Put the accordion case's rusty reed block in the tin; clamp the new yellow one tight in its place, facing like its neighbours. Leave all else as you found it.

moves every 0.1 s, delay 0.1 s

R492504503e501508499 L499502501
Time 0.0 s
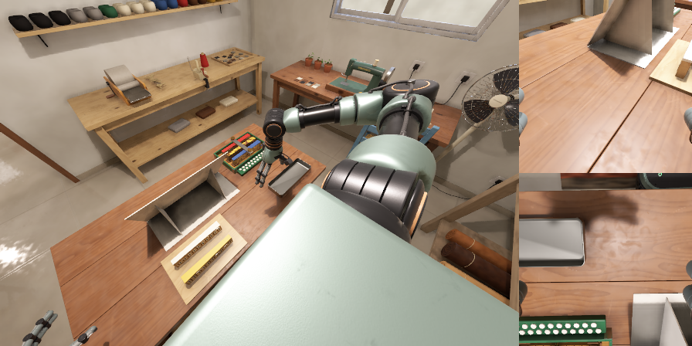C552 R512638361500600500433500426126t500425646i512574647m488574647e583556344 L361667242521535591598497479126t500575645i512426647m488426647e415616163

hold
hold
hold
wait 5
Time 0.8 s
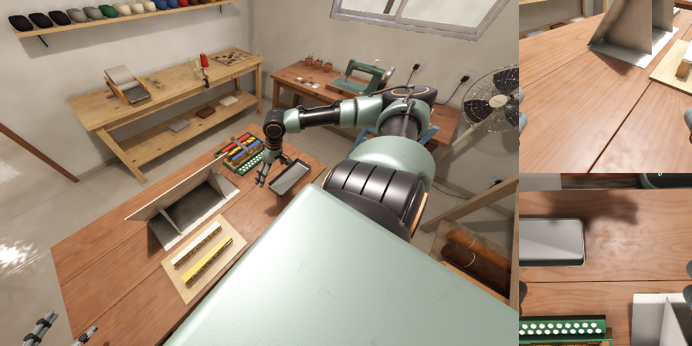C552 R512639362499600500433500426126t500425646i512574647m488574647e584558344 L361667242521535591598497479126t500575645i512426647m488426647e415616163

hold
B499499501
B496495505
B493490511
B489484517
R495504503 B485479522
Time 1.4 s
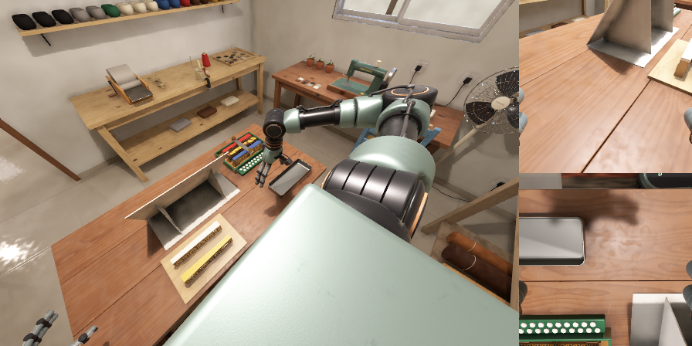C552 R512639362500600500433500426126t500425646i512574647m488574647e585558344 L362667242521535591598497479126t500575645i512426647m488426647e416616163

R495504503 B482474527
B479469532
B477465536
B474461541
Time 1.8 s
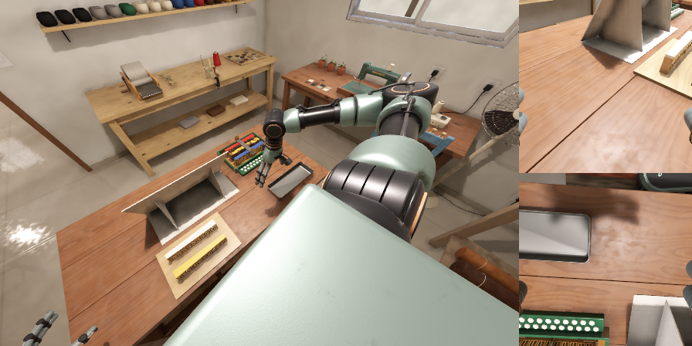C552 R512639361500600500433500426126t500425646i512574647m488574647e584556344 L361667242521535591598497479126t500575645i512426647m488426647e415616163

B471456545
B468452549
B467449552
B465446556
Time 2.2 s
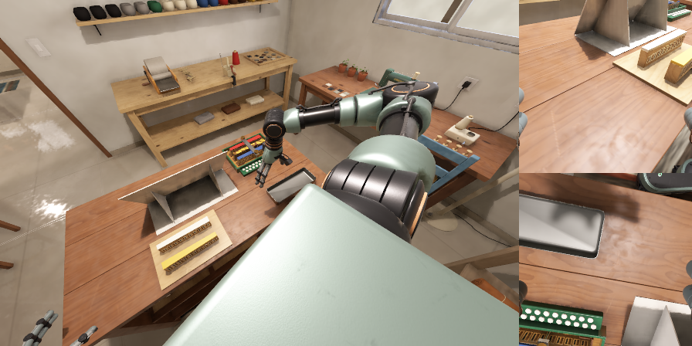C552 R512638361500600500433500426126t500425646i512574647m488574647e584556344 L362667242521535591598497479126t500575645i512426647m488426647e416616163

B464445557
Re500504500 B461441561
B461440561
B461439563
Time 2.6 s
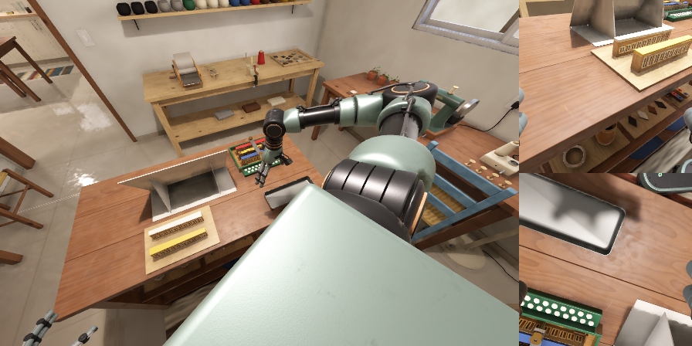C552 R512639362500600500433500426126t500425646i512574647m488574647e584557344 L361667242521535591598497479126t500575645i512426647m488426647e415616164

B460437566
B461438564
B459436565
R491505504 B460438563
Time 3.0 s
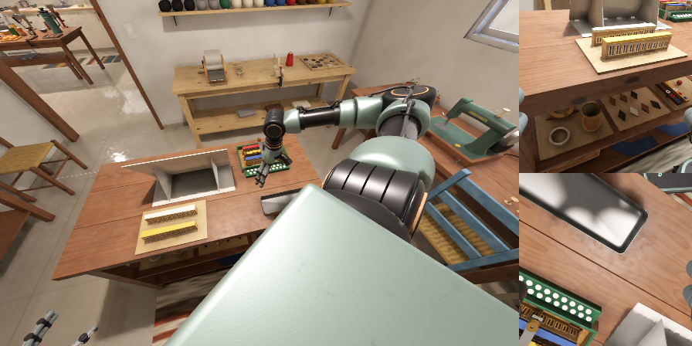C552 R512639362499600500433500426126t500425646i512574647m488574647e584558347 L361667242521535591598497479126t500575645i512426647m488426647e420616162

B462440561
R495503504 B462440562
R500503504 B463442559
R503503503499500499500 B464445556
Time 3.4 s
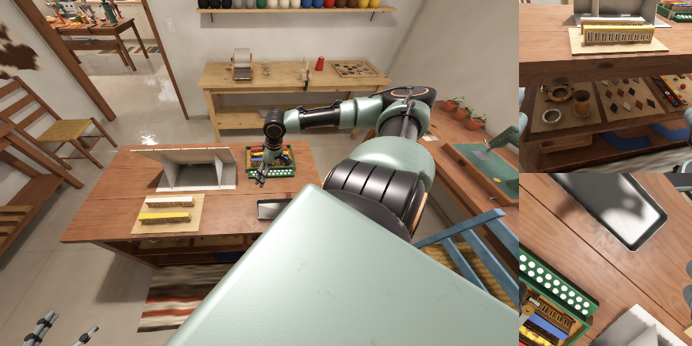C552 R513639362500600500433500426126t500425646i512574647m488574647e587558345 L364668243521535591598497479126t500575645i512426647m488426647e419616163

Re499494501 B465447555
R499502502 B468452551
B469454548
B473459542
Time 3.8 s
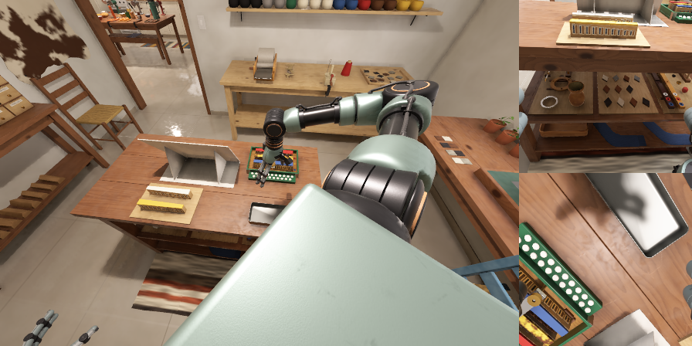C552 R513638362501600500433500426126t500425646i512574647m488574647e585555345 L363666242521535591598497479126t500575645i512426647m488426647e417615162

B476463538
B478467535
B480472530
B484477524
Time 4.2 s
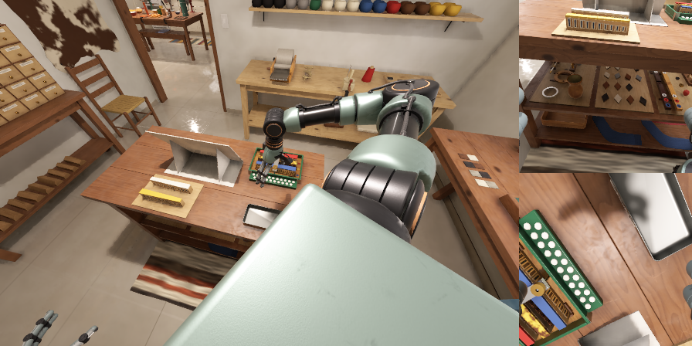C552 R513638362501600500433500426126t500425646i512574647m488574647e586555346 L363667242521535591598497479126t500575645i512426647m488426647e421615161

B487482519
B491487514
B494492509
hold
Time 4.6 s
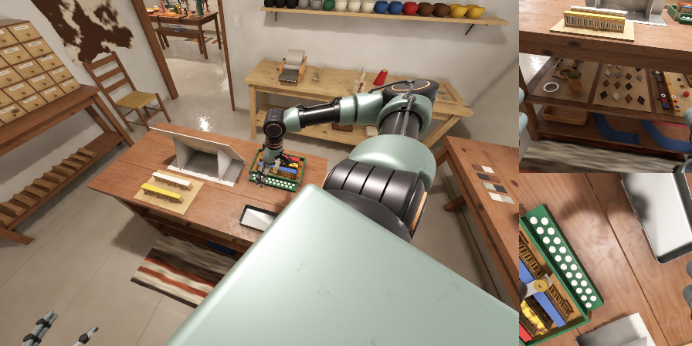C552 R513638362501600500433500426126t500425646i512574647m488574647e585555345 L363666242521535591598497479126t500575645i512426647m488426647e417615162

hold
Rt500501500i500499500m500499500
R498501505t500509500i500491500m500491500
R500501507t500512500i500488500m500488500e500505500
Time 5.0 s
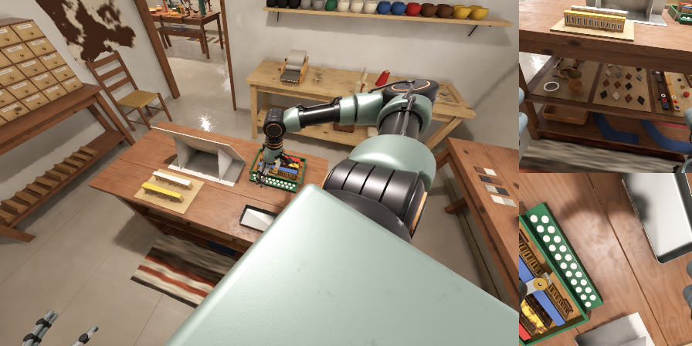C552 R514638362501600500433500426126t500425646i512573647m488573647e586555345 L363667242521535591598497479126t500575645i512426647m488426647e419615162

R500501506t500511500i500489500m500489500e501506499
R500502504t500508499i500490499m500490499
Rt500507500i500489500m500489500
Rt500506500i500489500m500489500
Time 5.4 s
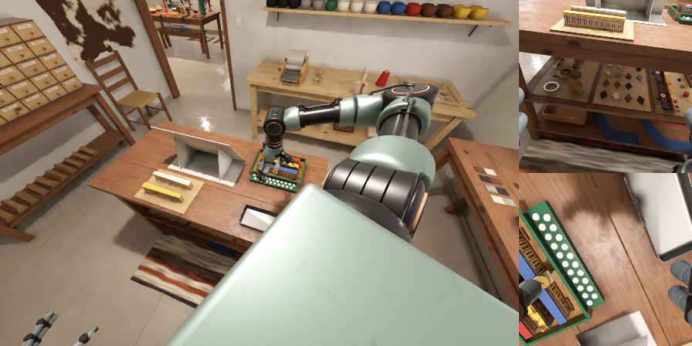C552 R514638363501600500433500426104t500438646i512560647m488560647e586557344 L363666242521535591598497479126t500575645i512426647m488426647e418615161

Rt500506500i500488500m500488500
Rt500507500i500489497m500489497
Rt500508500i500489492m500489492
Rt500508500i500488486m500488486
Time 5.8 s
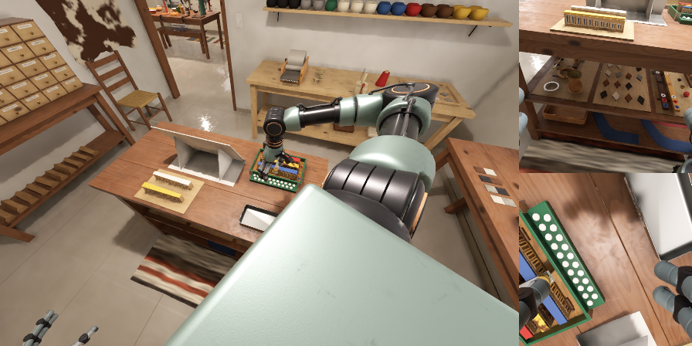C552 R514638363501600500433500426082t500446646i512546646m488546646e586557344 L363667242521535591598497479126t500575645i512426647m488426647e419615162

R498501503t500509497i500488487m500488487
R498501504500502500500t500509494i500489491m500489491
R498501507501504500500t500509490i500495496m500495496
R499500511502507500500t500511487
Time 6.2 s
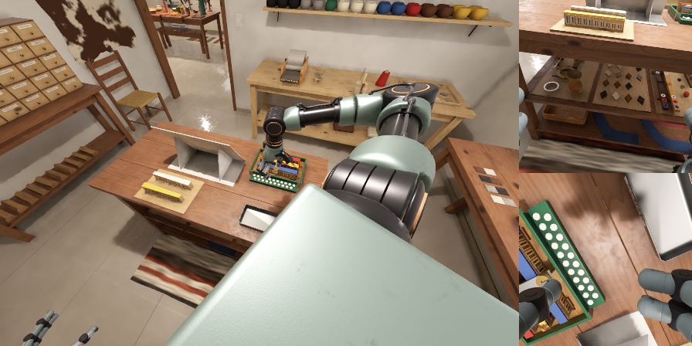C552 R514638363501600500433500426059t500455644i512532633m488532633e586557344 L363667242521535591598497479126t500575645i512426647m488426647e418615162

R499499514502509500500t500511489i500497500m500497500
R499498517503512501500t500509493i500497500m500497500
R498497520503514501500t500506497e501501499
R499496522504516501500t500500503i500496498m500496498e501504499
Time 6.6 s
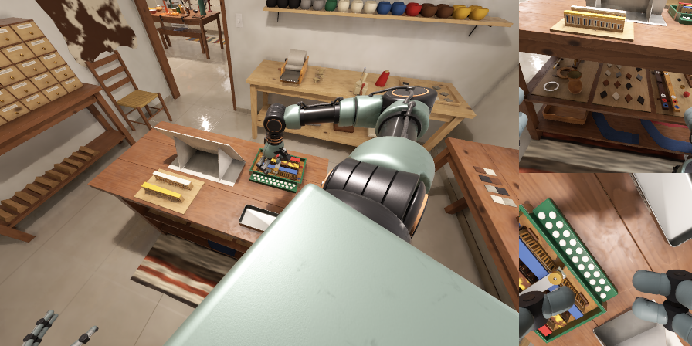C552 R514637368500600503423502436039t500470630i512527631m488527631e586558344 L363667242521535591598497479126t500575645i512426647m488426647e418615162

R499496524504519502500t500493503i500499500m500499500e500505499
R500495528505522502500t500502500e501503499
R501494530505524503500e499504500
R502492531505525503500e500504499
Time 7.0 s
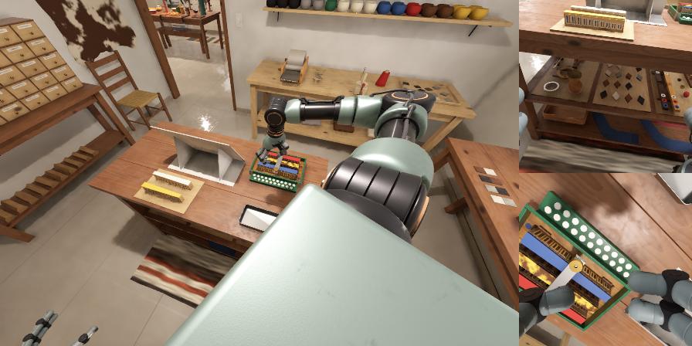C552 R514634378499600509409503460039t500468632i512525630m488525630e586561344 L363666242521535591598497479126t500575645i512426647m488426647e419615161

R503492533505527504500e500505499
R504492533506530505500e498505501
R505491534506532505500e498505500
R507490534505532506500
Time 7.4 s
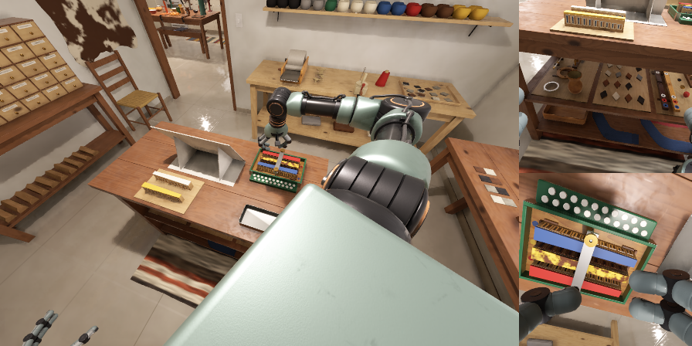C552 R517630391499598517400499500034t500474630i512525631m488525631e586565343 L363667242521535591598497479126t500575645i512426647m488426647e418615162

R508490534505534507500
R509489535505536507500
R509491534504538508500
R511491532504538509500
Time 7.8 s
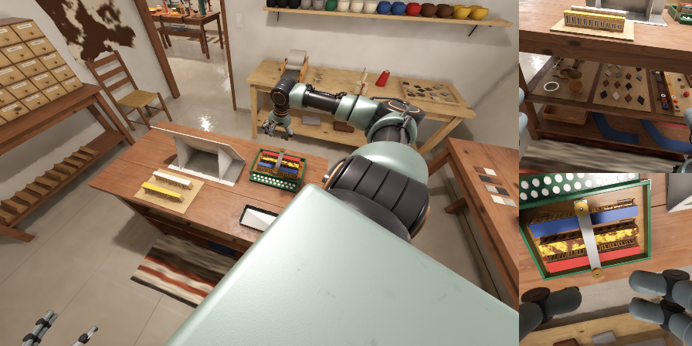C552 R521625404500597525413488548034t500474630i512525631m488525631e584569344 L363666242521535591598497479126t500575645i512426647m488426647e418615162

R512492530504538509500
R513492530504540510500
R513493528503540511500
R514494525502540511500
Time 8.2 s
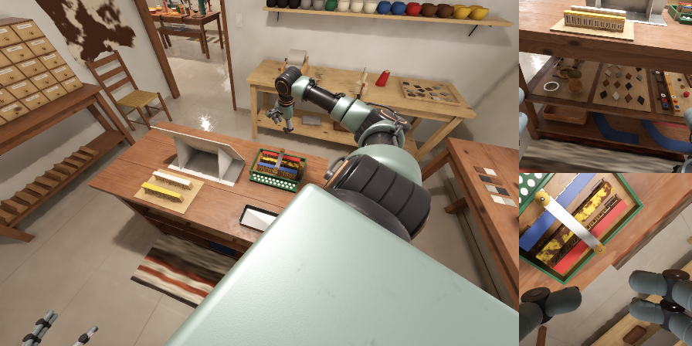C552 R526621416501596529456475586034t500474630i512525631m488525631e581574345 L363666242521535591598497479126t500575645i512426647m488426647e418615161

R514495524501541511500
R512497522501540510500
R511498520501540510500
R511500517500540511500
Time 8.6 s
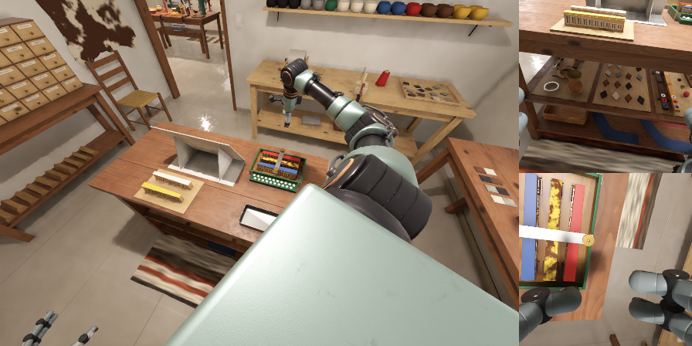C552 R533618425503596529516471594034t500474630i512525631m488525631e576578346 L363666242521535591598497479126t500575645i512426647m488426647e418615161

R511501515500539510500
R509502513499539510500
R507502512499539510500
R506503510498536508500
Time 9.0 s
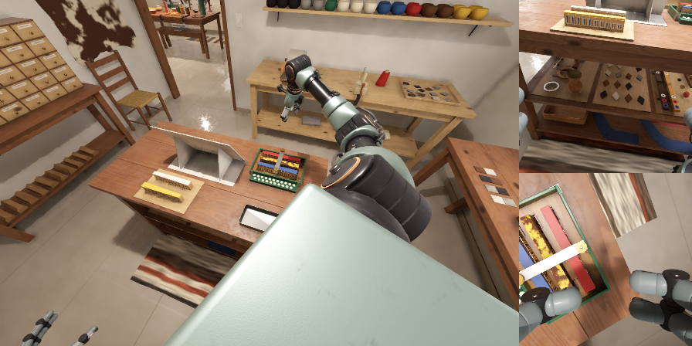C552 R537618430504596526570479568034t500474630i512525631m488525631e570580348 L363666242521535591598497479126t500575645i512426647m488426647e418615161

R504504508497535508500
R502505507497535508500
R501505506497533507500
R500505505497531506500
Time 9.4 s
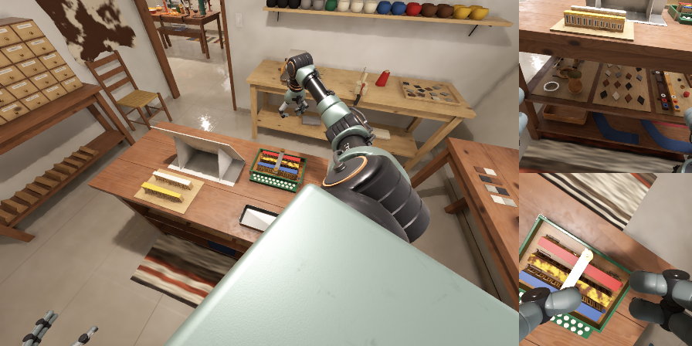C552 R539619433504598520597491523034t500474630i512525631m488525631e564581351 L363666242521535591598497479126t500575645i512426647m488426647e419615161

R499505504496530505500
R498505503496528505500
R497505503496525504500
R496505502496524503500
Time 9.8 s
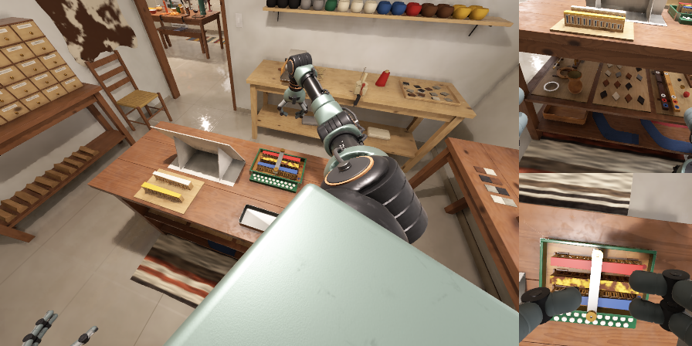C552 R539620433503599513598500480034t500474630i512525631m488525631e558581353 L363666242521535591598497479126t500575645i512426647m488426647e419615161

R495504502496522503500
R495503501496520502500
R495504501497518502500
R496504502497516501500
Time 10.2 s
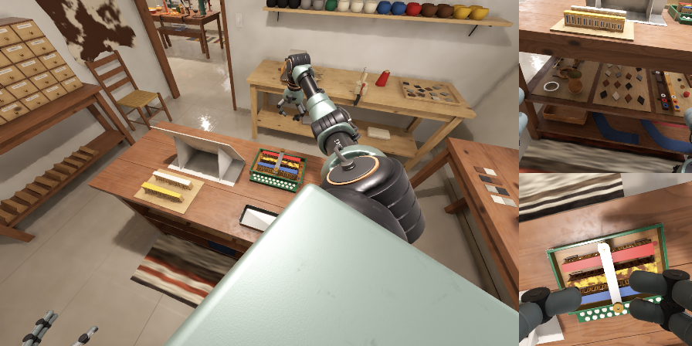C552 R537621432502600506586502449034t500474630i512525631m488525631e553580354 L363666242521535591598497479126t500575645i512426647m488426647e419615161

R496503502497514501500
R496502502497512501500
R497502502498510501500
R497502502498507501500
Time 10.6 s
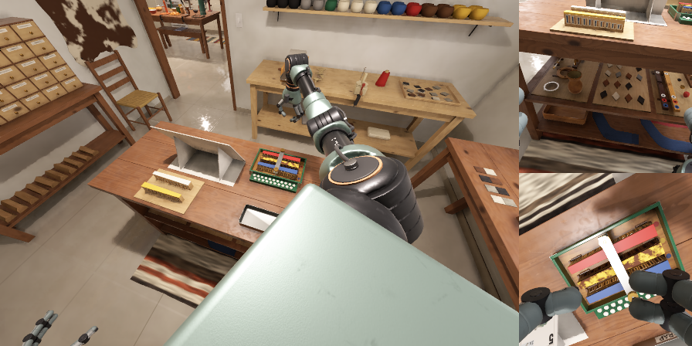C552 R536622431501600502573501432034t500474630i512525631m488525631e550579355 L364666242521535591598497479126t500575645i512426647m488426647e419615161

R498502502499505500500
R499502503499503500500
hold
hold
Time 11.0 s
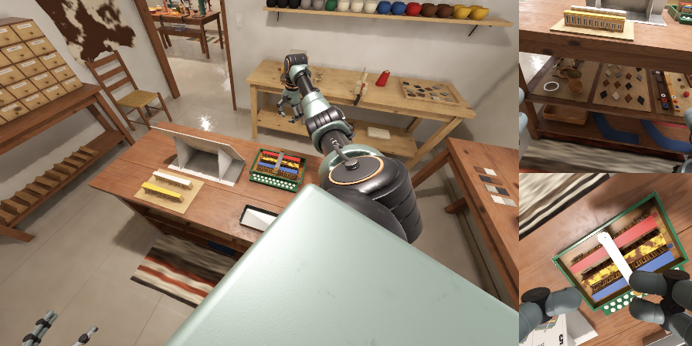C552 R535622430500600500567500426034t500474630i512525631m488525631e549579356 L364666242521535591598497479126t500575645i512426647m488426647e419615161

hold
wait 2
R499502506
R499503507
hold
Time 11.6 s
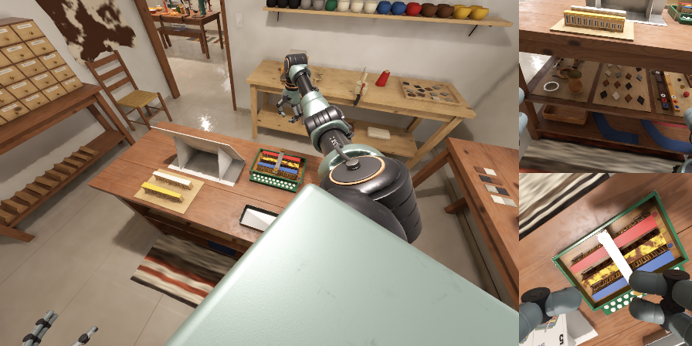C552 R535622431500600500567500426034t500474630i512525631m488525631e548579356 L363666242521535591598497479126t500575645i512426647m488426647e419615161

hold
hold
hold
R500503504 L500503501
R500508504e504509498 L500508501e500505499
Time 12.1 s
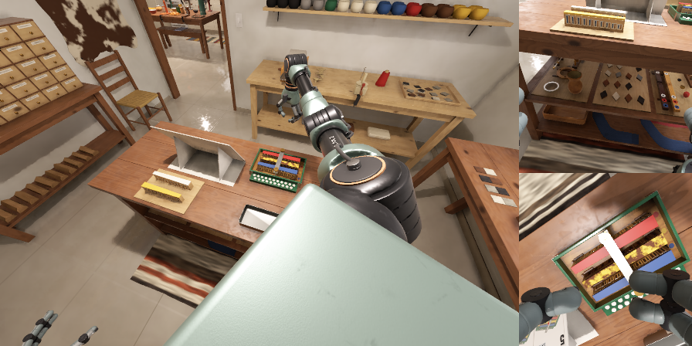C552 R535623431500600500567500426034t500474630i512525631m488525631e547578356 L363666242521535591598497479126t500575645i512426647m488426647e419615161

R500515504e504516498 L500514502e500513498
R500522504e504523498 L500519502e500519498
R500525504e504524498 L500523502e499521500
R500529504e504526498 L500528501e499522502
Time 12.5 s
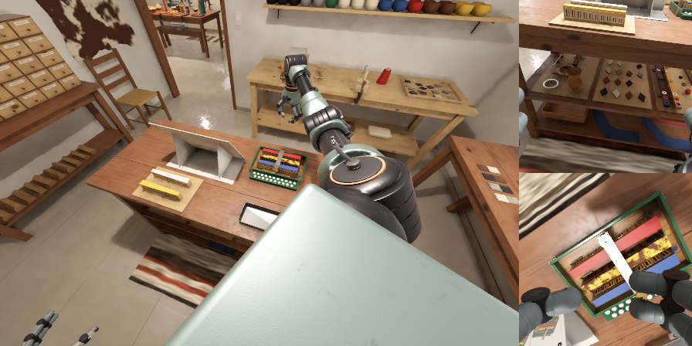C552 R535623431500600500567500426034t500474630i512525631m488525631e547577356 L364667242521535591598497479126t500575645i512426647m488426647e419614161

R500526504e504525498 L500525501e499521501
R500523504e505524498 L500522501e499520499
R500521504e505524498 L500521501e499520498
R500522503e505524498 L500521501e500520498
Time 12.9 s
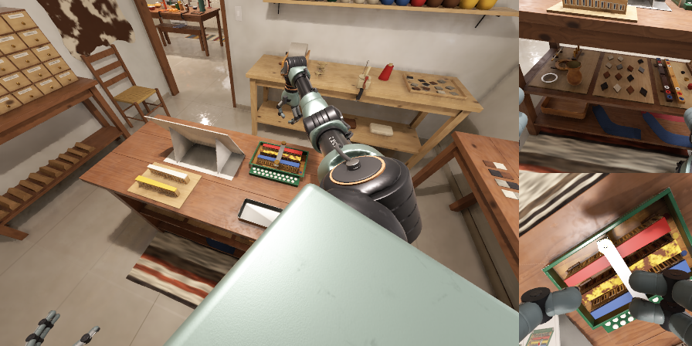C552 R535624431500600500567500426034t500474630i512525631m488525631e547578356 L364668242521535591598497479126t500575645i512426647m488426647e419615162

R500523503e504524498 L500521502e500520499
R500523504e504524498 L500522502e499520499
R499522504e504523499 L500521501e499520498
R499523504e504524498 L500522501e499520499
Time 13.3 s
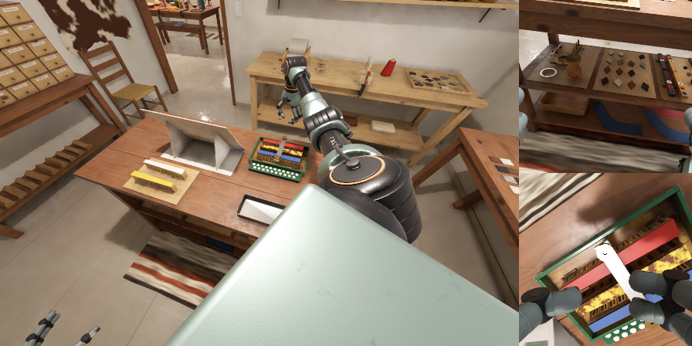C552 R535624431500600500567500426034t500474630i512525631m488525631e547578356 L364668242521535591598497479126t500575645i512426647m488426647e419615162

R500522503e504523498 L500521501e499520499
R500522503e505524498 L500521502e500520499
R500522504e504523499 L500521501e500520498
R500521504e504523499 L500520501e500520497
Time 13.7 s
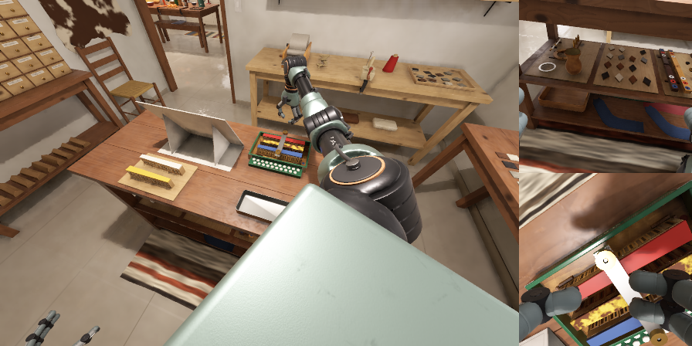C552 R535624431500600500567500426034t500474630i512525631m488525631e547578356 L363668242521535591598497479126t500575645i512426647m488426647e419615162

R500518503e504522499 L500516501e500519494
R500511503e505516499 L500510501e500512495
L500504501
hold
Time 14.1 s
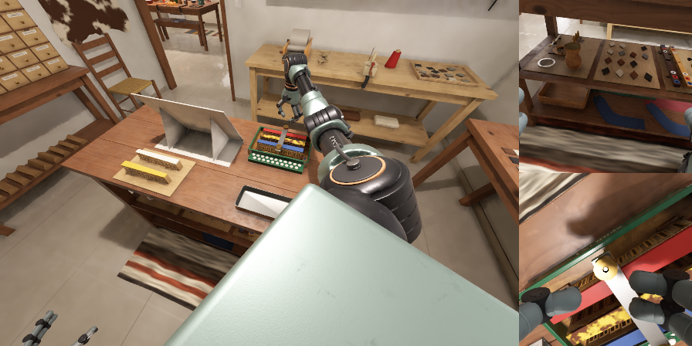C552 R535622431500600500567500426034t500474630i512525631m488525631e548578356 L364666242521535591598497479126t500575645i512426647m488426647e419615161

hold
hold
hold
R500510503500507500500
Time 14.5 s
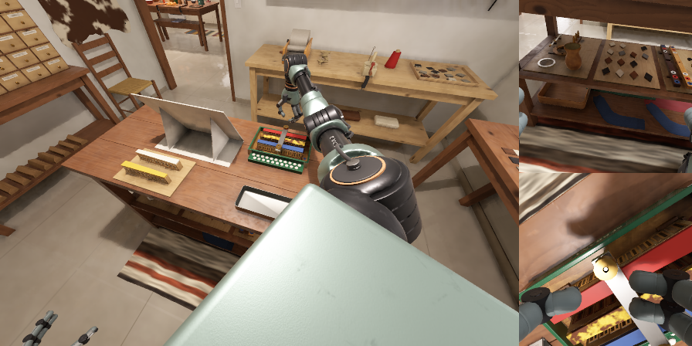C552 R535623431500600500567500426034t500474630i512525631m488525631e547578356 L363667242521535591598497479126t500575645i512426647m488426647e419615161

R500519504500514500500
R499527504500520500500
R499529504500523499500t500504500i500496500m500496500
R500524504500515499500t500512500i500488500m500488500
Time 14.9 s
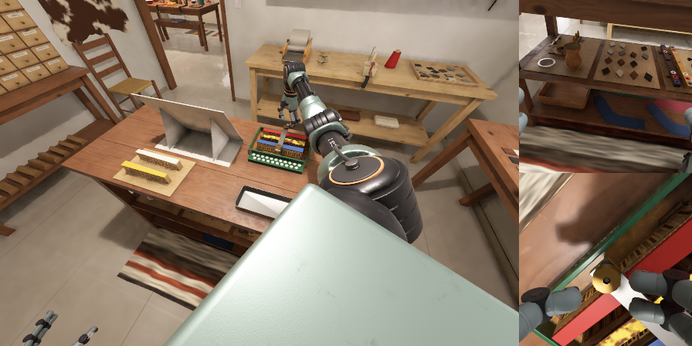C552 R534631431500600500549500413033t500474630i512525631m488525631e547580355 L363667242521535591598497479126t500575645i512426647m488426647e419615161

R500518503500506500500
R500510503t500500499i500499499m500499499
Rt500502497i500498498m500498498
Rt500507495i500495496m500494496
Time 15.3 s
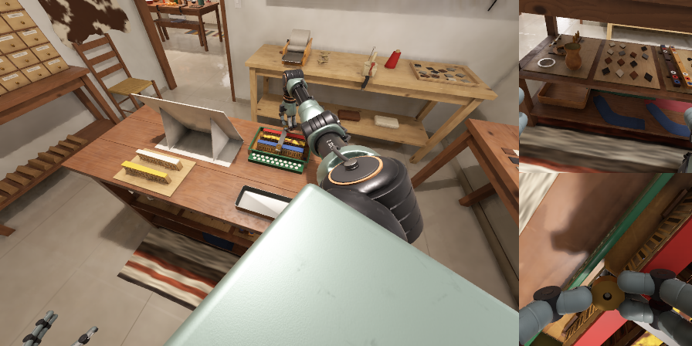C552 R534636432500600500540500408020t500480630i512517631m488518631e546582355 L363667242521535591598497479126t500575645i512426647m488426647e419615161

Rt500511494i500492496m500491496
Rt500509495
Rt500511495i500490496m500490496
R500502504500496500500
R500502504500476500500
R500503503500455500500
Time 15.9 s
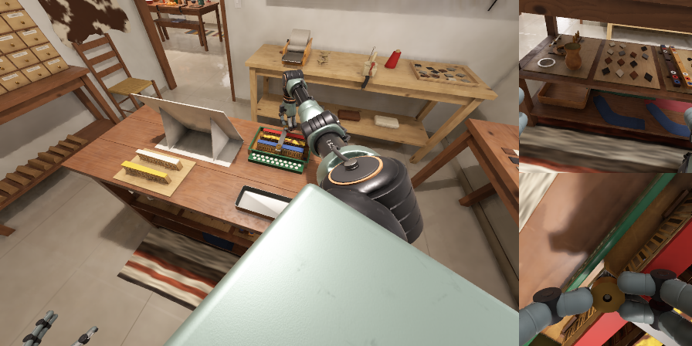C552 R534636431500600500542500409017t500482628i512517630m488517630e546582355 L363667242521535591598497479126t500575645i512426647m488426647e419615161

R500503503500444500500
R500503503500443500500
R500503504500443500500
R500503504499442500500
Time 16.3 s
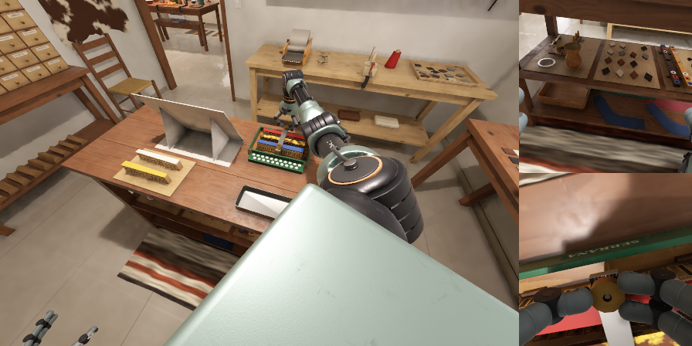C552 R534636431501600500593500462017t500482628i512517630m488517630e546582354 L363667242521535591598497479126t500575645i512426647m488426647e419615161

R500503504499441500500
R501503504500443501500
R501503504500442501500
R501503504500442500500
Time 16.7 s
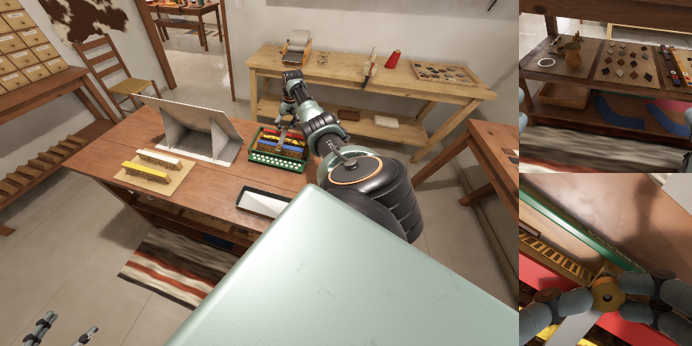C552 R534636431500600500589500545017t500482628i512516630m488517630e547582355 L364667242521535591598497479126t500575645i512426647m488426647e419615161

R500503504500441500500
R500503504500442501500
R500503505499442501500
R500503505500442500500
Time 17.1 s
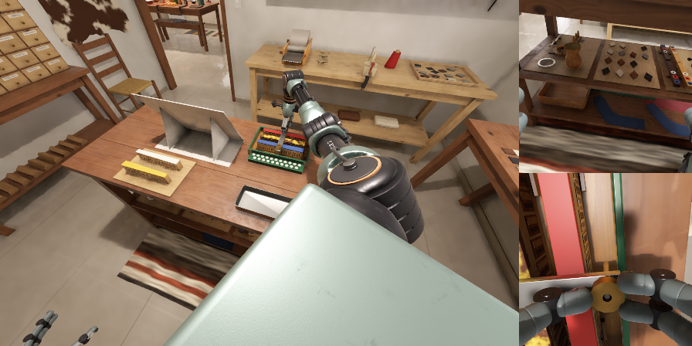C552 R534636431500600501525499597017t500482628i512516630m488517630e547583354 L363667242521535591598497479126t500575645i512426647m488426647e419615161

R500503505500441500500
R500503505500442500500
R500503505500442500500
R500503505500442500500
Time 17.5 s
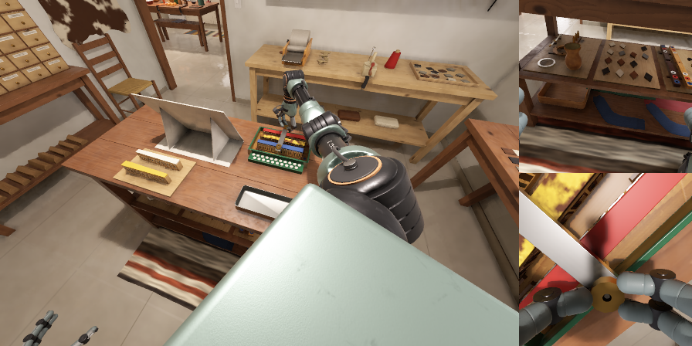C552 R535636431500600500443500582017t500482628i512516630m488517630e547582355 L363667242521535591598497479126t500575645i512426647m488426647e419615162

R500503505499442500500
R499503505499443500500
R499503505500441500500
R499503505500442500500
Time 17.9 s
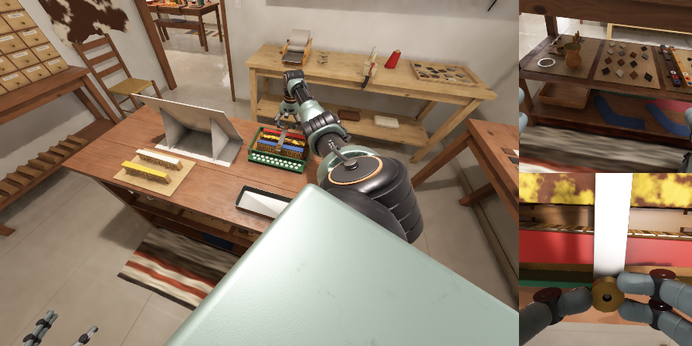C552 R535636431500600500401500511017t500482628i512516630m488517630e546582355 L363667242521535591598497479126t500575645i512426647m488426647e419615161

R499503505500443500500
R499503504500441500500
R499503504500441500500t500509496i500491496m500491496
R499503504499441500500t500504498i500496498m500496498
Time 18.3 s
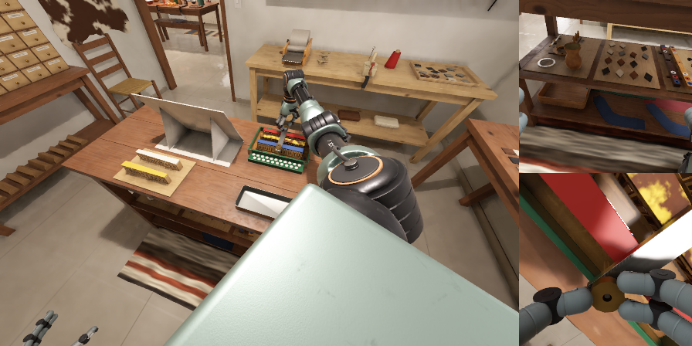C552 R535636431500600500426500432017t500482628i512516630m488517630e546582355 L363667242521535591598497479126t500575645i512426647m488426647e419615161

R499503504500443500500t500499500i500501500m500501500
R499503504500476500500t500498500i500502500m500502500
R500503504500521500500t500497500i500503500m500504500
R500502503500550500500t500497500i500504500m500504500
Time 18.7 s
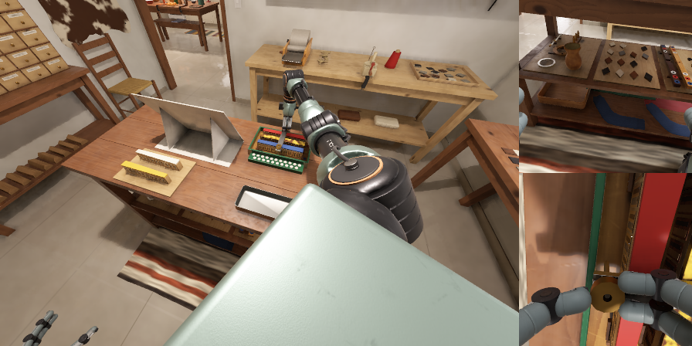C552 R535636431500600500485500401019t500481628i512517630m488518630e546582355 L363667242521535591598497479126t500575645i512426647m488426647e419615161

R500501503500557500500i500503500
R500502503500558500500
R500502504499558500500i500501500
R500502504499559500500t500499501i500501500
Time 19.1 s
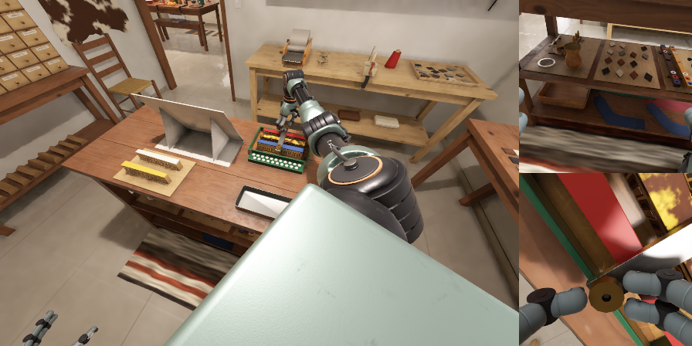C552 R535636431500600500420500441025t500478628i512521630m488521630e547582354 L363667242521535591598497479126t500575645i512426647m488426647e419615161

R500502503500558500500
R500502503500558500500
R500502503500558500500
R499502503500559500500
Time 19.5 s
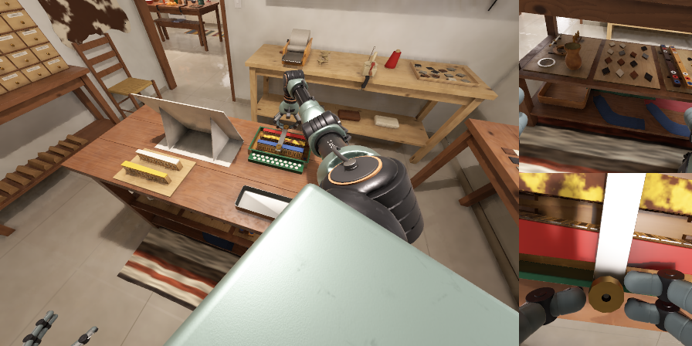C552 R535636431500600500402500521027t500477629i512522630m488521630e547582354 L363667242521535591598497479126t500575645i512426647m488426647e419615161

R499502503500558500500
R500501503499558500500
R500502503499557500500
R499502504500558500500
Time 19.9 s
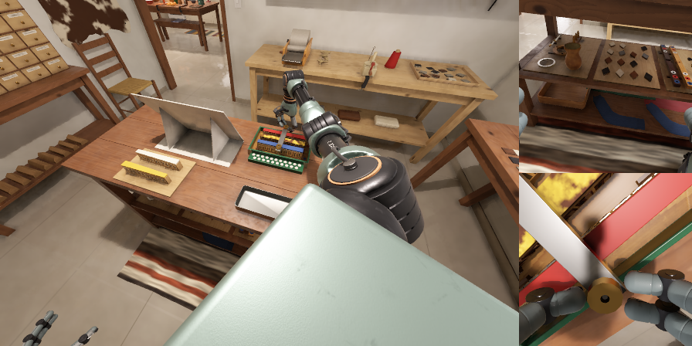C552 R535636431500600500453500588027t500477629i512522630m488521630e547582354 L363667242521535591598497479126t500575645i512426647m488426647e419615161

R499502504500559500500
R500502503500559500500
R500502503500559500500
R500502504500557500500
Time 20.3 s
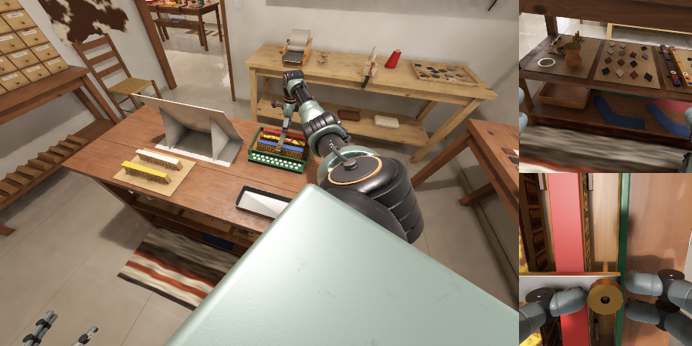C552 R534636431500600500536500593027t500477629i512522630m488521630e547582354 L363667242521535591598497479126t500575645i512426647m488426647e419615161

R500502504500559500500
R499502504500559500500
R499502504500559500500
R500502504499559500500
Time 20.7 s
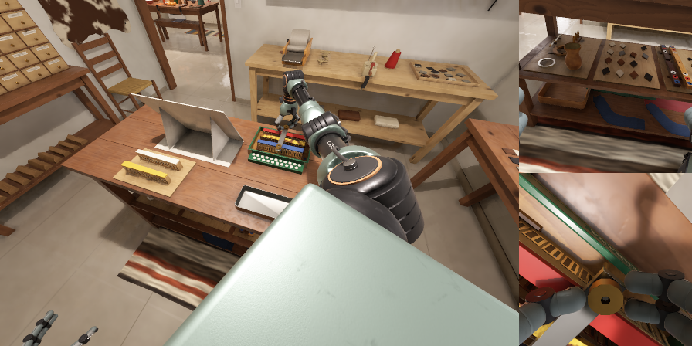C552 R534636431500600501594500535027t500477629i512522630m488521630e547582354 L363667242521535591598497479126t500575645i512426647m488426647e419615161

R500502503499557500500
R500502503500558500500
R501502504500558499500t500506500i500495500m500496500
R501502504500558500500
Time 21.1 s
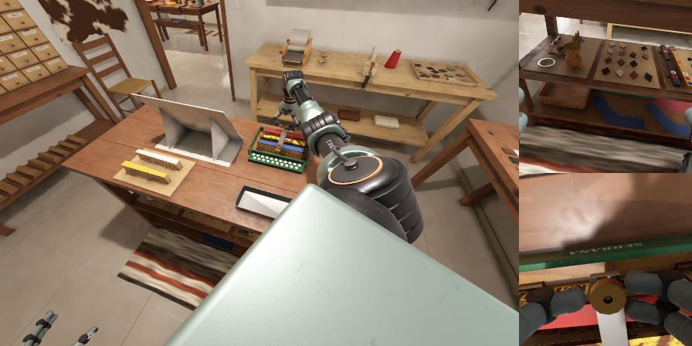C552 R534636431500600500588500452027t500477629i512522630m488521630e546582354 L363667242521535591598497479126t500575645i512426647m488426647e419615161

R500502504500547500500m500496500
R500502503499525500500t500498500i500495500m500496500
R500501503499497500500i500500501m500500501
R500502503500467500500t500503498i500498499m500497499
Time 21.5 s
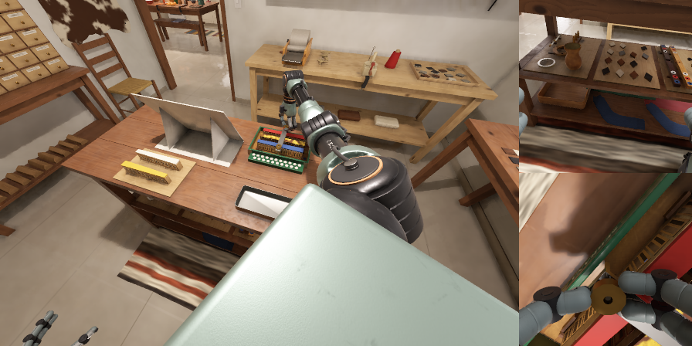C552 R534636431500600500541500409019t500481630i512517630m488518630e546582355 L363667242521535591598497479126t500575645i512426647m488426647e419615161

R499502504500449500500t500508496i500495497m500495497
R500502504500443500500t500510495i500493496m500493496
R500501503500442500500t500510495i500491496m500493496
R500501503500441500500t500509495i500492496m500492496
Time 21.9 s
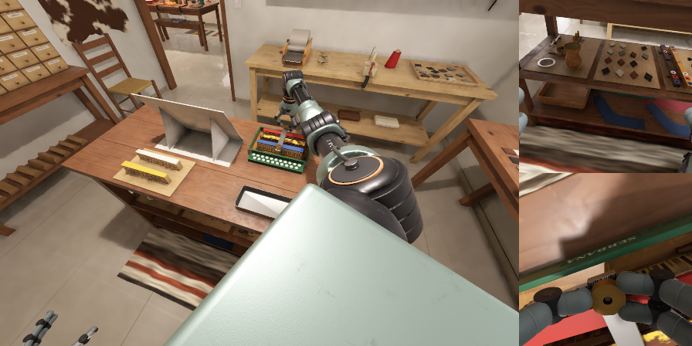C552 R534637431500600500587500450015t500483628i512516630m488516629e546582355 L363667242521535591598497479126t500575645i512426647m488426647e419615161

R501501503500443500500
R501501503500442500500t500511495i500490496m500491497
R501501503500442500500
R501501504500442501500
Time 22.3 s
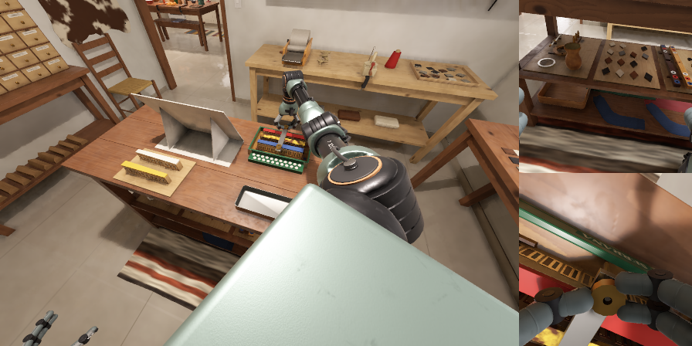C552 R534637431501600500595499533014t500483628i512515629m488515629e547583354 L364667242521535591598497479126t500575645i512426647m488426647e419615161

R501501504500442501500
R501501504500441500500
R501501504500442500500
R500501504500443500500
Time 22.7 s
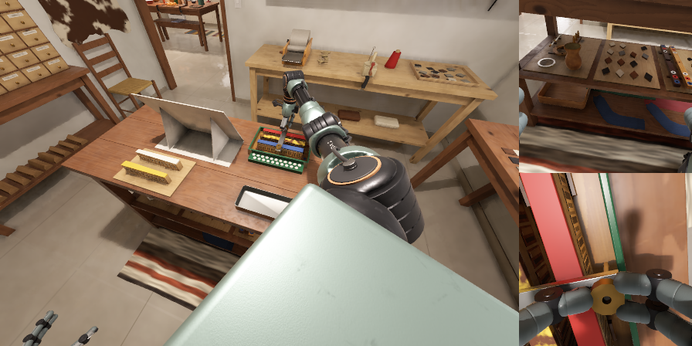C552 R534636431500600501536499593014t500483629i512514630m488514630e547583354 L363667242521535591598497479126t500575645i512426647m488426647e419615161

R501501504500441500500
R501501505500441500500
R500501505500442500500
R500501505500443500500
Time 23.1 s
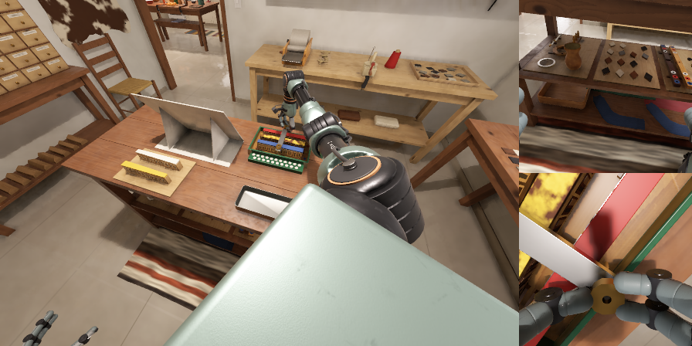C552 R535636431500600500453499589014t500483629i512514630m488514630e547583354 L363667242521535591598497479126t500575645i512426647m488426647e419615161

R500501505500442500500
R500501505500441500500
R500501505500442500500
R499501505500442500500
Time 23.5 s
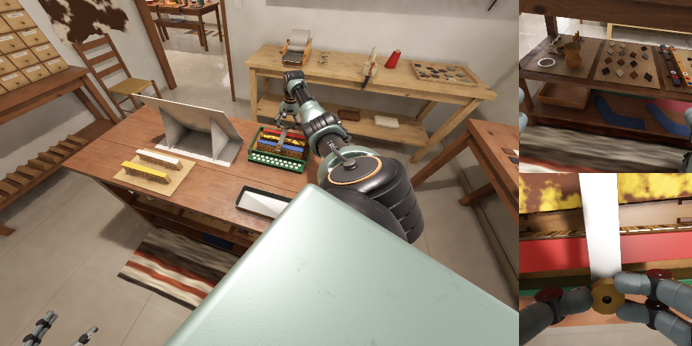C552 R535636431500600500403500523014t500483629i512514630m488514630e547582354 L363667242521535591598497479126t500575645i512426647m488426647e419615161

R499501505500443500500
R499501505500442500500
R499501504500442500500
R499501504499442500500t500508496i500494497m500494497
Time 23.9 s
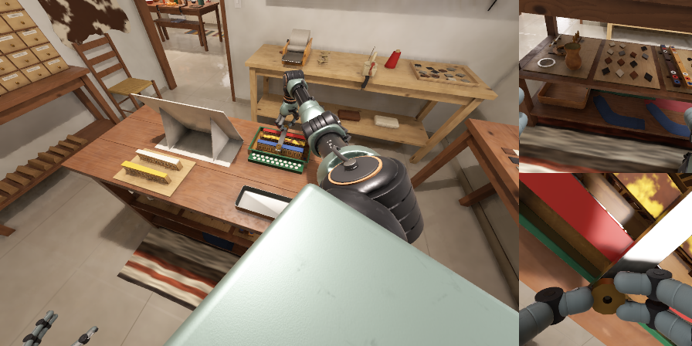C552 R535636431500600500418500442014t500483629i512514630m488514630e546582355 L363667242521535591598497479126t500575645i512426647m488426647e419615161

R499501504499442500500t500502499i500498499m500498499
R499501504500448500500t500499500i500501500m500501500
R499502504500467500500t500497500i500502500m500502500
R500502504500488500500t500497500i500503500m500503500
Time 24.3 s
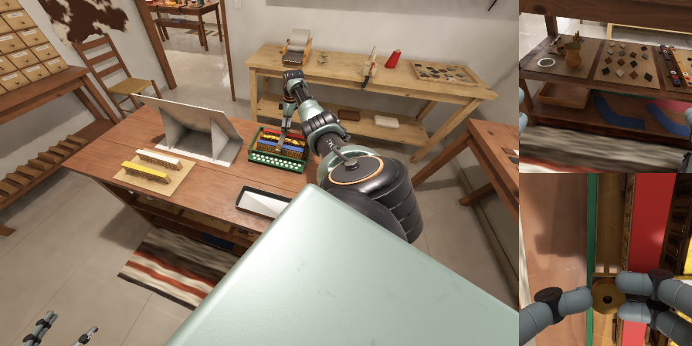C552 R535636431500600500487500401016t500482629i512516631m488515631e546582355 L363667242521535591598497479126t500575645i512426647m488426647e419615161

Rt500495500i500505500m500506500
Ri500506500m500506500
R500502503t500498500
R500502503500501500500i500502500m500502500
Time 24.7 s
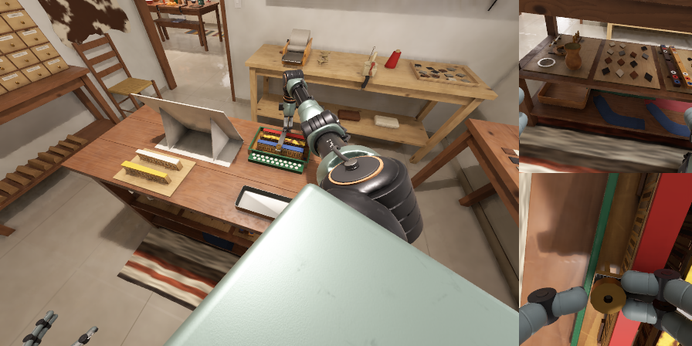C552 R535636431500600500498500400025t500478629i512520631m488521631e546582355 L363667242521535591598497479126t500575645i512426647m488426647e419615161

R500502503500517500500
R500502503500540500500
R500502503499554500500
R500502503499558500500
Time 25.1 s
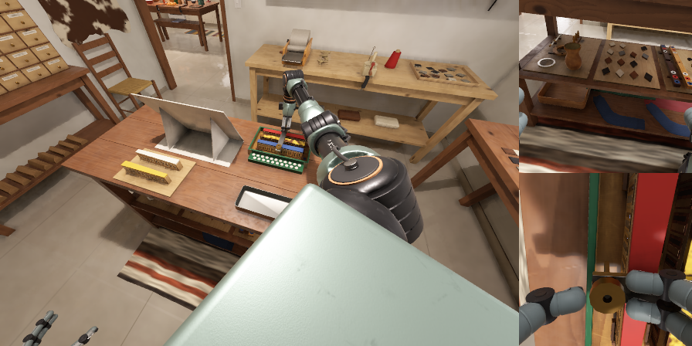C552 R534636431500600500471500404028t500477629i512523631m488522631e546582355 L363667242521535591598497479126t500575645i512426647m488426647e419615161

R500502504500558500500
R500502504500558500500
R500502503500558500500
R500502503500558500500
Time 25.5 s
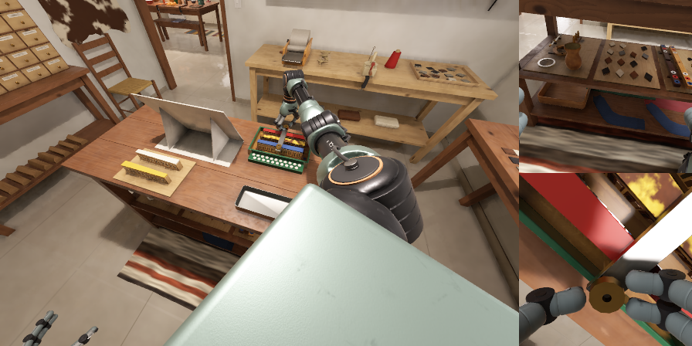C552 R535636431500600500414500450028t500477629i512523631m488522631e546582355 L363667242521535591598497479126t500575645i512426647m488426647e419615161

R500502503500557500500
R500502503500558500500
R500502503500559500500
R499501503500559500500
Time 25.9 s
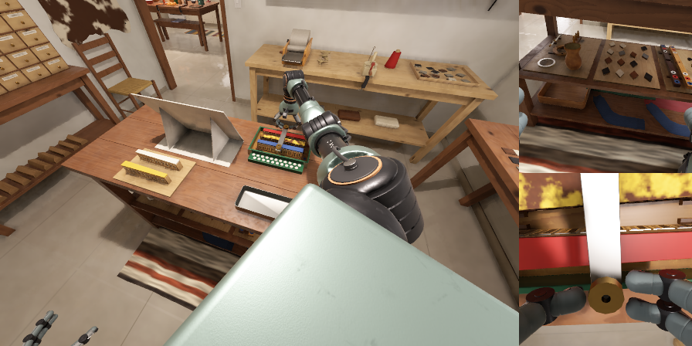C552 R535636431500600500409500542028t500477629i512523631m488522631e547582354 L363667242521535591598497479126t500575645i512426647m488426647e419615161

R499501503500557500500
R499502503500557500500
R500503503500558500500
R500502504500557501500
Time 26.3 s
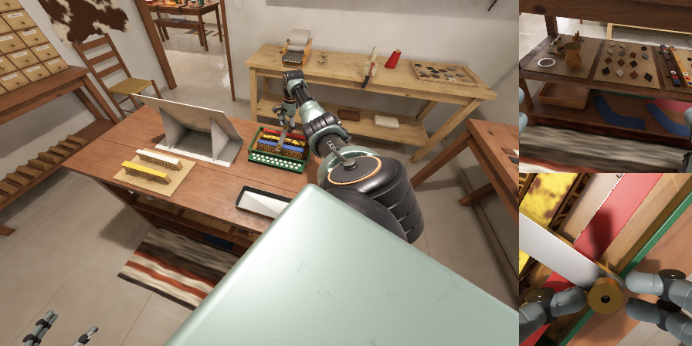C552 R534636431500600501473499596028t500477629i512523631m488522631e547583354 L363667242521535591598497479126t500575645i512426647m488426647e419615161

R500502504500558501500
R500502504500559500500
R499502503499559500500
R499502503499559500500
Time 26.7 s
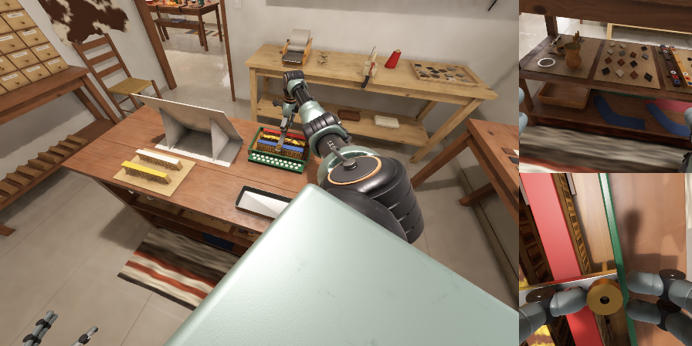C552 R534636431500600501554499584028t500477629i512523631m488522631e547583354 L363667242521535591598497479126t500575645i512426647m488426647e418615161

R500502504500558500500
R500501504500558500500
R500501504500559500500
R500502504500558500500
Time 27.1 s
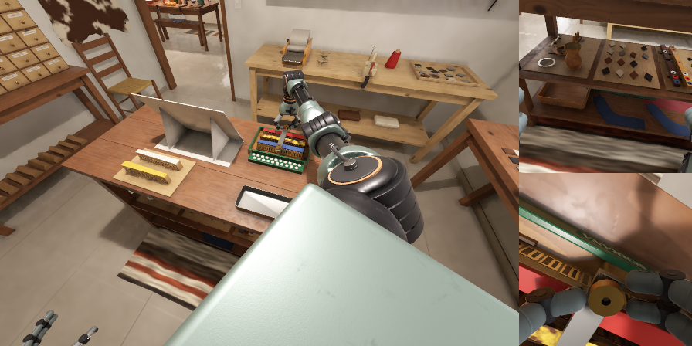C552 R534636431500600500599500513028t500477629i512523631m488522631e547582354 L363667242521535591598497479126t500575645i512426647m488426647e419615161

R500502504500559499500
R500502503499557500500t500506500i500495500m500495500
R500502503500557500500
R501502504500548500500i500495500m500495500
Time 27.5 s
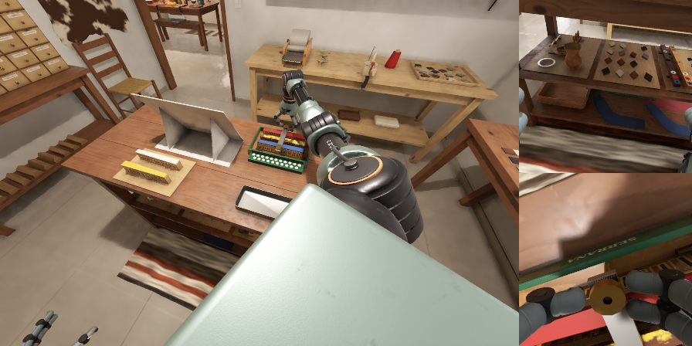C552 R534636431500600500575500434026t500478629i512522631m488522631e546582355 L363667242521535591598497479126t500575645i512426647m488426647e419615161

R500502504500525500500t500498500i500495500m500495500
R500502503499496500500i500499500m500495500
R500502503500467500500t500502498i500497498m500497498
R500502504500449500500t500509495i500494496m500495496
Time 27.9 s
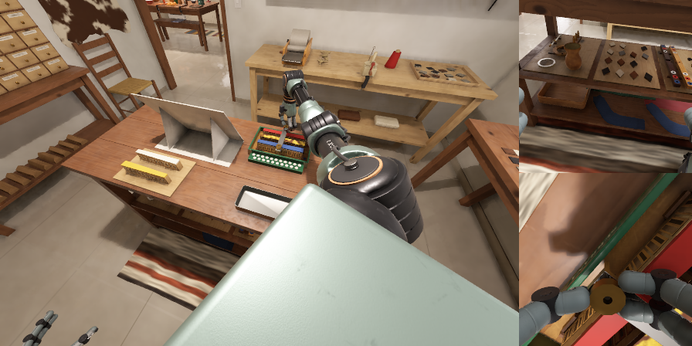C552 R534636431500600500546500411020t500480630i512517631m488516631e546582355 L363667242521535591598497479126t500575645i512426647m488426647e419615161

R500502504500443500500t500512494i500490495m500492495
R500501504500442500500
R500501503500441500500t500510495i500491496m500490496
R500501503500442500500
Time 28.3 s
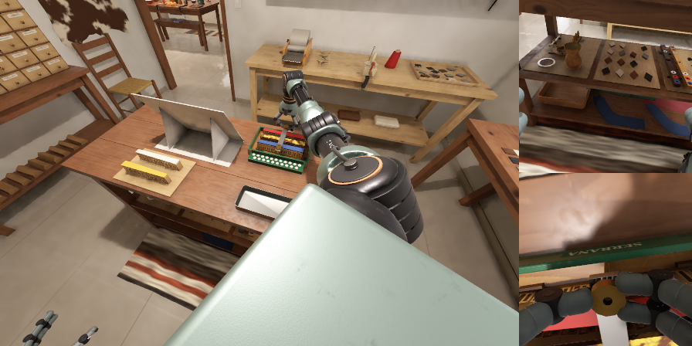C552 R534637431500600500595500470014t500483628i512515629m488515629e546582354 L363667242521535591598497479126t500575645i512426647m488426647e419615161

R500501504500443500500t500511495i500491497
R501501504500442500500
R501501504500442500500
R500501504500442500500
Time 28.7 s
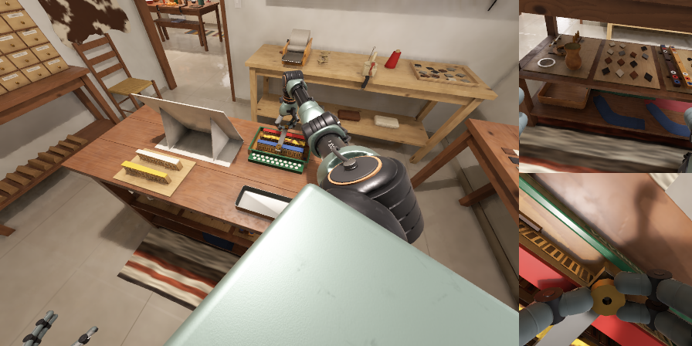C552 R534636431500600501585499552014t500483629i512514630m488514630e547583354 L363667242521535591598497479126t500575645i512426647m488426647e419615161

R500501504499442500500
R500502504499442500500
R500502504500441501500
R500501504500441501500
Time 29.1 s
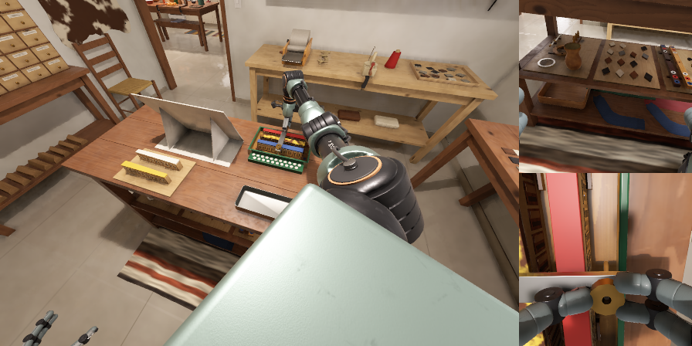C552 R534636431500600500517500598014t500483629i512514630m488514630e547583354 L363667242521535591598497479126t500575645i512426647m488426647e419615161

R500502504500442500500
R500502505500441500500
R500501505500443500500
R500501505500441500500
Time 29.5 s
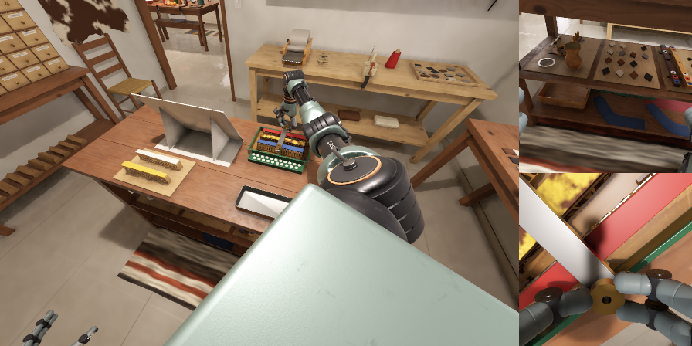C552 R535636431499600500437499577014t500483629i512514630m488514630e547583354 L363667242521535591598497479126t500575645i512426647m488426647e419615161

R500502505500442500500
R499502504500441500500
R499501504500442500500
R499501504499441500500
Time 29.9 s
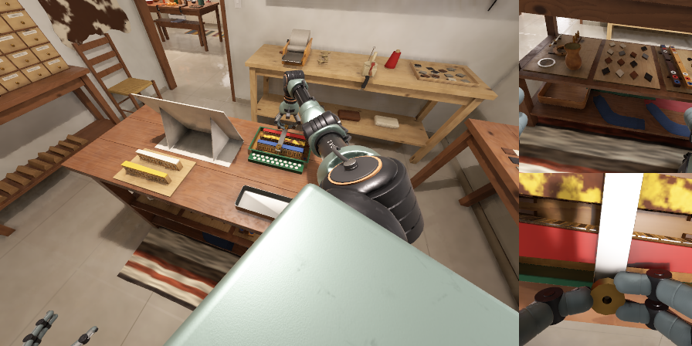C552 R535636431500600500400500503014t500483629i512514630m488514630e547582355 L363667242521535591598497479126t500575645i512426647m488426647e419615161

R499501504500442500500
R499502504500442500500
R499502504500441500500t500507496i500494497m500494497
R499501504500442500500t500502499i500498499m500498499
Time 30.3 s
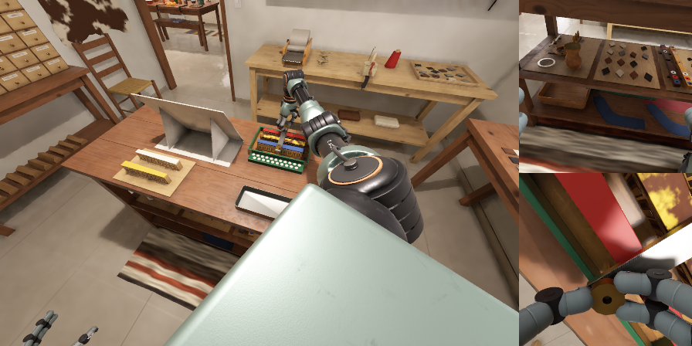C552 R535636431500600500433500426014t500483629i512514630m488514630e546582355 L363667242521535591598497479126t500575645i512426647m488426647e418615161

R499501504500452500500t500499500i500501500m500501500
R500502504500494500500t500498500i500502500m500502500
R500502504500535500500t500496500i500503500m500503500
R500502503500555500500t500495500i500506500m500506500
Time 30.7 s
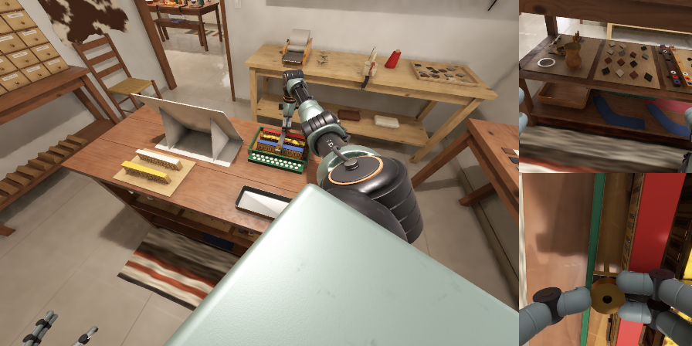C552 R534636431500600500480500402017t500481629i512516631m488516631e546582355 L363667242521535591598497479126t500575645i512426647m488426647e418615161

R500502503499559500500t500495500i500506500m500506500
R501502503499557500500t500498501m500504500
R500502503500559500500i500502500
R500502503500558500500
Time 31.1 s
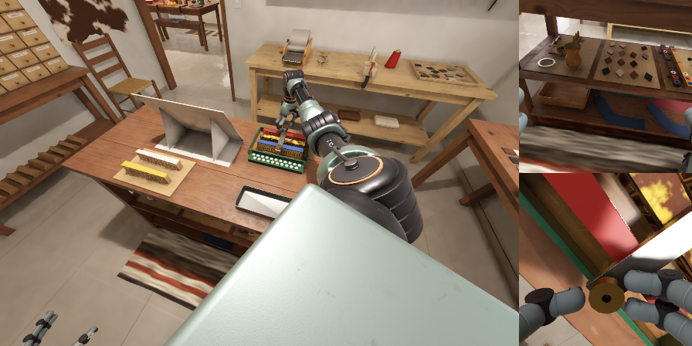C552 R534636431500600500415500448028t500476629i512522631m488522631e546582355 L363667242521535591598497479126t500575645i512426647m488426647e419615161

R500502503499559500500
R500501503499557500500
R499502503500559500500
R500502503500559500500
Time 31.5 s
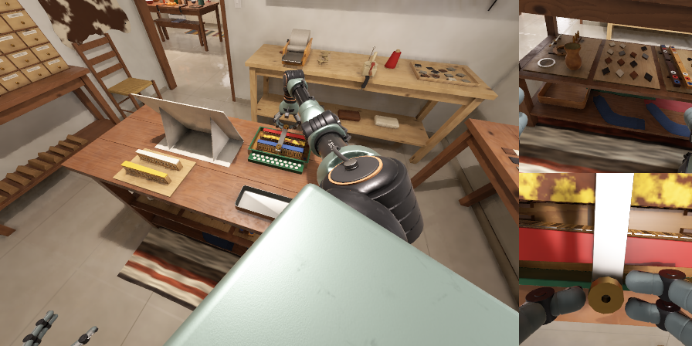C552 R534636431499600500405500530028t500477630i512523631m488522631e546582355 L363667242521535591598497479126t500575645i512426647m488426647e419615161

R500502503500558500500
R500502504500557500500
R500502504500557500500
R499502503499559500500
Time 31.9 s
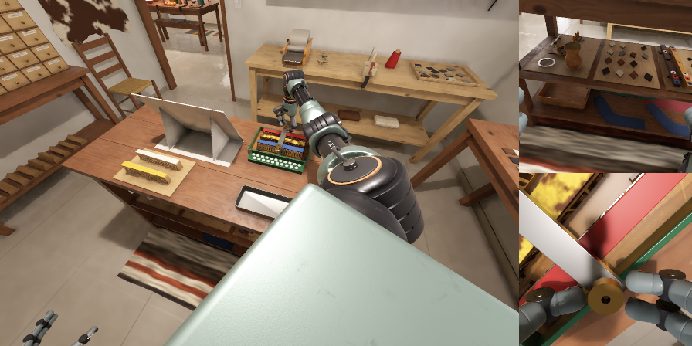C552 R534636431500600501451499587028t500477630i512523631m488522631e547582354 L363667242521535591598497479126t500575645i512426647m488426647e419615161

R499501503499559500500
R499501504500558500500
R500502504500558500500
R500502503500558500500
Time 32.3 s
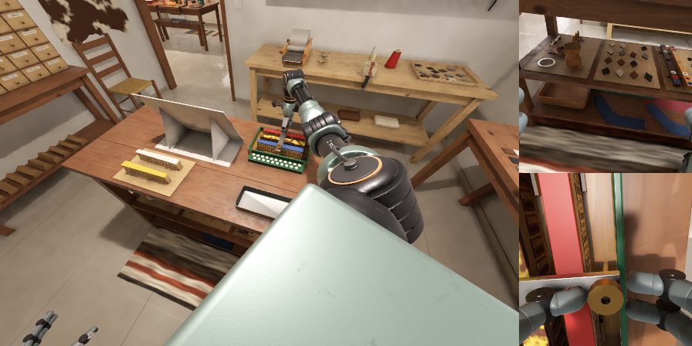C552 R534636431500600500544500590028t500477630i512523631m488522631e547582354 L363667242521535591598497479126t500575645i512426647m488426647e419615161

R500502504500558500500
R500502504500559500500
R499502504500558500500
R500501503500557500500
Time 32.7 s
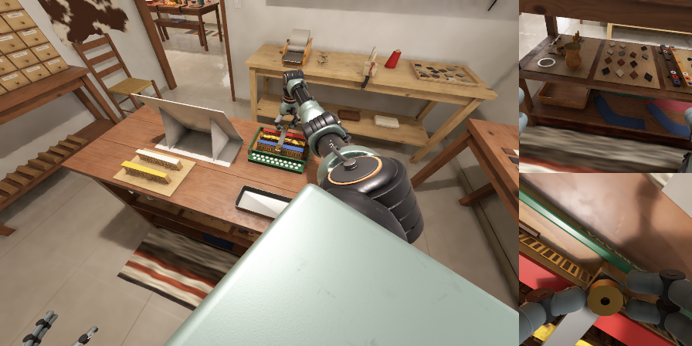C552 R534636431500600501597500526028t500477630i512523631m488522631e547582354 L363667242521535591598497479126t500575645i512426647m488426647e419615161

R500501504499559500500
R500502504499558500500t500504500i500496500m500497500
R499502504500559500500t500506500i500495500m500495500
R501502503500557499500i500495500m500495500
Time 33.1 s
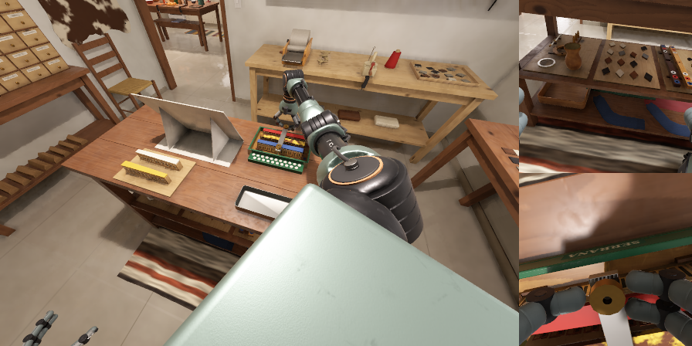C552 R534636431500600500583500445027t500477630i512522631m488522631e546582355 L363667242521535591598497479126t500575645i512426647m488426647e418615161

R501502503500539499500i500495500m500495500
R500502503499517500500t500498500i500495500m500495500
Rt500501498i500498499m500498499
R500502504500500500500t500506495i500495497m500496497
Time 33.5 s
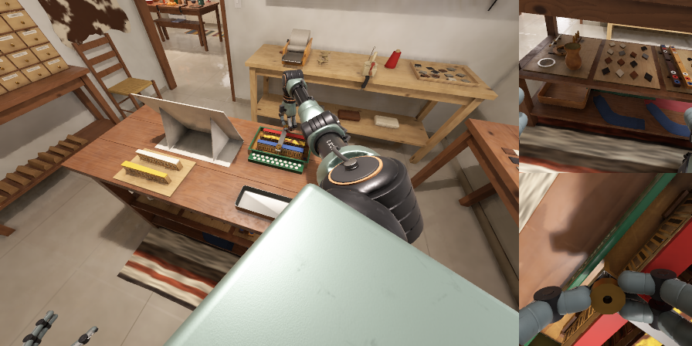C552 R534636431500600500540500409018t500481630i512517631m488516631e546582355 L363667242521535591598497479126t500575645i512426647m488426647e419615161

Rt500509494i500495496m500495496
R500502504500498500500t500508496i500495497m500495497
R500501504500481500500t500508497i500493498m500493498
R500500503500458500500t500508497i500493498m500493498
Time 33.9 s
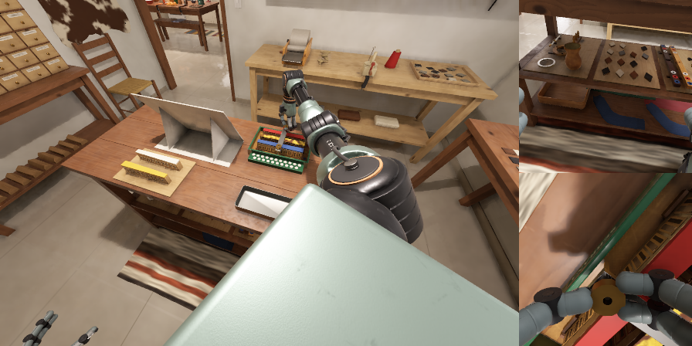C552 R534636431500600500541500409015t500483628i512515630m488515629e546582355 L363667242521535591598497479126t500575645i512426647m488426647e419615161

R500501503500445500500t500508496
R500501503500442500500t500509495i500492496m500492496
R500501503500441500500t500511494i500491495m500491495
R500501503500442500500m500490495
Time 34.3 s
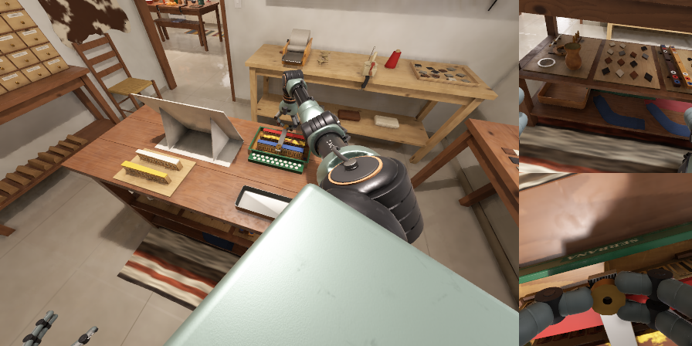C552 R534636431501600500591500458014t500483629i512515630m488515630e546582354 L363667242521535591598497479126t500575645i512426647m488426647e419615161

R500501504500442500500t500512493i500490495
R500501504500442500500t500512494
R500501504499442500500
R501501504499442501500
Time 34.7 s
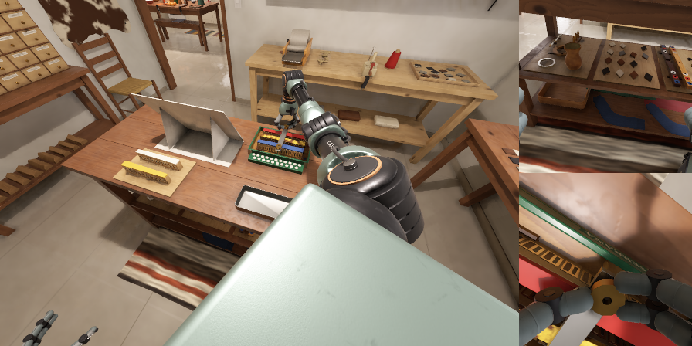C552 R534636431501600501591499541014t500483629i512514630m488514630e547583354 L363667242521535591598497479126t500575645i512426647m488426647e419615161

R501501504500441501500
R501501504500442500500
R500501504500441500500
R500501504500443500500
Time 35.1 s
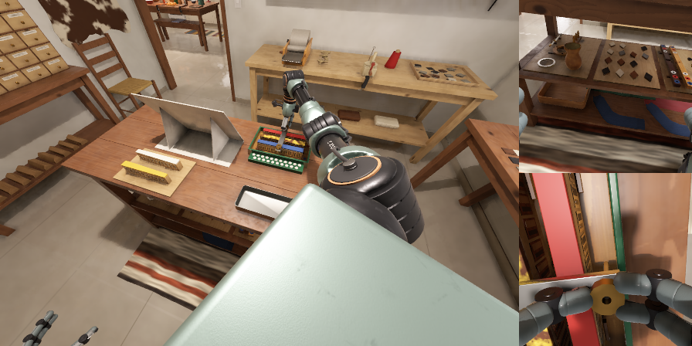C552 R534636431500600500528500596014t500483629i512514630m488514630e547583354 L363667242521535591598497479126t500575645i512426647m488426647e419615161

R500501504500441500500
R500501505500442500500
R500501505500441500500
R500501505500443500500
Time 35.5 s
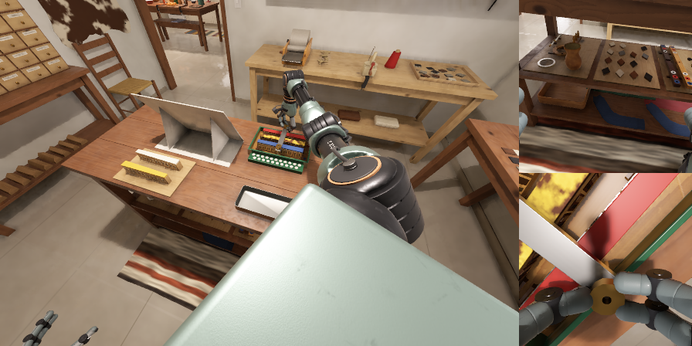C552 R534636431500600500456500590014t500483629i512514630m488514630e547583354 L363667242521535591598497479126t500575645i512426647m488426647e419615161

R500501505499442500500
R500501505499442500500
R499501505500442501500
R499501504500443501500
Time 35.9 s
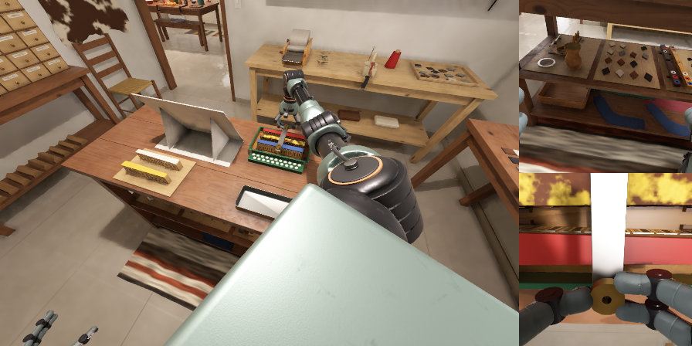C552 R535636431500600500401500515014t500483629i512514630m488514630e546582355 L363667242521535591598497479126t500575645i512426647m488426647e419615161

R499501504500442500500
R499501504500441500500
R499501504500441500500i500491496
R499501504500442500500t500506497i500495498m500495498
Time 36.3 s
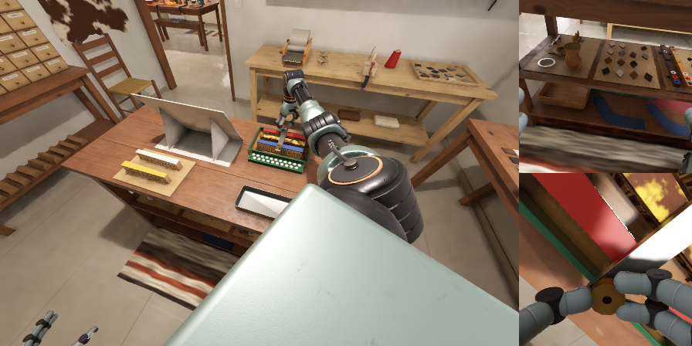C552 R535636431500600500424500435013t500483629i512514630m488514630e546582354 L363667242521535591598497479126t500575645i512426647m488426647e418615161

R499501504500441500500t500499500i500499500m500499500
R499501504500468500500t500498500i500501500m500501500
R500502504500513500500t500497500i500502500m500503500
R500502504499546500500t500497499i500504499m500504499
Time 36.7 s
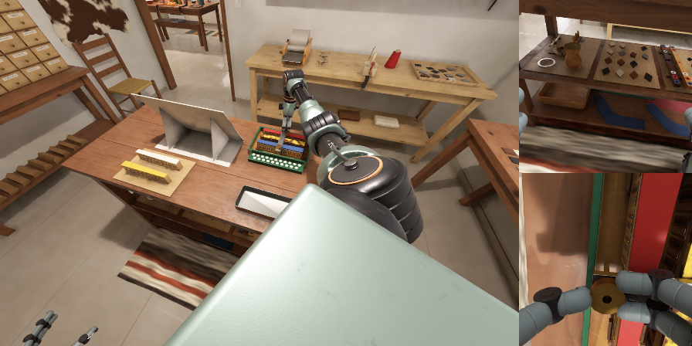C552 R534636431500600500485500401017t500481630i512516631m488515631e546582355 L363667242521535591598497479126t500575645i512426647m488426647e418615161

R500502503499557500500t500495499i500506499m500506499
R499502503500559500500t500497500i500506499m500505499
R500502503500559500500i500504500m500503500
R501502503499559500500i500501501
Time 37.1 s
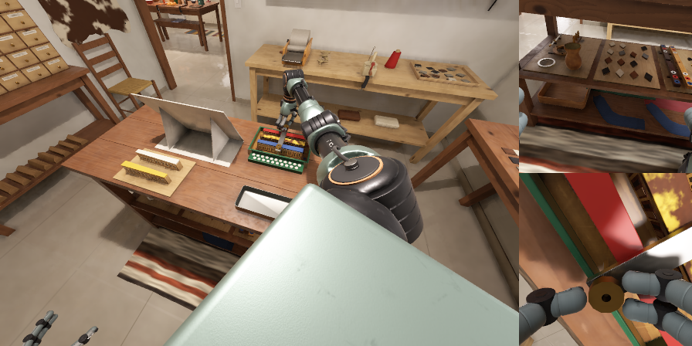C552 R534636431500600500422500437026t500477629i512521630m488521630e546582355 L363667242521535591598497479126t500575645i512426647m488426647e419615161

R501502503499559500500
R500502503500557500500
R500502503500559500500
R500502503500558500500
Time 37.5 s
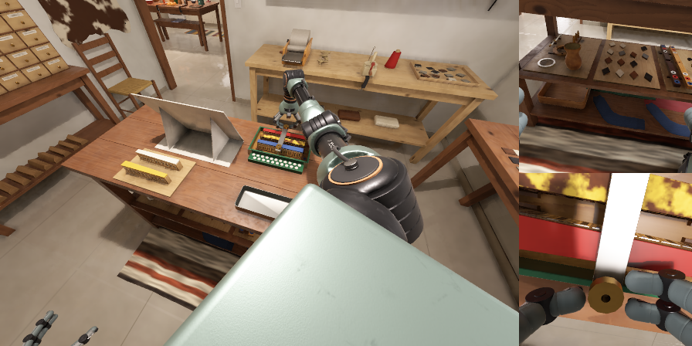C552 R535636431500600500402500518028t500477629i512522631m488522630e547582354 L363667242521535591598497479126t500575645i512426647m488426647e419615161

R499501503500559500500
R499501503500557500500
R500502503499558500500
R500502503499558500500
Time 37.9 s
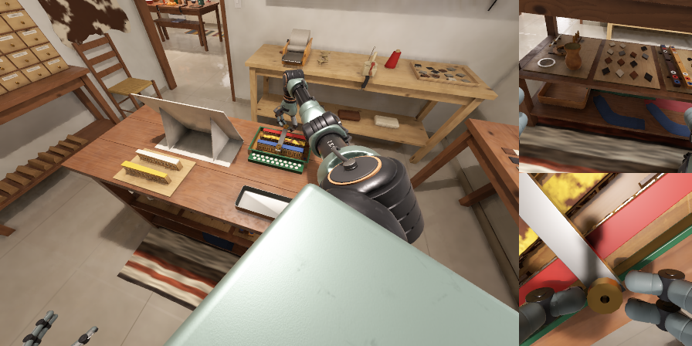C552 R534636431500600501449499586028t500477629i512522631m488522630e547582354 L363667242521535591598497479126t500575645i512426647m488426647e419615161

R499502504500558500500
R499502504500557500500
R500502504500559500500
R500502504500559500500
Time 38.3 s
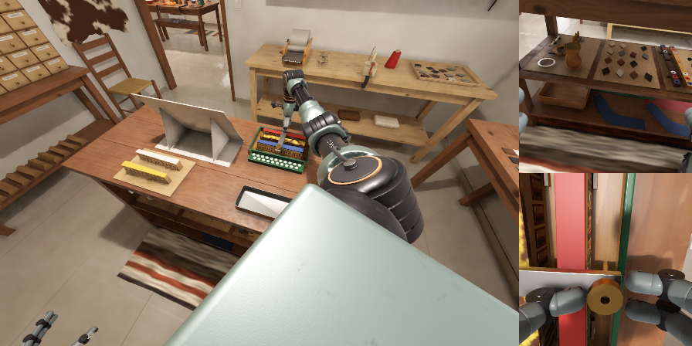C552 R534636431500600500531500595028t500477629i512522631m488522630e547582354 L363667242521535591598497479126t500575645i512426647m488426647e419615161

R500502503500559500500
R499501503500558500500
R500501504500557500500
R500502504500557500500
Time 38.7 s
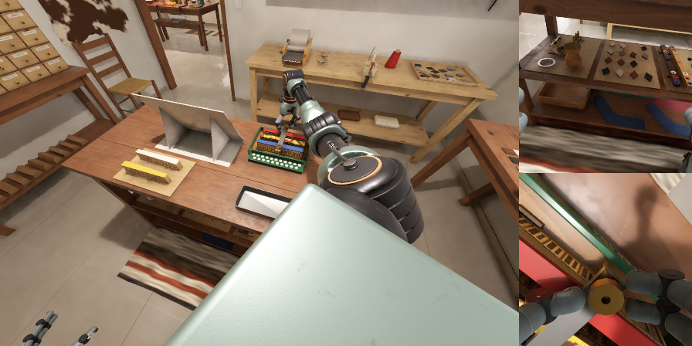C552 R534636431500600500593500538028t500477629i512522631m488522630e547582354 L363667242521535591598497479126t500575645i512426647m488426647e419615161

R500502504500558500500
R500502504499558500500
R500502504499558500500t500506500i500495500m500496501
R500502503500559499500
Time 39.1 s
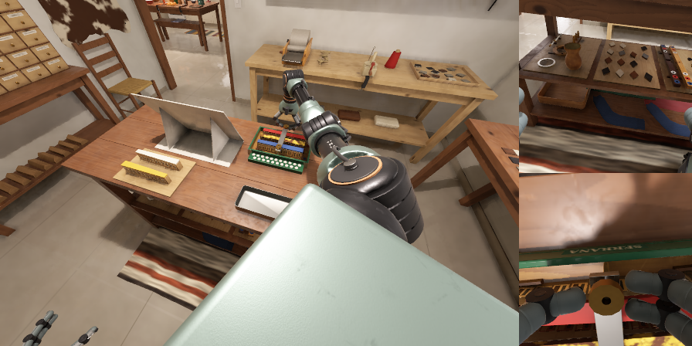C552 R534636431500600500590500456028t500477629i512522631m488522630e546582355 L363667242521535591598497479126t500575645i512426647m488426647e419615161

R500502503500552499500i500495499m500495500
R500502503500531500500t500503500i500494500m500495500
R500502504500502500500t500498500i500499500m500497500
R500502503500473500500t500503497i500496498m500496498
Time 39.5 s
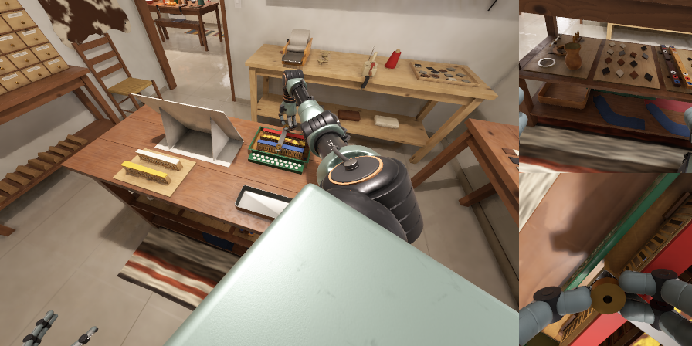C552 R534636431500600500541500409018t500482630i512517631m488517631e546582355 L363667242521535591598497479126t500575645i512426647m488426647e419615161

R500502503500452500500t500507495i500493496m500494496
R500501504500443500500t500508495
R500501504500441500500t500509495i500492496m500494497
R500500504500442500500t500509495i500492496m500493497
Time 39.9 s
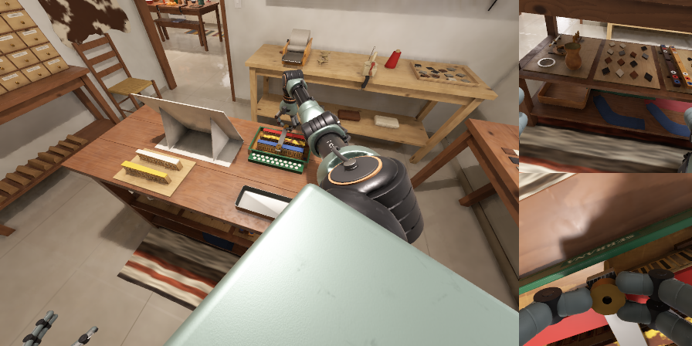C552 R534636431500600500585500447015t500483628i512515630m488515629e546582354 L363667242521535591598497479126t500575645i512426647m488426647e419615161

R501500504500441500500
R500500504500442500500t500511495i500490496m500491497
R500500504500443500500
R500501504499442501500m500491496
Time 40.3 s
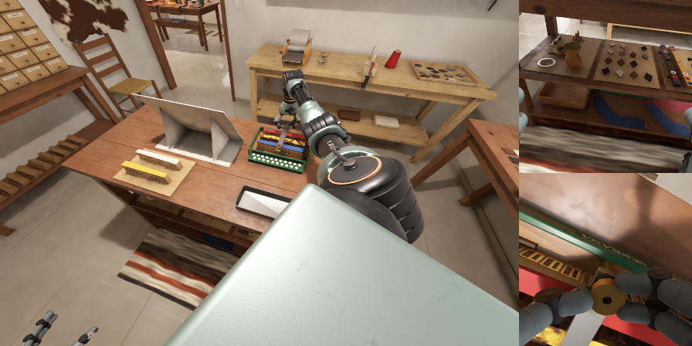C552 R534636431501600501596499529014t500483628i512515630m488514630e547583354 L363667242521535591598497479126t500575645i512426647m488426647e419615161

R500501504499441501500
R500501504500441500500
R500501504500442500500
R500501504500443500500
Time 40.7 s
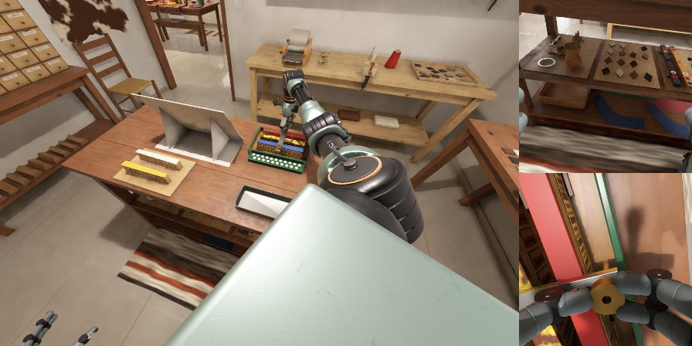C552 R534636431500600500540500591014t500483629i512514630m488514630e547583354 L363667242521535591598497479126t500575645i512426647m488426647e419615161

R500501504500443501500
R500501504500442501500
R500501504500441500500
R500501504500442500500
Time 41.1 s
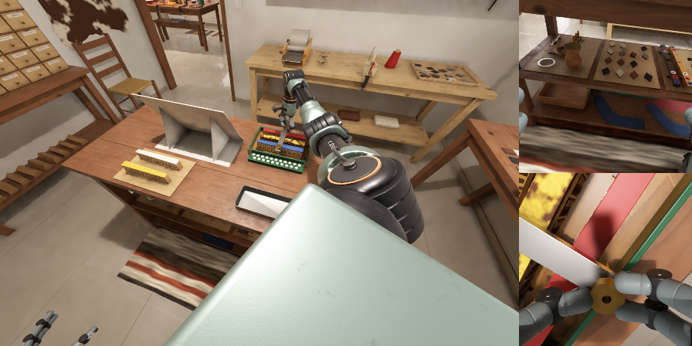C552 R535636431499600500458499591014t500483629i512514630m488514630e548583354 L363667242521535591598497479126t500575645i512426647m488426647e419615161

R500501504500443500500
R499501504500442500500
R499501504500442500500
R499502504499441500500
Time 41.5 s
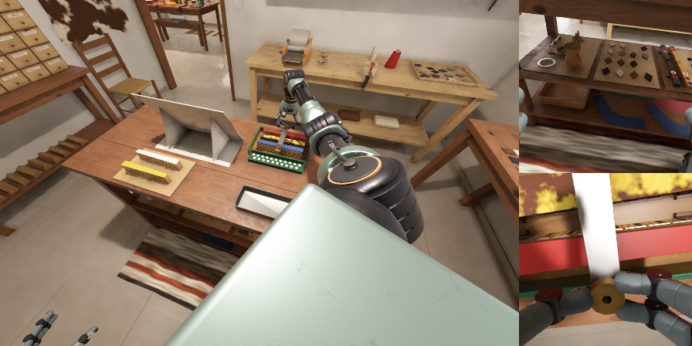C552 R535636431499600500404499528014t500483629i512514630m488514630e547582354 L363667242521535591598497479126t500575645i512426647m488426647e419615161

R500502504500442500500
R500501504500442500500
R500500504500442500500
R499500504500443500500
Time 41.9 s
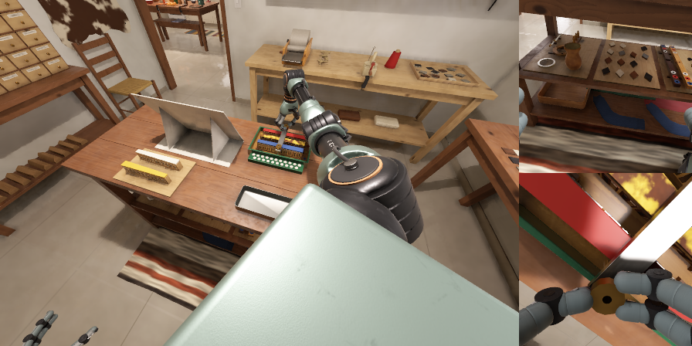C552 R535635431500600500416500445014t500483629i512514630m488514630e546582355 L363667242521535591598497479126t500575645i512426647m488426647e419615161

R499500503500443500500
R500499503500444500500
R500499504500463500500
hold
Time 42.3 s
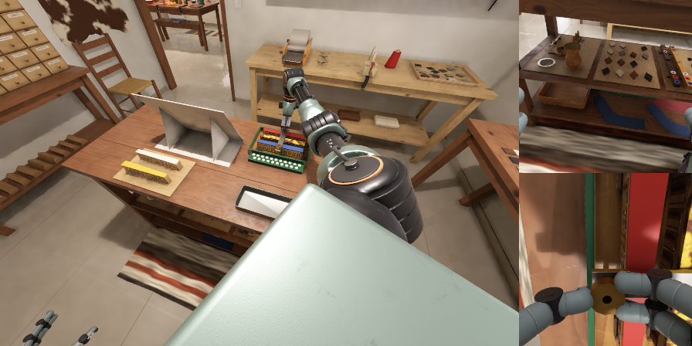C552 R534635431500600500485500401014t500483629i512514630m488514630e546581355 L363667242521535591598497479126t500575645i512426647m488426647e419615161

R500502503m500492496
Rt500508496i500493496m500494497
hold
R500501504
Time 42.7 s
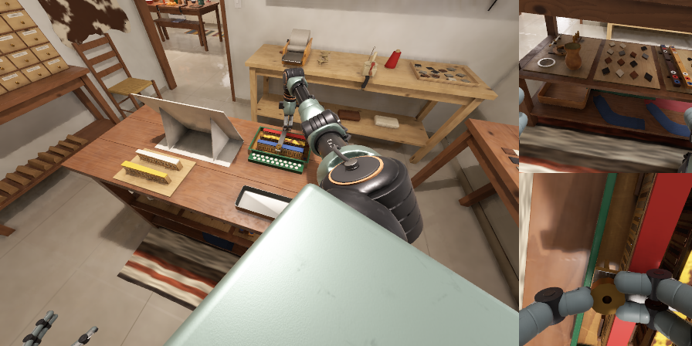C552 R534634431500600500497500400014t500483629i512514630m488514630e546581355 L363667242521535591598497479126t500575645i512426647m488426647e419615161

R500495504
R499489502
R495483493500507500500
R488481481500515500500
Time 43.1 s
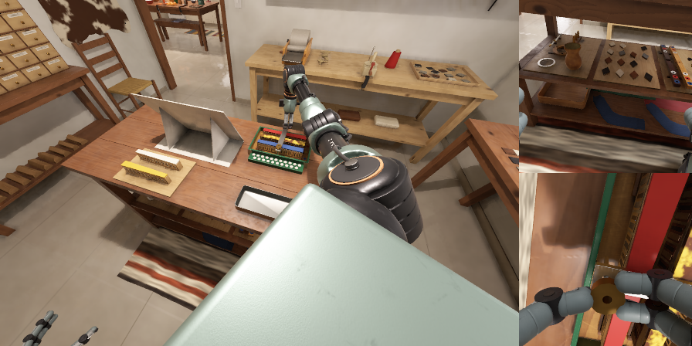C552 R534631431500600500496500400014t500483629i512515630m488514630e547581355 L363667242521535591598497479126t500575645i512426647m488426647e419615161

R483486470500522500500i500492496
R480494461499528500500t500510495m500492496
R479500458499532500500t500511494i500490495m500491495
R478503459499534500500
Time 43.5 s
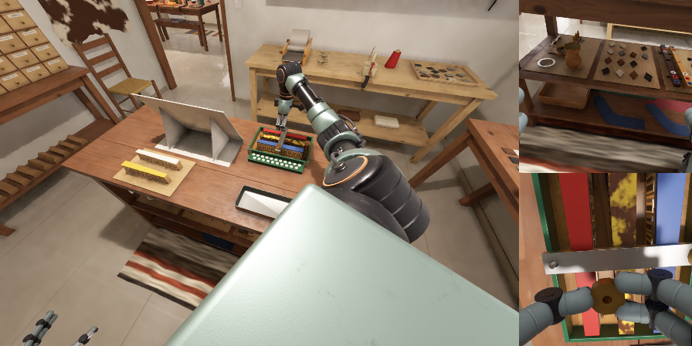C552 R527625417501600501462501407014t500483629i512515630m488514630e559586350 L363667242521535591598497479126t500575645i512426647m488426647e418615161

R478506460498535501500t500511494
R479509462498536501500
R480511462499538501500
R479514461499540501500
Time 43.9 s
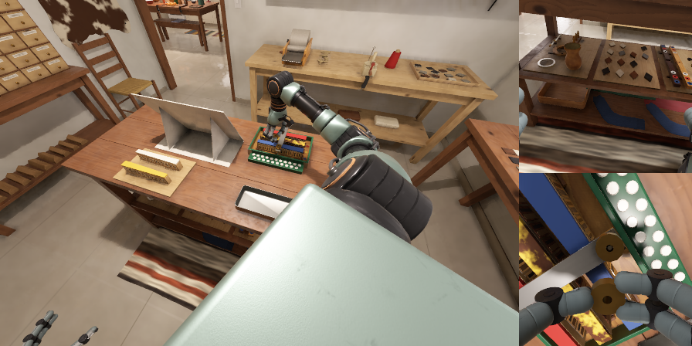C552 R518628399501600501421501439014t500483629i512515630m488514630e570588345 L363667242521535591598497479126t500575645i512426647m488426647e418615161

R479519460499540501500
R478525459499541501500
R479532461499540500500
R481539466499537500500
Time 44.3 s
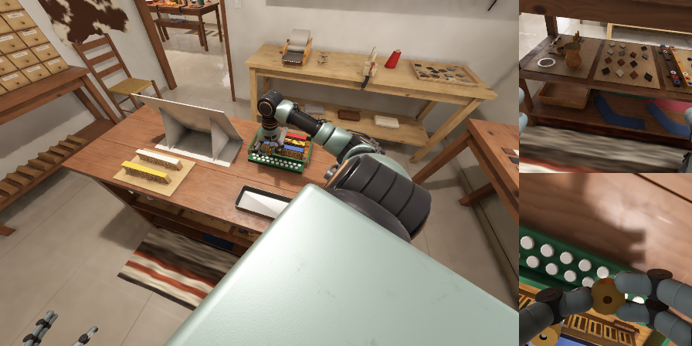C552 R509636381500600501400500493014t500483629i512515630m488514630e574592340 L363667242521535591598497479126t500575645i512426647m488426647e418615161

R487540477499529501500
R494534489499518501500
R498526497500509500500t500510495m500492496
R499518500t500506498i500494497m500495498
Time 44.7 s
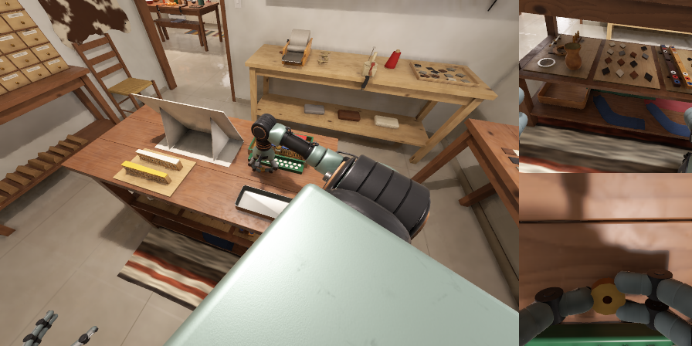C552 R505651372500600499405500530014t500483629i512515630m488514630e570605331 L363667242521535591598497479126t500575645i512426647m488426647e419615161

R499509502t500502499i500497499m500498499
R500504502500500500500t500499500i500501500m500501500
Rt500498499i500502500m500502500
Rt500497500i500503500m500503500
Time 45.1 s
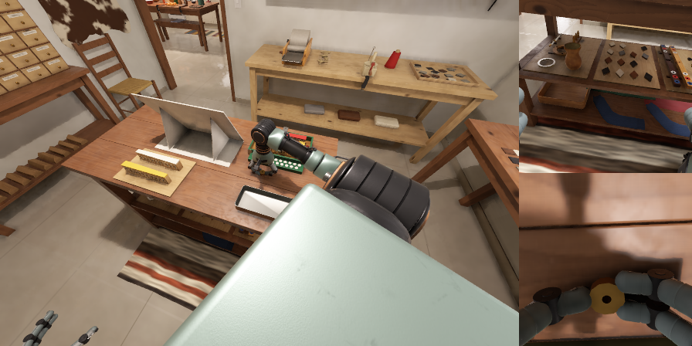C552 R504654372500600500405500531017t500481629i512516631m488515630e569608329 L363667242521535591598497479126t500575645i512426647m488426647e419615161

Rt500496500i500504500m500504500
Rt500496500i500506500m500506500
Rt500498500
Ri500503500m500503500
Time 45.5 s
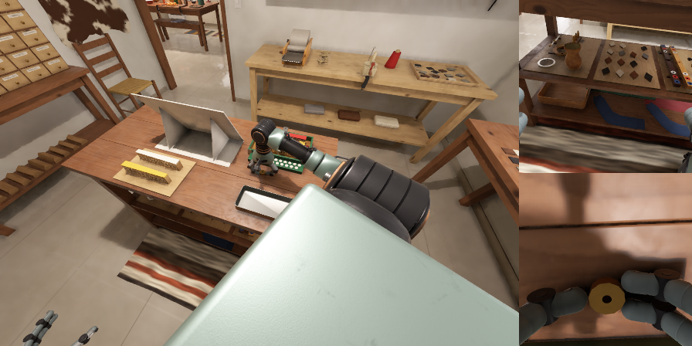C552 R504654372500600500405500531025t500477629i512520631m488520630e569608329 L363667242521535591598497479126t500575645i512426647m488426647e419615161

hold
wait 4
R499501500
R500501499
R500502500
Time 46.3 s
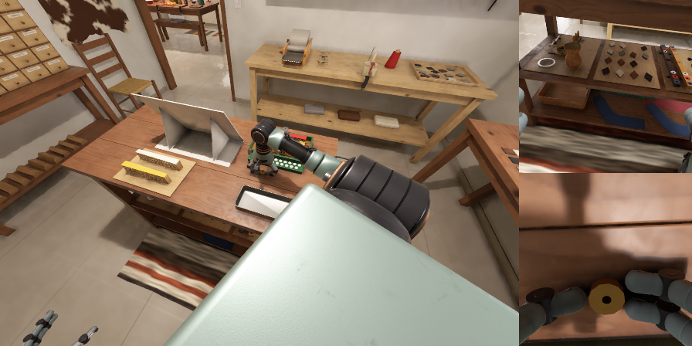C552 R504654372500600500405500531027t500477629i512522631m488522630e569608329 L363667242521535591598497479126t500575645i512426647m488426647e419615161

hold
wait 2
R500498501 L500498501
R500492501e501491500 L500492501e500491498
R500485502e501483499 L500484501e500482499
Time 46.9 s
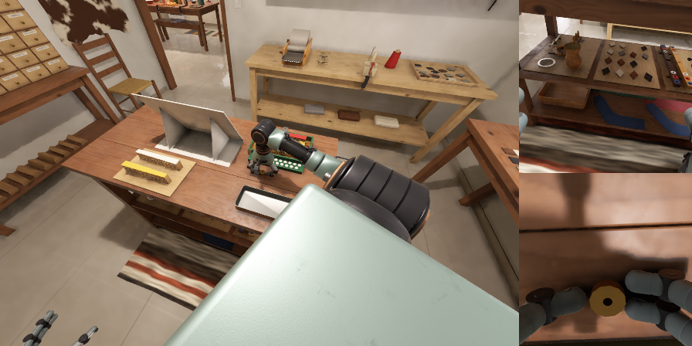C552 R504654371500600500405500531027t500477629i512522631m488522630e570608329 L363666242521535591598497479126t500575645i512426647m488426647e419615161

R500478502e501477500 L500477502e500476498
R500475501e502476502 L500473502e500476495
R500477501e502477501 L500476501e500477495
R499481501e501480499 L500481501e500479498
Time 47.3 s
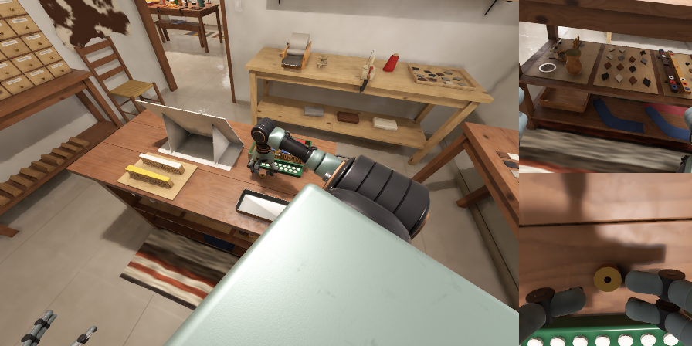C552 R505652372500600500405500531027t500477629i512522631m488522630e570607329 L363665242521535591598497479126t500575645i512426647m488426647e419615160

R499482501e500480499 L500482501e500479500
R499481502e501479499 L500480502e500478499
R500480502e501478499 L500479502e500477498
R500481502e501479499 L500480501e500478499
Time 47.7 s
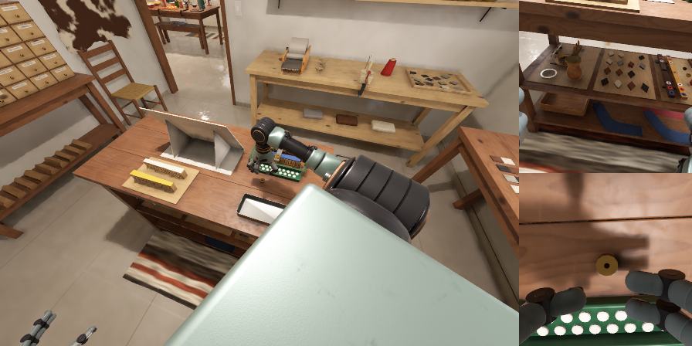C552 R504652372500600500405500531027t500477629i512522631m488522630e570607330 L364665242521535591598497479126t500575645i512426647m488426647e419615160

R500485501e501481498 L500483501e500479501
R500491501e500486496 L500490502e500484503
L500497502
hold
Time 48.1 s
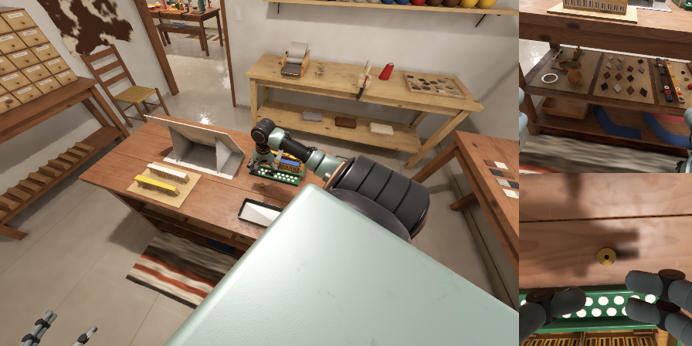C552 R504654372500600500405500531027t500477629i512522631m488522630e569608329 L363666242521535591598497479126t500575645i512426647m488426647e419615161

L500500501
hold
hold
R503501506500510500500t500497501i500503500m500503500
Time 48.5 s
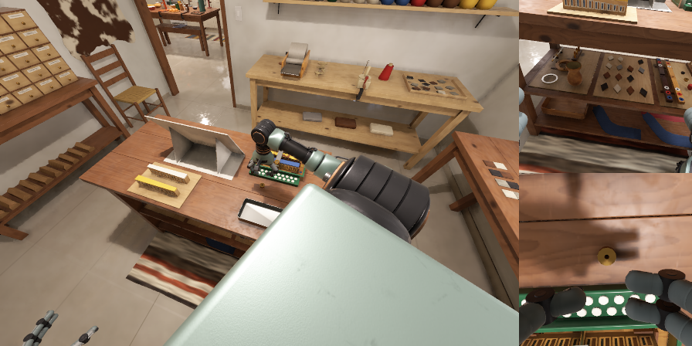C552 R504654372500600500405500531027t500477629i512522631m488522630e570608329 L363667242521535591598497479126t500575645i512426647m488426647e419615161

R506501510500521500500
R509501514499537500500t500497500
R510501516499549500500
R510500517500555500500
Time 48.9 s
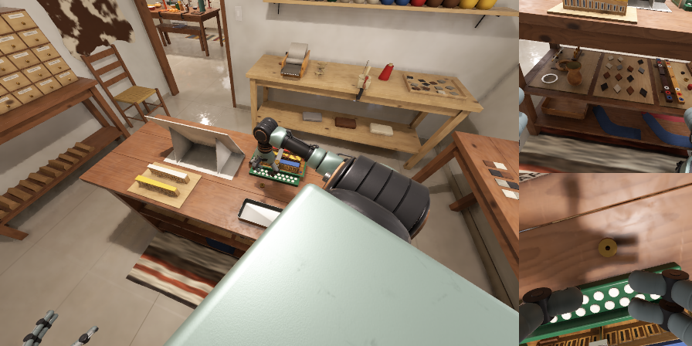C552 R507654375500600500419500559033t500475630i512525631m488524631e571605331 L364667242521535591598497479126t500575645i512426647m488426647e419615162

R509500516500557500500
R509500514500557500500
R509500514500558500500
R509500513500558499500
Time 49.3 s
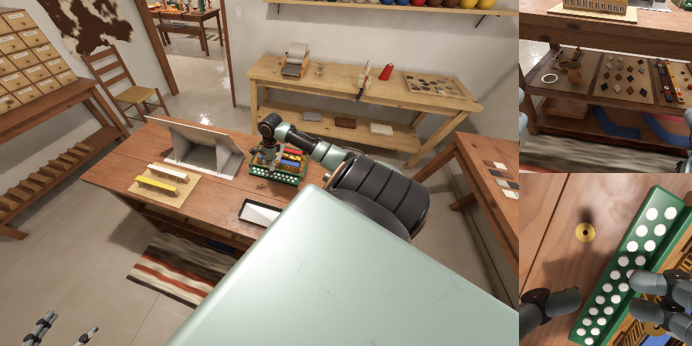C552 R511654381499600500489500599034t500474629i512525631m488525631e573601333 L363667242521535591598497479126t500575645i512426647m488426647e419615161

R509500514500558499500
R508500514500559500500
R508500514501558500500
R509500514500557500500
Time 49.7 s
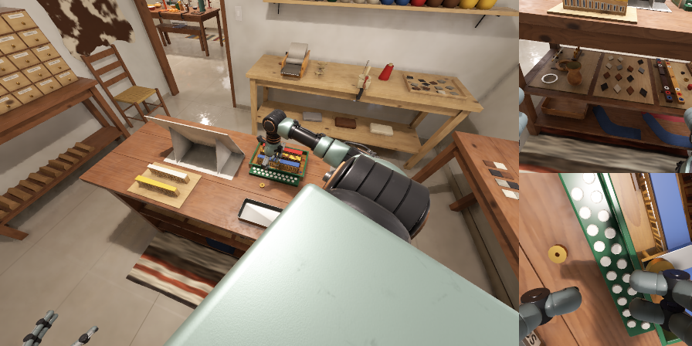C552 R515653386500600500568500573034t500474629i512525631m488525631e575598335 L363667242521535591598497479126t500575645i512426647m488426647e419615161

R509500516500558500500
R510501517500557500500
R511501517500555500500
R510501515500544500500
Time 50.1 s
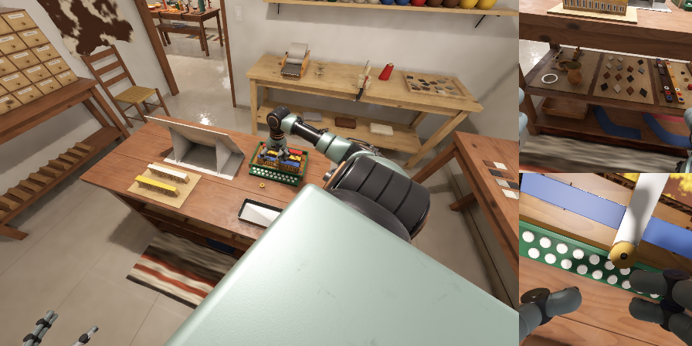C552 R519653391500600500600500498034t500474629i512525631m488525631e575595337 L363667242521535591598497479126t500575645i512426647m488426647e419615161

R507501512500529499500
R504501508500515499500
hold
hold
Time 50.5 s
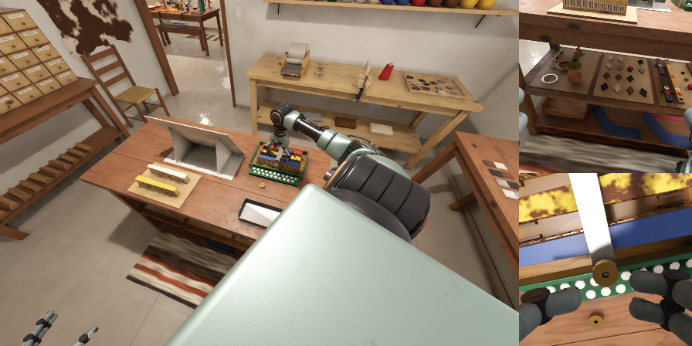C552 R523652396500600500588500453034t500474629i512525631m488525631e575594338 L363667242521535591598497479126t500575645i512426647m488426647e418615161

hold
R499508502500503500500
R499514503500506500500
R499519503500507500500
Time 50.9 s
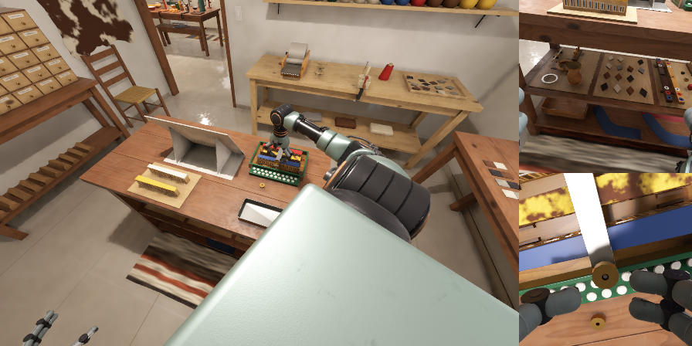C552 R523654396500600500587500450034t500474629i512525631m488525631e575595338 L363667242521535591598497479126t500575645i512426647m488426647e418615162

R500519503500507500500t500506500i500495500m500496500
R499518502500505500500t500512500i500488500m500488500
R500513502t500504499i500497499m500498499
R500508501t500501500i500498500m500498500
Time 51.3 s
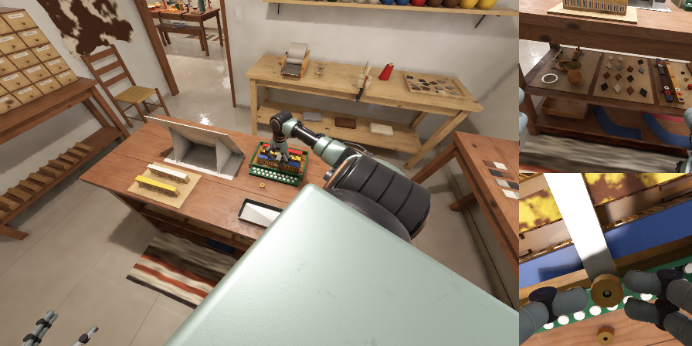C552 R522661396500600500582500443020t500481629i512519631m488519631e572599336 L363667242521535591598497479126t500575645i512426647m488426647e419615161

Rt500496500i500499500m500499500
Rt500502498i500494498m500494498
Rt500508495i500490496m500490496
Rt500512494i500488495m500488495
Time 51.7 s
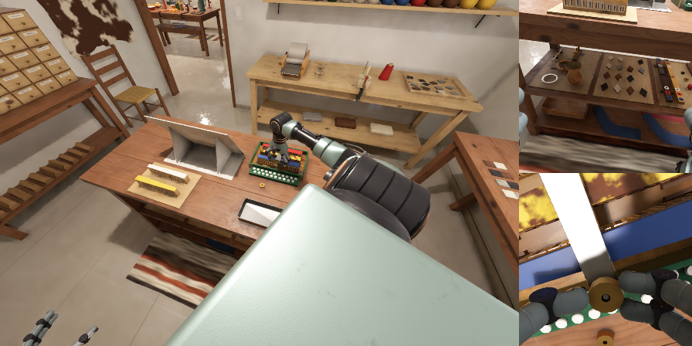C552 R523662396500600500582500443021t500479629i512517631m488518630e572600335 L363667242521535591598497479126t500575645i512426647m488426647e419615161

R499501503t500508497i500493497m500491497
Rt500507498i500494498m500492498
R499501503500496500500t500507497i500493497m500492497
R499502503500476500500t500508496i500492496m500490496
R499502503500455501500t500510494i500490495m500489494
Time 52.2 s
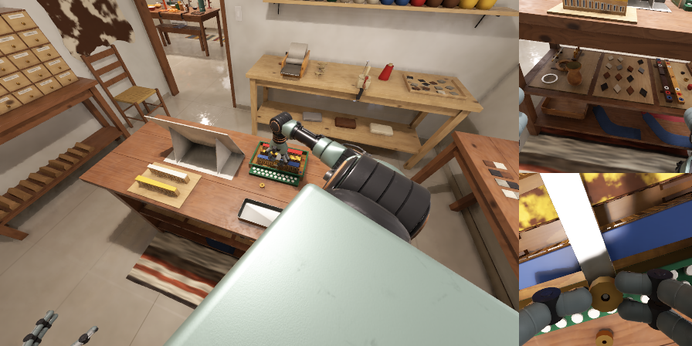C552 R523662396500600500583500445016t500481629i512515630m488516631e571600335 L363667242521535591598497479126t500575645i512426647m488426647e418615162

R499502502500444501500
R499502502500442500500
R499502502500442500500
R499502502500441500500
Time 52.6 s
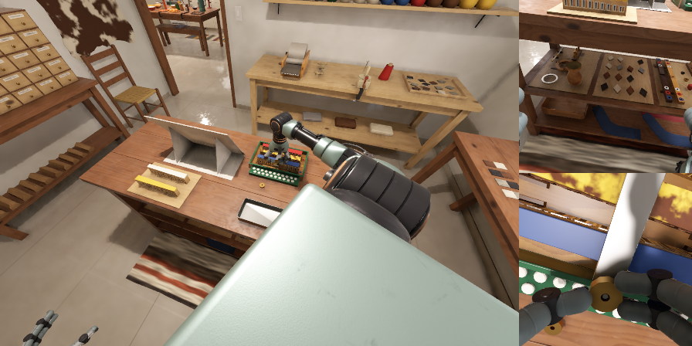C552 R522662396500600500599500515016t500481629i512515630m488516631e572600335 L363667242521535591598497479126t500575645i512426647m488426647e418615162

R500502502500442500500
R500502502499442500500
R500502502499443500500
R500502502500442500500
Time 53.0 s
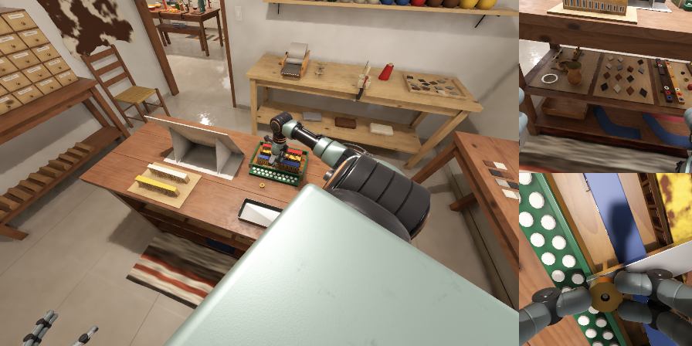C552 R522662396500600500553500585016t500481628i512515630m488516631e572600335 L363667242521535591598497479126t500575645i512426647m488426647e418615162

R500502502500441500500
R500502502500442500500
R500502502499443500500
R501502502499442500500
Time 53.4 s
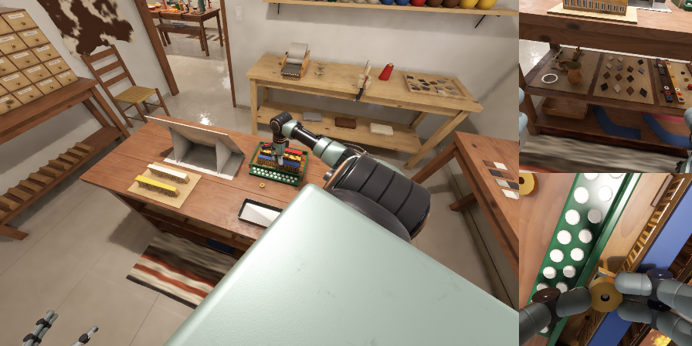C552 R523662396500600500470500595016t500481628i512514630m488516631e572600335 L363667242521535591598497479126t500575645i512426647m488426647e419615161

R501502502500442500500
R501502503500442500500
R501502503500443500500
R501502503500442500500
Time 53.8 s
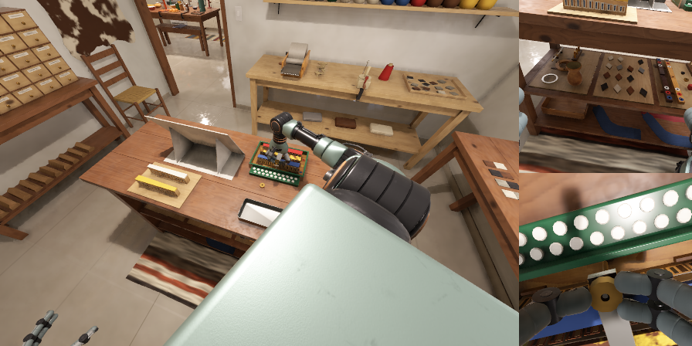C552 R523662396500600500409500540016t500481628i512515630m488516630e572600335 L364667242521535591598497479126t500575645i512426647m488426647e419615162

R500502503500442500500
R500502503500442499500
R500502503500441499500
R500502504500442500500
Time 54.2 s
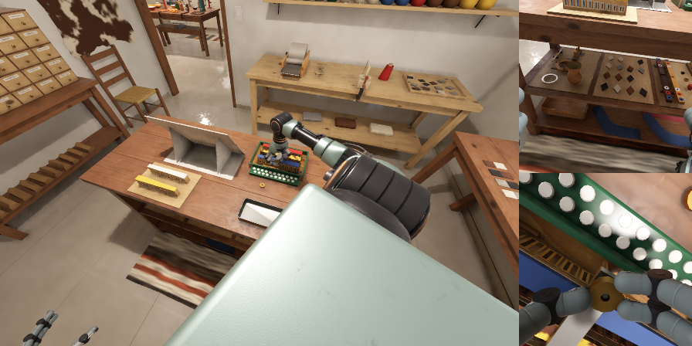C552 R523662396500600500409500458016t500481628i512515630m488516630e572600335 L364667242521535591598497479126t500575645i512426647m488426647e419615162

R500502504500443500500
R500502504500443500500
R500502504500441500500t500508496i500492496m500490495
R499502503500442500500t500504498i500496498m500496498
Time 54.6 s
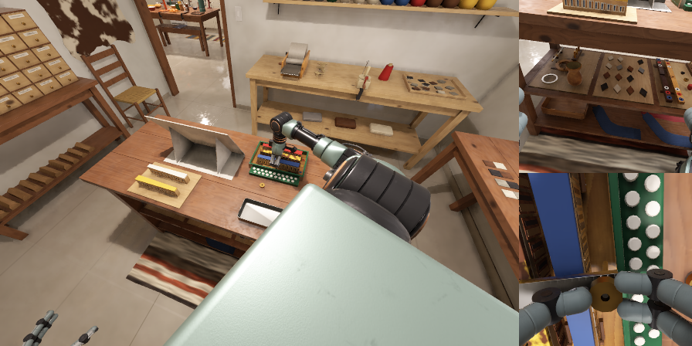C552 R523662396500600500473500404016t500481628i512515630m488516631e572600336 L363667242521535591598497479126t500575645i512426647m488426647e419615162

R499502503500443500500t500499500i500501500m500501500
R499502503500475500500t500498500i500502500m500502500
R499502503500521500500t500496500i500503500m500503500
R500502502500550500500t500496500i500504500m500504500
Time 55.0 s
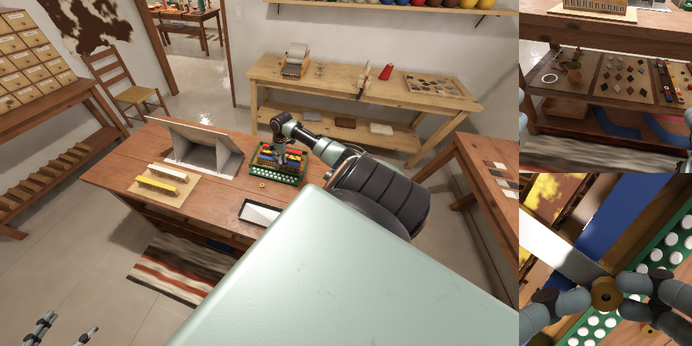C552 R523662396500600500538500408018t500480628i512516630m488517631e572600335 L363667242521535591598497479126t500575645i512426647m488426647e419615162

R500502502500557500500i500504500
R500501502500557500500i500503500
R500501502500558500500i500503500m500502500
R500502502500559499500t500500501
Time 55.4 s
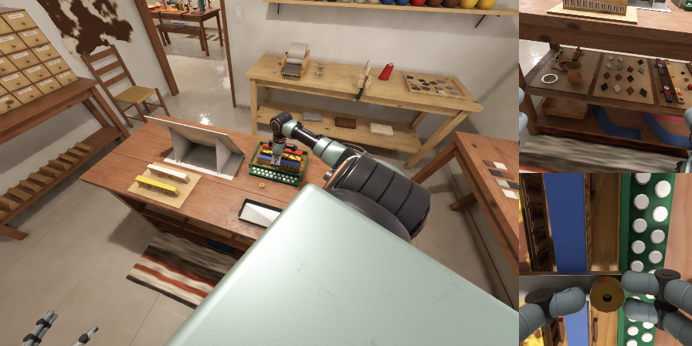C552 R523662396500600500463500407026t500477628i512520630m488521631e572600335 L363667242521535591598497479126t500575645i512426647m488426647e419615161

R500502502500559499500
R499502502500559500500
R499502502500559500500
R500502501500559500500
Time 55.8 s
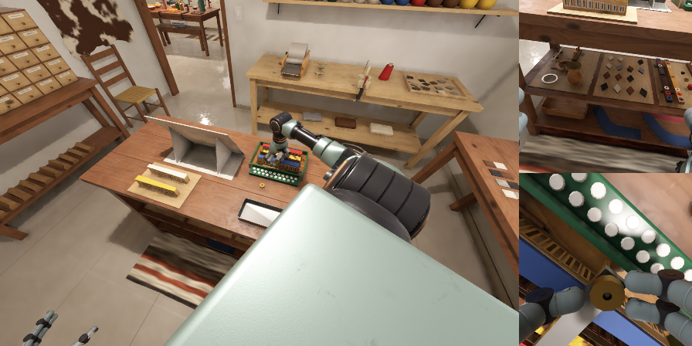C552 R523662396501600500405501468028t500477629i512522631m488522631e572600335 L363667242521535591598497479126t500575645i512426647m488426647e419615161

R500501501500558500500
R500501502500557500500
R500502502500557500500
R499502502500559500500
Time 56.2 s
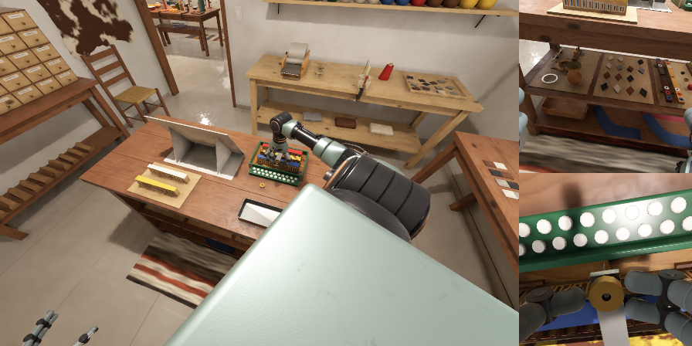C552 R523662396500600500413500550028t500477629i512522631m488522631e572600335 L363667242521535591598497479126t500575645i512426647m488426647e419615161

R499502502500558500500
R499502502500557500500
R500502502500557500500
R500502502500558500500
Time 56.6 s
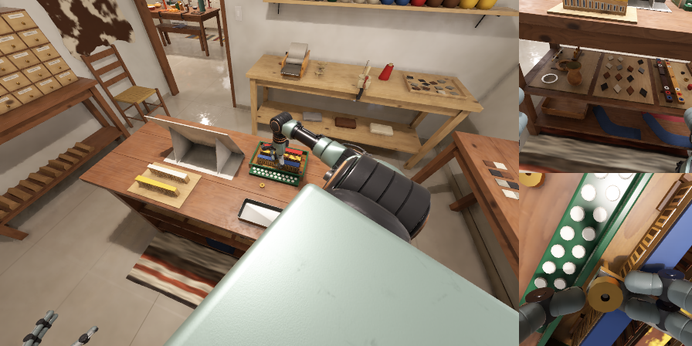C552 R523662396500600500482500598028t500477629i512522631m488522631e572600335 L363667242521535591598497479126t500575645i512426647m488426647e419615161

R500501502500558500500
R499501502500557500500
R499502503500559500500
R499502503500559500500
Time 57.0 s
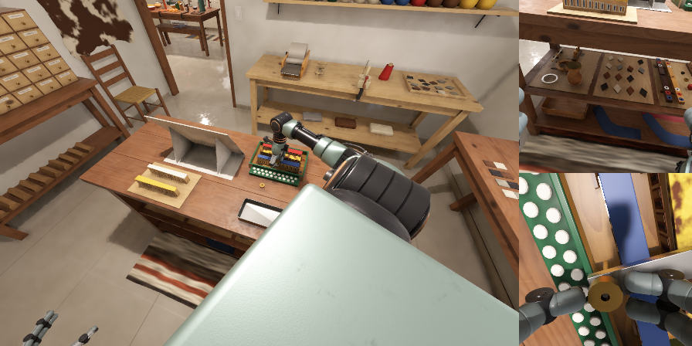C552 R523662396500600500562500579028t500477629i512522631m488522631e572600335 L363667242521535591598497479126t500575645i512426647m488426647e419615161

R500502502500559500500
R500502502500558499500
R500502502500558499500t500506500i500495500m500495500
R499502503500558500500
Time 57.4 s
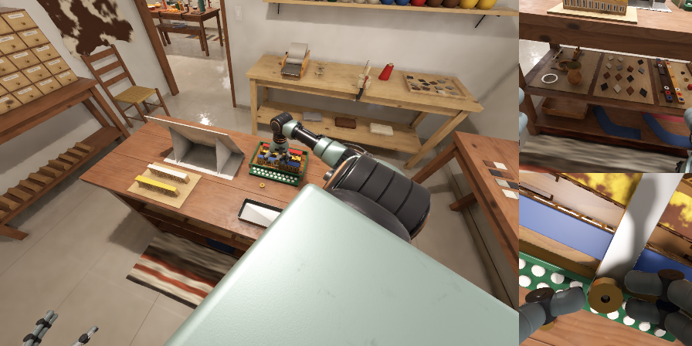C552 R523662396500600500600500505028t500477629i512522631m488522631e572600335 L363667242521535591598497479126t500575645i512426647m488426647e419615161

R499502502500547500500i500495500m500495500
R500501502500526500500t500498500i500495500m500495500
R500501502500497500500t500499499i500499499m500499499
R500502502500468500500t500505497i500496498m500496498
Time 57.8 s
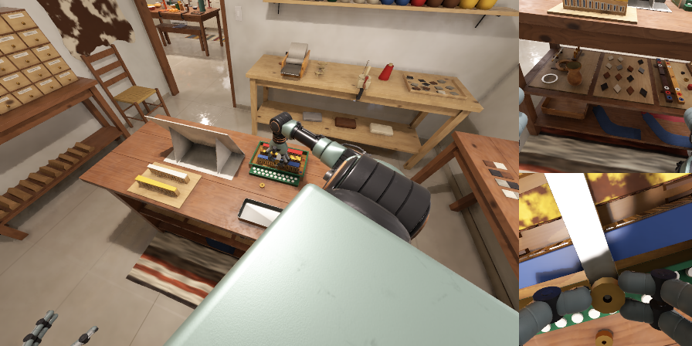C552 R523662396500600500583500444018t500481630i512517631m488517631e572600335 L363667242521535591598497479126t500575645i512426647m488426647e419615161

R499502502500449500500t500509495i500494496m500494496
R500501502500443500500t500506497i500496498m500495497
R500501502499443500500t500506497i500494497m500494497
R500501502499442500500t500507496i500493497m500493497
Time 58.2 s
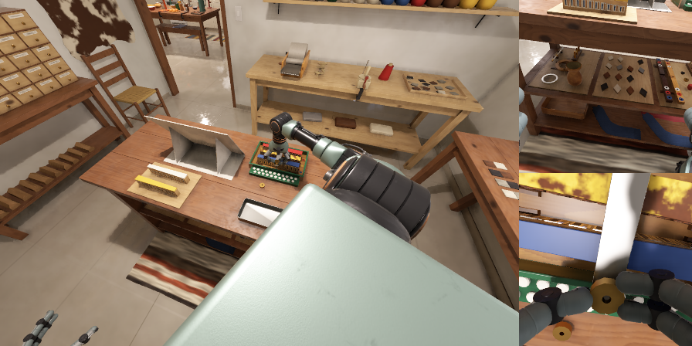C552 R522662396500600501600500503016t500482628i512515630m488516630e572600335 L363667242521535591598497479126t500575645i512426647m488426647e419615161

R500501502500442500500t500509495i500492496m500492496
R500501502500442500500
R500501502500442500500t500512494i500490495m500490495
R501501502499443500500
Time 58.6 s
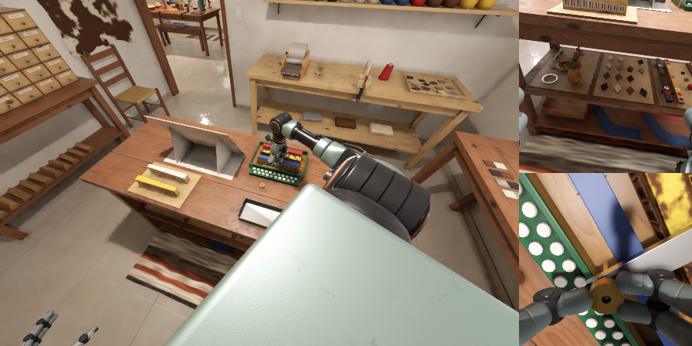C552 R522662396500600500563500578016t500482628i512515630m488515630e572600335 L363667242521535591598497479126t500575645i512426647m488426647e419615161

R501501502499443500500
R501501503500443500500
R501501503500441500500
R501501503500442500500
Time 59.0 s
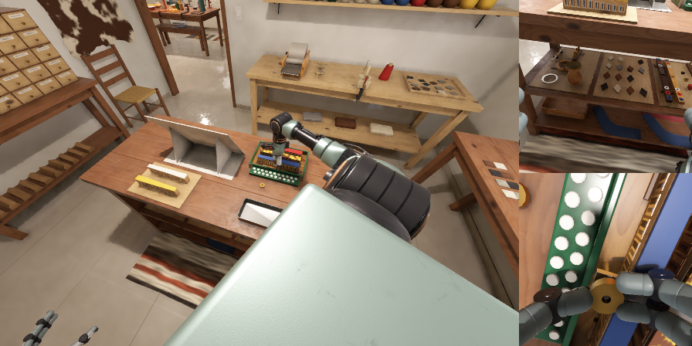C552 R523662395500600500483500599015t500482629i512515630m488515630e572600335 L364667242521535591598497479126t500575645i512426647m488426647e419615161

R500501503499442500500
R500501503500441500500
R500501503500443500500
R500501503500443500500
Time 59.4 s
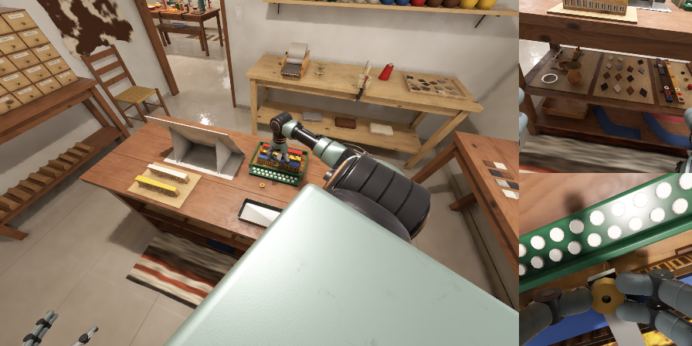C552 R523662396500600500414500551015t500482629i512515630m488515630e572600335 L363667242521535591598497479126t500575645i512426647m488426647e419615161

R500501504500441500500
R500501503500441500500
R499501503500443500500
R499501503500441500500
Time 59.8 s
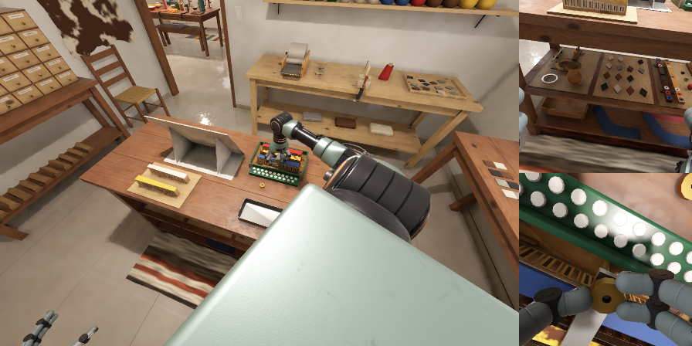C552 R523662396500600500405500470015t500483629i512516630m488515630e572600335 L363667242521535591598497479126t500575645i512426647m488426647e419615162

R499501503500443500500
R499501503500442500500
R499501503500441500500
R499501503500441500500t500508496i500493497m500493497
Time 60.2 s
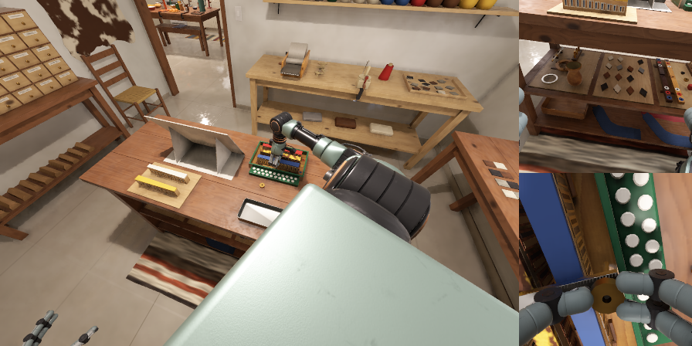C552 R523662396500600500460500408015t500483629i512516630m488515630e572600335 L363667242521535591598497479126t500575645i512426647m488426647e418615161

R499501502500441500500t500502499i500498499m500498499
R499501502500446500500t500499500i500501500m500501500
R499501502500467500500t500497500i500503500m500502500
Rt500496500i500504500m500503500
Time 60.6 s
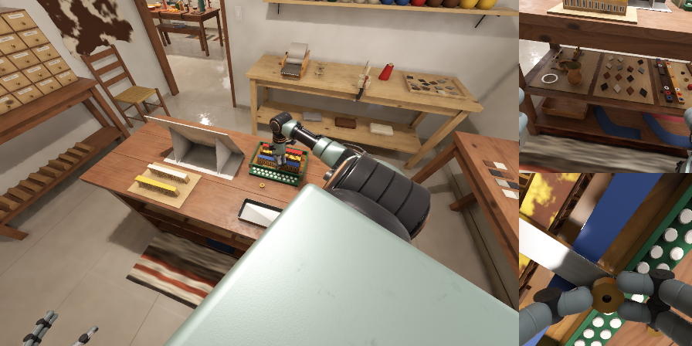C552 R523662396500600501541500409017t500482629i512516630m488516631e571600335 L363667242521535591598497479126t500575645i512426647m488426647e418615161

Rt500495500i500505500m500505500
Rt500497500m500506499
hold
R500502502499505500500m500502500
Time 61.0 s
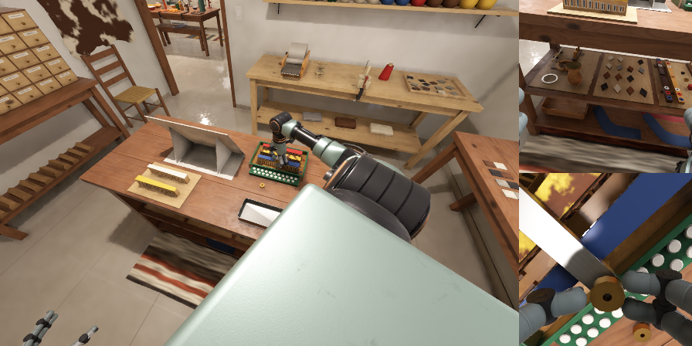C552 R522662396500600501550500413026t500477629i512521630m488520631e572600335 L363667242521535591598497479126t500575645i512426647m488426647e419615161

R500502502500526500500
R500502502500547500500
R500502502500557500500
R500502502500558500500
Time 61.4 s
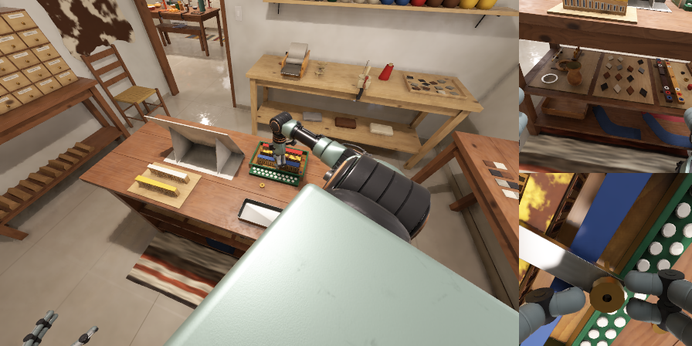C552 R523662396500600500516500401028t500477629i512522630m488523630e572600335 L363667242521535591598497479126t500575645i512426647m488426647e419615161

R500502502500558500500
R500501502500557500500
R500501502500559500500
R500502502500558500500
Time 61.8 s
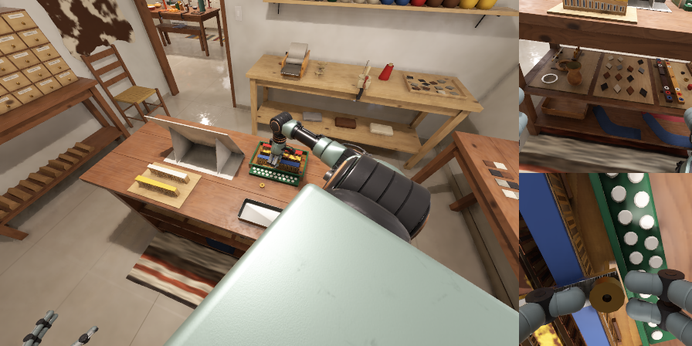C552 R523662396500600500437500423028t500477629i512522630m488523631e572600335 L363667242521535591598497479126t500575645i512426647m488426647e419615161

R500502502500557500500
R500502502500558500500
R499502502500558500500
R499502502500558500500
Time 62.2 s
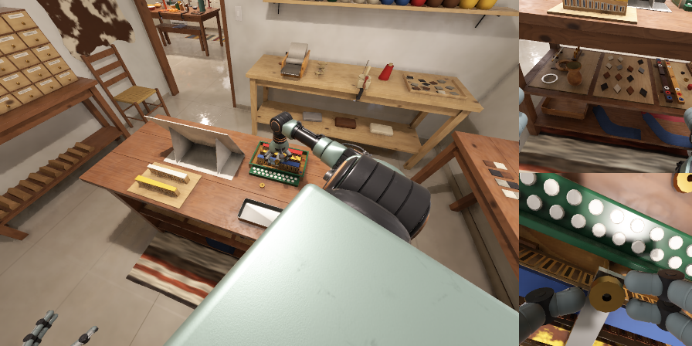C552 R523662396500600500400500497028t500477629i512522630m488523631e572600335 L363667242521535591598497479126t500575645i512426647m488426647e419615161

R500501501500558500500
R500501501500558500500
R500502502500559500500
R499502502500558500500
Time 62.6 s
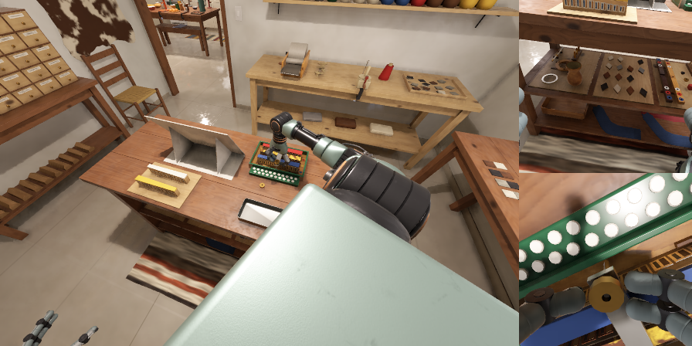C552 R523662396500600500433500574028t500477629i512522630m488523631e572600335 L363667242521535591598497479126t500575645i512426647m488426647e419615161

R499502502500559500500
R499502502500557500500
R500502502500558500500
R500501503500558500500
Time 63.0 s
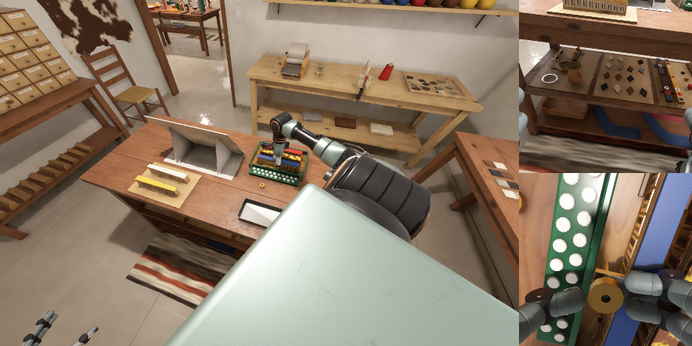C552 R523662396500600500512500599028t500477629i512522630m488523631e572600335 L363667242521535591598497479126t500575645i512426647m488426647e419615161

R499501503500559500500
R499502502500558500500
R499502502500559500500
R500502502500559500500
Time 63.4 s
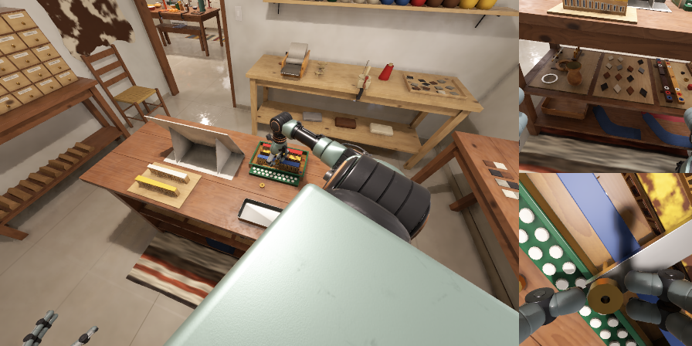C552 R522662396500600500582500557028t500477629i512522630m488523631e572600335 L363667242521535591598497479126t500575645i512426647m488426647e419615161

R500502503500557500500t500504500i500497500m500497500
R500502502500557500500t500506500i500495500m500495500
R500501502500558500500m500495500
R500501502500540500500i500495500m500495500
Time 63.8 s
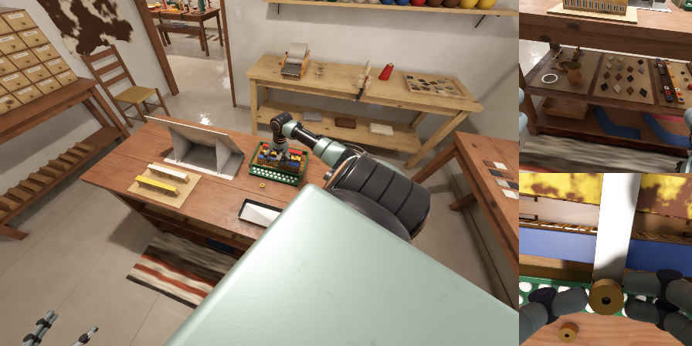C552 R522662396500600500597501476023t500480629i512520630m488520631e572600335 L363667242521535591598497479126t500575645i512426647m488426647e419615161

Rt500497500i500495500m500495500
R500502502499484500500t500499500i500499500m500499500
R500502502499458500500t500504497i500496498m500497498
R499502502500445500500t500509495i500494496m500494496
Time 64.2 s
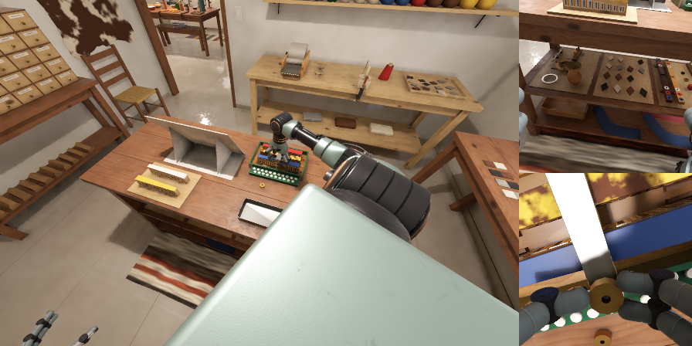C552 R523662396500600500588500452019t500479629i512516631m488516631e572600335 L363667242521535591598497479126t500575645i512426647m488426647e419615162

R499502502500442500500t500510495i500493496m500493496
R500501502500443500500t500510495i500493496m500492496
R500500502500442500500
R500501502500442500500t500511495i500491496m500490496
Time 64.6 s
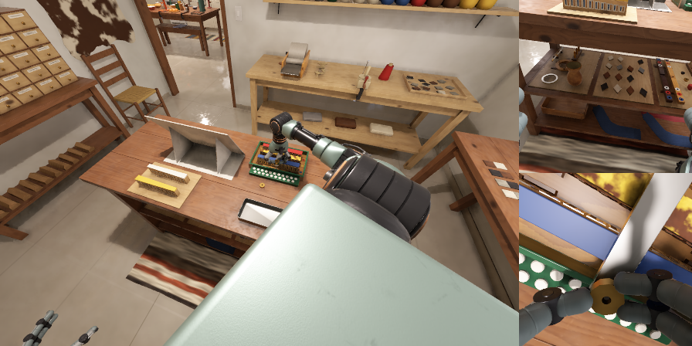C552 R523662396500600500595500532015t500482628i512514629m488515629e572600335 L363667242521535591598497479126t500575645i512426647m488426647e419615161

R500501502500442500500
R500501502500443501500t500512494
R500501502500441501500
R501501503500442500500
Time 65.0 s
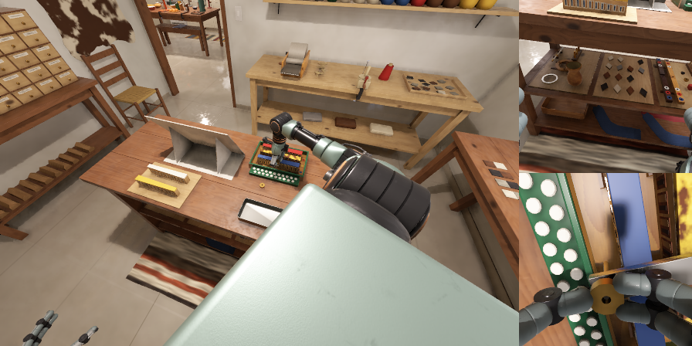C552 R522662396500600500538500593014t500483628i512513629m488514630e572600335 L363667242521535591598497479126t500575645i512426647m488426647e419615161

R501501503500442500500
R500501503499442500500
R500501503499441500500
R500501503500442500500
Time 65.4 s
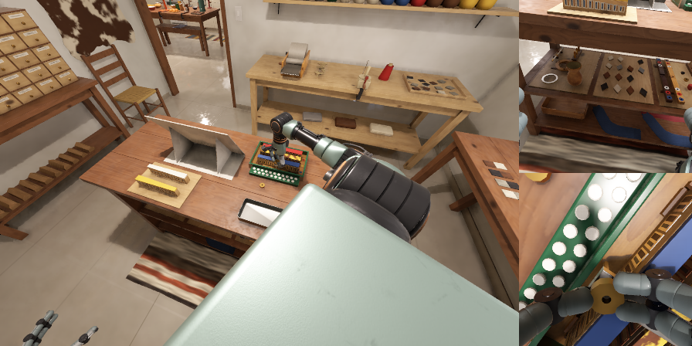C552 R523662396500600500455500589014t500483629i512514629m488514630e572600335 L363667242521535591598497479126t500575645i512426647m488426647e419615162

R500501503500442500500
R500501503500442500500
R500501503500442500500
R500501503500441500500
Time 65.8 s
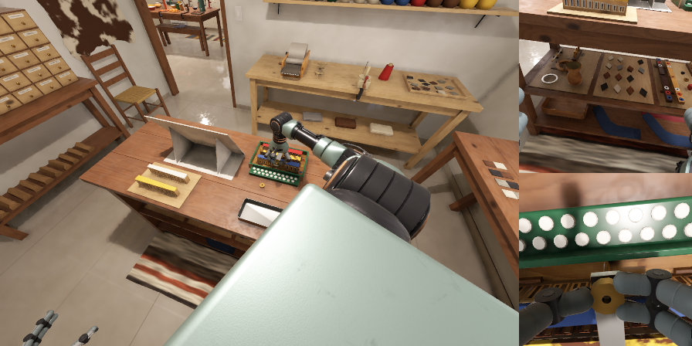C552 R523662396500600500403500525014t500483629i512514630m488514630e572600335 L363667242521535591598497479126t500575645i512426647m488426647e419615161

R499501503500442500500
R499501503500443500500
R499501503500443500500
R499501503500441500500
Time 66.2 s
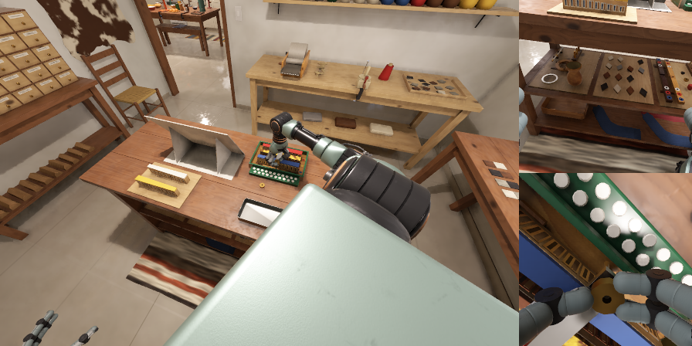C552 R523662396500600500412500452014t500483629i512514630m488514630e572600335 L363667242521535591598497479126t500575645i512426647m488426647e419615162

R499501503499441500500
R499501502499442500500t500511494i500491496
R499501502500442500500t500505497i500496498m500495498
R499501502500442500500t500499500i500499500m500499500
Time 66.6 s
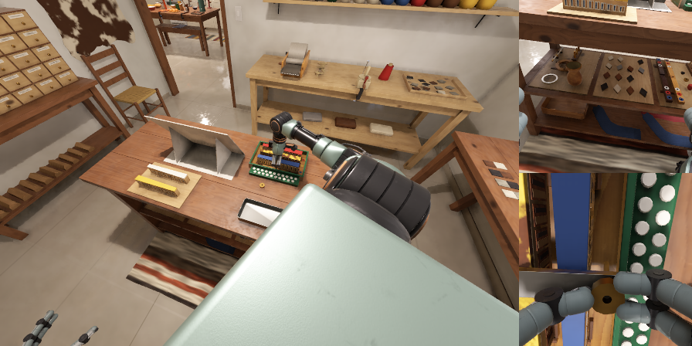C552 R523662396500600500490500401014t500483629i512514630m488515630e571600335 L363667242521535591598497479126t500575645i512426647m488426647e418615161

R499501502500467500500t500498500i500501500m500501500
R500501502500513500500t500497500i500503500m500503500
R500502503500546500500t500497499i500504499m500504499
R500502502500557500500t500496500i500506500m500505500
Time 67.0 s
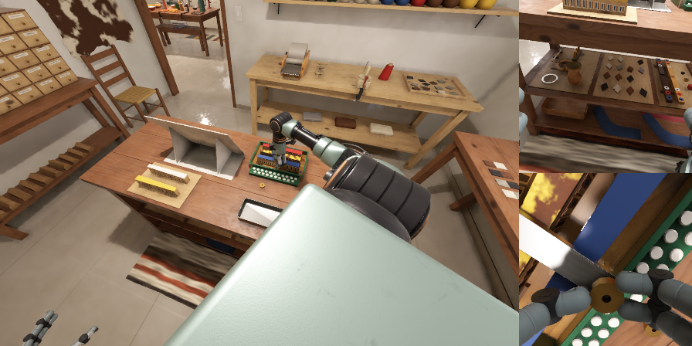C552 R523662396500600500528500404018t500480629i512516630m488517631e572600335 L363667242521535591598497479126t500575645i512426647m488426647e418615162

R499502502500558500500i500506500m500504500
R500501502500558500500
R500502502500558500500i500502500
R500502501499557500500
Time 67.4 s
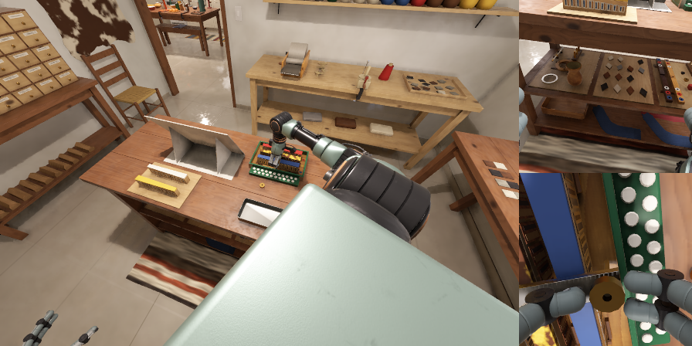C552 R523662396500600501446500416027t500477629i512522630m488521630e572600335 L363667242521535591598497479126t500575645i512426647m488426647e419615161

R500502501499558500500
R500501502500558500500
R500501502500558500500
R500502502500558500500
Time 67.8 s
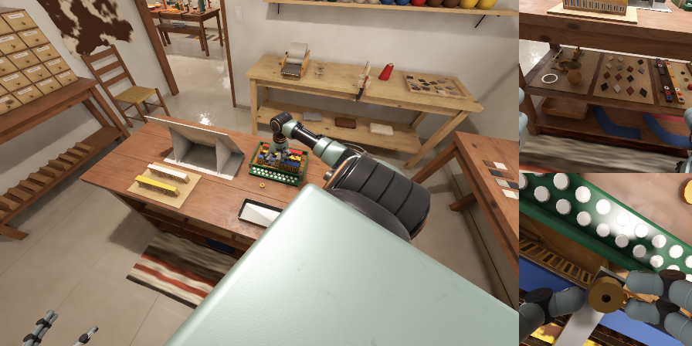C552 R523662396500600500401500484028t500476629i512522630m488522630e572600335 L363667242521535591598497479126t500575645i512426647m488426647e419615161

R500502502500559500500
R499502502500558500500
R499501502500557500500
R500501502499557500500
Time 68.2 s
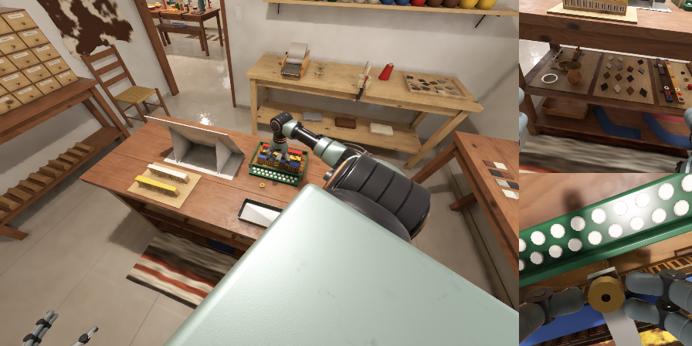C552 R523662396500600500424500565028t500476629i512522630m488522630e572600335 L363667242521535591598497479126t500575645i512426647m488426647e419615161

R500502502499559500500
R499502502500559500500
R499502502500558500500
R500501502500558500500
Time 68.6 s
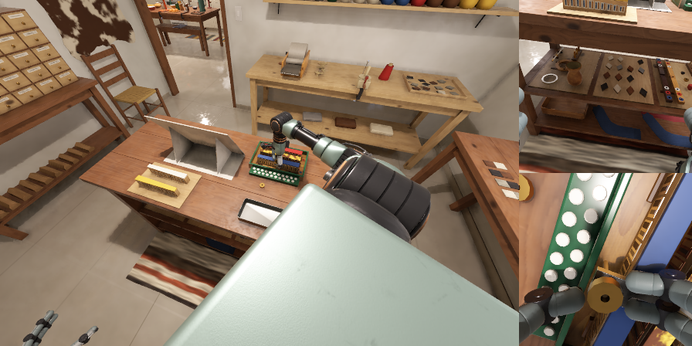C552 R523662396500600500488500599028t500476629i512522630m488522630e572600335 L363667242521535591598497479126t500575645i512426647m488426647e419615161

R500501502500558500500
R499502502500558499500
R499502502500557500500
R499502503500559500500
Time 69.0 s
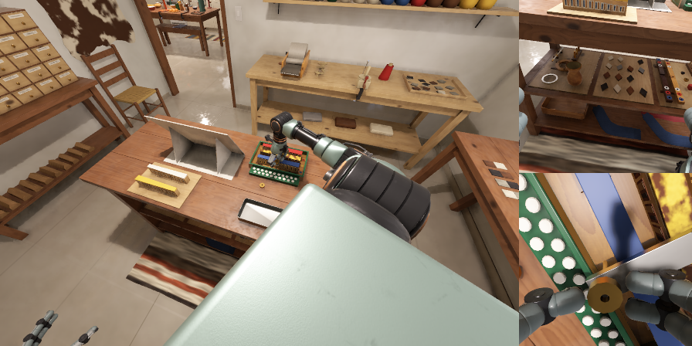C552 R523662396500600500567500574028t500476629i512522630m488522630e572600335 L363667242521535591598497479126t500575645i512426647m488426647e419615161

R500501503500558500500
R500502502500557500500t500506500i500495500m500495500
R500502502500557500500
R500502502500551500500m500495500
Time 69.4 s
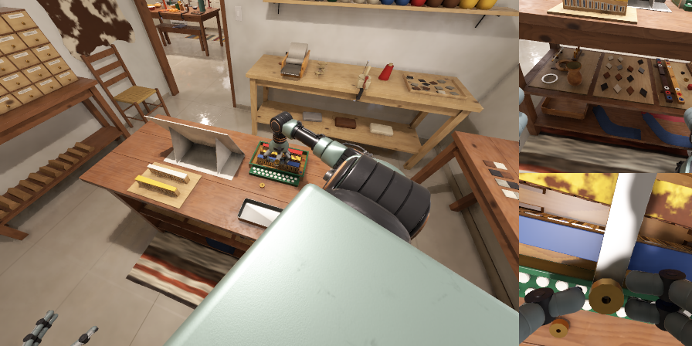C552 R522662396500600501599500487027t500477629i512522630m488521630e572600335 L363667242521535591598497479126t500575645i512426647m488426647e419615161

R500501502500530500500t500498500i500495500m500495500
Ri500495500
R500502502499501500500t500499500i500498500m500499500
Rt500505498i500498498m500497498
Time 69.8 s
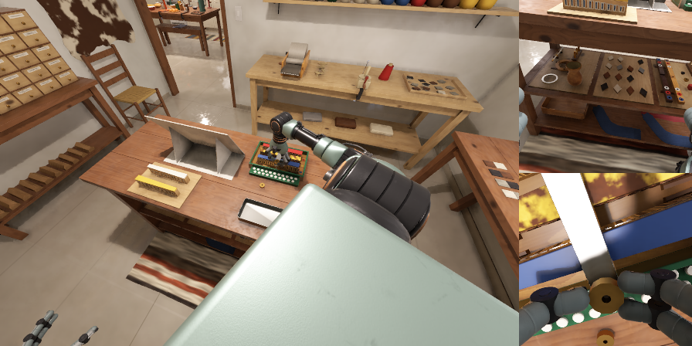C552 R523662396500600501582501443019t500479629i512516630m488516631e572599335 L363667242521535591598497479126t500575645i512426647m488426647e419615161

Rt500510495i500495496m500493496
Rt500512494i500492496m500491495
Ri500492496m500491495
R499500503t500511495i500491496m500489495
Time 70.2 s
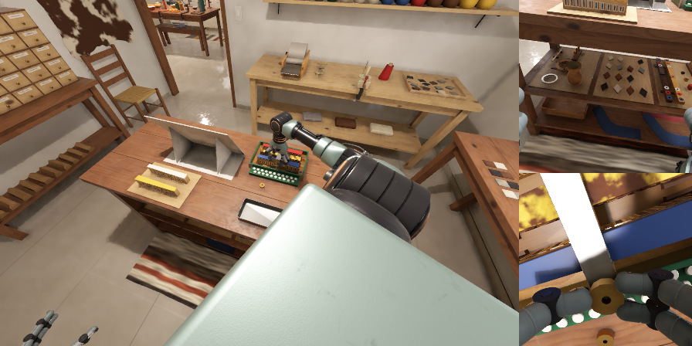C552 R523662396500600500582500443015t500482628i512515629m488515630e572600335 L363667242521535591598497479126t500575645i512426647m488426647e419615161

hold
Ri500491496
hold
hold
R500501503500477500500
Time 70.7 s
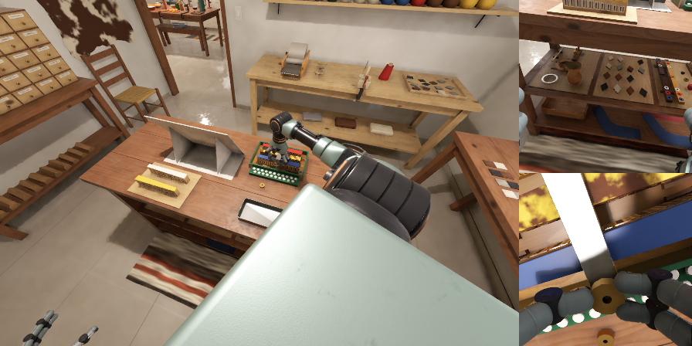C552 R522662396500600500582500443014t500483629i512514630m488514630e571600335 L363667242521535591598497479126t500575645i512426647m488426647e418615161

R500501503500453500500
R500501502500442500500
R500501502500442500500
R500501503500441500500
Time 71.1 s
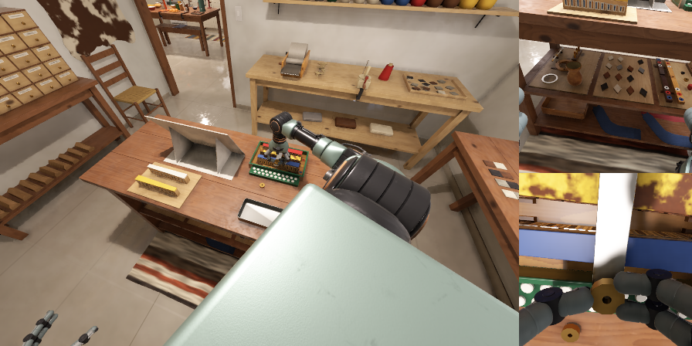C552 R522662396500600500600500493014t500483629i512514630m488514630e572600335 L363667242521535591598497479126t500575645i512426647m488426647e419615162

R500501503500441500500
R500501503500441500500
R500501503500442500500
R500501503500443500500
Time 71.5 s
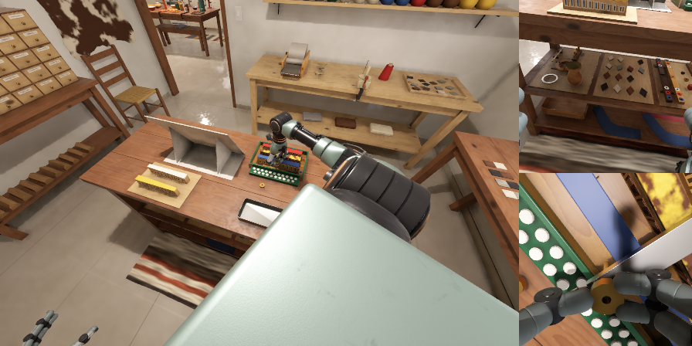C552 R522662396500600500569500572014t500483629i512514629m488514630e572600335 L363667242521535591598497479126t500575645i512426647m488426647e419615162

R500501503499442500500
R500501503499442500500
R500501503500442500500
R500501503500442500500
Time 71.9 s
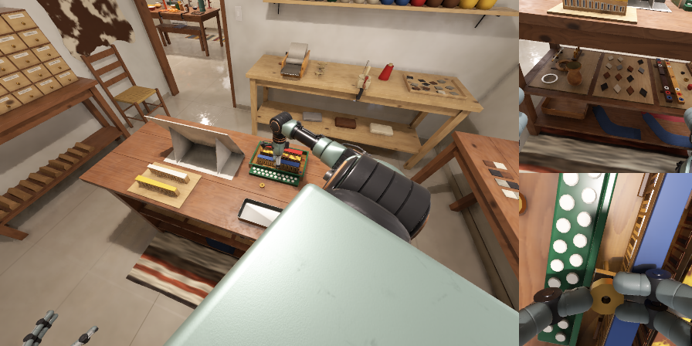C552 R522662396500600500491500600014t500482629i512513629m488514630e571600335 L363667242521535591598497479126t500575645i512426647m488426647e419615162

R500501503500443500500
R500501504499443500500
R500501504499442500500
R500501504500441500500
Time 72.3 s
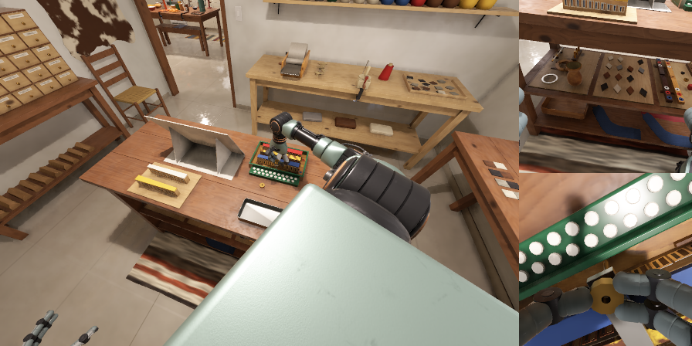C552 R523662396500600500420500559014t500482629i512513629m488513630e572600335 L363667242521535591598497479126t500575645i512426647m488426647e418615162

R500501504500442500500
R500501504500442500500
R499501504499443500500
R499501504499442500500
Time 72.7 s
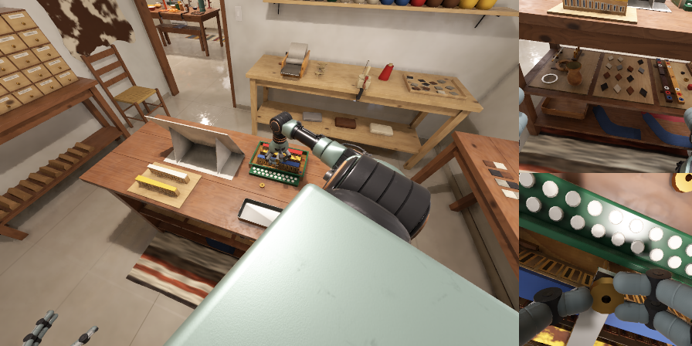C552 R523662396500600500403500478014t500482629i512514629m488513630e572600335 L363667242521535591598497479126t500575645i512426647m488426647e419615162

R499501504500442500500
R499501504500441500500
R499501503500442500500
R499501503499442500500t500510495i500493497m500491496
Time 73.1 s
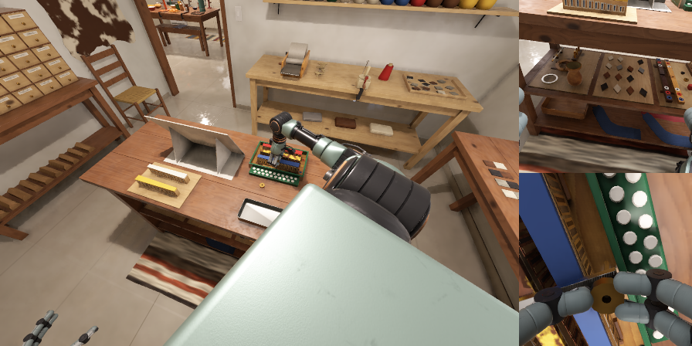C552 R523662396501600500453501412014t500483629i512514630m488514630e571600336 L363667242521535591598497479126t500575645i512426647m488426647e418615162

R499501503499441500500t500504498i500497499m500496499
R499501503500443500500t500499500i500501500m500501500
R499501503500477501500t500498500i500502500m500501500
R499501503500522500500t500497499i500502499m500502499
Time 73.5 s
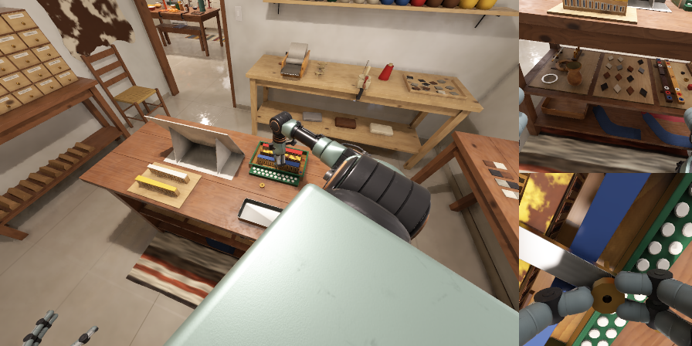C552 R523661396500600501535500406015t500482629i512515630m488515631e571600335 L363667242521535591598497479126t500575645i512426647m488426647e418615162

R500502503500550500500t500496499i500503499m500503499
R499502502500558500500t500495500i500505500m500505499
R499501501500558500500t500497501i500506500m500506499
R499501501499559500500t500499501i500505500m500504500
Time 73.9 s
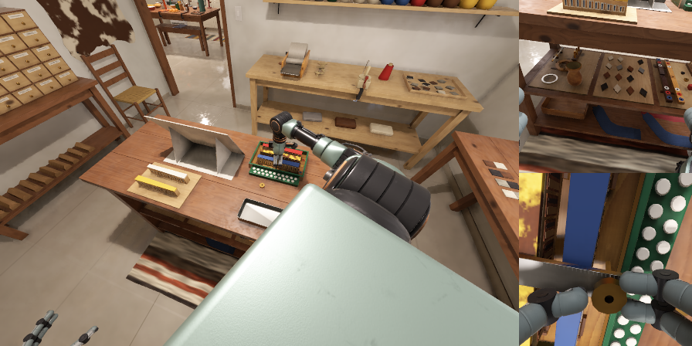C552 R522661396500600501483501401024t500478628i512519630m488519630e571600335 L363667242521535591598497479126t500575645i512426647m488426647e418615161

R500502502499557500500i500502501
R501502502500557500500m500500501
R501502502500557500500
R500502502500558500500i500499500
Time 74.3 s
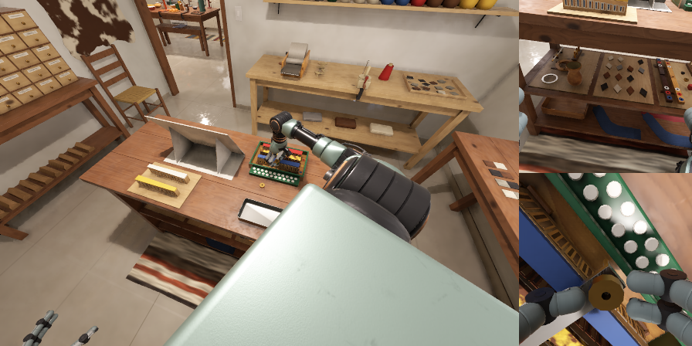C552 R523661396500600500414500449029t500477629i512523631m488523630e572600335 L363667242521535591598497479126t500575645i512426647m488426647e419615161

R499502502500559500500
R499501502500558500500
R500501502500559500500
R500502501500558500500
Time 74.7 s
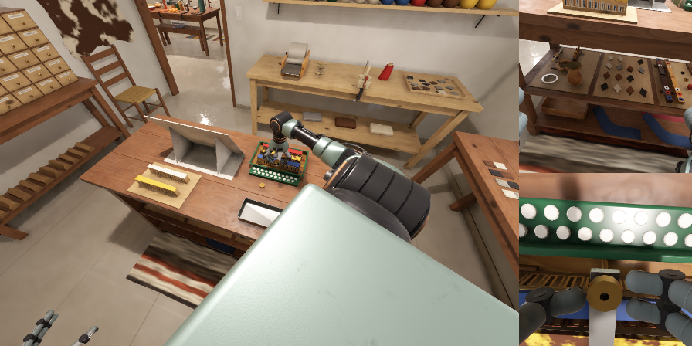C552 R522661396500600500405500531028t500477629i512522631m488523631e572600335 L363667242521535591598497479126t500575645i512426647m488426647e419615161

R500502501500559500500
R500502502499558500500
R500501502499557500500
R499501502500558500500
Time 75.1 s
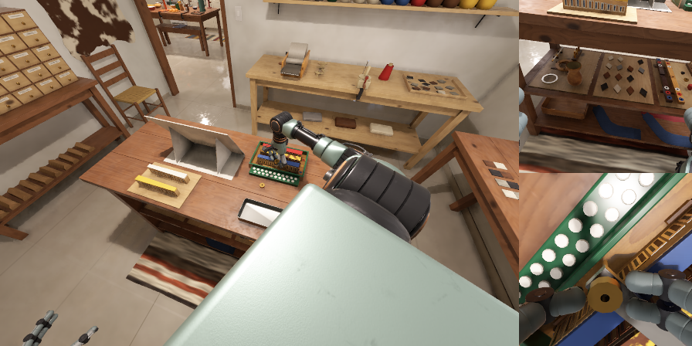C552 R523661396500600500461500592028t500477629i512522631m488522631e572600335 L363667242521535591598497479126t500575645i512426647m488426647e418615161

R499502502500559500500
R499502502500559500500
R499502502500557500500
R499501503500558500500
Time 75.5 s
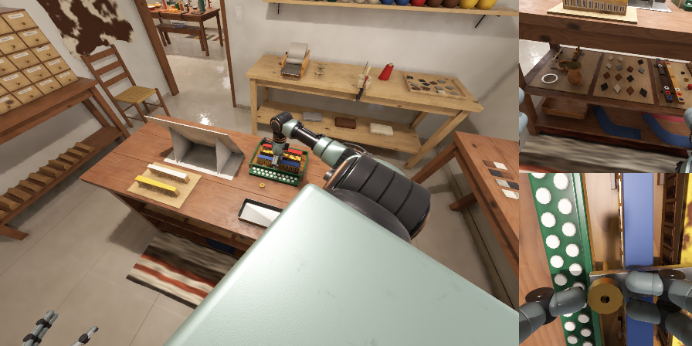C552 R522661396500600500544500590028t500477629i512522631m488522631e572599335 L363667242521535591598497479126t500575645i512426647m488426647e419615161

R500502503500559500500
R500502502500558499500
R500502502500557499500
R499501503500559500500t500505501i500495500m500495500
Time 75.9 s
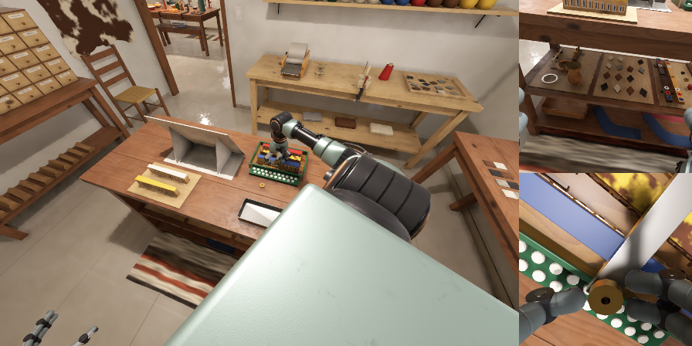C552 R522662396500600500597500526028t500477629i512522631m488522631e572600335 L363667242521535591598497479126t500575645i512426647m488426647e419615161

R499501503500557500500
R500501502500546500500t500504500i500495500m500495500
R500502502500526500500t500503500i500495500m500495500
R500502502500497500500t500500499i500495500m500500499
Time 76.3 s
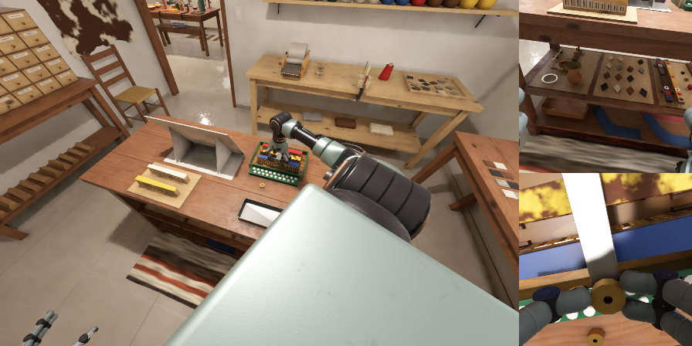C552 R522661396500600500586500449020t500481630i512518631m488519631e572600335 L363667242521535591598497479126t500575645i512426647m488426647e419615161

R500502502500468500500t500502498i500497498m500497498
R499501502500448500500t500505496i500496497m500495497
R499501502499442500500t500508495i500495496m500492496
R499501502499441500500t500509495i500494497m500491496
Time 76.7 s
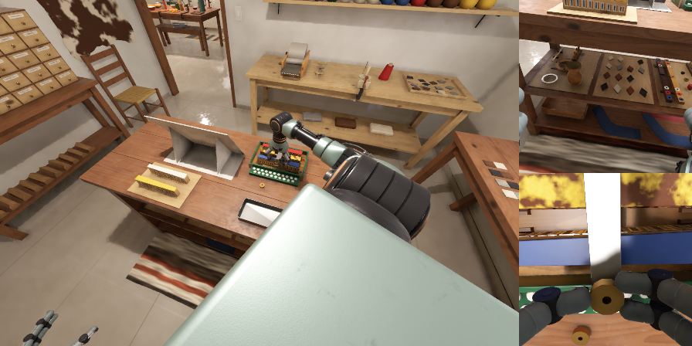C552 R522661396500600501598500481017t500482629i512515630m488517630e572600335 L363667242521535591598497479126t500575645i512426647m488426647e419615161

R500501502500442500500t500509495i500493497m500491496
R500500502500442500500t500509495
R500500502500441500500t500512494i500492496m500489495
R500501502500442501500i500492496m500489496
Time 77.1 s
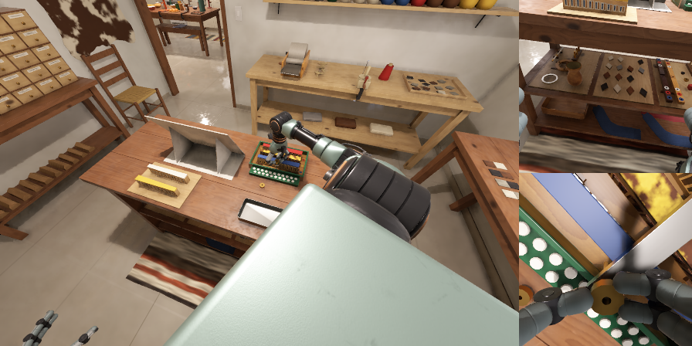C552 R522662396500600500578500562015t500482629i512513630m488516630e572600335 L363667242521535591598497479126t500575645i512426647m488426647e419615161

R501501502500441501500
R501500503500442500500
R501501503500443500500
R501501503500443500500
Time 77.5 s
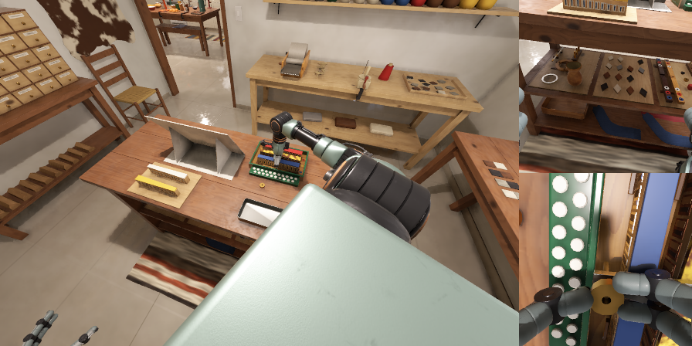C552 R522661396500600500504500600014t500483629i512513630m488516630e572600335 L363667242521535591598497479126t500575645i512426647m488426647e419615161

R501501504500442500500
R501501504499441500500
R500501504500442500500
R500501504500442500500
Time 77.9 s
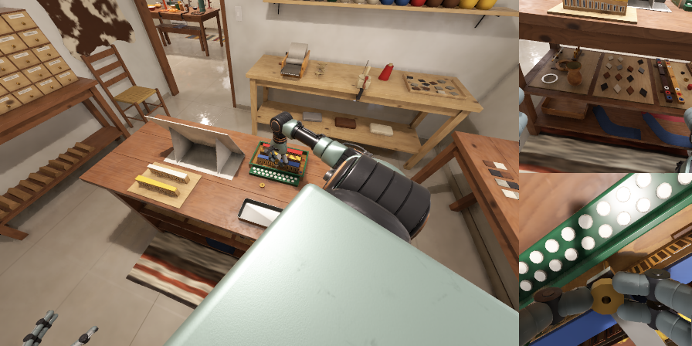C552 R523661396500600500427500569014t500483629i512513630m488515630e572600336 L363667242521535591598497479126t500575645i512426647m488426647e419615162

R500501504500442500500
R500501504500443500500
R499501504500441500500
R499501504500441500500
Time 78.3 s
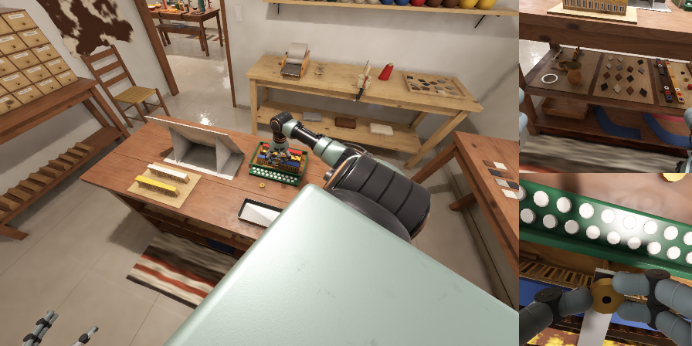C552 R523661396500600500400500491014t500483629i512513630m488515631e572599336 L363667242521535591598497479126t500575645i512426647m488426647e418615162

R499501504500442500500
R499501504500441500500
R499501503500443500500
R498501503500442500500
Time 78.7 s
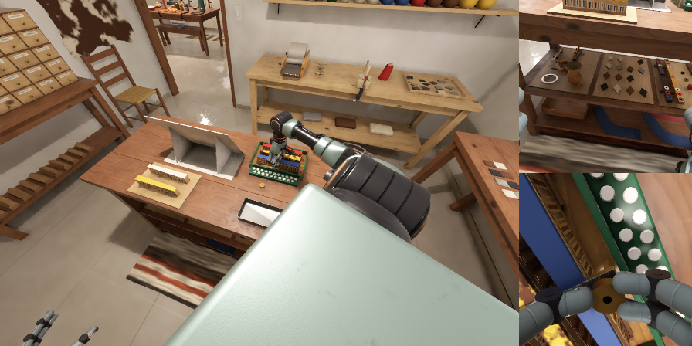C552 R523661396500600500442500419014t500483629i512513630m488516631e572599336 L363667242521535591598497479126t500575645i512426647m488426647e418615162

R498500503500441500500
R499499503500442500500
R499498503500448500500t500511494i500491496m500489494
R499499502500468500500
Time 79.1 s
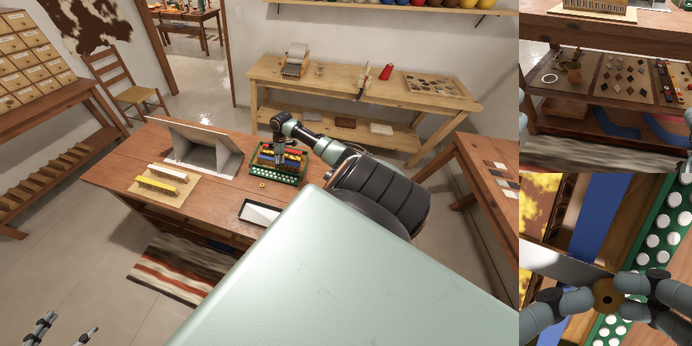C552 R522661396500600501524501403014t500483629i512513630m488516631e572599336 L363667242521535591598497479126t500575645i512426647m488426647e418615162

hold
hold
R499501502499500500500
R499495502t500508496i500494497m500491495
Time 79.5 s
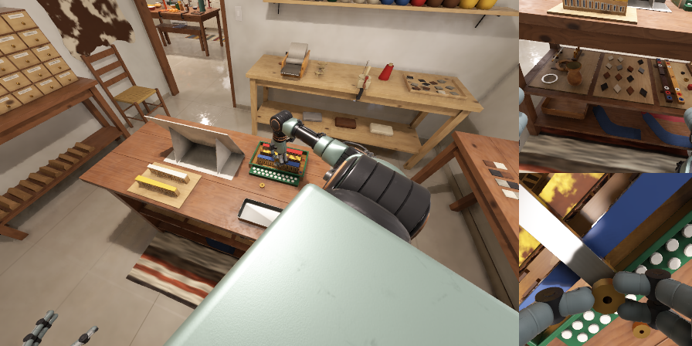C552 R522660396500600501550501413014t500483629i512513630m488516631e572599336 L363667242521535591598497479126t500575645i512426647m488426647e418615161

R499489500500502500500t500507497
R499490486500515500500
R498495471500529500500
R498503464499538500500t500509495
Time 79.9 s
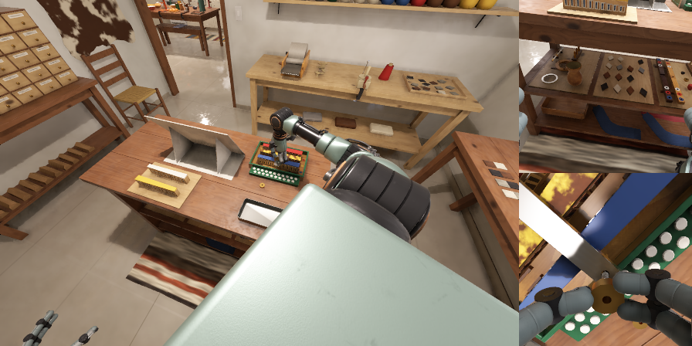C552 R522656393500600501542501409014t500483629i512513630m488515631e576596336 L364667242521535591598497479126t500575645i512426647m488426647e419615161

R497510465499543500500t500510494i500493497m500490495
R497516468499546500500t500512493i500492496m500489494
R497519470499548500500
R497524471499551500500
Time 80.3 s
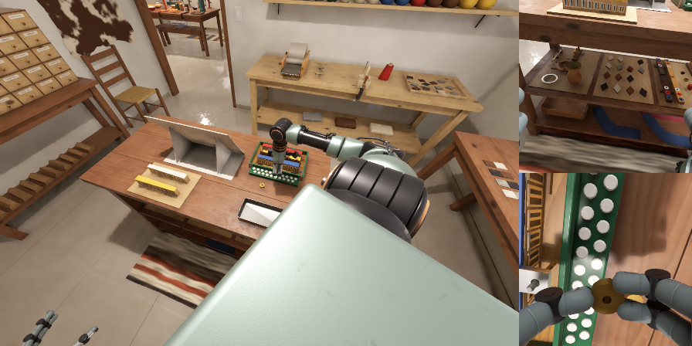C552 R521659378500600501483501402014t500483629i512513630m488515630e584590333 L363667242521535591598497479126t500575645i512426647m488426647e418615162

R497530472499552500500t500511494
R498535478500546500500
R499535487500536500500
R499529495500522500500
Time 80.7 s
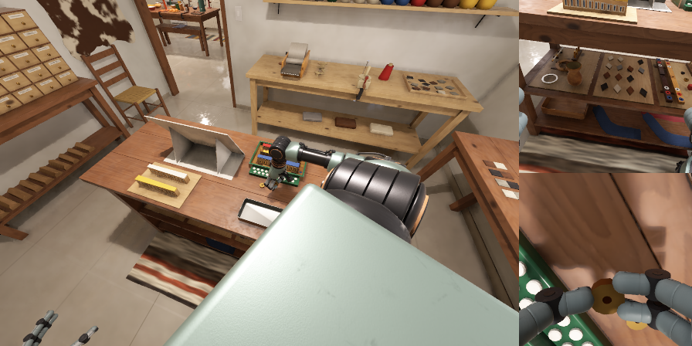C552 R520671366500600500422500438014t500483629i512513630m488515630e585599325 L363667242521535591598497479126t500575645i512426647m488426647e418615162

R499521499500510500500t500509496i500493497m500490495
R499512501t500504498i500497499m500495498
R500506502t500499500i500500501m500499500
R500502502500500500500t500499500i500502500m500501500
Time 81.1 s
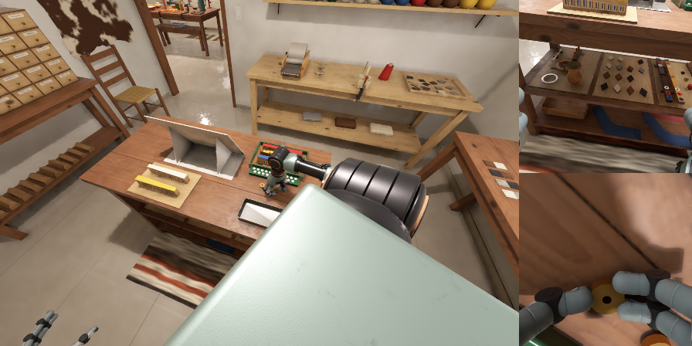C552 R520680364500600500411500455014t500483629i512513630m488515631e582607319 L363667242521535591598497479126t500575645i512426647m488426647e419615161

Rt500498500i500503500m500503500
Rt500497499i500504499m500504499
Rt500495500i500507500m500505500
R500502501i500507500m500505500
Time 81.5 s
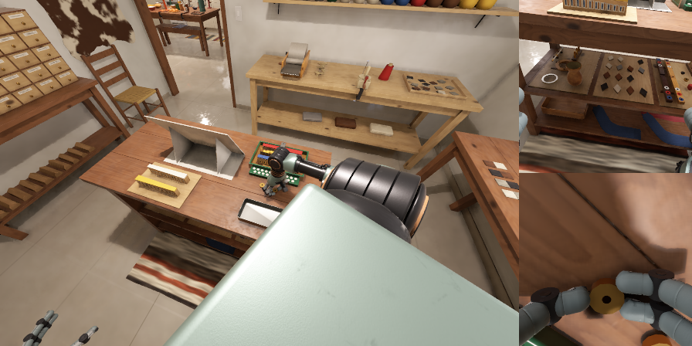C552 R520680364500600500411500455020t500480629i512516630m488518631e582607319 L363667242521535591598497479126t500575645i512426647m488426647e418615162

Rt500498500i500504500m500503500
Rm500501500
hold
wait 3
R500500502i500501500m500501500
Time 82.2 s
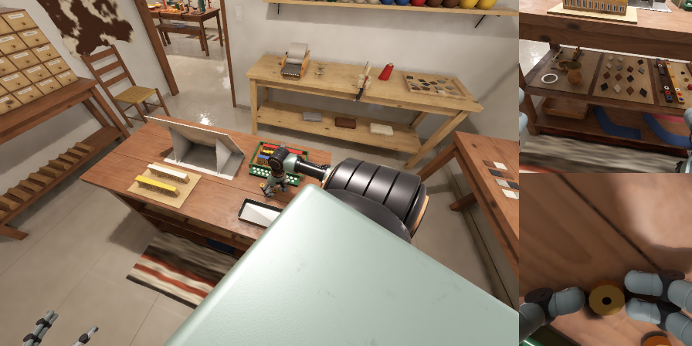C552 R520680364500600500411500455028t500476629i512522630m488522631e582607319 L363667242521535591598497479126t500575645i512426647m488426647e418615162

R500495502t500498500i500503500m500502500
R500486503500501500500
R501471511500507500500
R503459523500514500500t500499501
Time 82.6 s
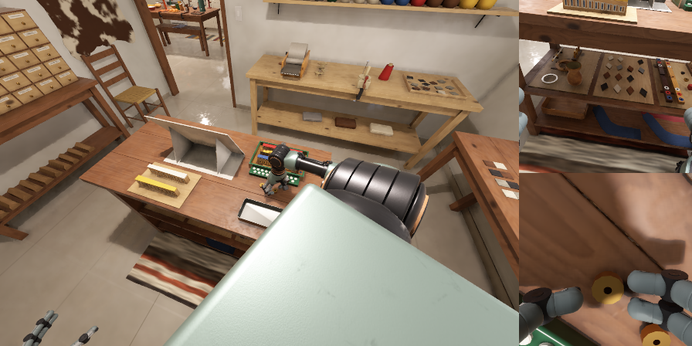C552 R520675365500600500410500456032t500475629i512524630m488524631e583604321 L363667242521535591598497479126t500575645i512426647m488426647e419615162

R506458540499522500500
R508466555499527500500
R510475565500530500500
R510482569500531500500
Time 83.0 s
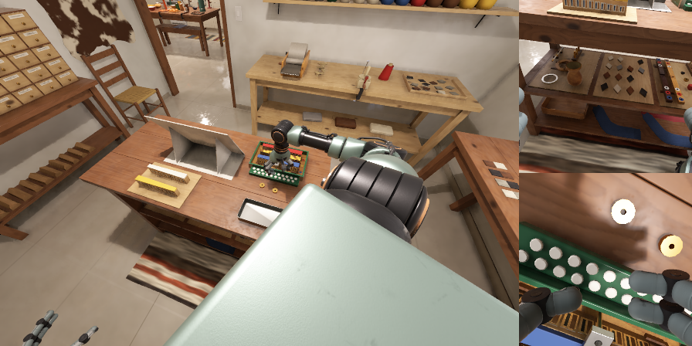C552 R523659383500600500401500489033t500474630i512525630m488524631e585590333 L363667242521535591598497479126t500575645i512426647m488426647e418615162

R510489566500528500500
R509494563501524500500
R507499547501515499500
R504501529501508499500
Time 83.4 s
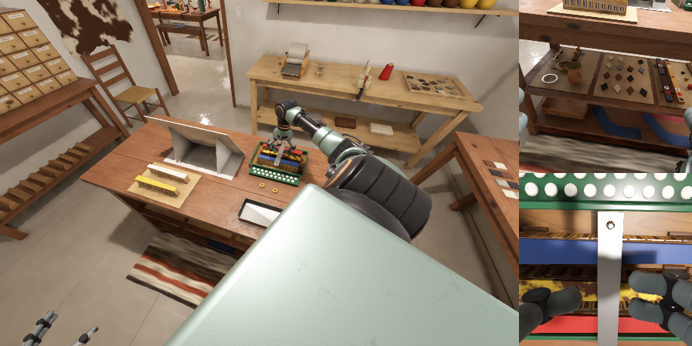C552 R527653409499600499404499527033t500474630i512525630m488524631e568595340 L363667242521535591598497479126t500575645i512426647m488426647e419615161

R503502516
hold
R500502503
hold
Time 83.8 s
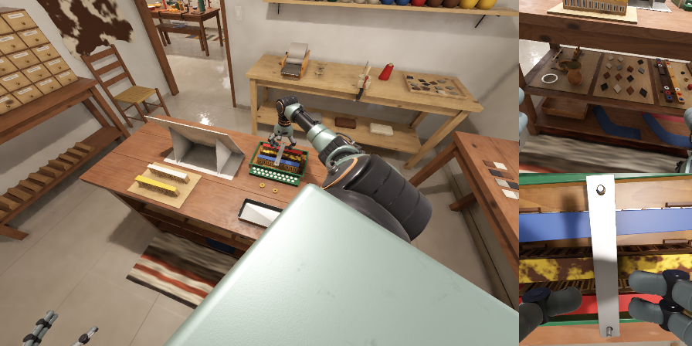C552 R529653414500600500405500531033t500474630i512525630m488524631e562596343 L363667242521535591598497479126t500575645i512426647m488426647e419615161

R499503502
R498509502
R498516502
R498522502
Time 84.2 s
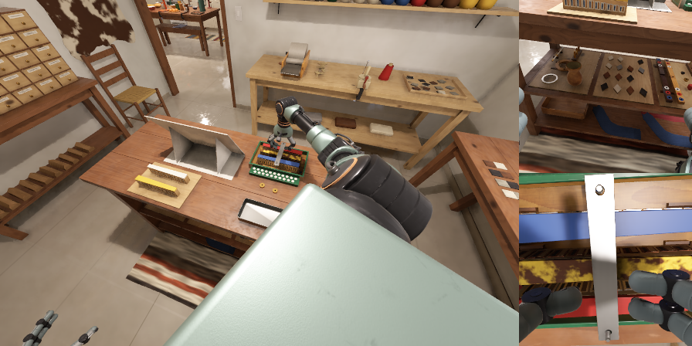C552 R528655414500600500405500531033t500474630i512525630m488524631e562596343 L363667242521535591598497479126t500575645i512426647m488426647e419615161

R498524502
R498521502
R500515503t500505500i500496500m500496500
R500511503t500506500i500495500m500495500
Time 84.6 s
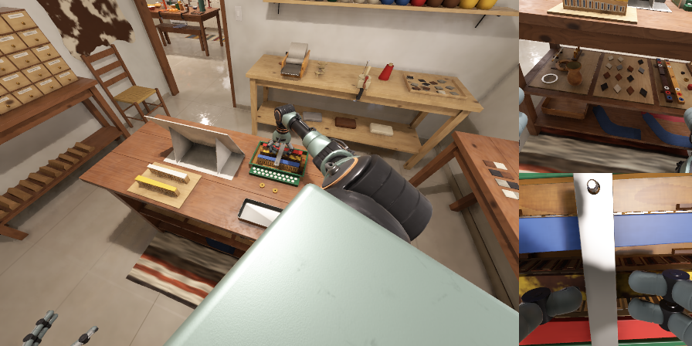C552 R528664413500600500405500531033t500474630i512525630m488524631e558600342 L363667242521535591598497479126t500575645i512426647m488426647e419615161

R500507503m500495500
Rt500498500i500495500m500495500
Ri500495500m500495500
Ri500495500m500495500
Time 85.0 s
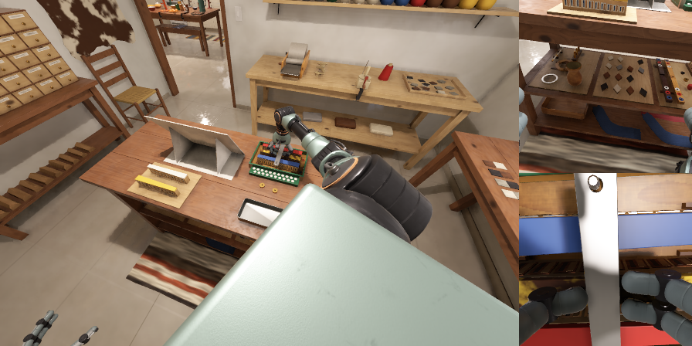C552 R528665414500600500405500531023t500478629i512519630m488518630e557600342 L363667242521535591598497479126t500575645i512426647m488426647e418615162

Ri500495500m500495500
Ri500496500m500495500
Ri500496500m500500501
Rt500506499i500498499m500498499
Rt500515494i500492495m500491495
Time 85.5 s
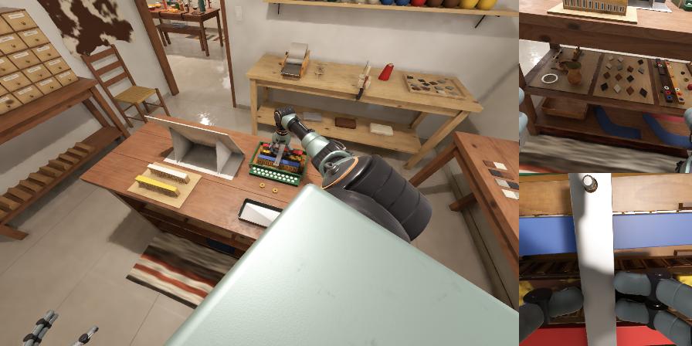C552 R527665414500600501405500531021t500476629i512514630m488514631e557600342 L364667242521535591598497479126t500575645i512426647m488426647e419615162

Rt500522488i500486491m500485491
Rt500522487i500484490m500483490
R500502502t500522487i500482490m500481490
R500496502
R499489502
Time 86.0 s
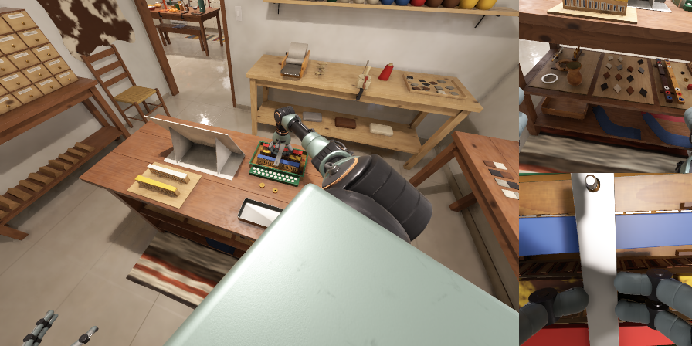C552 R528665414500600500405500531018t500479629i512514630m488514630e557600342 L363667242521535591598497479126t500575645i512426647m488426647e419615161

R500481503m500481488
R499478500
R494479486
R487483470
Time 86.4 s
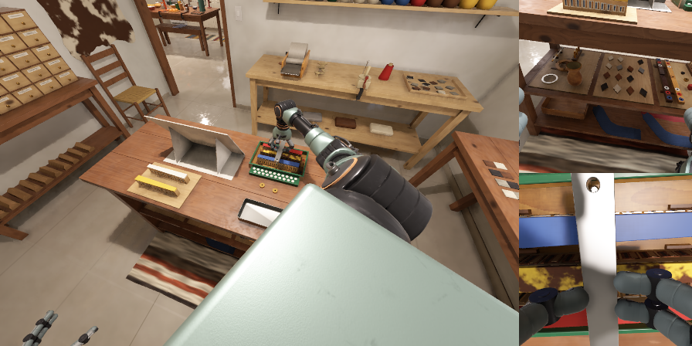C552 R527656413500600501405500531017t500479629i512514630m488514631e560598342 L363667242521535591598497479126t500575645i512426647m488426647e419615161

R480491456
R473500447
R466507447
R460511451
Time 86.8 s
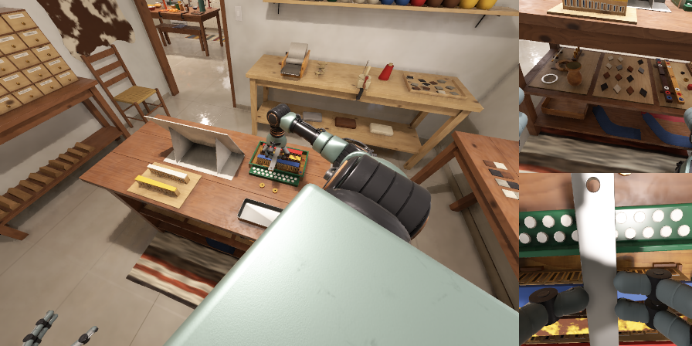C552 R518653392500600501405500531017t500479629i512514630m488514631e572597337 L363667242521535591598497479126t500575645i512426647m488426647e418615161

R455515457
R451518462
R448520468
R446523473
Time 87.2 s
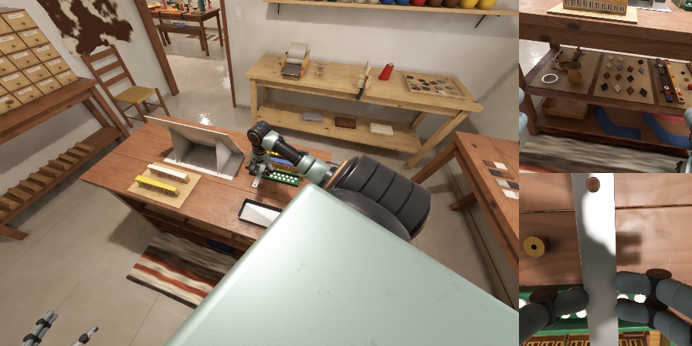C552 R498659374500600501405500531017t500479629i512514630m488514631e562612327 L363667242521535591598497479126t500575645i512426647m488426647e419615161

R446528478
R449531483
R463532489
R478531494
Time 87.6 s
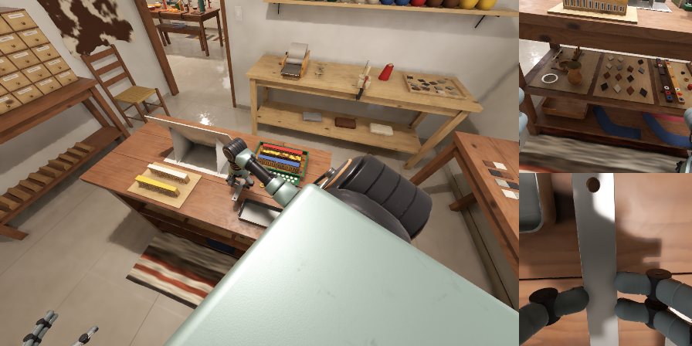C552 R477671365500600500405500531017t500479629i512514630m488514631e537625314 L364667242521535591598497479126t500575645i512426647m488426647e419615161

R491525498
R498516500t500517490i500486492m500485491
R500509501t500506497i500495498m500494498
R500505501t500499500i500501500m500501500
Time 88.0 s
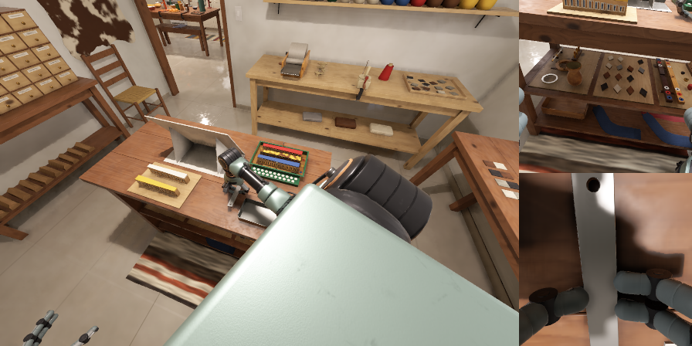C552 R473680364500600500405500531017t500479629i512514631m488514631e530627310 L364667242521535591598497479126t500575645i512426647m488426647e419615161

Rt500498500i500502500m500502500
Rt500497500i500503500m500503500
Rt500496500i500504500m500504500
R500502502t500496500i500507500m500508500
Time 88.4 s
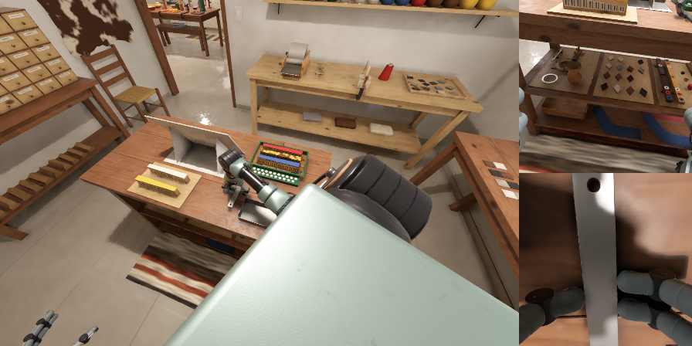C552 R473680364500600500405500531023t500476629i512517631m488516631e530627310 L364667242521535591598497479126t500575645i512426647m488426647e419615161

Rt500499500i500505500m500508500
Rt500502500i500504500m500508499
hold
R500497501i500502500m500502500
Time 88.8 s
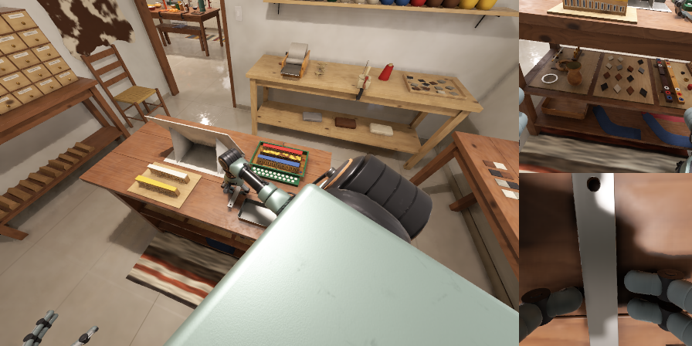C552 R473680364500600500405500531031t500475629i512522631m488524630e530627310 L364667242521535591598497479126t500575645i512426647m488426647e419615161

R500489501m500498500
R500483501i500501500
R499481502i500499500m500497500
R499485502i500499500
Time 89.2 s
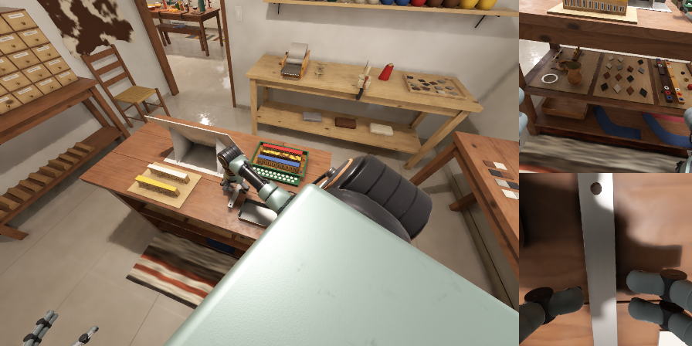C552 R473675364500600501405499531030t500476629i512523631m488524630e530626311 L364667242521535591598497479126t500575645i512426647m488426647e419615161

hold
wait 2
R500501501
hold
Rt500495506i500506506m500506506
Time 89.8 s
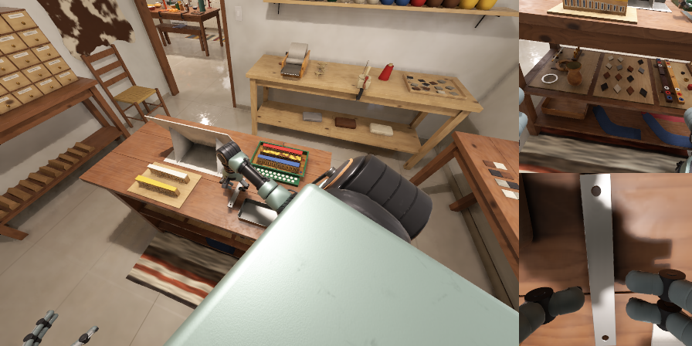C552 R473672364500600500405500531029t500476629i512522631m488523630e530626311 L364667242521535591598497479126t500575645i512426647m488426647e419615161

Rt500481514i500522515m500522515
Rt500461517i500540516m500540517
Rt500460511i500544509m500544510
Rt500468502m500530502
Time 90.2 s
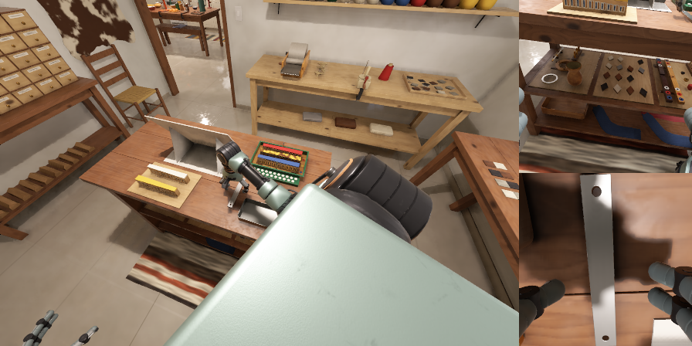C552 R473672364500600500405500531084t500450646i512551647m488552647e530626311 L364667242521535591598497479126t500575645i512426647m488426647e419615161

Rt500483498m500515498
Ri500505499
hold
R501500502t500504500i500496500m500496500
R505494502500503500500t500513500i500488500m500488500
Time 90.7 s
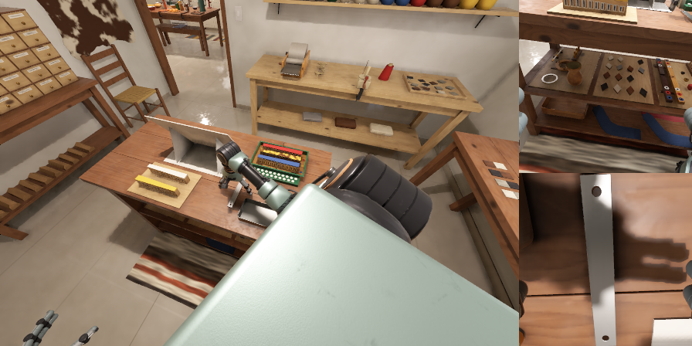C552 R473672364500600500405500531126t500425646i512574646m488574647e530626311 L364667242521535591598497479126t500575645i512426647m488426647e419615161

R510488503500506500500i500488500m500488500
R519486505500509500500t500510500i500489500m500489500
R527486506499513499500t500507500i500489500m500489500
R531487508499516500500i500489500m500489500
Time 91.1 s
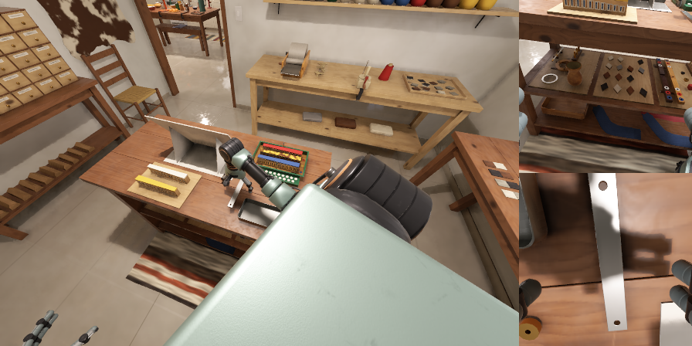C552 R477667364500600501408499539105t500438646i512561647m488561647e535626313 L364667242521535591598497479126t500575645i512426647m488426647e419615161

R532489510499518500500t500505500i500489500m500489500
R532491513500519500500t500506500i500489500m500489500
R531492515500520500500t500507500i500489500m500489500
R529493516499521500500t500508500i500488500m500489500
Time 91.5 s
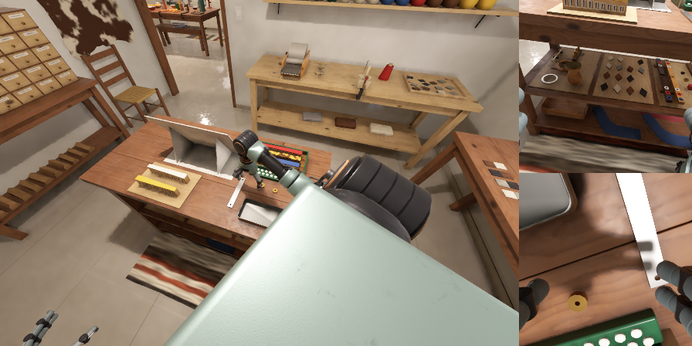C552 R490661368500600501421500561086t500445646i512548647m488548647e551621320 L364667242521535591598497479126t500575645i512426647m488426647e419615161

R529493519499522500500t500509500i500488500m500488500
R528493522500523500500t500509500i500488500m500488500
R525494524500523500500t500509500i500488500m500488500
R523495526500523500500t500508500i500489500m500489500
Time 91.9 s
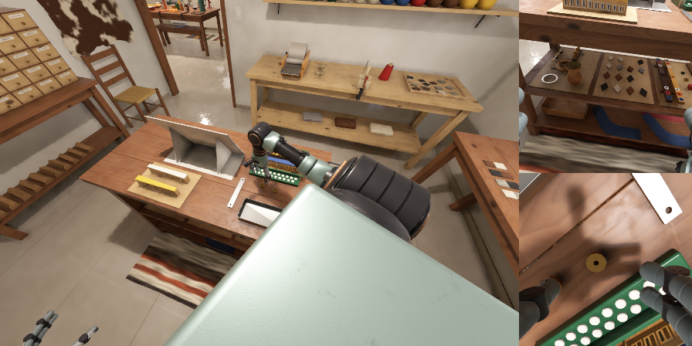C552 R503658375500600501444499583062t500455646i512534647m488535647e565611328 L364667242521535591598497479126t500575645i512426647m488426647e419615161

R522495529500524500500t500511500i500494500m500494500
R520496530500523500500t500512500i500496500m500495500
R518496531500522500500t500513500
R518497532500522500500t500509498i500492498m500492498
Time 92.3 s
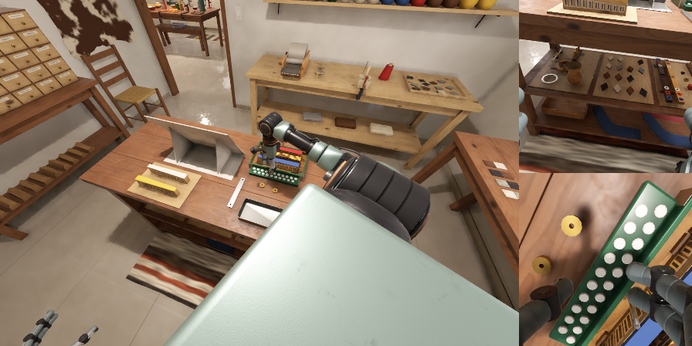C552 R512655386500600500476500597041t500466646i512525647m488525647e571602334 L363667242521535591598497479126t500575645i512426647m488426647e419615161

R517497532500521500500t500504500i500499500m500499500
R516498532500519500500t500502500i500501500m500501500
R517498533500518499500
R518499531500516499500t500501500
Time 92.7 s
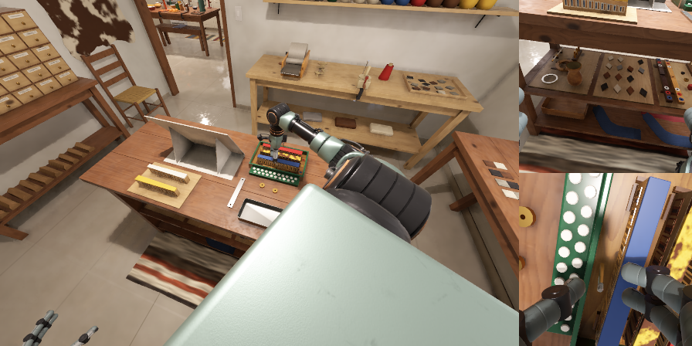C552 R520653399500600500507500600030t500475646i512522646m488522646e569598338 L363667242521535591598497479126t500575645i512426647m488426647e419615161

R518500529501514500500
R517500525501511500500
R514500520500508500500t500502500i500499500m500499500
R508501512t500505498i500497499m500496499
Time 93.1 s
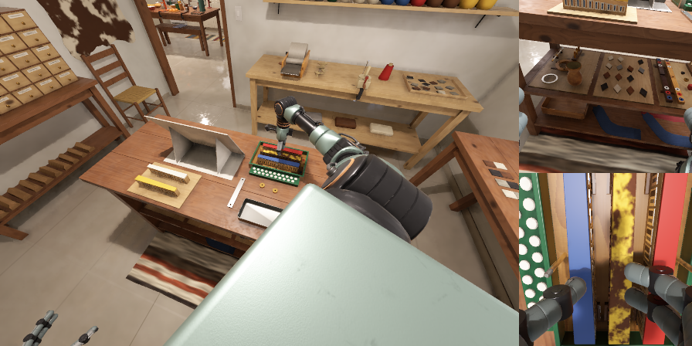C552 R528652410500600500528500596031t500475646i512524647m488523647e565596342 L363667242521535591598497479126t500575645i512426647m488426647e419615161

Rt500501500i500499500m500499500
R500502502501500499500i500499500
hold
hold
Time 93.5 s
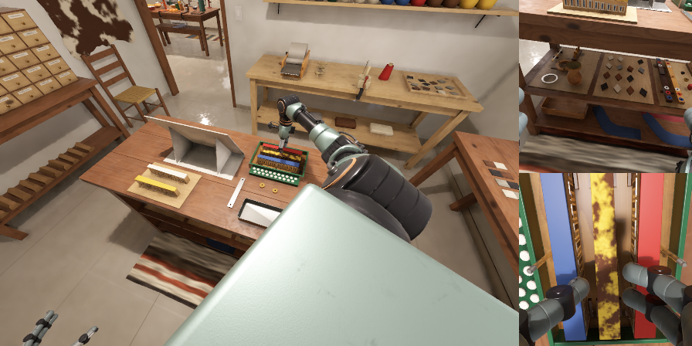C552 R530652413500600500531500595027t500477645i512522646m488522646e564595343 L363667242521535591598497479126t500575645i512426647m488426647e419615161

hold
R499509503
R499517504
R499523504
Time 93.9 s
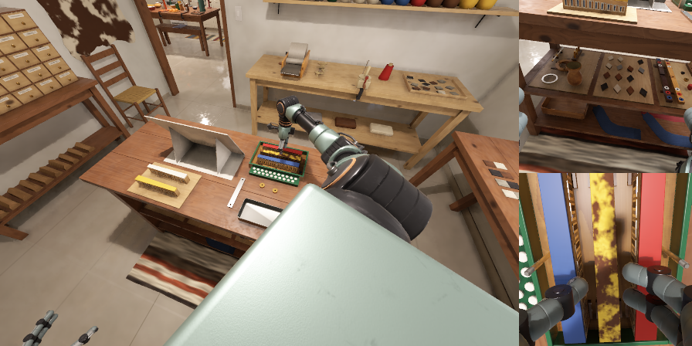C552 R530654413500600500531500595028t500477646i512522646m488522647e564596343 L363667242521535591598497479126t500575645i512426647m488426647e418615161

R499525504
R500521503
R500515502t500505500i500496500m500496500
R500509503500500500500t500506500m500495500
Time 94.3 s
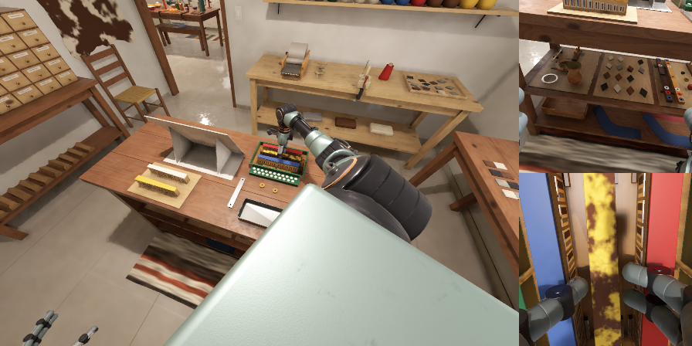C552 R530663413500600500531500595028t500477646i512522646m488522647e560599342 L363667242521535591598497479126t500575645i512426647m488426647e419615161

R500506503i500496500
Rt500501499i500496500m500501500
Rt500503499i500499500m500499500
Rt500513496i500493498m500492498
Rt500522491i500486495m500485495
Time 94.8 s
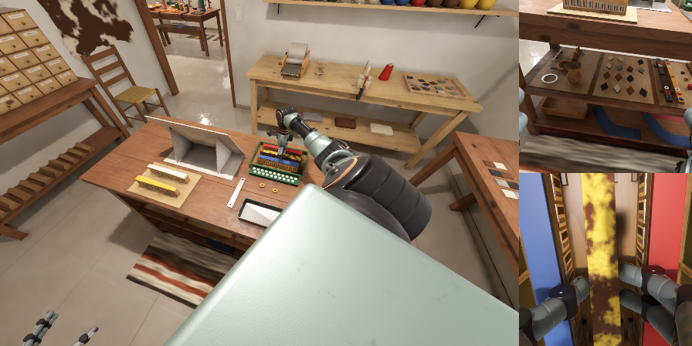C552 R530664414500600500531500595021t500480646i512518647m488518646e559599342 L364667242521535591598497479126t500575645i512426647m488426647e419615162

Rt500528486i500481492m500480492
hold
Ri500480492m500479492
Rt500526487
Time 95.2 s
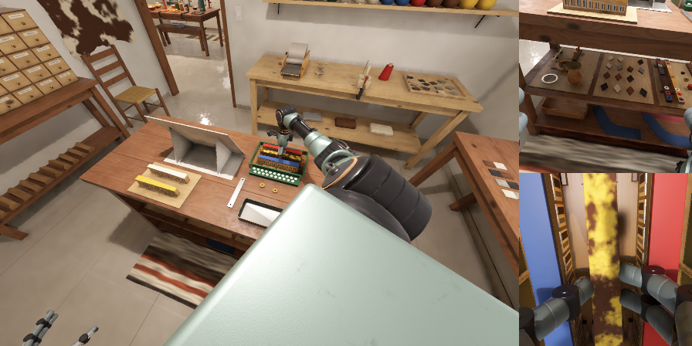C552 R530664414500600500531499595018t500482645i512517646m488518646e559599342 L364667242521535591598497479126t500575645i512426647m488426647e419615162

R500502502
R500498502
R500491502
R500481503
R500475502
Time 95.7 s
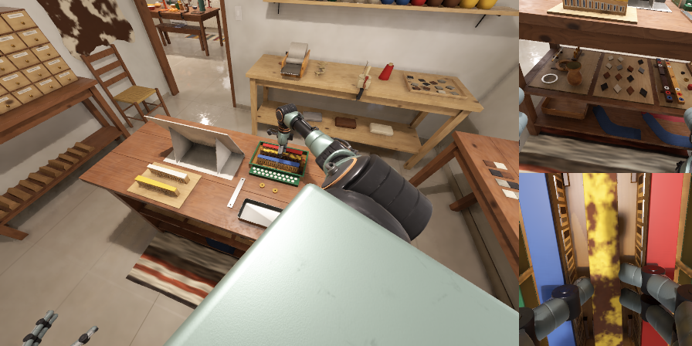C552 R530661413500600500531500595018t500482645i512517646m488518647e560599341 L363667242521535591598497479126t500575645i512426647m488426647e419615161

R499472502
R497471500
R485468489
R473469474
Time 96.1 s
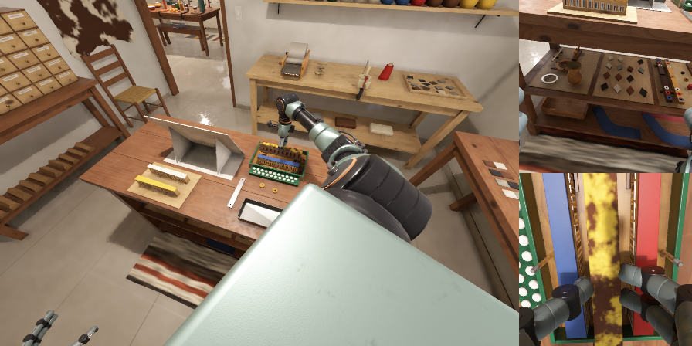C552 R529649412500600500531499595018t500483645i512517646m488518647e564595343 L363667242521535591598497479126t500575645i512426647m488426647e419615161

R464480457
R463494445
R470505437
R479510434499501501500
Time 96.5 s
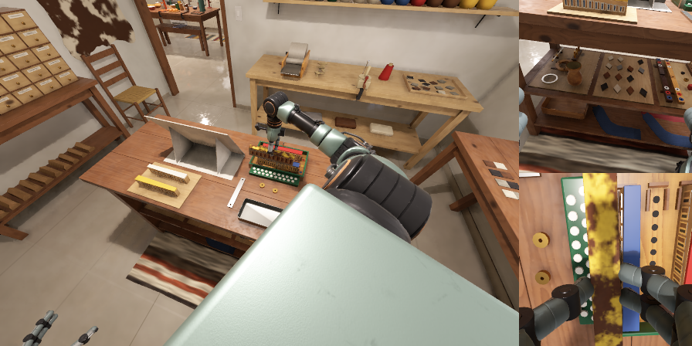C552 R514642393501600501531499595018t500483645i512517646m488518647e570595340 L363667242521535591598497479126t500575645i512426647m488426647e419615161

R488512431
R495513432
R500514431
R504515431
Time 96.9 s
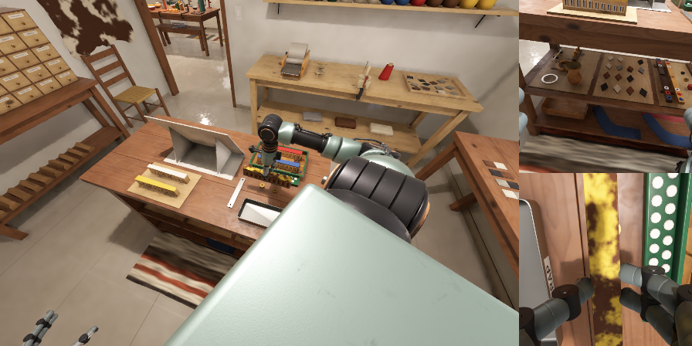C552 R510647363500600501532499595018t500483645i512517646m488518647e582592334 L363667242521535591598497479126t500575645i512426647m488426647e418615161

R507515435
R509516439498501500500
R508514456t500525488i500480491m500478491
R505511475
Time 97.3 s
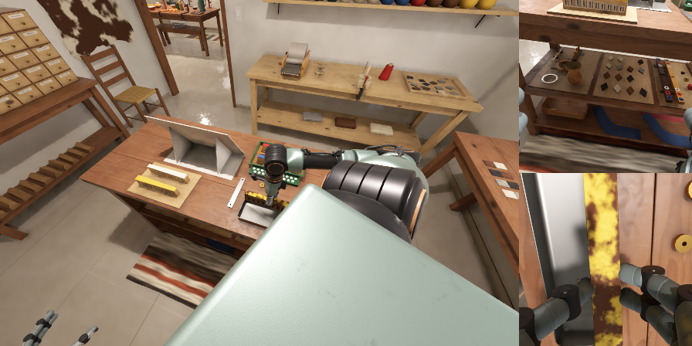C552 R513653335500600500532500595018t500483645i512517646m488518647e591589327 L363667242521535591598497479126t500575645i512426647m488426647e418615162

R502507490
hold
hold
hold
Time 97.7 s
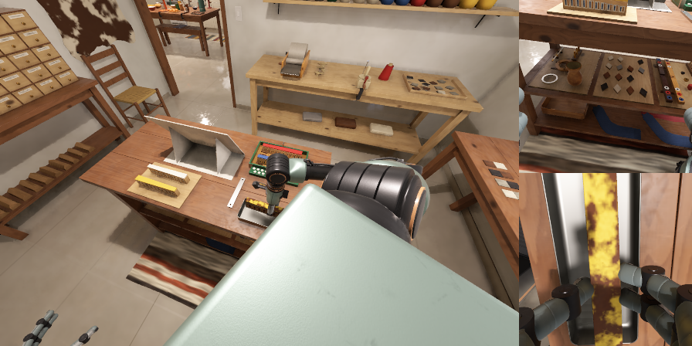C552 R514655330500600500533500595018t500482645i512517646m488518647e593595320 L363667242521535591598497479126t500575645i512426647m488426647e418615162

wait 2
R501500501
hold
R501500501
hold
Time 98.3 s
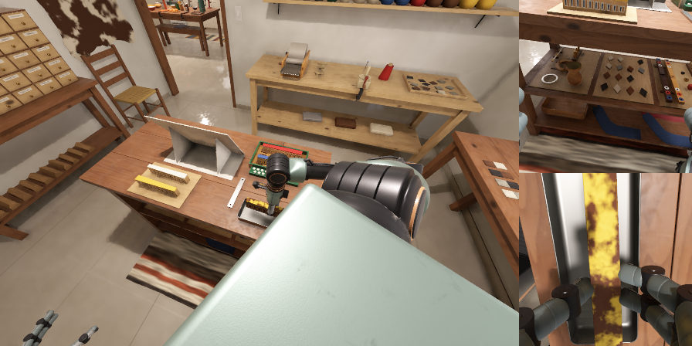C552 R514655330500600500533500595018t500482645i512517646m488518647e593594321 L363667242521535591598497479126t500575645i512426647m488426647e418615162

hold
hold
R500506502
R500513502
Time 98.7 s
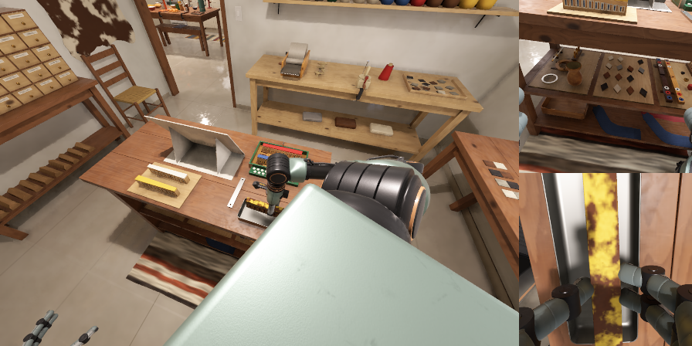C552 R514655330500600500532500595018t500482645i512517646m488518647e593593321 L363667242521535591598497479126t500575645i512426647m488426647e418615162

R500519501
R500521501
R500519501
R500516501t500519492i500484494m500483493
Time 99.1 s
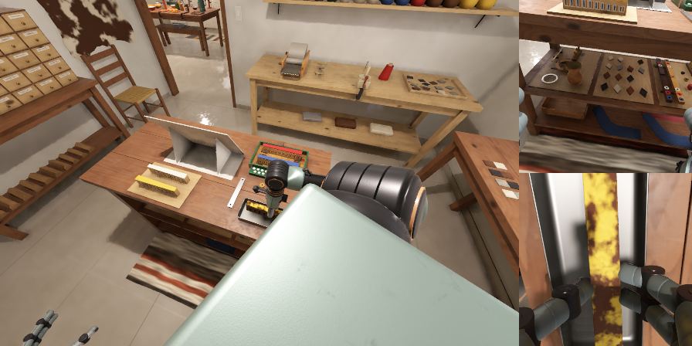C552 R514663330500600499533501595018t500482645i512517646m488518647e591603311 L363667242521535591598497479126t500575645i512426647m488426647e418615162

R500510501t500507498i500494498m500494498
Rt500499500i500501500m500501500
Rt500498499i500502500m500503500
R501503503500500500500t500497499i500504500m500504500
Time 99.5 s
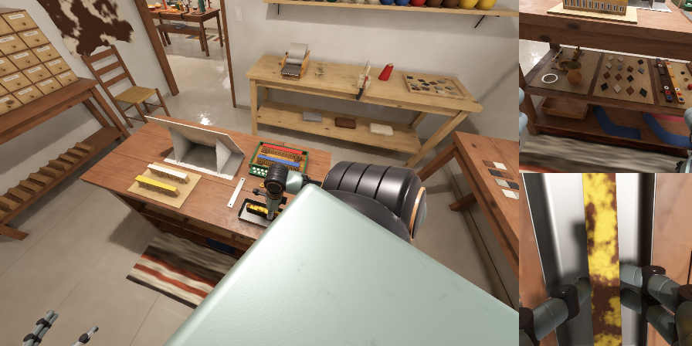C552 R514666330500600500532500595021t500480646i512518646m488519647e589608307 L363667242521535591598497479126t500575645i512426647m488426647e418615162

Rt500497500i500504500m500504500
Rt500496500i500504500m500504500
Rt500496500i500503500
R500500501t500498500
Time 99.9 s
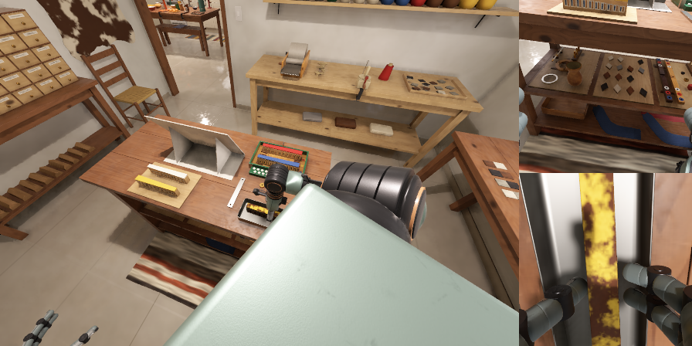C552 R514667331500600500532500595029t500476645i512522646m488523647e589608306 L363667242521535591598497479126t500575645i512426647m488426647e418615162

hold
hold
hold
R500491502t500498500i500502500m500502500
R497481503501500501500
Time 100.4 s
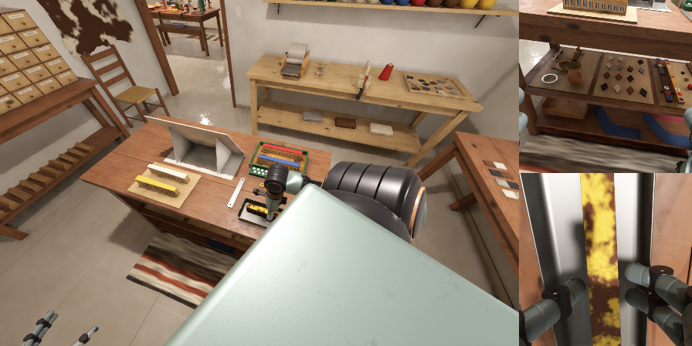C552 R514666330500600500532500595031t500475645i512524646m488524646e589608306 L363667242521535591598497479126t500575645i512426647m488426647e418615162

R481480508508500505500i500502500
R464483514516501510500
R456488517521503515500
R455492517524505521500
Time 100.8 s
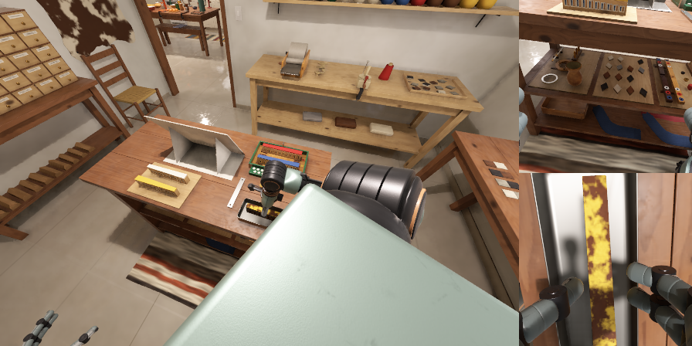C552 R506658333492599512533491594035t500473645i512526646m488526647e585612303 L363667242521535591598497479126t500575645i512426647m488426647e418615161

R453494520524506525500
R450495523522507527500
R444496526516505525500
R440496527507501517500
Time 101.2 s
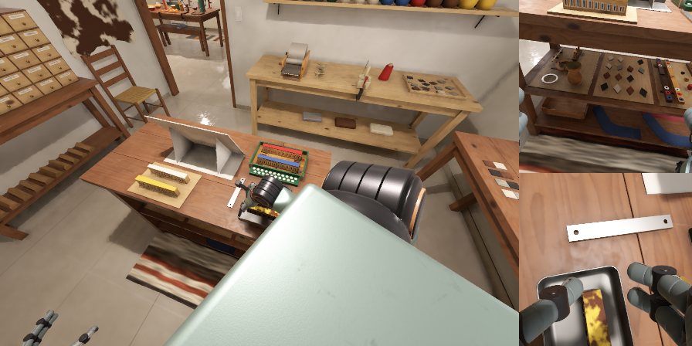C552 R484655342463582544548476585035t500473645i512526646m488526647e571625277 L363667242521535591598497479126t500575645i512426647m488426647e418615162

R439496528498499506500
R444497526491497495500
R449497524487495488500
R453496521484495484500
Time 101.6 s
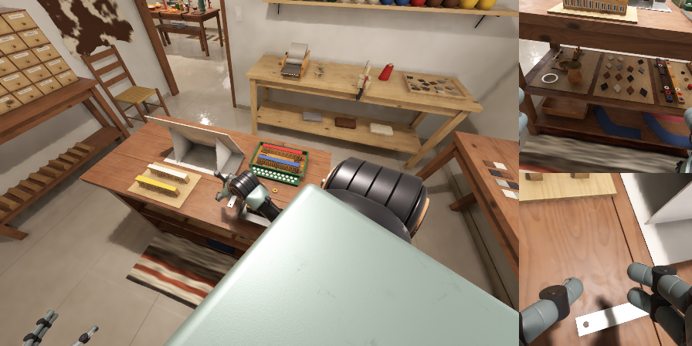C552 R460653353455577545550480584035t500473645i512526646m488526647e544632279 L363667242521535591598497479126t500575645i512426647m488426647e419615162

R459497518483497481500
R462497517483497481500
R467497516485498484500
R471498514488499486500
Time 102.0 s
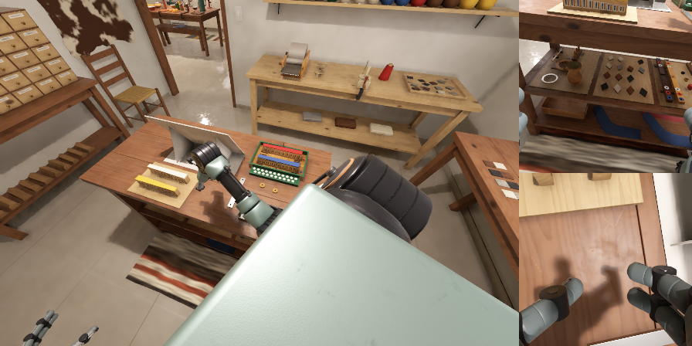C552 R442651360476595521541490591035t500473645i512526646m488526647e511626300 L364667242521535591598497479126t500575645i512426647m488426647e419615161

R473499514489500487500
R474500513490500489500
R476500512493500491500
R480501510496500494500
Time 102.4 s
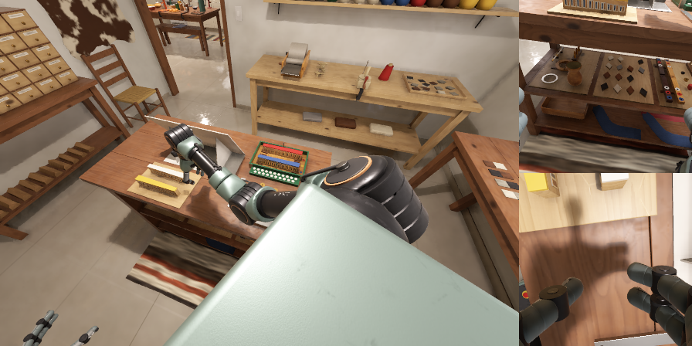C552 R430650365495600504539498592035t500473645i512526646m488526647e493610314 L364667242521535591598497479126t500575645i512426647m488426647e419615161

R488501506498500498500
R496501503499500500500
hold
hold
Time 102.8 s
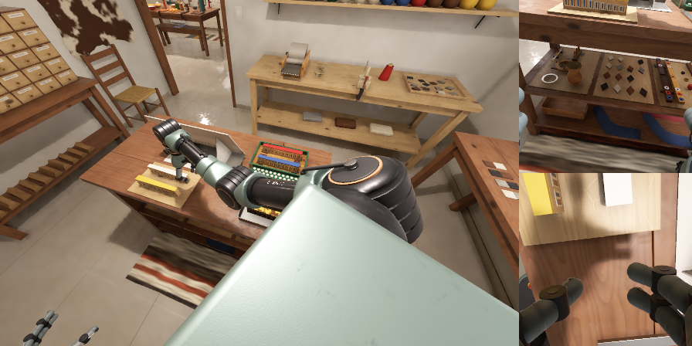C552 R425650367500600500539500592035t500473645i512526646m488526647e487601319 L364667242521535591598497479126t500575645i512426647m488426647e420615161

B500500501
B507504503
B519511506
B533518509
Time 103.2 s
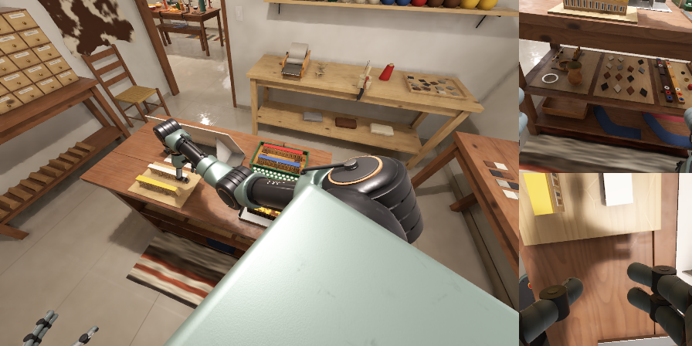C552 R425650367500600500539500592035t500473645i512526646m488526647e486601319 L363666242521535591598497479126t500575645i512426647m488426647e418615161

B543524512
R494504503 B549528514
B549529515
B544526514
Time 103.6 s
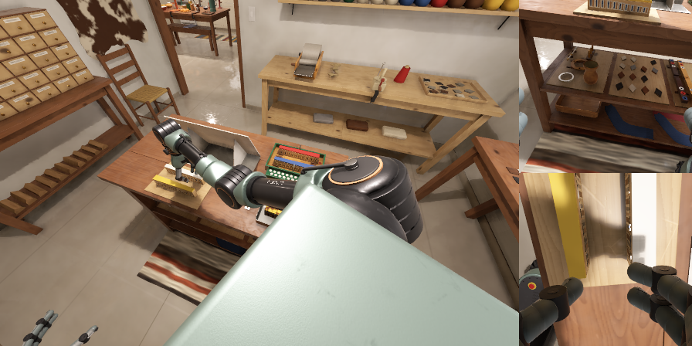C552 R424651367500600500539500592035t500473645i512526646m488526647e486601319 L363667242521535591598497479126t500575645i512426647m488426647e418615162

B536521511
B523513507
B510506503
hold
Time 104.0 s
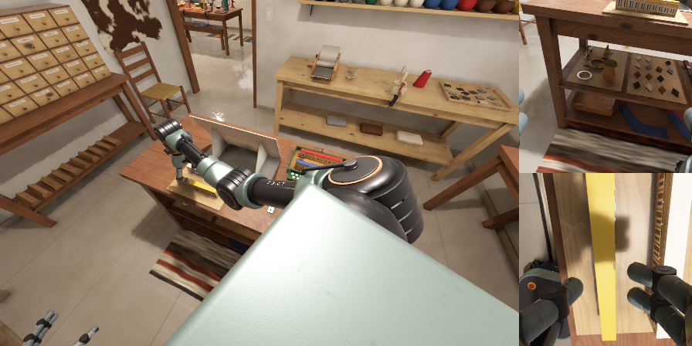C552 R426651367501600500539500592035t500473645i512526646m488526647e489602319 L365667242521535591598497479126t500575645i512426647m488426647e422615161

hold
hold
hold
hold
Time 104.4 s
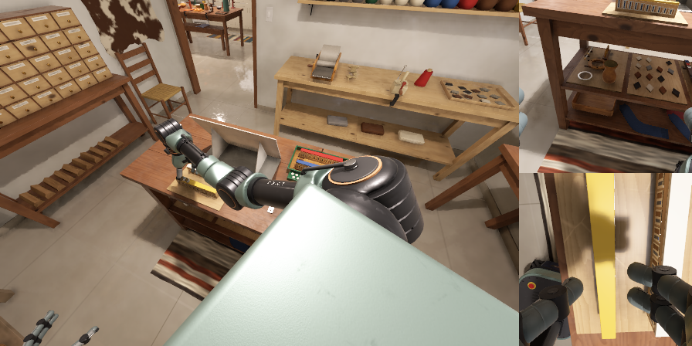C552 R425650367500600500539500592035t500473645i512526646m488526647e486602319 L364666242521535591598498479126t500575645i512426647m488426647e418615161

hold
hold
hold
hold
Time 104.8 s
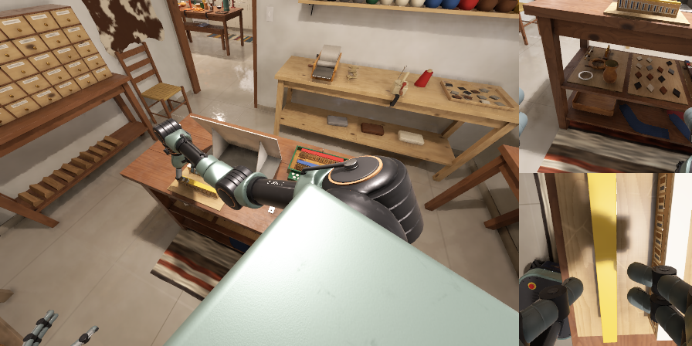C552 R425650367500600500539500592035t500473645i512526646m488526647e487601319 L364667242521535591598497479126t500575645i512426647m488426647e420615161

R506504504
R511507506
R510506505
hold
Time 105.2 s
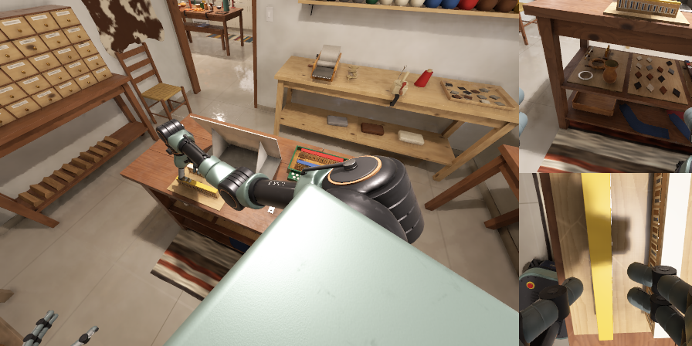C552 R428651368500600500539500592035t500473645i512526646m488526647e489603319 L364667242521535591598497479126t500575645i512426647m488426647e419615161

hold
hold
hold
hold
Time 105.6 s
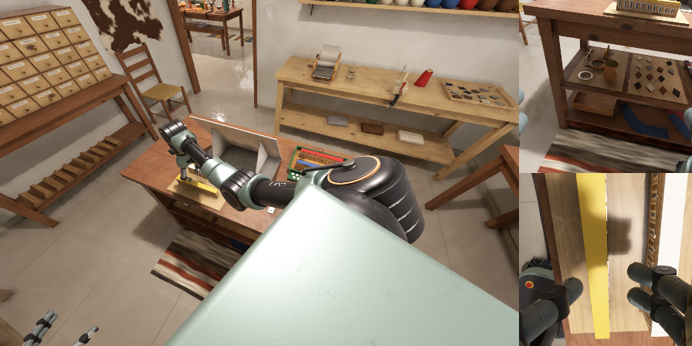C552 R429652368500600500539500592035t500473645i512526646m488526647e489604319 L364667242521535591598497479126t500575645i512426647m488426647e419615161

R499502502
hold
hold
R499501501
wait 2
R498509501t500502500i500498500m500498500
R496518500t500507499i500494499m500494499
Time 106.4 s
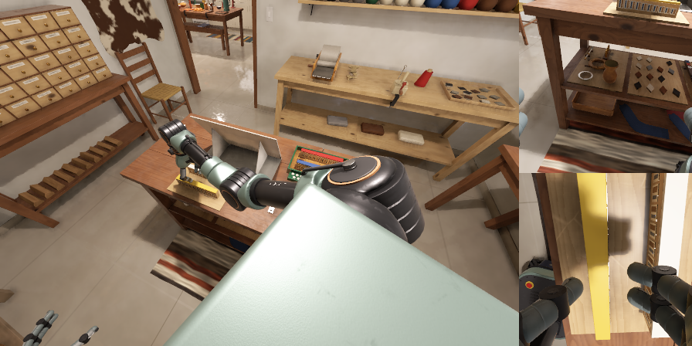C552 R428652368500600500539500592035t500473645i512526646m488526647e489603319 L364667242521535591598497479126t500575645i512426647m488426647e419615161

R494524498t500503499i500497499m500497499
R494525498t500499500i500501500m500501500
R496522499
R498516501t500503501i500497501m500497501
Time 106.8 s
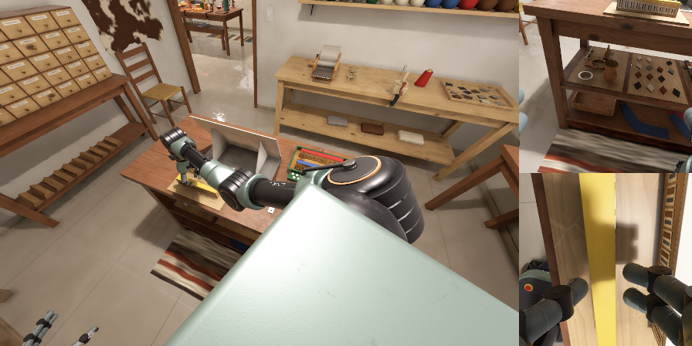C552 R426660367500600500539500592029t500476645i512523646m488522646e488603319 L364667242521535591598497479126t500575645i512426647m488426647e419615161

R499510501t500503501
R499505502t500504500
Rt500505500i500495500m500495500
Rt500505500i500495500m500495500
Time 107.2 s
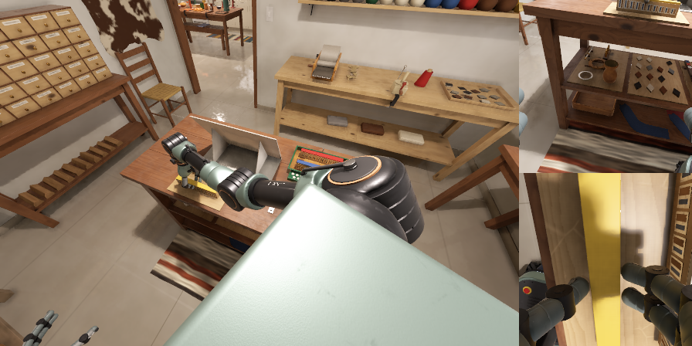C552 R426665367500600500539500592025t500478646i512520647m488520647e488603319 L364667242521535591598497479126t500575645i512426647m488426647e419615161

Rt500505500i500495500m500495500
Rt500505498i500496498m500496498
R500502501t500515493i500489495m500489495
Rt500524488i500481492m500482492
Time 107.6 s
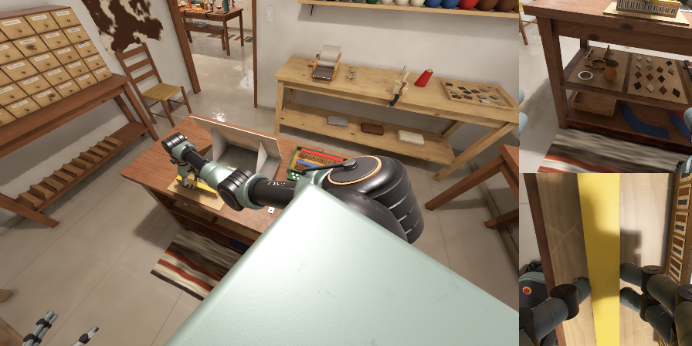C552 R426664367500600500539500592020t500480646i512518647m488518647e488602319 L364667242521535591598497479126t500575645i512426647m488426647e419615161

Rt500526487i500480491m500480491
Ri500479492m500480492
hold
Rt500524488
R500495502
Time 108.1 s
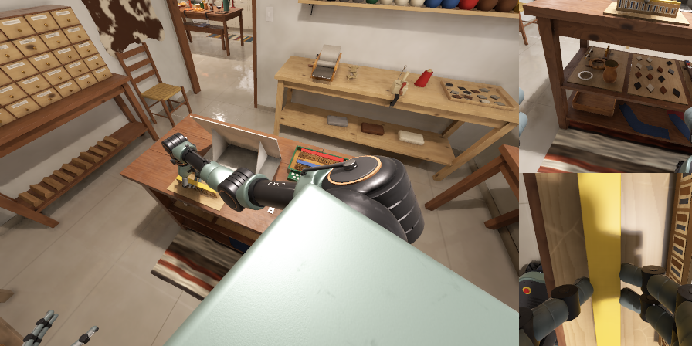C552 R426665367500600500539500592018t500482645i512518646m488517646e488603319 L364667242521535591598497479126t500575645i512426647m488426647e419615161

R500485502
R498473499
R496464495
R495465492
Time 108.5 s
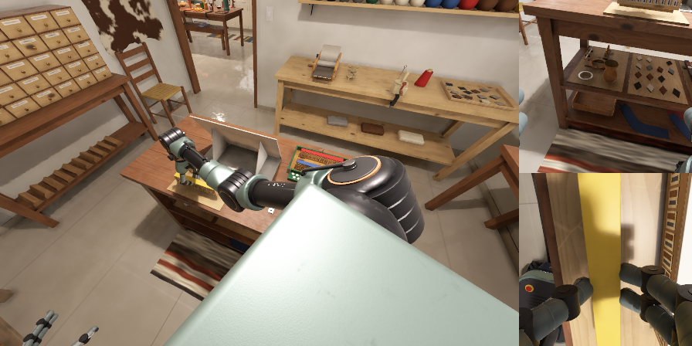C552 R426657366500600500539500592018t500482645i512517646m488517646e488603318 L364667242521535591598497479126t500575645i512426647m488426647e419615161

R496475491
R497489493
R498497498
hold
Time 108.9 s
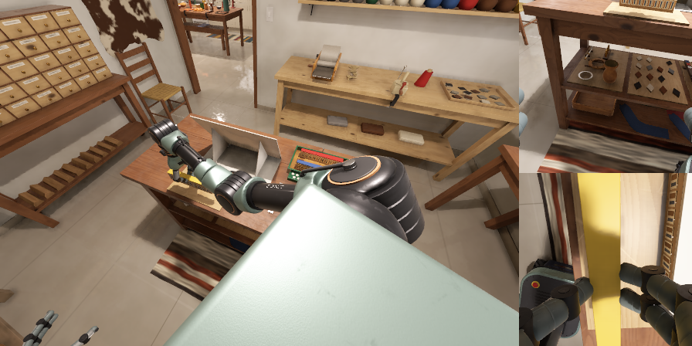C552 R424647362500600500539500592018t500482645i512517646m488517646e486603316 L364667242521535591598497479126t500575645i512426647m488426647e419615161

R500500502
hold
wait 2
B499500500
B493496498
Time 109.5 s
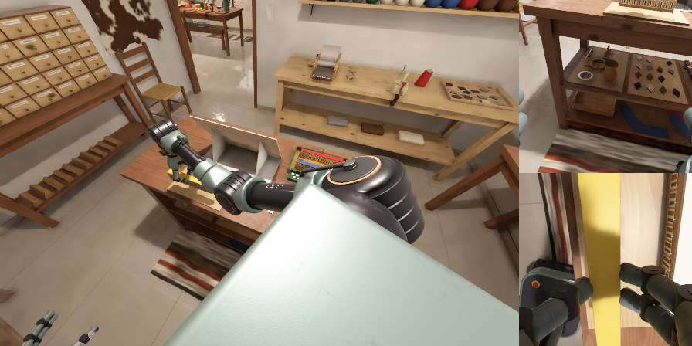C552 R424647363500600500539500592018t500482645i512517646m488517646e486603316 L364667242521535591598497479126t500575645i512426647m488426647e419615161

B481489494
B468481490
B457475487
B451472485
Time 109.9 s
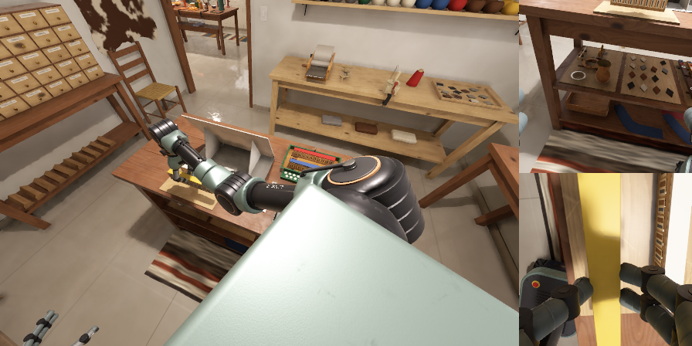C552 R426648363501600500539500592018t500482645i512517646m488517646e486603316 L366667242521535591598497479126t500575645i512426647m488426647e420615160

B450472485
B455474486
B462478488
B474485492
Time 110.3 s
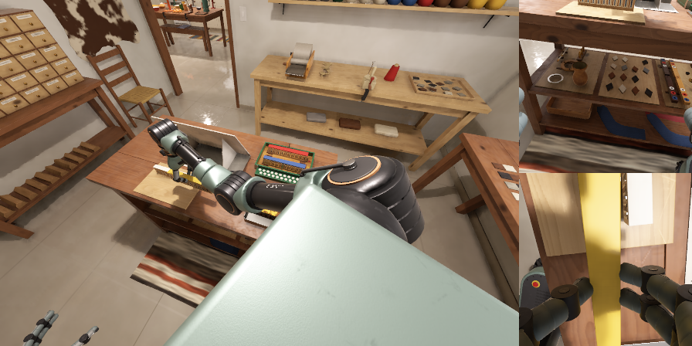C552 R423647363500600500539500592018t500482645i512517646m488517646e482603316 L363666242521535591598498479126t500575645i512426647m488426647e416615161

B488494496
hold
hold
hold
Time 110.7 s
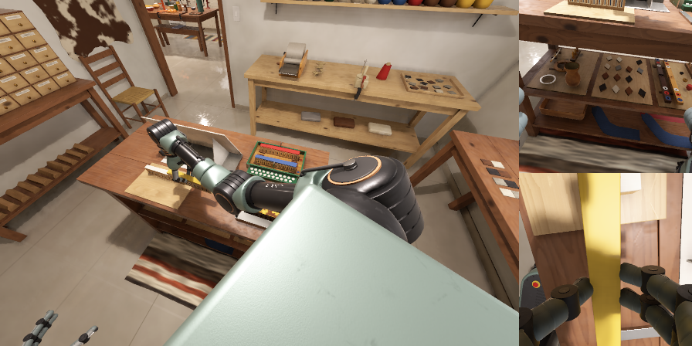C552 R423647363500600500539500592018t500482645i512517646m488517646e485602316 L363667242521535591598497479126t500575645i512426647m488426647e418615162

hold
hold
hold
hold
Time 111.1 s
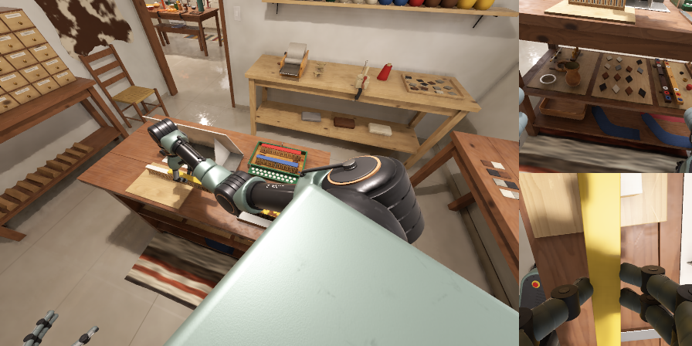C552 R424647363500600500539500592018t500482645i512517646m488517646e486603316 L364667242521535591598497479126t500575645i512426647m488426647e420615161

hold
hold
R508500499
R518499496501498501500
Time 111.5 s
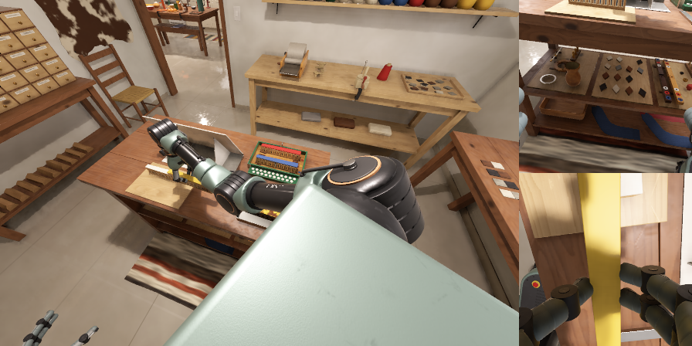C552 R424647362500600500539500592018t500482645i512517646m488517646e486603316 L364667242521535591598497479126t500575645i512426647m488426647e420615161

R529500493503492504500
R535499491506485506500
R540500491508481507500
R542498493512478508500
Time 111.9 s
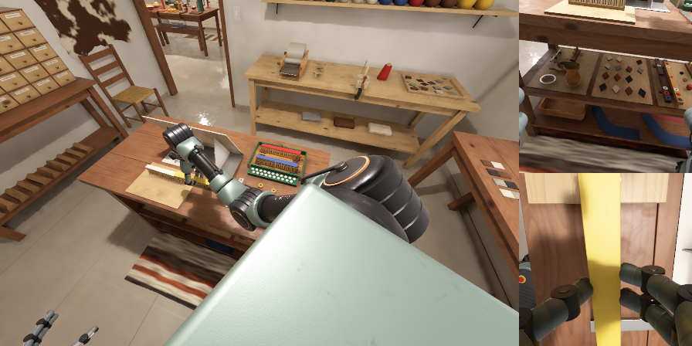C552 R437647359493600506525496597018t500482645i512517646m488517646e496614309 L364667242521535591598497479126t500575645i512426647m488426647e419615161

R545498495515475508500
R547497498518472507500
R550496503522468504500
R550495507524464499500
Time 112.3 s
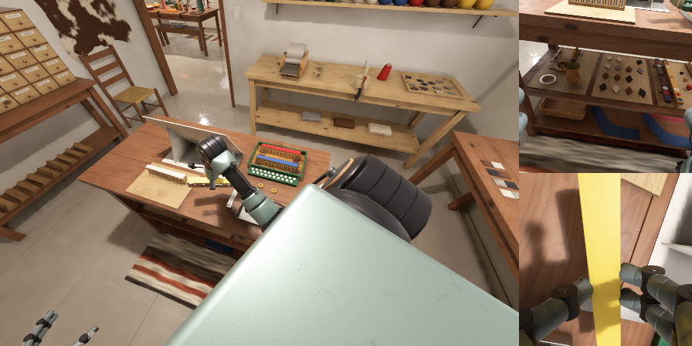C552 R456645357476594524489473596018t500482645i512517647m488517646e518628300 L364667242521535591598497479126t500575645i512426647m488426647e419615161

R546495511523462492500
R542495516520462486500
R538496520517462481500
R536496523511462478500
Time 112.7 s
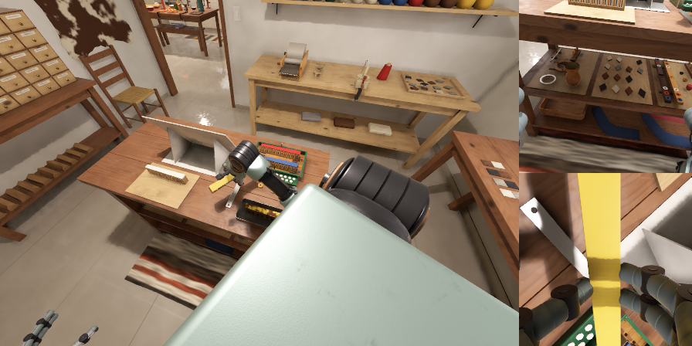C552 R474643362471588539437452562018t500482645i512517647m488517646e550628303 L363667242521535591598497479126t500575645i512426647m488426647e419615162

R536495526505463476500
R536495530499463475500
R536496532493463476500
R535496534489462479500
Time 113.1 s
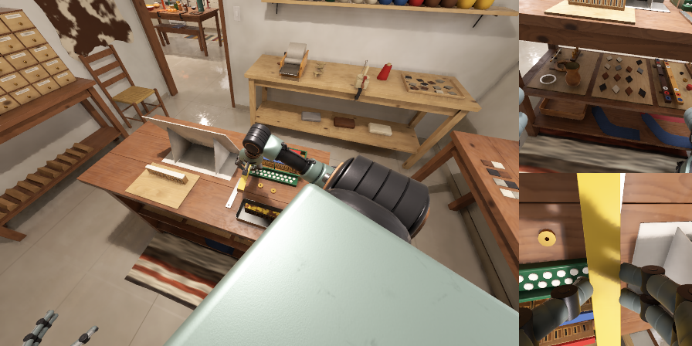C552 R490641372484594530403479513018t500482645i512517646m488517646e568613323 L363667242521535591598497479126t500575645i512426647m488426647e418615161

R533497535487461483500
R531498535487462488500
R532499537489461491500
R531500536492462494500
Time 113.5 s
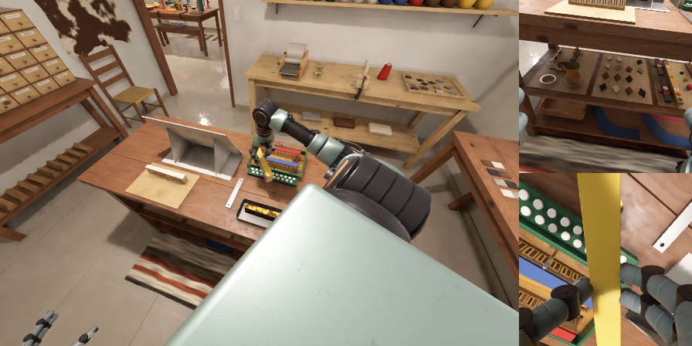C552 R505640386496600506408498460018t500482645i512517647m488517646e570599337 L363667242521535591598497479126t500575645i512426647m488426647e419615161

R533502540495462497500
R534505543498461499500
R534511544500464500500
R531516542501469500500t500524489i500479491
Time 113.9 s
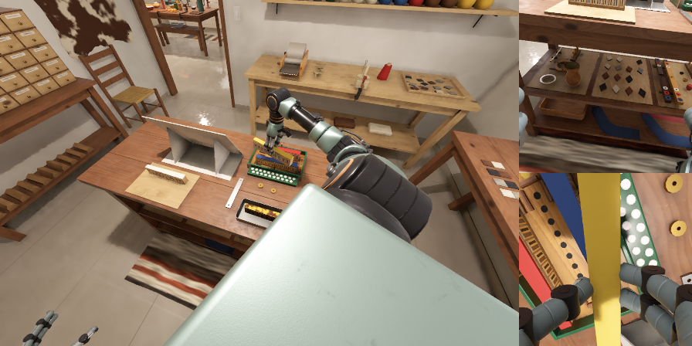C552 R519641402499600498444497417018t500482645i512517647m488517646e568594342 L363667242521535591598497479126t500575645i512426647m488426647e419615161

R521519530501478499500
R510518517501488499500
R503512507501495499500
R501505503501498500500
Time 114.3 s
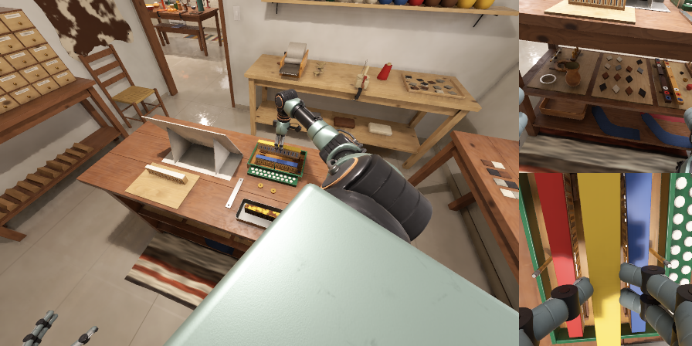C552 R527648412499600497468497405018t500482645i512517647m488517646e562594344 L363667242521535591598497479126t500575645i512426647m488426647e419615161

hold
hold
R500507503
R500514503
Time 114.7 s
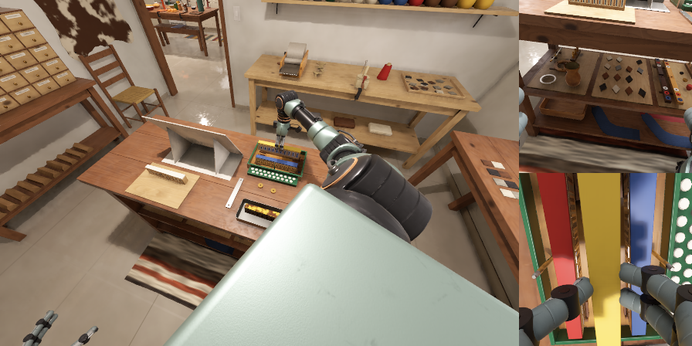C552 R527649412499600498469498405018t500482645i512517647m488517646e563594344 L363667242521535591598497479126t500575645i512426647m488426647e418615161

R500522503500500499500
R501527504
R500524503
R500518503
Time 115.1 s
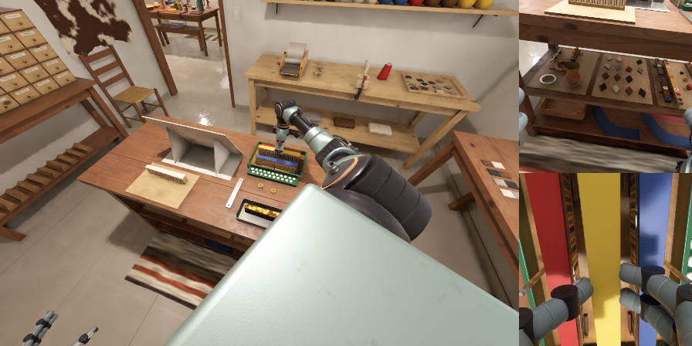C552 R528658413500600498469498405018t500482645i512517647m488517646e560597343 L363667242521535591598497479126t500575645i512426647m488426647e419615161

R500509502
hold
hold
hold
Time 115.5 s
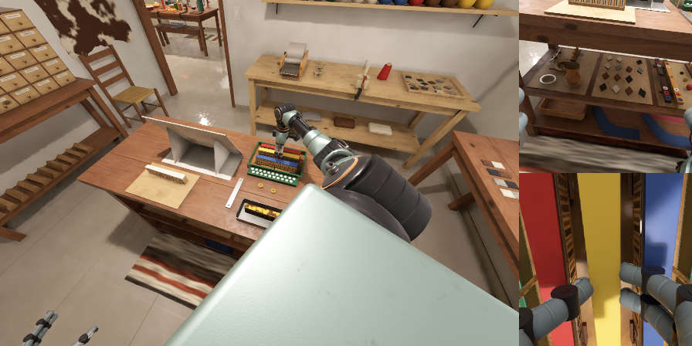C552 R528661413500600498469499405018t500482645i512517647m488517646e558599342 L363667242521535591598497479126t500575645i512426647m488426647e419615161

R500505503
R500508503
R500508502
R500506503
R500504503
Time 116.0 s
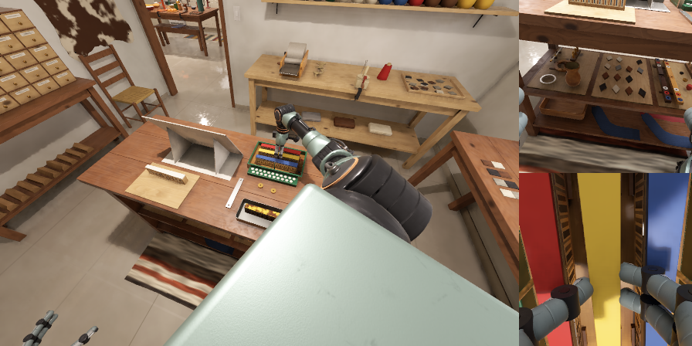C552 R528663413500600498469498405018t500482645i512517647m488517646e558600342 L363667242521535591598497479126t500575645i512426647m488426647e419615161

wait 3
R500502503t500518492i500483493m500485494
Rt500506498i500494498m500495498
Rt500499500i500501500m500501500
Rt500498500i500502500m500502500
Rt500498500i500502500m500502500
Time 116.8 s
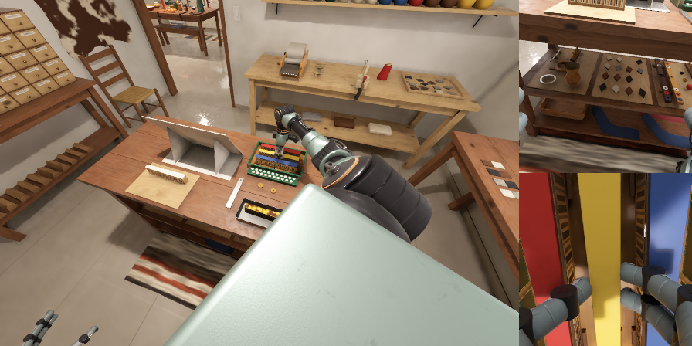C552 R528664413500600498469498405019t500481645i512518647m488518646e557600342 L363667242521535591598497479126t500575645i512426647m488426647e419615161

hold
R499501502i500501500
R499496502i500501500
R500490502
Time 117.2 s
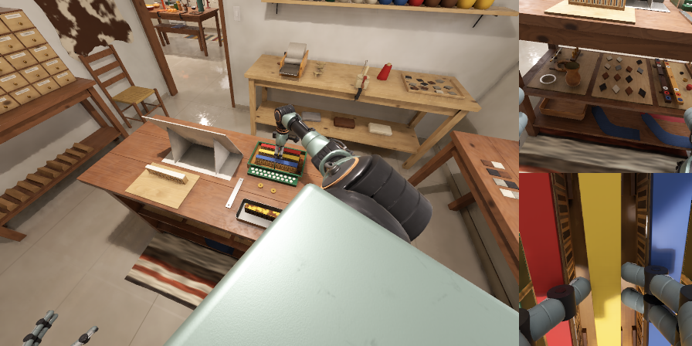C552 R528664413500600498469498405024t500479645i512520647m488520646e557600342 L363667242521535591598497479126t500575645i512426647m488426647e419615161

R500479502
R500472502i500501500m500501500
R500476502t500499500
R499485502
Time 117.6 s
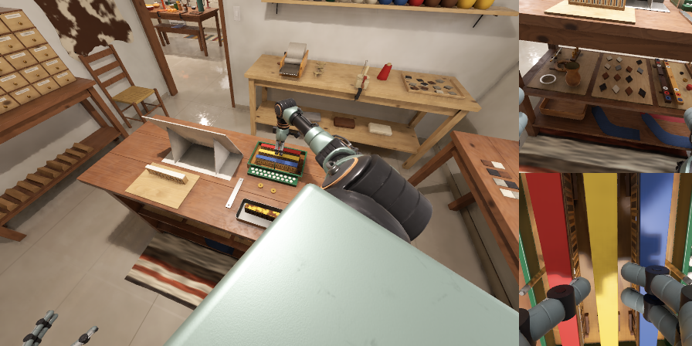C552 R528655413500600499469499405024t500479645i512521647m488520646e561597343 L363667242521535591598497479126t500575645i512426647m488426647e419615161

R500493503m500501500
R500499503t500499500
hold
hold
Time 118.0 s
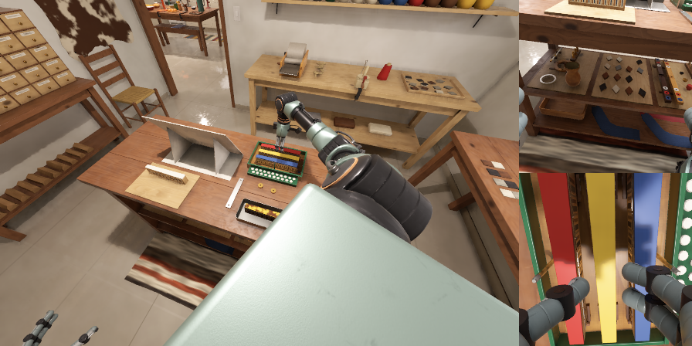C552 R528650413500600499469499405026t500478645i512521647m488521647e562595344 L363667242521535591598497479126t500575645i512426647m488426647e419615161

hold
hold
R500502503
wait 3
Rt500497502i500503501m500503501
Rt500485505i500515504m500515504
Rt500468505i500534504m500533504
Rt500456500i500545500m500545500
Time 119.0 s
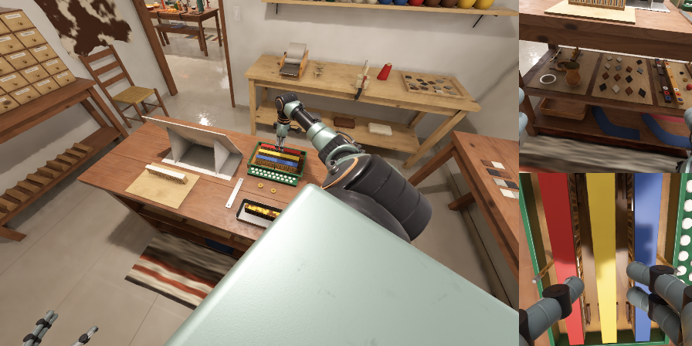C552 R528650413500600498469498405043t500469649i512529649m488529649e562595344 L363667242521535591598497479126t500575645i512426647m488426647e419615161

Rt500465497i500539496m500539496
Rt500476495
hold
hold
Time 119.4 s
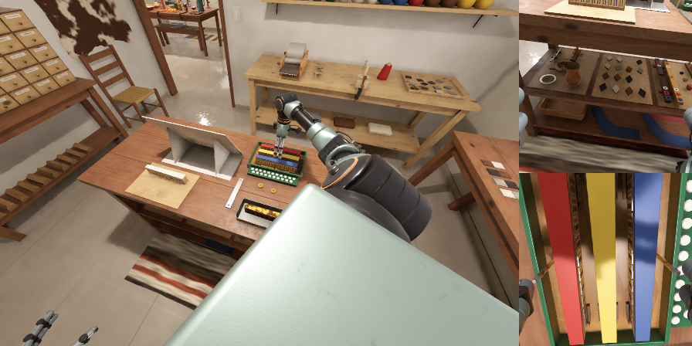C552 R528651413500600498469498405126t500428647i512572648m488572647e562595344 L363667242521535591598497479126t500575645i512426647m488426647e419615161

Rt500498499
R497502500501502500500t500507500i500492500m500492500
R491502495504505501500t500511500i500488500m500488500
R485502489510508502500t500511500m500489500
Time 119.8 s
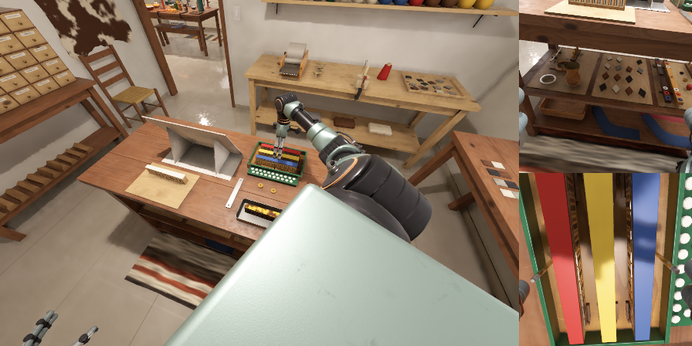C552 R527651412500600500467500406123t500429646i512569647m488569647e562595343 L363667242521535591598497479126t500575645i512426647m488426647e419615161

R481502483516512503500t500509499i500490499m500490499
R478503479520515506500t500506499i500490499m500489499
R476505477523518510500t500505500i500489500m500489500
R475505478524519513500t500506500i500489500m500488500
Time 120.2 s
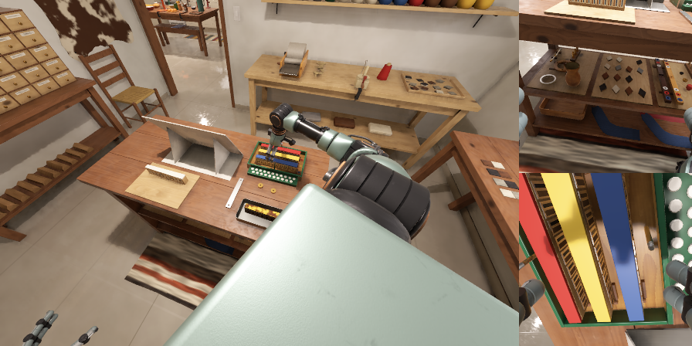C552 R519651405496597526449521416097t500441646i512555647m488555646e576594337 L363667242521535591598497479126t500575645i512426647m488426647e418615161

R475506478523521518500t500507500i500488498m500487496
R474506477520521522500t500508500i500488494m500488493
R475505477515519523500t500508499i500488488m500487485
R475505479511517522500t500509498i500488486m500488487
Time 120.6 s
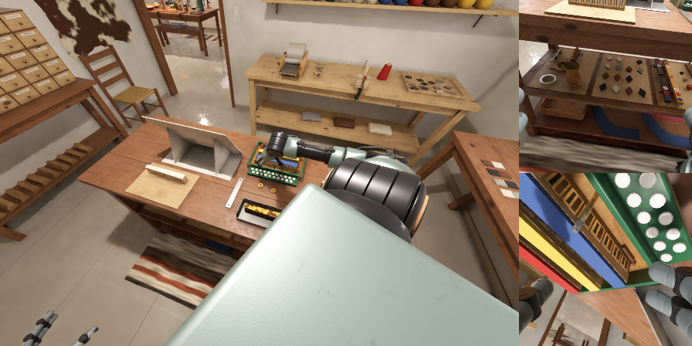C552 R508652395485581557422526444074t500448646i512541643m488539642e586594329 L363667242521535591598497479126t500575645i512426647m488426647e418615162

R476506480506513520500t500509495i500489490m500489492
R476507480500511518500t500509492i500495495m500497497
R476507480494510515500t500510488i500497498m500496499
R475506481489510512500t500511488i500497499
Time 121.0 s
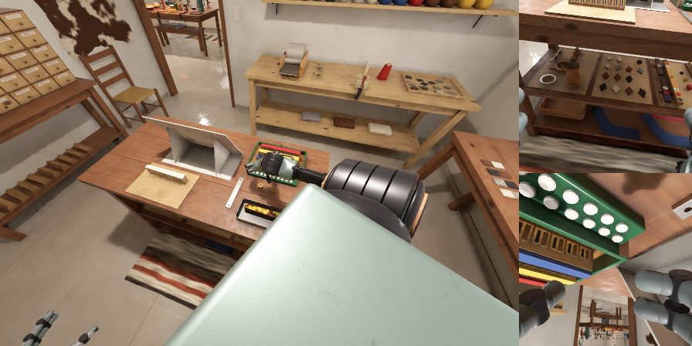C552 R497654386476572565408504462051t500460640i512529631m488528631e583609314 L363667242521535591598497479126t500575645i512426647m488426647e418615162

R475506482484511510500t500510492
R475507482478513508500t500505499i500499500
R475508482473516505500t500501504i500495499m500495499
R476508482471518501500t500496501i500499500m500500501
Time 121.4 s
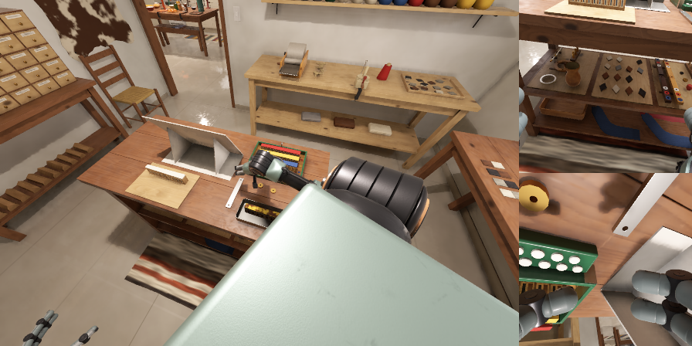C552 R487656377476583550403483481038t500471631i512527631m488526630e571619309 L363667242521535591598497479126t500575645i512426647m488426647e419615162

R475510482470519497500t500500498m500501500
R475511483472519494500
R475514483475518491500m500501500
R479516485480515491500t500503499
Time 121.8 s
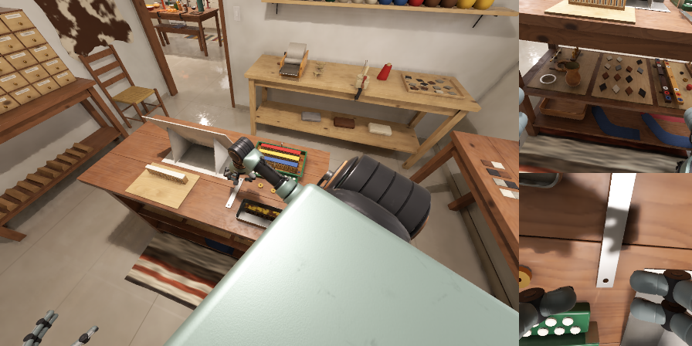C552 R477661368490598516402487516038t500470630i512526630m488526631e546626312 L364667242521535591598497479126t500575645i512426647m488426647e419615161

R485517489487511493500
R492515495493507495500i500499500m500499500
R497509499t500506498i500495499m500495499
Rt500502500i500499500m500499500
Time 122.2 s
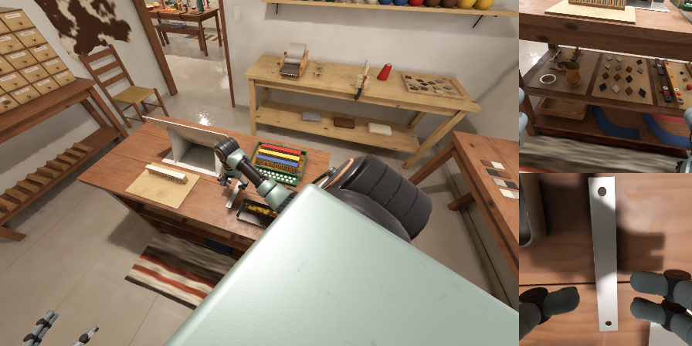C552 R472667363500600500405500531036t500472629i512525630m488526631e529626312 L364667242521535591598497479126t500575645i512426647m488426647e419615161

Rt500507498i500495498m500494498
Rt500499501i500501501m500501501
hold
Rm500503501
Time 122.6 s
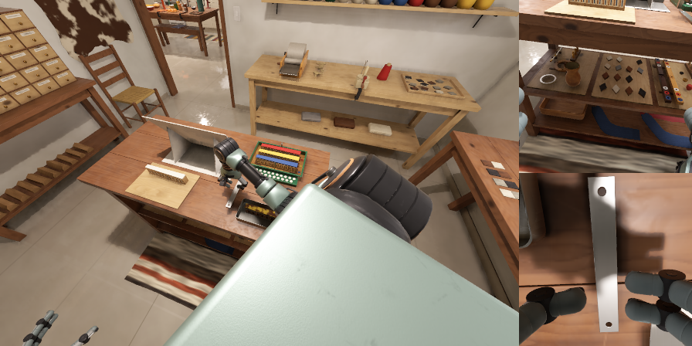C552 R472667363500600500405500531028t500477629i512522630m488522630e529626312 L364667242521535591598497479126t500575645i512426647m488426647e419615161

hold
Ri500501500
R501501501
hold
hold
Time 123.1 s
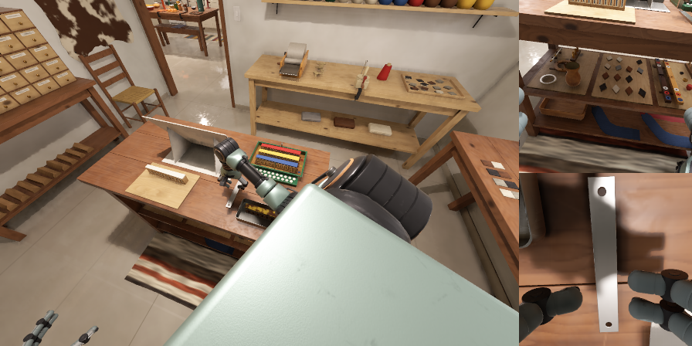C552 R472667363500600500405500531033t500474630i512524631m488525631e529626312 L364667242521535591598497479126t500575645i512426647m488426647e419615161

hold
R499510501
R498519501
R498526502499501500500
R498529502
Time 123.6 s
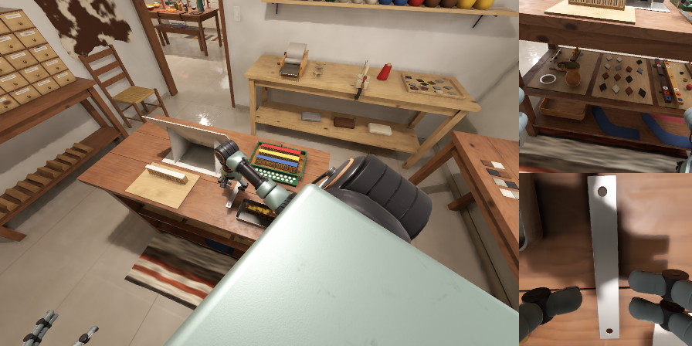C552 R471670363500600500405500531033t500474630i512524631m488525631e529626311 L364667242521535591598497479126t500575645i512426647m488426647e419615161

R499524502
R500517501t500505500i500495500m500496500
R500510501t500506500m500495500
R499506501i500495500m500495500
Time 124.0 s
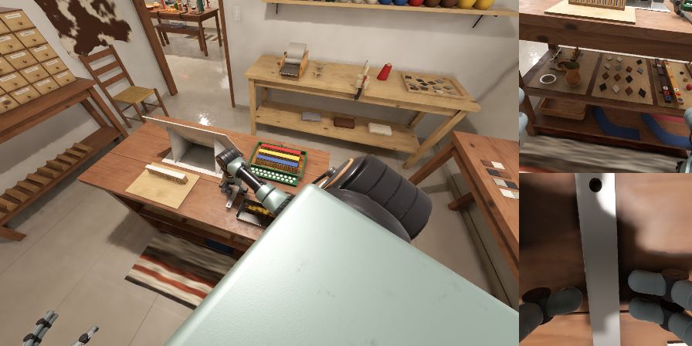C552 R471680363500600499405501532032t500475630i512524631m488524631e528626310 L364667242521535591598497479126t500575645i512426647m488426647e419615161

R500505501t500498500i500495500m500495500
Ri500495500m500495500
Ri500495500m500495500
Ri500495500m500496500
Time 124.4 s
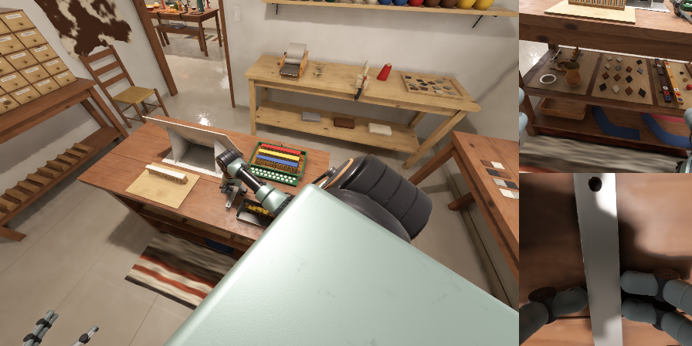C552 R471681363500600500405500532023t500478629i512518630m488518630e528627310 L364667242521535591598497479126t500575645i512426647m488426647e419615162

R502504501m500496501
Rt500505499i500498499m500498499
Rt500514494i500492496m500492496
Rt500521488i500486492m500486492
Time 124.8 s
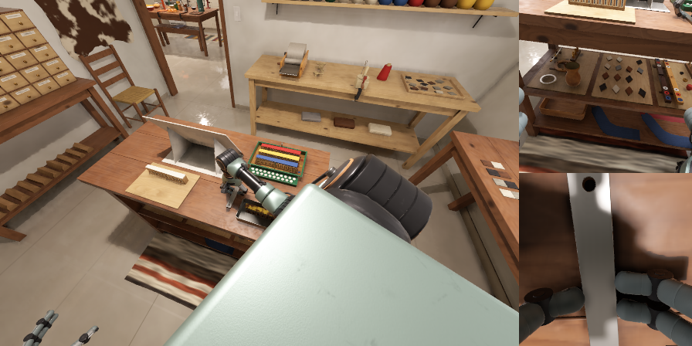C552 R471681364500600500405500532021t500476629i512515630m488515630e528626310 L364667242521535591598497479126t500575645i512426647m488426647e419615162

Rt500521487i500484491m500484491
Rt500522488i500482491m500483491
R501502501
R501497501t500521487
R502490502i500481490m500482490
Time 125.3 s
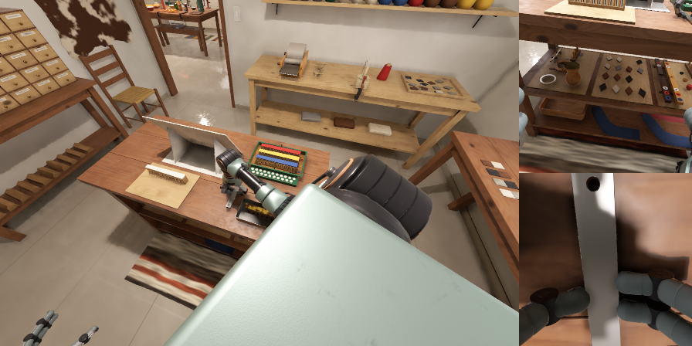C552 R471681363500600500405500531018t500480629i512515630m488516630e528627310 L364667242521535591598497479126t500575645i512426647m488426647e419615162

R511480505
R523474509
R538472514
R549473520
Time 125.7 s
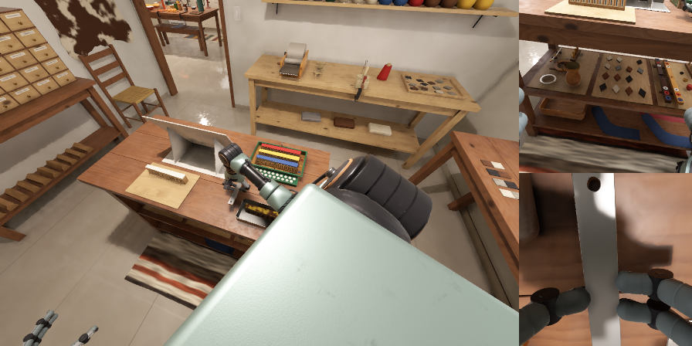C552 R476673365500600500405500532017t500480629i512515631m488515630e533626312 L364667242521535591598497479126t500575645i512426647m488426647e419615161

R553477525
R552479529
R549481534
R546482539
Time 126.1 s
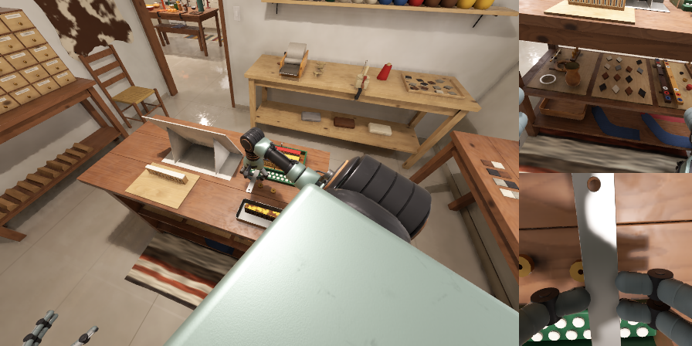C552 R497662374500600500405500532017t500480629i512515631m488515630e557616325 L364667242521535591598497479126t500575645i512426647m488426647e419615161

R543484546499500499500
R537486550
R532489555
R528494557
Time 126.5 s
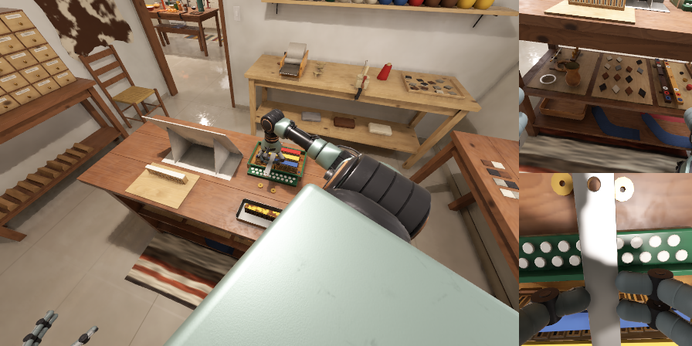C552 R516655392501600499405501531017t500480629i512515631m488515630e569601336 L363667242521535591598497479126t500575645i512426647m488426647e418615161

R520504548
R513512538501500499500
R507515522
R501513508
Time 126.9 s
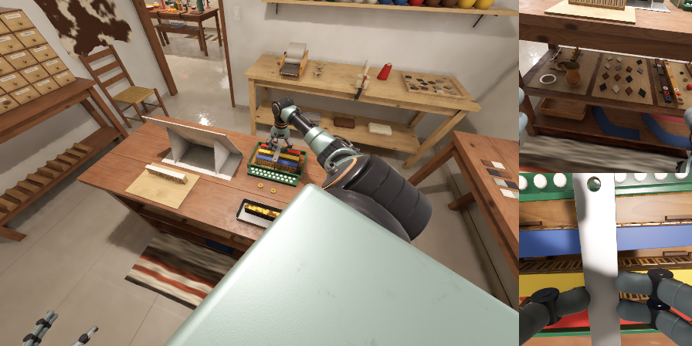C552 R525655412501600498405501531017t500480629i512515631m488515630e560598343 L363667242521535591598497479126t500575645i512426647m488426647e419615161

R500508502
hold
hold
R499502503
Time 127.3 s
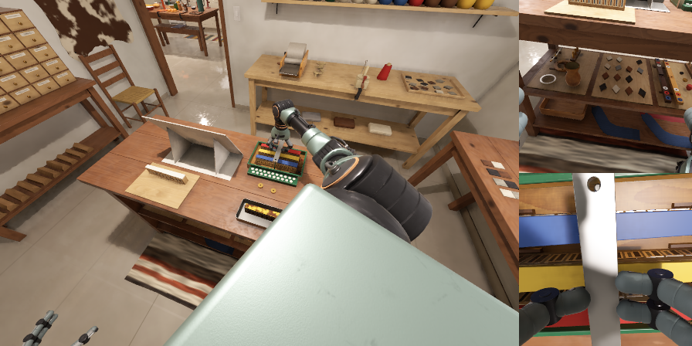C552 R526658413501600499405501531017t500480629i512515631m488515630e558599343 L363667242521535591598497479126t500575645i512426647m488426647e419615161

hold
R499503502
R499506502499500500500
R499509502
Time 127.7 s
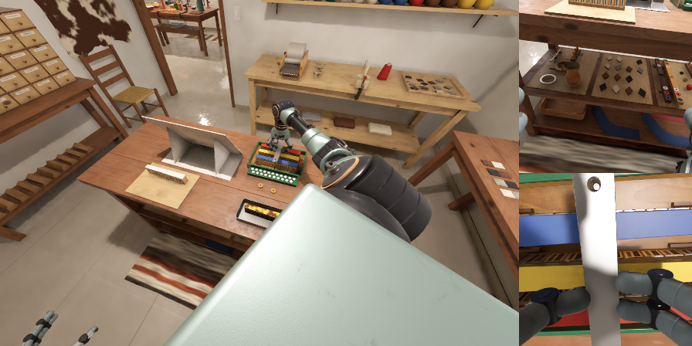C552 R526658413501600500405501531017t500480629i512515631m488515630e558599343 L363667242521535591598497479126t500575645i512426647m488426647e419615161

R499511502i500481488
R500510503
R500507503
hold
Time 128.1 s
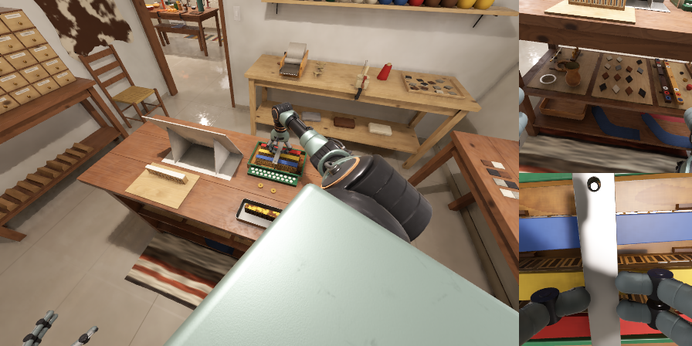C552 R526662413501600499405502531017t500480629i512515631m488515630e556600343 L363667242521535591598497479126t500575645i512426647m488426647e419615161

hold
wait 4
R499502503
hold
hold
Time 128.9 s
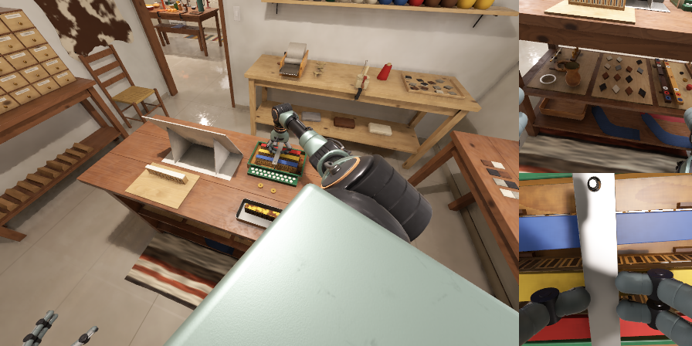C552 R525662413501600499405502531017t500480629i512515631m488515630e555600343 L363667242521535591598497479126t500575645i512426647m488426647e419615161

hold
R500505502499501501500
R500508502
R500509502
R500507502
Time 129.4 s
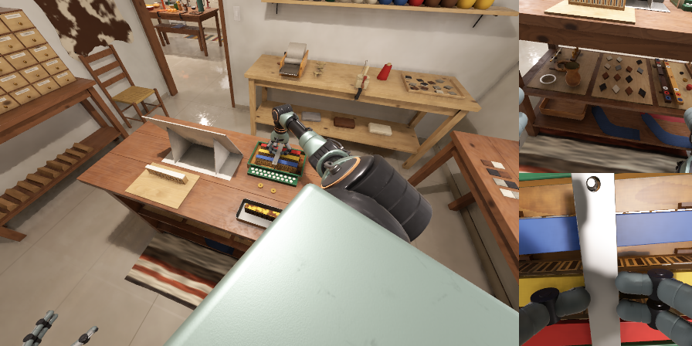C552 R525664413500600498405501532017t500480629i512515630m488515631e555600343 L363667242521535591598497479126t500575645i512426647m488426647e419615161

hold
hold
hold
R500499502
R500494502
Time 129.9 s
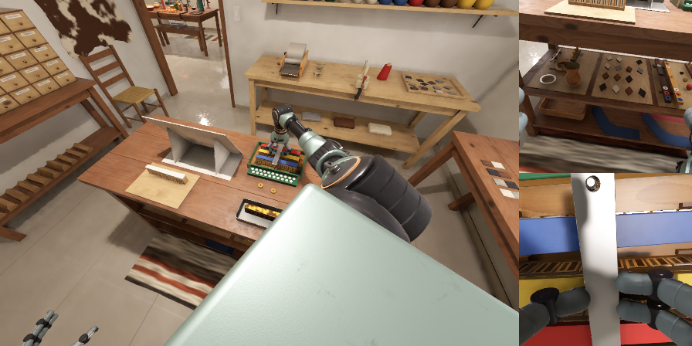C552 R526664413500600498405501532017t500480629i512515630m488515631e554600343 L363667242521535591598497479126t500575645i512426647m488426647e419615162

hold
R500498502
hold
hold
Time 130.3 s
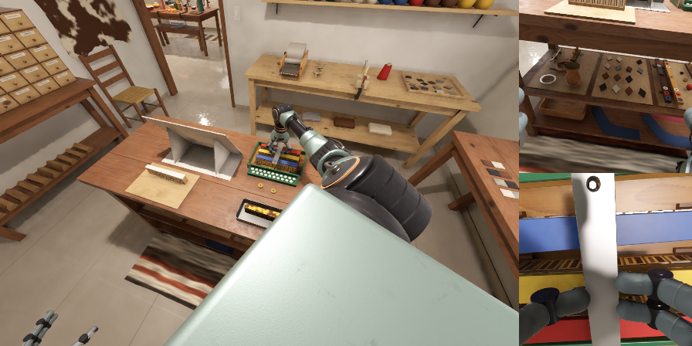C552 R526662413500600498405501532017t500480629i512515630m488515631e556600343 L363667242521535591598497479126t500575645i512426647m488426647e419615161

R500504503501500499500
R500506503503500499500
R500508503503500499500
R500508502
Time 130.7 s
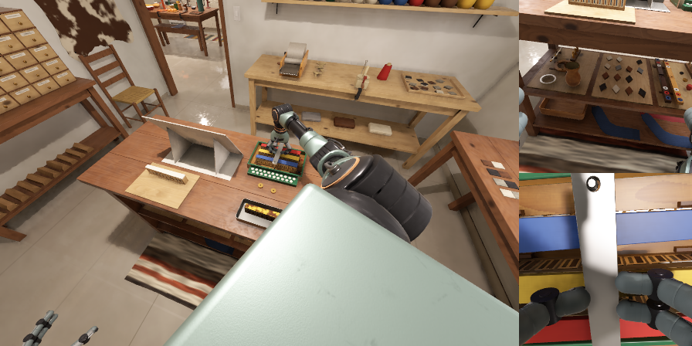C552 R526663413501600500405501532017t500480629i512515630m488515630e556600342 L363667242521535591598497479126t500575645i512426647m488426647e419615161

R500506502
hold
R500502503
hold
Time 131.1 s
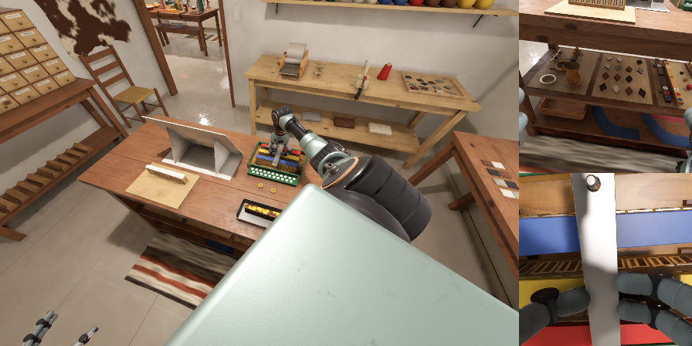C552 R526665413502600501405501532017t500480629i512515630m488515630e556601341 L363667242521535591598497479126t500575645i512426647m488426647e419615161

Rt500516491i500485492m500486493
Rt500506498i500494498m500495498
Rt500499500i500501500m500501500
Rt500498500i500502500m500502500
Rt500497499i500503500m500503500
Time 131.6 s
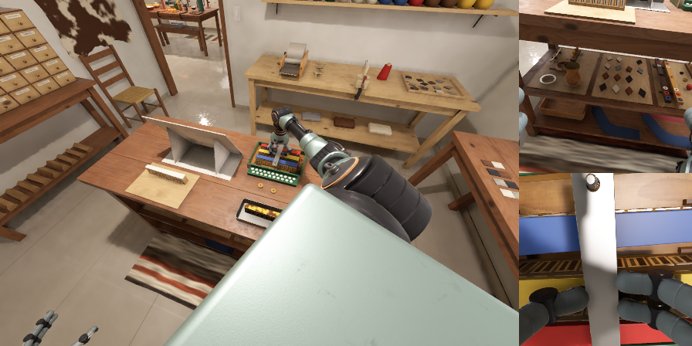C552 R526665413502600501405501532020t500479630i512516631m488516631e556601342 L363667242521535591598497479126t500575645i512426647m488426647e419615161

Rt500497499i500503499m500503499
hold
Rt500500499i500503500m500502500
R500501502t500499500i500505500m500505500
R500493502t500497500i500506500m500506500
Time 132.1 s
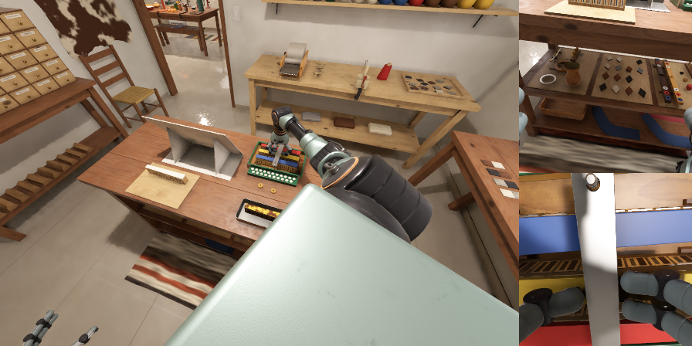C552 R526665413502600501405501532026t500476629i512519630m488519630e556601342 L363667242521535591598497479126t500575645i512426647m488426647e419615161

R499485500500499500500t500497501i500505500m500505500
R497479485500494500500t500498501
R495479466500487500500
R492487449499480500500
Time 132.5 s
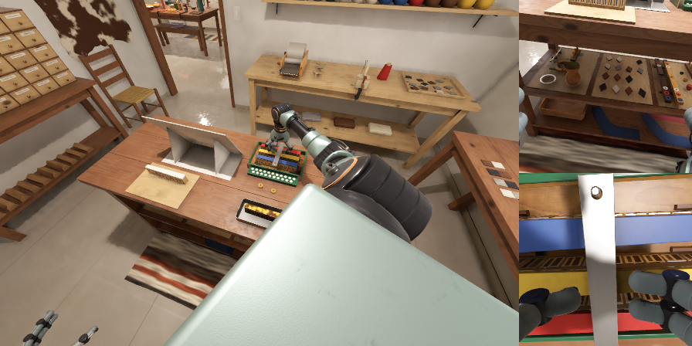C552 R525659411502600502404501529034t500473629i512525630m488525630e561599341 L364667242521535591598497479126t500575645i512426647m488426647e419615161

R491498440498475501500
R489508436497473501500
R489515437497473501500
R490521444497476501500
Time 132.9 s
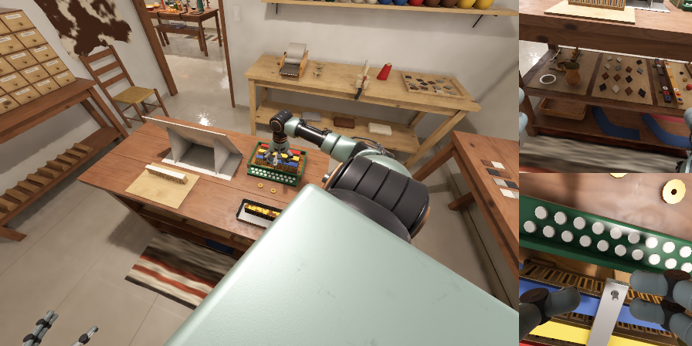C552 R521656386501600502400501495035t500473630i512525630m488525630e580592335 L363667242521535591598497479126t500575645i512426647m488426647e418615162

R491525450498480501500
R494523469498487500500
R497520484499493500500
R498513496499497500500
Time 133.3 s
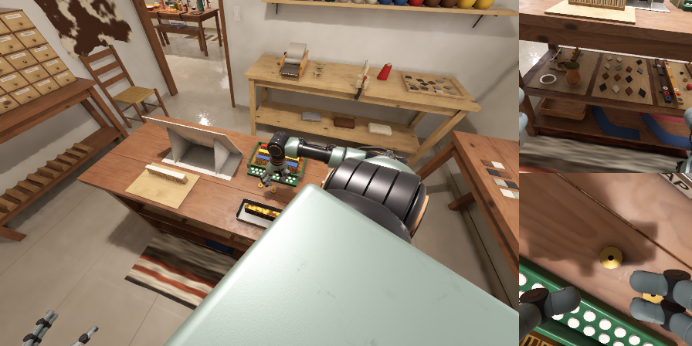C552 R518665366501600500406501467035t500473630i512525630m488525630e586595328 L363667242521535591598497479126t500575645i512426647m488426647e418615162

hold
hold
hold
hold
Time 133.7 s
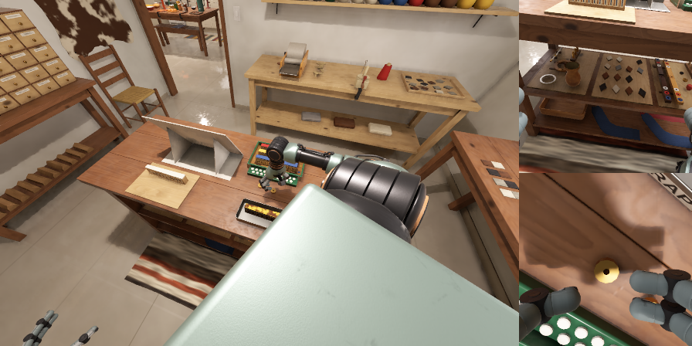C552 R518667364500600500407500464035t500473630i512525630m488525630e585599325 L363667242521535591598497479126t500575645i512426647m488426647e418615162

hold
R500509502t500501500i500499500m500499500
R500518502
R499524502
R499525502t500501500
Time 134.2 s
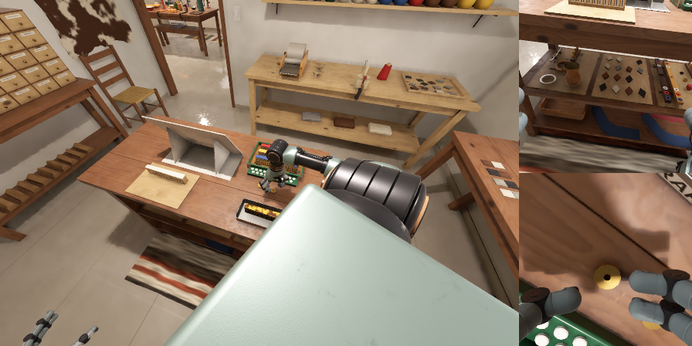C552 R518672364500600499406500465033t500474630i512525630m488525630e583602323 L363667242521535591598497479126t500575645i512426647m488426647e418615162

R499521501
R500515501t500504500i500496500m500496500
R500509502t500512500i500488500m500488500
R500505502i500488500
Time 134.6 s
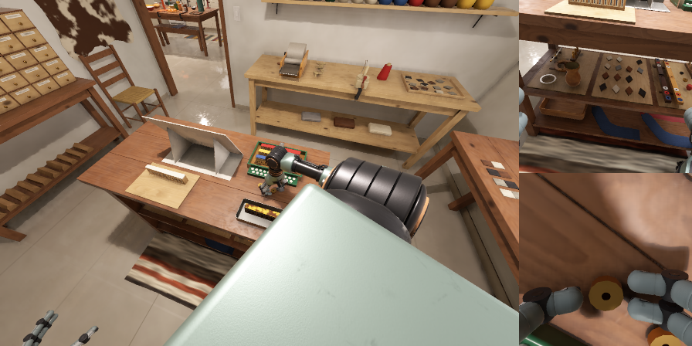C552 R518679364501600499407500464029t500476630i512523630m488523630e580609319 L363667242521535591598497479126t500575645i512426647m488426647e419615162

R500503502501500501500t500501500i500499500m500499500
Rt500499498i500500499m500500499
R500502501500500500500t500504495i500496496m500496496
Rt500510493i500491495m500491495
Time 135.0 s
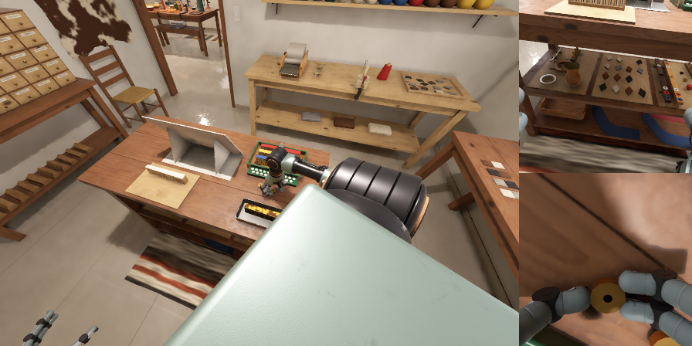C552 R518680364500600500407500464019t500481629i512517630m488517630e580609318 L363667242521535591598497479126t500575645i512426647m488426647e418615162

Rt500509495i500492496m500492496
Rt500510496i500491497m500491497
hold
Ri500491497m500491497
Rt500510496m500490496
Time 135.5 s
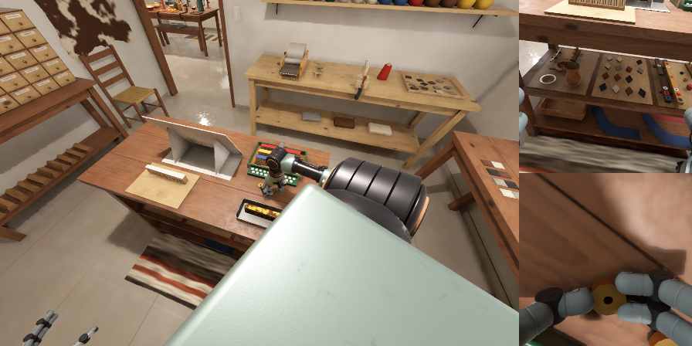C552 R518680364500600500407500464014t500484627i512515629m488515629e580609318 L363667242521535591598497479126t500575645i512426647m488426647e419615162

hold
hold
R500501501
hold
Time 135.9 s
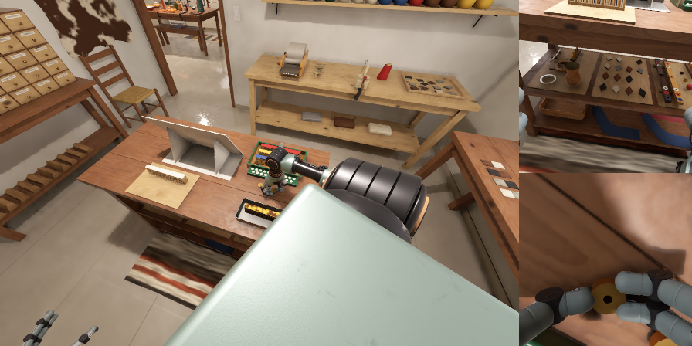C552 R518680364500600500407500464014t500484628i512515630m488515630e580609318 L363667242521535591598497479126t500575645i512426647m488426647e419615162

hold
R500496501
R500490502500498500500
R500478506500485500500
R500467512499470500500
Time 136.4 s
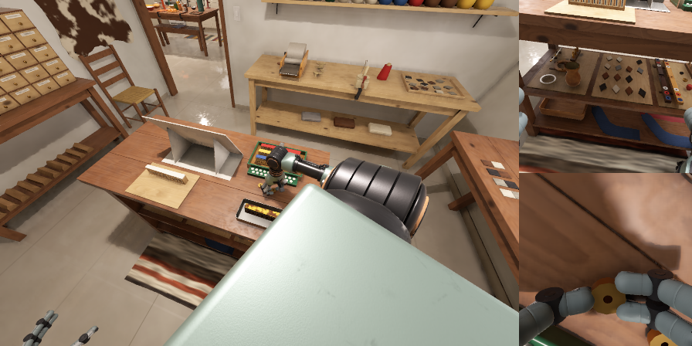C552 R518678364500600500407500464014t500484628i512515630m488515630e581607319 L363667242521535591598497479126t500575645i512426647m488426647e419615162

R501465520499459500500
R502469527500451500500
R502476530500449500500
R502480532499449500500
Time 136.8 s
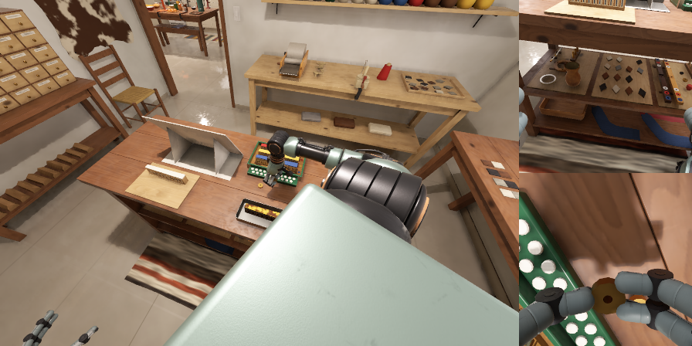C552 R519663371500600500441500420014t500484628i512515630m488515630e584595329 L363667242521535591598497479126t500575645i512426647m488426647e418615162

R502484533499451500500
R502488535500453500500
R502494536501457500500
R502500537500462500500
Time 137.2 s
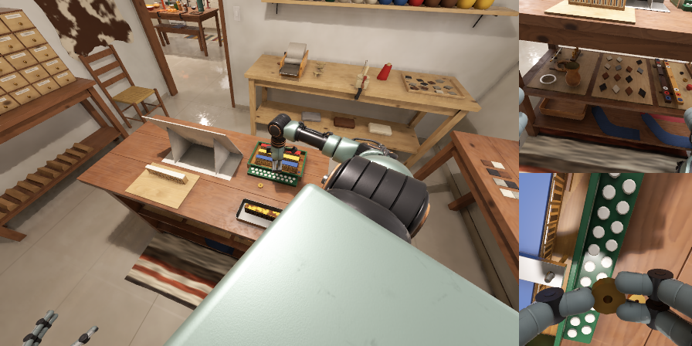C552 R520656385500600500509500400014t500484628i512515630m488515630e580593335 L363667242521535591598497479126t500575645i512426647m488426647e418615161

R502505529500473500500
R500509514501488500500
R500508505
hold
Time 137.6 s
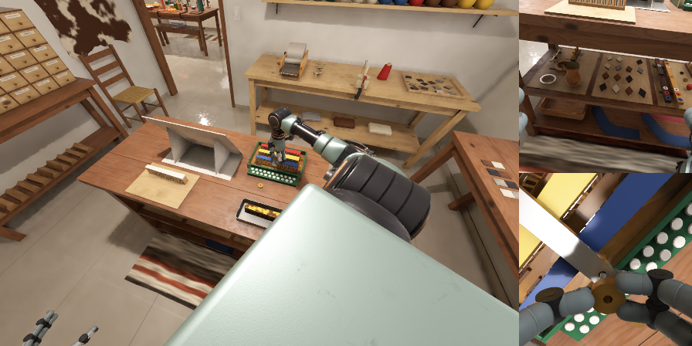C552 R521656395500600499547500412014t500484628i512515630m488515630e572598336 L364667242521535591598497479126t500575645i512426647m488426647e419615161

hold
R500502502
hold
R499505503500498500500
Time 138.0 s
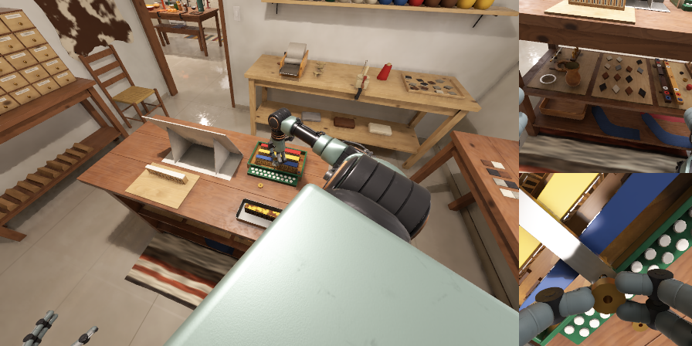C552 R521657395500600500547500412014t500484628i512515630m488515630e572598336 L363667242521535591598497479126t500575645i512426647m488426647e419615161

R498509504500494500500
R498512503500494500500
R499512503
R500509502
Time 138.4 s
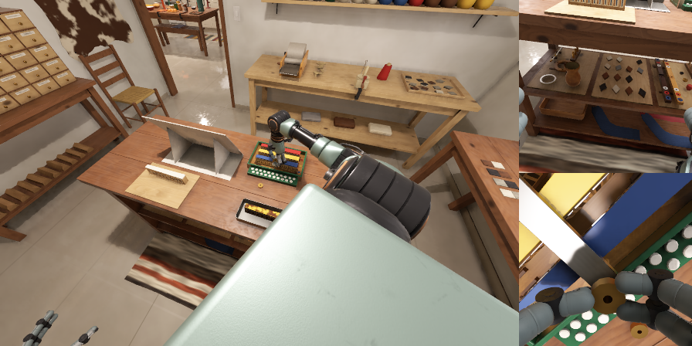C552 R520661396500600500552500415014t500484628i512515630m488515630e570600336 L363667242521535591598497479126t500575645i512426647m488426647e419615161

hold
hold
R501503502499523500500
R501502502499547500500
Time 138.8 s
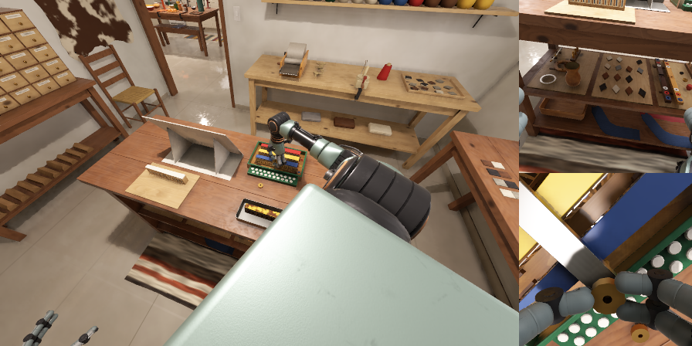C552 R520662396500600500549500413014t500483629i512515630m488514630e570601335 L363667242521535591598497479126t500575645i512426647m488426647e419615161

R501502502500557500500
R501502502500559500500
R501502501500558500500
R500503501500559500500
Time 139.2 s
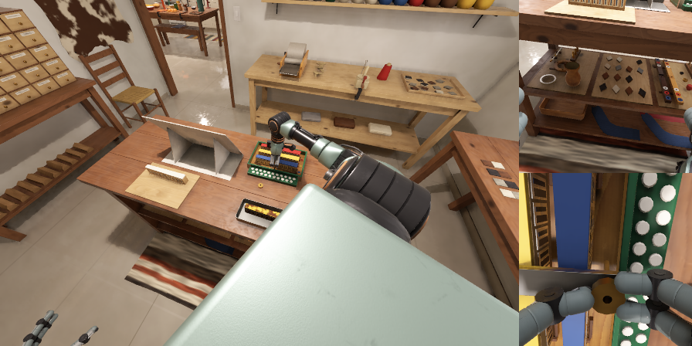C552 R521662396500600500469500405014t500483629i512515630m488515630e570601335 L364667242521535591598497479126t500575645i512426647m488426647e419615161

R500502501500558500500
R500502501500559500500
R500503502500559500500
R500502502500559500500
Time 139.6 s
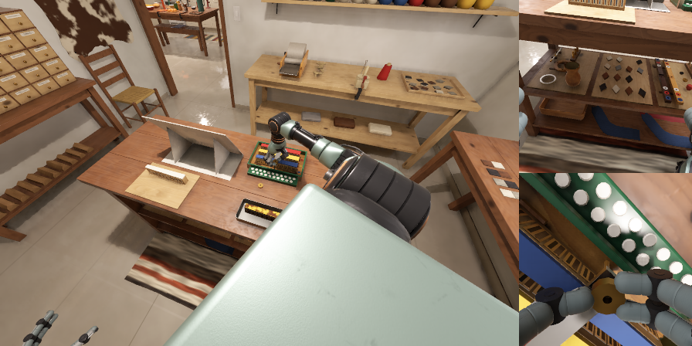C552 R521662396500600501408500462014t500483629i512514630m488514630e570601335 L363667242521535591598497479126t500575645i512426647m488426647e419615161

R500502502500557500500
R500503502499558500500
R500502502500558500500
R500502502500559500500
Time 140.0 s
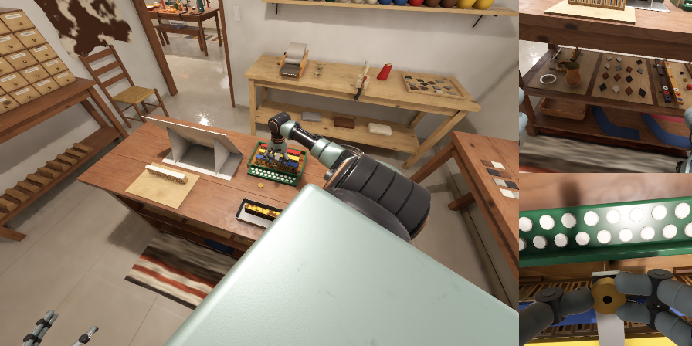C552 R521662395500600500410500545014t500483629i512515630m488514630e570601335 L363667242521535591598497479126t500575645i512426647m488426647e419615162

R500503502500558500500
R500503502500559500500
R500502503500557500500
R500503503500558500500
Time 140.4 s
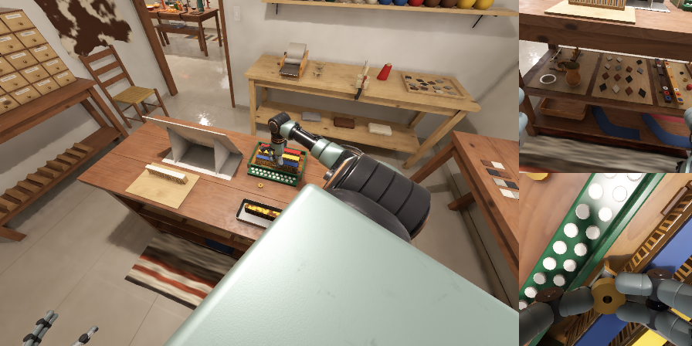C552 R521662395500600501475499597014t500483629i512515630m488514630e571601335 L364667242521535591598497479126t500575645i512426647m488426647e419615162

R500503503500557500500
R500502503500559500500
R500503503500559500500
R500503503500559500500
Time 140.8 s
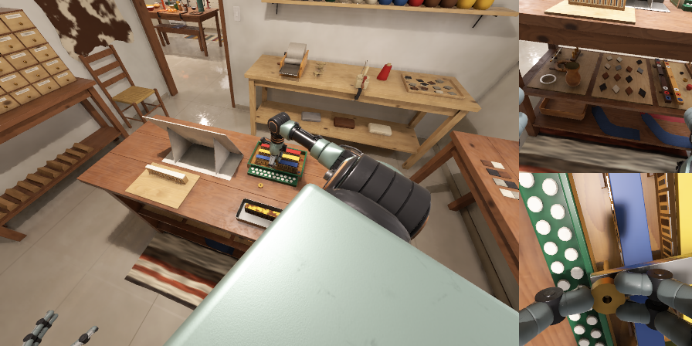C552 R520662395500600500557499582014t500483629i512514630m488514630e570601335 L364667242521535591598497479126t500575645i512426647m488426647e419615162

R501502503500557500500
R501503503500558500500
R501503503500559500500t500509495i500493497m500492496
R501503503500558500500t500504498i500497499m500497499
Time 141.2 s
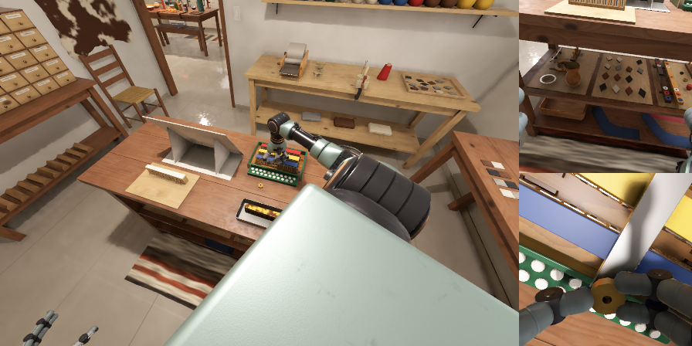C552 R520662396500600500599500512014t500483629i512514630m488514630e570601335 L364667242521535591598497479126t500575645i512426647m488426647e419615162

R501503503500556500500t500499500i500501500m500501500
R501503502499524500500t500498500i500502500m500502500
R500503502499479500500t500497500i500503500m500503500
R500503502500450500500t500497500i500504500m500504500
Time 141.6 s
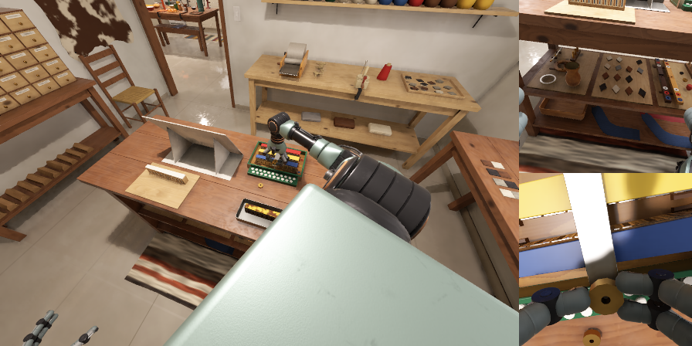C552 R521662396500600500592500462018t500480629i512516630m488516630e570601335 L364667242521535591598497479126t500575645i512426647m488426647e419615162

R500502502500442501500t500496500i500505500m500506500
R500501501500443500500t500496500i500505500
R500501501500442500500
R499501502500442500500t500500501i500502501
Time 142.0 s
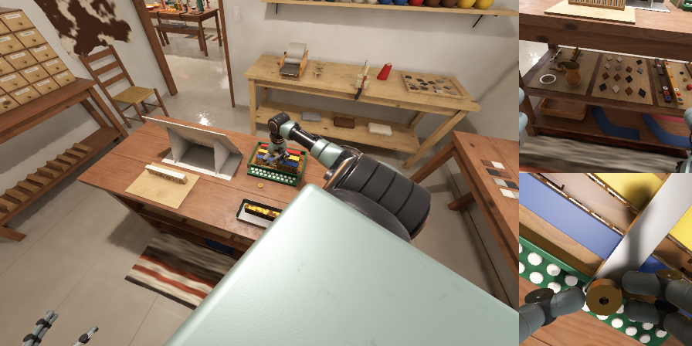C552 R521662395500600501590499544028t500476629i512521630m488521630e570601335 L363667242521535591598497479126t500575645i512426647m488426647e419615161

R499501502499443500500
R500501502499443500500
R500501502500442500500t500501500
R500501502500441501500
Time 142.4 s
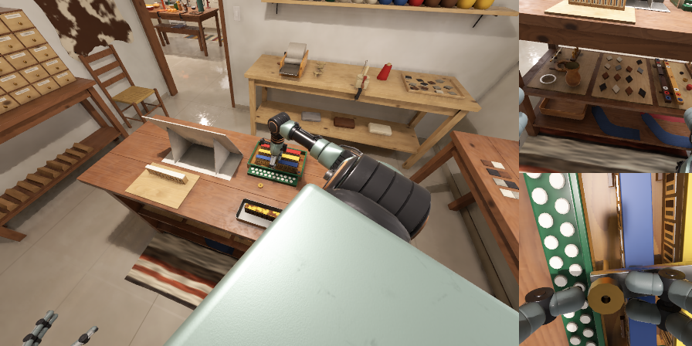C552 R521662395500600500527500596028t500476630i512522631m488522630e570601335 L363667242521535591598497479126t500575645i512426647m488426647e419615161

R500502502500442500500
R500502502500443500500
R500502502499442500500
R500501503499442500500
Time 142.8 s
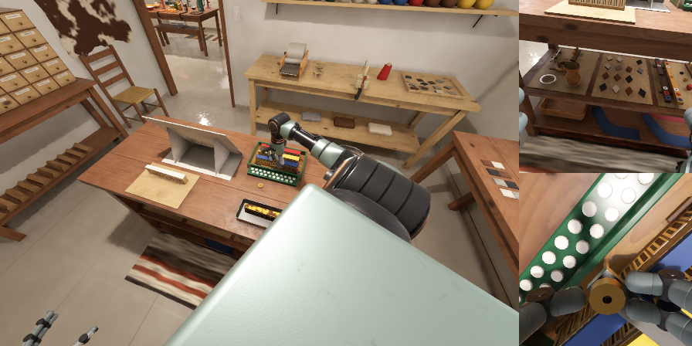C552 R521662395500600500445500583028t500477630i512522631m488522630e570601335 L363667242521535591598497479126t500575645i512426647m488426647e419615161

R500501503500442500500
R500501502500442500500
R500502502500442500500
R499502502500441500500
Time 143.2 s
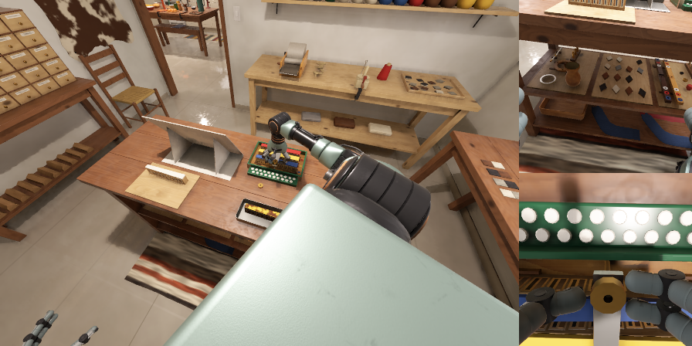C552 R521662395500600500401500513028t500477630i512522631m488522630e570601335 L363667242521535591598497479126t500575645i512426647m488426647e419615161

R499502502500442500500
R499501502500442500500
R500501503499441500500
R500501503499443500500
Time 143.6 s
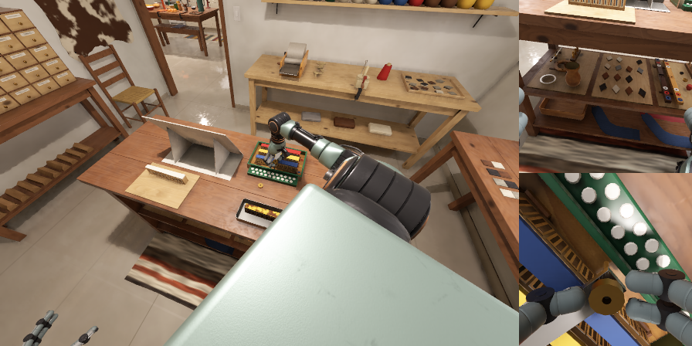C552 R521662395500600500425500434028t500477630i512522631m488522630e570601335 L363667242521535591598497479126t500575645i512426647m488426647e419615161

R499502502500441500500
R499502502500441500500
R500502502500443500500t500505500i500495500m500496501
R500501502500442500500
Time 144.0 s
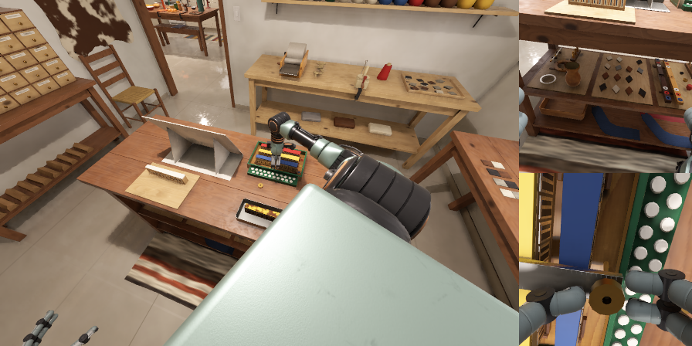C552 R521662396500600500501500400028t500477630i512522631m488522630e570601335 L363667242521535591598497479126t500575645i512426647m488426647e419615161

R500502502500452500500i500495500m500495500
R499502502500475500500t500500499i500495500m500495500
R499502501500504500500t500498500i500495500m500495500
R500501501500532500500t500500499i500499499m500498499
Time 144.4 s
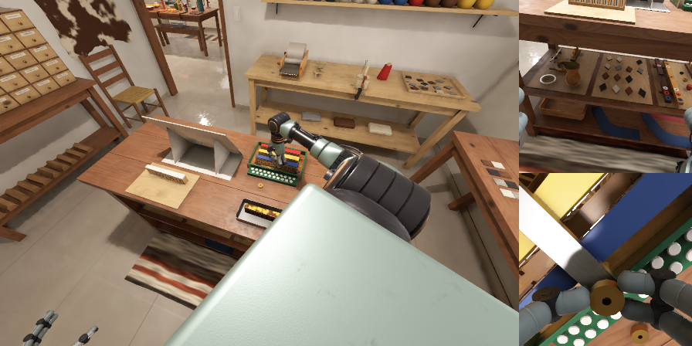C552 R520662396500600500551500414019t500480630i512516631m488518631e570601335 L363667242521535591598497479126t500575645i512426647m488426647e419615161

R500501502500551500500t500506497i500497497m500496497
R500502503500557500500t500510494i500495496m500495496
R500502503500558500500t500511494i500493496m500493496
R500501502500559500500t500510495i500493497
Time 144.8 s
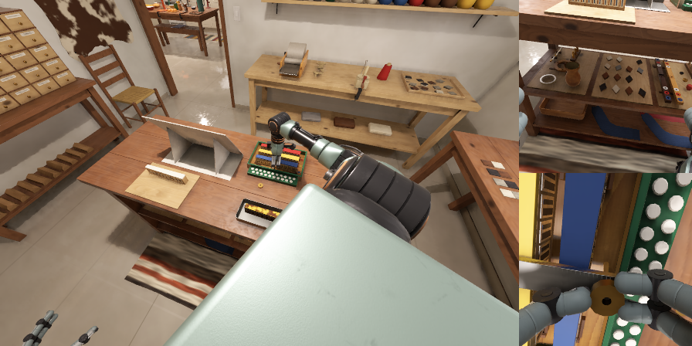C552 R521662396500600500481500402015t500482628i512514629m488516630e570601335 L363667242521535591598497479126t500575645i512426647m488426647e419615161

R500501502500557500500m500493497
R500501502500557500500t500511495i500490496m500490496
R499501502500558500500
R499501502500558500500
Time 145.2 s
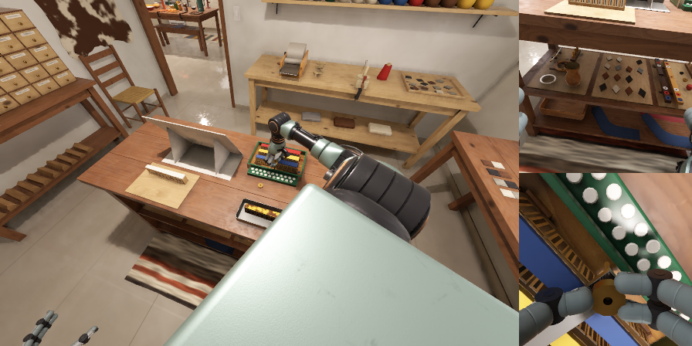C552 R521662396500600500413500450014t500483628i512514629m488515630e570601335 L363667242521535591598497479126t500575645i512426647m488426647e419615161

R500501502500557500500
R500501502500558500500
R500501503500559500500
R500502503500559500500
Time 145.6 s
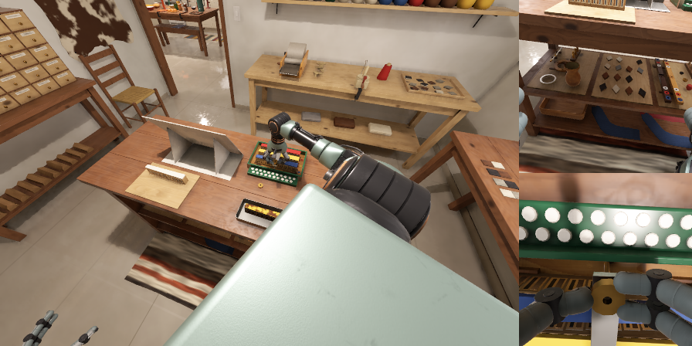C552 R521662395500600501405500531014t500483629i512514630m488515630e571601335 L363667242521535591598497479126t500575645i512426647m488426647e419615161

R500502503500559500500
R500501503499558500500
R500502503499558500500
R500502503500559500500
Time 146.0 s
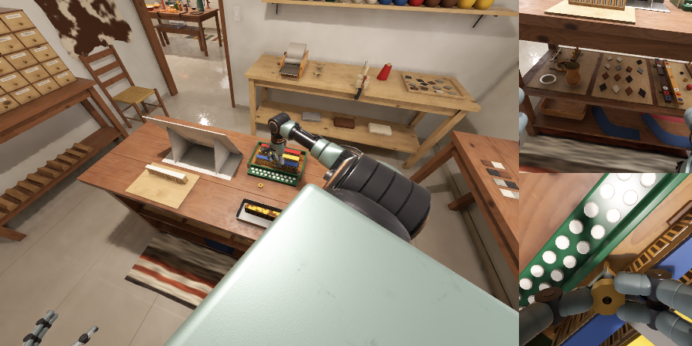C552 R521662395500600500462500593014t500483629i512514630m488515630e570601335 L364667242521535591598497479126t500575645i512426647m488426647e419615162

R501501503500558500500
R501502503500559500500
R501502503500558499500
R501502502500558499500
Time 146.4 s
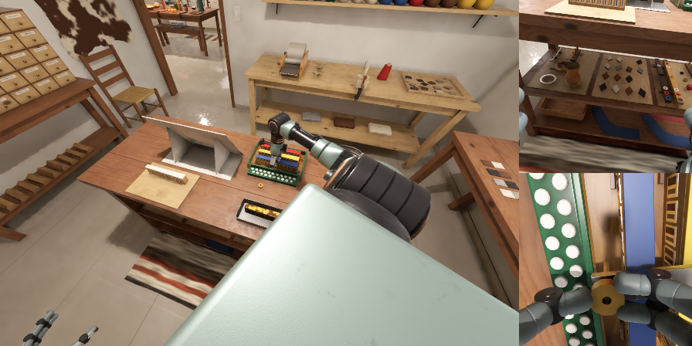C552 R520662395500600500546500589014t500483629i512514630m488515630e570601335 L364667242521535591598497479126t500575645i512426647m488426647e419615161

R501502502500558500500
R501502502500558500500
R501502502500558500500
R501502502499558500500t500508496i500494497m500494497
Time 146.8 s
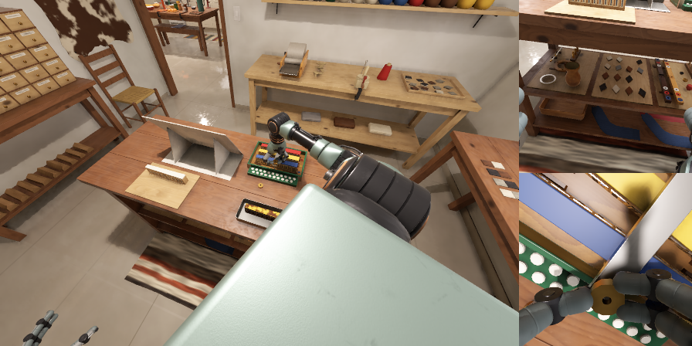C552 R520662395500600501597500525014t500483629i512514630m488515630e570601335 L364667242521535591598497479126t500575645i512426647m488426647e419615161

R501502502499559500500t500502499i500498499m500498499
R501502502500552500500t500499500i500501500m500501500
R500502502500532500500t500498500i500502500m500502500
R500502502500511500500t500497500i500504500m500503500
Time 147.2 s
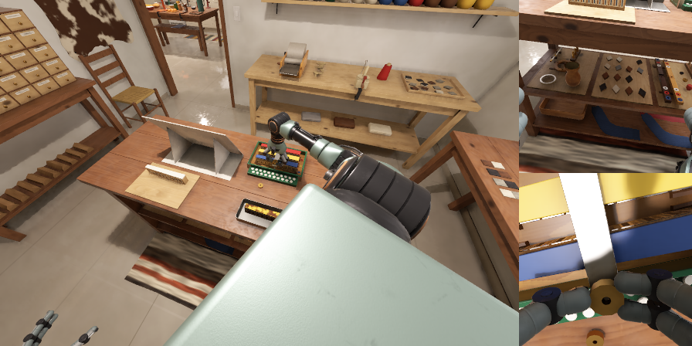C552 R521662396500600500586500449017t500481629i512515630m488516630e570601335 L364667242521535591598497479126t500575645i512426647m488426647e419615161

Rt500495500i500506500m500505500
Ri500507500m500506500
Rm500504500
Rt500500501i500502500
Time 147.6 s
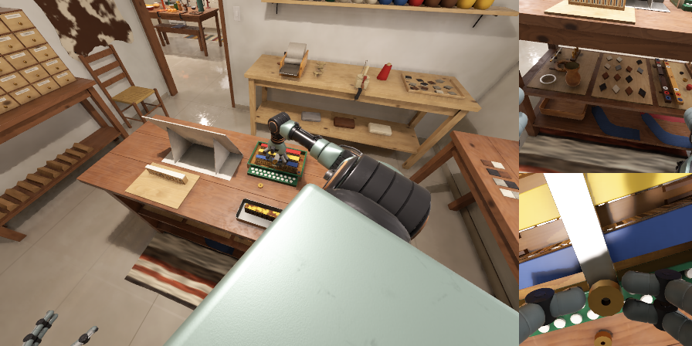C552 R520662396500600500584500446026t500477629i512520630m488520630e570601335 L363667242521535591598497479126t500575645i512426647m488426647e419615161

R500501501500485500500t500501500
R500501501500462500500
R499502502500447500500
R499502502499442500500
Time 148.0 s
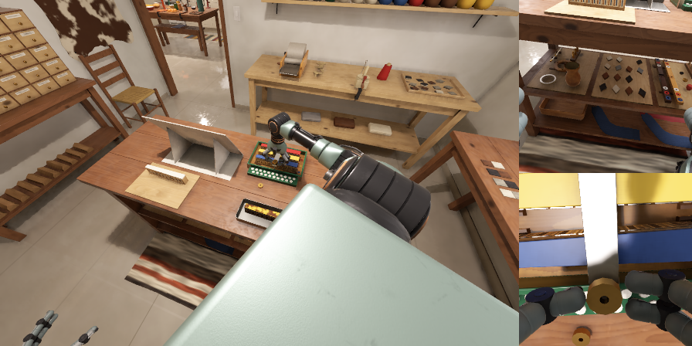C552 R521662395500600500598500479028t500477629i512522630m488522630e570601335 L363667242521535591598497479126t500575645i512426647m488426647e419615161

R500501502499442500500
R500501502500442500500
R500502502500442500500
R500502502500442500500
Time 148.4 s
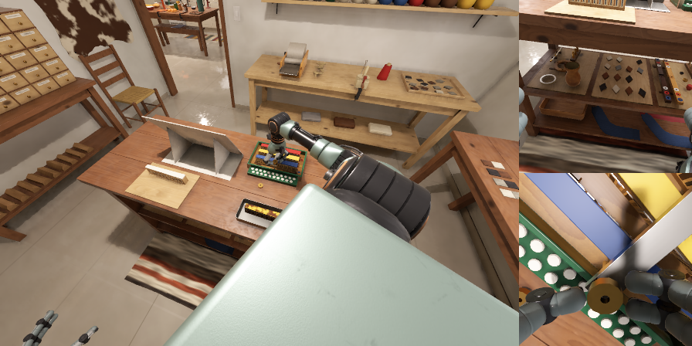C552 R521662395500600500580500560028t500477629i512522630m488522630e570601335 L363667242521535591598497479126t500575645i512426647m488426647e419615161

R500501502500443500500
R500501502500442500500
R500501502500441500500
R500502502499441500500
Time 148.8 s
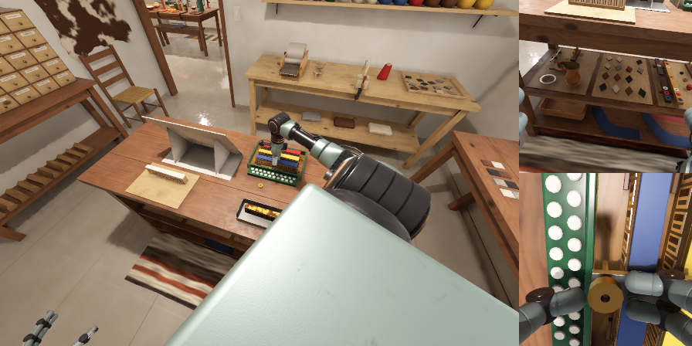C552 R521662395500600501509499600028t500477629i512522630m488522630e570601335 L363667242521535591598497479126t500575645i512426647m488426647e419615161

R500502502499441500500
R500502502500442500500
R500501502500442500500
R500501502500441500500
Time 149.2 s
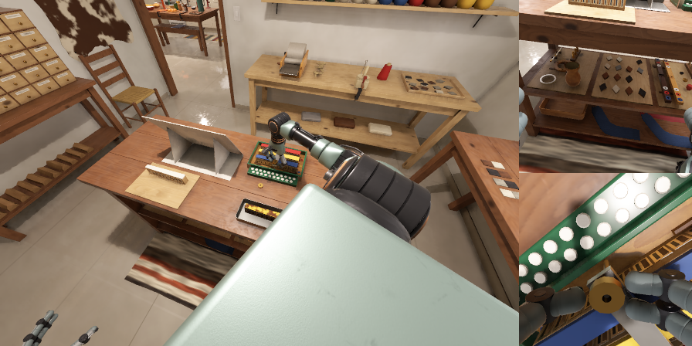C552 R521662395500600501430500571028t500477629i512522630m488522630e570601335 L363667242521535591598497479126t500575645i512426647m488426647e419615161

R499501503499442500500
R499502502499442500500
R500502502500442500500
R500502502500442500500
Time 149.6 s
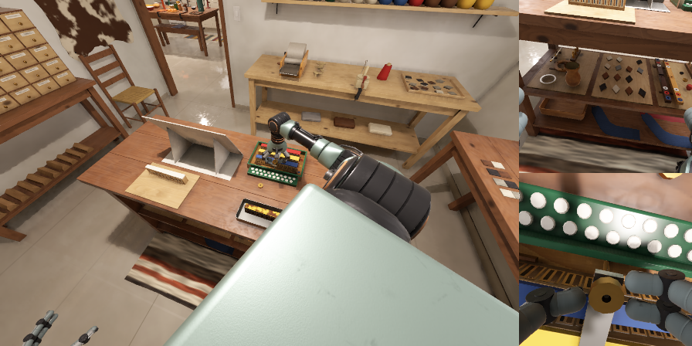C552 R521662395500600500400500494028t500477629i512522630m488522630e570601335 L363667242521535591598497479126t500575645i512426647m488426647e419615161

R500501502500442500500
R499501502500442500500
R499501503500441500500
R499502503499441500500
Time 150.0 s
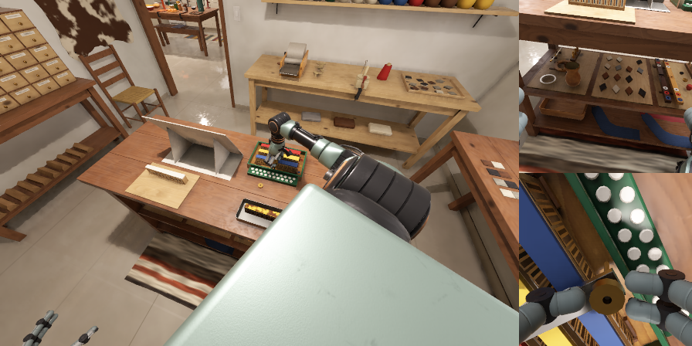C552 R521662395500600500439500421028t500477629i512522630m488522630e570601335 L363667242521535591598497479126t500575645i512426647m488426647e419615161

R500502502499441500500
R500502502500442500500t500505500i500496500m500495500
R500501502500441500500
R499501502500450500500i500496500
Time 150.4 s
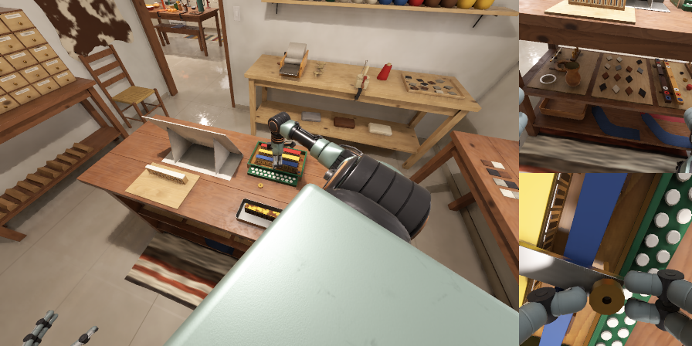C552 R521662396500600500520500402024t500479629i512520630m488520630e570601335 L363667242521535591598497479126t500575645i512426647m488426647e419615161

R499501502500472500500t500498500i500496500m500495500
R499502502500500500500i500496500m500500501
R500502502500530500500i500496501m500501500
R500502502500550500500t500502499i500499500m500498499
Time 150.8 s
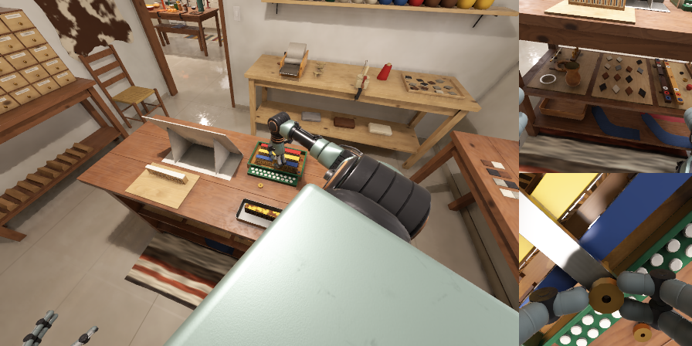C552 R520662396500600500544500410020t500479629i512516630m488517631e570601335 L363667242521535591598497479126t500575645i512426647m488426647e419615161

R500502502500557500500t500507497i500497498m500494497
R500502502500558500500t500511495i500494496m500491496
R499501502500558500500t500512494i500492495m500490495
R499501502500558500500t500510495
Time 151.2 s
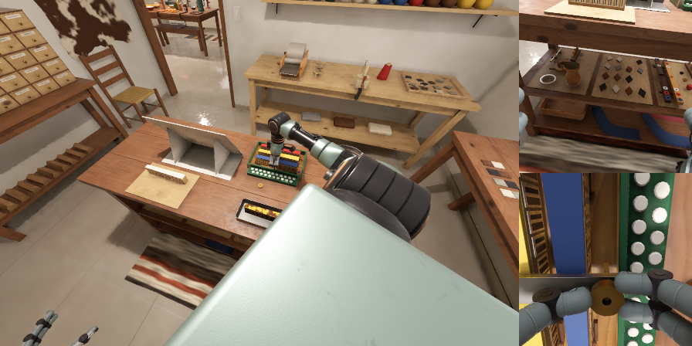C552 R521662396500600500463500407016t500482628i512514629m488516630e570601335 L363667242521535591598497479126t500575645i512426647m488426647e418615161

R499501502500558500500t500511495i500491496m500488495
R499501503500558500500
R499501503500558500500
R500501503500558500500
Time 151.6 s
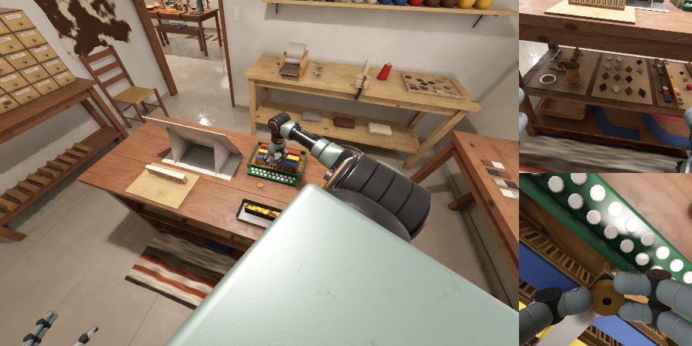C552 R521662395500600500406500467015t500483628i512514629m488516630e570601335 L363667242521535591598497479126t500575645i512426647m488426647e418615162

R500501503500559500500
R500501503500558500500
R500501503500558500500
R501501503500557500500
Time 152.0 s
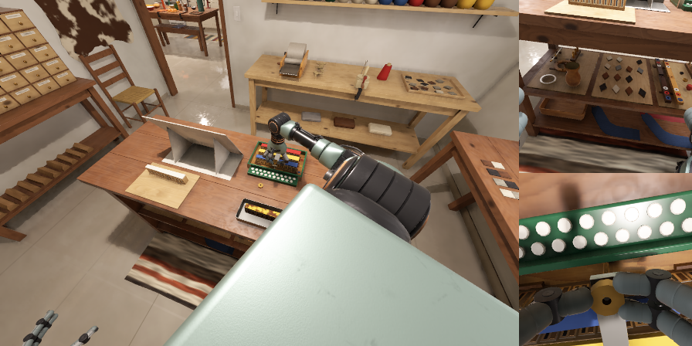C552 R521662395500600501413499550015t500483629i512514630m488516630e571601335 L364667242521535591598497479126t500575645i512426647m488426647e419615162

R501502503499558500500
R501502503499559500500
R501501503500558500500
R501502503500558499500
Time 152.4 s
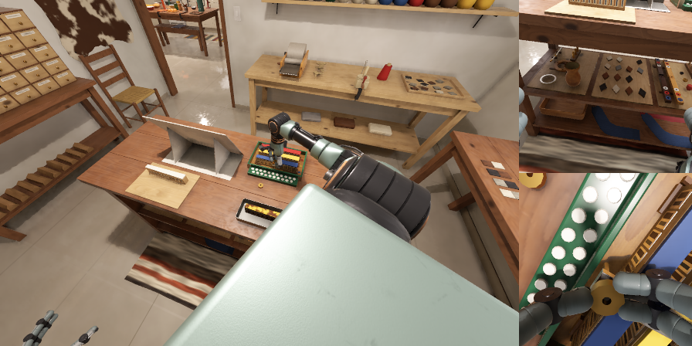C552 R520662395500600500480500598015t500483629i512513630m488516630e570601335 L364667242521535591598497479126t500575645i512426647m488426647e419615161

R501502503500559499500
R502501502500558500500
R502502502500558500500
R501502502500559500500
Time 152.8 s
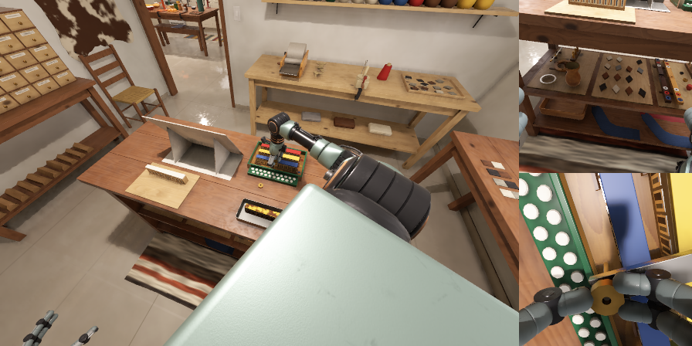C552 R520662395500600501561500579015t500482629i512513630m488516630e570601335 L364667242521535591598497479126t500575645i512426647m488426647e419615161

R501501502500558500500
R501502501500559500500
R501502501499559500500t500508496i500495498m500491496
R501502501499558500500t500502499i500498499m500497499
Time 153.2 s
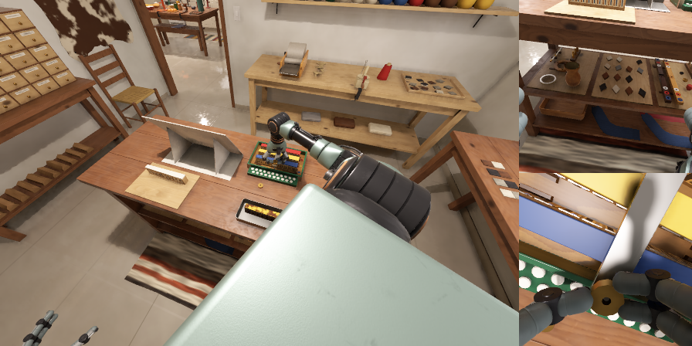C552 R520662396500600501600500505015t500482629i512513630m488516630e570601335 L364667242521535591598497479126t500575645i512426647m488426647e419615161

R501502501500550500500t500499500i500501500m500501500
R500502501500511500500t500498500i500502500m500502500
R500502501500468500500t500497500i500504500m500503500
R500502501500447500500t500496500i500505500m500505500
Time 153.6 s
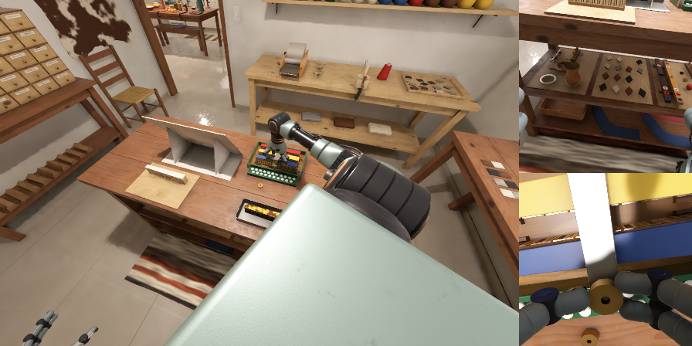C552 R520662396500600500595500467019t500480629i512515630m488517631e570601335 L363667242521535591598497479126t500575645i512426647m488426647e419615161

R500501501500443500500t500496500i500507500
R500501502500442500500t500498500i500505500
R500501502500441500500
R499502502500442500500t500501500
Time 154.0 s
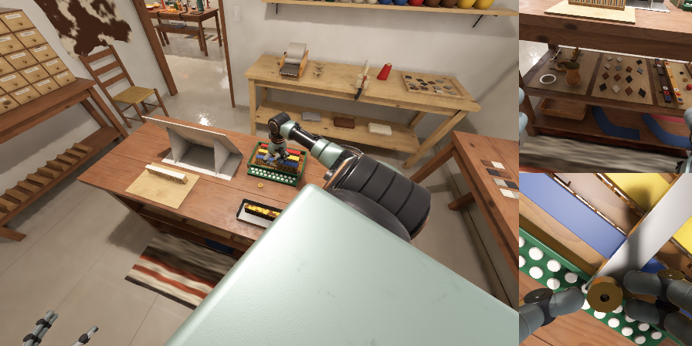C552 R521662395500600500588500548028t500476629i512522630m488522631e570601335 L363667242521535591598497479126t500575645i512426647m488426647e419615161

R499502502500441500500
R500501502500442500500
R501501502500443500500
R500501502500442500500
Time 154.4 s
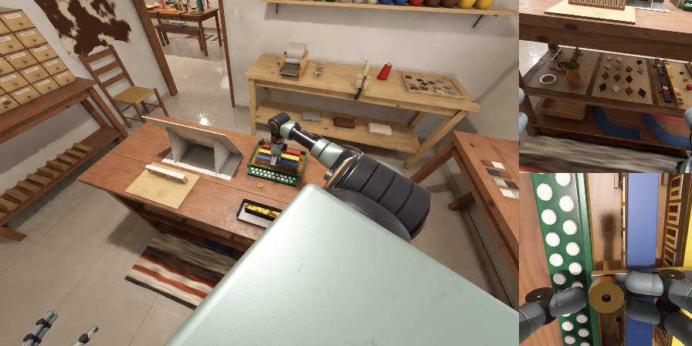C552 R521662395500600501520499598028t500477629i512522630m488522631e570601335 L363667242521535591598497479126t500575645i512426647m488426647e419615161

R500502502499442500500
R500502503499442500500
R500502503500442500500
R499501502500442500500
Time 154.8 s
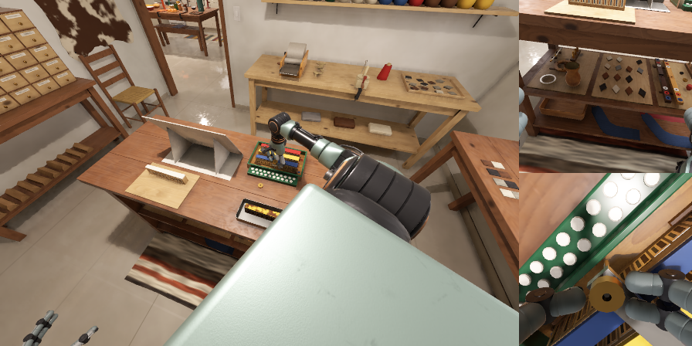C552 R521662395500600500440500580028t500477629i512522630m488522631e570601335 L363667242521535591598497479126t500575645i512426647m488426647e419615161

R500501502500442500500
R500501502500441500500
R500502502500441500500
R499502502500442500500
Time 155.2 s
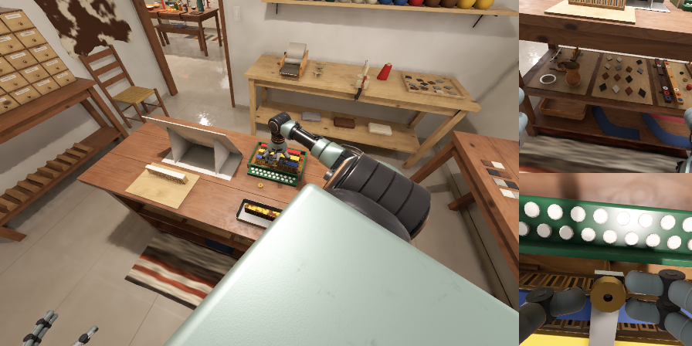C552 R521662395500600500400500507028t500477629i512522630m488522631e570601335 L363667242521535591598497479126t500575645i512426647m488426647e419615161

R499502503499441500500
R499501503499443500500
R500501502500443500500
R500502502500442500500
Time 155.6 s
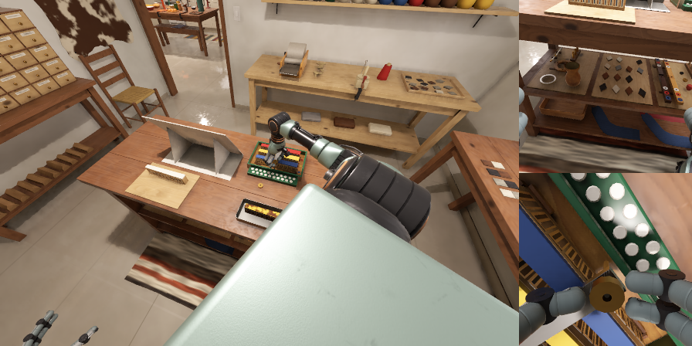C552 R521662396500600500430500429028t500477629i512522630m488522631e570601335 L363667242521535591598497479126t500575645i512426647m488426647e419615161

R500502502500442500500
R499501502500442500500t500502501i500498501m500497500
R499501502500443500500t500505501i500495501m500495500
R499502502500444500500t500505500i500495500m500495500
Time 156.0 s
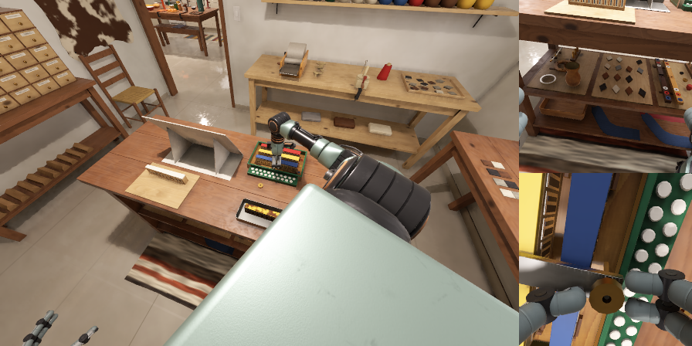C552 R521662396500600500507500400026t500478630i512521631m488521631e570601335 L363667242521535591598497479126t500575645i512426647m488426647e419615161

R500502502500458500500t500504500i500495500m500495500
R500502502500481500500t500498500i500494500m500495500
Rt500502498i500498499m500498499
Rt500507495i500495496m500495496
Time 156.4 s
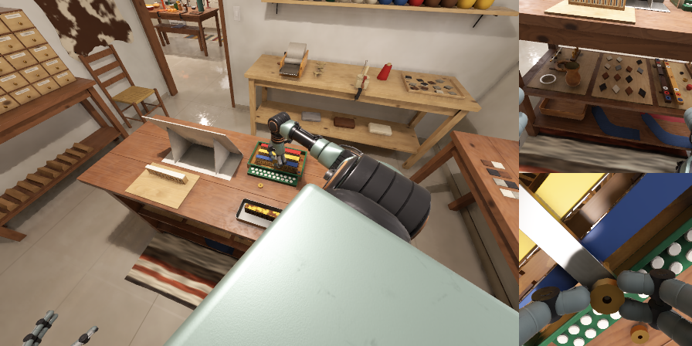C552 R521662396500600500553500415019t500480630i512516631m488516631e570601335 L363667242521535591598497479126t500575645i512426647m488426647e419615161

Rt500512493i500493495m500492495
R499501502t500512493
R500500501500507500500t500512494i500491496m500490496
R500500501500528500500
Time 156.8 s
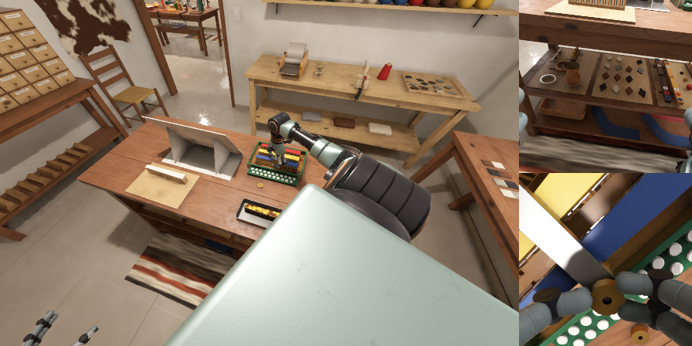C552 R521662396500600500551500414016t500482628i512515629m488516630e570601335 L363667242521535591598497479126t500575645i512426647m488426647e419615161

R500500501500548500500
R499501502500557500500t500512494
R499501502500557500500
R499501502500559500500
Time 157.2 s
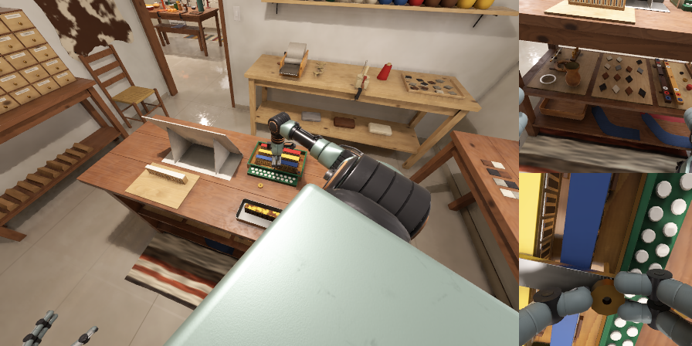C552 R521662396500600500485500401015t500482629i512514630m488515630e570601335 L363667242521535591598497479126t500575645i512426647m488426647e418615161

R499501502500557500500
R499501502500558500500
R500501502500559500500
R500501503500558500500
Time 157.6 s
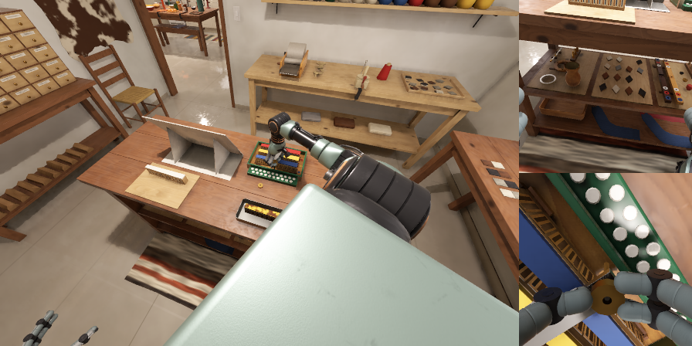C552 R521662395500600500416500446015t500482629i512514630m488516630e570601335 L363667242521535591598497479126t500575645i512426647m488426647e418615162

R500501503500558500500
R499501503500559500500
R500501503500558500500
R500501503500558500500
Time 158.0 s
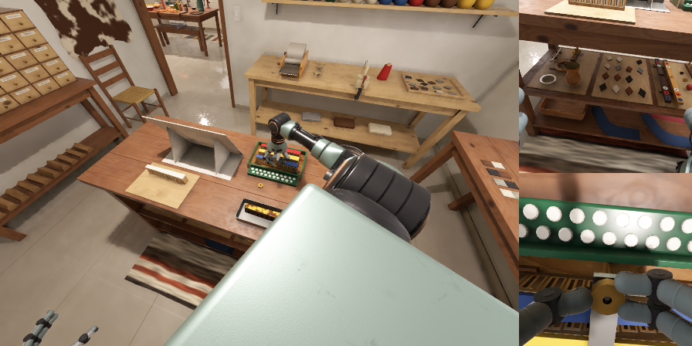C552 R521662395500600500402500517015t500482629i512514630m488516630e571601335 L363667242521535591598497479126t500575645i512426647m488426647e419615162

R500501503500559500500
R500501503499559500500
R501501503499558500500
R501501503500558499500
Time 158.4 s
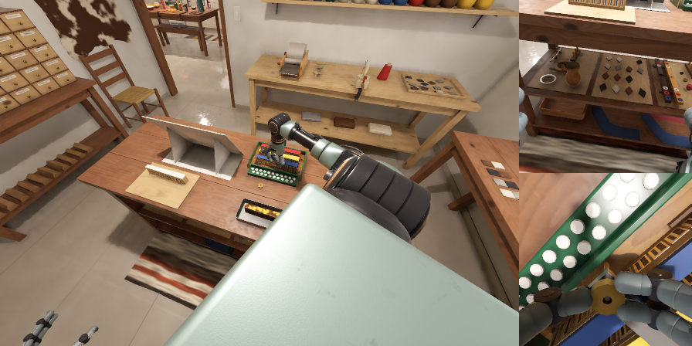C552 R520662395499600500458500591015t500482629i512514630m488516630e571601335 L364667242521535591598497479126t500575645i512426647m488426647e419615161

R501501503500558499500
R501501503500558500500
R501501503500559500500
R501501503500558500500
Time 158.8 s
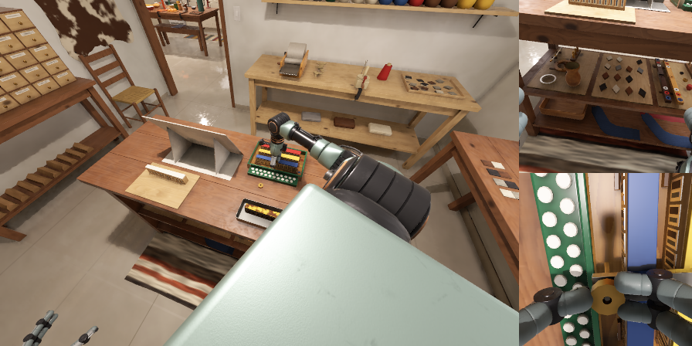C552 R520662395500600500541500591015t500482629i512514630m488516630e570601335 L364667242521535591598497479126t500575645i512426647m488426647e419615161

R501501502500559500500
R502501502500557500500
R502501502500558500500m500489494
R501501502500559500500t500509496i500494497m500492496
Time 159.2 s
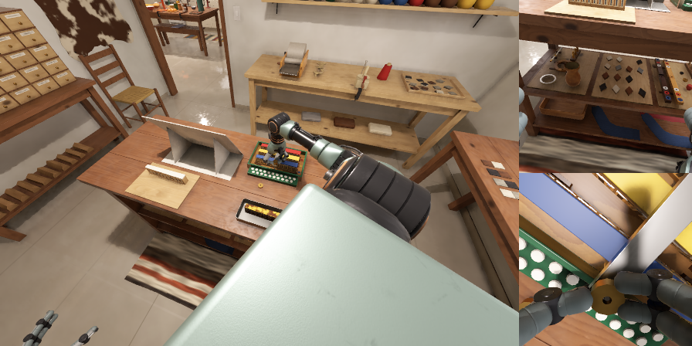C552 R520662395500600500596500530015t500482629i512514630m488516630e570601335 L364667242521535591598497479126t500575645i512426647m488426647e419615161

R501501501499559499500t500503499i500498499m500497499
R501501501499557500500t500499500i500501500m500501500
R501502501500537500500t500498500i500502500m500502500
R500502501500514500500t500497500i500503500m500503500
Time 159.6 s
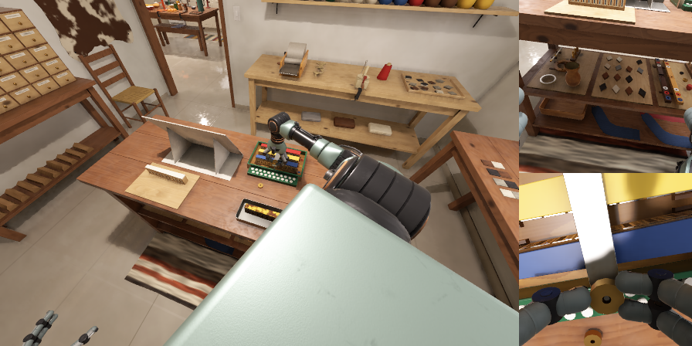C552 R520662396500600500587500450018t500480630i512515630m488517631e570601335 L363667242521535591598497479126t500575645i512426647m488426647e419615161

Rt500497499i500504500m500504500
Rt500497499i500505500m500504500
Ri500504500m500503500
Rt500499500i500503500
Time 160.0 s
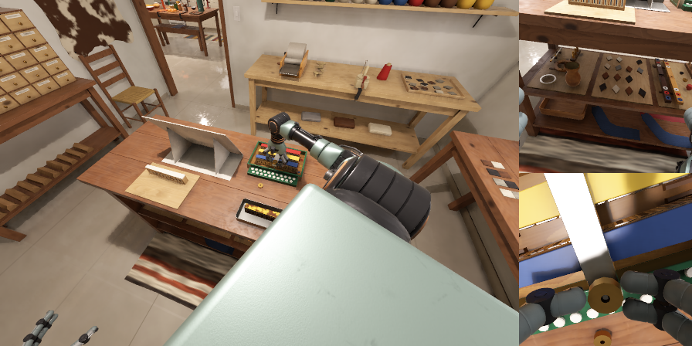C552 R520662395500600500584500446026t500477629i512520630m488520631e570601335 L363667242521535591598497479126t500575645i512426647m488426647e419615161

R500497502t500497501i500505500m500505500
R500489502m500504500
R498483500500491500500
R494482495500471500500
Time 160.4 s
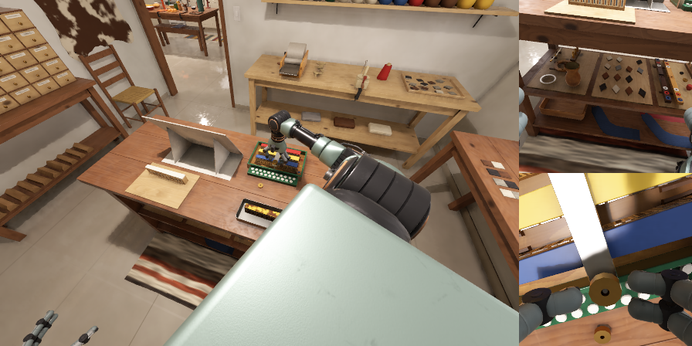C552 R521659395500600500585500447033t500474630i512524630m488525631e571600336 L363667242521535591598497479126t500575645i512426647m488426647e419615161

R491485491500454500500
R490490488499447500500
R490493489499445500500
R490495489500445500500
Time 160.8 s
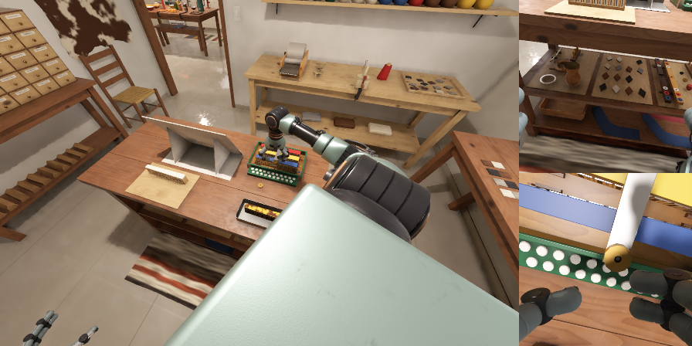C552 R517652391500600500599500511034t500474630i512525630m488525631e573597336 L363667242521535591598497479126t500575645i512426647m488426647e419615161

R490496490500446500500
R491496490500446500500
R491496491499446500500
R491497491499445500500
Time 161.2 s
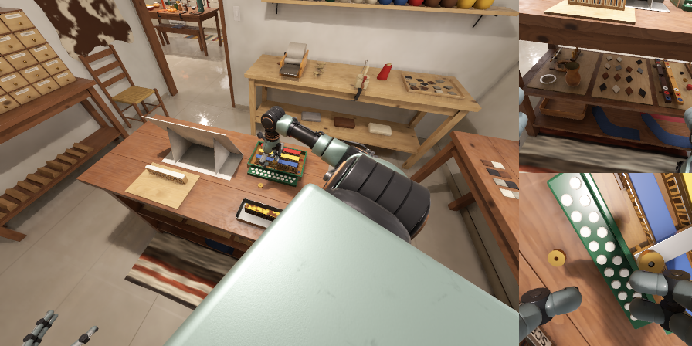C552 R513650385500600501561499579034t500474630i512525630m488525631e573598336 L363667242521535591598497479126t500575645i512426647m488426647e419615161

R490497491499446500500
R491498489500445500500
R490498489500445500500
R490498489499446500500
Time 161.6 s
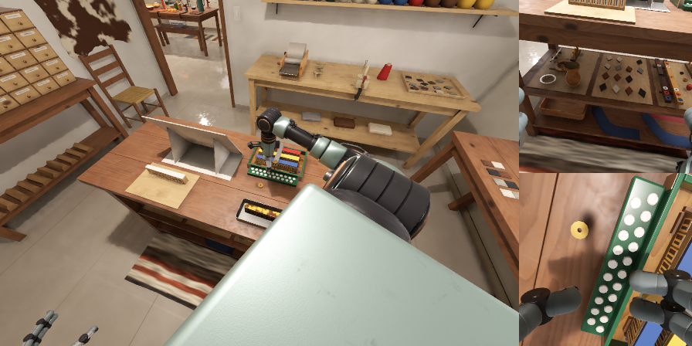C552 R509648380500600501484499599034t500474630i512525630m488525631e572600335 L363667242521535591598497479126t500575645i512426647m488426647e419615161

R489498488499447500500
R489498487500447500500
R489499487500453500500
R490500489499465500500
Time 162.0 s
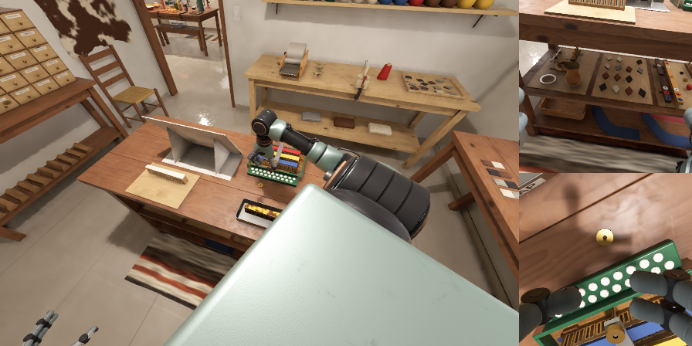C552 R505647374500600501419499559034t500474630i512525630m488525631e570603333 L363667242521535591598497479126t500575645i512426647m488426647e419615161

R493501493499480500500
R497501498499491500500
hold
R500502502500500500500
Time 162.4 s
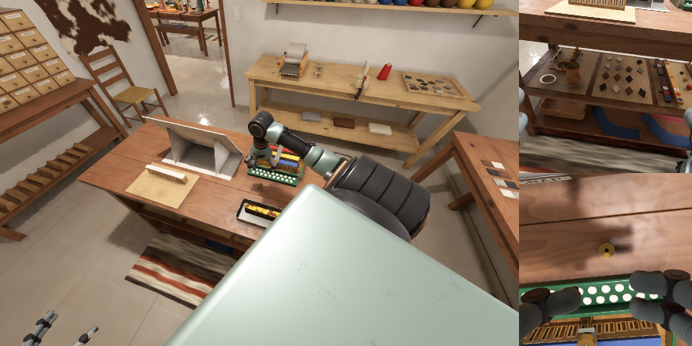C552 R502646371500600500407500536034t500474630i512525630m488525631e568606332 L364667242521535591598497479126t500575645i512426647m488426647e419615161

hold
hold
R500503502 L500502501
R500508502e501507500 L500508501e500506498
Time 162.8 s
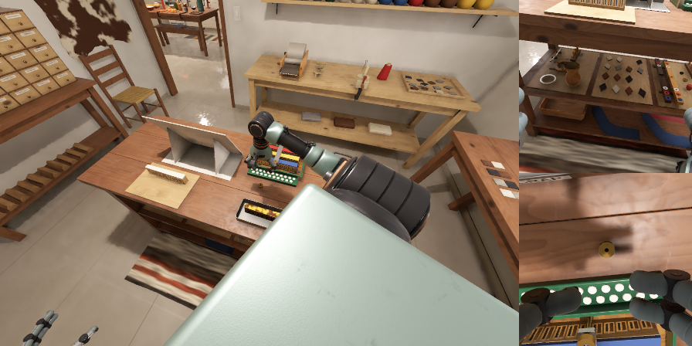C552 R502647371500600500407500536034t500474630i512525630m488525631e568606331 L363667242521535591598497479126t500575645i512426647m488426647e419615161

R500516501e501515500 L500516502e500515498
R499524501e501522499 L500523502e500521499
R499528502e500524497 L500526502e499522502
R500527502e501523497 L500526501e499521501
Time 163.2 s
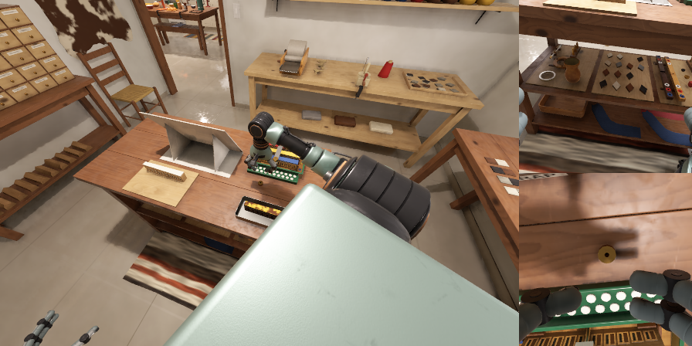C552 R502647371500600500407500536034t500474630i512525630m488525631e568605331 L363668242521535591598497479126t500575645i512426647m488426647e419614162

R500523502e502521499 L500522501e499520499
R500521502e502520500 L500520501e499519498
R500521501e501520500 L500520501e500519498
R500518501e502519501 L500518501e500518496
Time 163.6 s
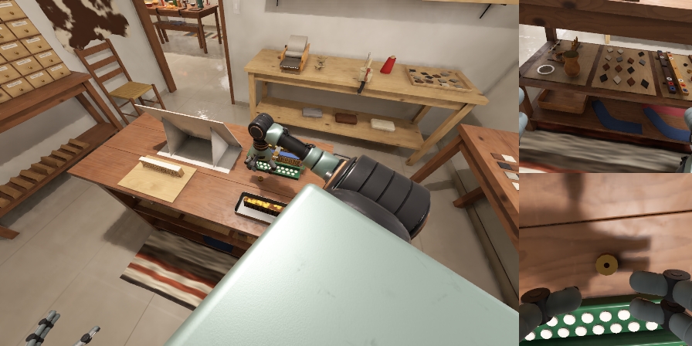C552 R502648371500600500407500536034t500474630i512525630m488525631e568606331 L364668242521535591598497479126t500575645i512426647m488426647e419615162

R500512502e502514503 L500512501e500515494
hold
hold
R500502501
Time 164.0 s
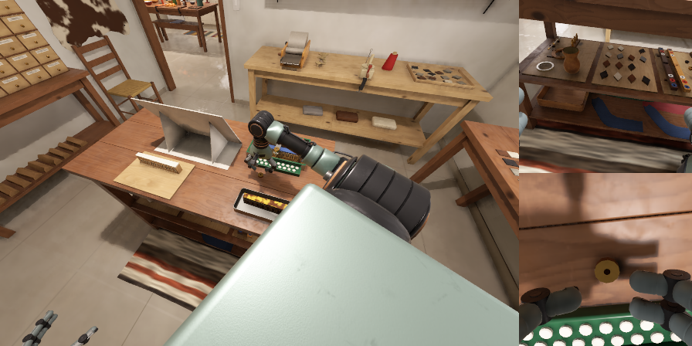C552 R502646371500600500407500536034t500474630i512525630m488525631e568606332 L364666242521535591598497479126t500575645i512426647m488426647e419615161

L500501502
hold
R499505502t500501500i500499500m500499500
R499512502
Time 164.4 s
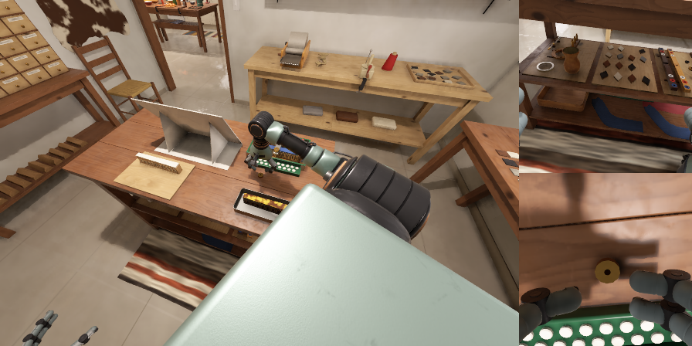C552 R502647371500600500407500536034t500474630i512525630m488525631e568606331 L363667242521535591598497479126t500575645i512426647m488426647e419615161

R499519502
R500525502
R500524502
R500519501
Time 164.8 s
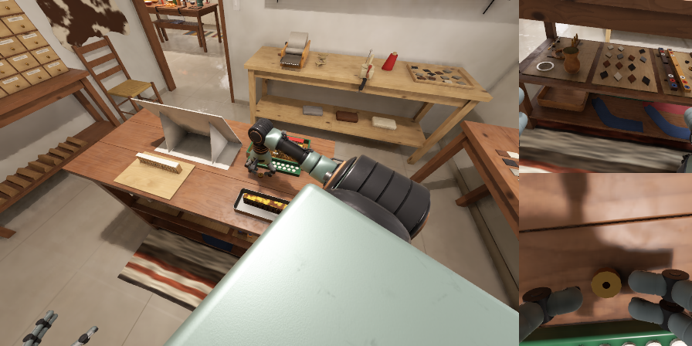C552 R502655372500600500407500536032t500475630i512524630m488524631e566610328 L363667242521535591598497479126t500575645i512426647m488426647e419615161

R500513501t500507500i500493500m500492500
R500508502t500511500i500488500m500488500
Rt500511500
R499502501t500500499i500499499m500499499
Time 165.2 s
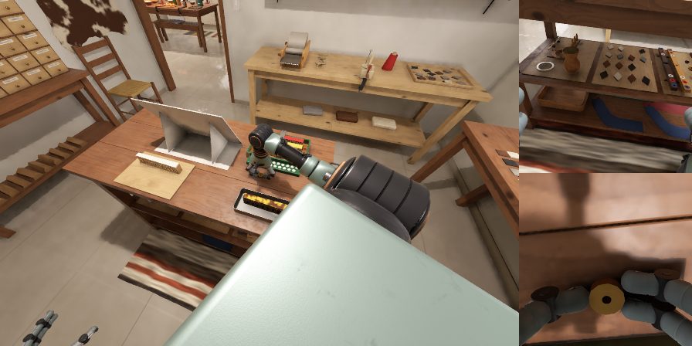C552 R502659372500600500407500536018t500482630i512517631m488517631e565612326 L364667242521535591598497479126t500575645i512426647m488426647e419615161

Rt500502496i500499497m500498497
Rt500506494i500496496m500495495
Rt500508495i500494497m500493496
Rt500509496i500492498m500491497
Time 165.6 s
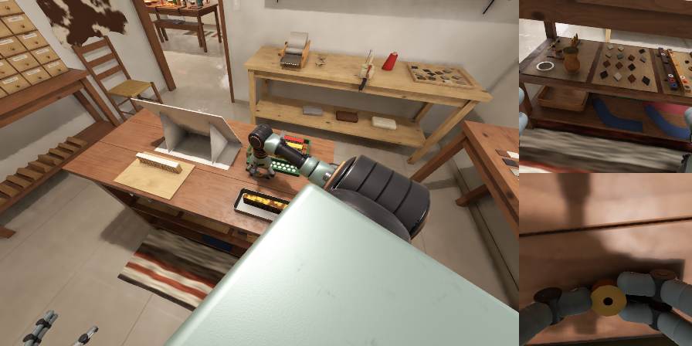C552 R502659371500600500407500536016t500483627i512516629m488516629e565612326 L364667242521535591598497479126t500575645i512426647m488426647e419615161

hold
Rt500509497i500492497
Rt500510496i500491496m500490496
R500499502
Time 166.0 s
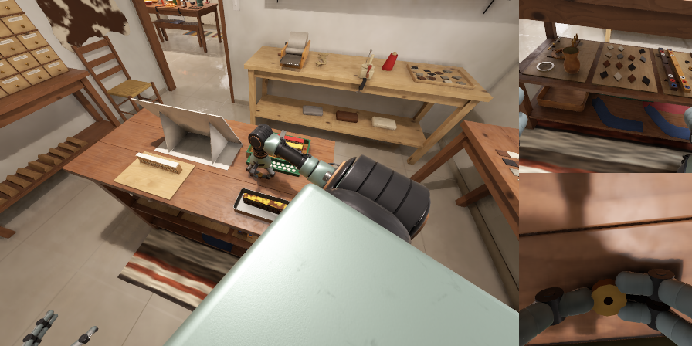C552 R502659371500600500407500536014t500484628i512515630m488515630e565612326 L363667242521535591598497479126t500575645i512426647m488426647e419615161

R500495502t500511495i500490496
R501484504500496500500m500490495
R504469509499487500500
R510458521499475500500
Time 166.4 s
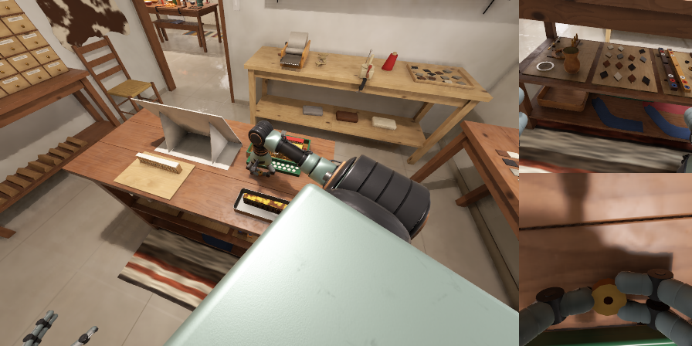C552 R503654372500600500405500531014t500484628i512515630m488515630e566611327 L364667242521535591598497479126t500575645i512426647m488426647e419615161

R517457536500463500500
R521463545500457500500
R521474546499457500500
R521481546499458500500
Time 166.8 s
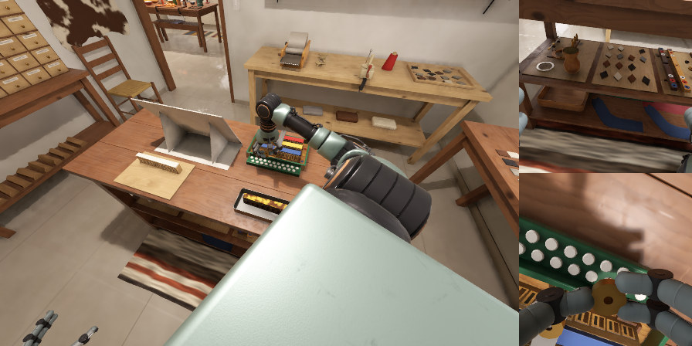C552 R510636387500600500402500478014t500484629i512515630m488515630e570596339 L363667242521535591598497479126t500575645i512426647m488426647e418615161

R521486545500459500500
R521490544501460500500
R520493543501462500500
R520496543501464500500
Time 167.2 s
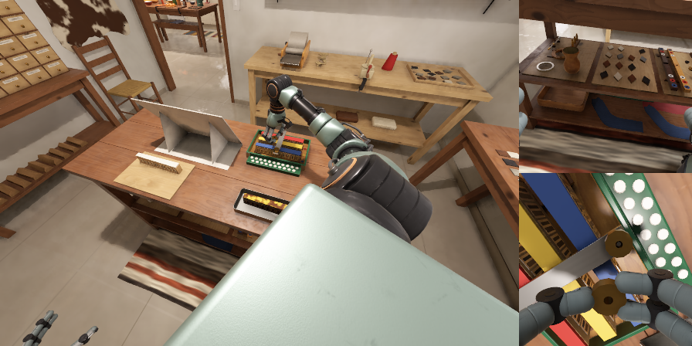C552 R519630405500600499431499427014t500484629i512515630m488515630e567591345 L363667242521535591598497479126t500575645i512426647m488426647e419615161

R520500545501466500500
R521503546501467499500
R519509542501471499500
R516517537501477499500
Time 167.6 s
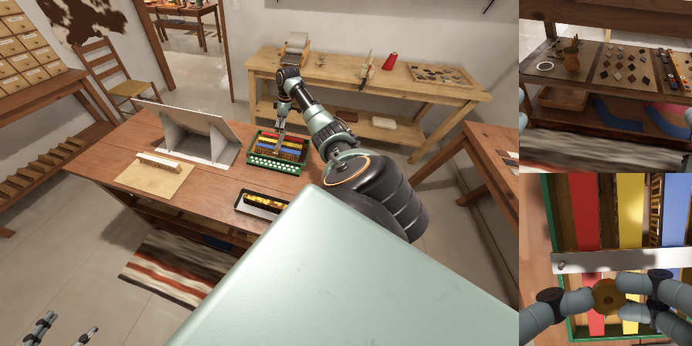C552 R528630423500600499474499403014t500484629i512515630m488515630e555587350 L363667242521535591598497479126t500575645i512426647m488426647e419615161

R511519526501485499500
R505516514
R501510506502498499500
R500505504
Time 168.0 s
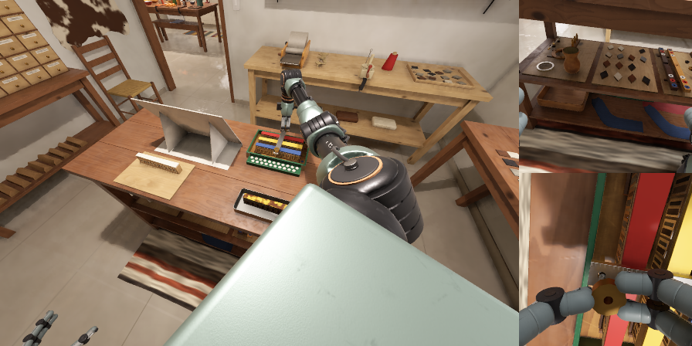C552 R532636430500600499492499400014t500484629i512515630m488515630e546582354 L364667242521535591598497479126t500575645i512426647m488426647e419615161

hold
R500502504
hold
R500505505500498500500
R500509506499493500500
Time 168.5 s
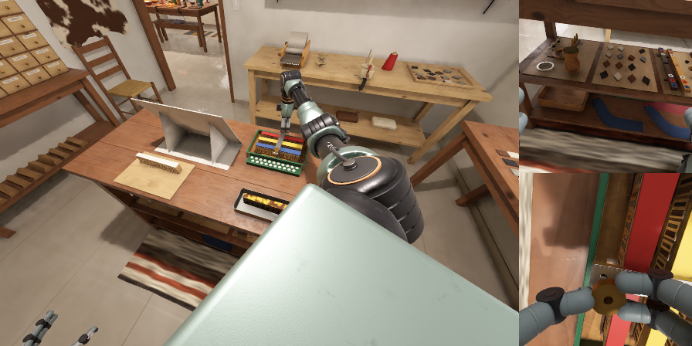C552 R532636430500600500493500400014t500484629i512515630m488515630e546583354 L363667242521535591598497479126t500575645i512426647m488426647e419615161

R500512506499493500500
R500512505t500510495i500490494m500489495
R500509505
hold
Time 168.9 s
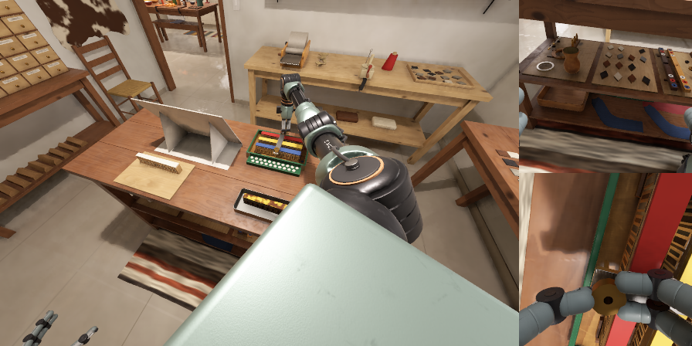C552 R532640431500600500500500400014t500484629i512515630m488515630e544582355 L364667242521535591598497479126t500575645i512426647m488426647e419615161

R500502504
hold
hold
R500502504500515500500
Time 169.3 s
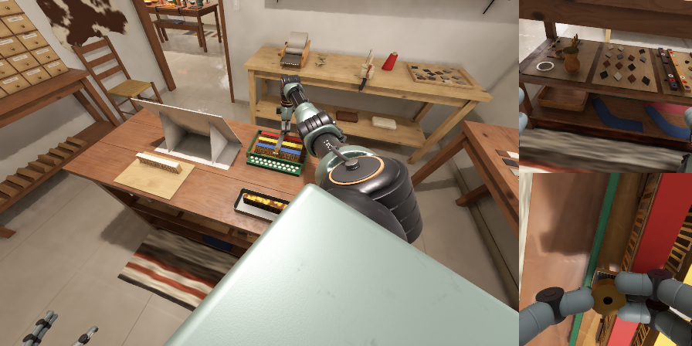C552 R532641431500600500500500400013t500484629i512515630m488515630e543582355 L364667242521535591598497479126t500575645i512426647m488426647e419615161

R500502503500538500500
R500502503500552500500
R500502503500556500500
R500502503500558500500
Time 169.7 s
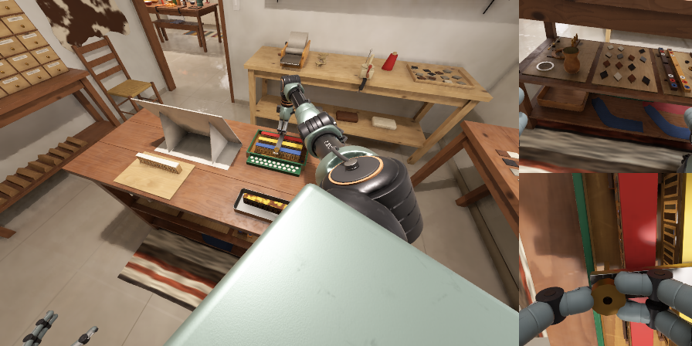C552 R532641431500600500455500410013t500484629i512514630m488514630e544583354 L363667242521535591598497479126t500575645i512426647m488426647e419615161

R500502503500559500500
R500502503500557500500
R499502503500558500500
R499502503500558500500
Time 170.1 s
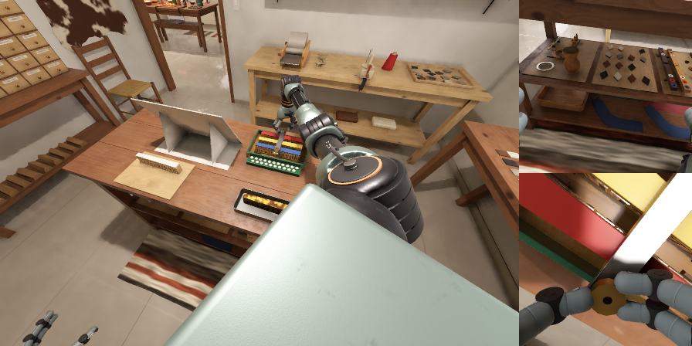C552 R532641431500600500403500475013t500483629i512514630m488514630e545583354 L363667242521535591598497479126t500575645i512426647m488426647e419615161

R499502504500558500500
R499502504500558500500
R499502504500559500500
R499502504500559501500
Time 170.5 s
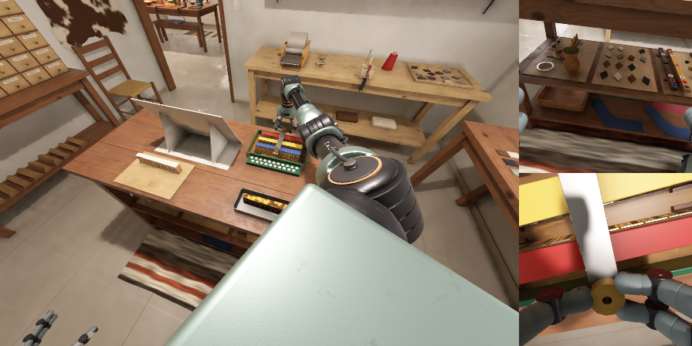C552 R532641431500600501417500556014t500483629i512514629m488514630e545584354 L363667242521535591598497479126t500575645i512426647m488426647e418615161

R499502504500558501500
R500502504500559500500
R500502504500558500500
R500502504500558500500
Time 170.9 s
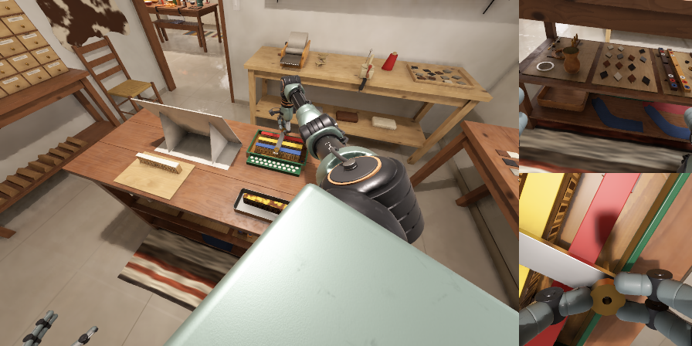C552 R532641431500600501489499599013t500483629i512514629m488514630e545584354 L363667242521535591598497479126t500575645i512426647m488426647e419615161

R500502505500558500500
R500502505499558500500
R500502504500558500500
R500503504500558500500
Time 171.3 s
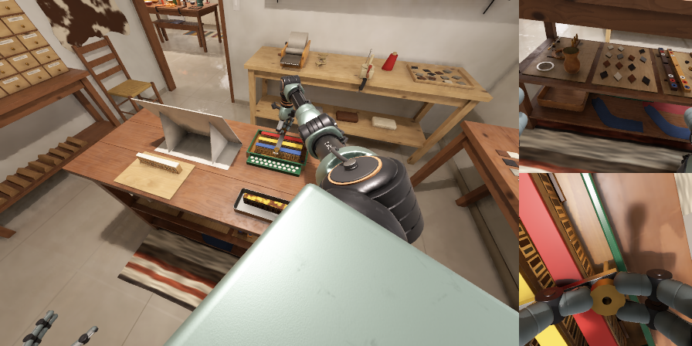C552 R532641431500600500568500574014t500483629i512514629m488514630e544583354 L364667242521535591598497479126t500575645i512426647m488426647e419615161

R500502504500558500500
R500502504500558500500
R500503504500559500500
R501502504500559500500
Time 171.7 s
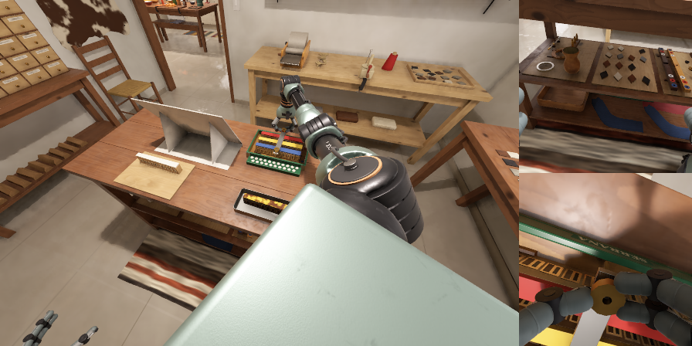C552 R532641431500600500600500498013t500483629i512514629m488514630e544584354 L364667242521535591598497479126t500575645i512426647m488426647e419615161

R501502504499557500500t500506497i500495498m500494497
R501503504499558500500t500501500i500499500m500499500
R500503504500540500500t500499500i500501500m500501500
R500503504500497500500t500498500i500503500m500502500
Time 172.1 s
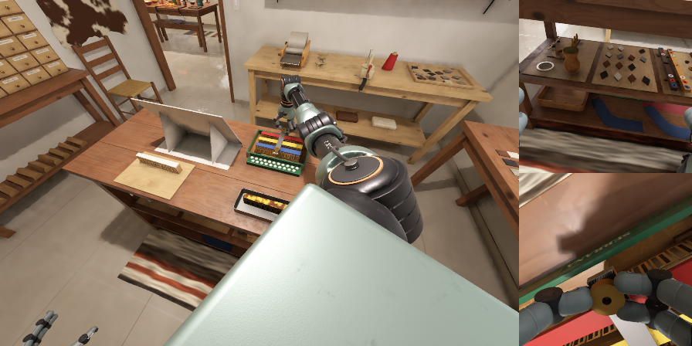C552 R532641431500600500564500423015t500482629i512514630m488515630e544583355 L364667242521535591598497479126t500575645i512426647m488426647e419615161

R500503504500460500500t500497500i500504500m500503500
R500502504500445500500t500495500i500505500m500506500
R500502503500441500500t500495500i500505500m500507500
R500502503500442500500m500505500
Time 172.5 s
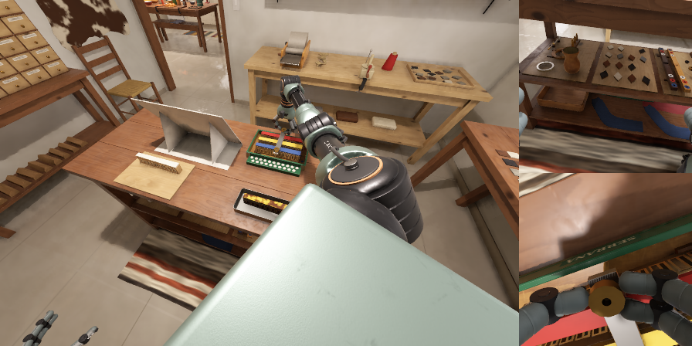C552 R532641431500600500587500451022t500479629i512518630m488518631e544583354 L364667242521535591598497479126t500575645i512426647m488426647e419615161

R500502503500443500500t500499500m500502500
R499501503500441500500t500501500i500501501
R499501503500442500500m500499500
R500502504500442500500
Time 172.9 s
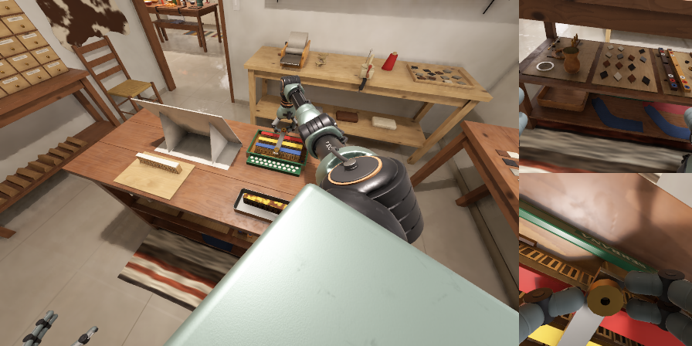C552 R532641431500600500594500533029t500476629i512522630m488523631e545584354 L364667242521535591598497479126t500575645i512426647m488426647e419615161

R501502504499442500500
R500502503499441500500
R500501503500442500500
R500502503500442500500
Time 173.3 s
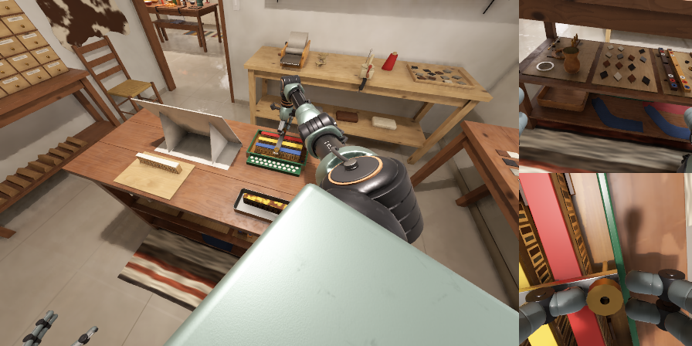C552 R532641431500600500537500593028t500477629i512522631m488522631e544583354 L363667242521535591598497479126t500575645i512426647m488426647e419615161

R500502504500441500500
R500502504500442500500
R500502504500441500500
R500502504499442500500
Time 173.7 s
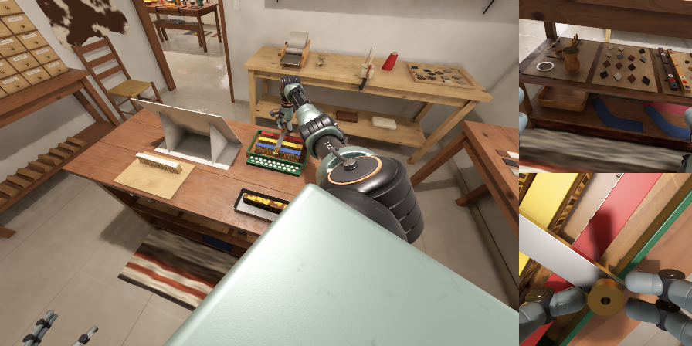C552 R532641431500600501454499589028t500477629i512522631m488522631e545584354 L363667242521535591598497479126t500575645i512426647m488426647e419615161

R500502503499443500500
R500501504500442500500
R501502504500441500500
R500502504500442500500
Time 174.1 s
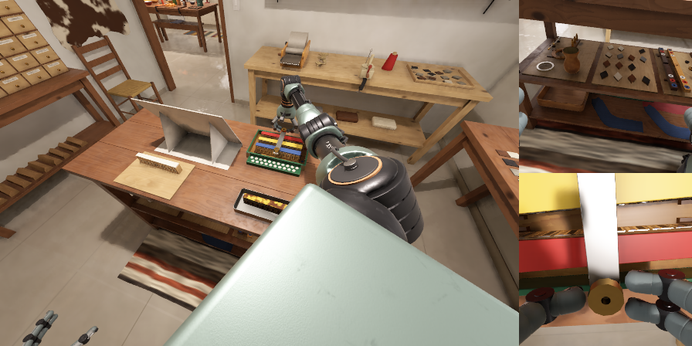C552 R532641431500600500403500523028t500477629i512522631m488522631e545583354 L364667242521535591598497479126t500575645i512426647m488426647e419615161

R499502504500443500500
R499502504500443500500
R500501504499443500500
R500502503499442500500t500505500i500495500m500495500
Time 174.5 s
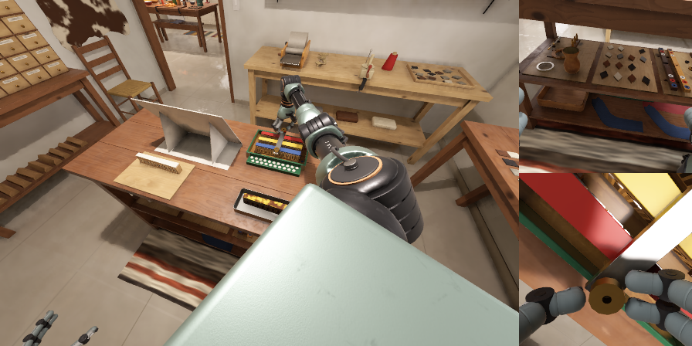C552 R532641431500600500419500442028t500477629i512522631m488522631e544583354 L364667242521535591598497479126t500575645i512426647m488426647e419615161

R499502503500441500500
R499502504500445500500i500495500m500495500
R500501504500466500500t500498500i500495500m500495500
R500502504500492500500t500499499i500499499m500499499
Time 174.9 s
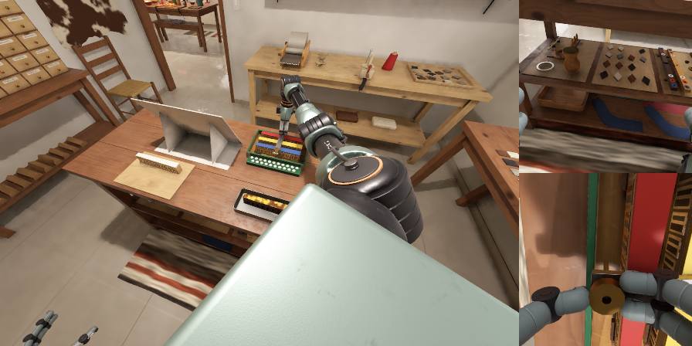C552 R532641431500600500490500401019t500481629i512518631m488518631e544583354 L363667242521535591598497479126t500575645i512426647m488426647e419615161

R501502504500522500500t500504497i500496498m500497498
R500502504500545500500t500509495i500494496m500494496
R500502504500556500500t500509495i500493496m500493496
R500502503500558500500t500509496i500492496m500491496
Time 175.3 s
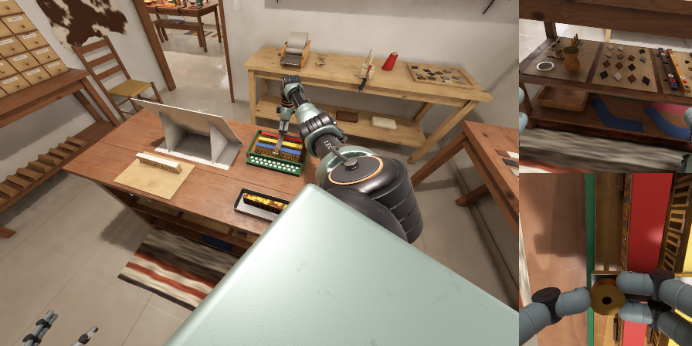C552 R532641431500600500467500406016t500482628i512515630m488516630e544583354 L364667242521535591598497479126t500575645i512426647m488426647e419615161

R500501503500559500500
R500501503500558500500t500510496i500490496m500490496
R500501504500558500500t500511495
R500501504500558500500
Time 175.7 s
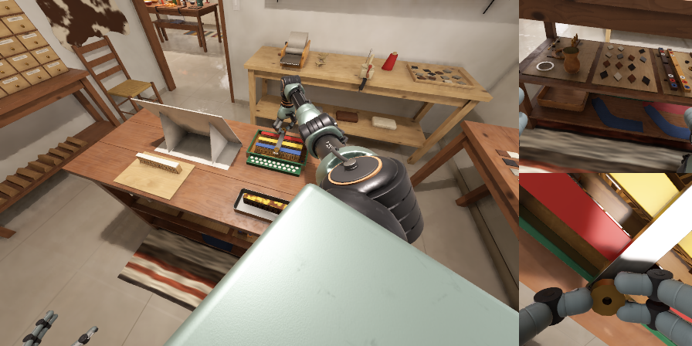C552 R532641431500600500407500463014t500483628i512514629m488514629e545584354 L363667242521535591598497479126t500575645i512426647m488426647e419615161

R499502504500559500500
R499502504500558500500
R499502504500558500500
R499502504500559500500
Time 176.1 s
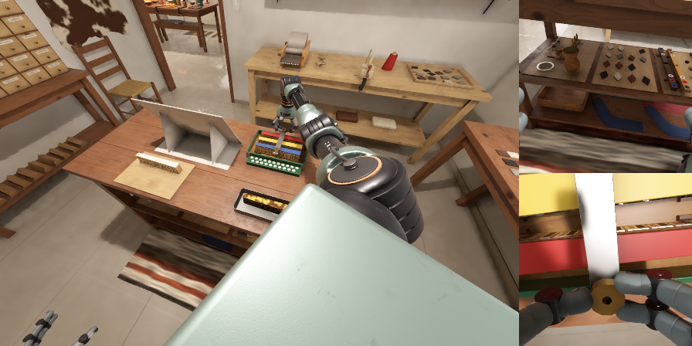C552 R532641431500600501411500545014t500483628i512514630m488514630e545584354 L363667242521535591598497479126t500575645i512426647m488426647e419615161

R500502504500558500500
R500502504500559500500
R500502504500558500500
R500502504500558500500
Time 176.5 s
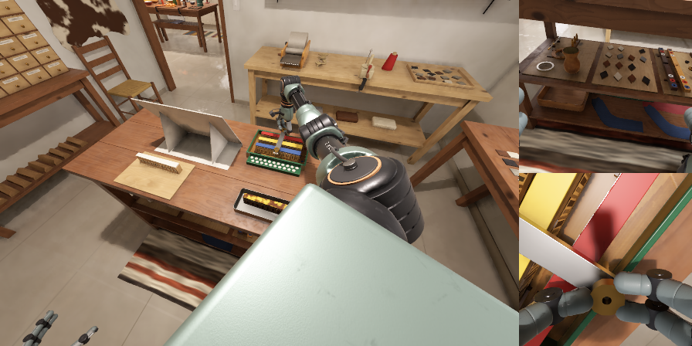C552 R532641431500600501476499597014t500483628i512514630m488514630e545584354 L363667242521535591598497479126t500575645i512426647m488426647e419615161

R500502504500559500500
R500502504500559500500
R500502504500558500500
R500502504500557500500
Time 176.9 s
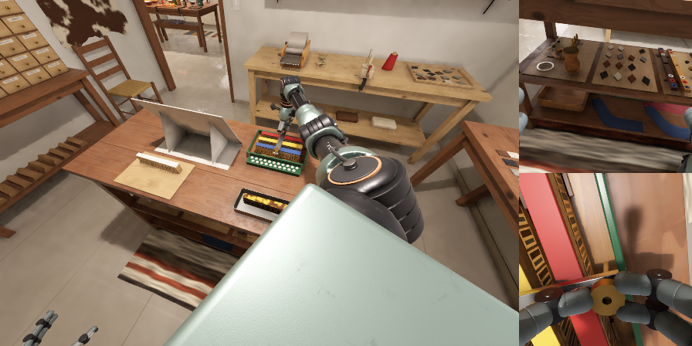C552 R532641431501600501558499581014t500483628i512514630m488514630e545584354 L364667242521535591598497479126t500575645i512426647m488426647e419615161

R500502504500557500500
R500502504500559500500
R500502504500558500500
R500502504500558500500
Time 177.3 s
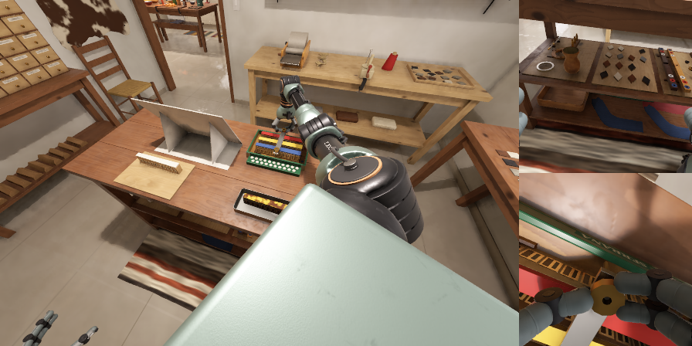C552 R532641431501600500600499510014t500483628i512514630m488514630e544584354 L364667242521535591598497479126t500575645i512426647m488426647e419615161

R500502504500557500500t500509495i500492496m500492496
R501502504500558500500t500504499i500496499m500496499
R501502504500557500500t500499500i500501500m500501500
R500502504500541500500t500498500i500502500m500502500
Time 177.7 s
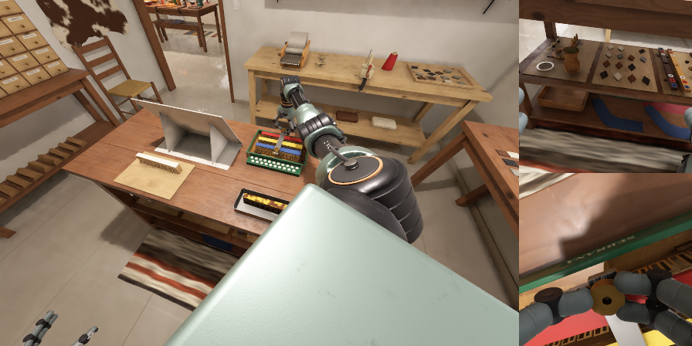C552 R532641431500600500573500432014t500483628i512514630m488514630e544583354 L364667242521535591598497479126t500575645i512426647m488426647e419615161

R500502504500519500500t500497499i500503499m500503499
Rt500496500i500504500m500504500
Rt500495500i500506500m500505500
Rt500498501m500505501
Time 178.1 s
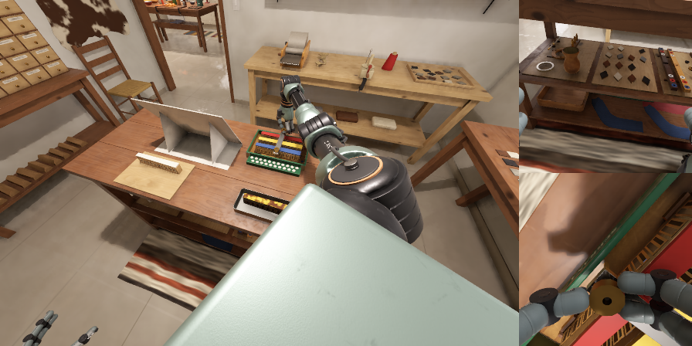C552 R532641431500600500543500410021t500479628i512517630m488518630e544583354 L363667242521535591598497479126t500575645i512426647m488426647e419615161

Rt500499501m500503500
Rm500501500
R500503505
hold
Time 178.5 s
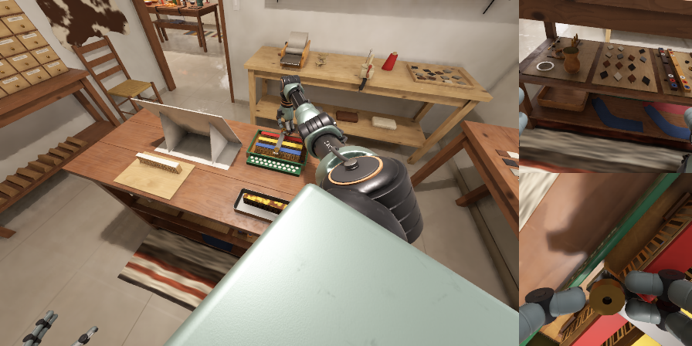C552 R532641431500600500543500410028t500477629i512522630m488522630e544583354 L363667242521535591598497479126t500575645i512426647m488426647e419615161

hold
hold
R499502504500477500500
R499502504500453500500
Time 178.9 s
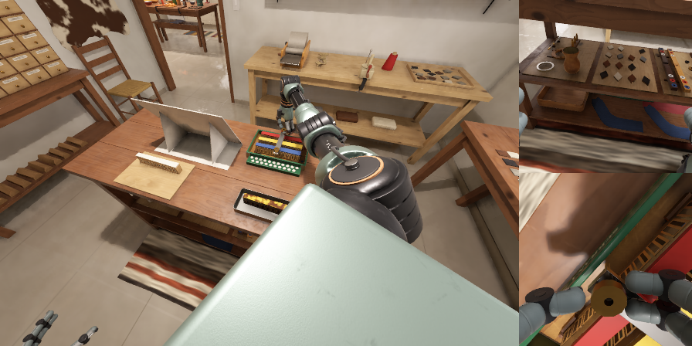C552 R532641432500600500546500411028t500477629i512522630m488522630e543583355 L364667242521535591598497479126t500575645i512426647m488426647e419615161

R500502504499442500500
R500502503499442500500
R500501503500442501500
R500502504500443500500
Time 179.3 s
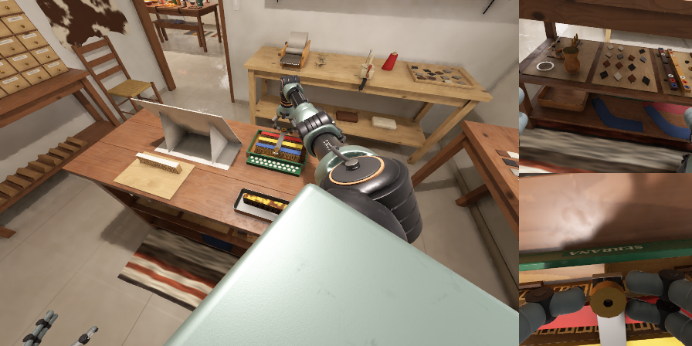C552 R532641431500600500597500475028t500477629i512522630m488522630e543582355 L364667242521535591598497479126t500575645i512426647m488426647e419615161

R500502504500442500500
R499502503500442500500
R500501503500441500500
R501501503500442500500
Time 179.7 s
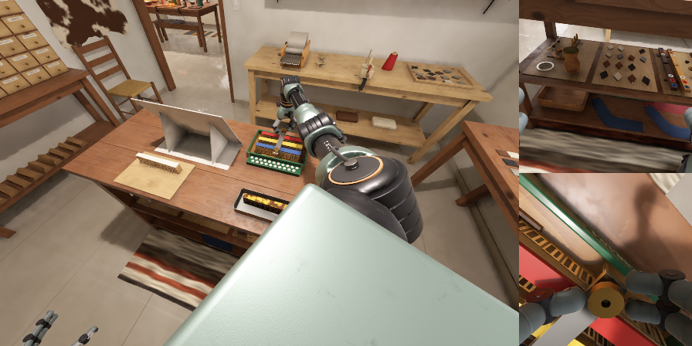C552 R532641431500600501582499557028t500477629i512522630m488522630e544583354 L364667242521535591598497479126t500575645i512426647m488426647e419615161

R501502504499443500500
R500503504499443500500
R499502504500442500500
R500502503500442500500
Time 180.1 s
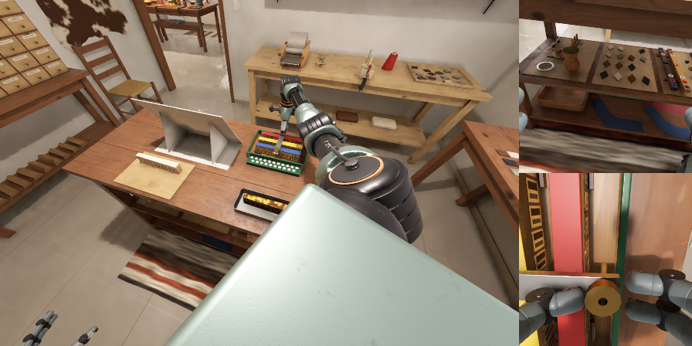C552 R532641431500600500512500599028t500477629i512522630m488522630e543583355 L364667242521535591598497479126t500575645i512426647m488426647e419615161

R501501503500442500500
R501502504499442500500
R500502504499441500500
R499502504500443500500
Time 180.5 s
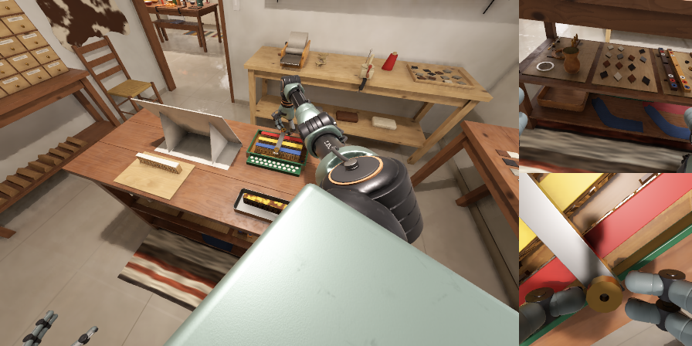C552 R532641431500600500432500573028t500477629i512522630m488522630e544583354 L363667242521535591598497479126t500575645i512426647m488426647e419615161

R500502504500443500500
R500502504500441500500
R500501504500443500500
R500501504499442500500
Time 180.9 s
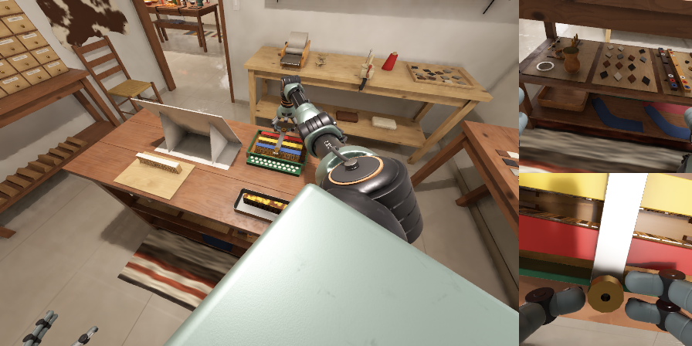C552 R532641432500600501400500497028t500477629i512522630m488522630e544583354 L363667242521535591598497479126t500575645i512426647m488426647e419615161

R500502504499442500500
R499502504500442500500
R500502504500442500500t500503500i500498500m500498500
R500502504500441500500t500506500i500495500m500495500
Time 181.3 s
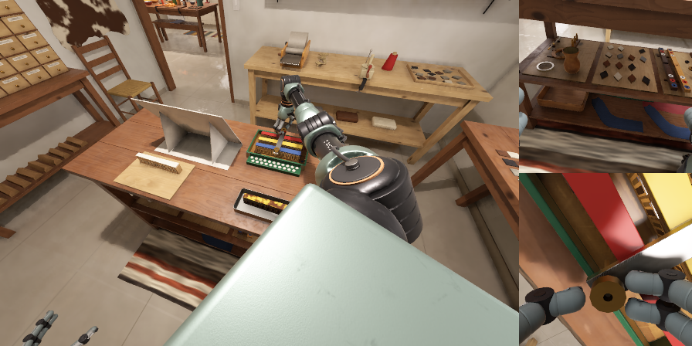C552 R532641432500600500436500423028t500477629i512522630m488522630e543582355 L364667242521535591598497479126t500575645i512426647m488426647e419615161

R499502504500442500500
R499502504500459500500i500495500m500495500
Rt500502500i500500501m500498500
R501502504500513500500t500498500i500499500m500499500
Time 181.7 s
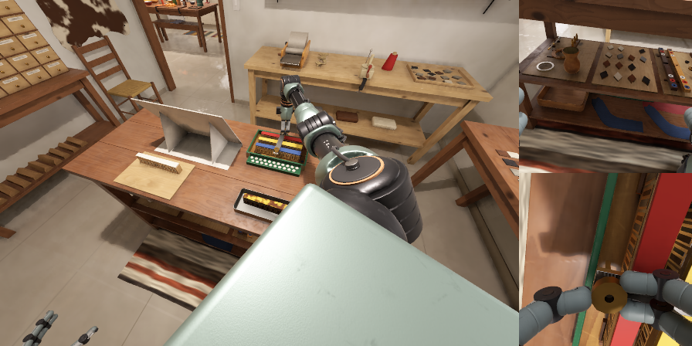C552 R532641432500600500499500400018t500482630i512518631m488517630e543582355 L364667242521535591598497479126t500575645i512426647m488426647e419615161

R501502504500540500500t500503497i500495498m500496498
R501502504499554500500t500508495i500492496m500492496
R500502504500557500500t500511494i500490495m500490495
R499501504500558500500t500509495
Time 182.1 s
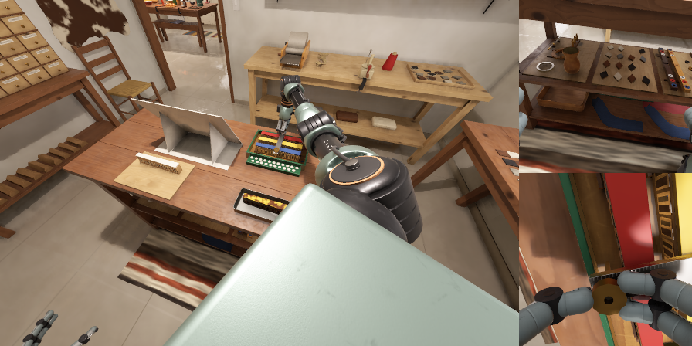C552 R532641431500600500444500417015t500484628i512516630m488516630e543582355 L363667242521535591598497479126t500575645i512426647m488426647e419615161

R499501504500557500500t500510495i500489496m500490496
R499501504500558500500
R499501504500559500500
R499501505500558500500i500490495
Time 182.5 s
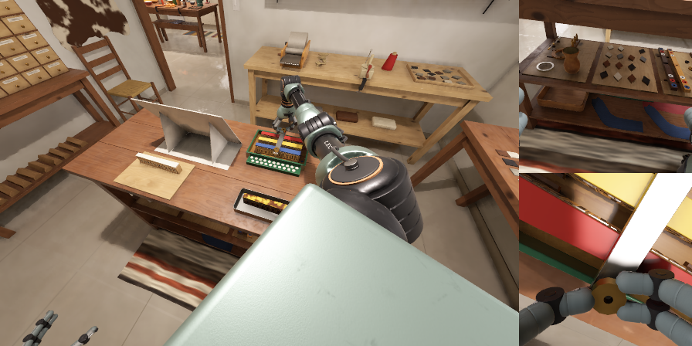C552 R532641431500600500401500488014t500484628i512516630m488515630e544583355 L363667242521535591598497479126t500575645i512426647m488426647e418615161

R499502505500558500500
R498502505500558500500
R499502505500558500500
R499502506500559500500
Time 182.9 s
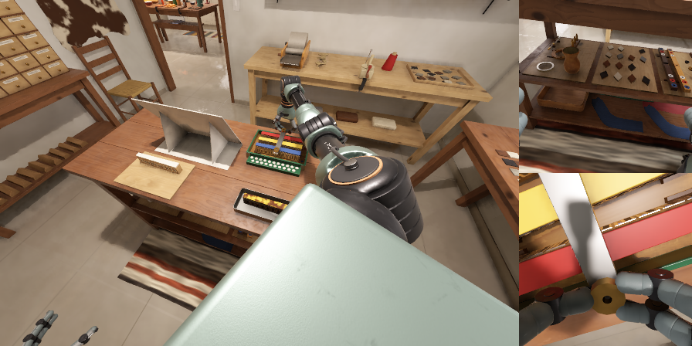C552 R532641431500600500425500566014t500483629i512515630m488514630e544583355 L363667242521535591598497479126t500575645i512426647m488426647e419615162

R499501506500559500500
R499501506500558500500
R499502506500559500500
R499502506500557500500
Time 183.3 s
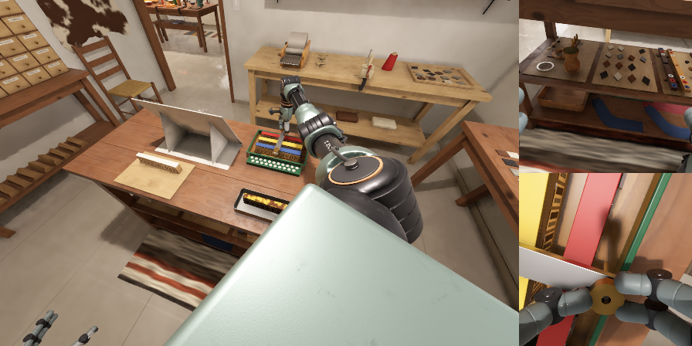C552 R532641431500600500502500600014t500483629i512514630m488514630e544583355 L363667242521535591598497479126t500575645i512426647m488426647e419615161

R499501506500557500500i500493496m500493496
R499502506500558500500
R499502506500558500500
R500502506500559500500
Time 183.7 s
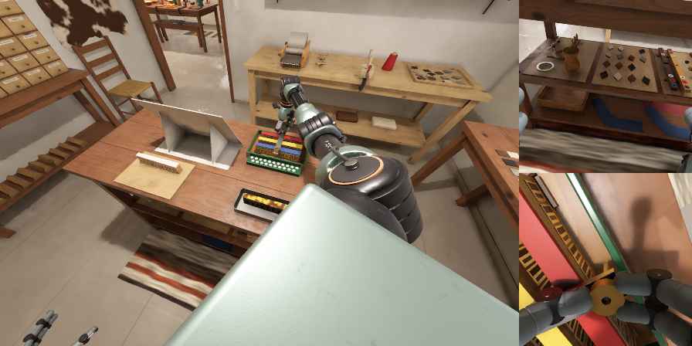C552 R532641431500600500576500565014t500483629i512514630m488514630e543583355 L364667242521535591598497479126t500575645i512426647m488426647e419615161

R500502506500558500500
R500501506500558499500
R500502506500558499500
R500502506500559500500
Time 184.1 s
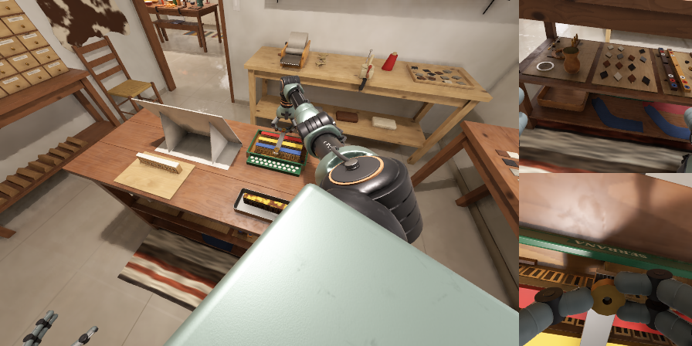C552 R532641431500600500599500484014t500483628i512515630m488515630e543583355 L364667242521535591598497479126t500575645i512426647m488426647e419615161

R501501506500558500500t500506497i500496498m500495498
R501502505500557500500t500499500i500499500m500499500
R501502505500537500500t500498500i500501500m500501500
R500502505500492500500t500496500i500502500m500502500
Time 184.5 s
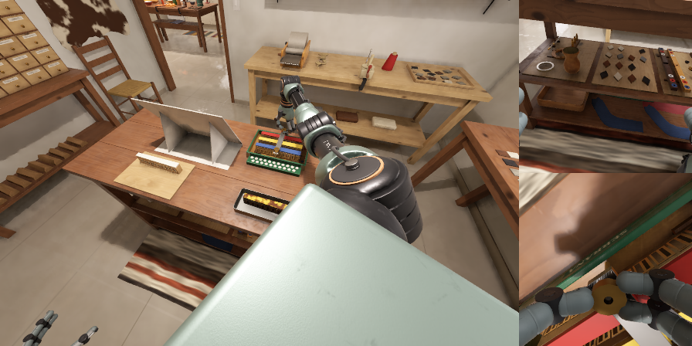C552 R532641432500600500556500417016t500483628i512516630m488516630e543582355 L364667242521535591598497479126t500575645i512426647m488426647e419615161

R500502505500457500500t500496500i500503500m500503500
R500502504500443500500t500495500i500505499m500505499
R500502504500440500500t500497501i500505500m500505500
R500502504499442500500i500503500
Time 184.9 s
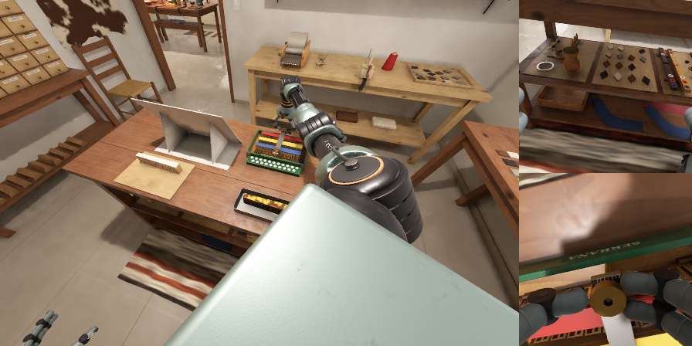C552 R532641432500600500593500463025t500478628i512520630m488520630e544583355 L364667242521535591598497479126t500575645i512426647m488426647e419615161

R500502503500443500500
R500501503500441500500m500500501
R500502503500442500500m500499500
R499502503500442500500m500499500
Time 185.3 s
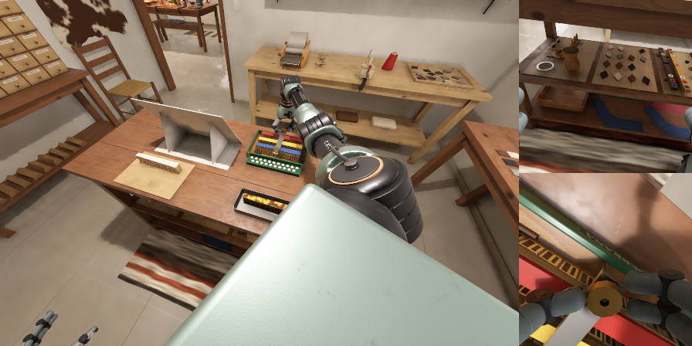C552 R532641431500600500589500545028t500477629i512522630m488523631e544583354 L364667242521535591598497479126t500575645i512426647m488426647e419615161

R500502503500441500500
R501501504499441500500
R500502504499442500500
R500502503500442500500
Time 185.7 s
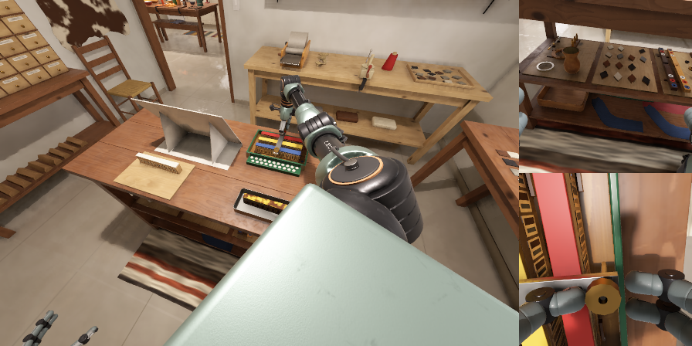C552 R532641431500600500524500597028t500477630i512522630m488522631e544583354 L363667242521535591598497479126t500575645i512426647m488426647e419615161

R500502503500443500500
R501502504500442500500
R500502504500441500500
R500502504500442500500
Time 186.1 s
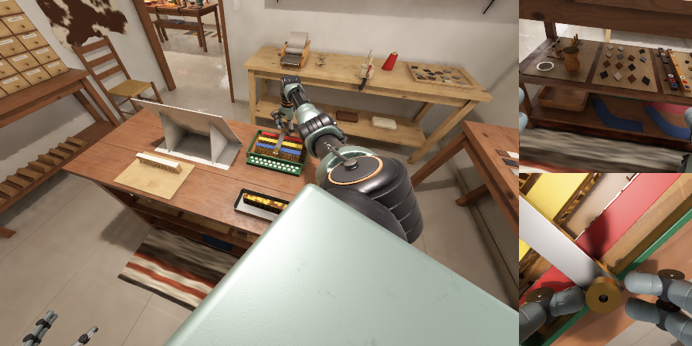C552 R532641431500600501442499582028t500477630i512522630m488522631e544583354 L363667242521535591598497479126t500575645i512426647m488426647e419615161

R500502504499443500500
R500502504499442500500
R499501504500441500500
R500501504500442500500
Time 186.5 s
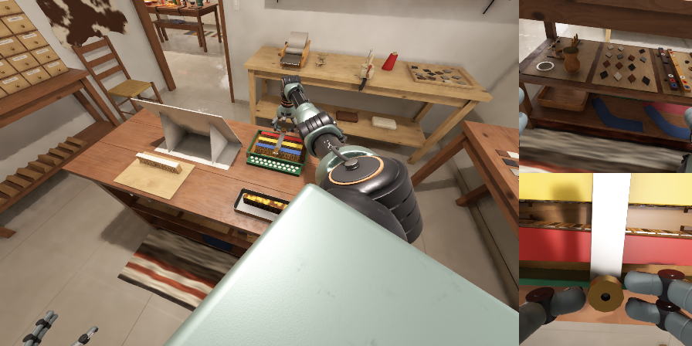C552 R532641431500600500401500510028t500477630i512522630m488522631e544582355 L364667242521535591598497479126t500575645i512426647m488426647e419615161

R500502504500442500500
R500502504500443500500
R499502504500443500500
R500502504500442500500t500505500i500495500m500495500
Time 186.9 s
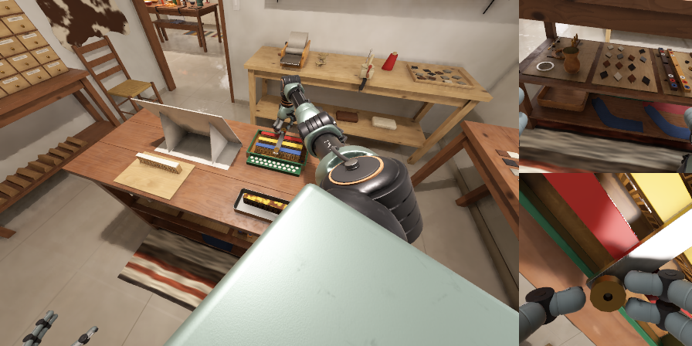C552 R532641432500600500428500431028t500477630i512522630m488522631e544583355 L364667242521535591598497479126t500575645i512426647m488426647e419615161

R500502504500443500500
R500502504500447500500m500495500
R499501504500468500500t500503500i500501500m500495500
Ri500501500m500499500
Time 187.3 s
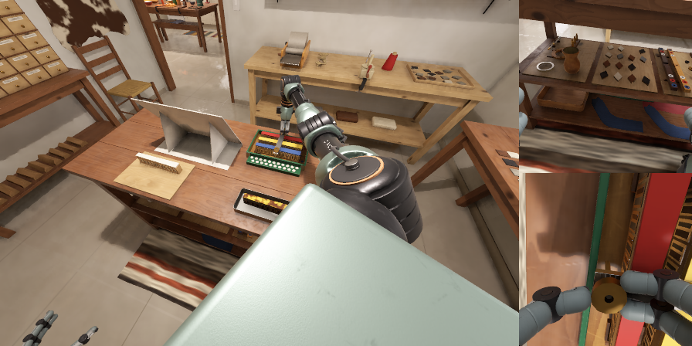C552 R532641432500600500489500401020t500481629i512519631m488518631e543582355 L364667242521535591598497479126t500575645i512426647m488426647e419615161

R500502504t500503500
Rt500499500i500499500m500499499
R500502504499505500500t500503497i500495498m500494497
R500502504499526500500t500508495i500491496m500490495
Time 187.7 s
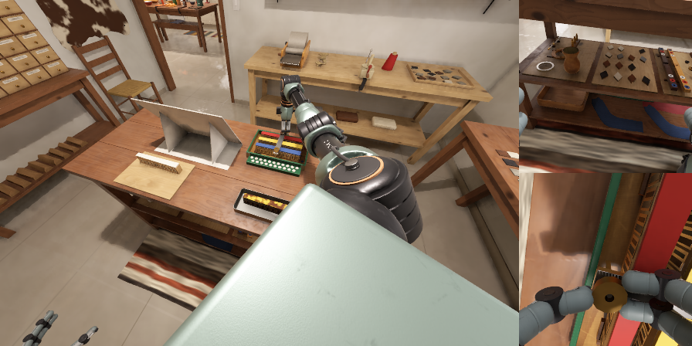C552 R532641432500600500499500400018t500482630i512520631m488517631e544582355 L364667242521535591598497479126t500575645i512426647m488426647e419615161

R500502504500547500500t500511493i500489495m500488494
R501502504500557500500t500509495i500492496m500491496
R500501504500558500500t500509495i500492496m500491496
R500501504500557500500
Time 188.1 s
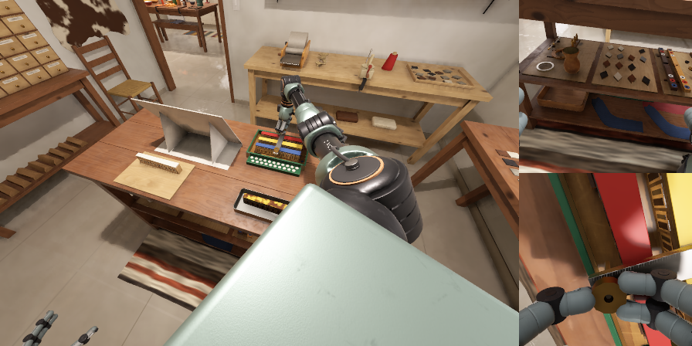C552 R532641432499600500437500422014t500484628i512517630m488515630e543582355 L363667242521535591598497479126t500575645i512426647m488426647e419615161

R500501504500558500500
R499501504499559500500
R499501504499557500500
R498501504500558500500
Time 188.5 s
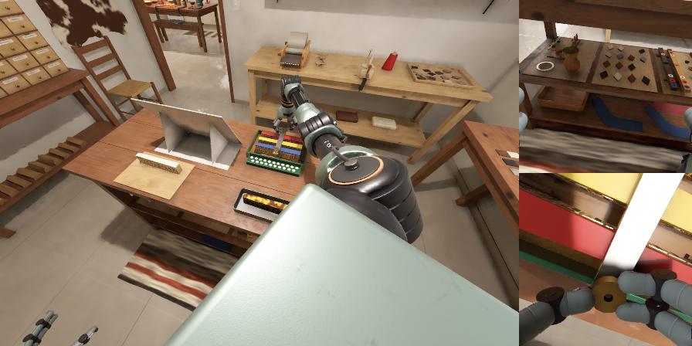C552 R532641431500600500401500486014t500484629i512517630m488514630e544583355 L363667242521535591598497479126t500575645i512426647m488426647e418615161

R498501504500558500500
R498502505500557500500
R498502505500558500500
R498501505500559500500
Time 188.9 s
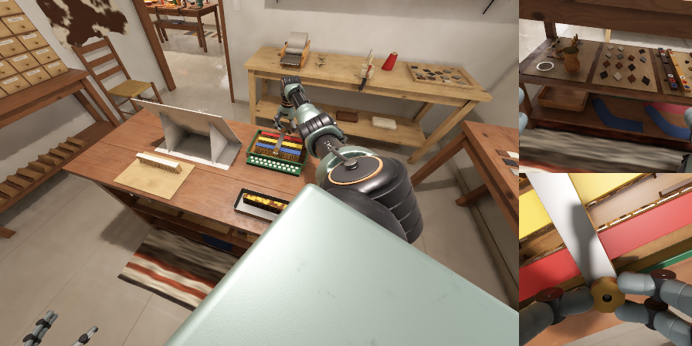C552 R532641431500600500431500573014t500483629i512516629m488513630e544583355 L363667242521535591598497479126t500575645i512426647m488426647e418615161

R499501505500558500500t500511494
R498501505500558500500
R498501506500558500500
R499502506500558500500
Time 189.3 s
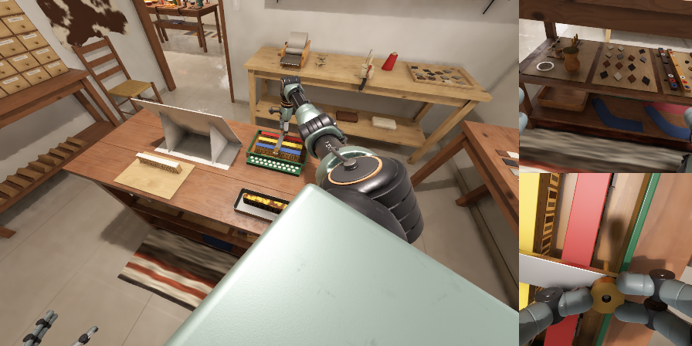C552 R532641431500600500510500599014t500483629i512516629m488513630e544583354 L363667242521535591598497479126t500575645i512426647m488426647e418615161

R499502506500558500500
R499501506500557500500
R499501507500558500500
R499502507500559500500
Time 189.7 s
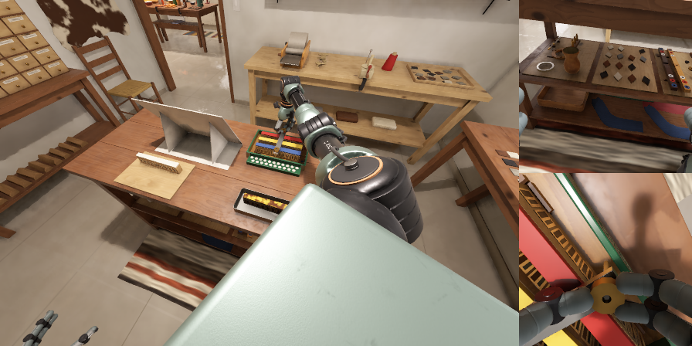C552 R532641431500600500581500558014t500483629i512515629m488513630e544583355 L363667242521535591598497479126t500575645i512426647m488426647e419615161

R500502506500558500500
R500501506500557500500
R500502507500558499500
R500502506500559499500t500509495i500496498m500493497
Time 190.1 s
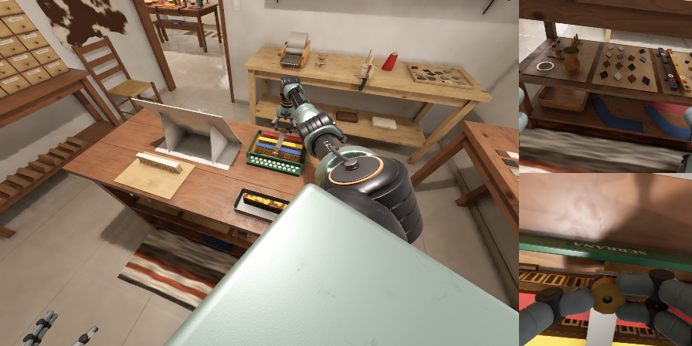C552 R532641431500600500597500477014t500483629i512515629m488514630e544583355 L364667242521535591598497479126t500575645i512426647m488426647e419615161

R501501506500559500500t500503498i500498499m500497499
R501502506500556500500t500499500i500499500m500499500
R501502505500519500500t500497500i500501500m500501500
R501502505500474500500t500496500i500502499m500502499
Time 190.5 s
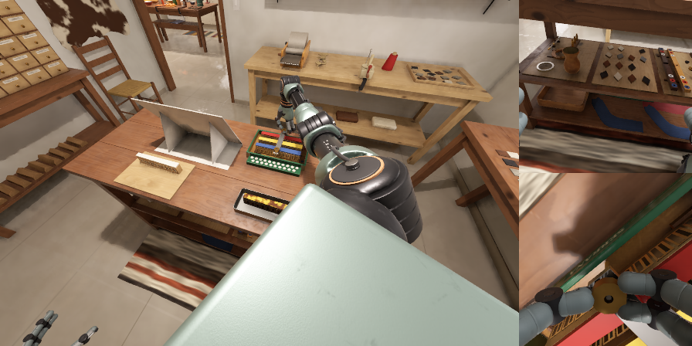C552 R532641432500600500552500415016t500483629i512517630m488516631e543582355 L364667242521535591598497479126t500575645i512426647m488426647e419615161

R501502505500449500500t500495500i500503499m500503499
R500502504500441500500i500505500m500506499
R500502504500441500500t500497501i500503501m500506500
R500502503499440500500
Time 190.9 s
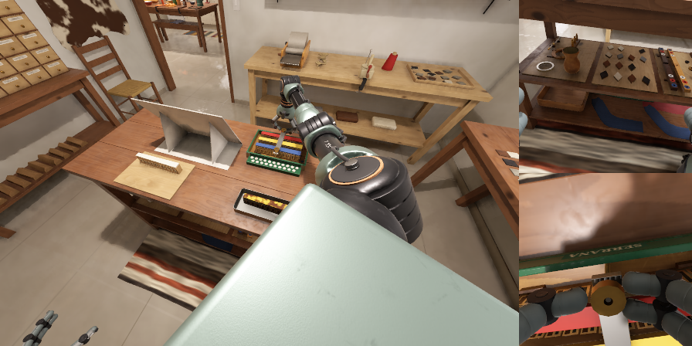C552 R532641432500600501595500470025t500478629i512521629m488520630e544583355 L364667242521535591598497479126t500575645i512426647m488426647e419615161

R500502503499442500500i500501501m500501500
R500502503500441500500m500499500
R500501503500441500500
R500501503500441500500
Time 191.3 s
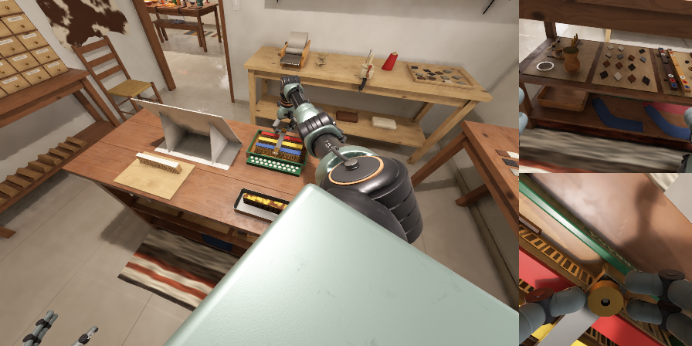C552 R532641431500600500585500553028t500477629i512522630m488523630e544583355 L364667242521535591598497479126t500575645i512426647m488426647e419615161

R500502504500443500500
R500503504500442500500
R500502503499442500500
R500502503499441500500
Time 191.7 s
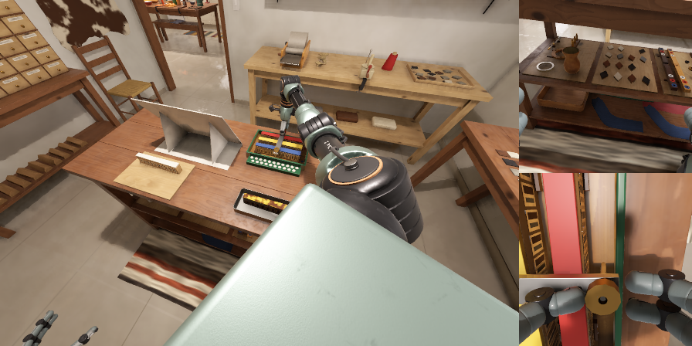C552 R532641431500600501517499599028t500476630i512522630m488522630e544583354 L363667242521535591598497479126t500575645i512426647m488426647e419615161

R500502504500441500500
R500502504500442500500
R501501504500443500500
R500501504499443500500
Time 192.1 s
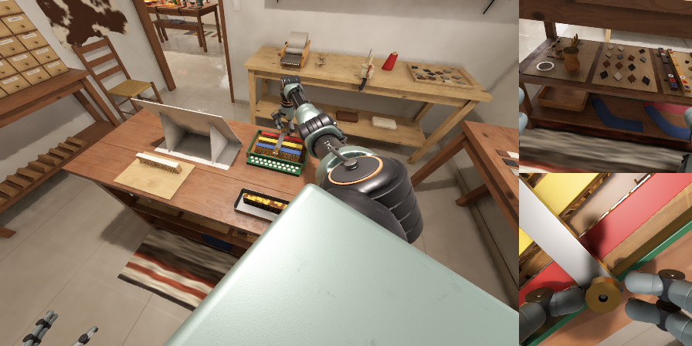C552 R532641431500600501436500577028t500476630i512522630m488522630e544583354 L363667242521535591598497479126t500575645i512426647m488426647e419615161

R500502504499441500500
R499502504500441500500
R500502504500442500500
R501502504500442500500
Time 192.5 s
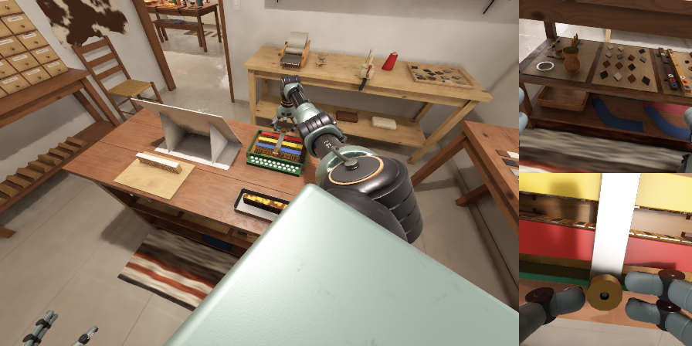C552 R532641432500600500400500501028t500476630i512522630m488522630e544583355 L364667242521535591598497479126t500575645i512426647m488426647e419615161

R500502504500443500500
R500502504500443500500
R499502504499442500500t500501500
R499501504499443500500t500505500i500496501m500496501
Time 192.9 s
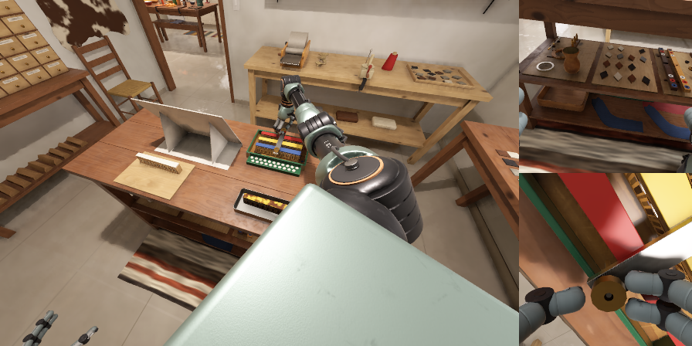C552 R532641432500600500434500425028t500477630i512522630m488522630e544583355 L363667242521535591598497479126t500575645i512426647m488426647e419615161

R499501504500443500500
R500502504500454500500t500504500i500495500m500495500
R501502504500476500500t500503500i500495500m500495500
R500502504500506500500i500500499m500495500
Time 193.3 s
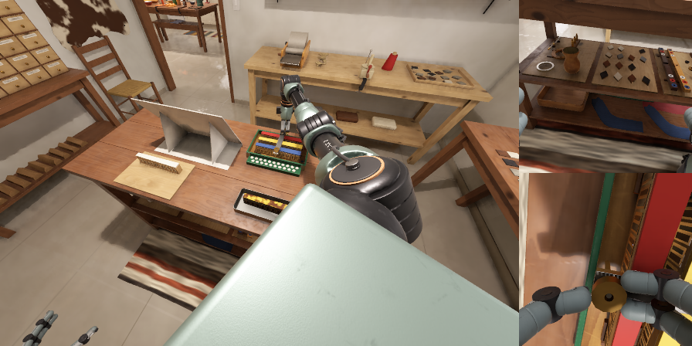C552 R532641432500600500498500400020t500481630i512519631m488518631e543582355 L364667242521535591598497479126t500575645i512426647m488426647e419615161

R500502504500535500500t500503500m500500499
R500502504500552500500t500502498i500496498m500497498
R500502504500557500500t500506496i500491497m500493496
R500502503500556500500t500510493i500488495m500489495
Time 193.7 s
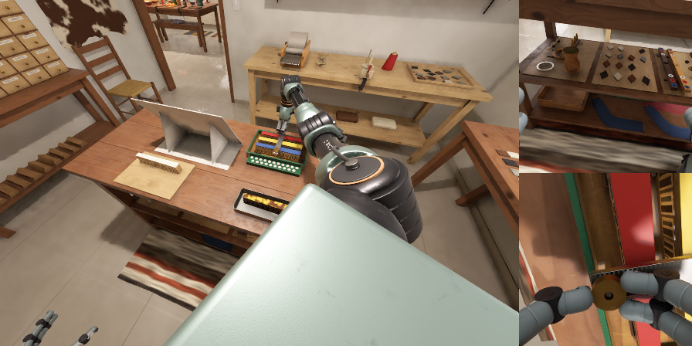C552 R532641432500600500448500415018t500482630i512518631m488517631e543582355 L364667242521535591598497479126t500575645i512426647m488426647e419615161

R501502503500557500500
R500501503499558500500t500511493i500489495m500490495
R500501503499558500500m500491496
R500501503500557500500t500511494
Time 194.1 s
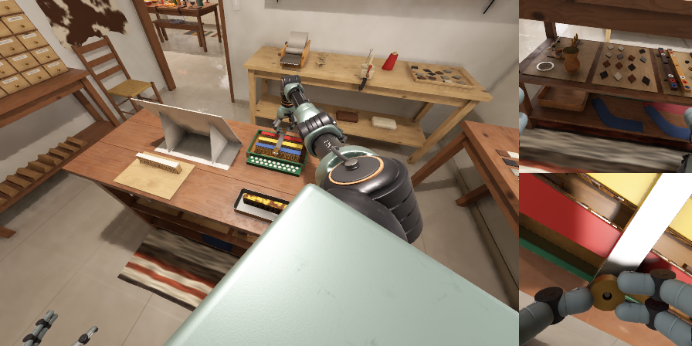C552 R532641431500600500402500482015t500483629i512516630m488514630e544583354 L363667242521535591598497479126t500575645i512426647m488426647e419615161

R499501503500557500500i500489496
R499501503500557500500
R498501504500557500500
R498501504500558500500
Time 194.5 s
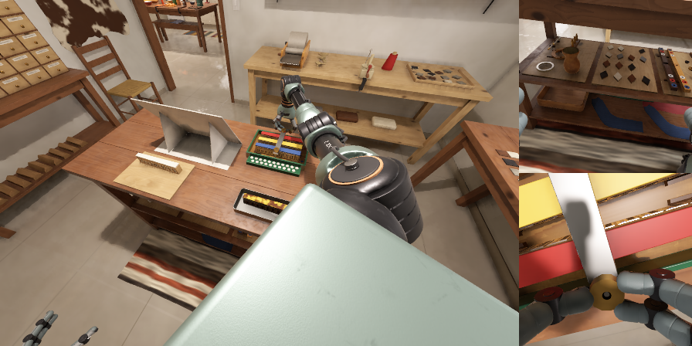C552 R532641431500600500422500562014t500483629i512516630m488513630e544583354 L363667242521535591598497479126t500575645i512426647m488426647e418615161

R498501504500558500500
R498501504500558500500
R498501505500557500500
R498501505500558500500
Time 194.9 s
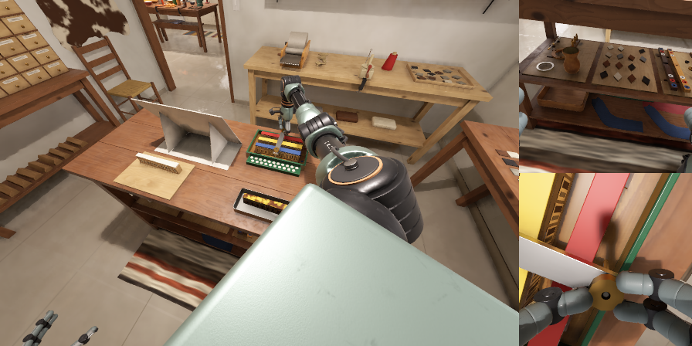C552 R532641431500600500494500600014t500482629i512515630m488513630e544583354 L363667242521535591598497479126t500575645i512426647m488426647e418615161

R497501506500558499500
R497501506500558499500
R498501506501557500500
R498501507501558500500
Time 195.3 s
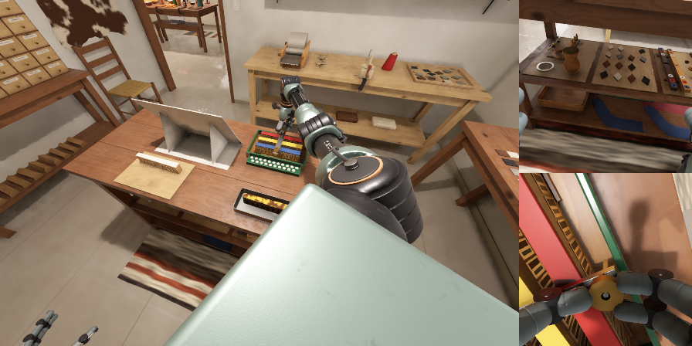C552 R532641431500600500572500570015t500482629i512515630m488513630e544583355 L363667242521535591598497479126t500575645i512426647m488426647e418615162

R498501507500557500500
R499501508500558500500
R499501508500547500500t500513493i500491496
R500501507500525500500
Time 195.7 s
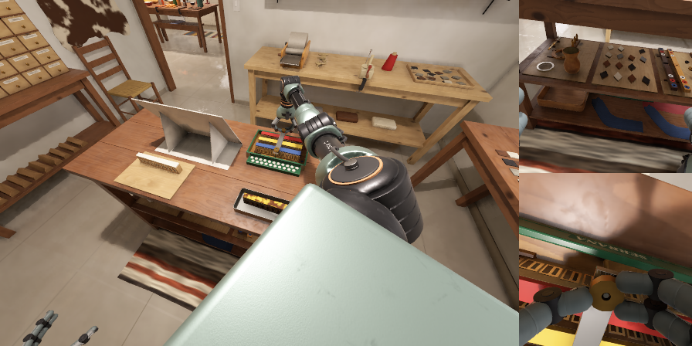C552 R532641431500600500600500495015t500482629i512515631m488514630e544583355 L363667242521535591598497479126t500575645i512426647m488426647e419615162

R500501507
hold
hold
R500501507500512500500
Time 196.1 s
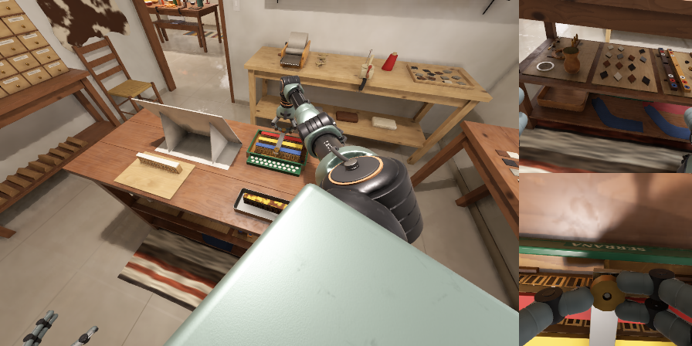C552 R532641431500600500598500481015t500483629i512516631m488514630e544583355 L364667242521535591598497479126t500575645i512426647m488426647e419615162

R500501507500525500500
R501501507500530500500
R501501507500529500500
R501501507500519500500
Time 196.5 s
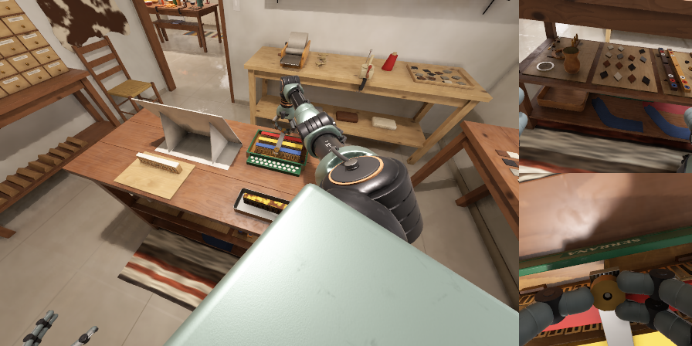C552 R532641431500600500587500450015t500483629i512516631m488514630e544583355 L364667242521535591598497479126t500575645i512426647m488426647e419615161

hold
hold
R502501507500512500500
R502501507500525500500
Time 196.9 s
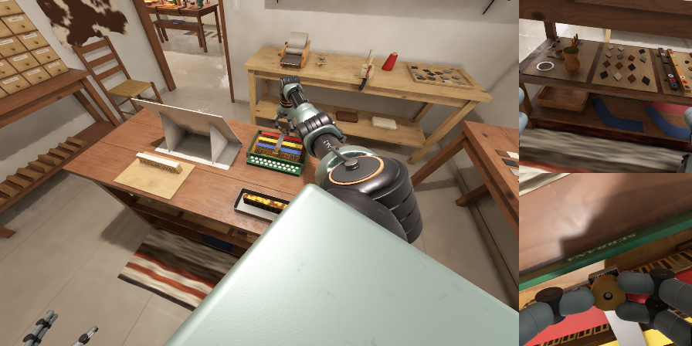C552 R532641431500600500579500439015t500483629i512516631m488514630e543583355 L364667242521535591598497479126t500575645i512426647m488426647e419615161

R502501506500530500500
R502501506500528500500
R501501505500518500500
hold
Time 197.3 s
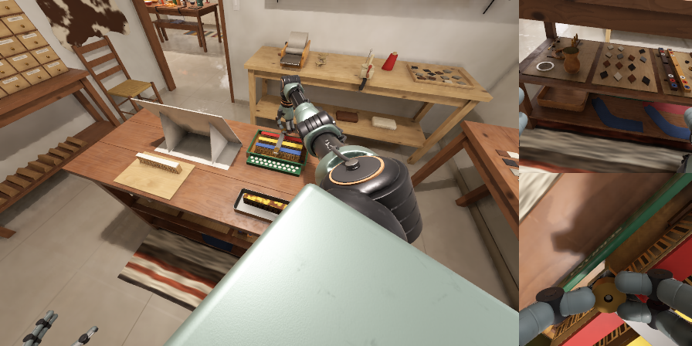C552 R532641431500600500549500413014t500484629i512515631m488516631e543582355 L364667242521535591598497479126t500575645i512426647m488426647e419615161

Rm500488494
hold
R500501504500497500500t500508495i500494497m500491496
R500501504500477500500t500503499i500498499m500497499
R500501504500456500500t500499500i500501500m500501500
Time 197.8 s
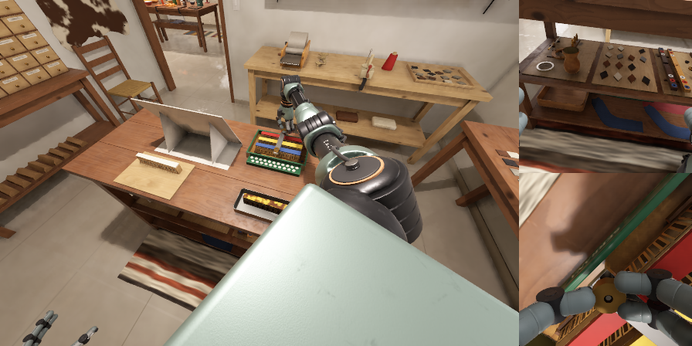C552 R532641431500600500549500413014t500484629i512514631m488516631e543582355 L363667242521535591598497479126t500575645i512426647m488426647e419615161

R500501504500446500500t500498500i500502500m500502500
R500502504500443500500t500497500i500503500m500503500
R500502504500441500500t500496499i500503499m500503499
R500503503500442500500t500495499i500505499m500504499
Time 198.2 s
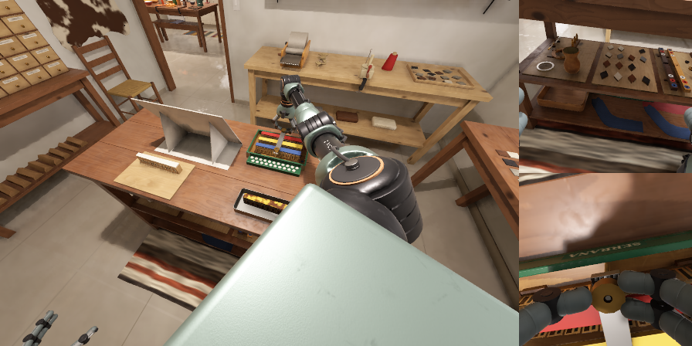C552 R532641432500600500594500467019t500481629i512517631m488519631e543582355 L364667242521535591598497479126t500575645i512426647m488426647e419615161

R500502503500443500500t500496500
R500502503500443500500t500498501i500503500
R500502503500444500500t500500501
R500502503499443500500
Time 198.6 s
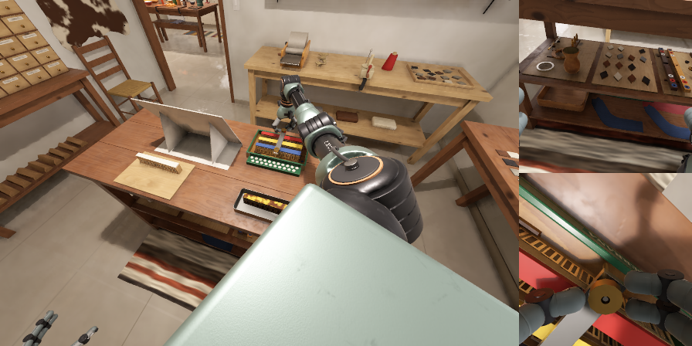C552 R532641431500600501587500549028t500476629i512522630m488522630e544583354 L364667242521535591598497479126t500575645i512426647m488426647e419615161

R500502503499442500500
R500502503500444500500
R501502504500444500500t500506500i500495500m500495500
R501502504500442500500
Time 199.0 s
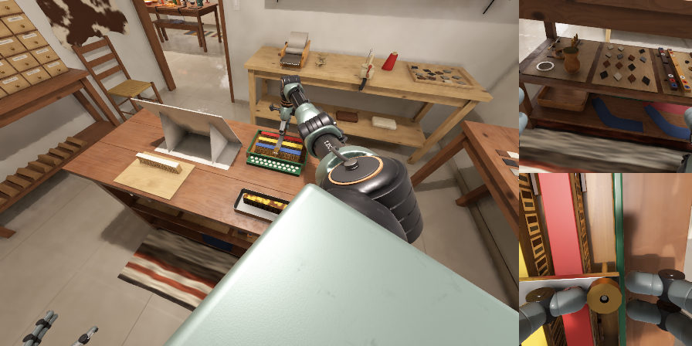C552 R532641431500600500522500598028t500477630i512522630m488522630e544583354 L364667242521535591598497479126t500575645i512426647m488426647e419615161

R500502504500451500500i500495500m500495500
R500502504500473500500t500499499i500495500m500495500
Ri500495500m500495500
Rt500502498i500499499m500499499
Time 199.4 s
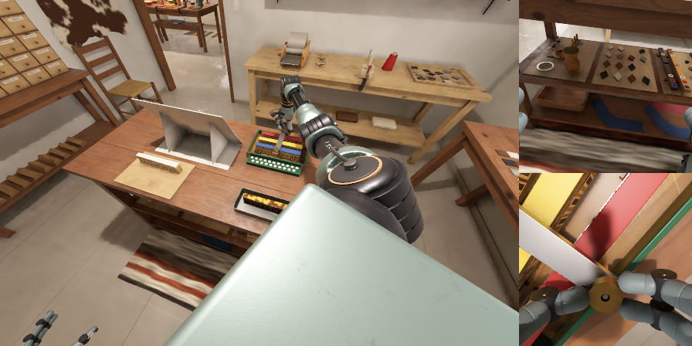C552 R532641431500600501460499591020t500480631i512517630m488518630e545583355 L364667242521535591598497479126t500575645i512426647m488426647e419615161

Rt500508496i500497497m500497497
R500502503500506500500t500513494i500494496m500494496
R500502504500521500500t500513493i500492496m500493496
R500501504500535500500t500513494i500490496m500491496
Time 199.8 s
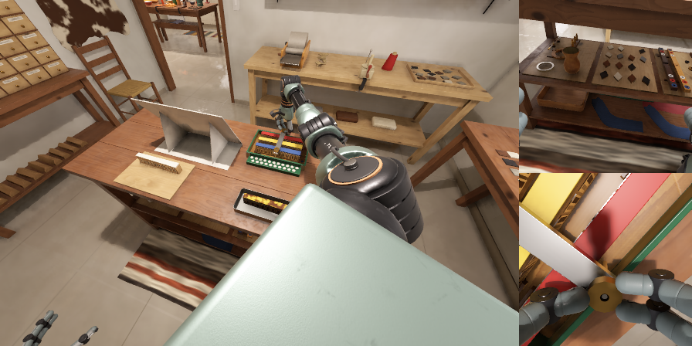C552 R532641431500600501460499592017t500480629i512515630m488515629e545583354 L364667242521535591598497479126t500575645i512426647m488426647e419615161

R500501505499541500500
R500501505499542500500m500490496
R500502504500542500500
R501502504500536499500
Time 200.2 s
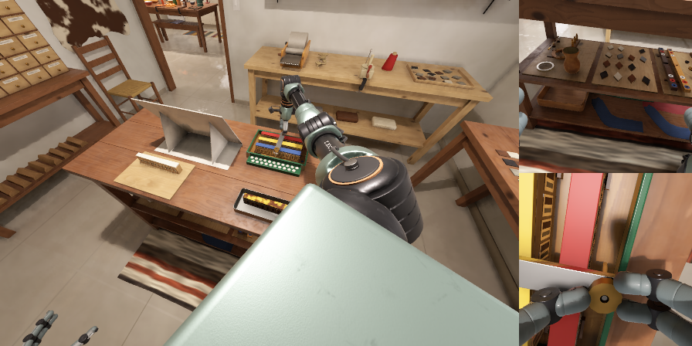C552 R532641431500600500513500599016t500481629i512513630m488516630e544583355 L364667242521535591598497479126t500575645i512426647m488426647e419615161

R501502504499520500500
hold
R501502503500501500500i500494496m500488494
hold
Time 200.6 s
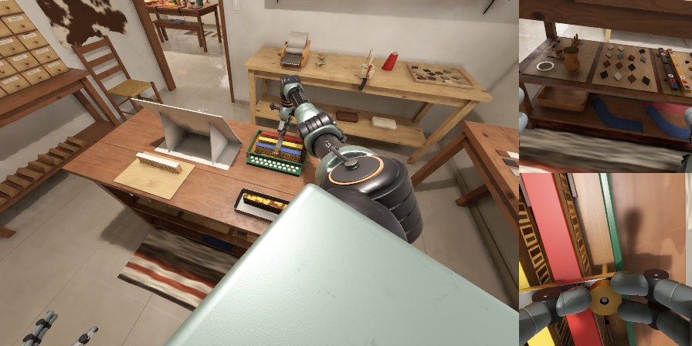C552 R532641431500600500544500590016t500481630i512512630m488516630e544583355 L364667242521535591598497479126t500575645i512426647m488426647e419615161

hold
Rt500508496i500496498m500493497
Rt500501500i500499500m500498500
Rt500499500i500501500m500501500
Rt500497500i500503500m500503500
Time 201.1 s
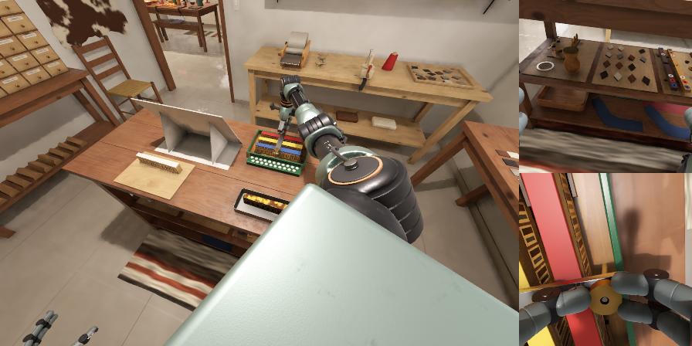C552 R532641431500600501544499590016t500480630i512512630m488516631e544583354 L364667242521535591598497479126t500575645i512426647m488426647e419615161

Rt500496500i500504500m500504500
hold
Rt500498500m500502500
Rt500501500i500504500
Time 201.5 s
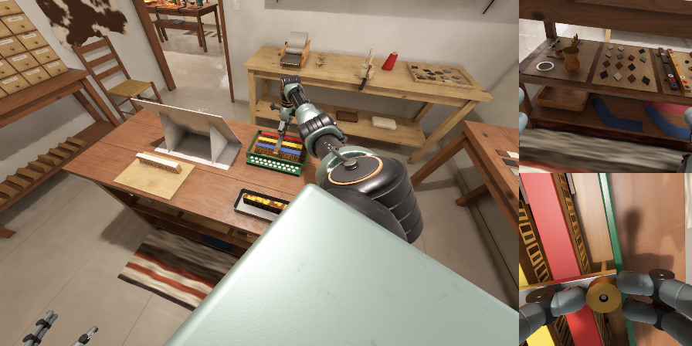C552 R532641431500600500544500590024t500476630i512516630m488520631e544583354 L363667242521535591598497479126t500575645i512426647m488426647e419615161

Ri500504500
hold
R500499504t500497500i500506500m500505500
R500492504
R499486500500492500500
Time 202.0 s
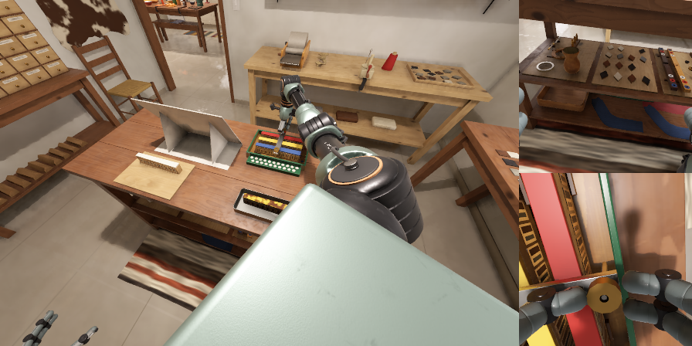C552 R532641431500600500544500590026t500477630i512521630m488521631e544583354 L363667242521535591598497479126t500575645i512426647m488426647e419615161

R496485492500473500500i500502500
R494488484499456500500
R494493482499447500500
R493497482499445500500
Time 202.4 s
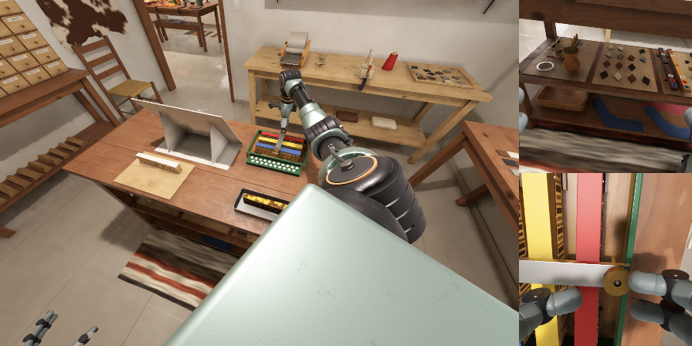C552 R531634427500600501510499599033t500474630i512524630m488525631e550586352 L364667242521535591598497479126t500575645i512426647m488426647e419615161

R493499484499445500500
R494500485499446500500
R495500486499446501500
R495500485499445501500
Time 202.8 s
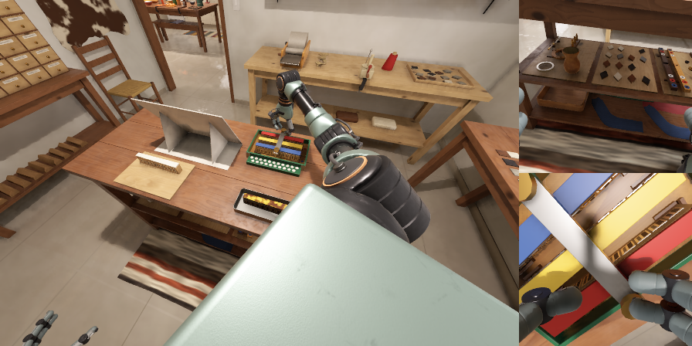C552 R528632419501600501435500576033t500474630i512525631m488525631e559589349 L363667242521535591598497479126t500575645i512426647m488426647e419615161

R495500486499445500500
R494501486499446500500
R494500486500445500500
R494500485500445500500
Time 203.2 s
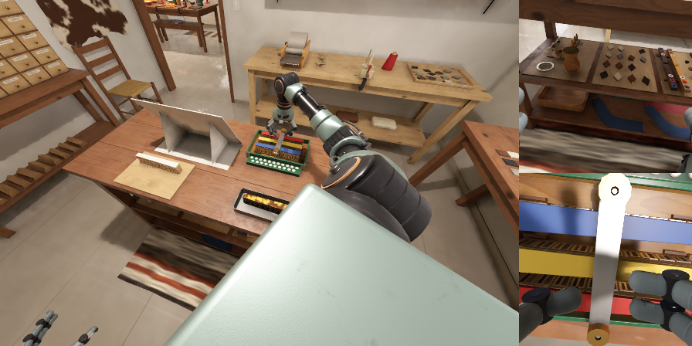C552 R526632412500600500400500506033t500474630i512525631m488525631e565589346 L363667242521535591598497479126t500575645i512426647m488426647e418615161

R494501484499447500500
R493501483499446500500
R493501482499447500500
R493501482499453500500
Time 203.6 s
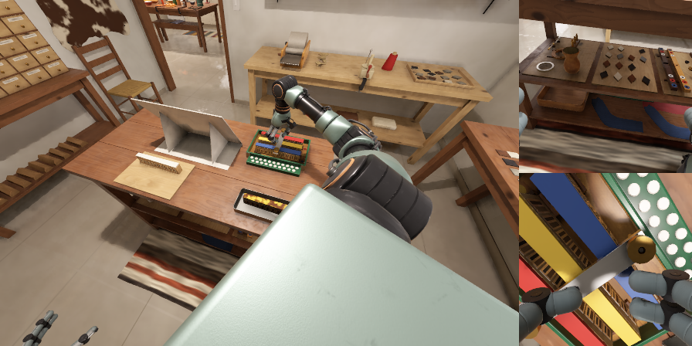C552 R523632404500600501427501431033t500474630i512525631m488525631e572587344 L363667242521535591598497479126t500575645i512426647m488426647e418615161

R494501485499464501500
R495502490499478501500
R497502496499490500500
hold
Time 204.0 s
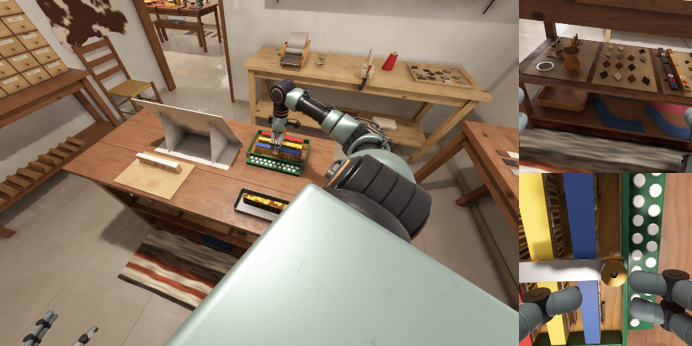C552 R521632397500600500473500404033t500474630i512525631m488525631e577584343 L363667242521535591598497479126t500575645i512426647m488426647e418615161

hold
hold
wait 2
R500501502
hold
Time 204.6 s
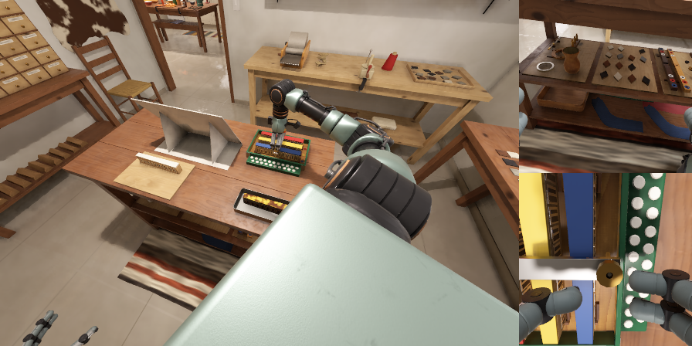C552 R521632396500600500475500403033t500474630i512525631m488525631e576584343 L363667242521535591598497479126t500575645i512426647m488426647e418615161

R499501502
hold
hold
R499507501
R499514501500499500500
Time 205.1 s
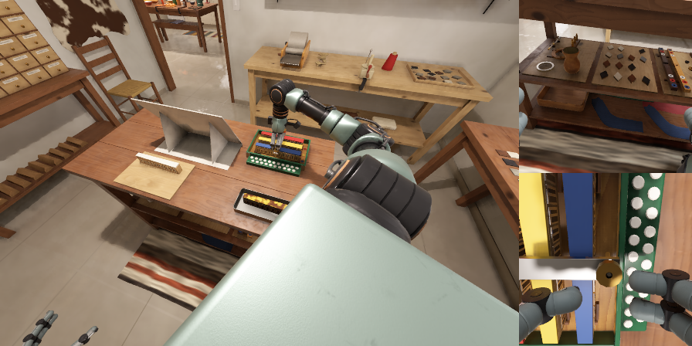C552 R521632396500600500475500403033t500474630i512525631m488525631e577584343 L363667242521535591598497479126t500575645i512426647m488426647e419615161

R499519501
R499520501501499500500t500506500i500496500m500496500
R500517501t500512500i500488500m500488500
R499513501t500504498i500498499m500498499
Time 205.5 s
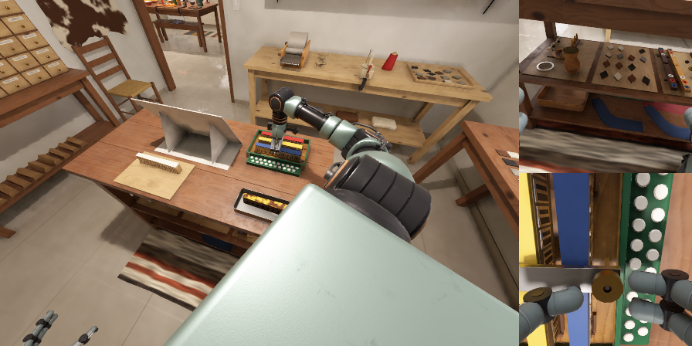C552 R521639395500600500476501403029t500477630i512523631m488523631e576587341 L363667242521535591598497479126t500575645i512426647m488426647e419615161

R499507502t500500499i500498500m500498500
Rt500496500i500498500m500497500
Rt500502499i500494499m500494499
Rt500508496i500491497m500491497
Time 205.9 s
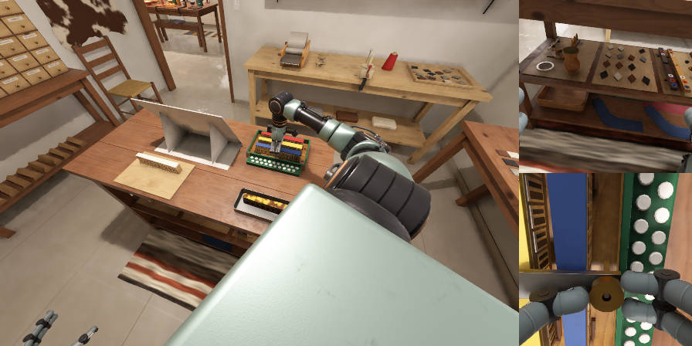C552 R520641395500600501476501403022t500479629i512518630m488518631e576589340 L363667242521535591598497479126t500575645i512426647m488426647e419615161

Rt500512494i500489495m500490495
Rt500507497i500493497m500494497
R500501503499504500500t500507497i500492497m500493497
R500501502500524500500
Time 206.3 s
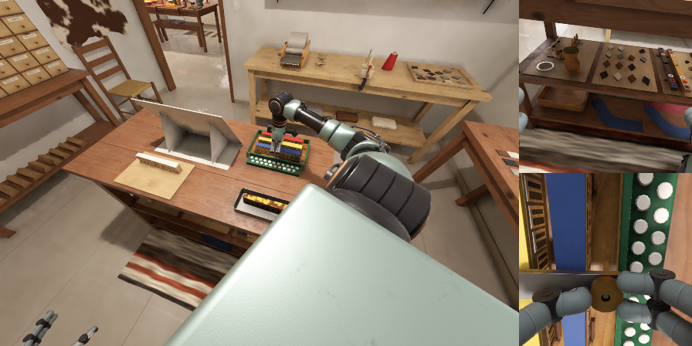C552 R520641395500600500476500403017t500482628i512516630m488515630e576589340 L363667242521535591598497479126t500575645i512426647m488426647e419615161

R500501502500545500500
R500501502500555500500
R500501502500558500500
R500501502500558500500
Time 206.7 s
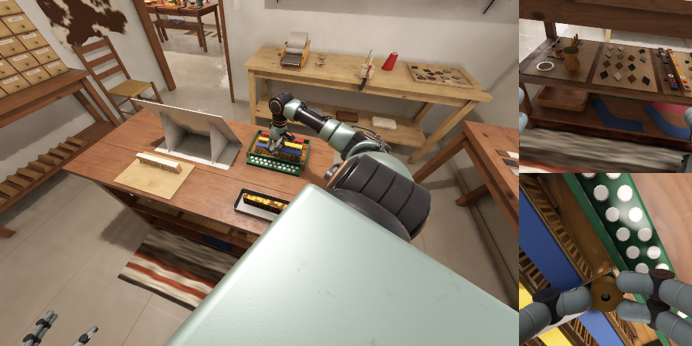C552 R521641395500600500422500437017t500482629i512516631m488515630e576589340 L363667242521535591598497479126t500575645i512426647m488426647e419615161

R500501502500558500500
R500501502500558500500
R500501502500559500500
R500501502500559500500i500491495m500492496
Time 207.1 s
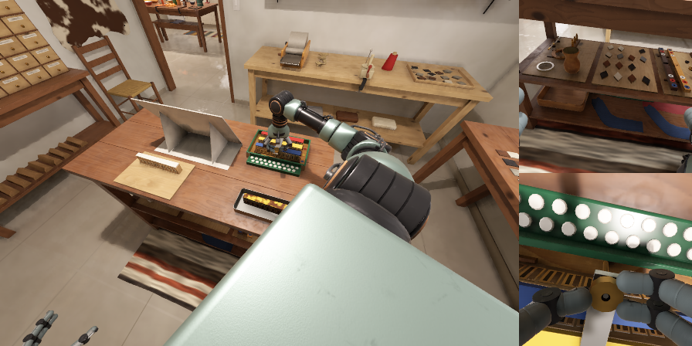C552 R521641395500600500400500506017t500482629i512516631m488515630e576588340 L364667242521535591598497479126t500575645i512426647m488426647e419615161

R500501502500558500500t500509496i500490495m500491496
R500501502500557500500t500511495i500488494m500490495
R499501502500557500500
R499501502500558500500t500510494
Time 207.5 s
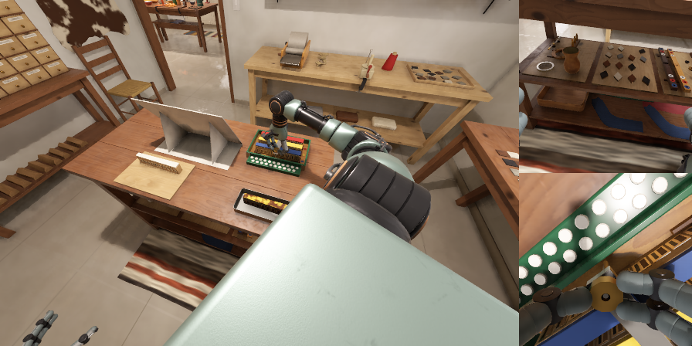C552 R521641395500600500448500586016t500482629i512516631m488515631e577588340 L364667242521535591598497479126t500575645i512426647m488426647e419615161

R499501502499558500500t500509495i500489494m500491495
R499501502499559500500t500507496i500491495m500493496
R499501502500559500500
R499501502500551500500
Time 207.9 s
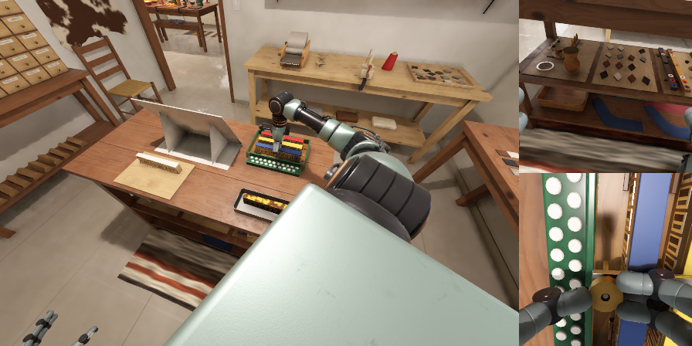C552 R520641395500600500531500595016t500481629i512516631m488515631e576589340 L363667242521535591598497479126t500575645i512426647m488426647e419615161

R499501502500529500500
R499501502500510500500t500509495m500491495
Rt500510495i500490494m500490495
Rt500511494i500489493m500490494
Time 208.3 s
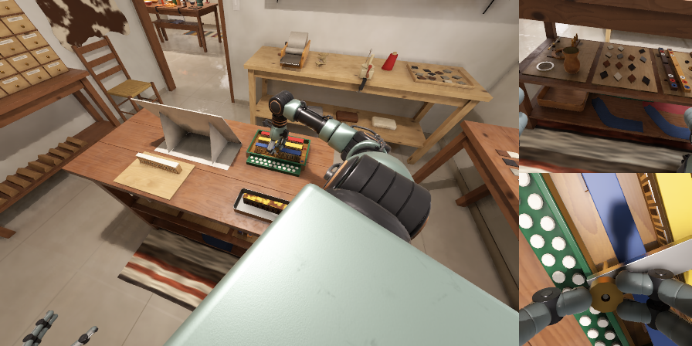C552 R520641395500600500563500578016t500482629i512516631m488515631e576589340 L363667242521535591598497479126t500575645i512426647m488426647e418615161

hold
hold
R499501501
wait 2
R499501501499524500500
R499500501499545500500
R500501501499536499500
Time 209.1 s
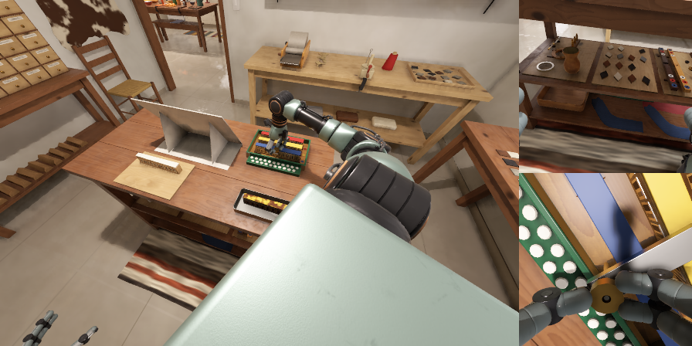C552 R520641395499600500578500562016t500482629i512515631m488517631e576589340 L363667242521535591598497479126t500575645i512426647m488426647e419615161

Rt500511495i500489494m500485493
R501500499500504500500
hold
hold
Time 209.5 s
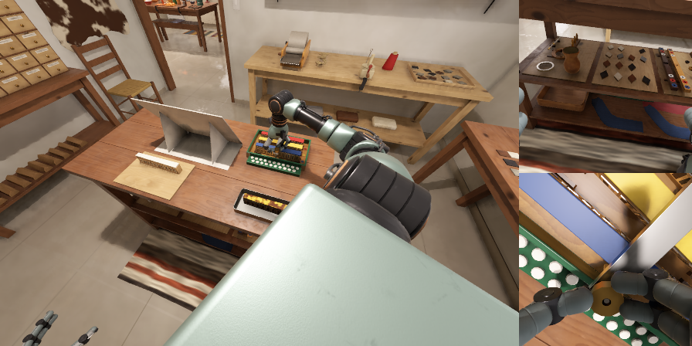C552 R520641395500600500590500544015t500482629i512512631m488517631e576589340 L364667242521535591598497479126t500575645i512426647m488426647e419615160

Rt500509495i500493495m500487494
Rt500504498i500497498m500495498
Rt500499500i500501500m500501500
Rt500498500i500502500m500502500
Rt500496500i500504500m500503500
Rt500496500i500505500m500504500
hold
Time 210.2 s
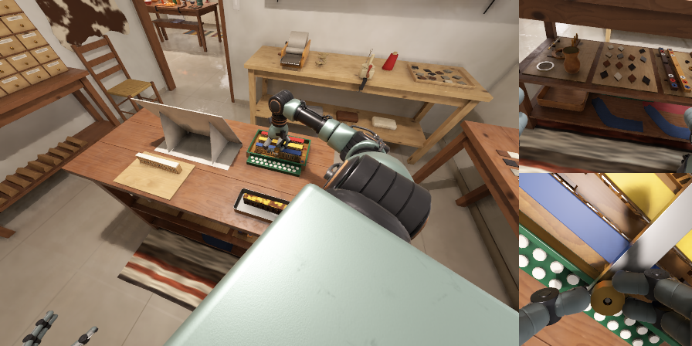C552 R520641395500600500590500544020t500479629i512513631m488520631e576589340 L364667242521535591598497479126t500575645i512426647m488426647e419615160

Rt500499500i500505500
R502501499m500500499
Ri500505500m500499500
R503500499t500499500i500509500m500501500
R503493499t500495500i500516499m500504500
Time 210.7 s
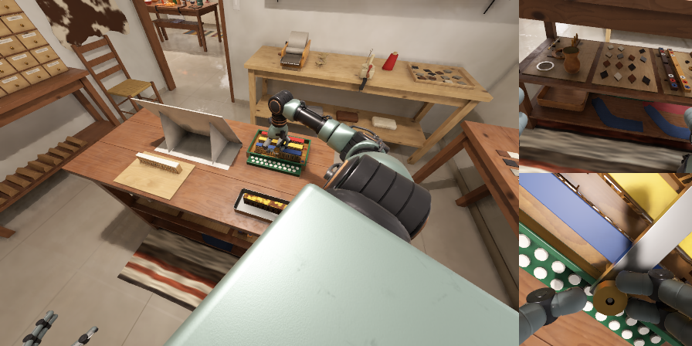C552 R520641395499600500590501544024t500478629i512515631m488522631e576589340 L364667242521535591598497479126t500575645i512426647m488426647e419615160

R498485502t500498501i500506500m500501500
R484482502502496501500t500490502i500509500m500509500
R469483500506491503500t500491502i500506502m500509501
R460485496512487506500
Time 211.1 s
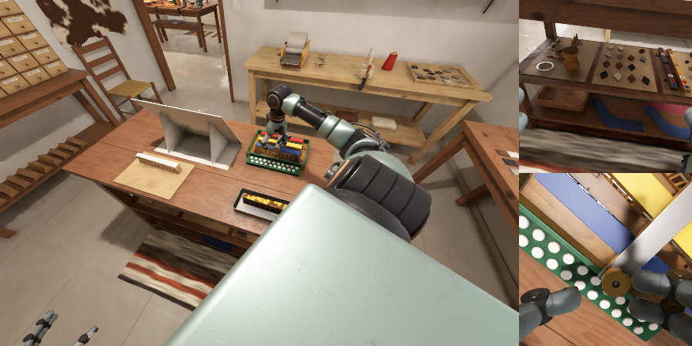C552 R516634395499600502588500547039t500471630i512528631m488527631e575588342 L363667242521535591598497479126t500575645i512426647m488426647e418615161

R457487493518484509500
R459489489523484510500
R461491484526485510500
R465492477526487510500
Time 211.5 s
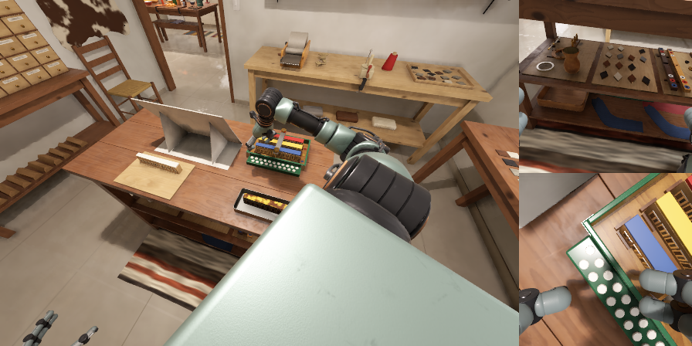C552 R498628391484594529576493565049t500466631i512532632m488533632e576590340 L364667242521535591598497479126t500575645i512426647m488426647e419615161

R466493469526488510500
R471495464522490508500
R478496462517493506500
R486499469512496503500
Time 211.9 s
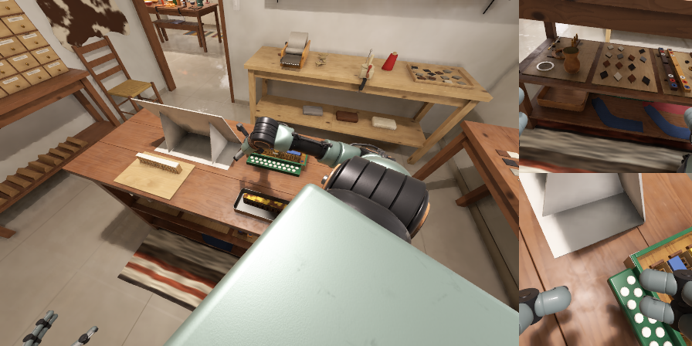C552 R485624378466576555567478571050t500466631i512533632m488533632e580596332 L363667242521535591598497479126t500575645i512426647m488426647e418615161

R493503479506497500500
R497505489502498499500
hold
hold
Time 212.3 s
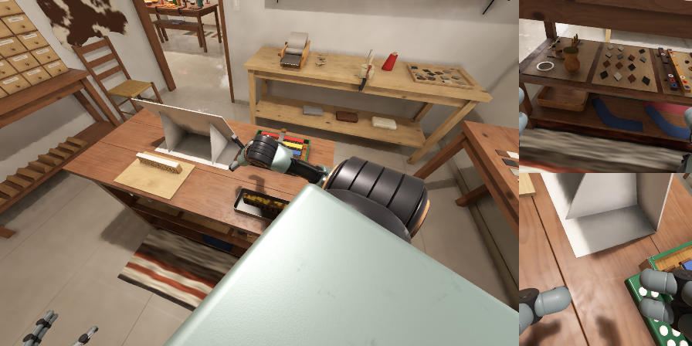C552 R482624369463571560564472572050t500466631i512533632m488533632e575612319 L364667242521535591598497479126t500575645i512426647m488426647e419615161

hold
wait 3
R501502501
hold
hold
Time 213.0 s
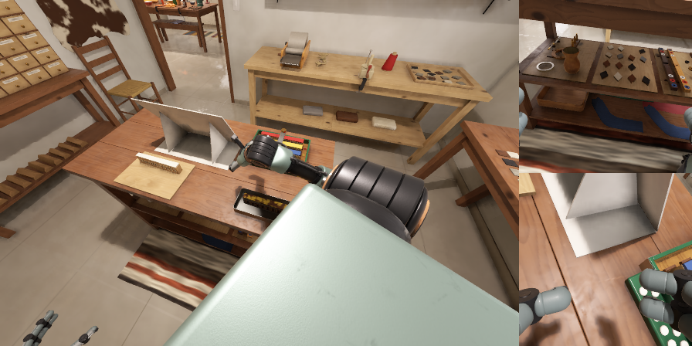C552 R482624369463571560564472572050t500466631i512533632m488533632e575612318 L363667242521535591598497479126t500575645i512426647m488426647e419615161

hold
hold
hold
R501501502
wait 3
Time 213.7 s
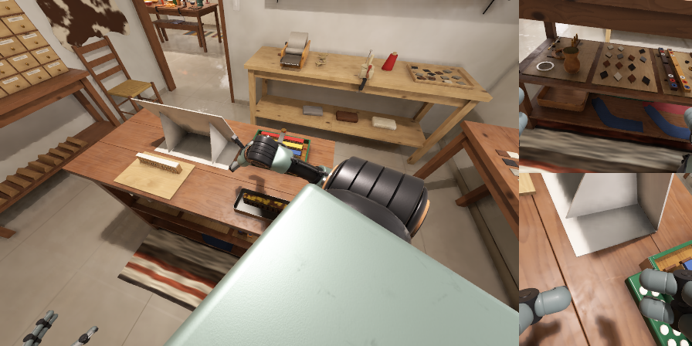C552 R482624369463571560564472572050t500466631i512533632m488533632e575612319 L363667242521535591598497479126t500575645i512426647m488426647e419615161

hold
hold
hold
hold
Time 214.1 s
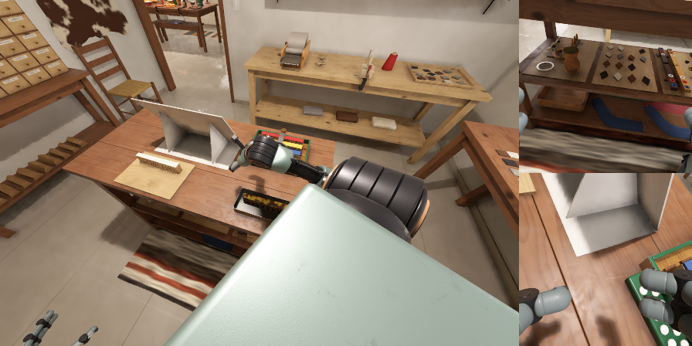C552 R482624369463571560564472572050t500466631i512533632m488533632e575612319 L363667242521535591598497479126t500575645i512426647m488426647e419615161

hold
hold
hold
hold
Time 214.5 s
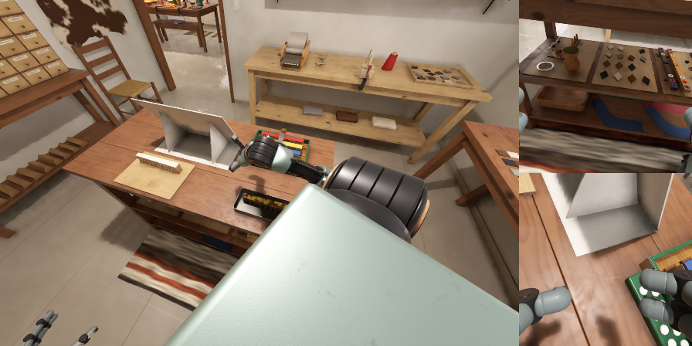C552 R482624369463571560564472572050t500466631i512533632m488533632e575612319 L363667242521535591598497479126t500575645i512426647m488426647e419615161

done
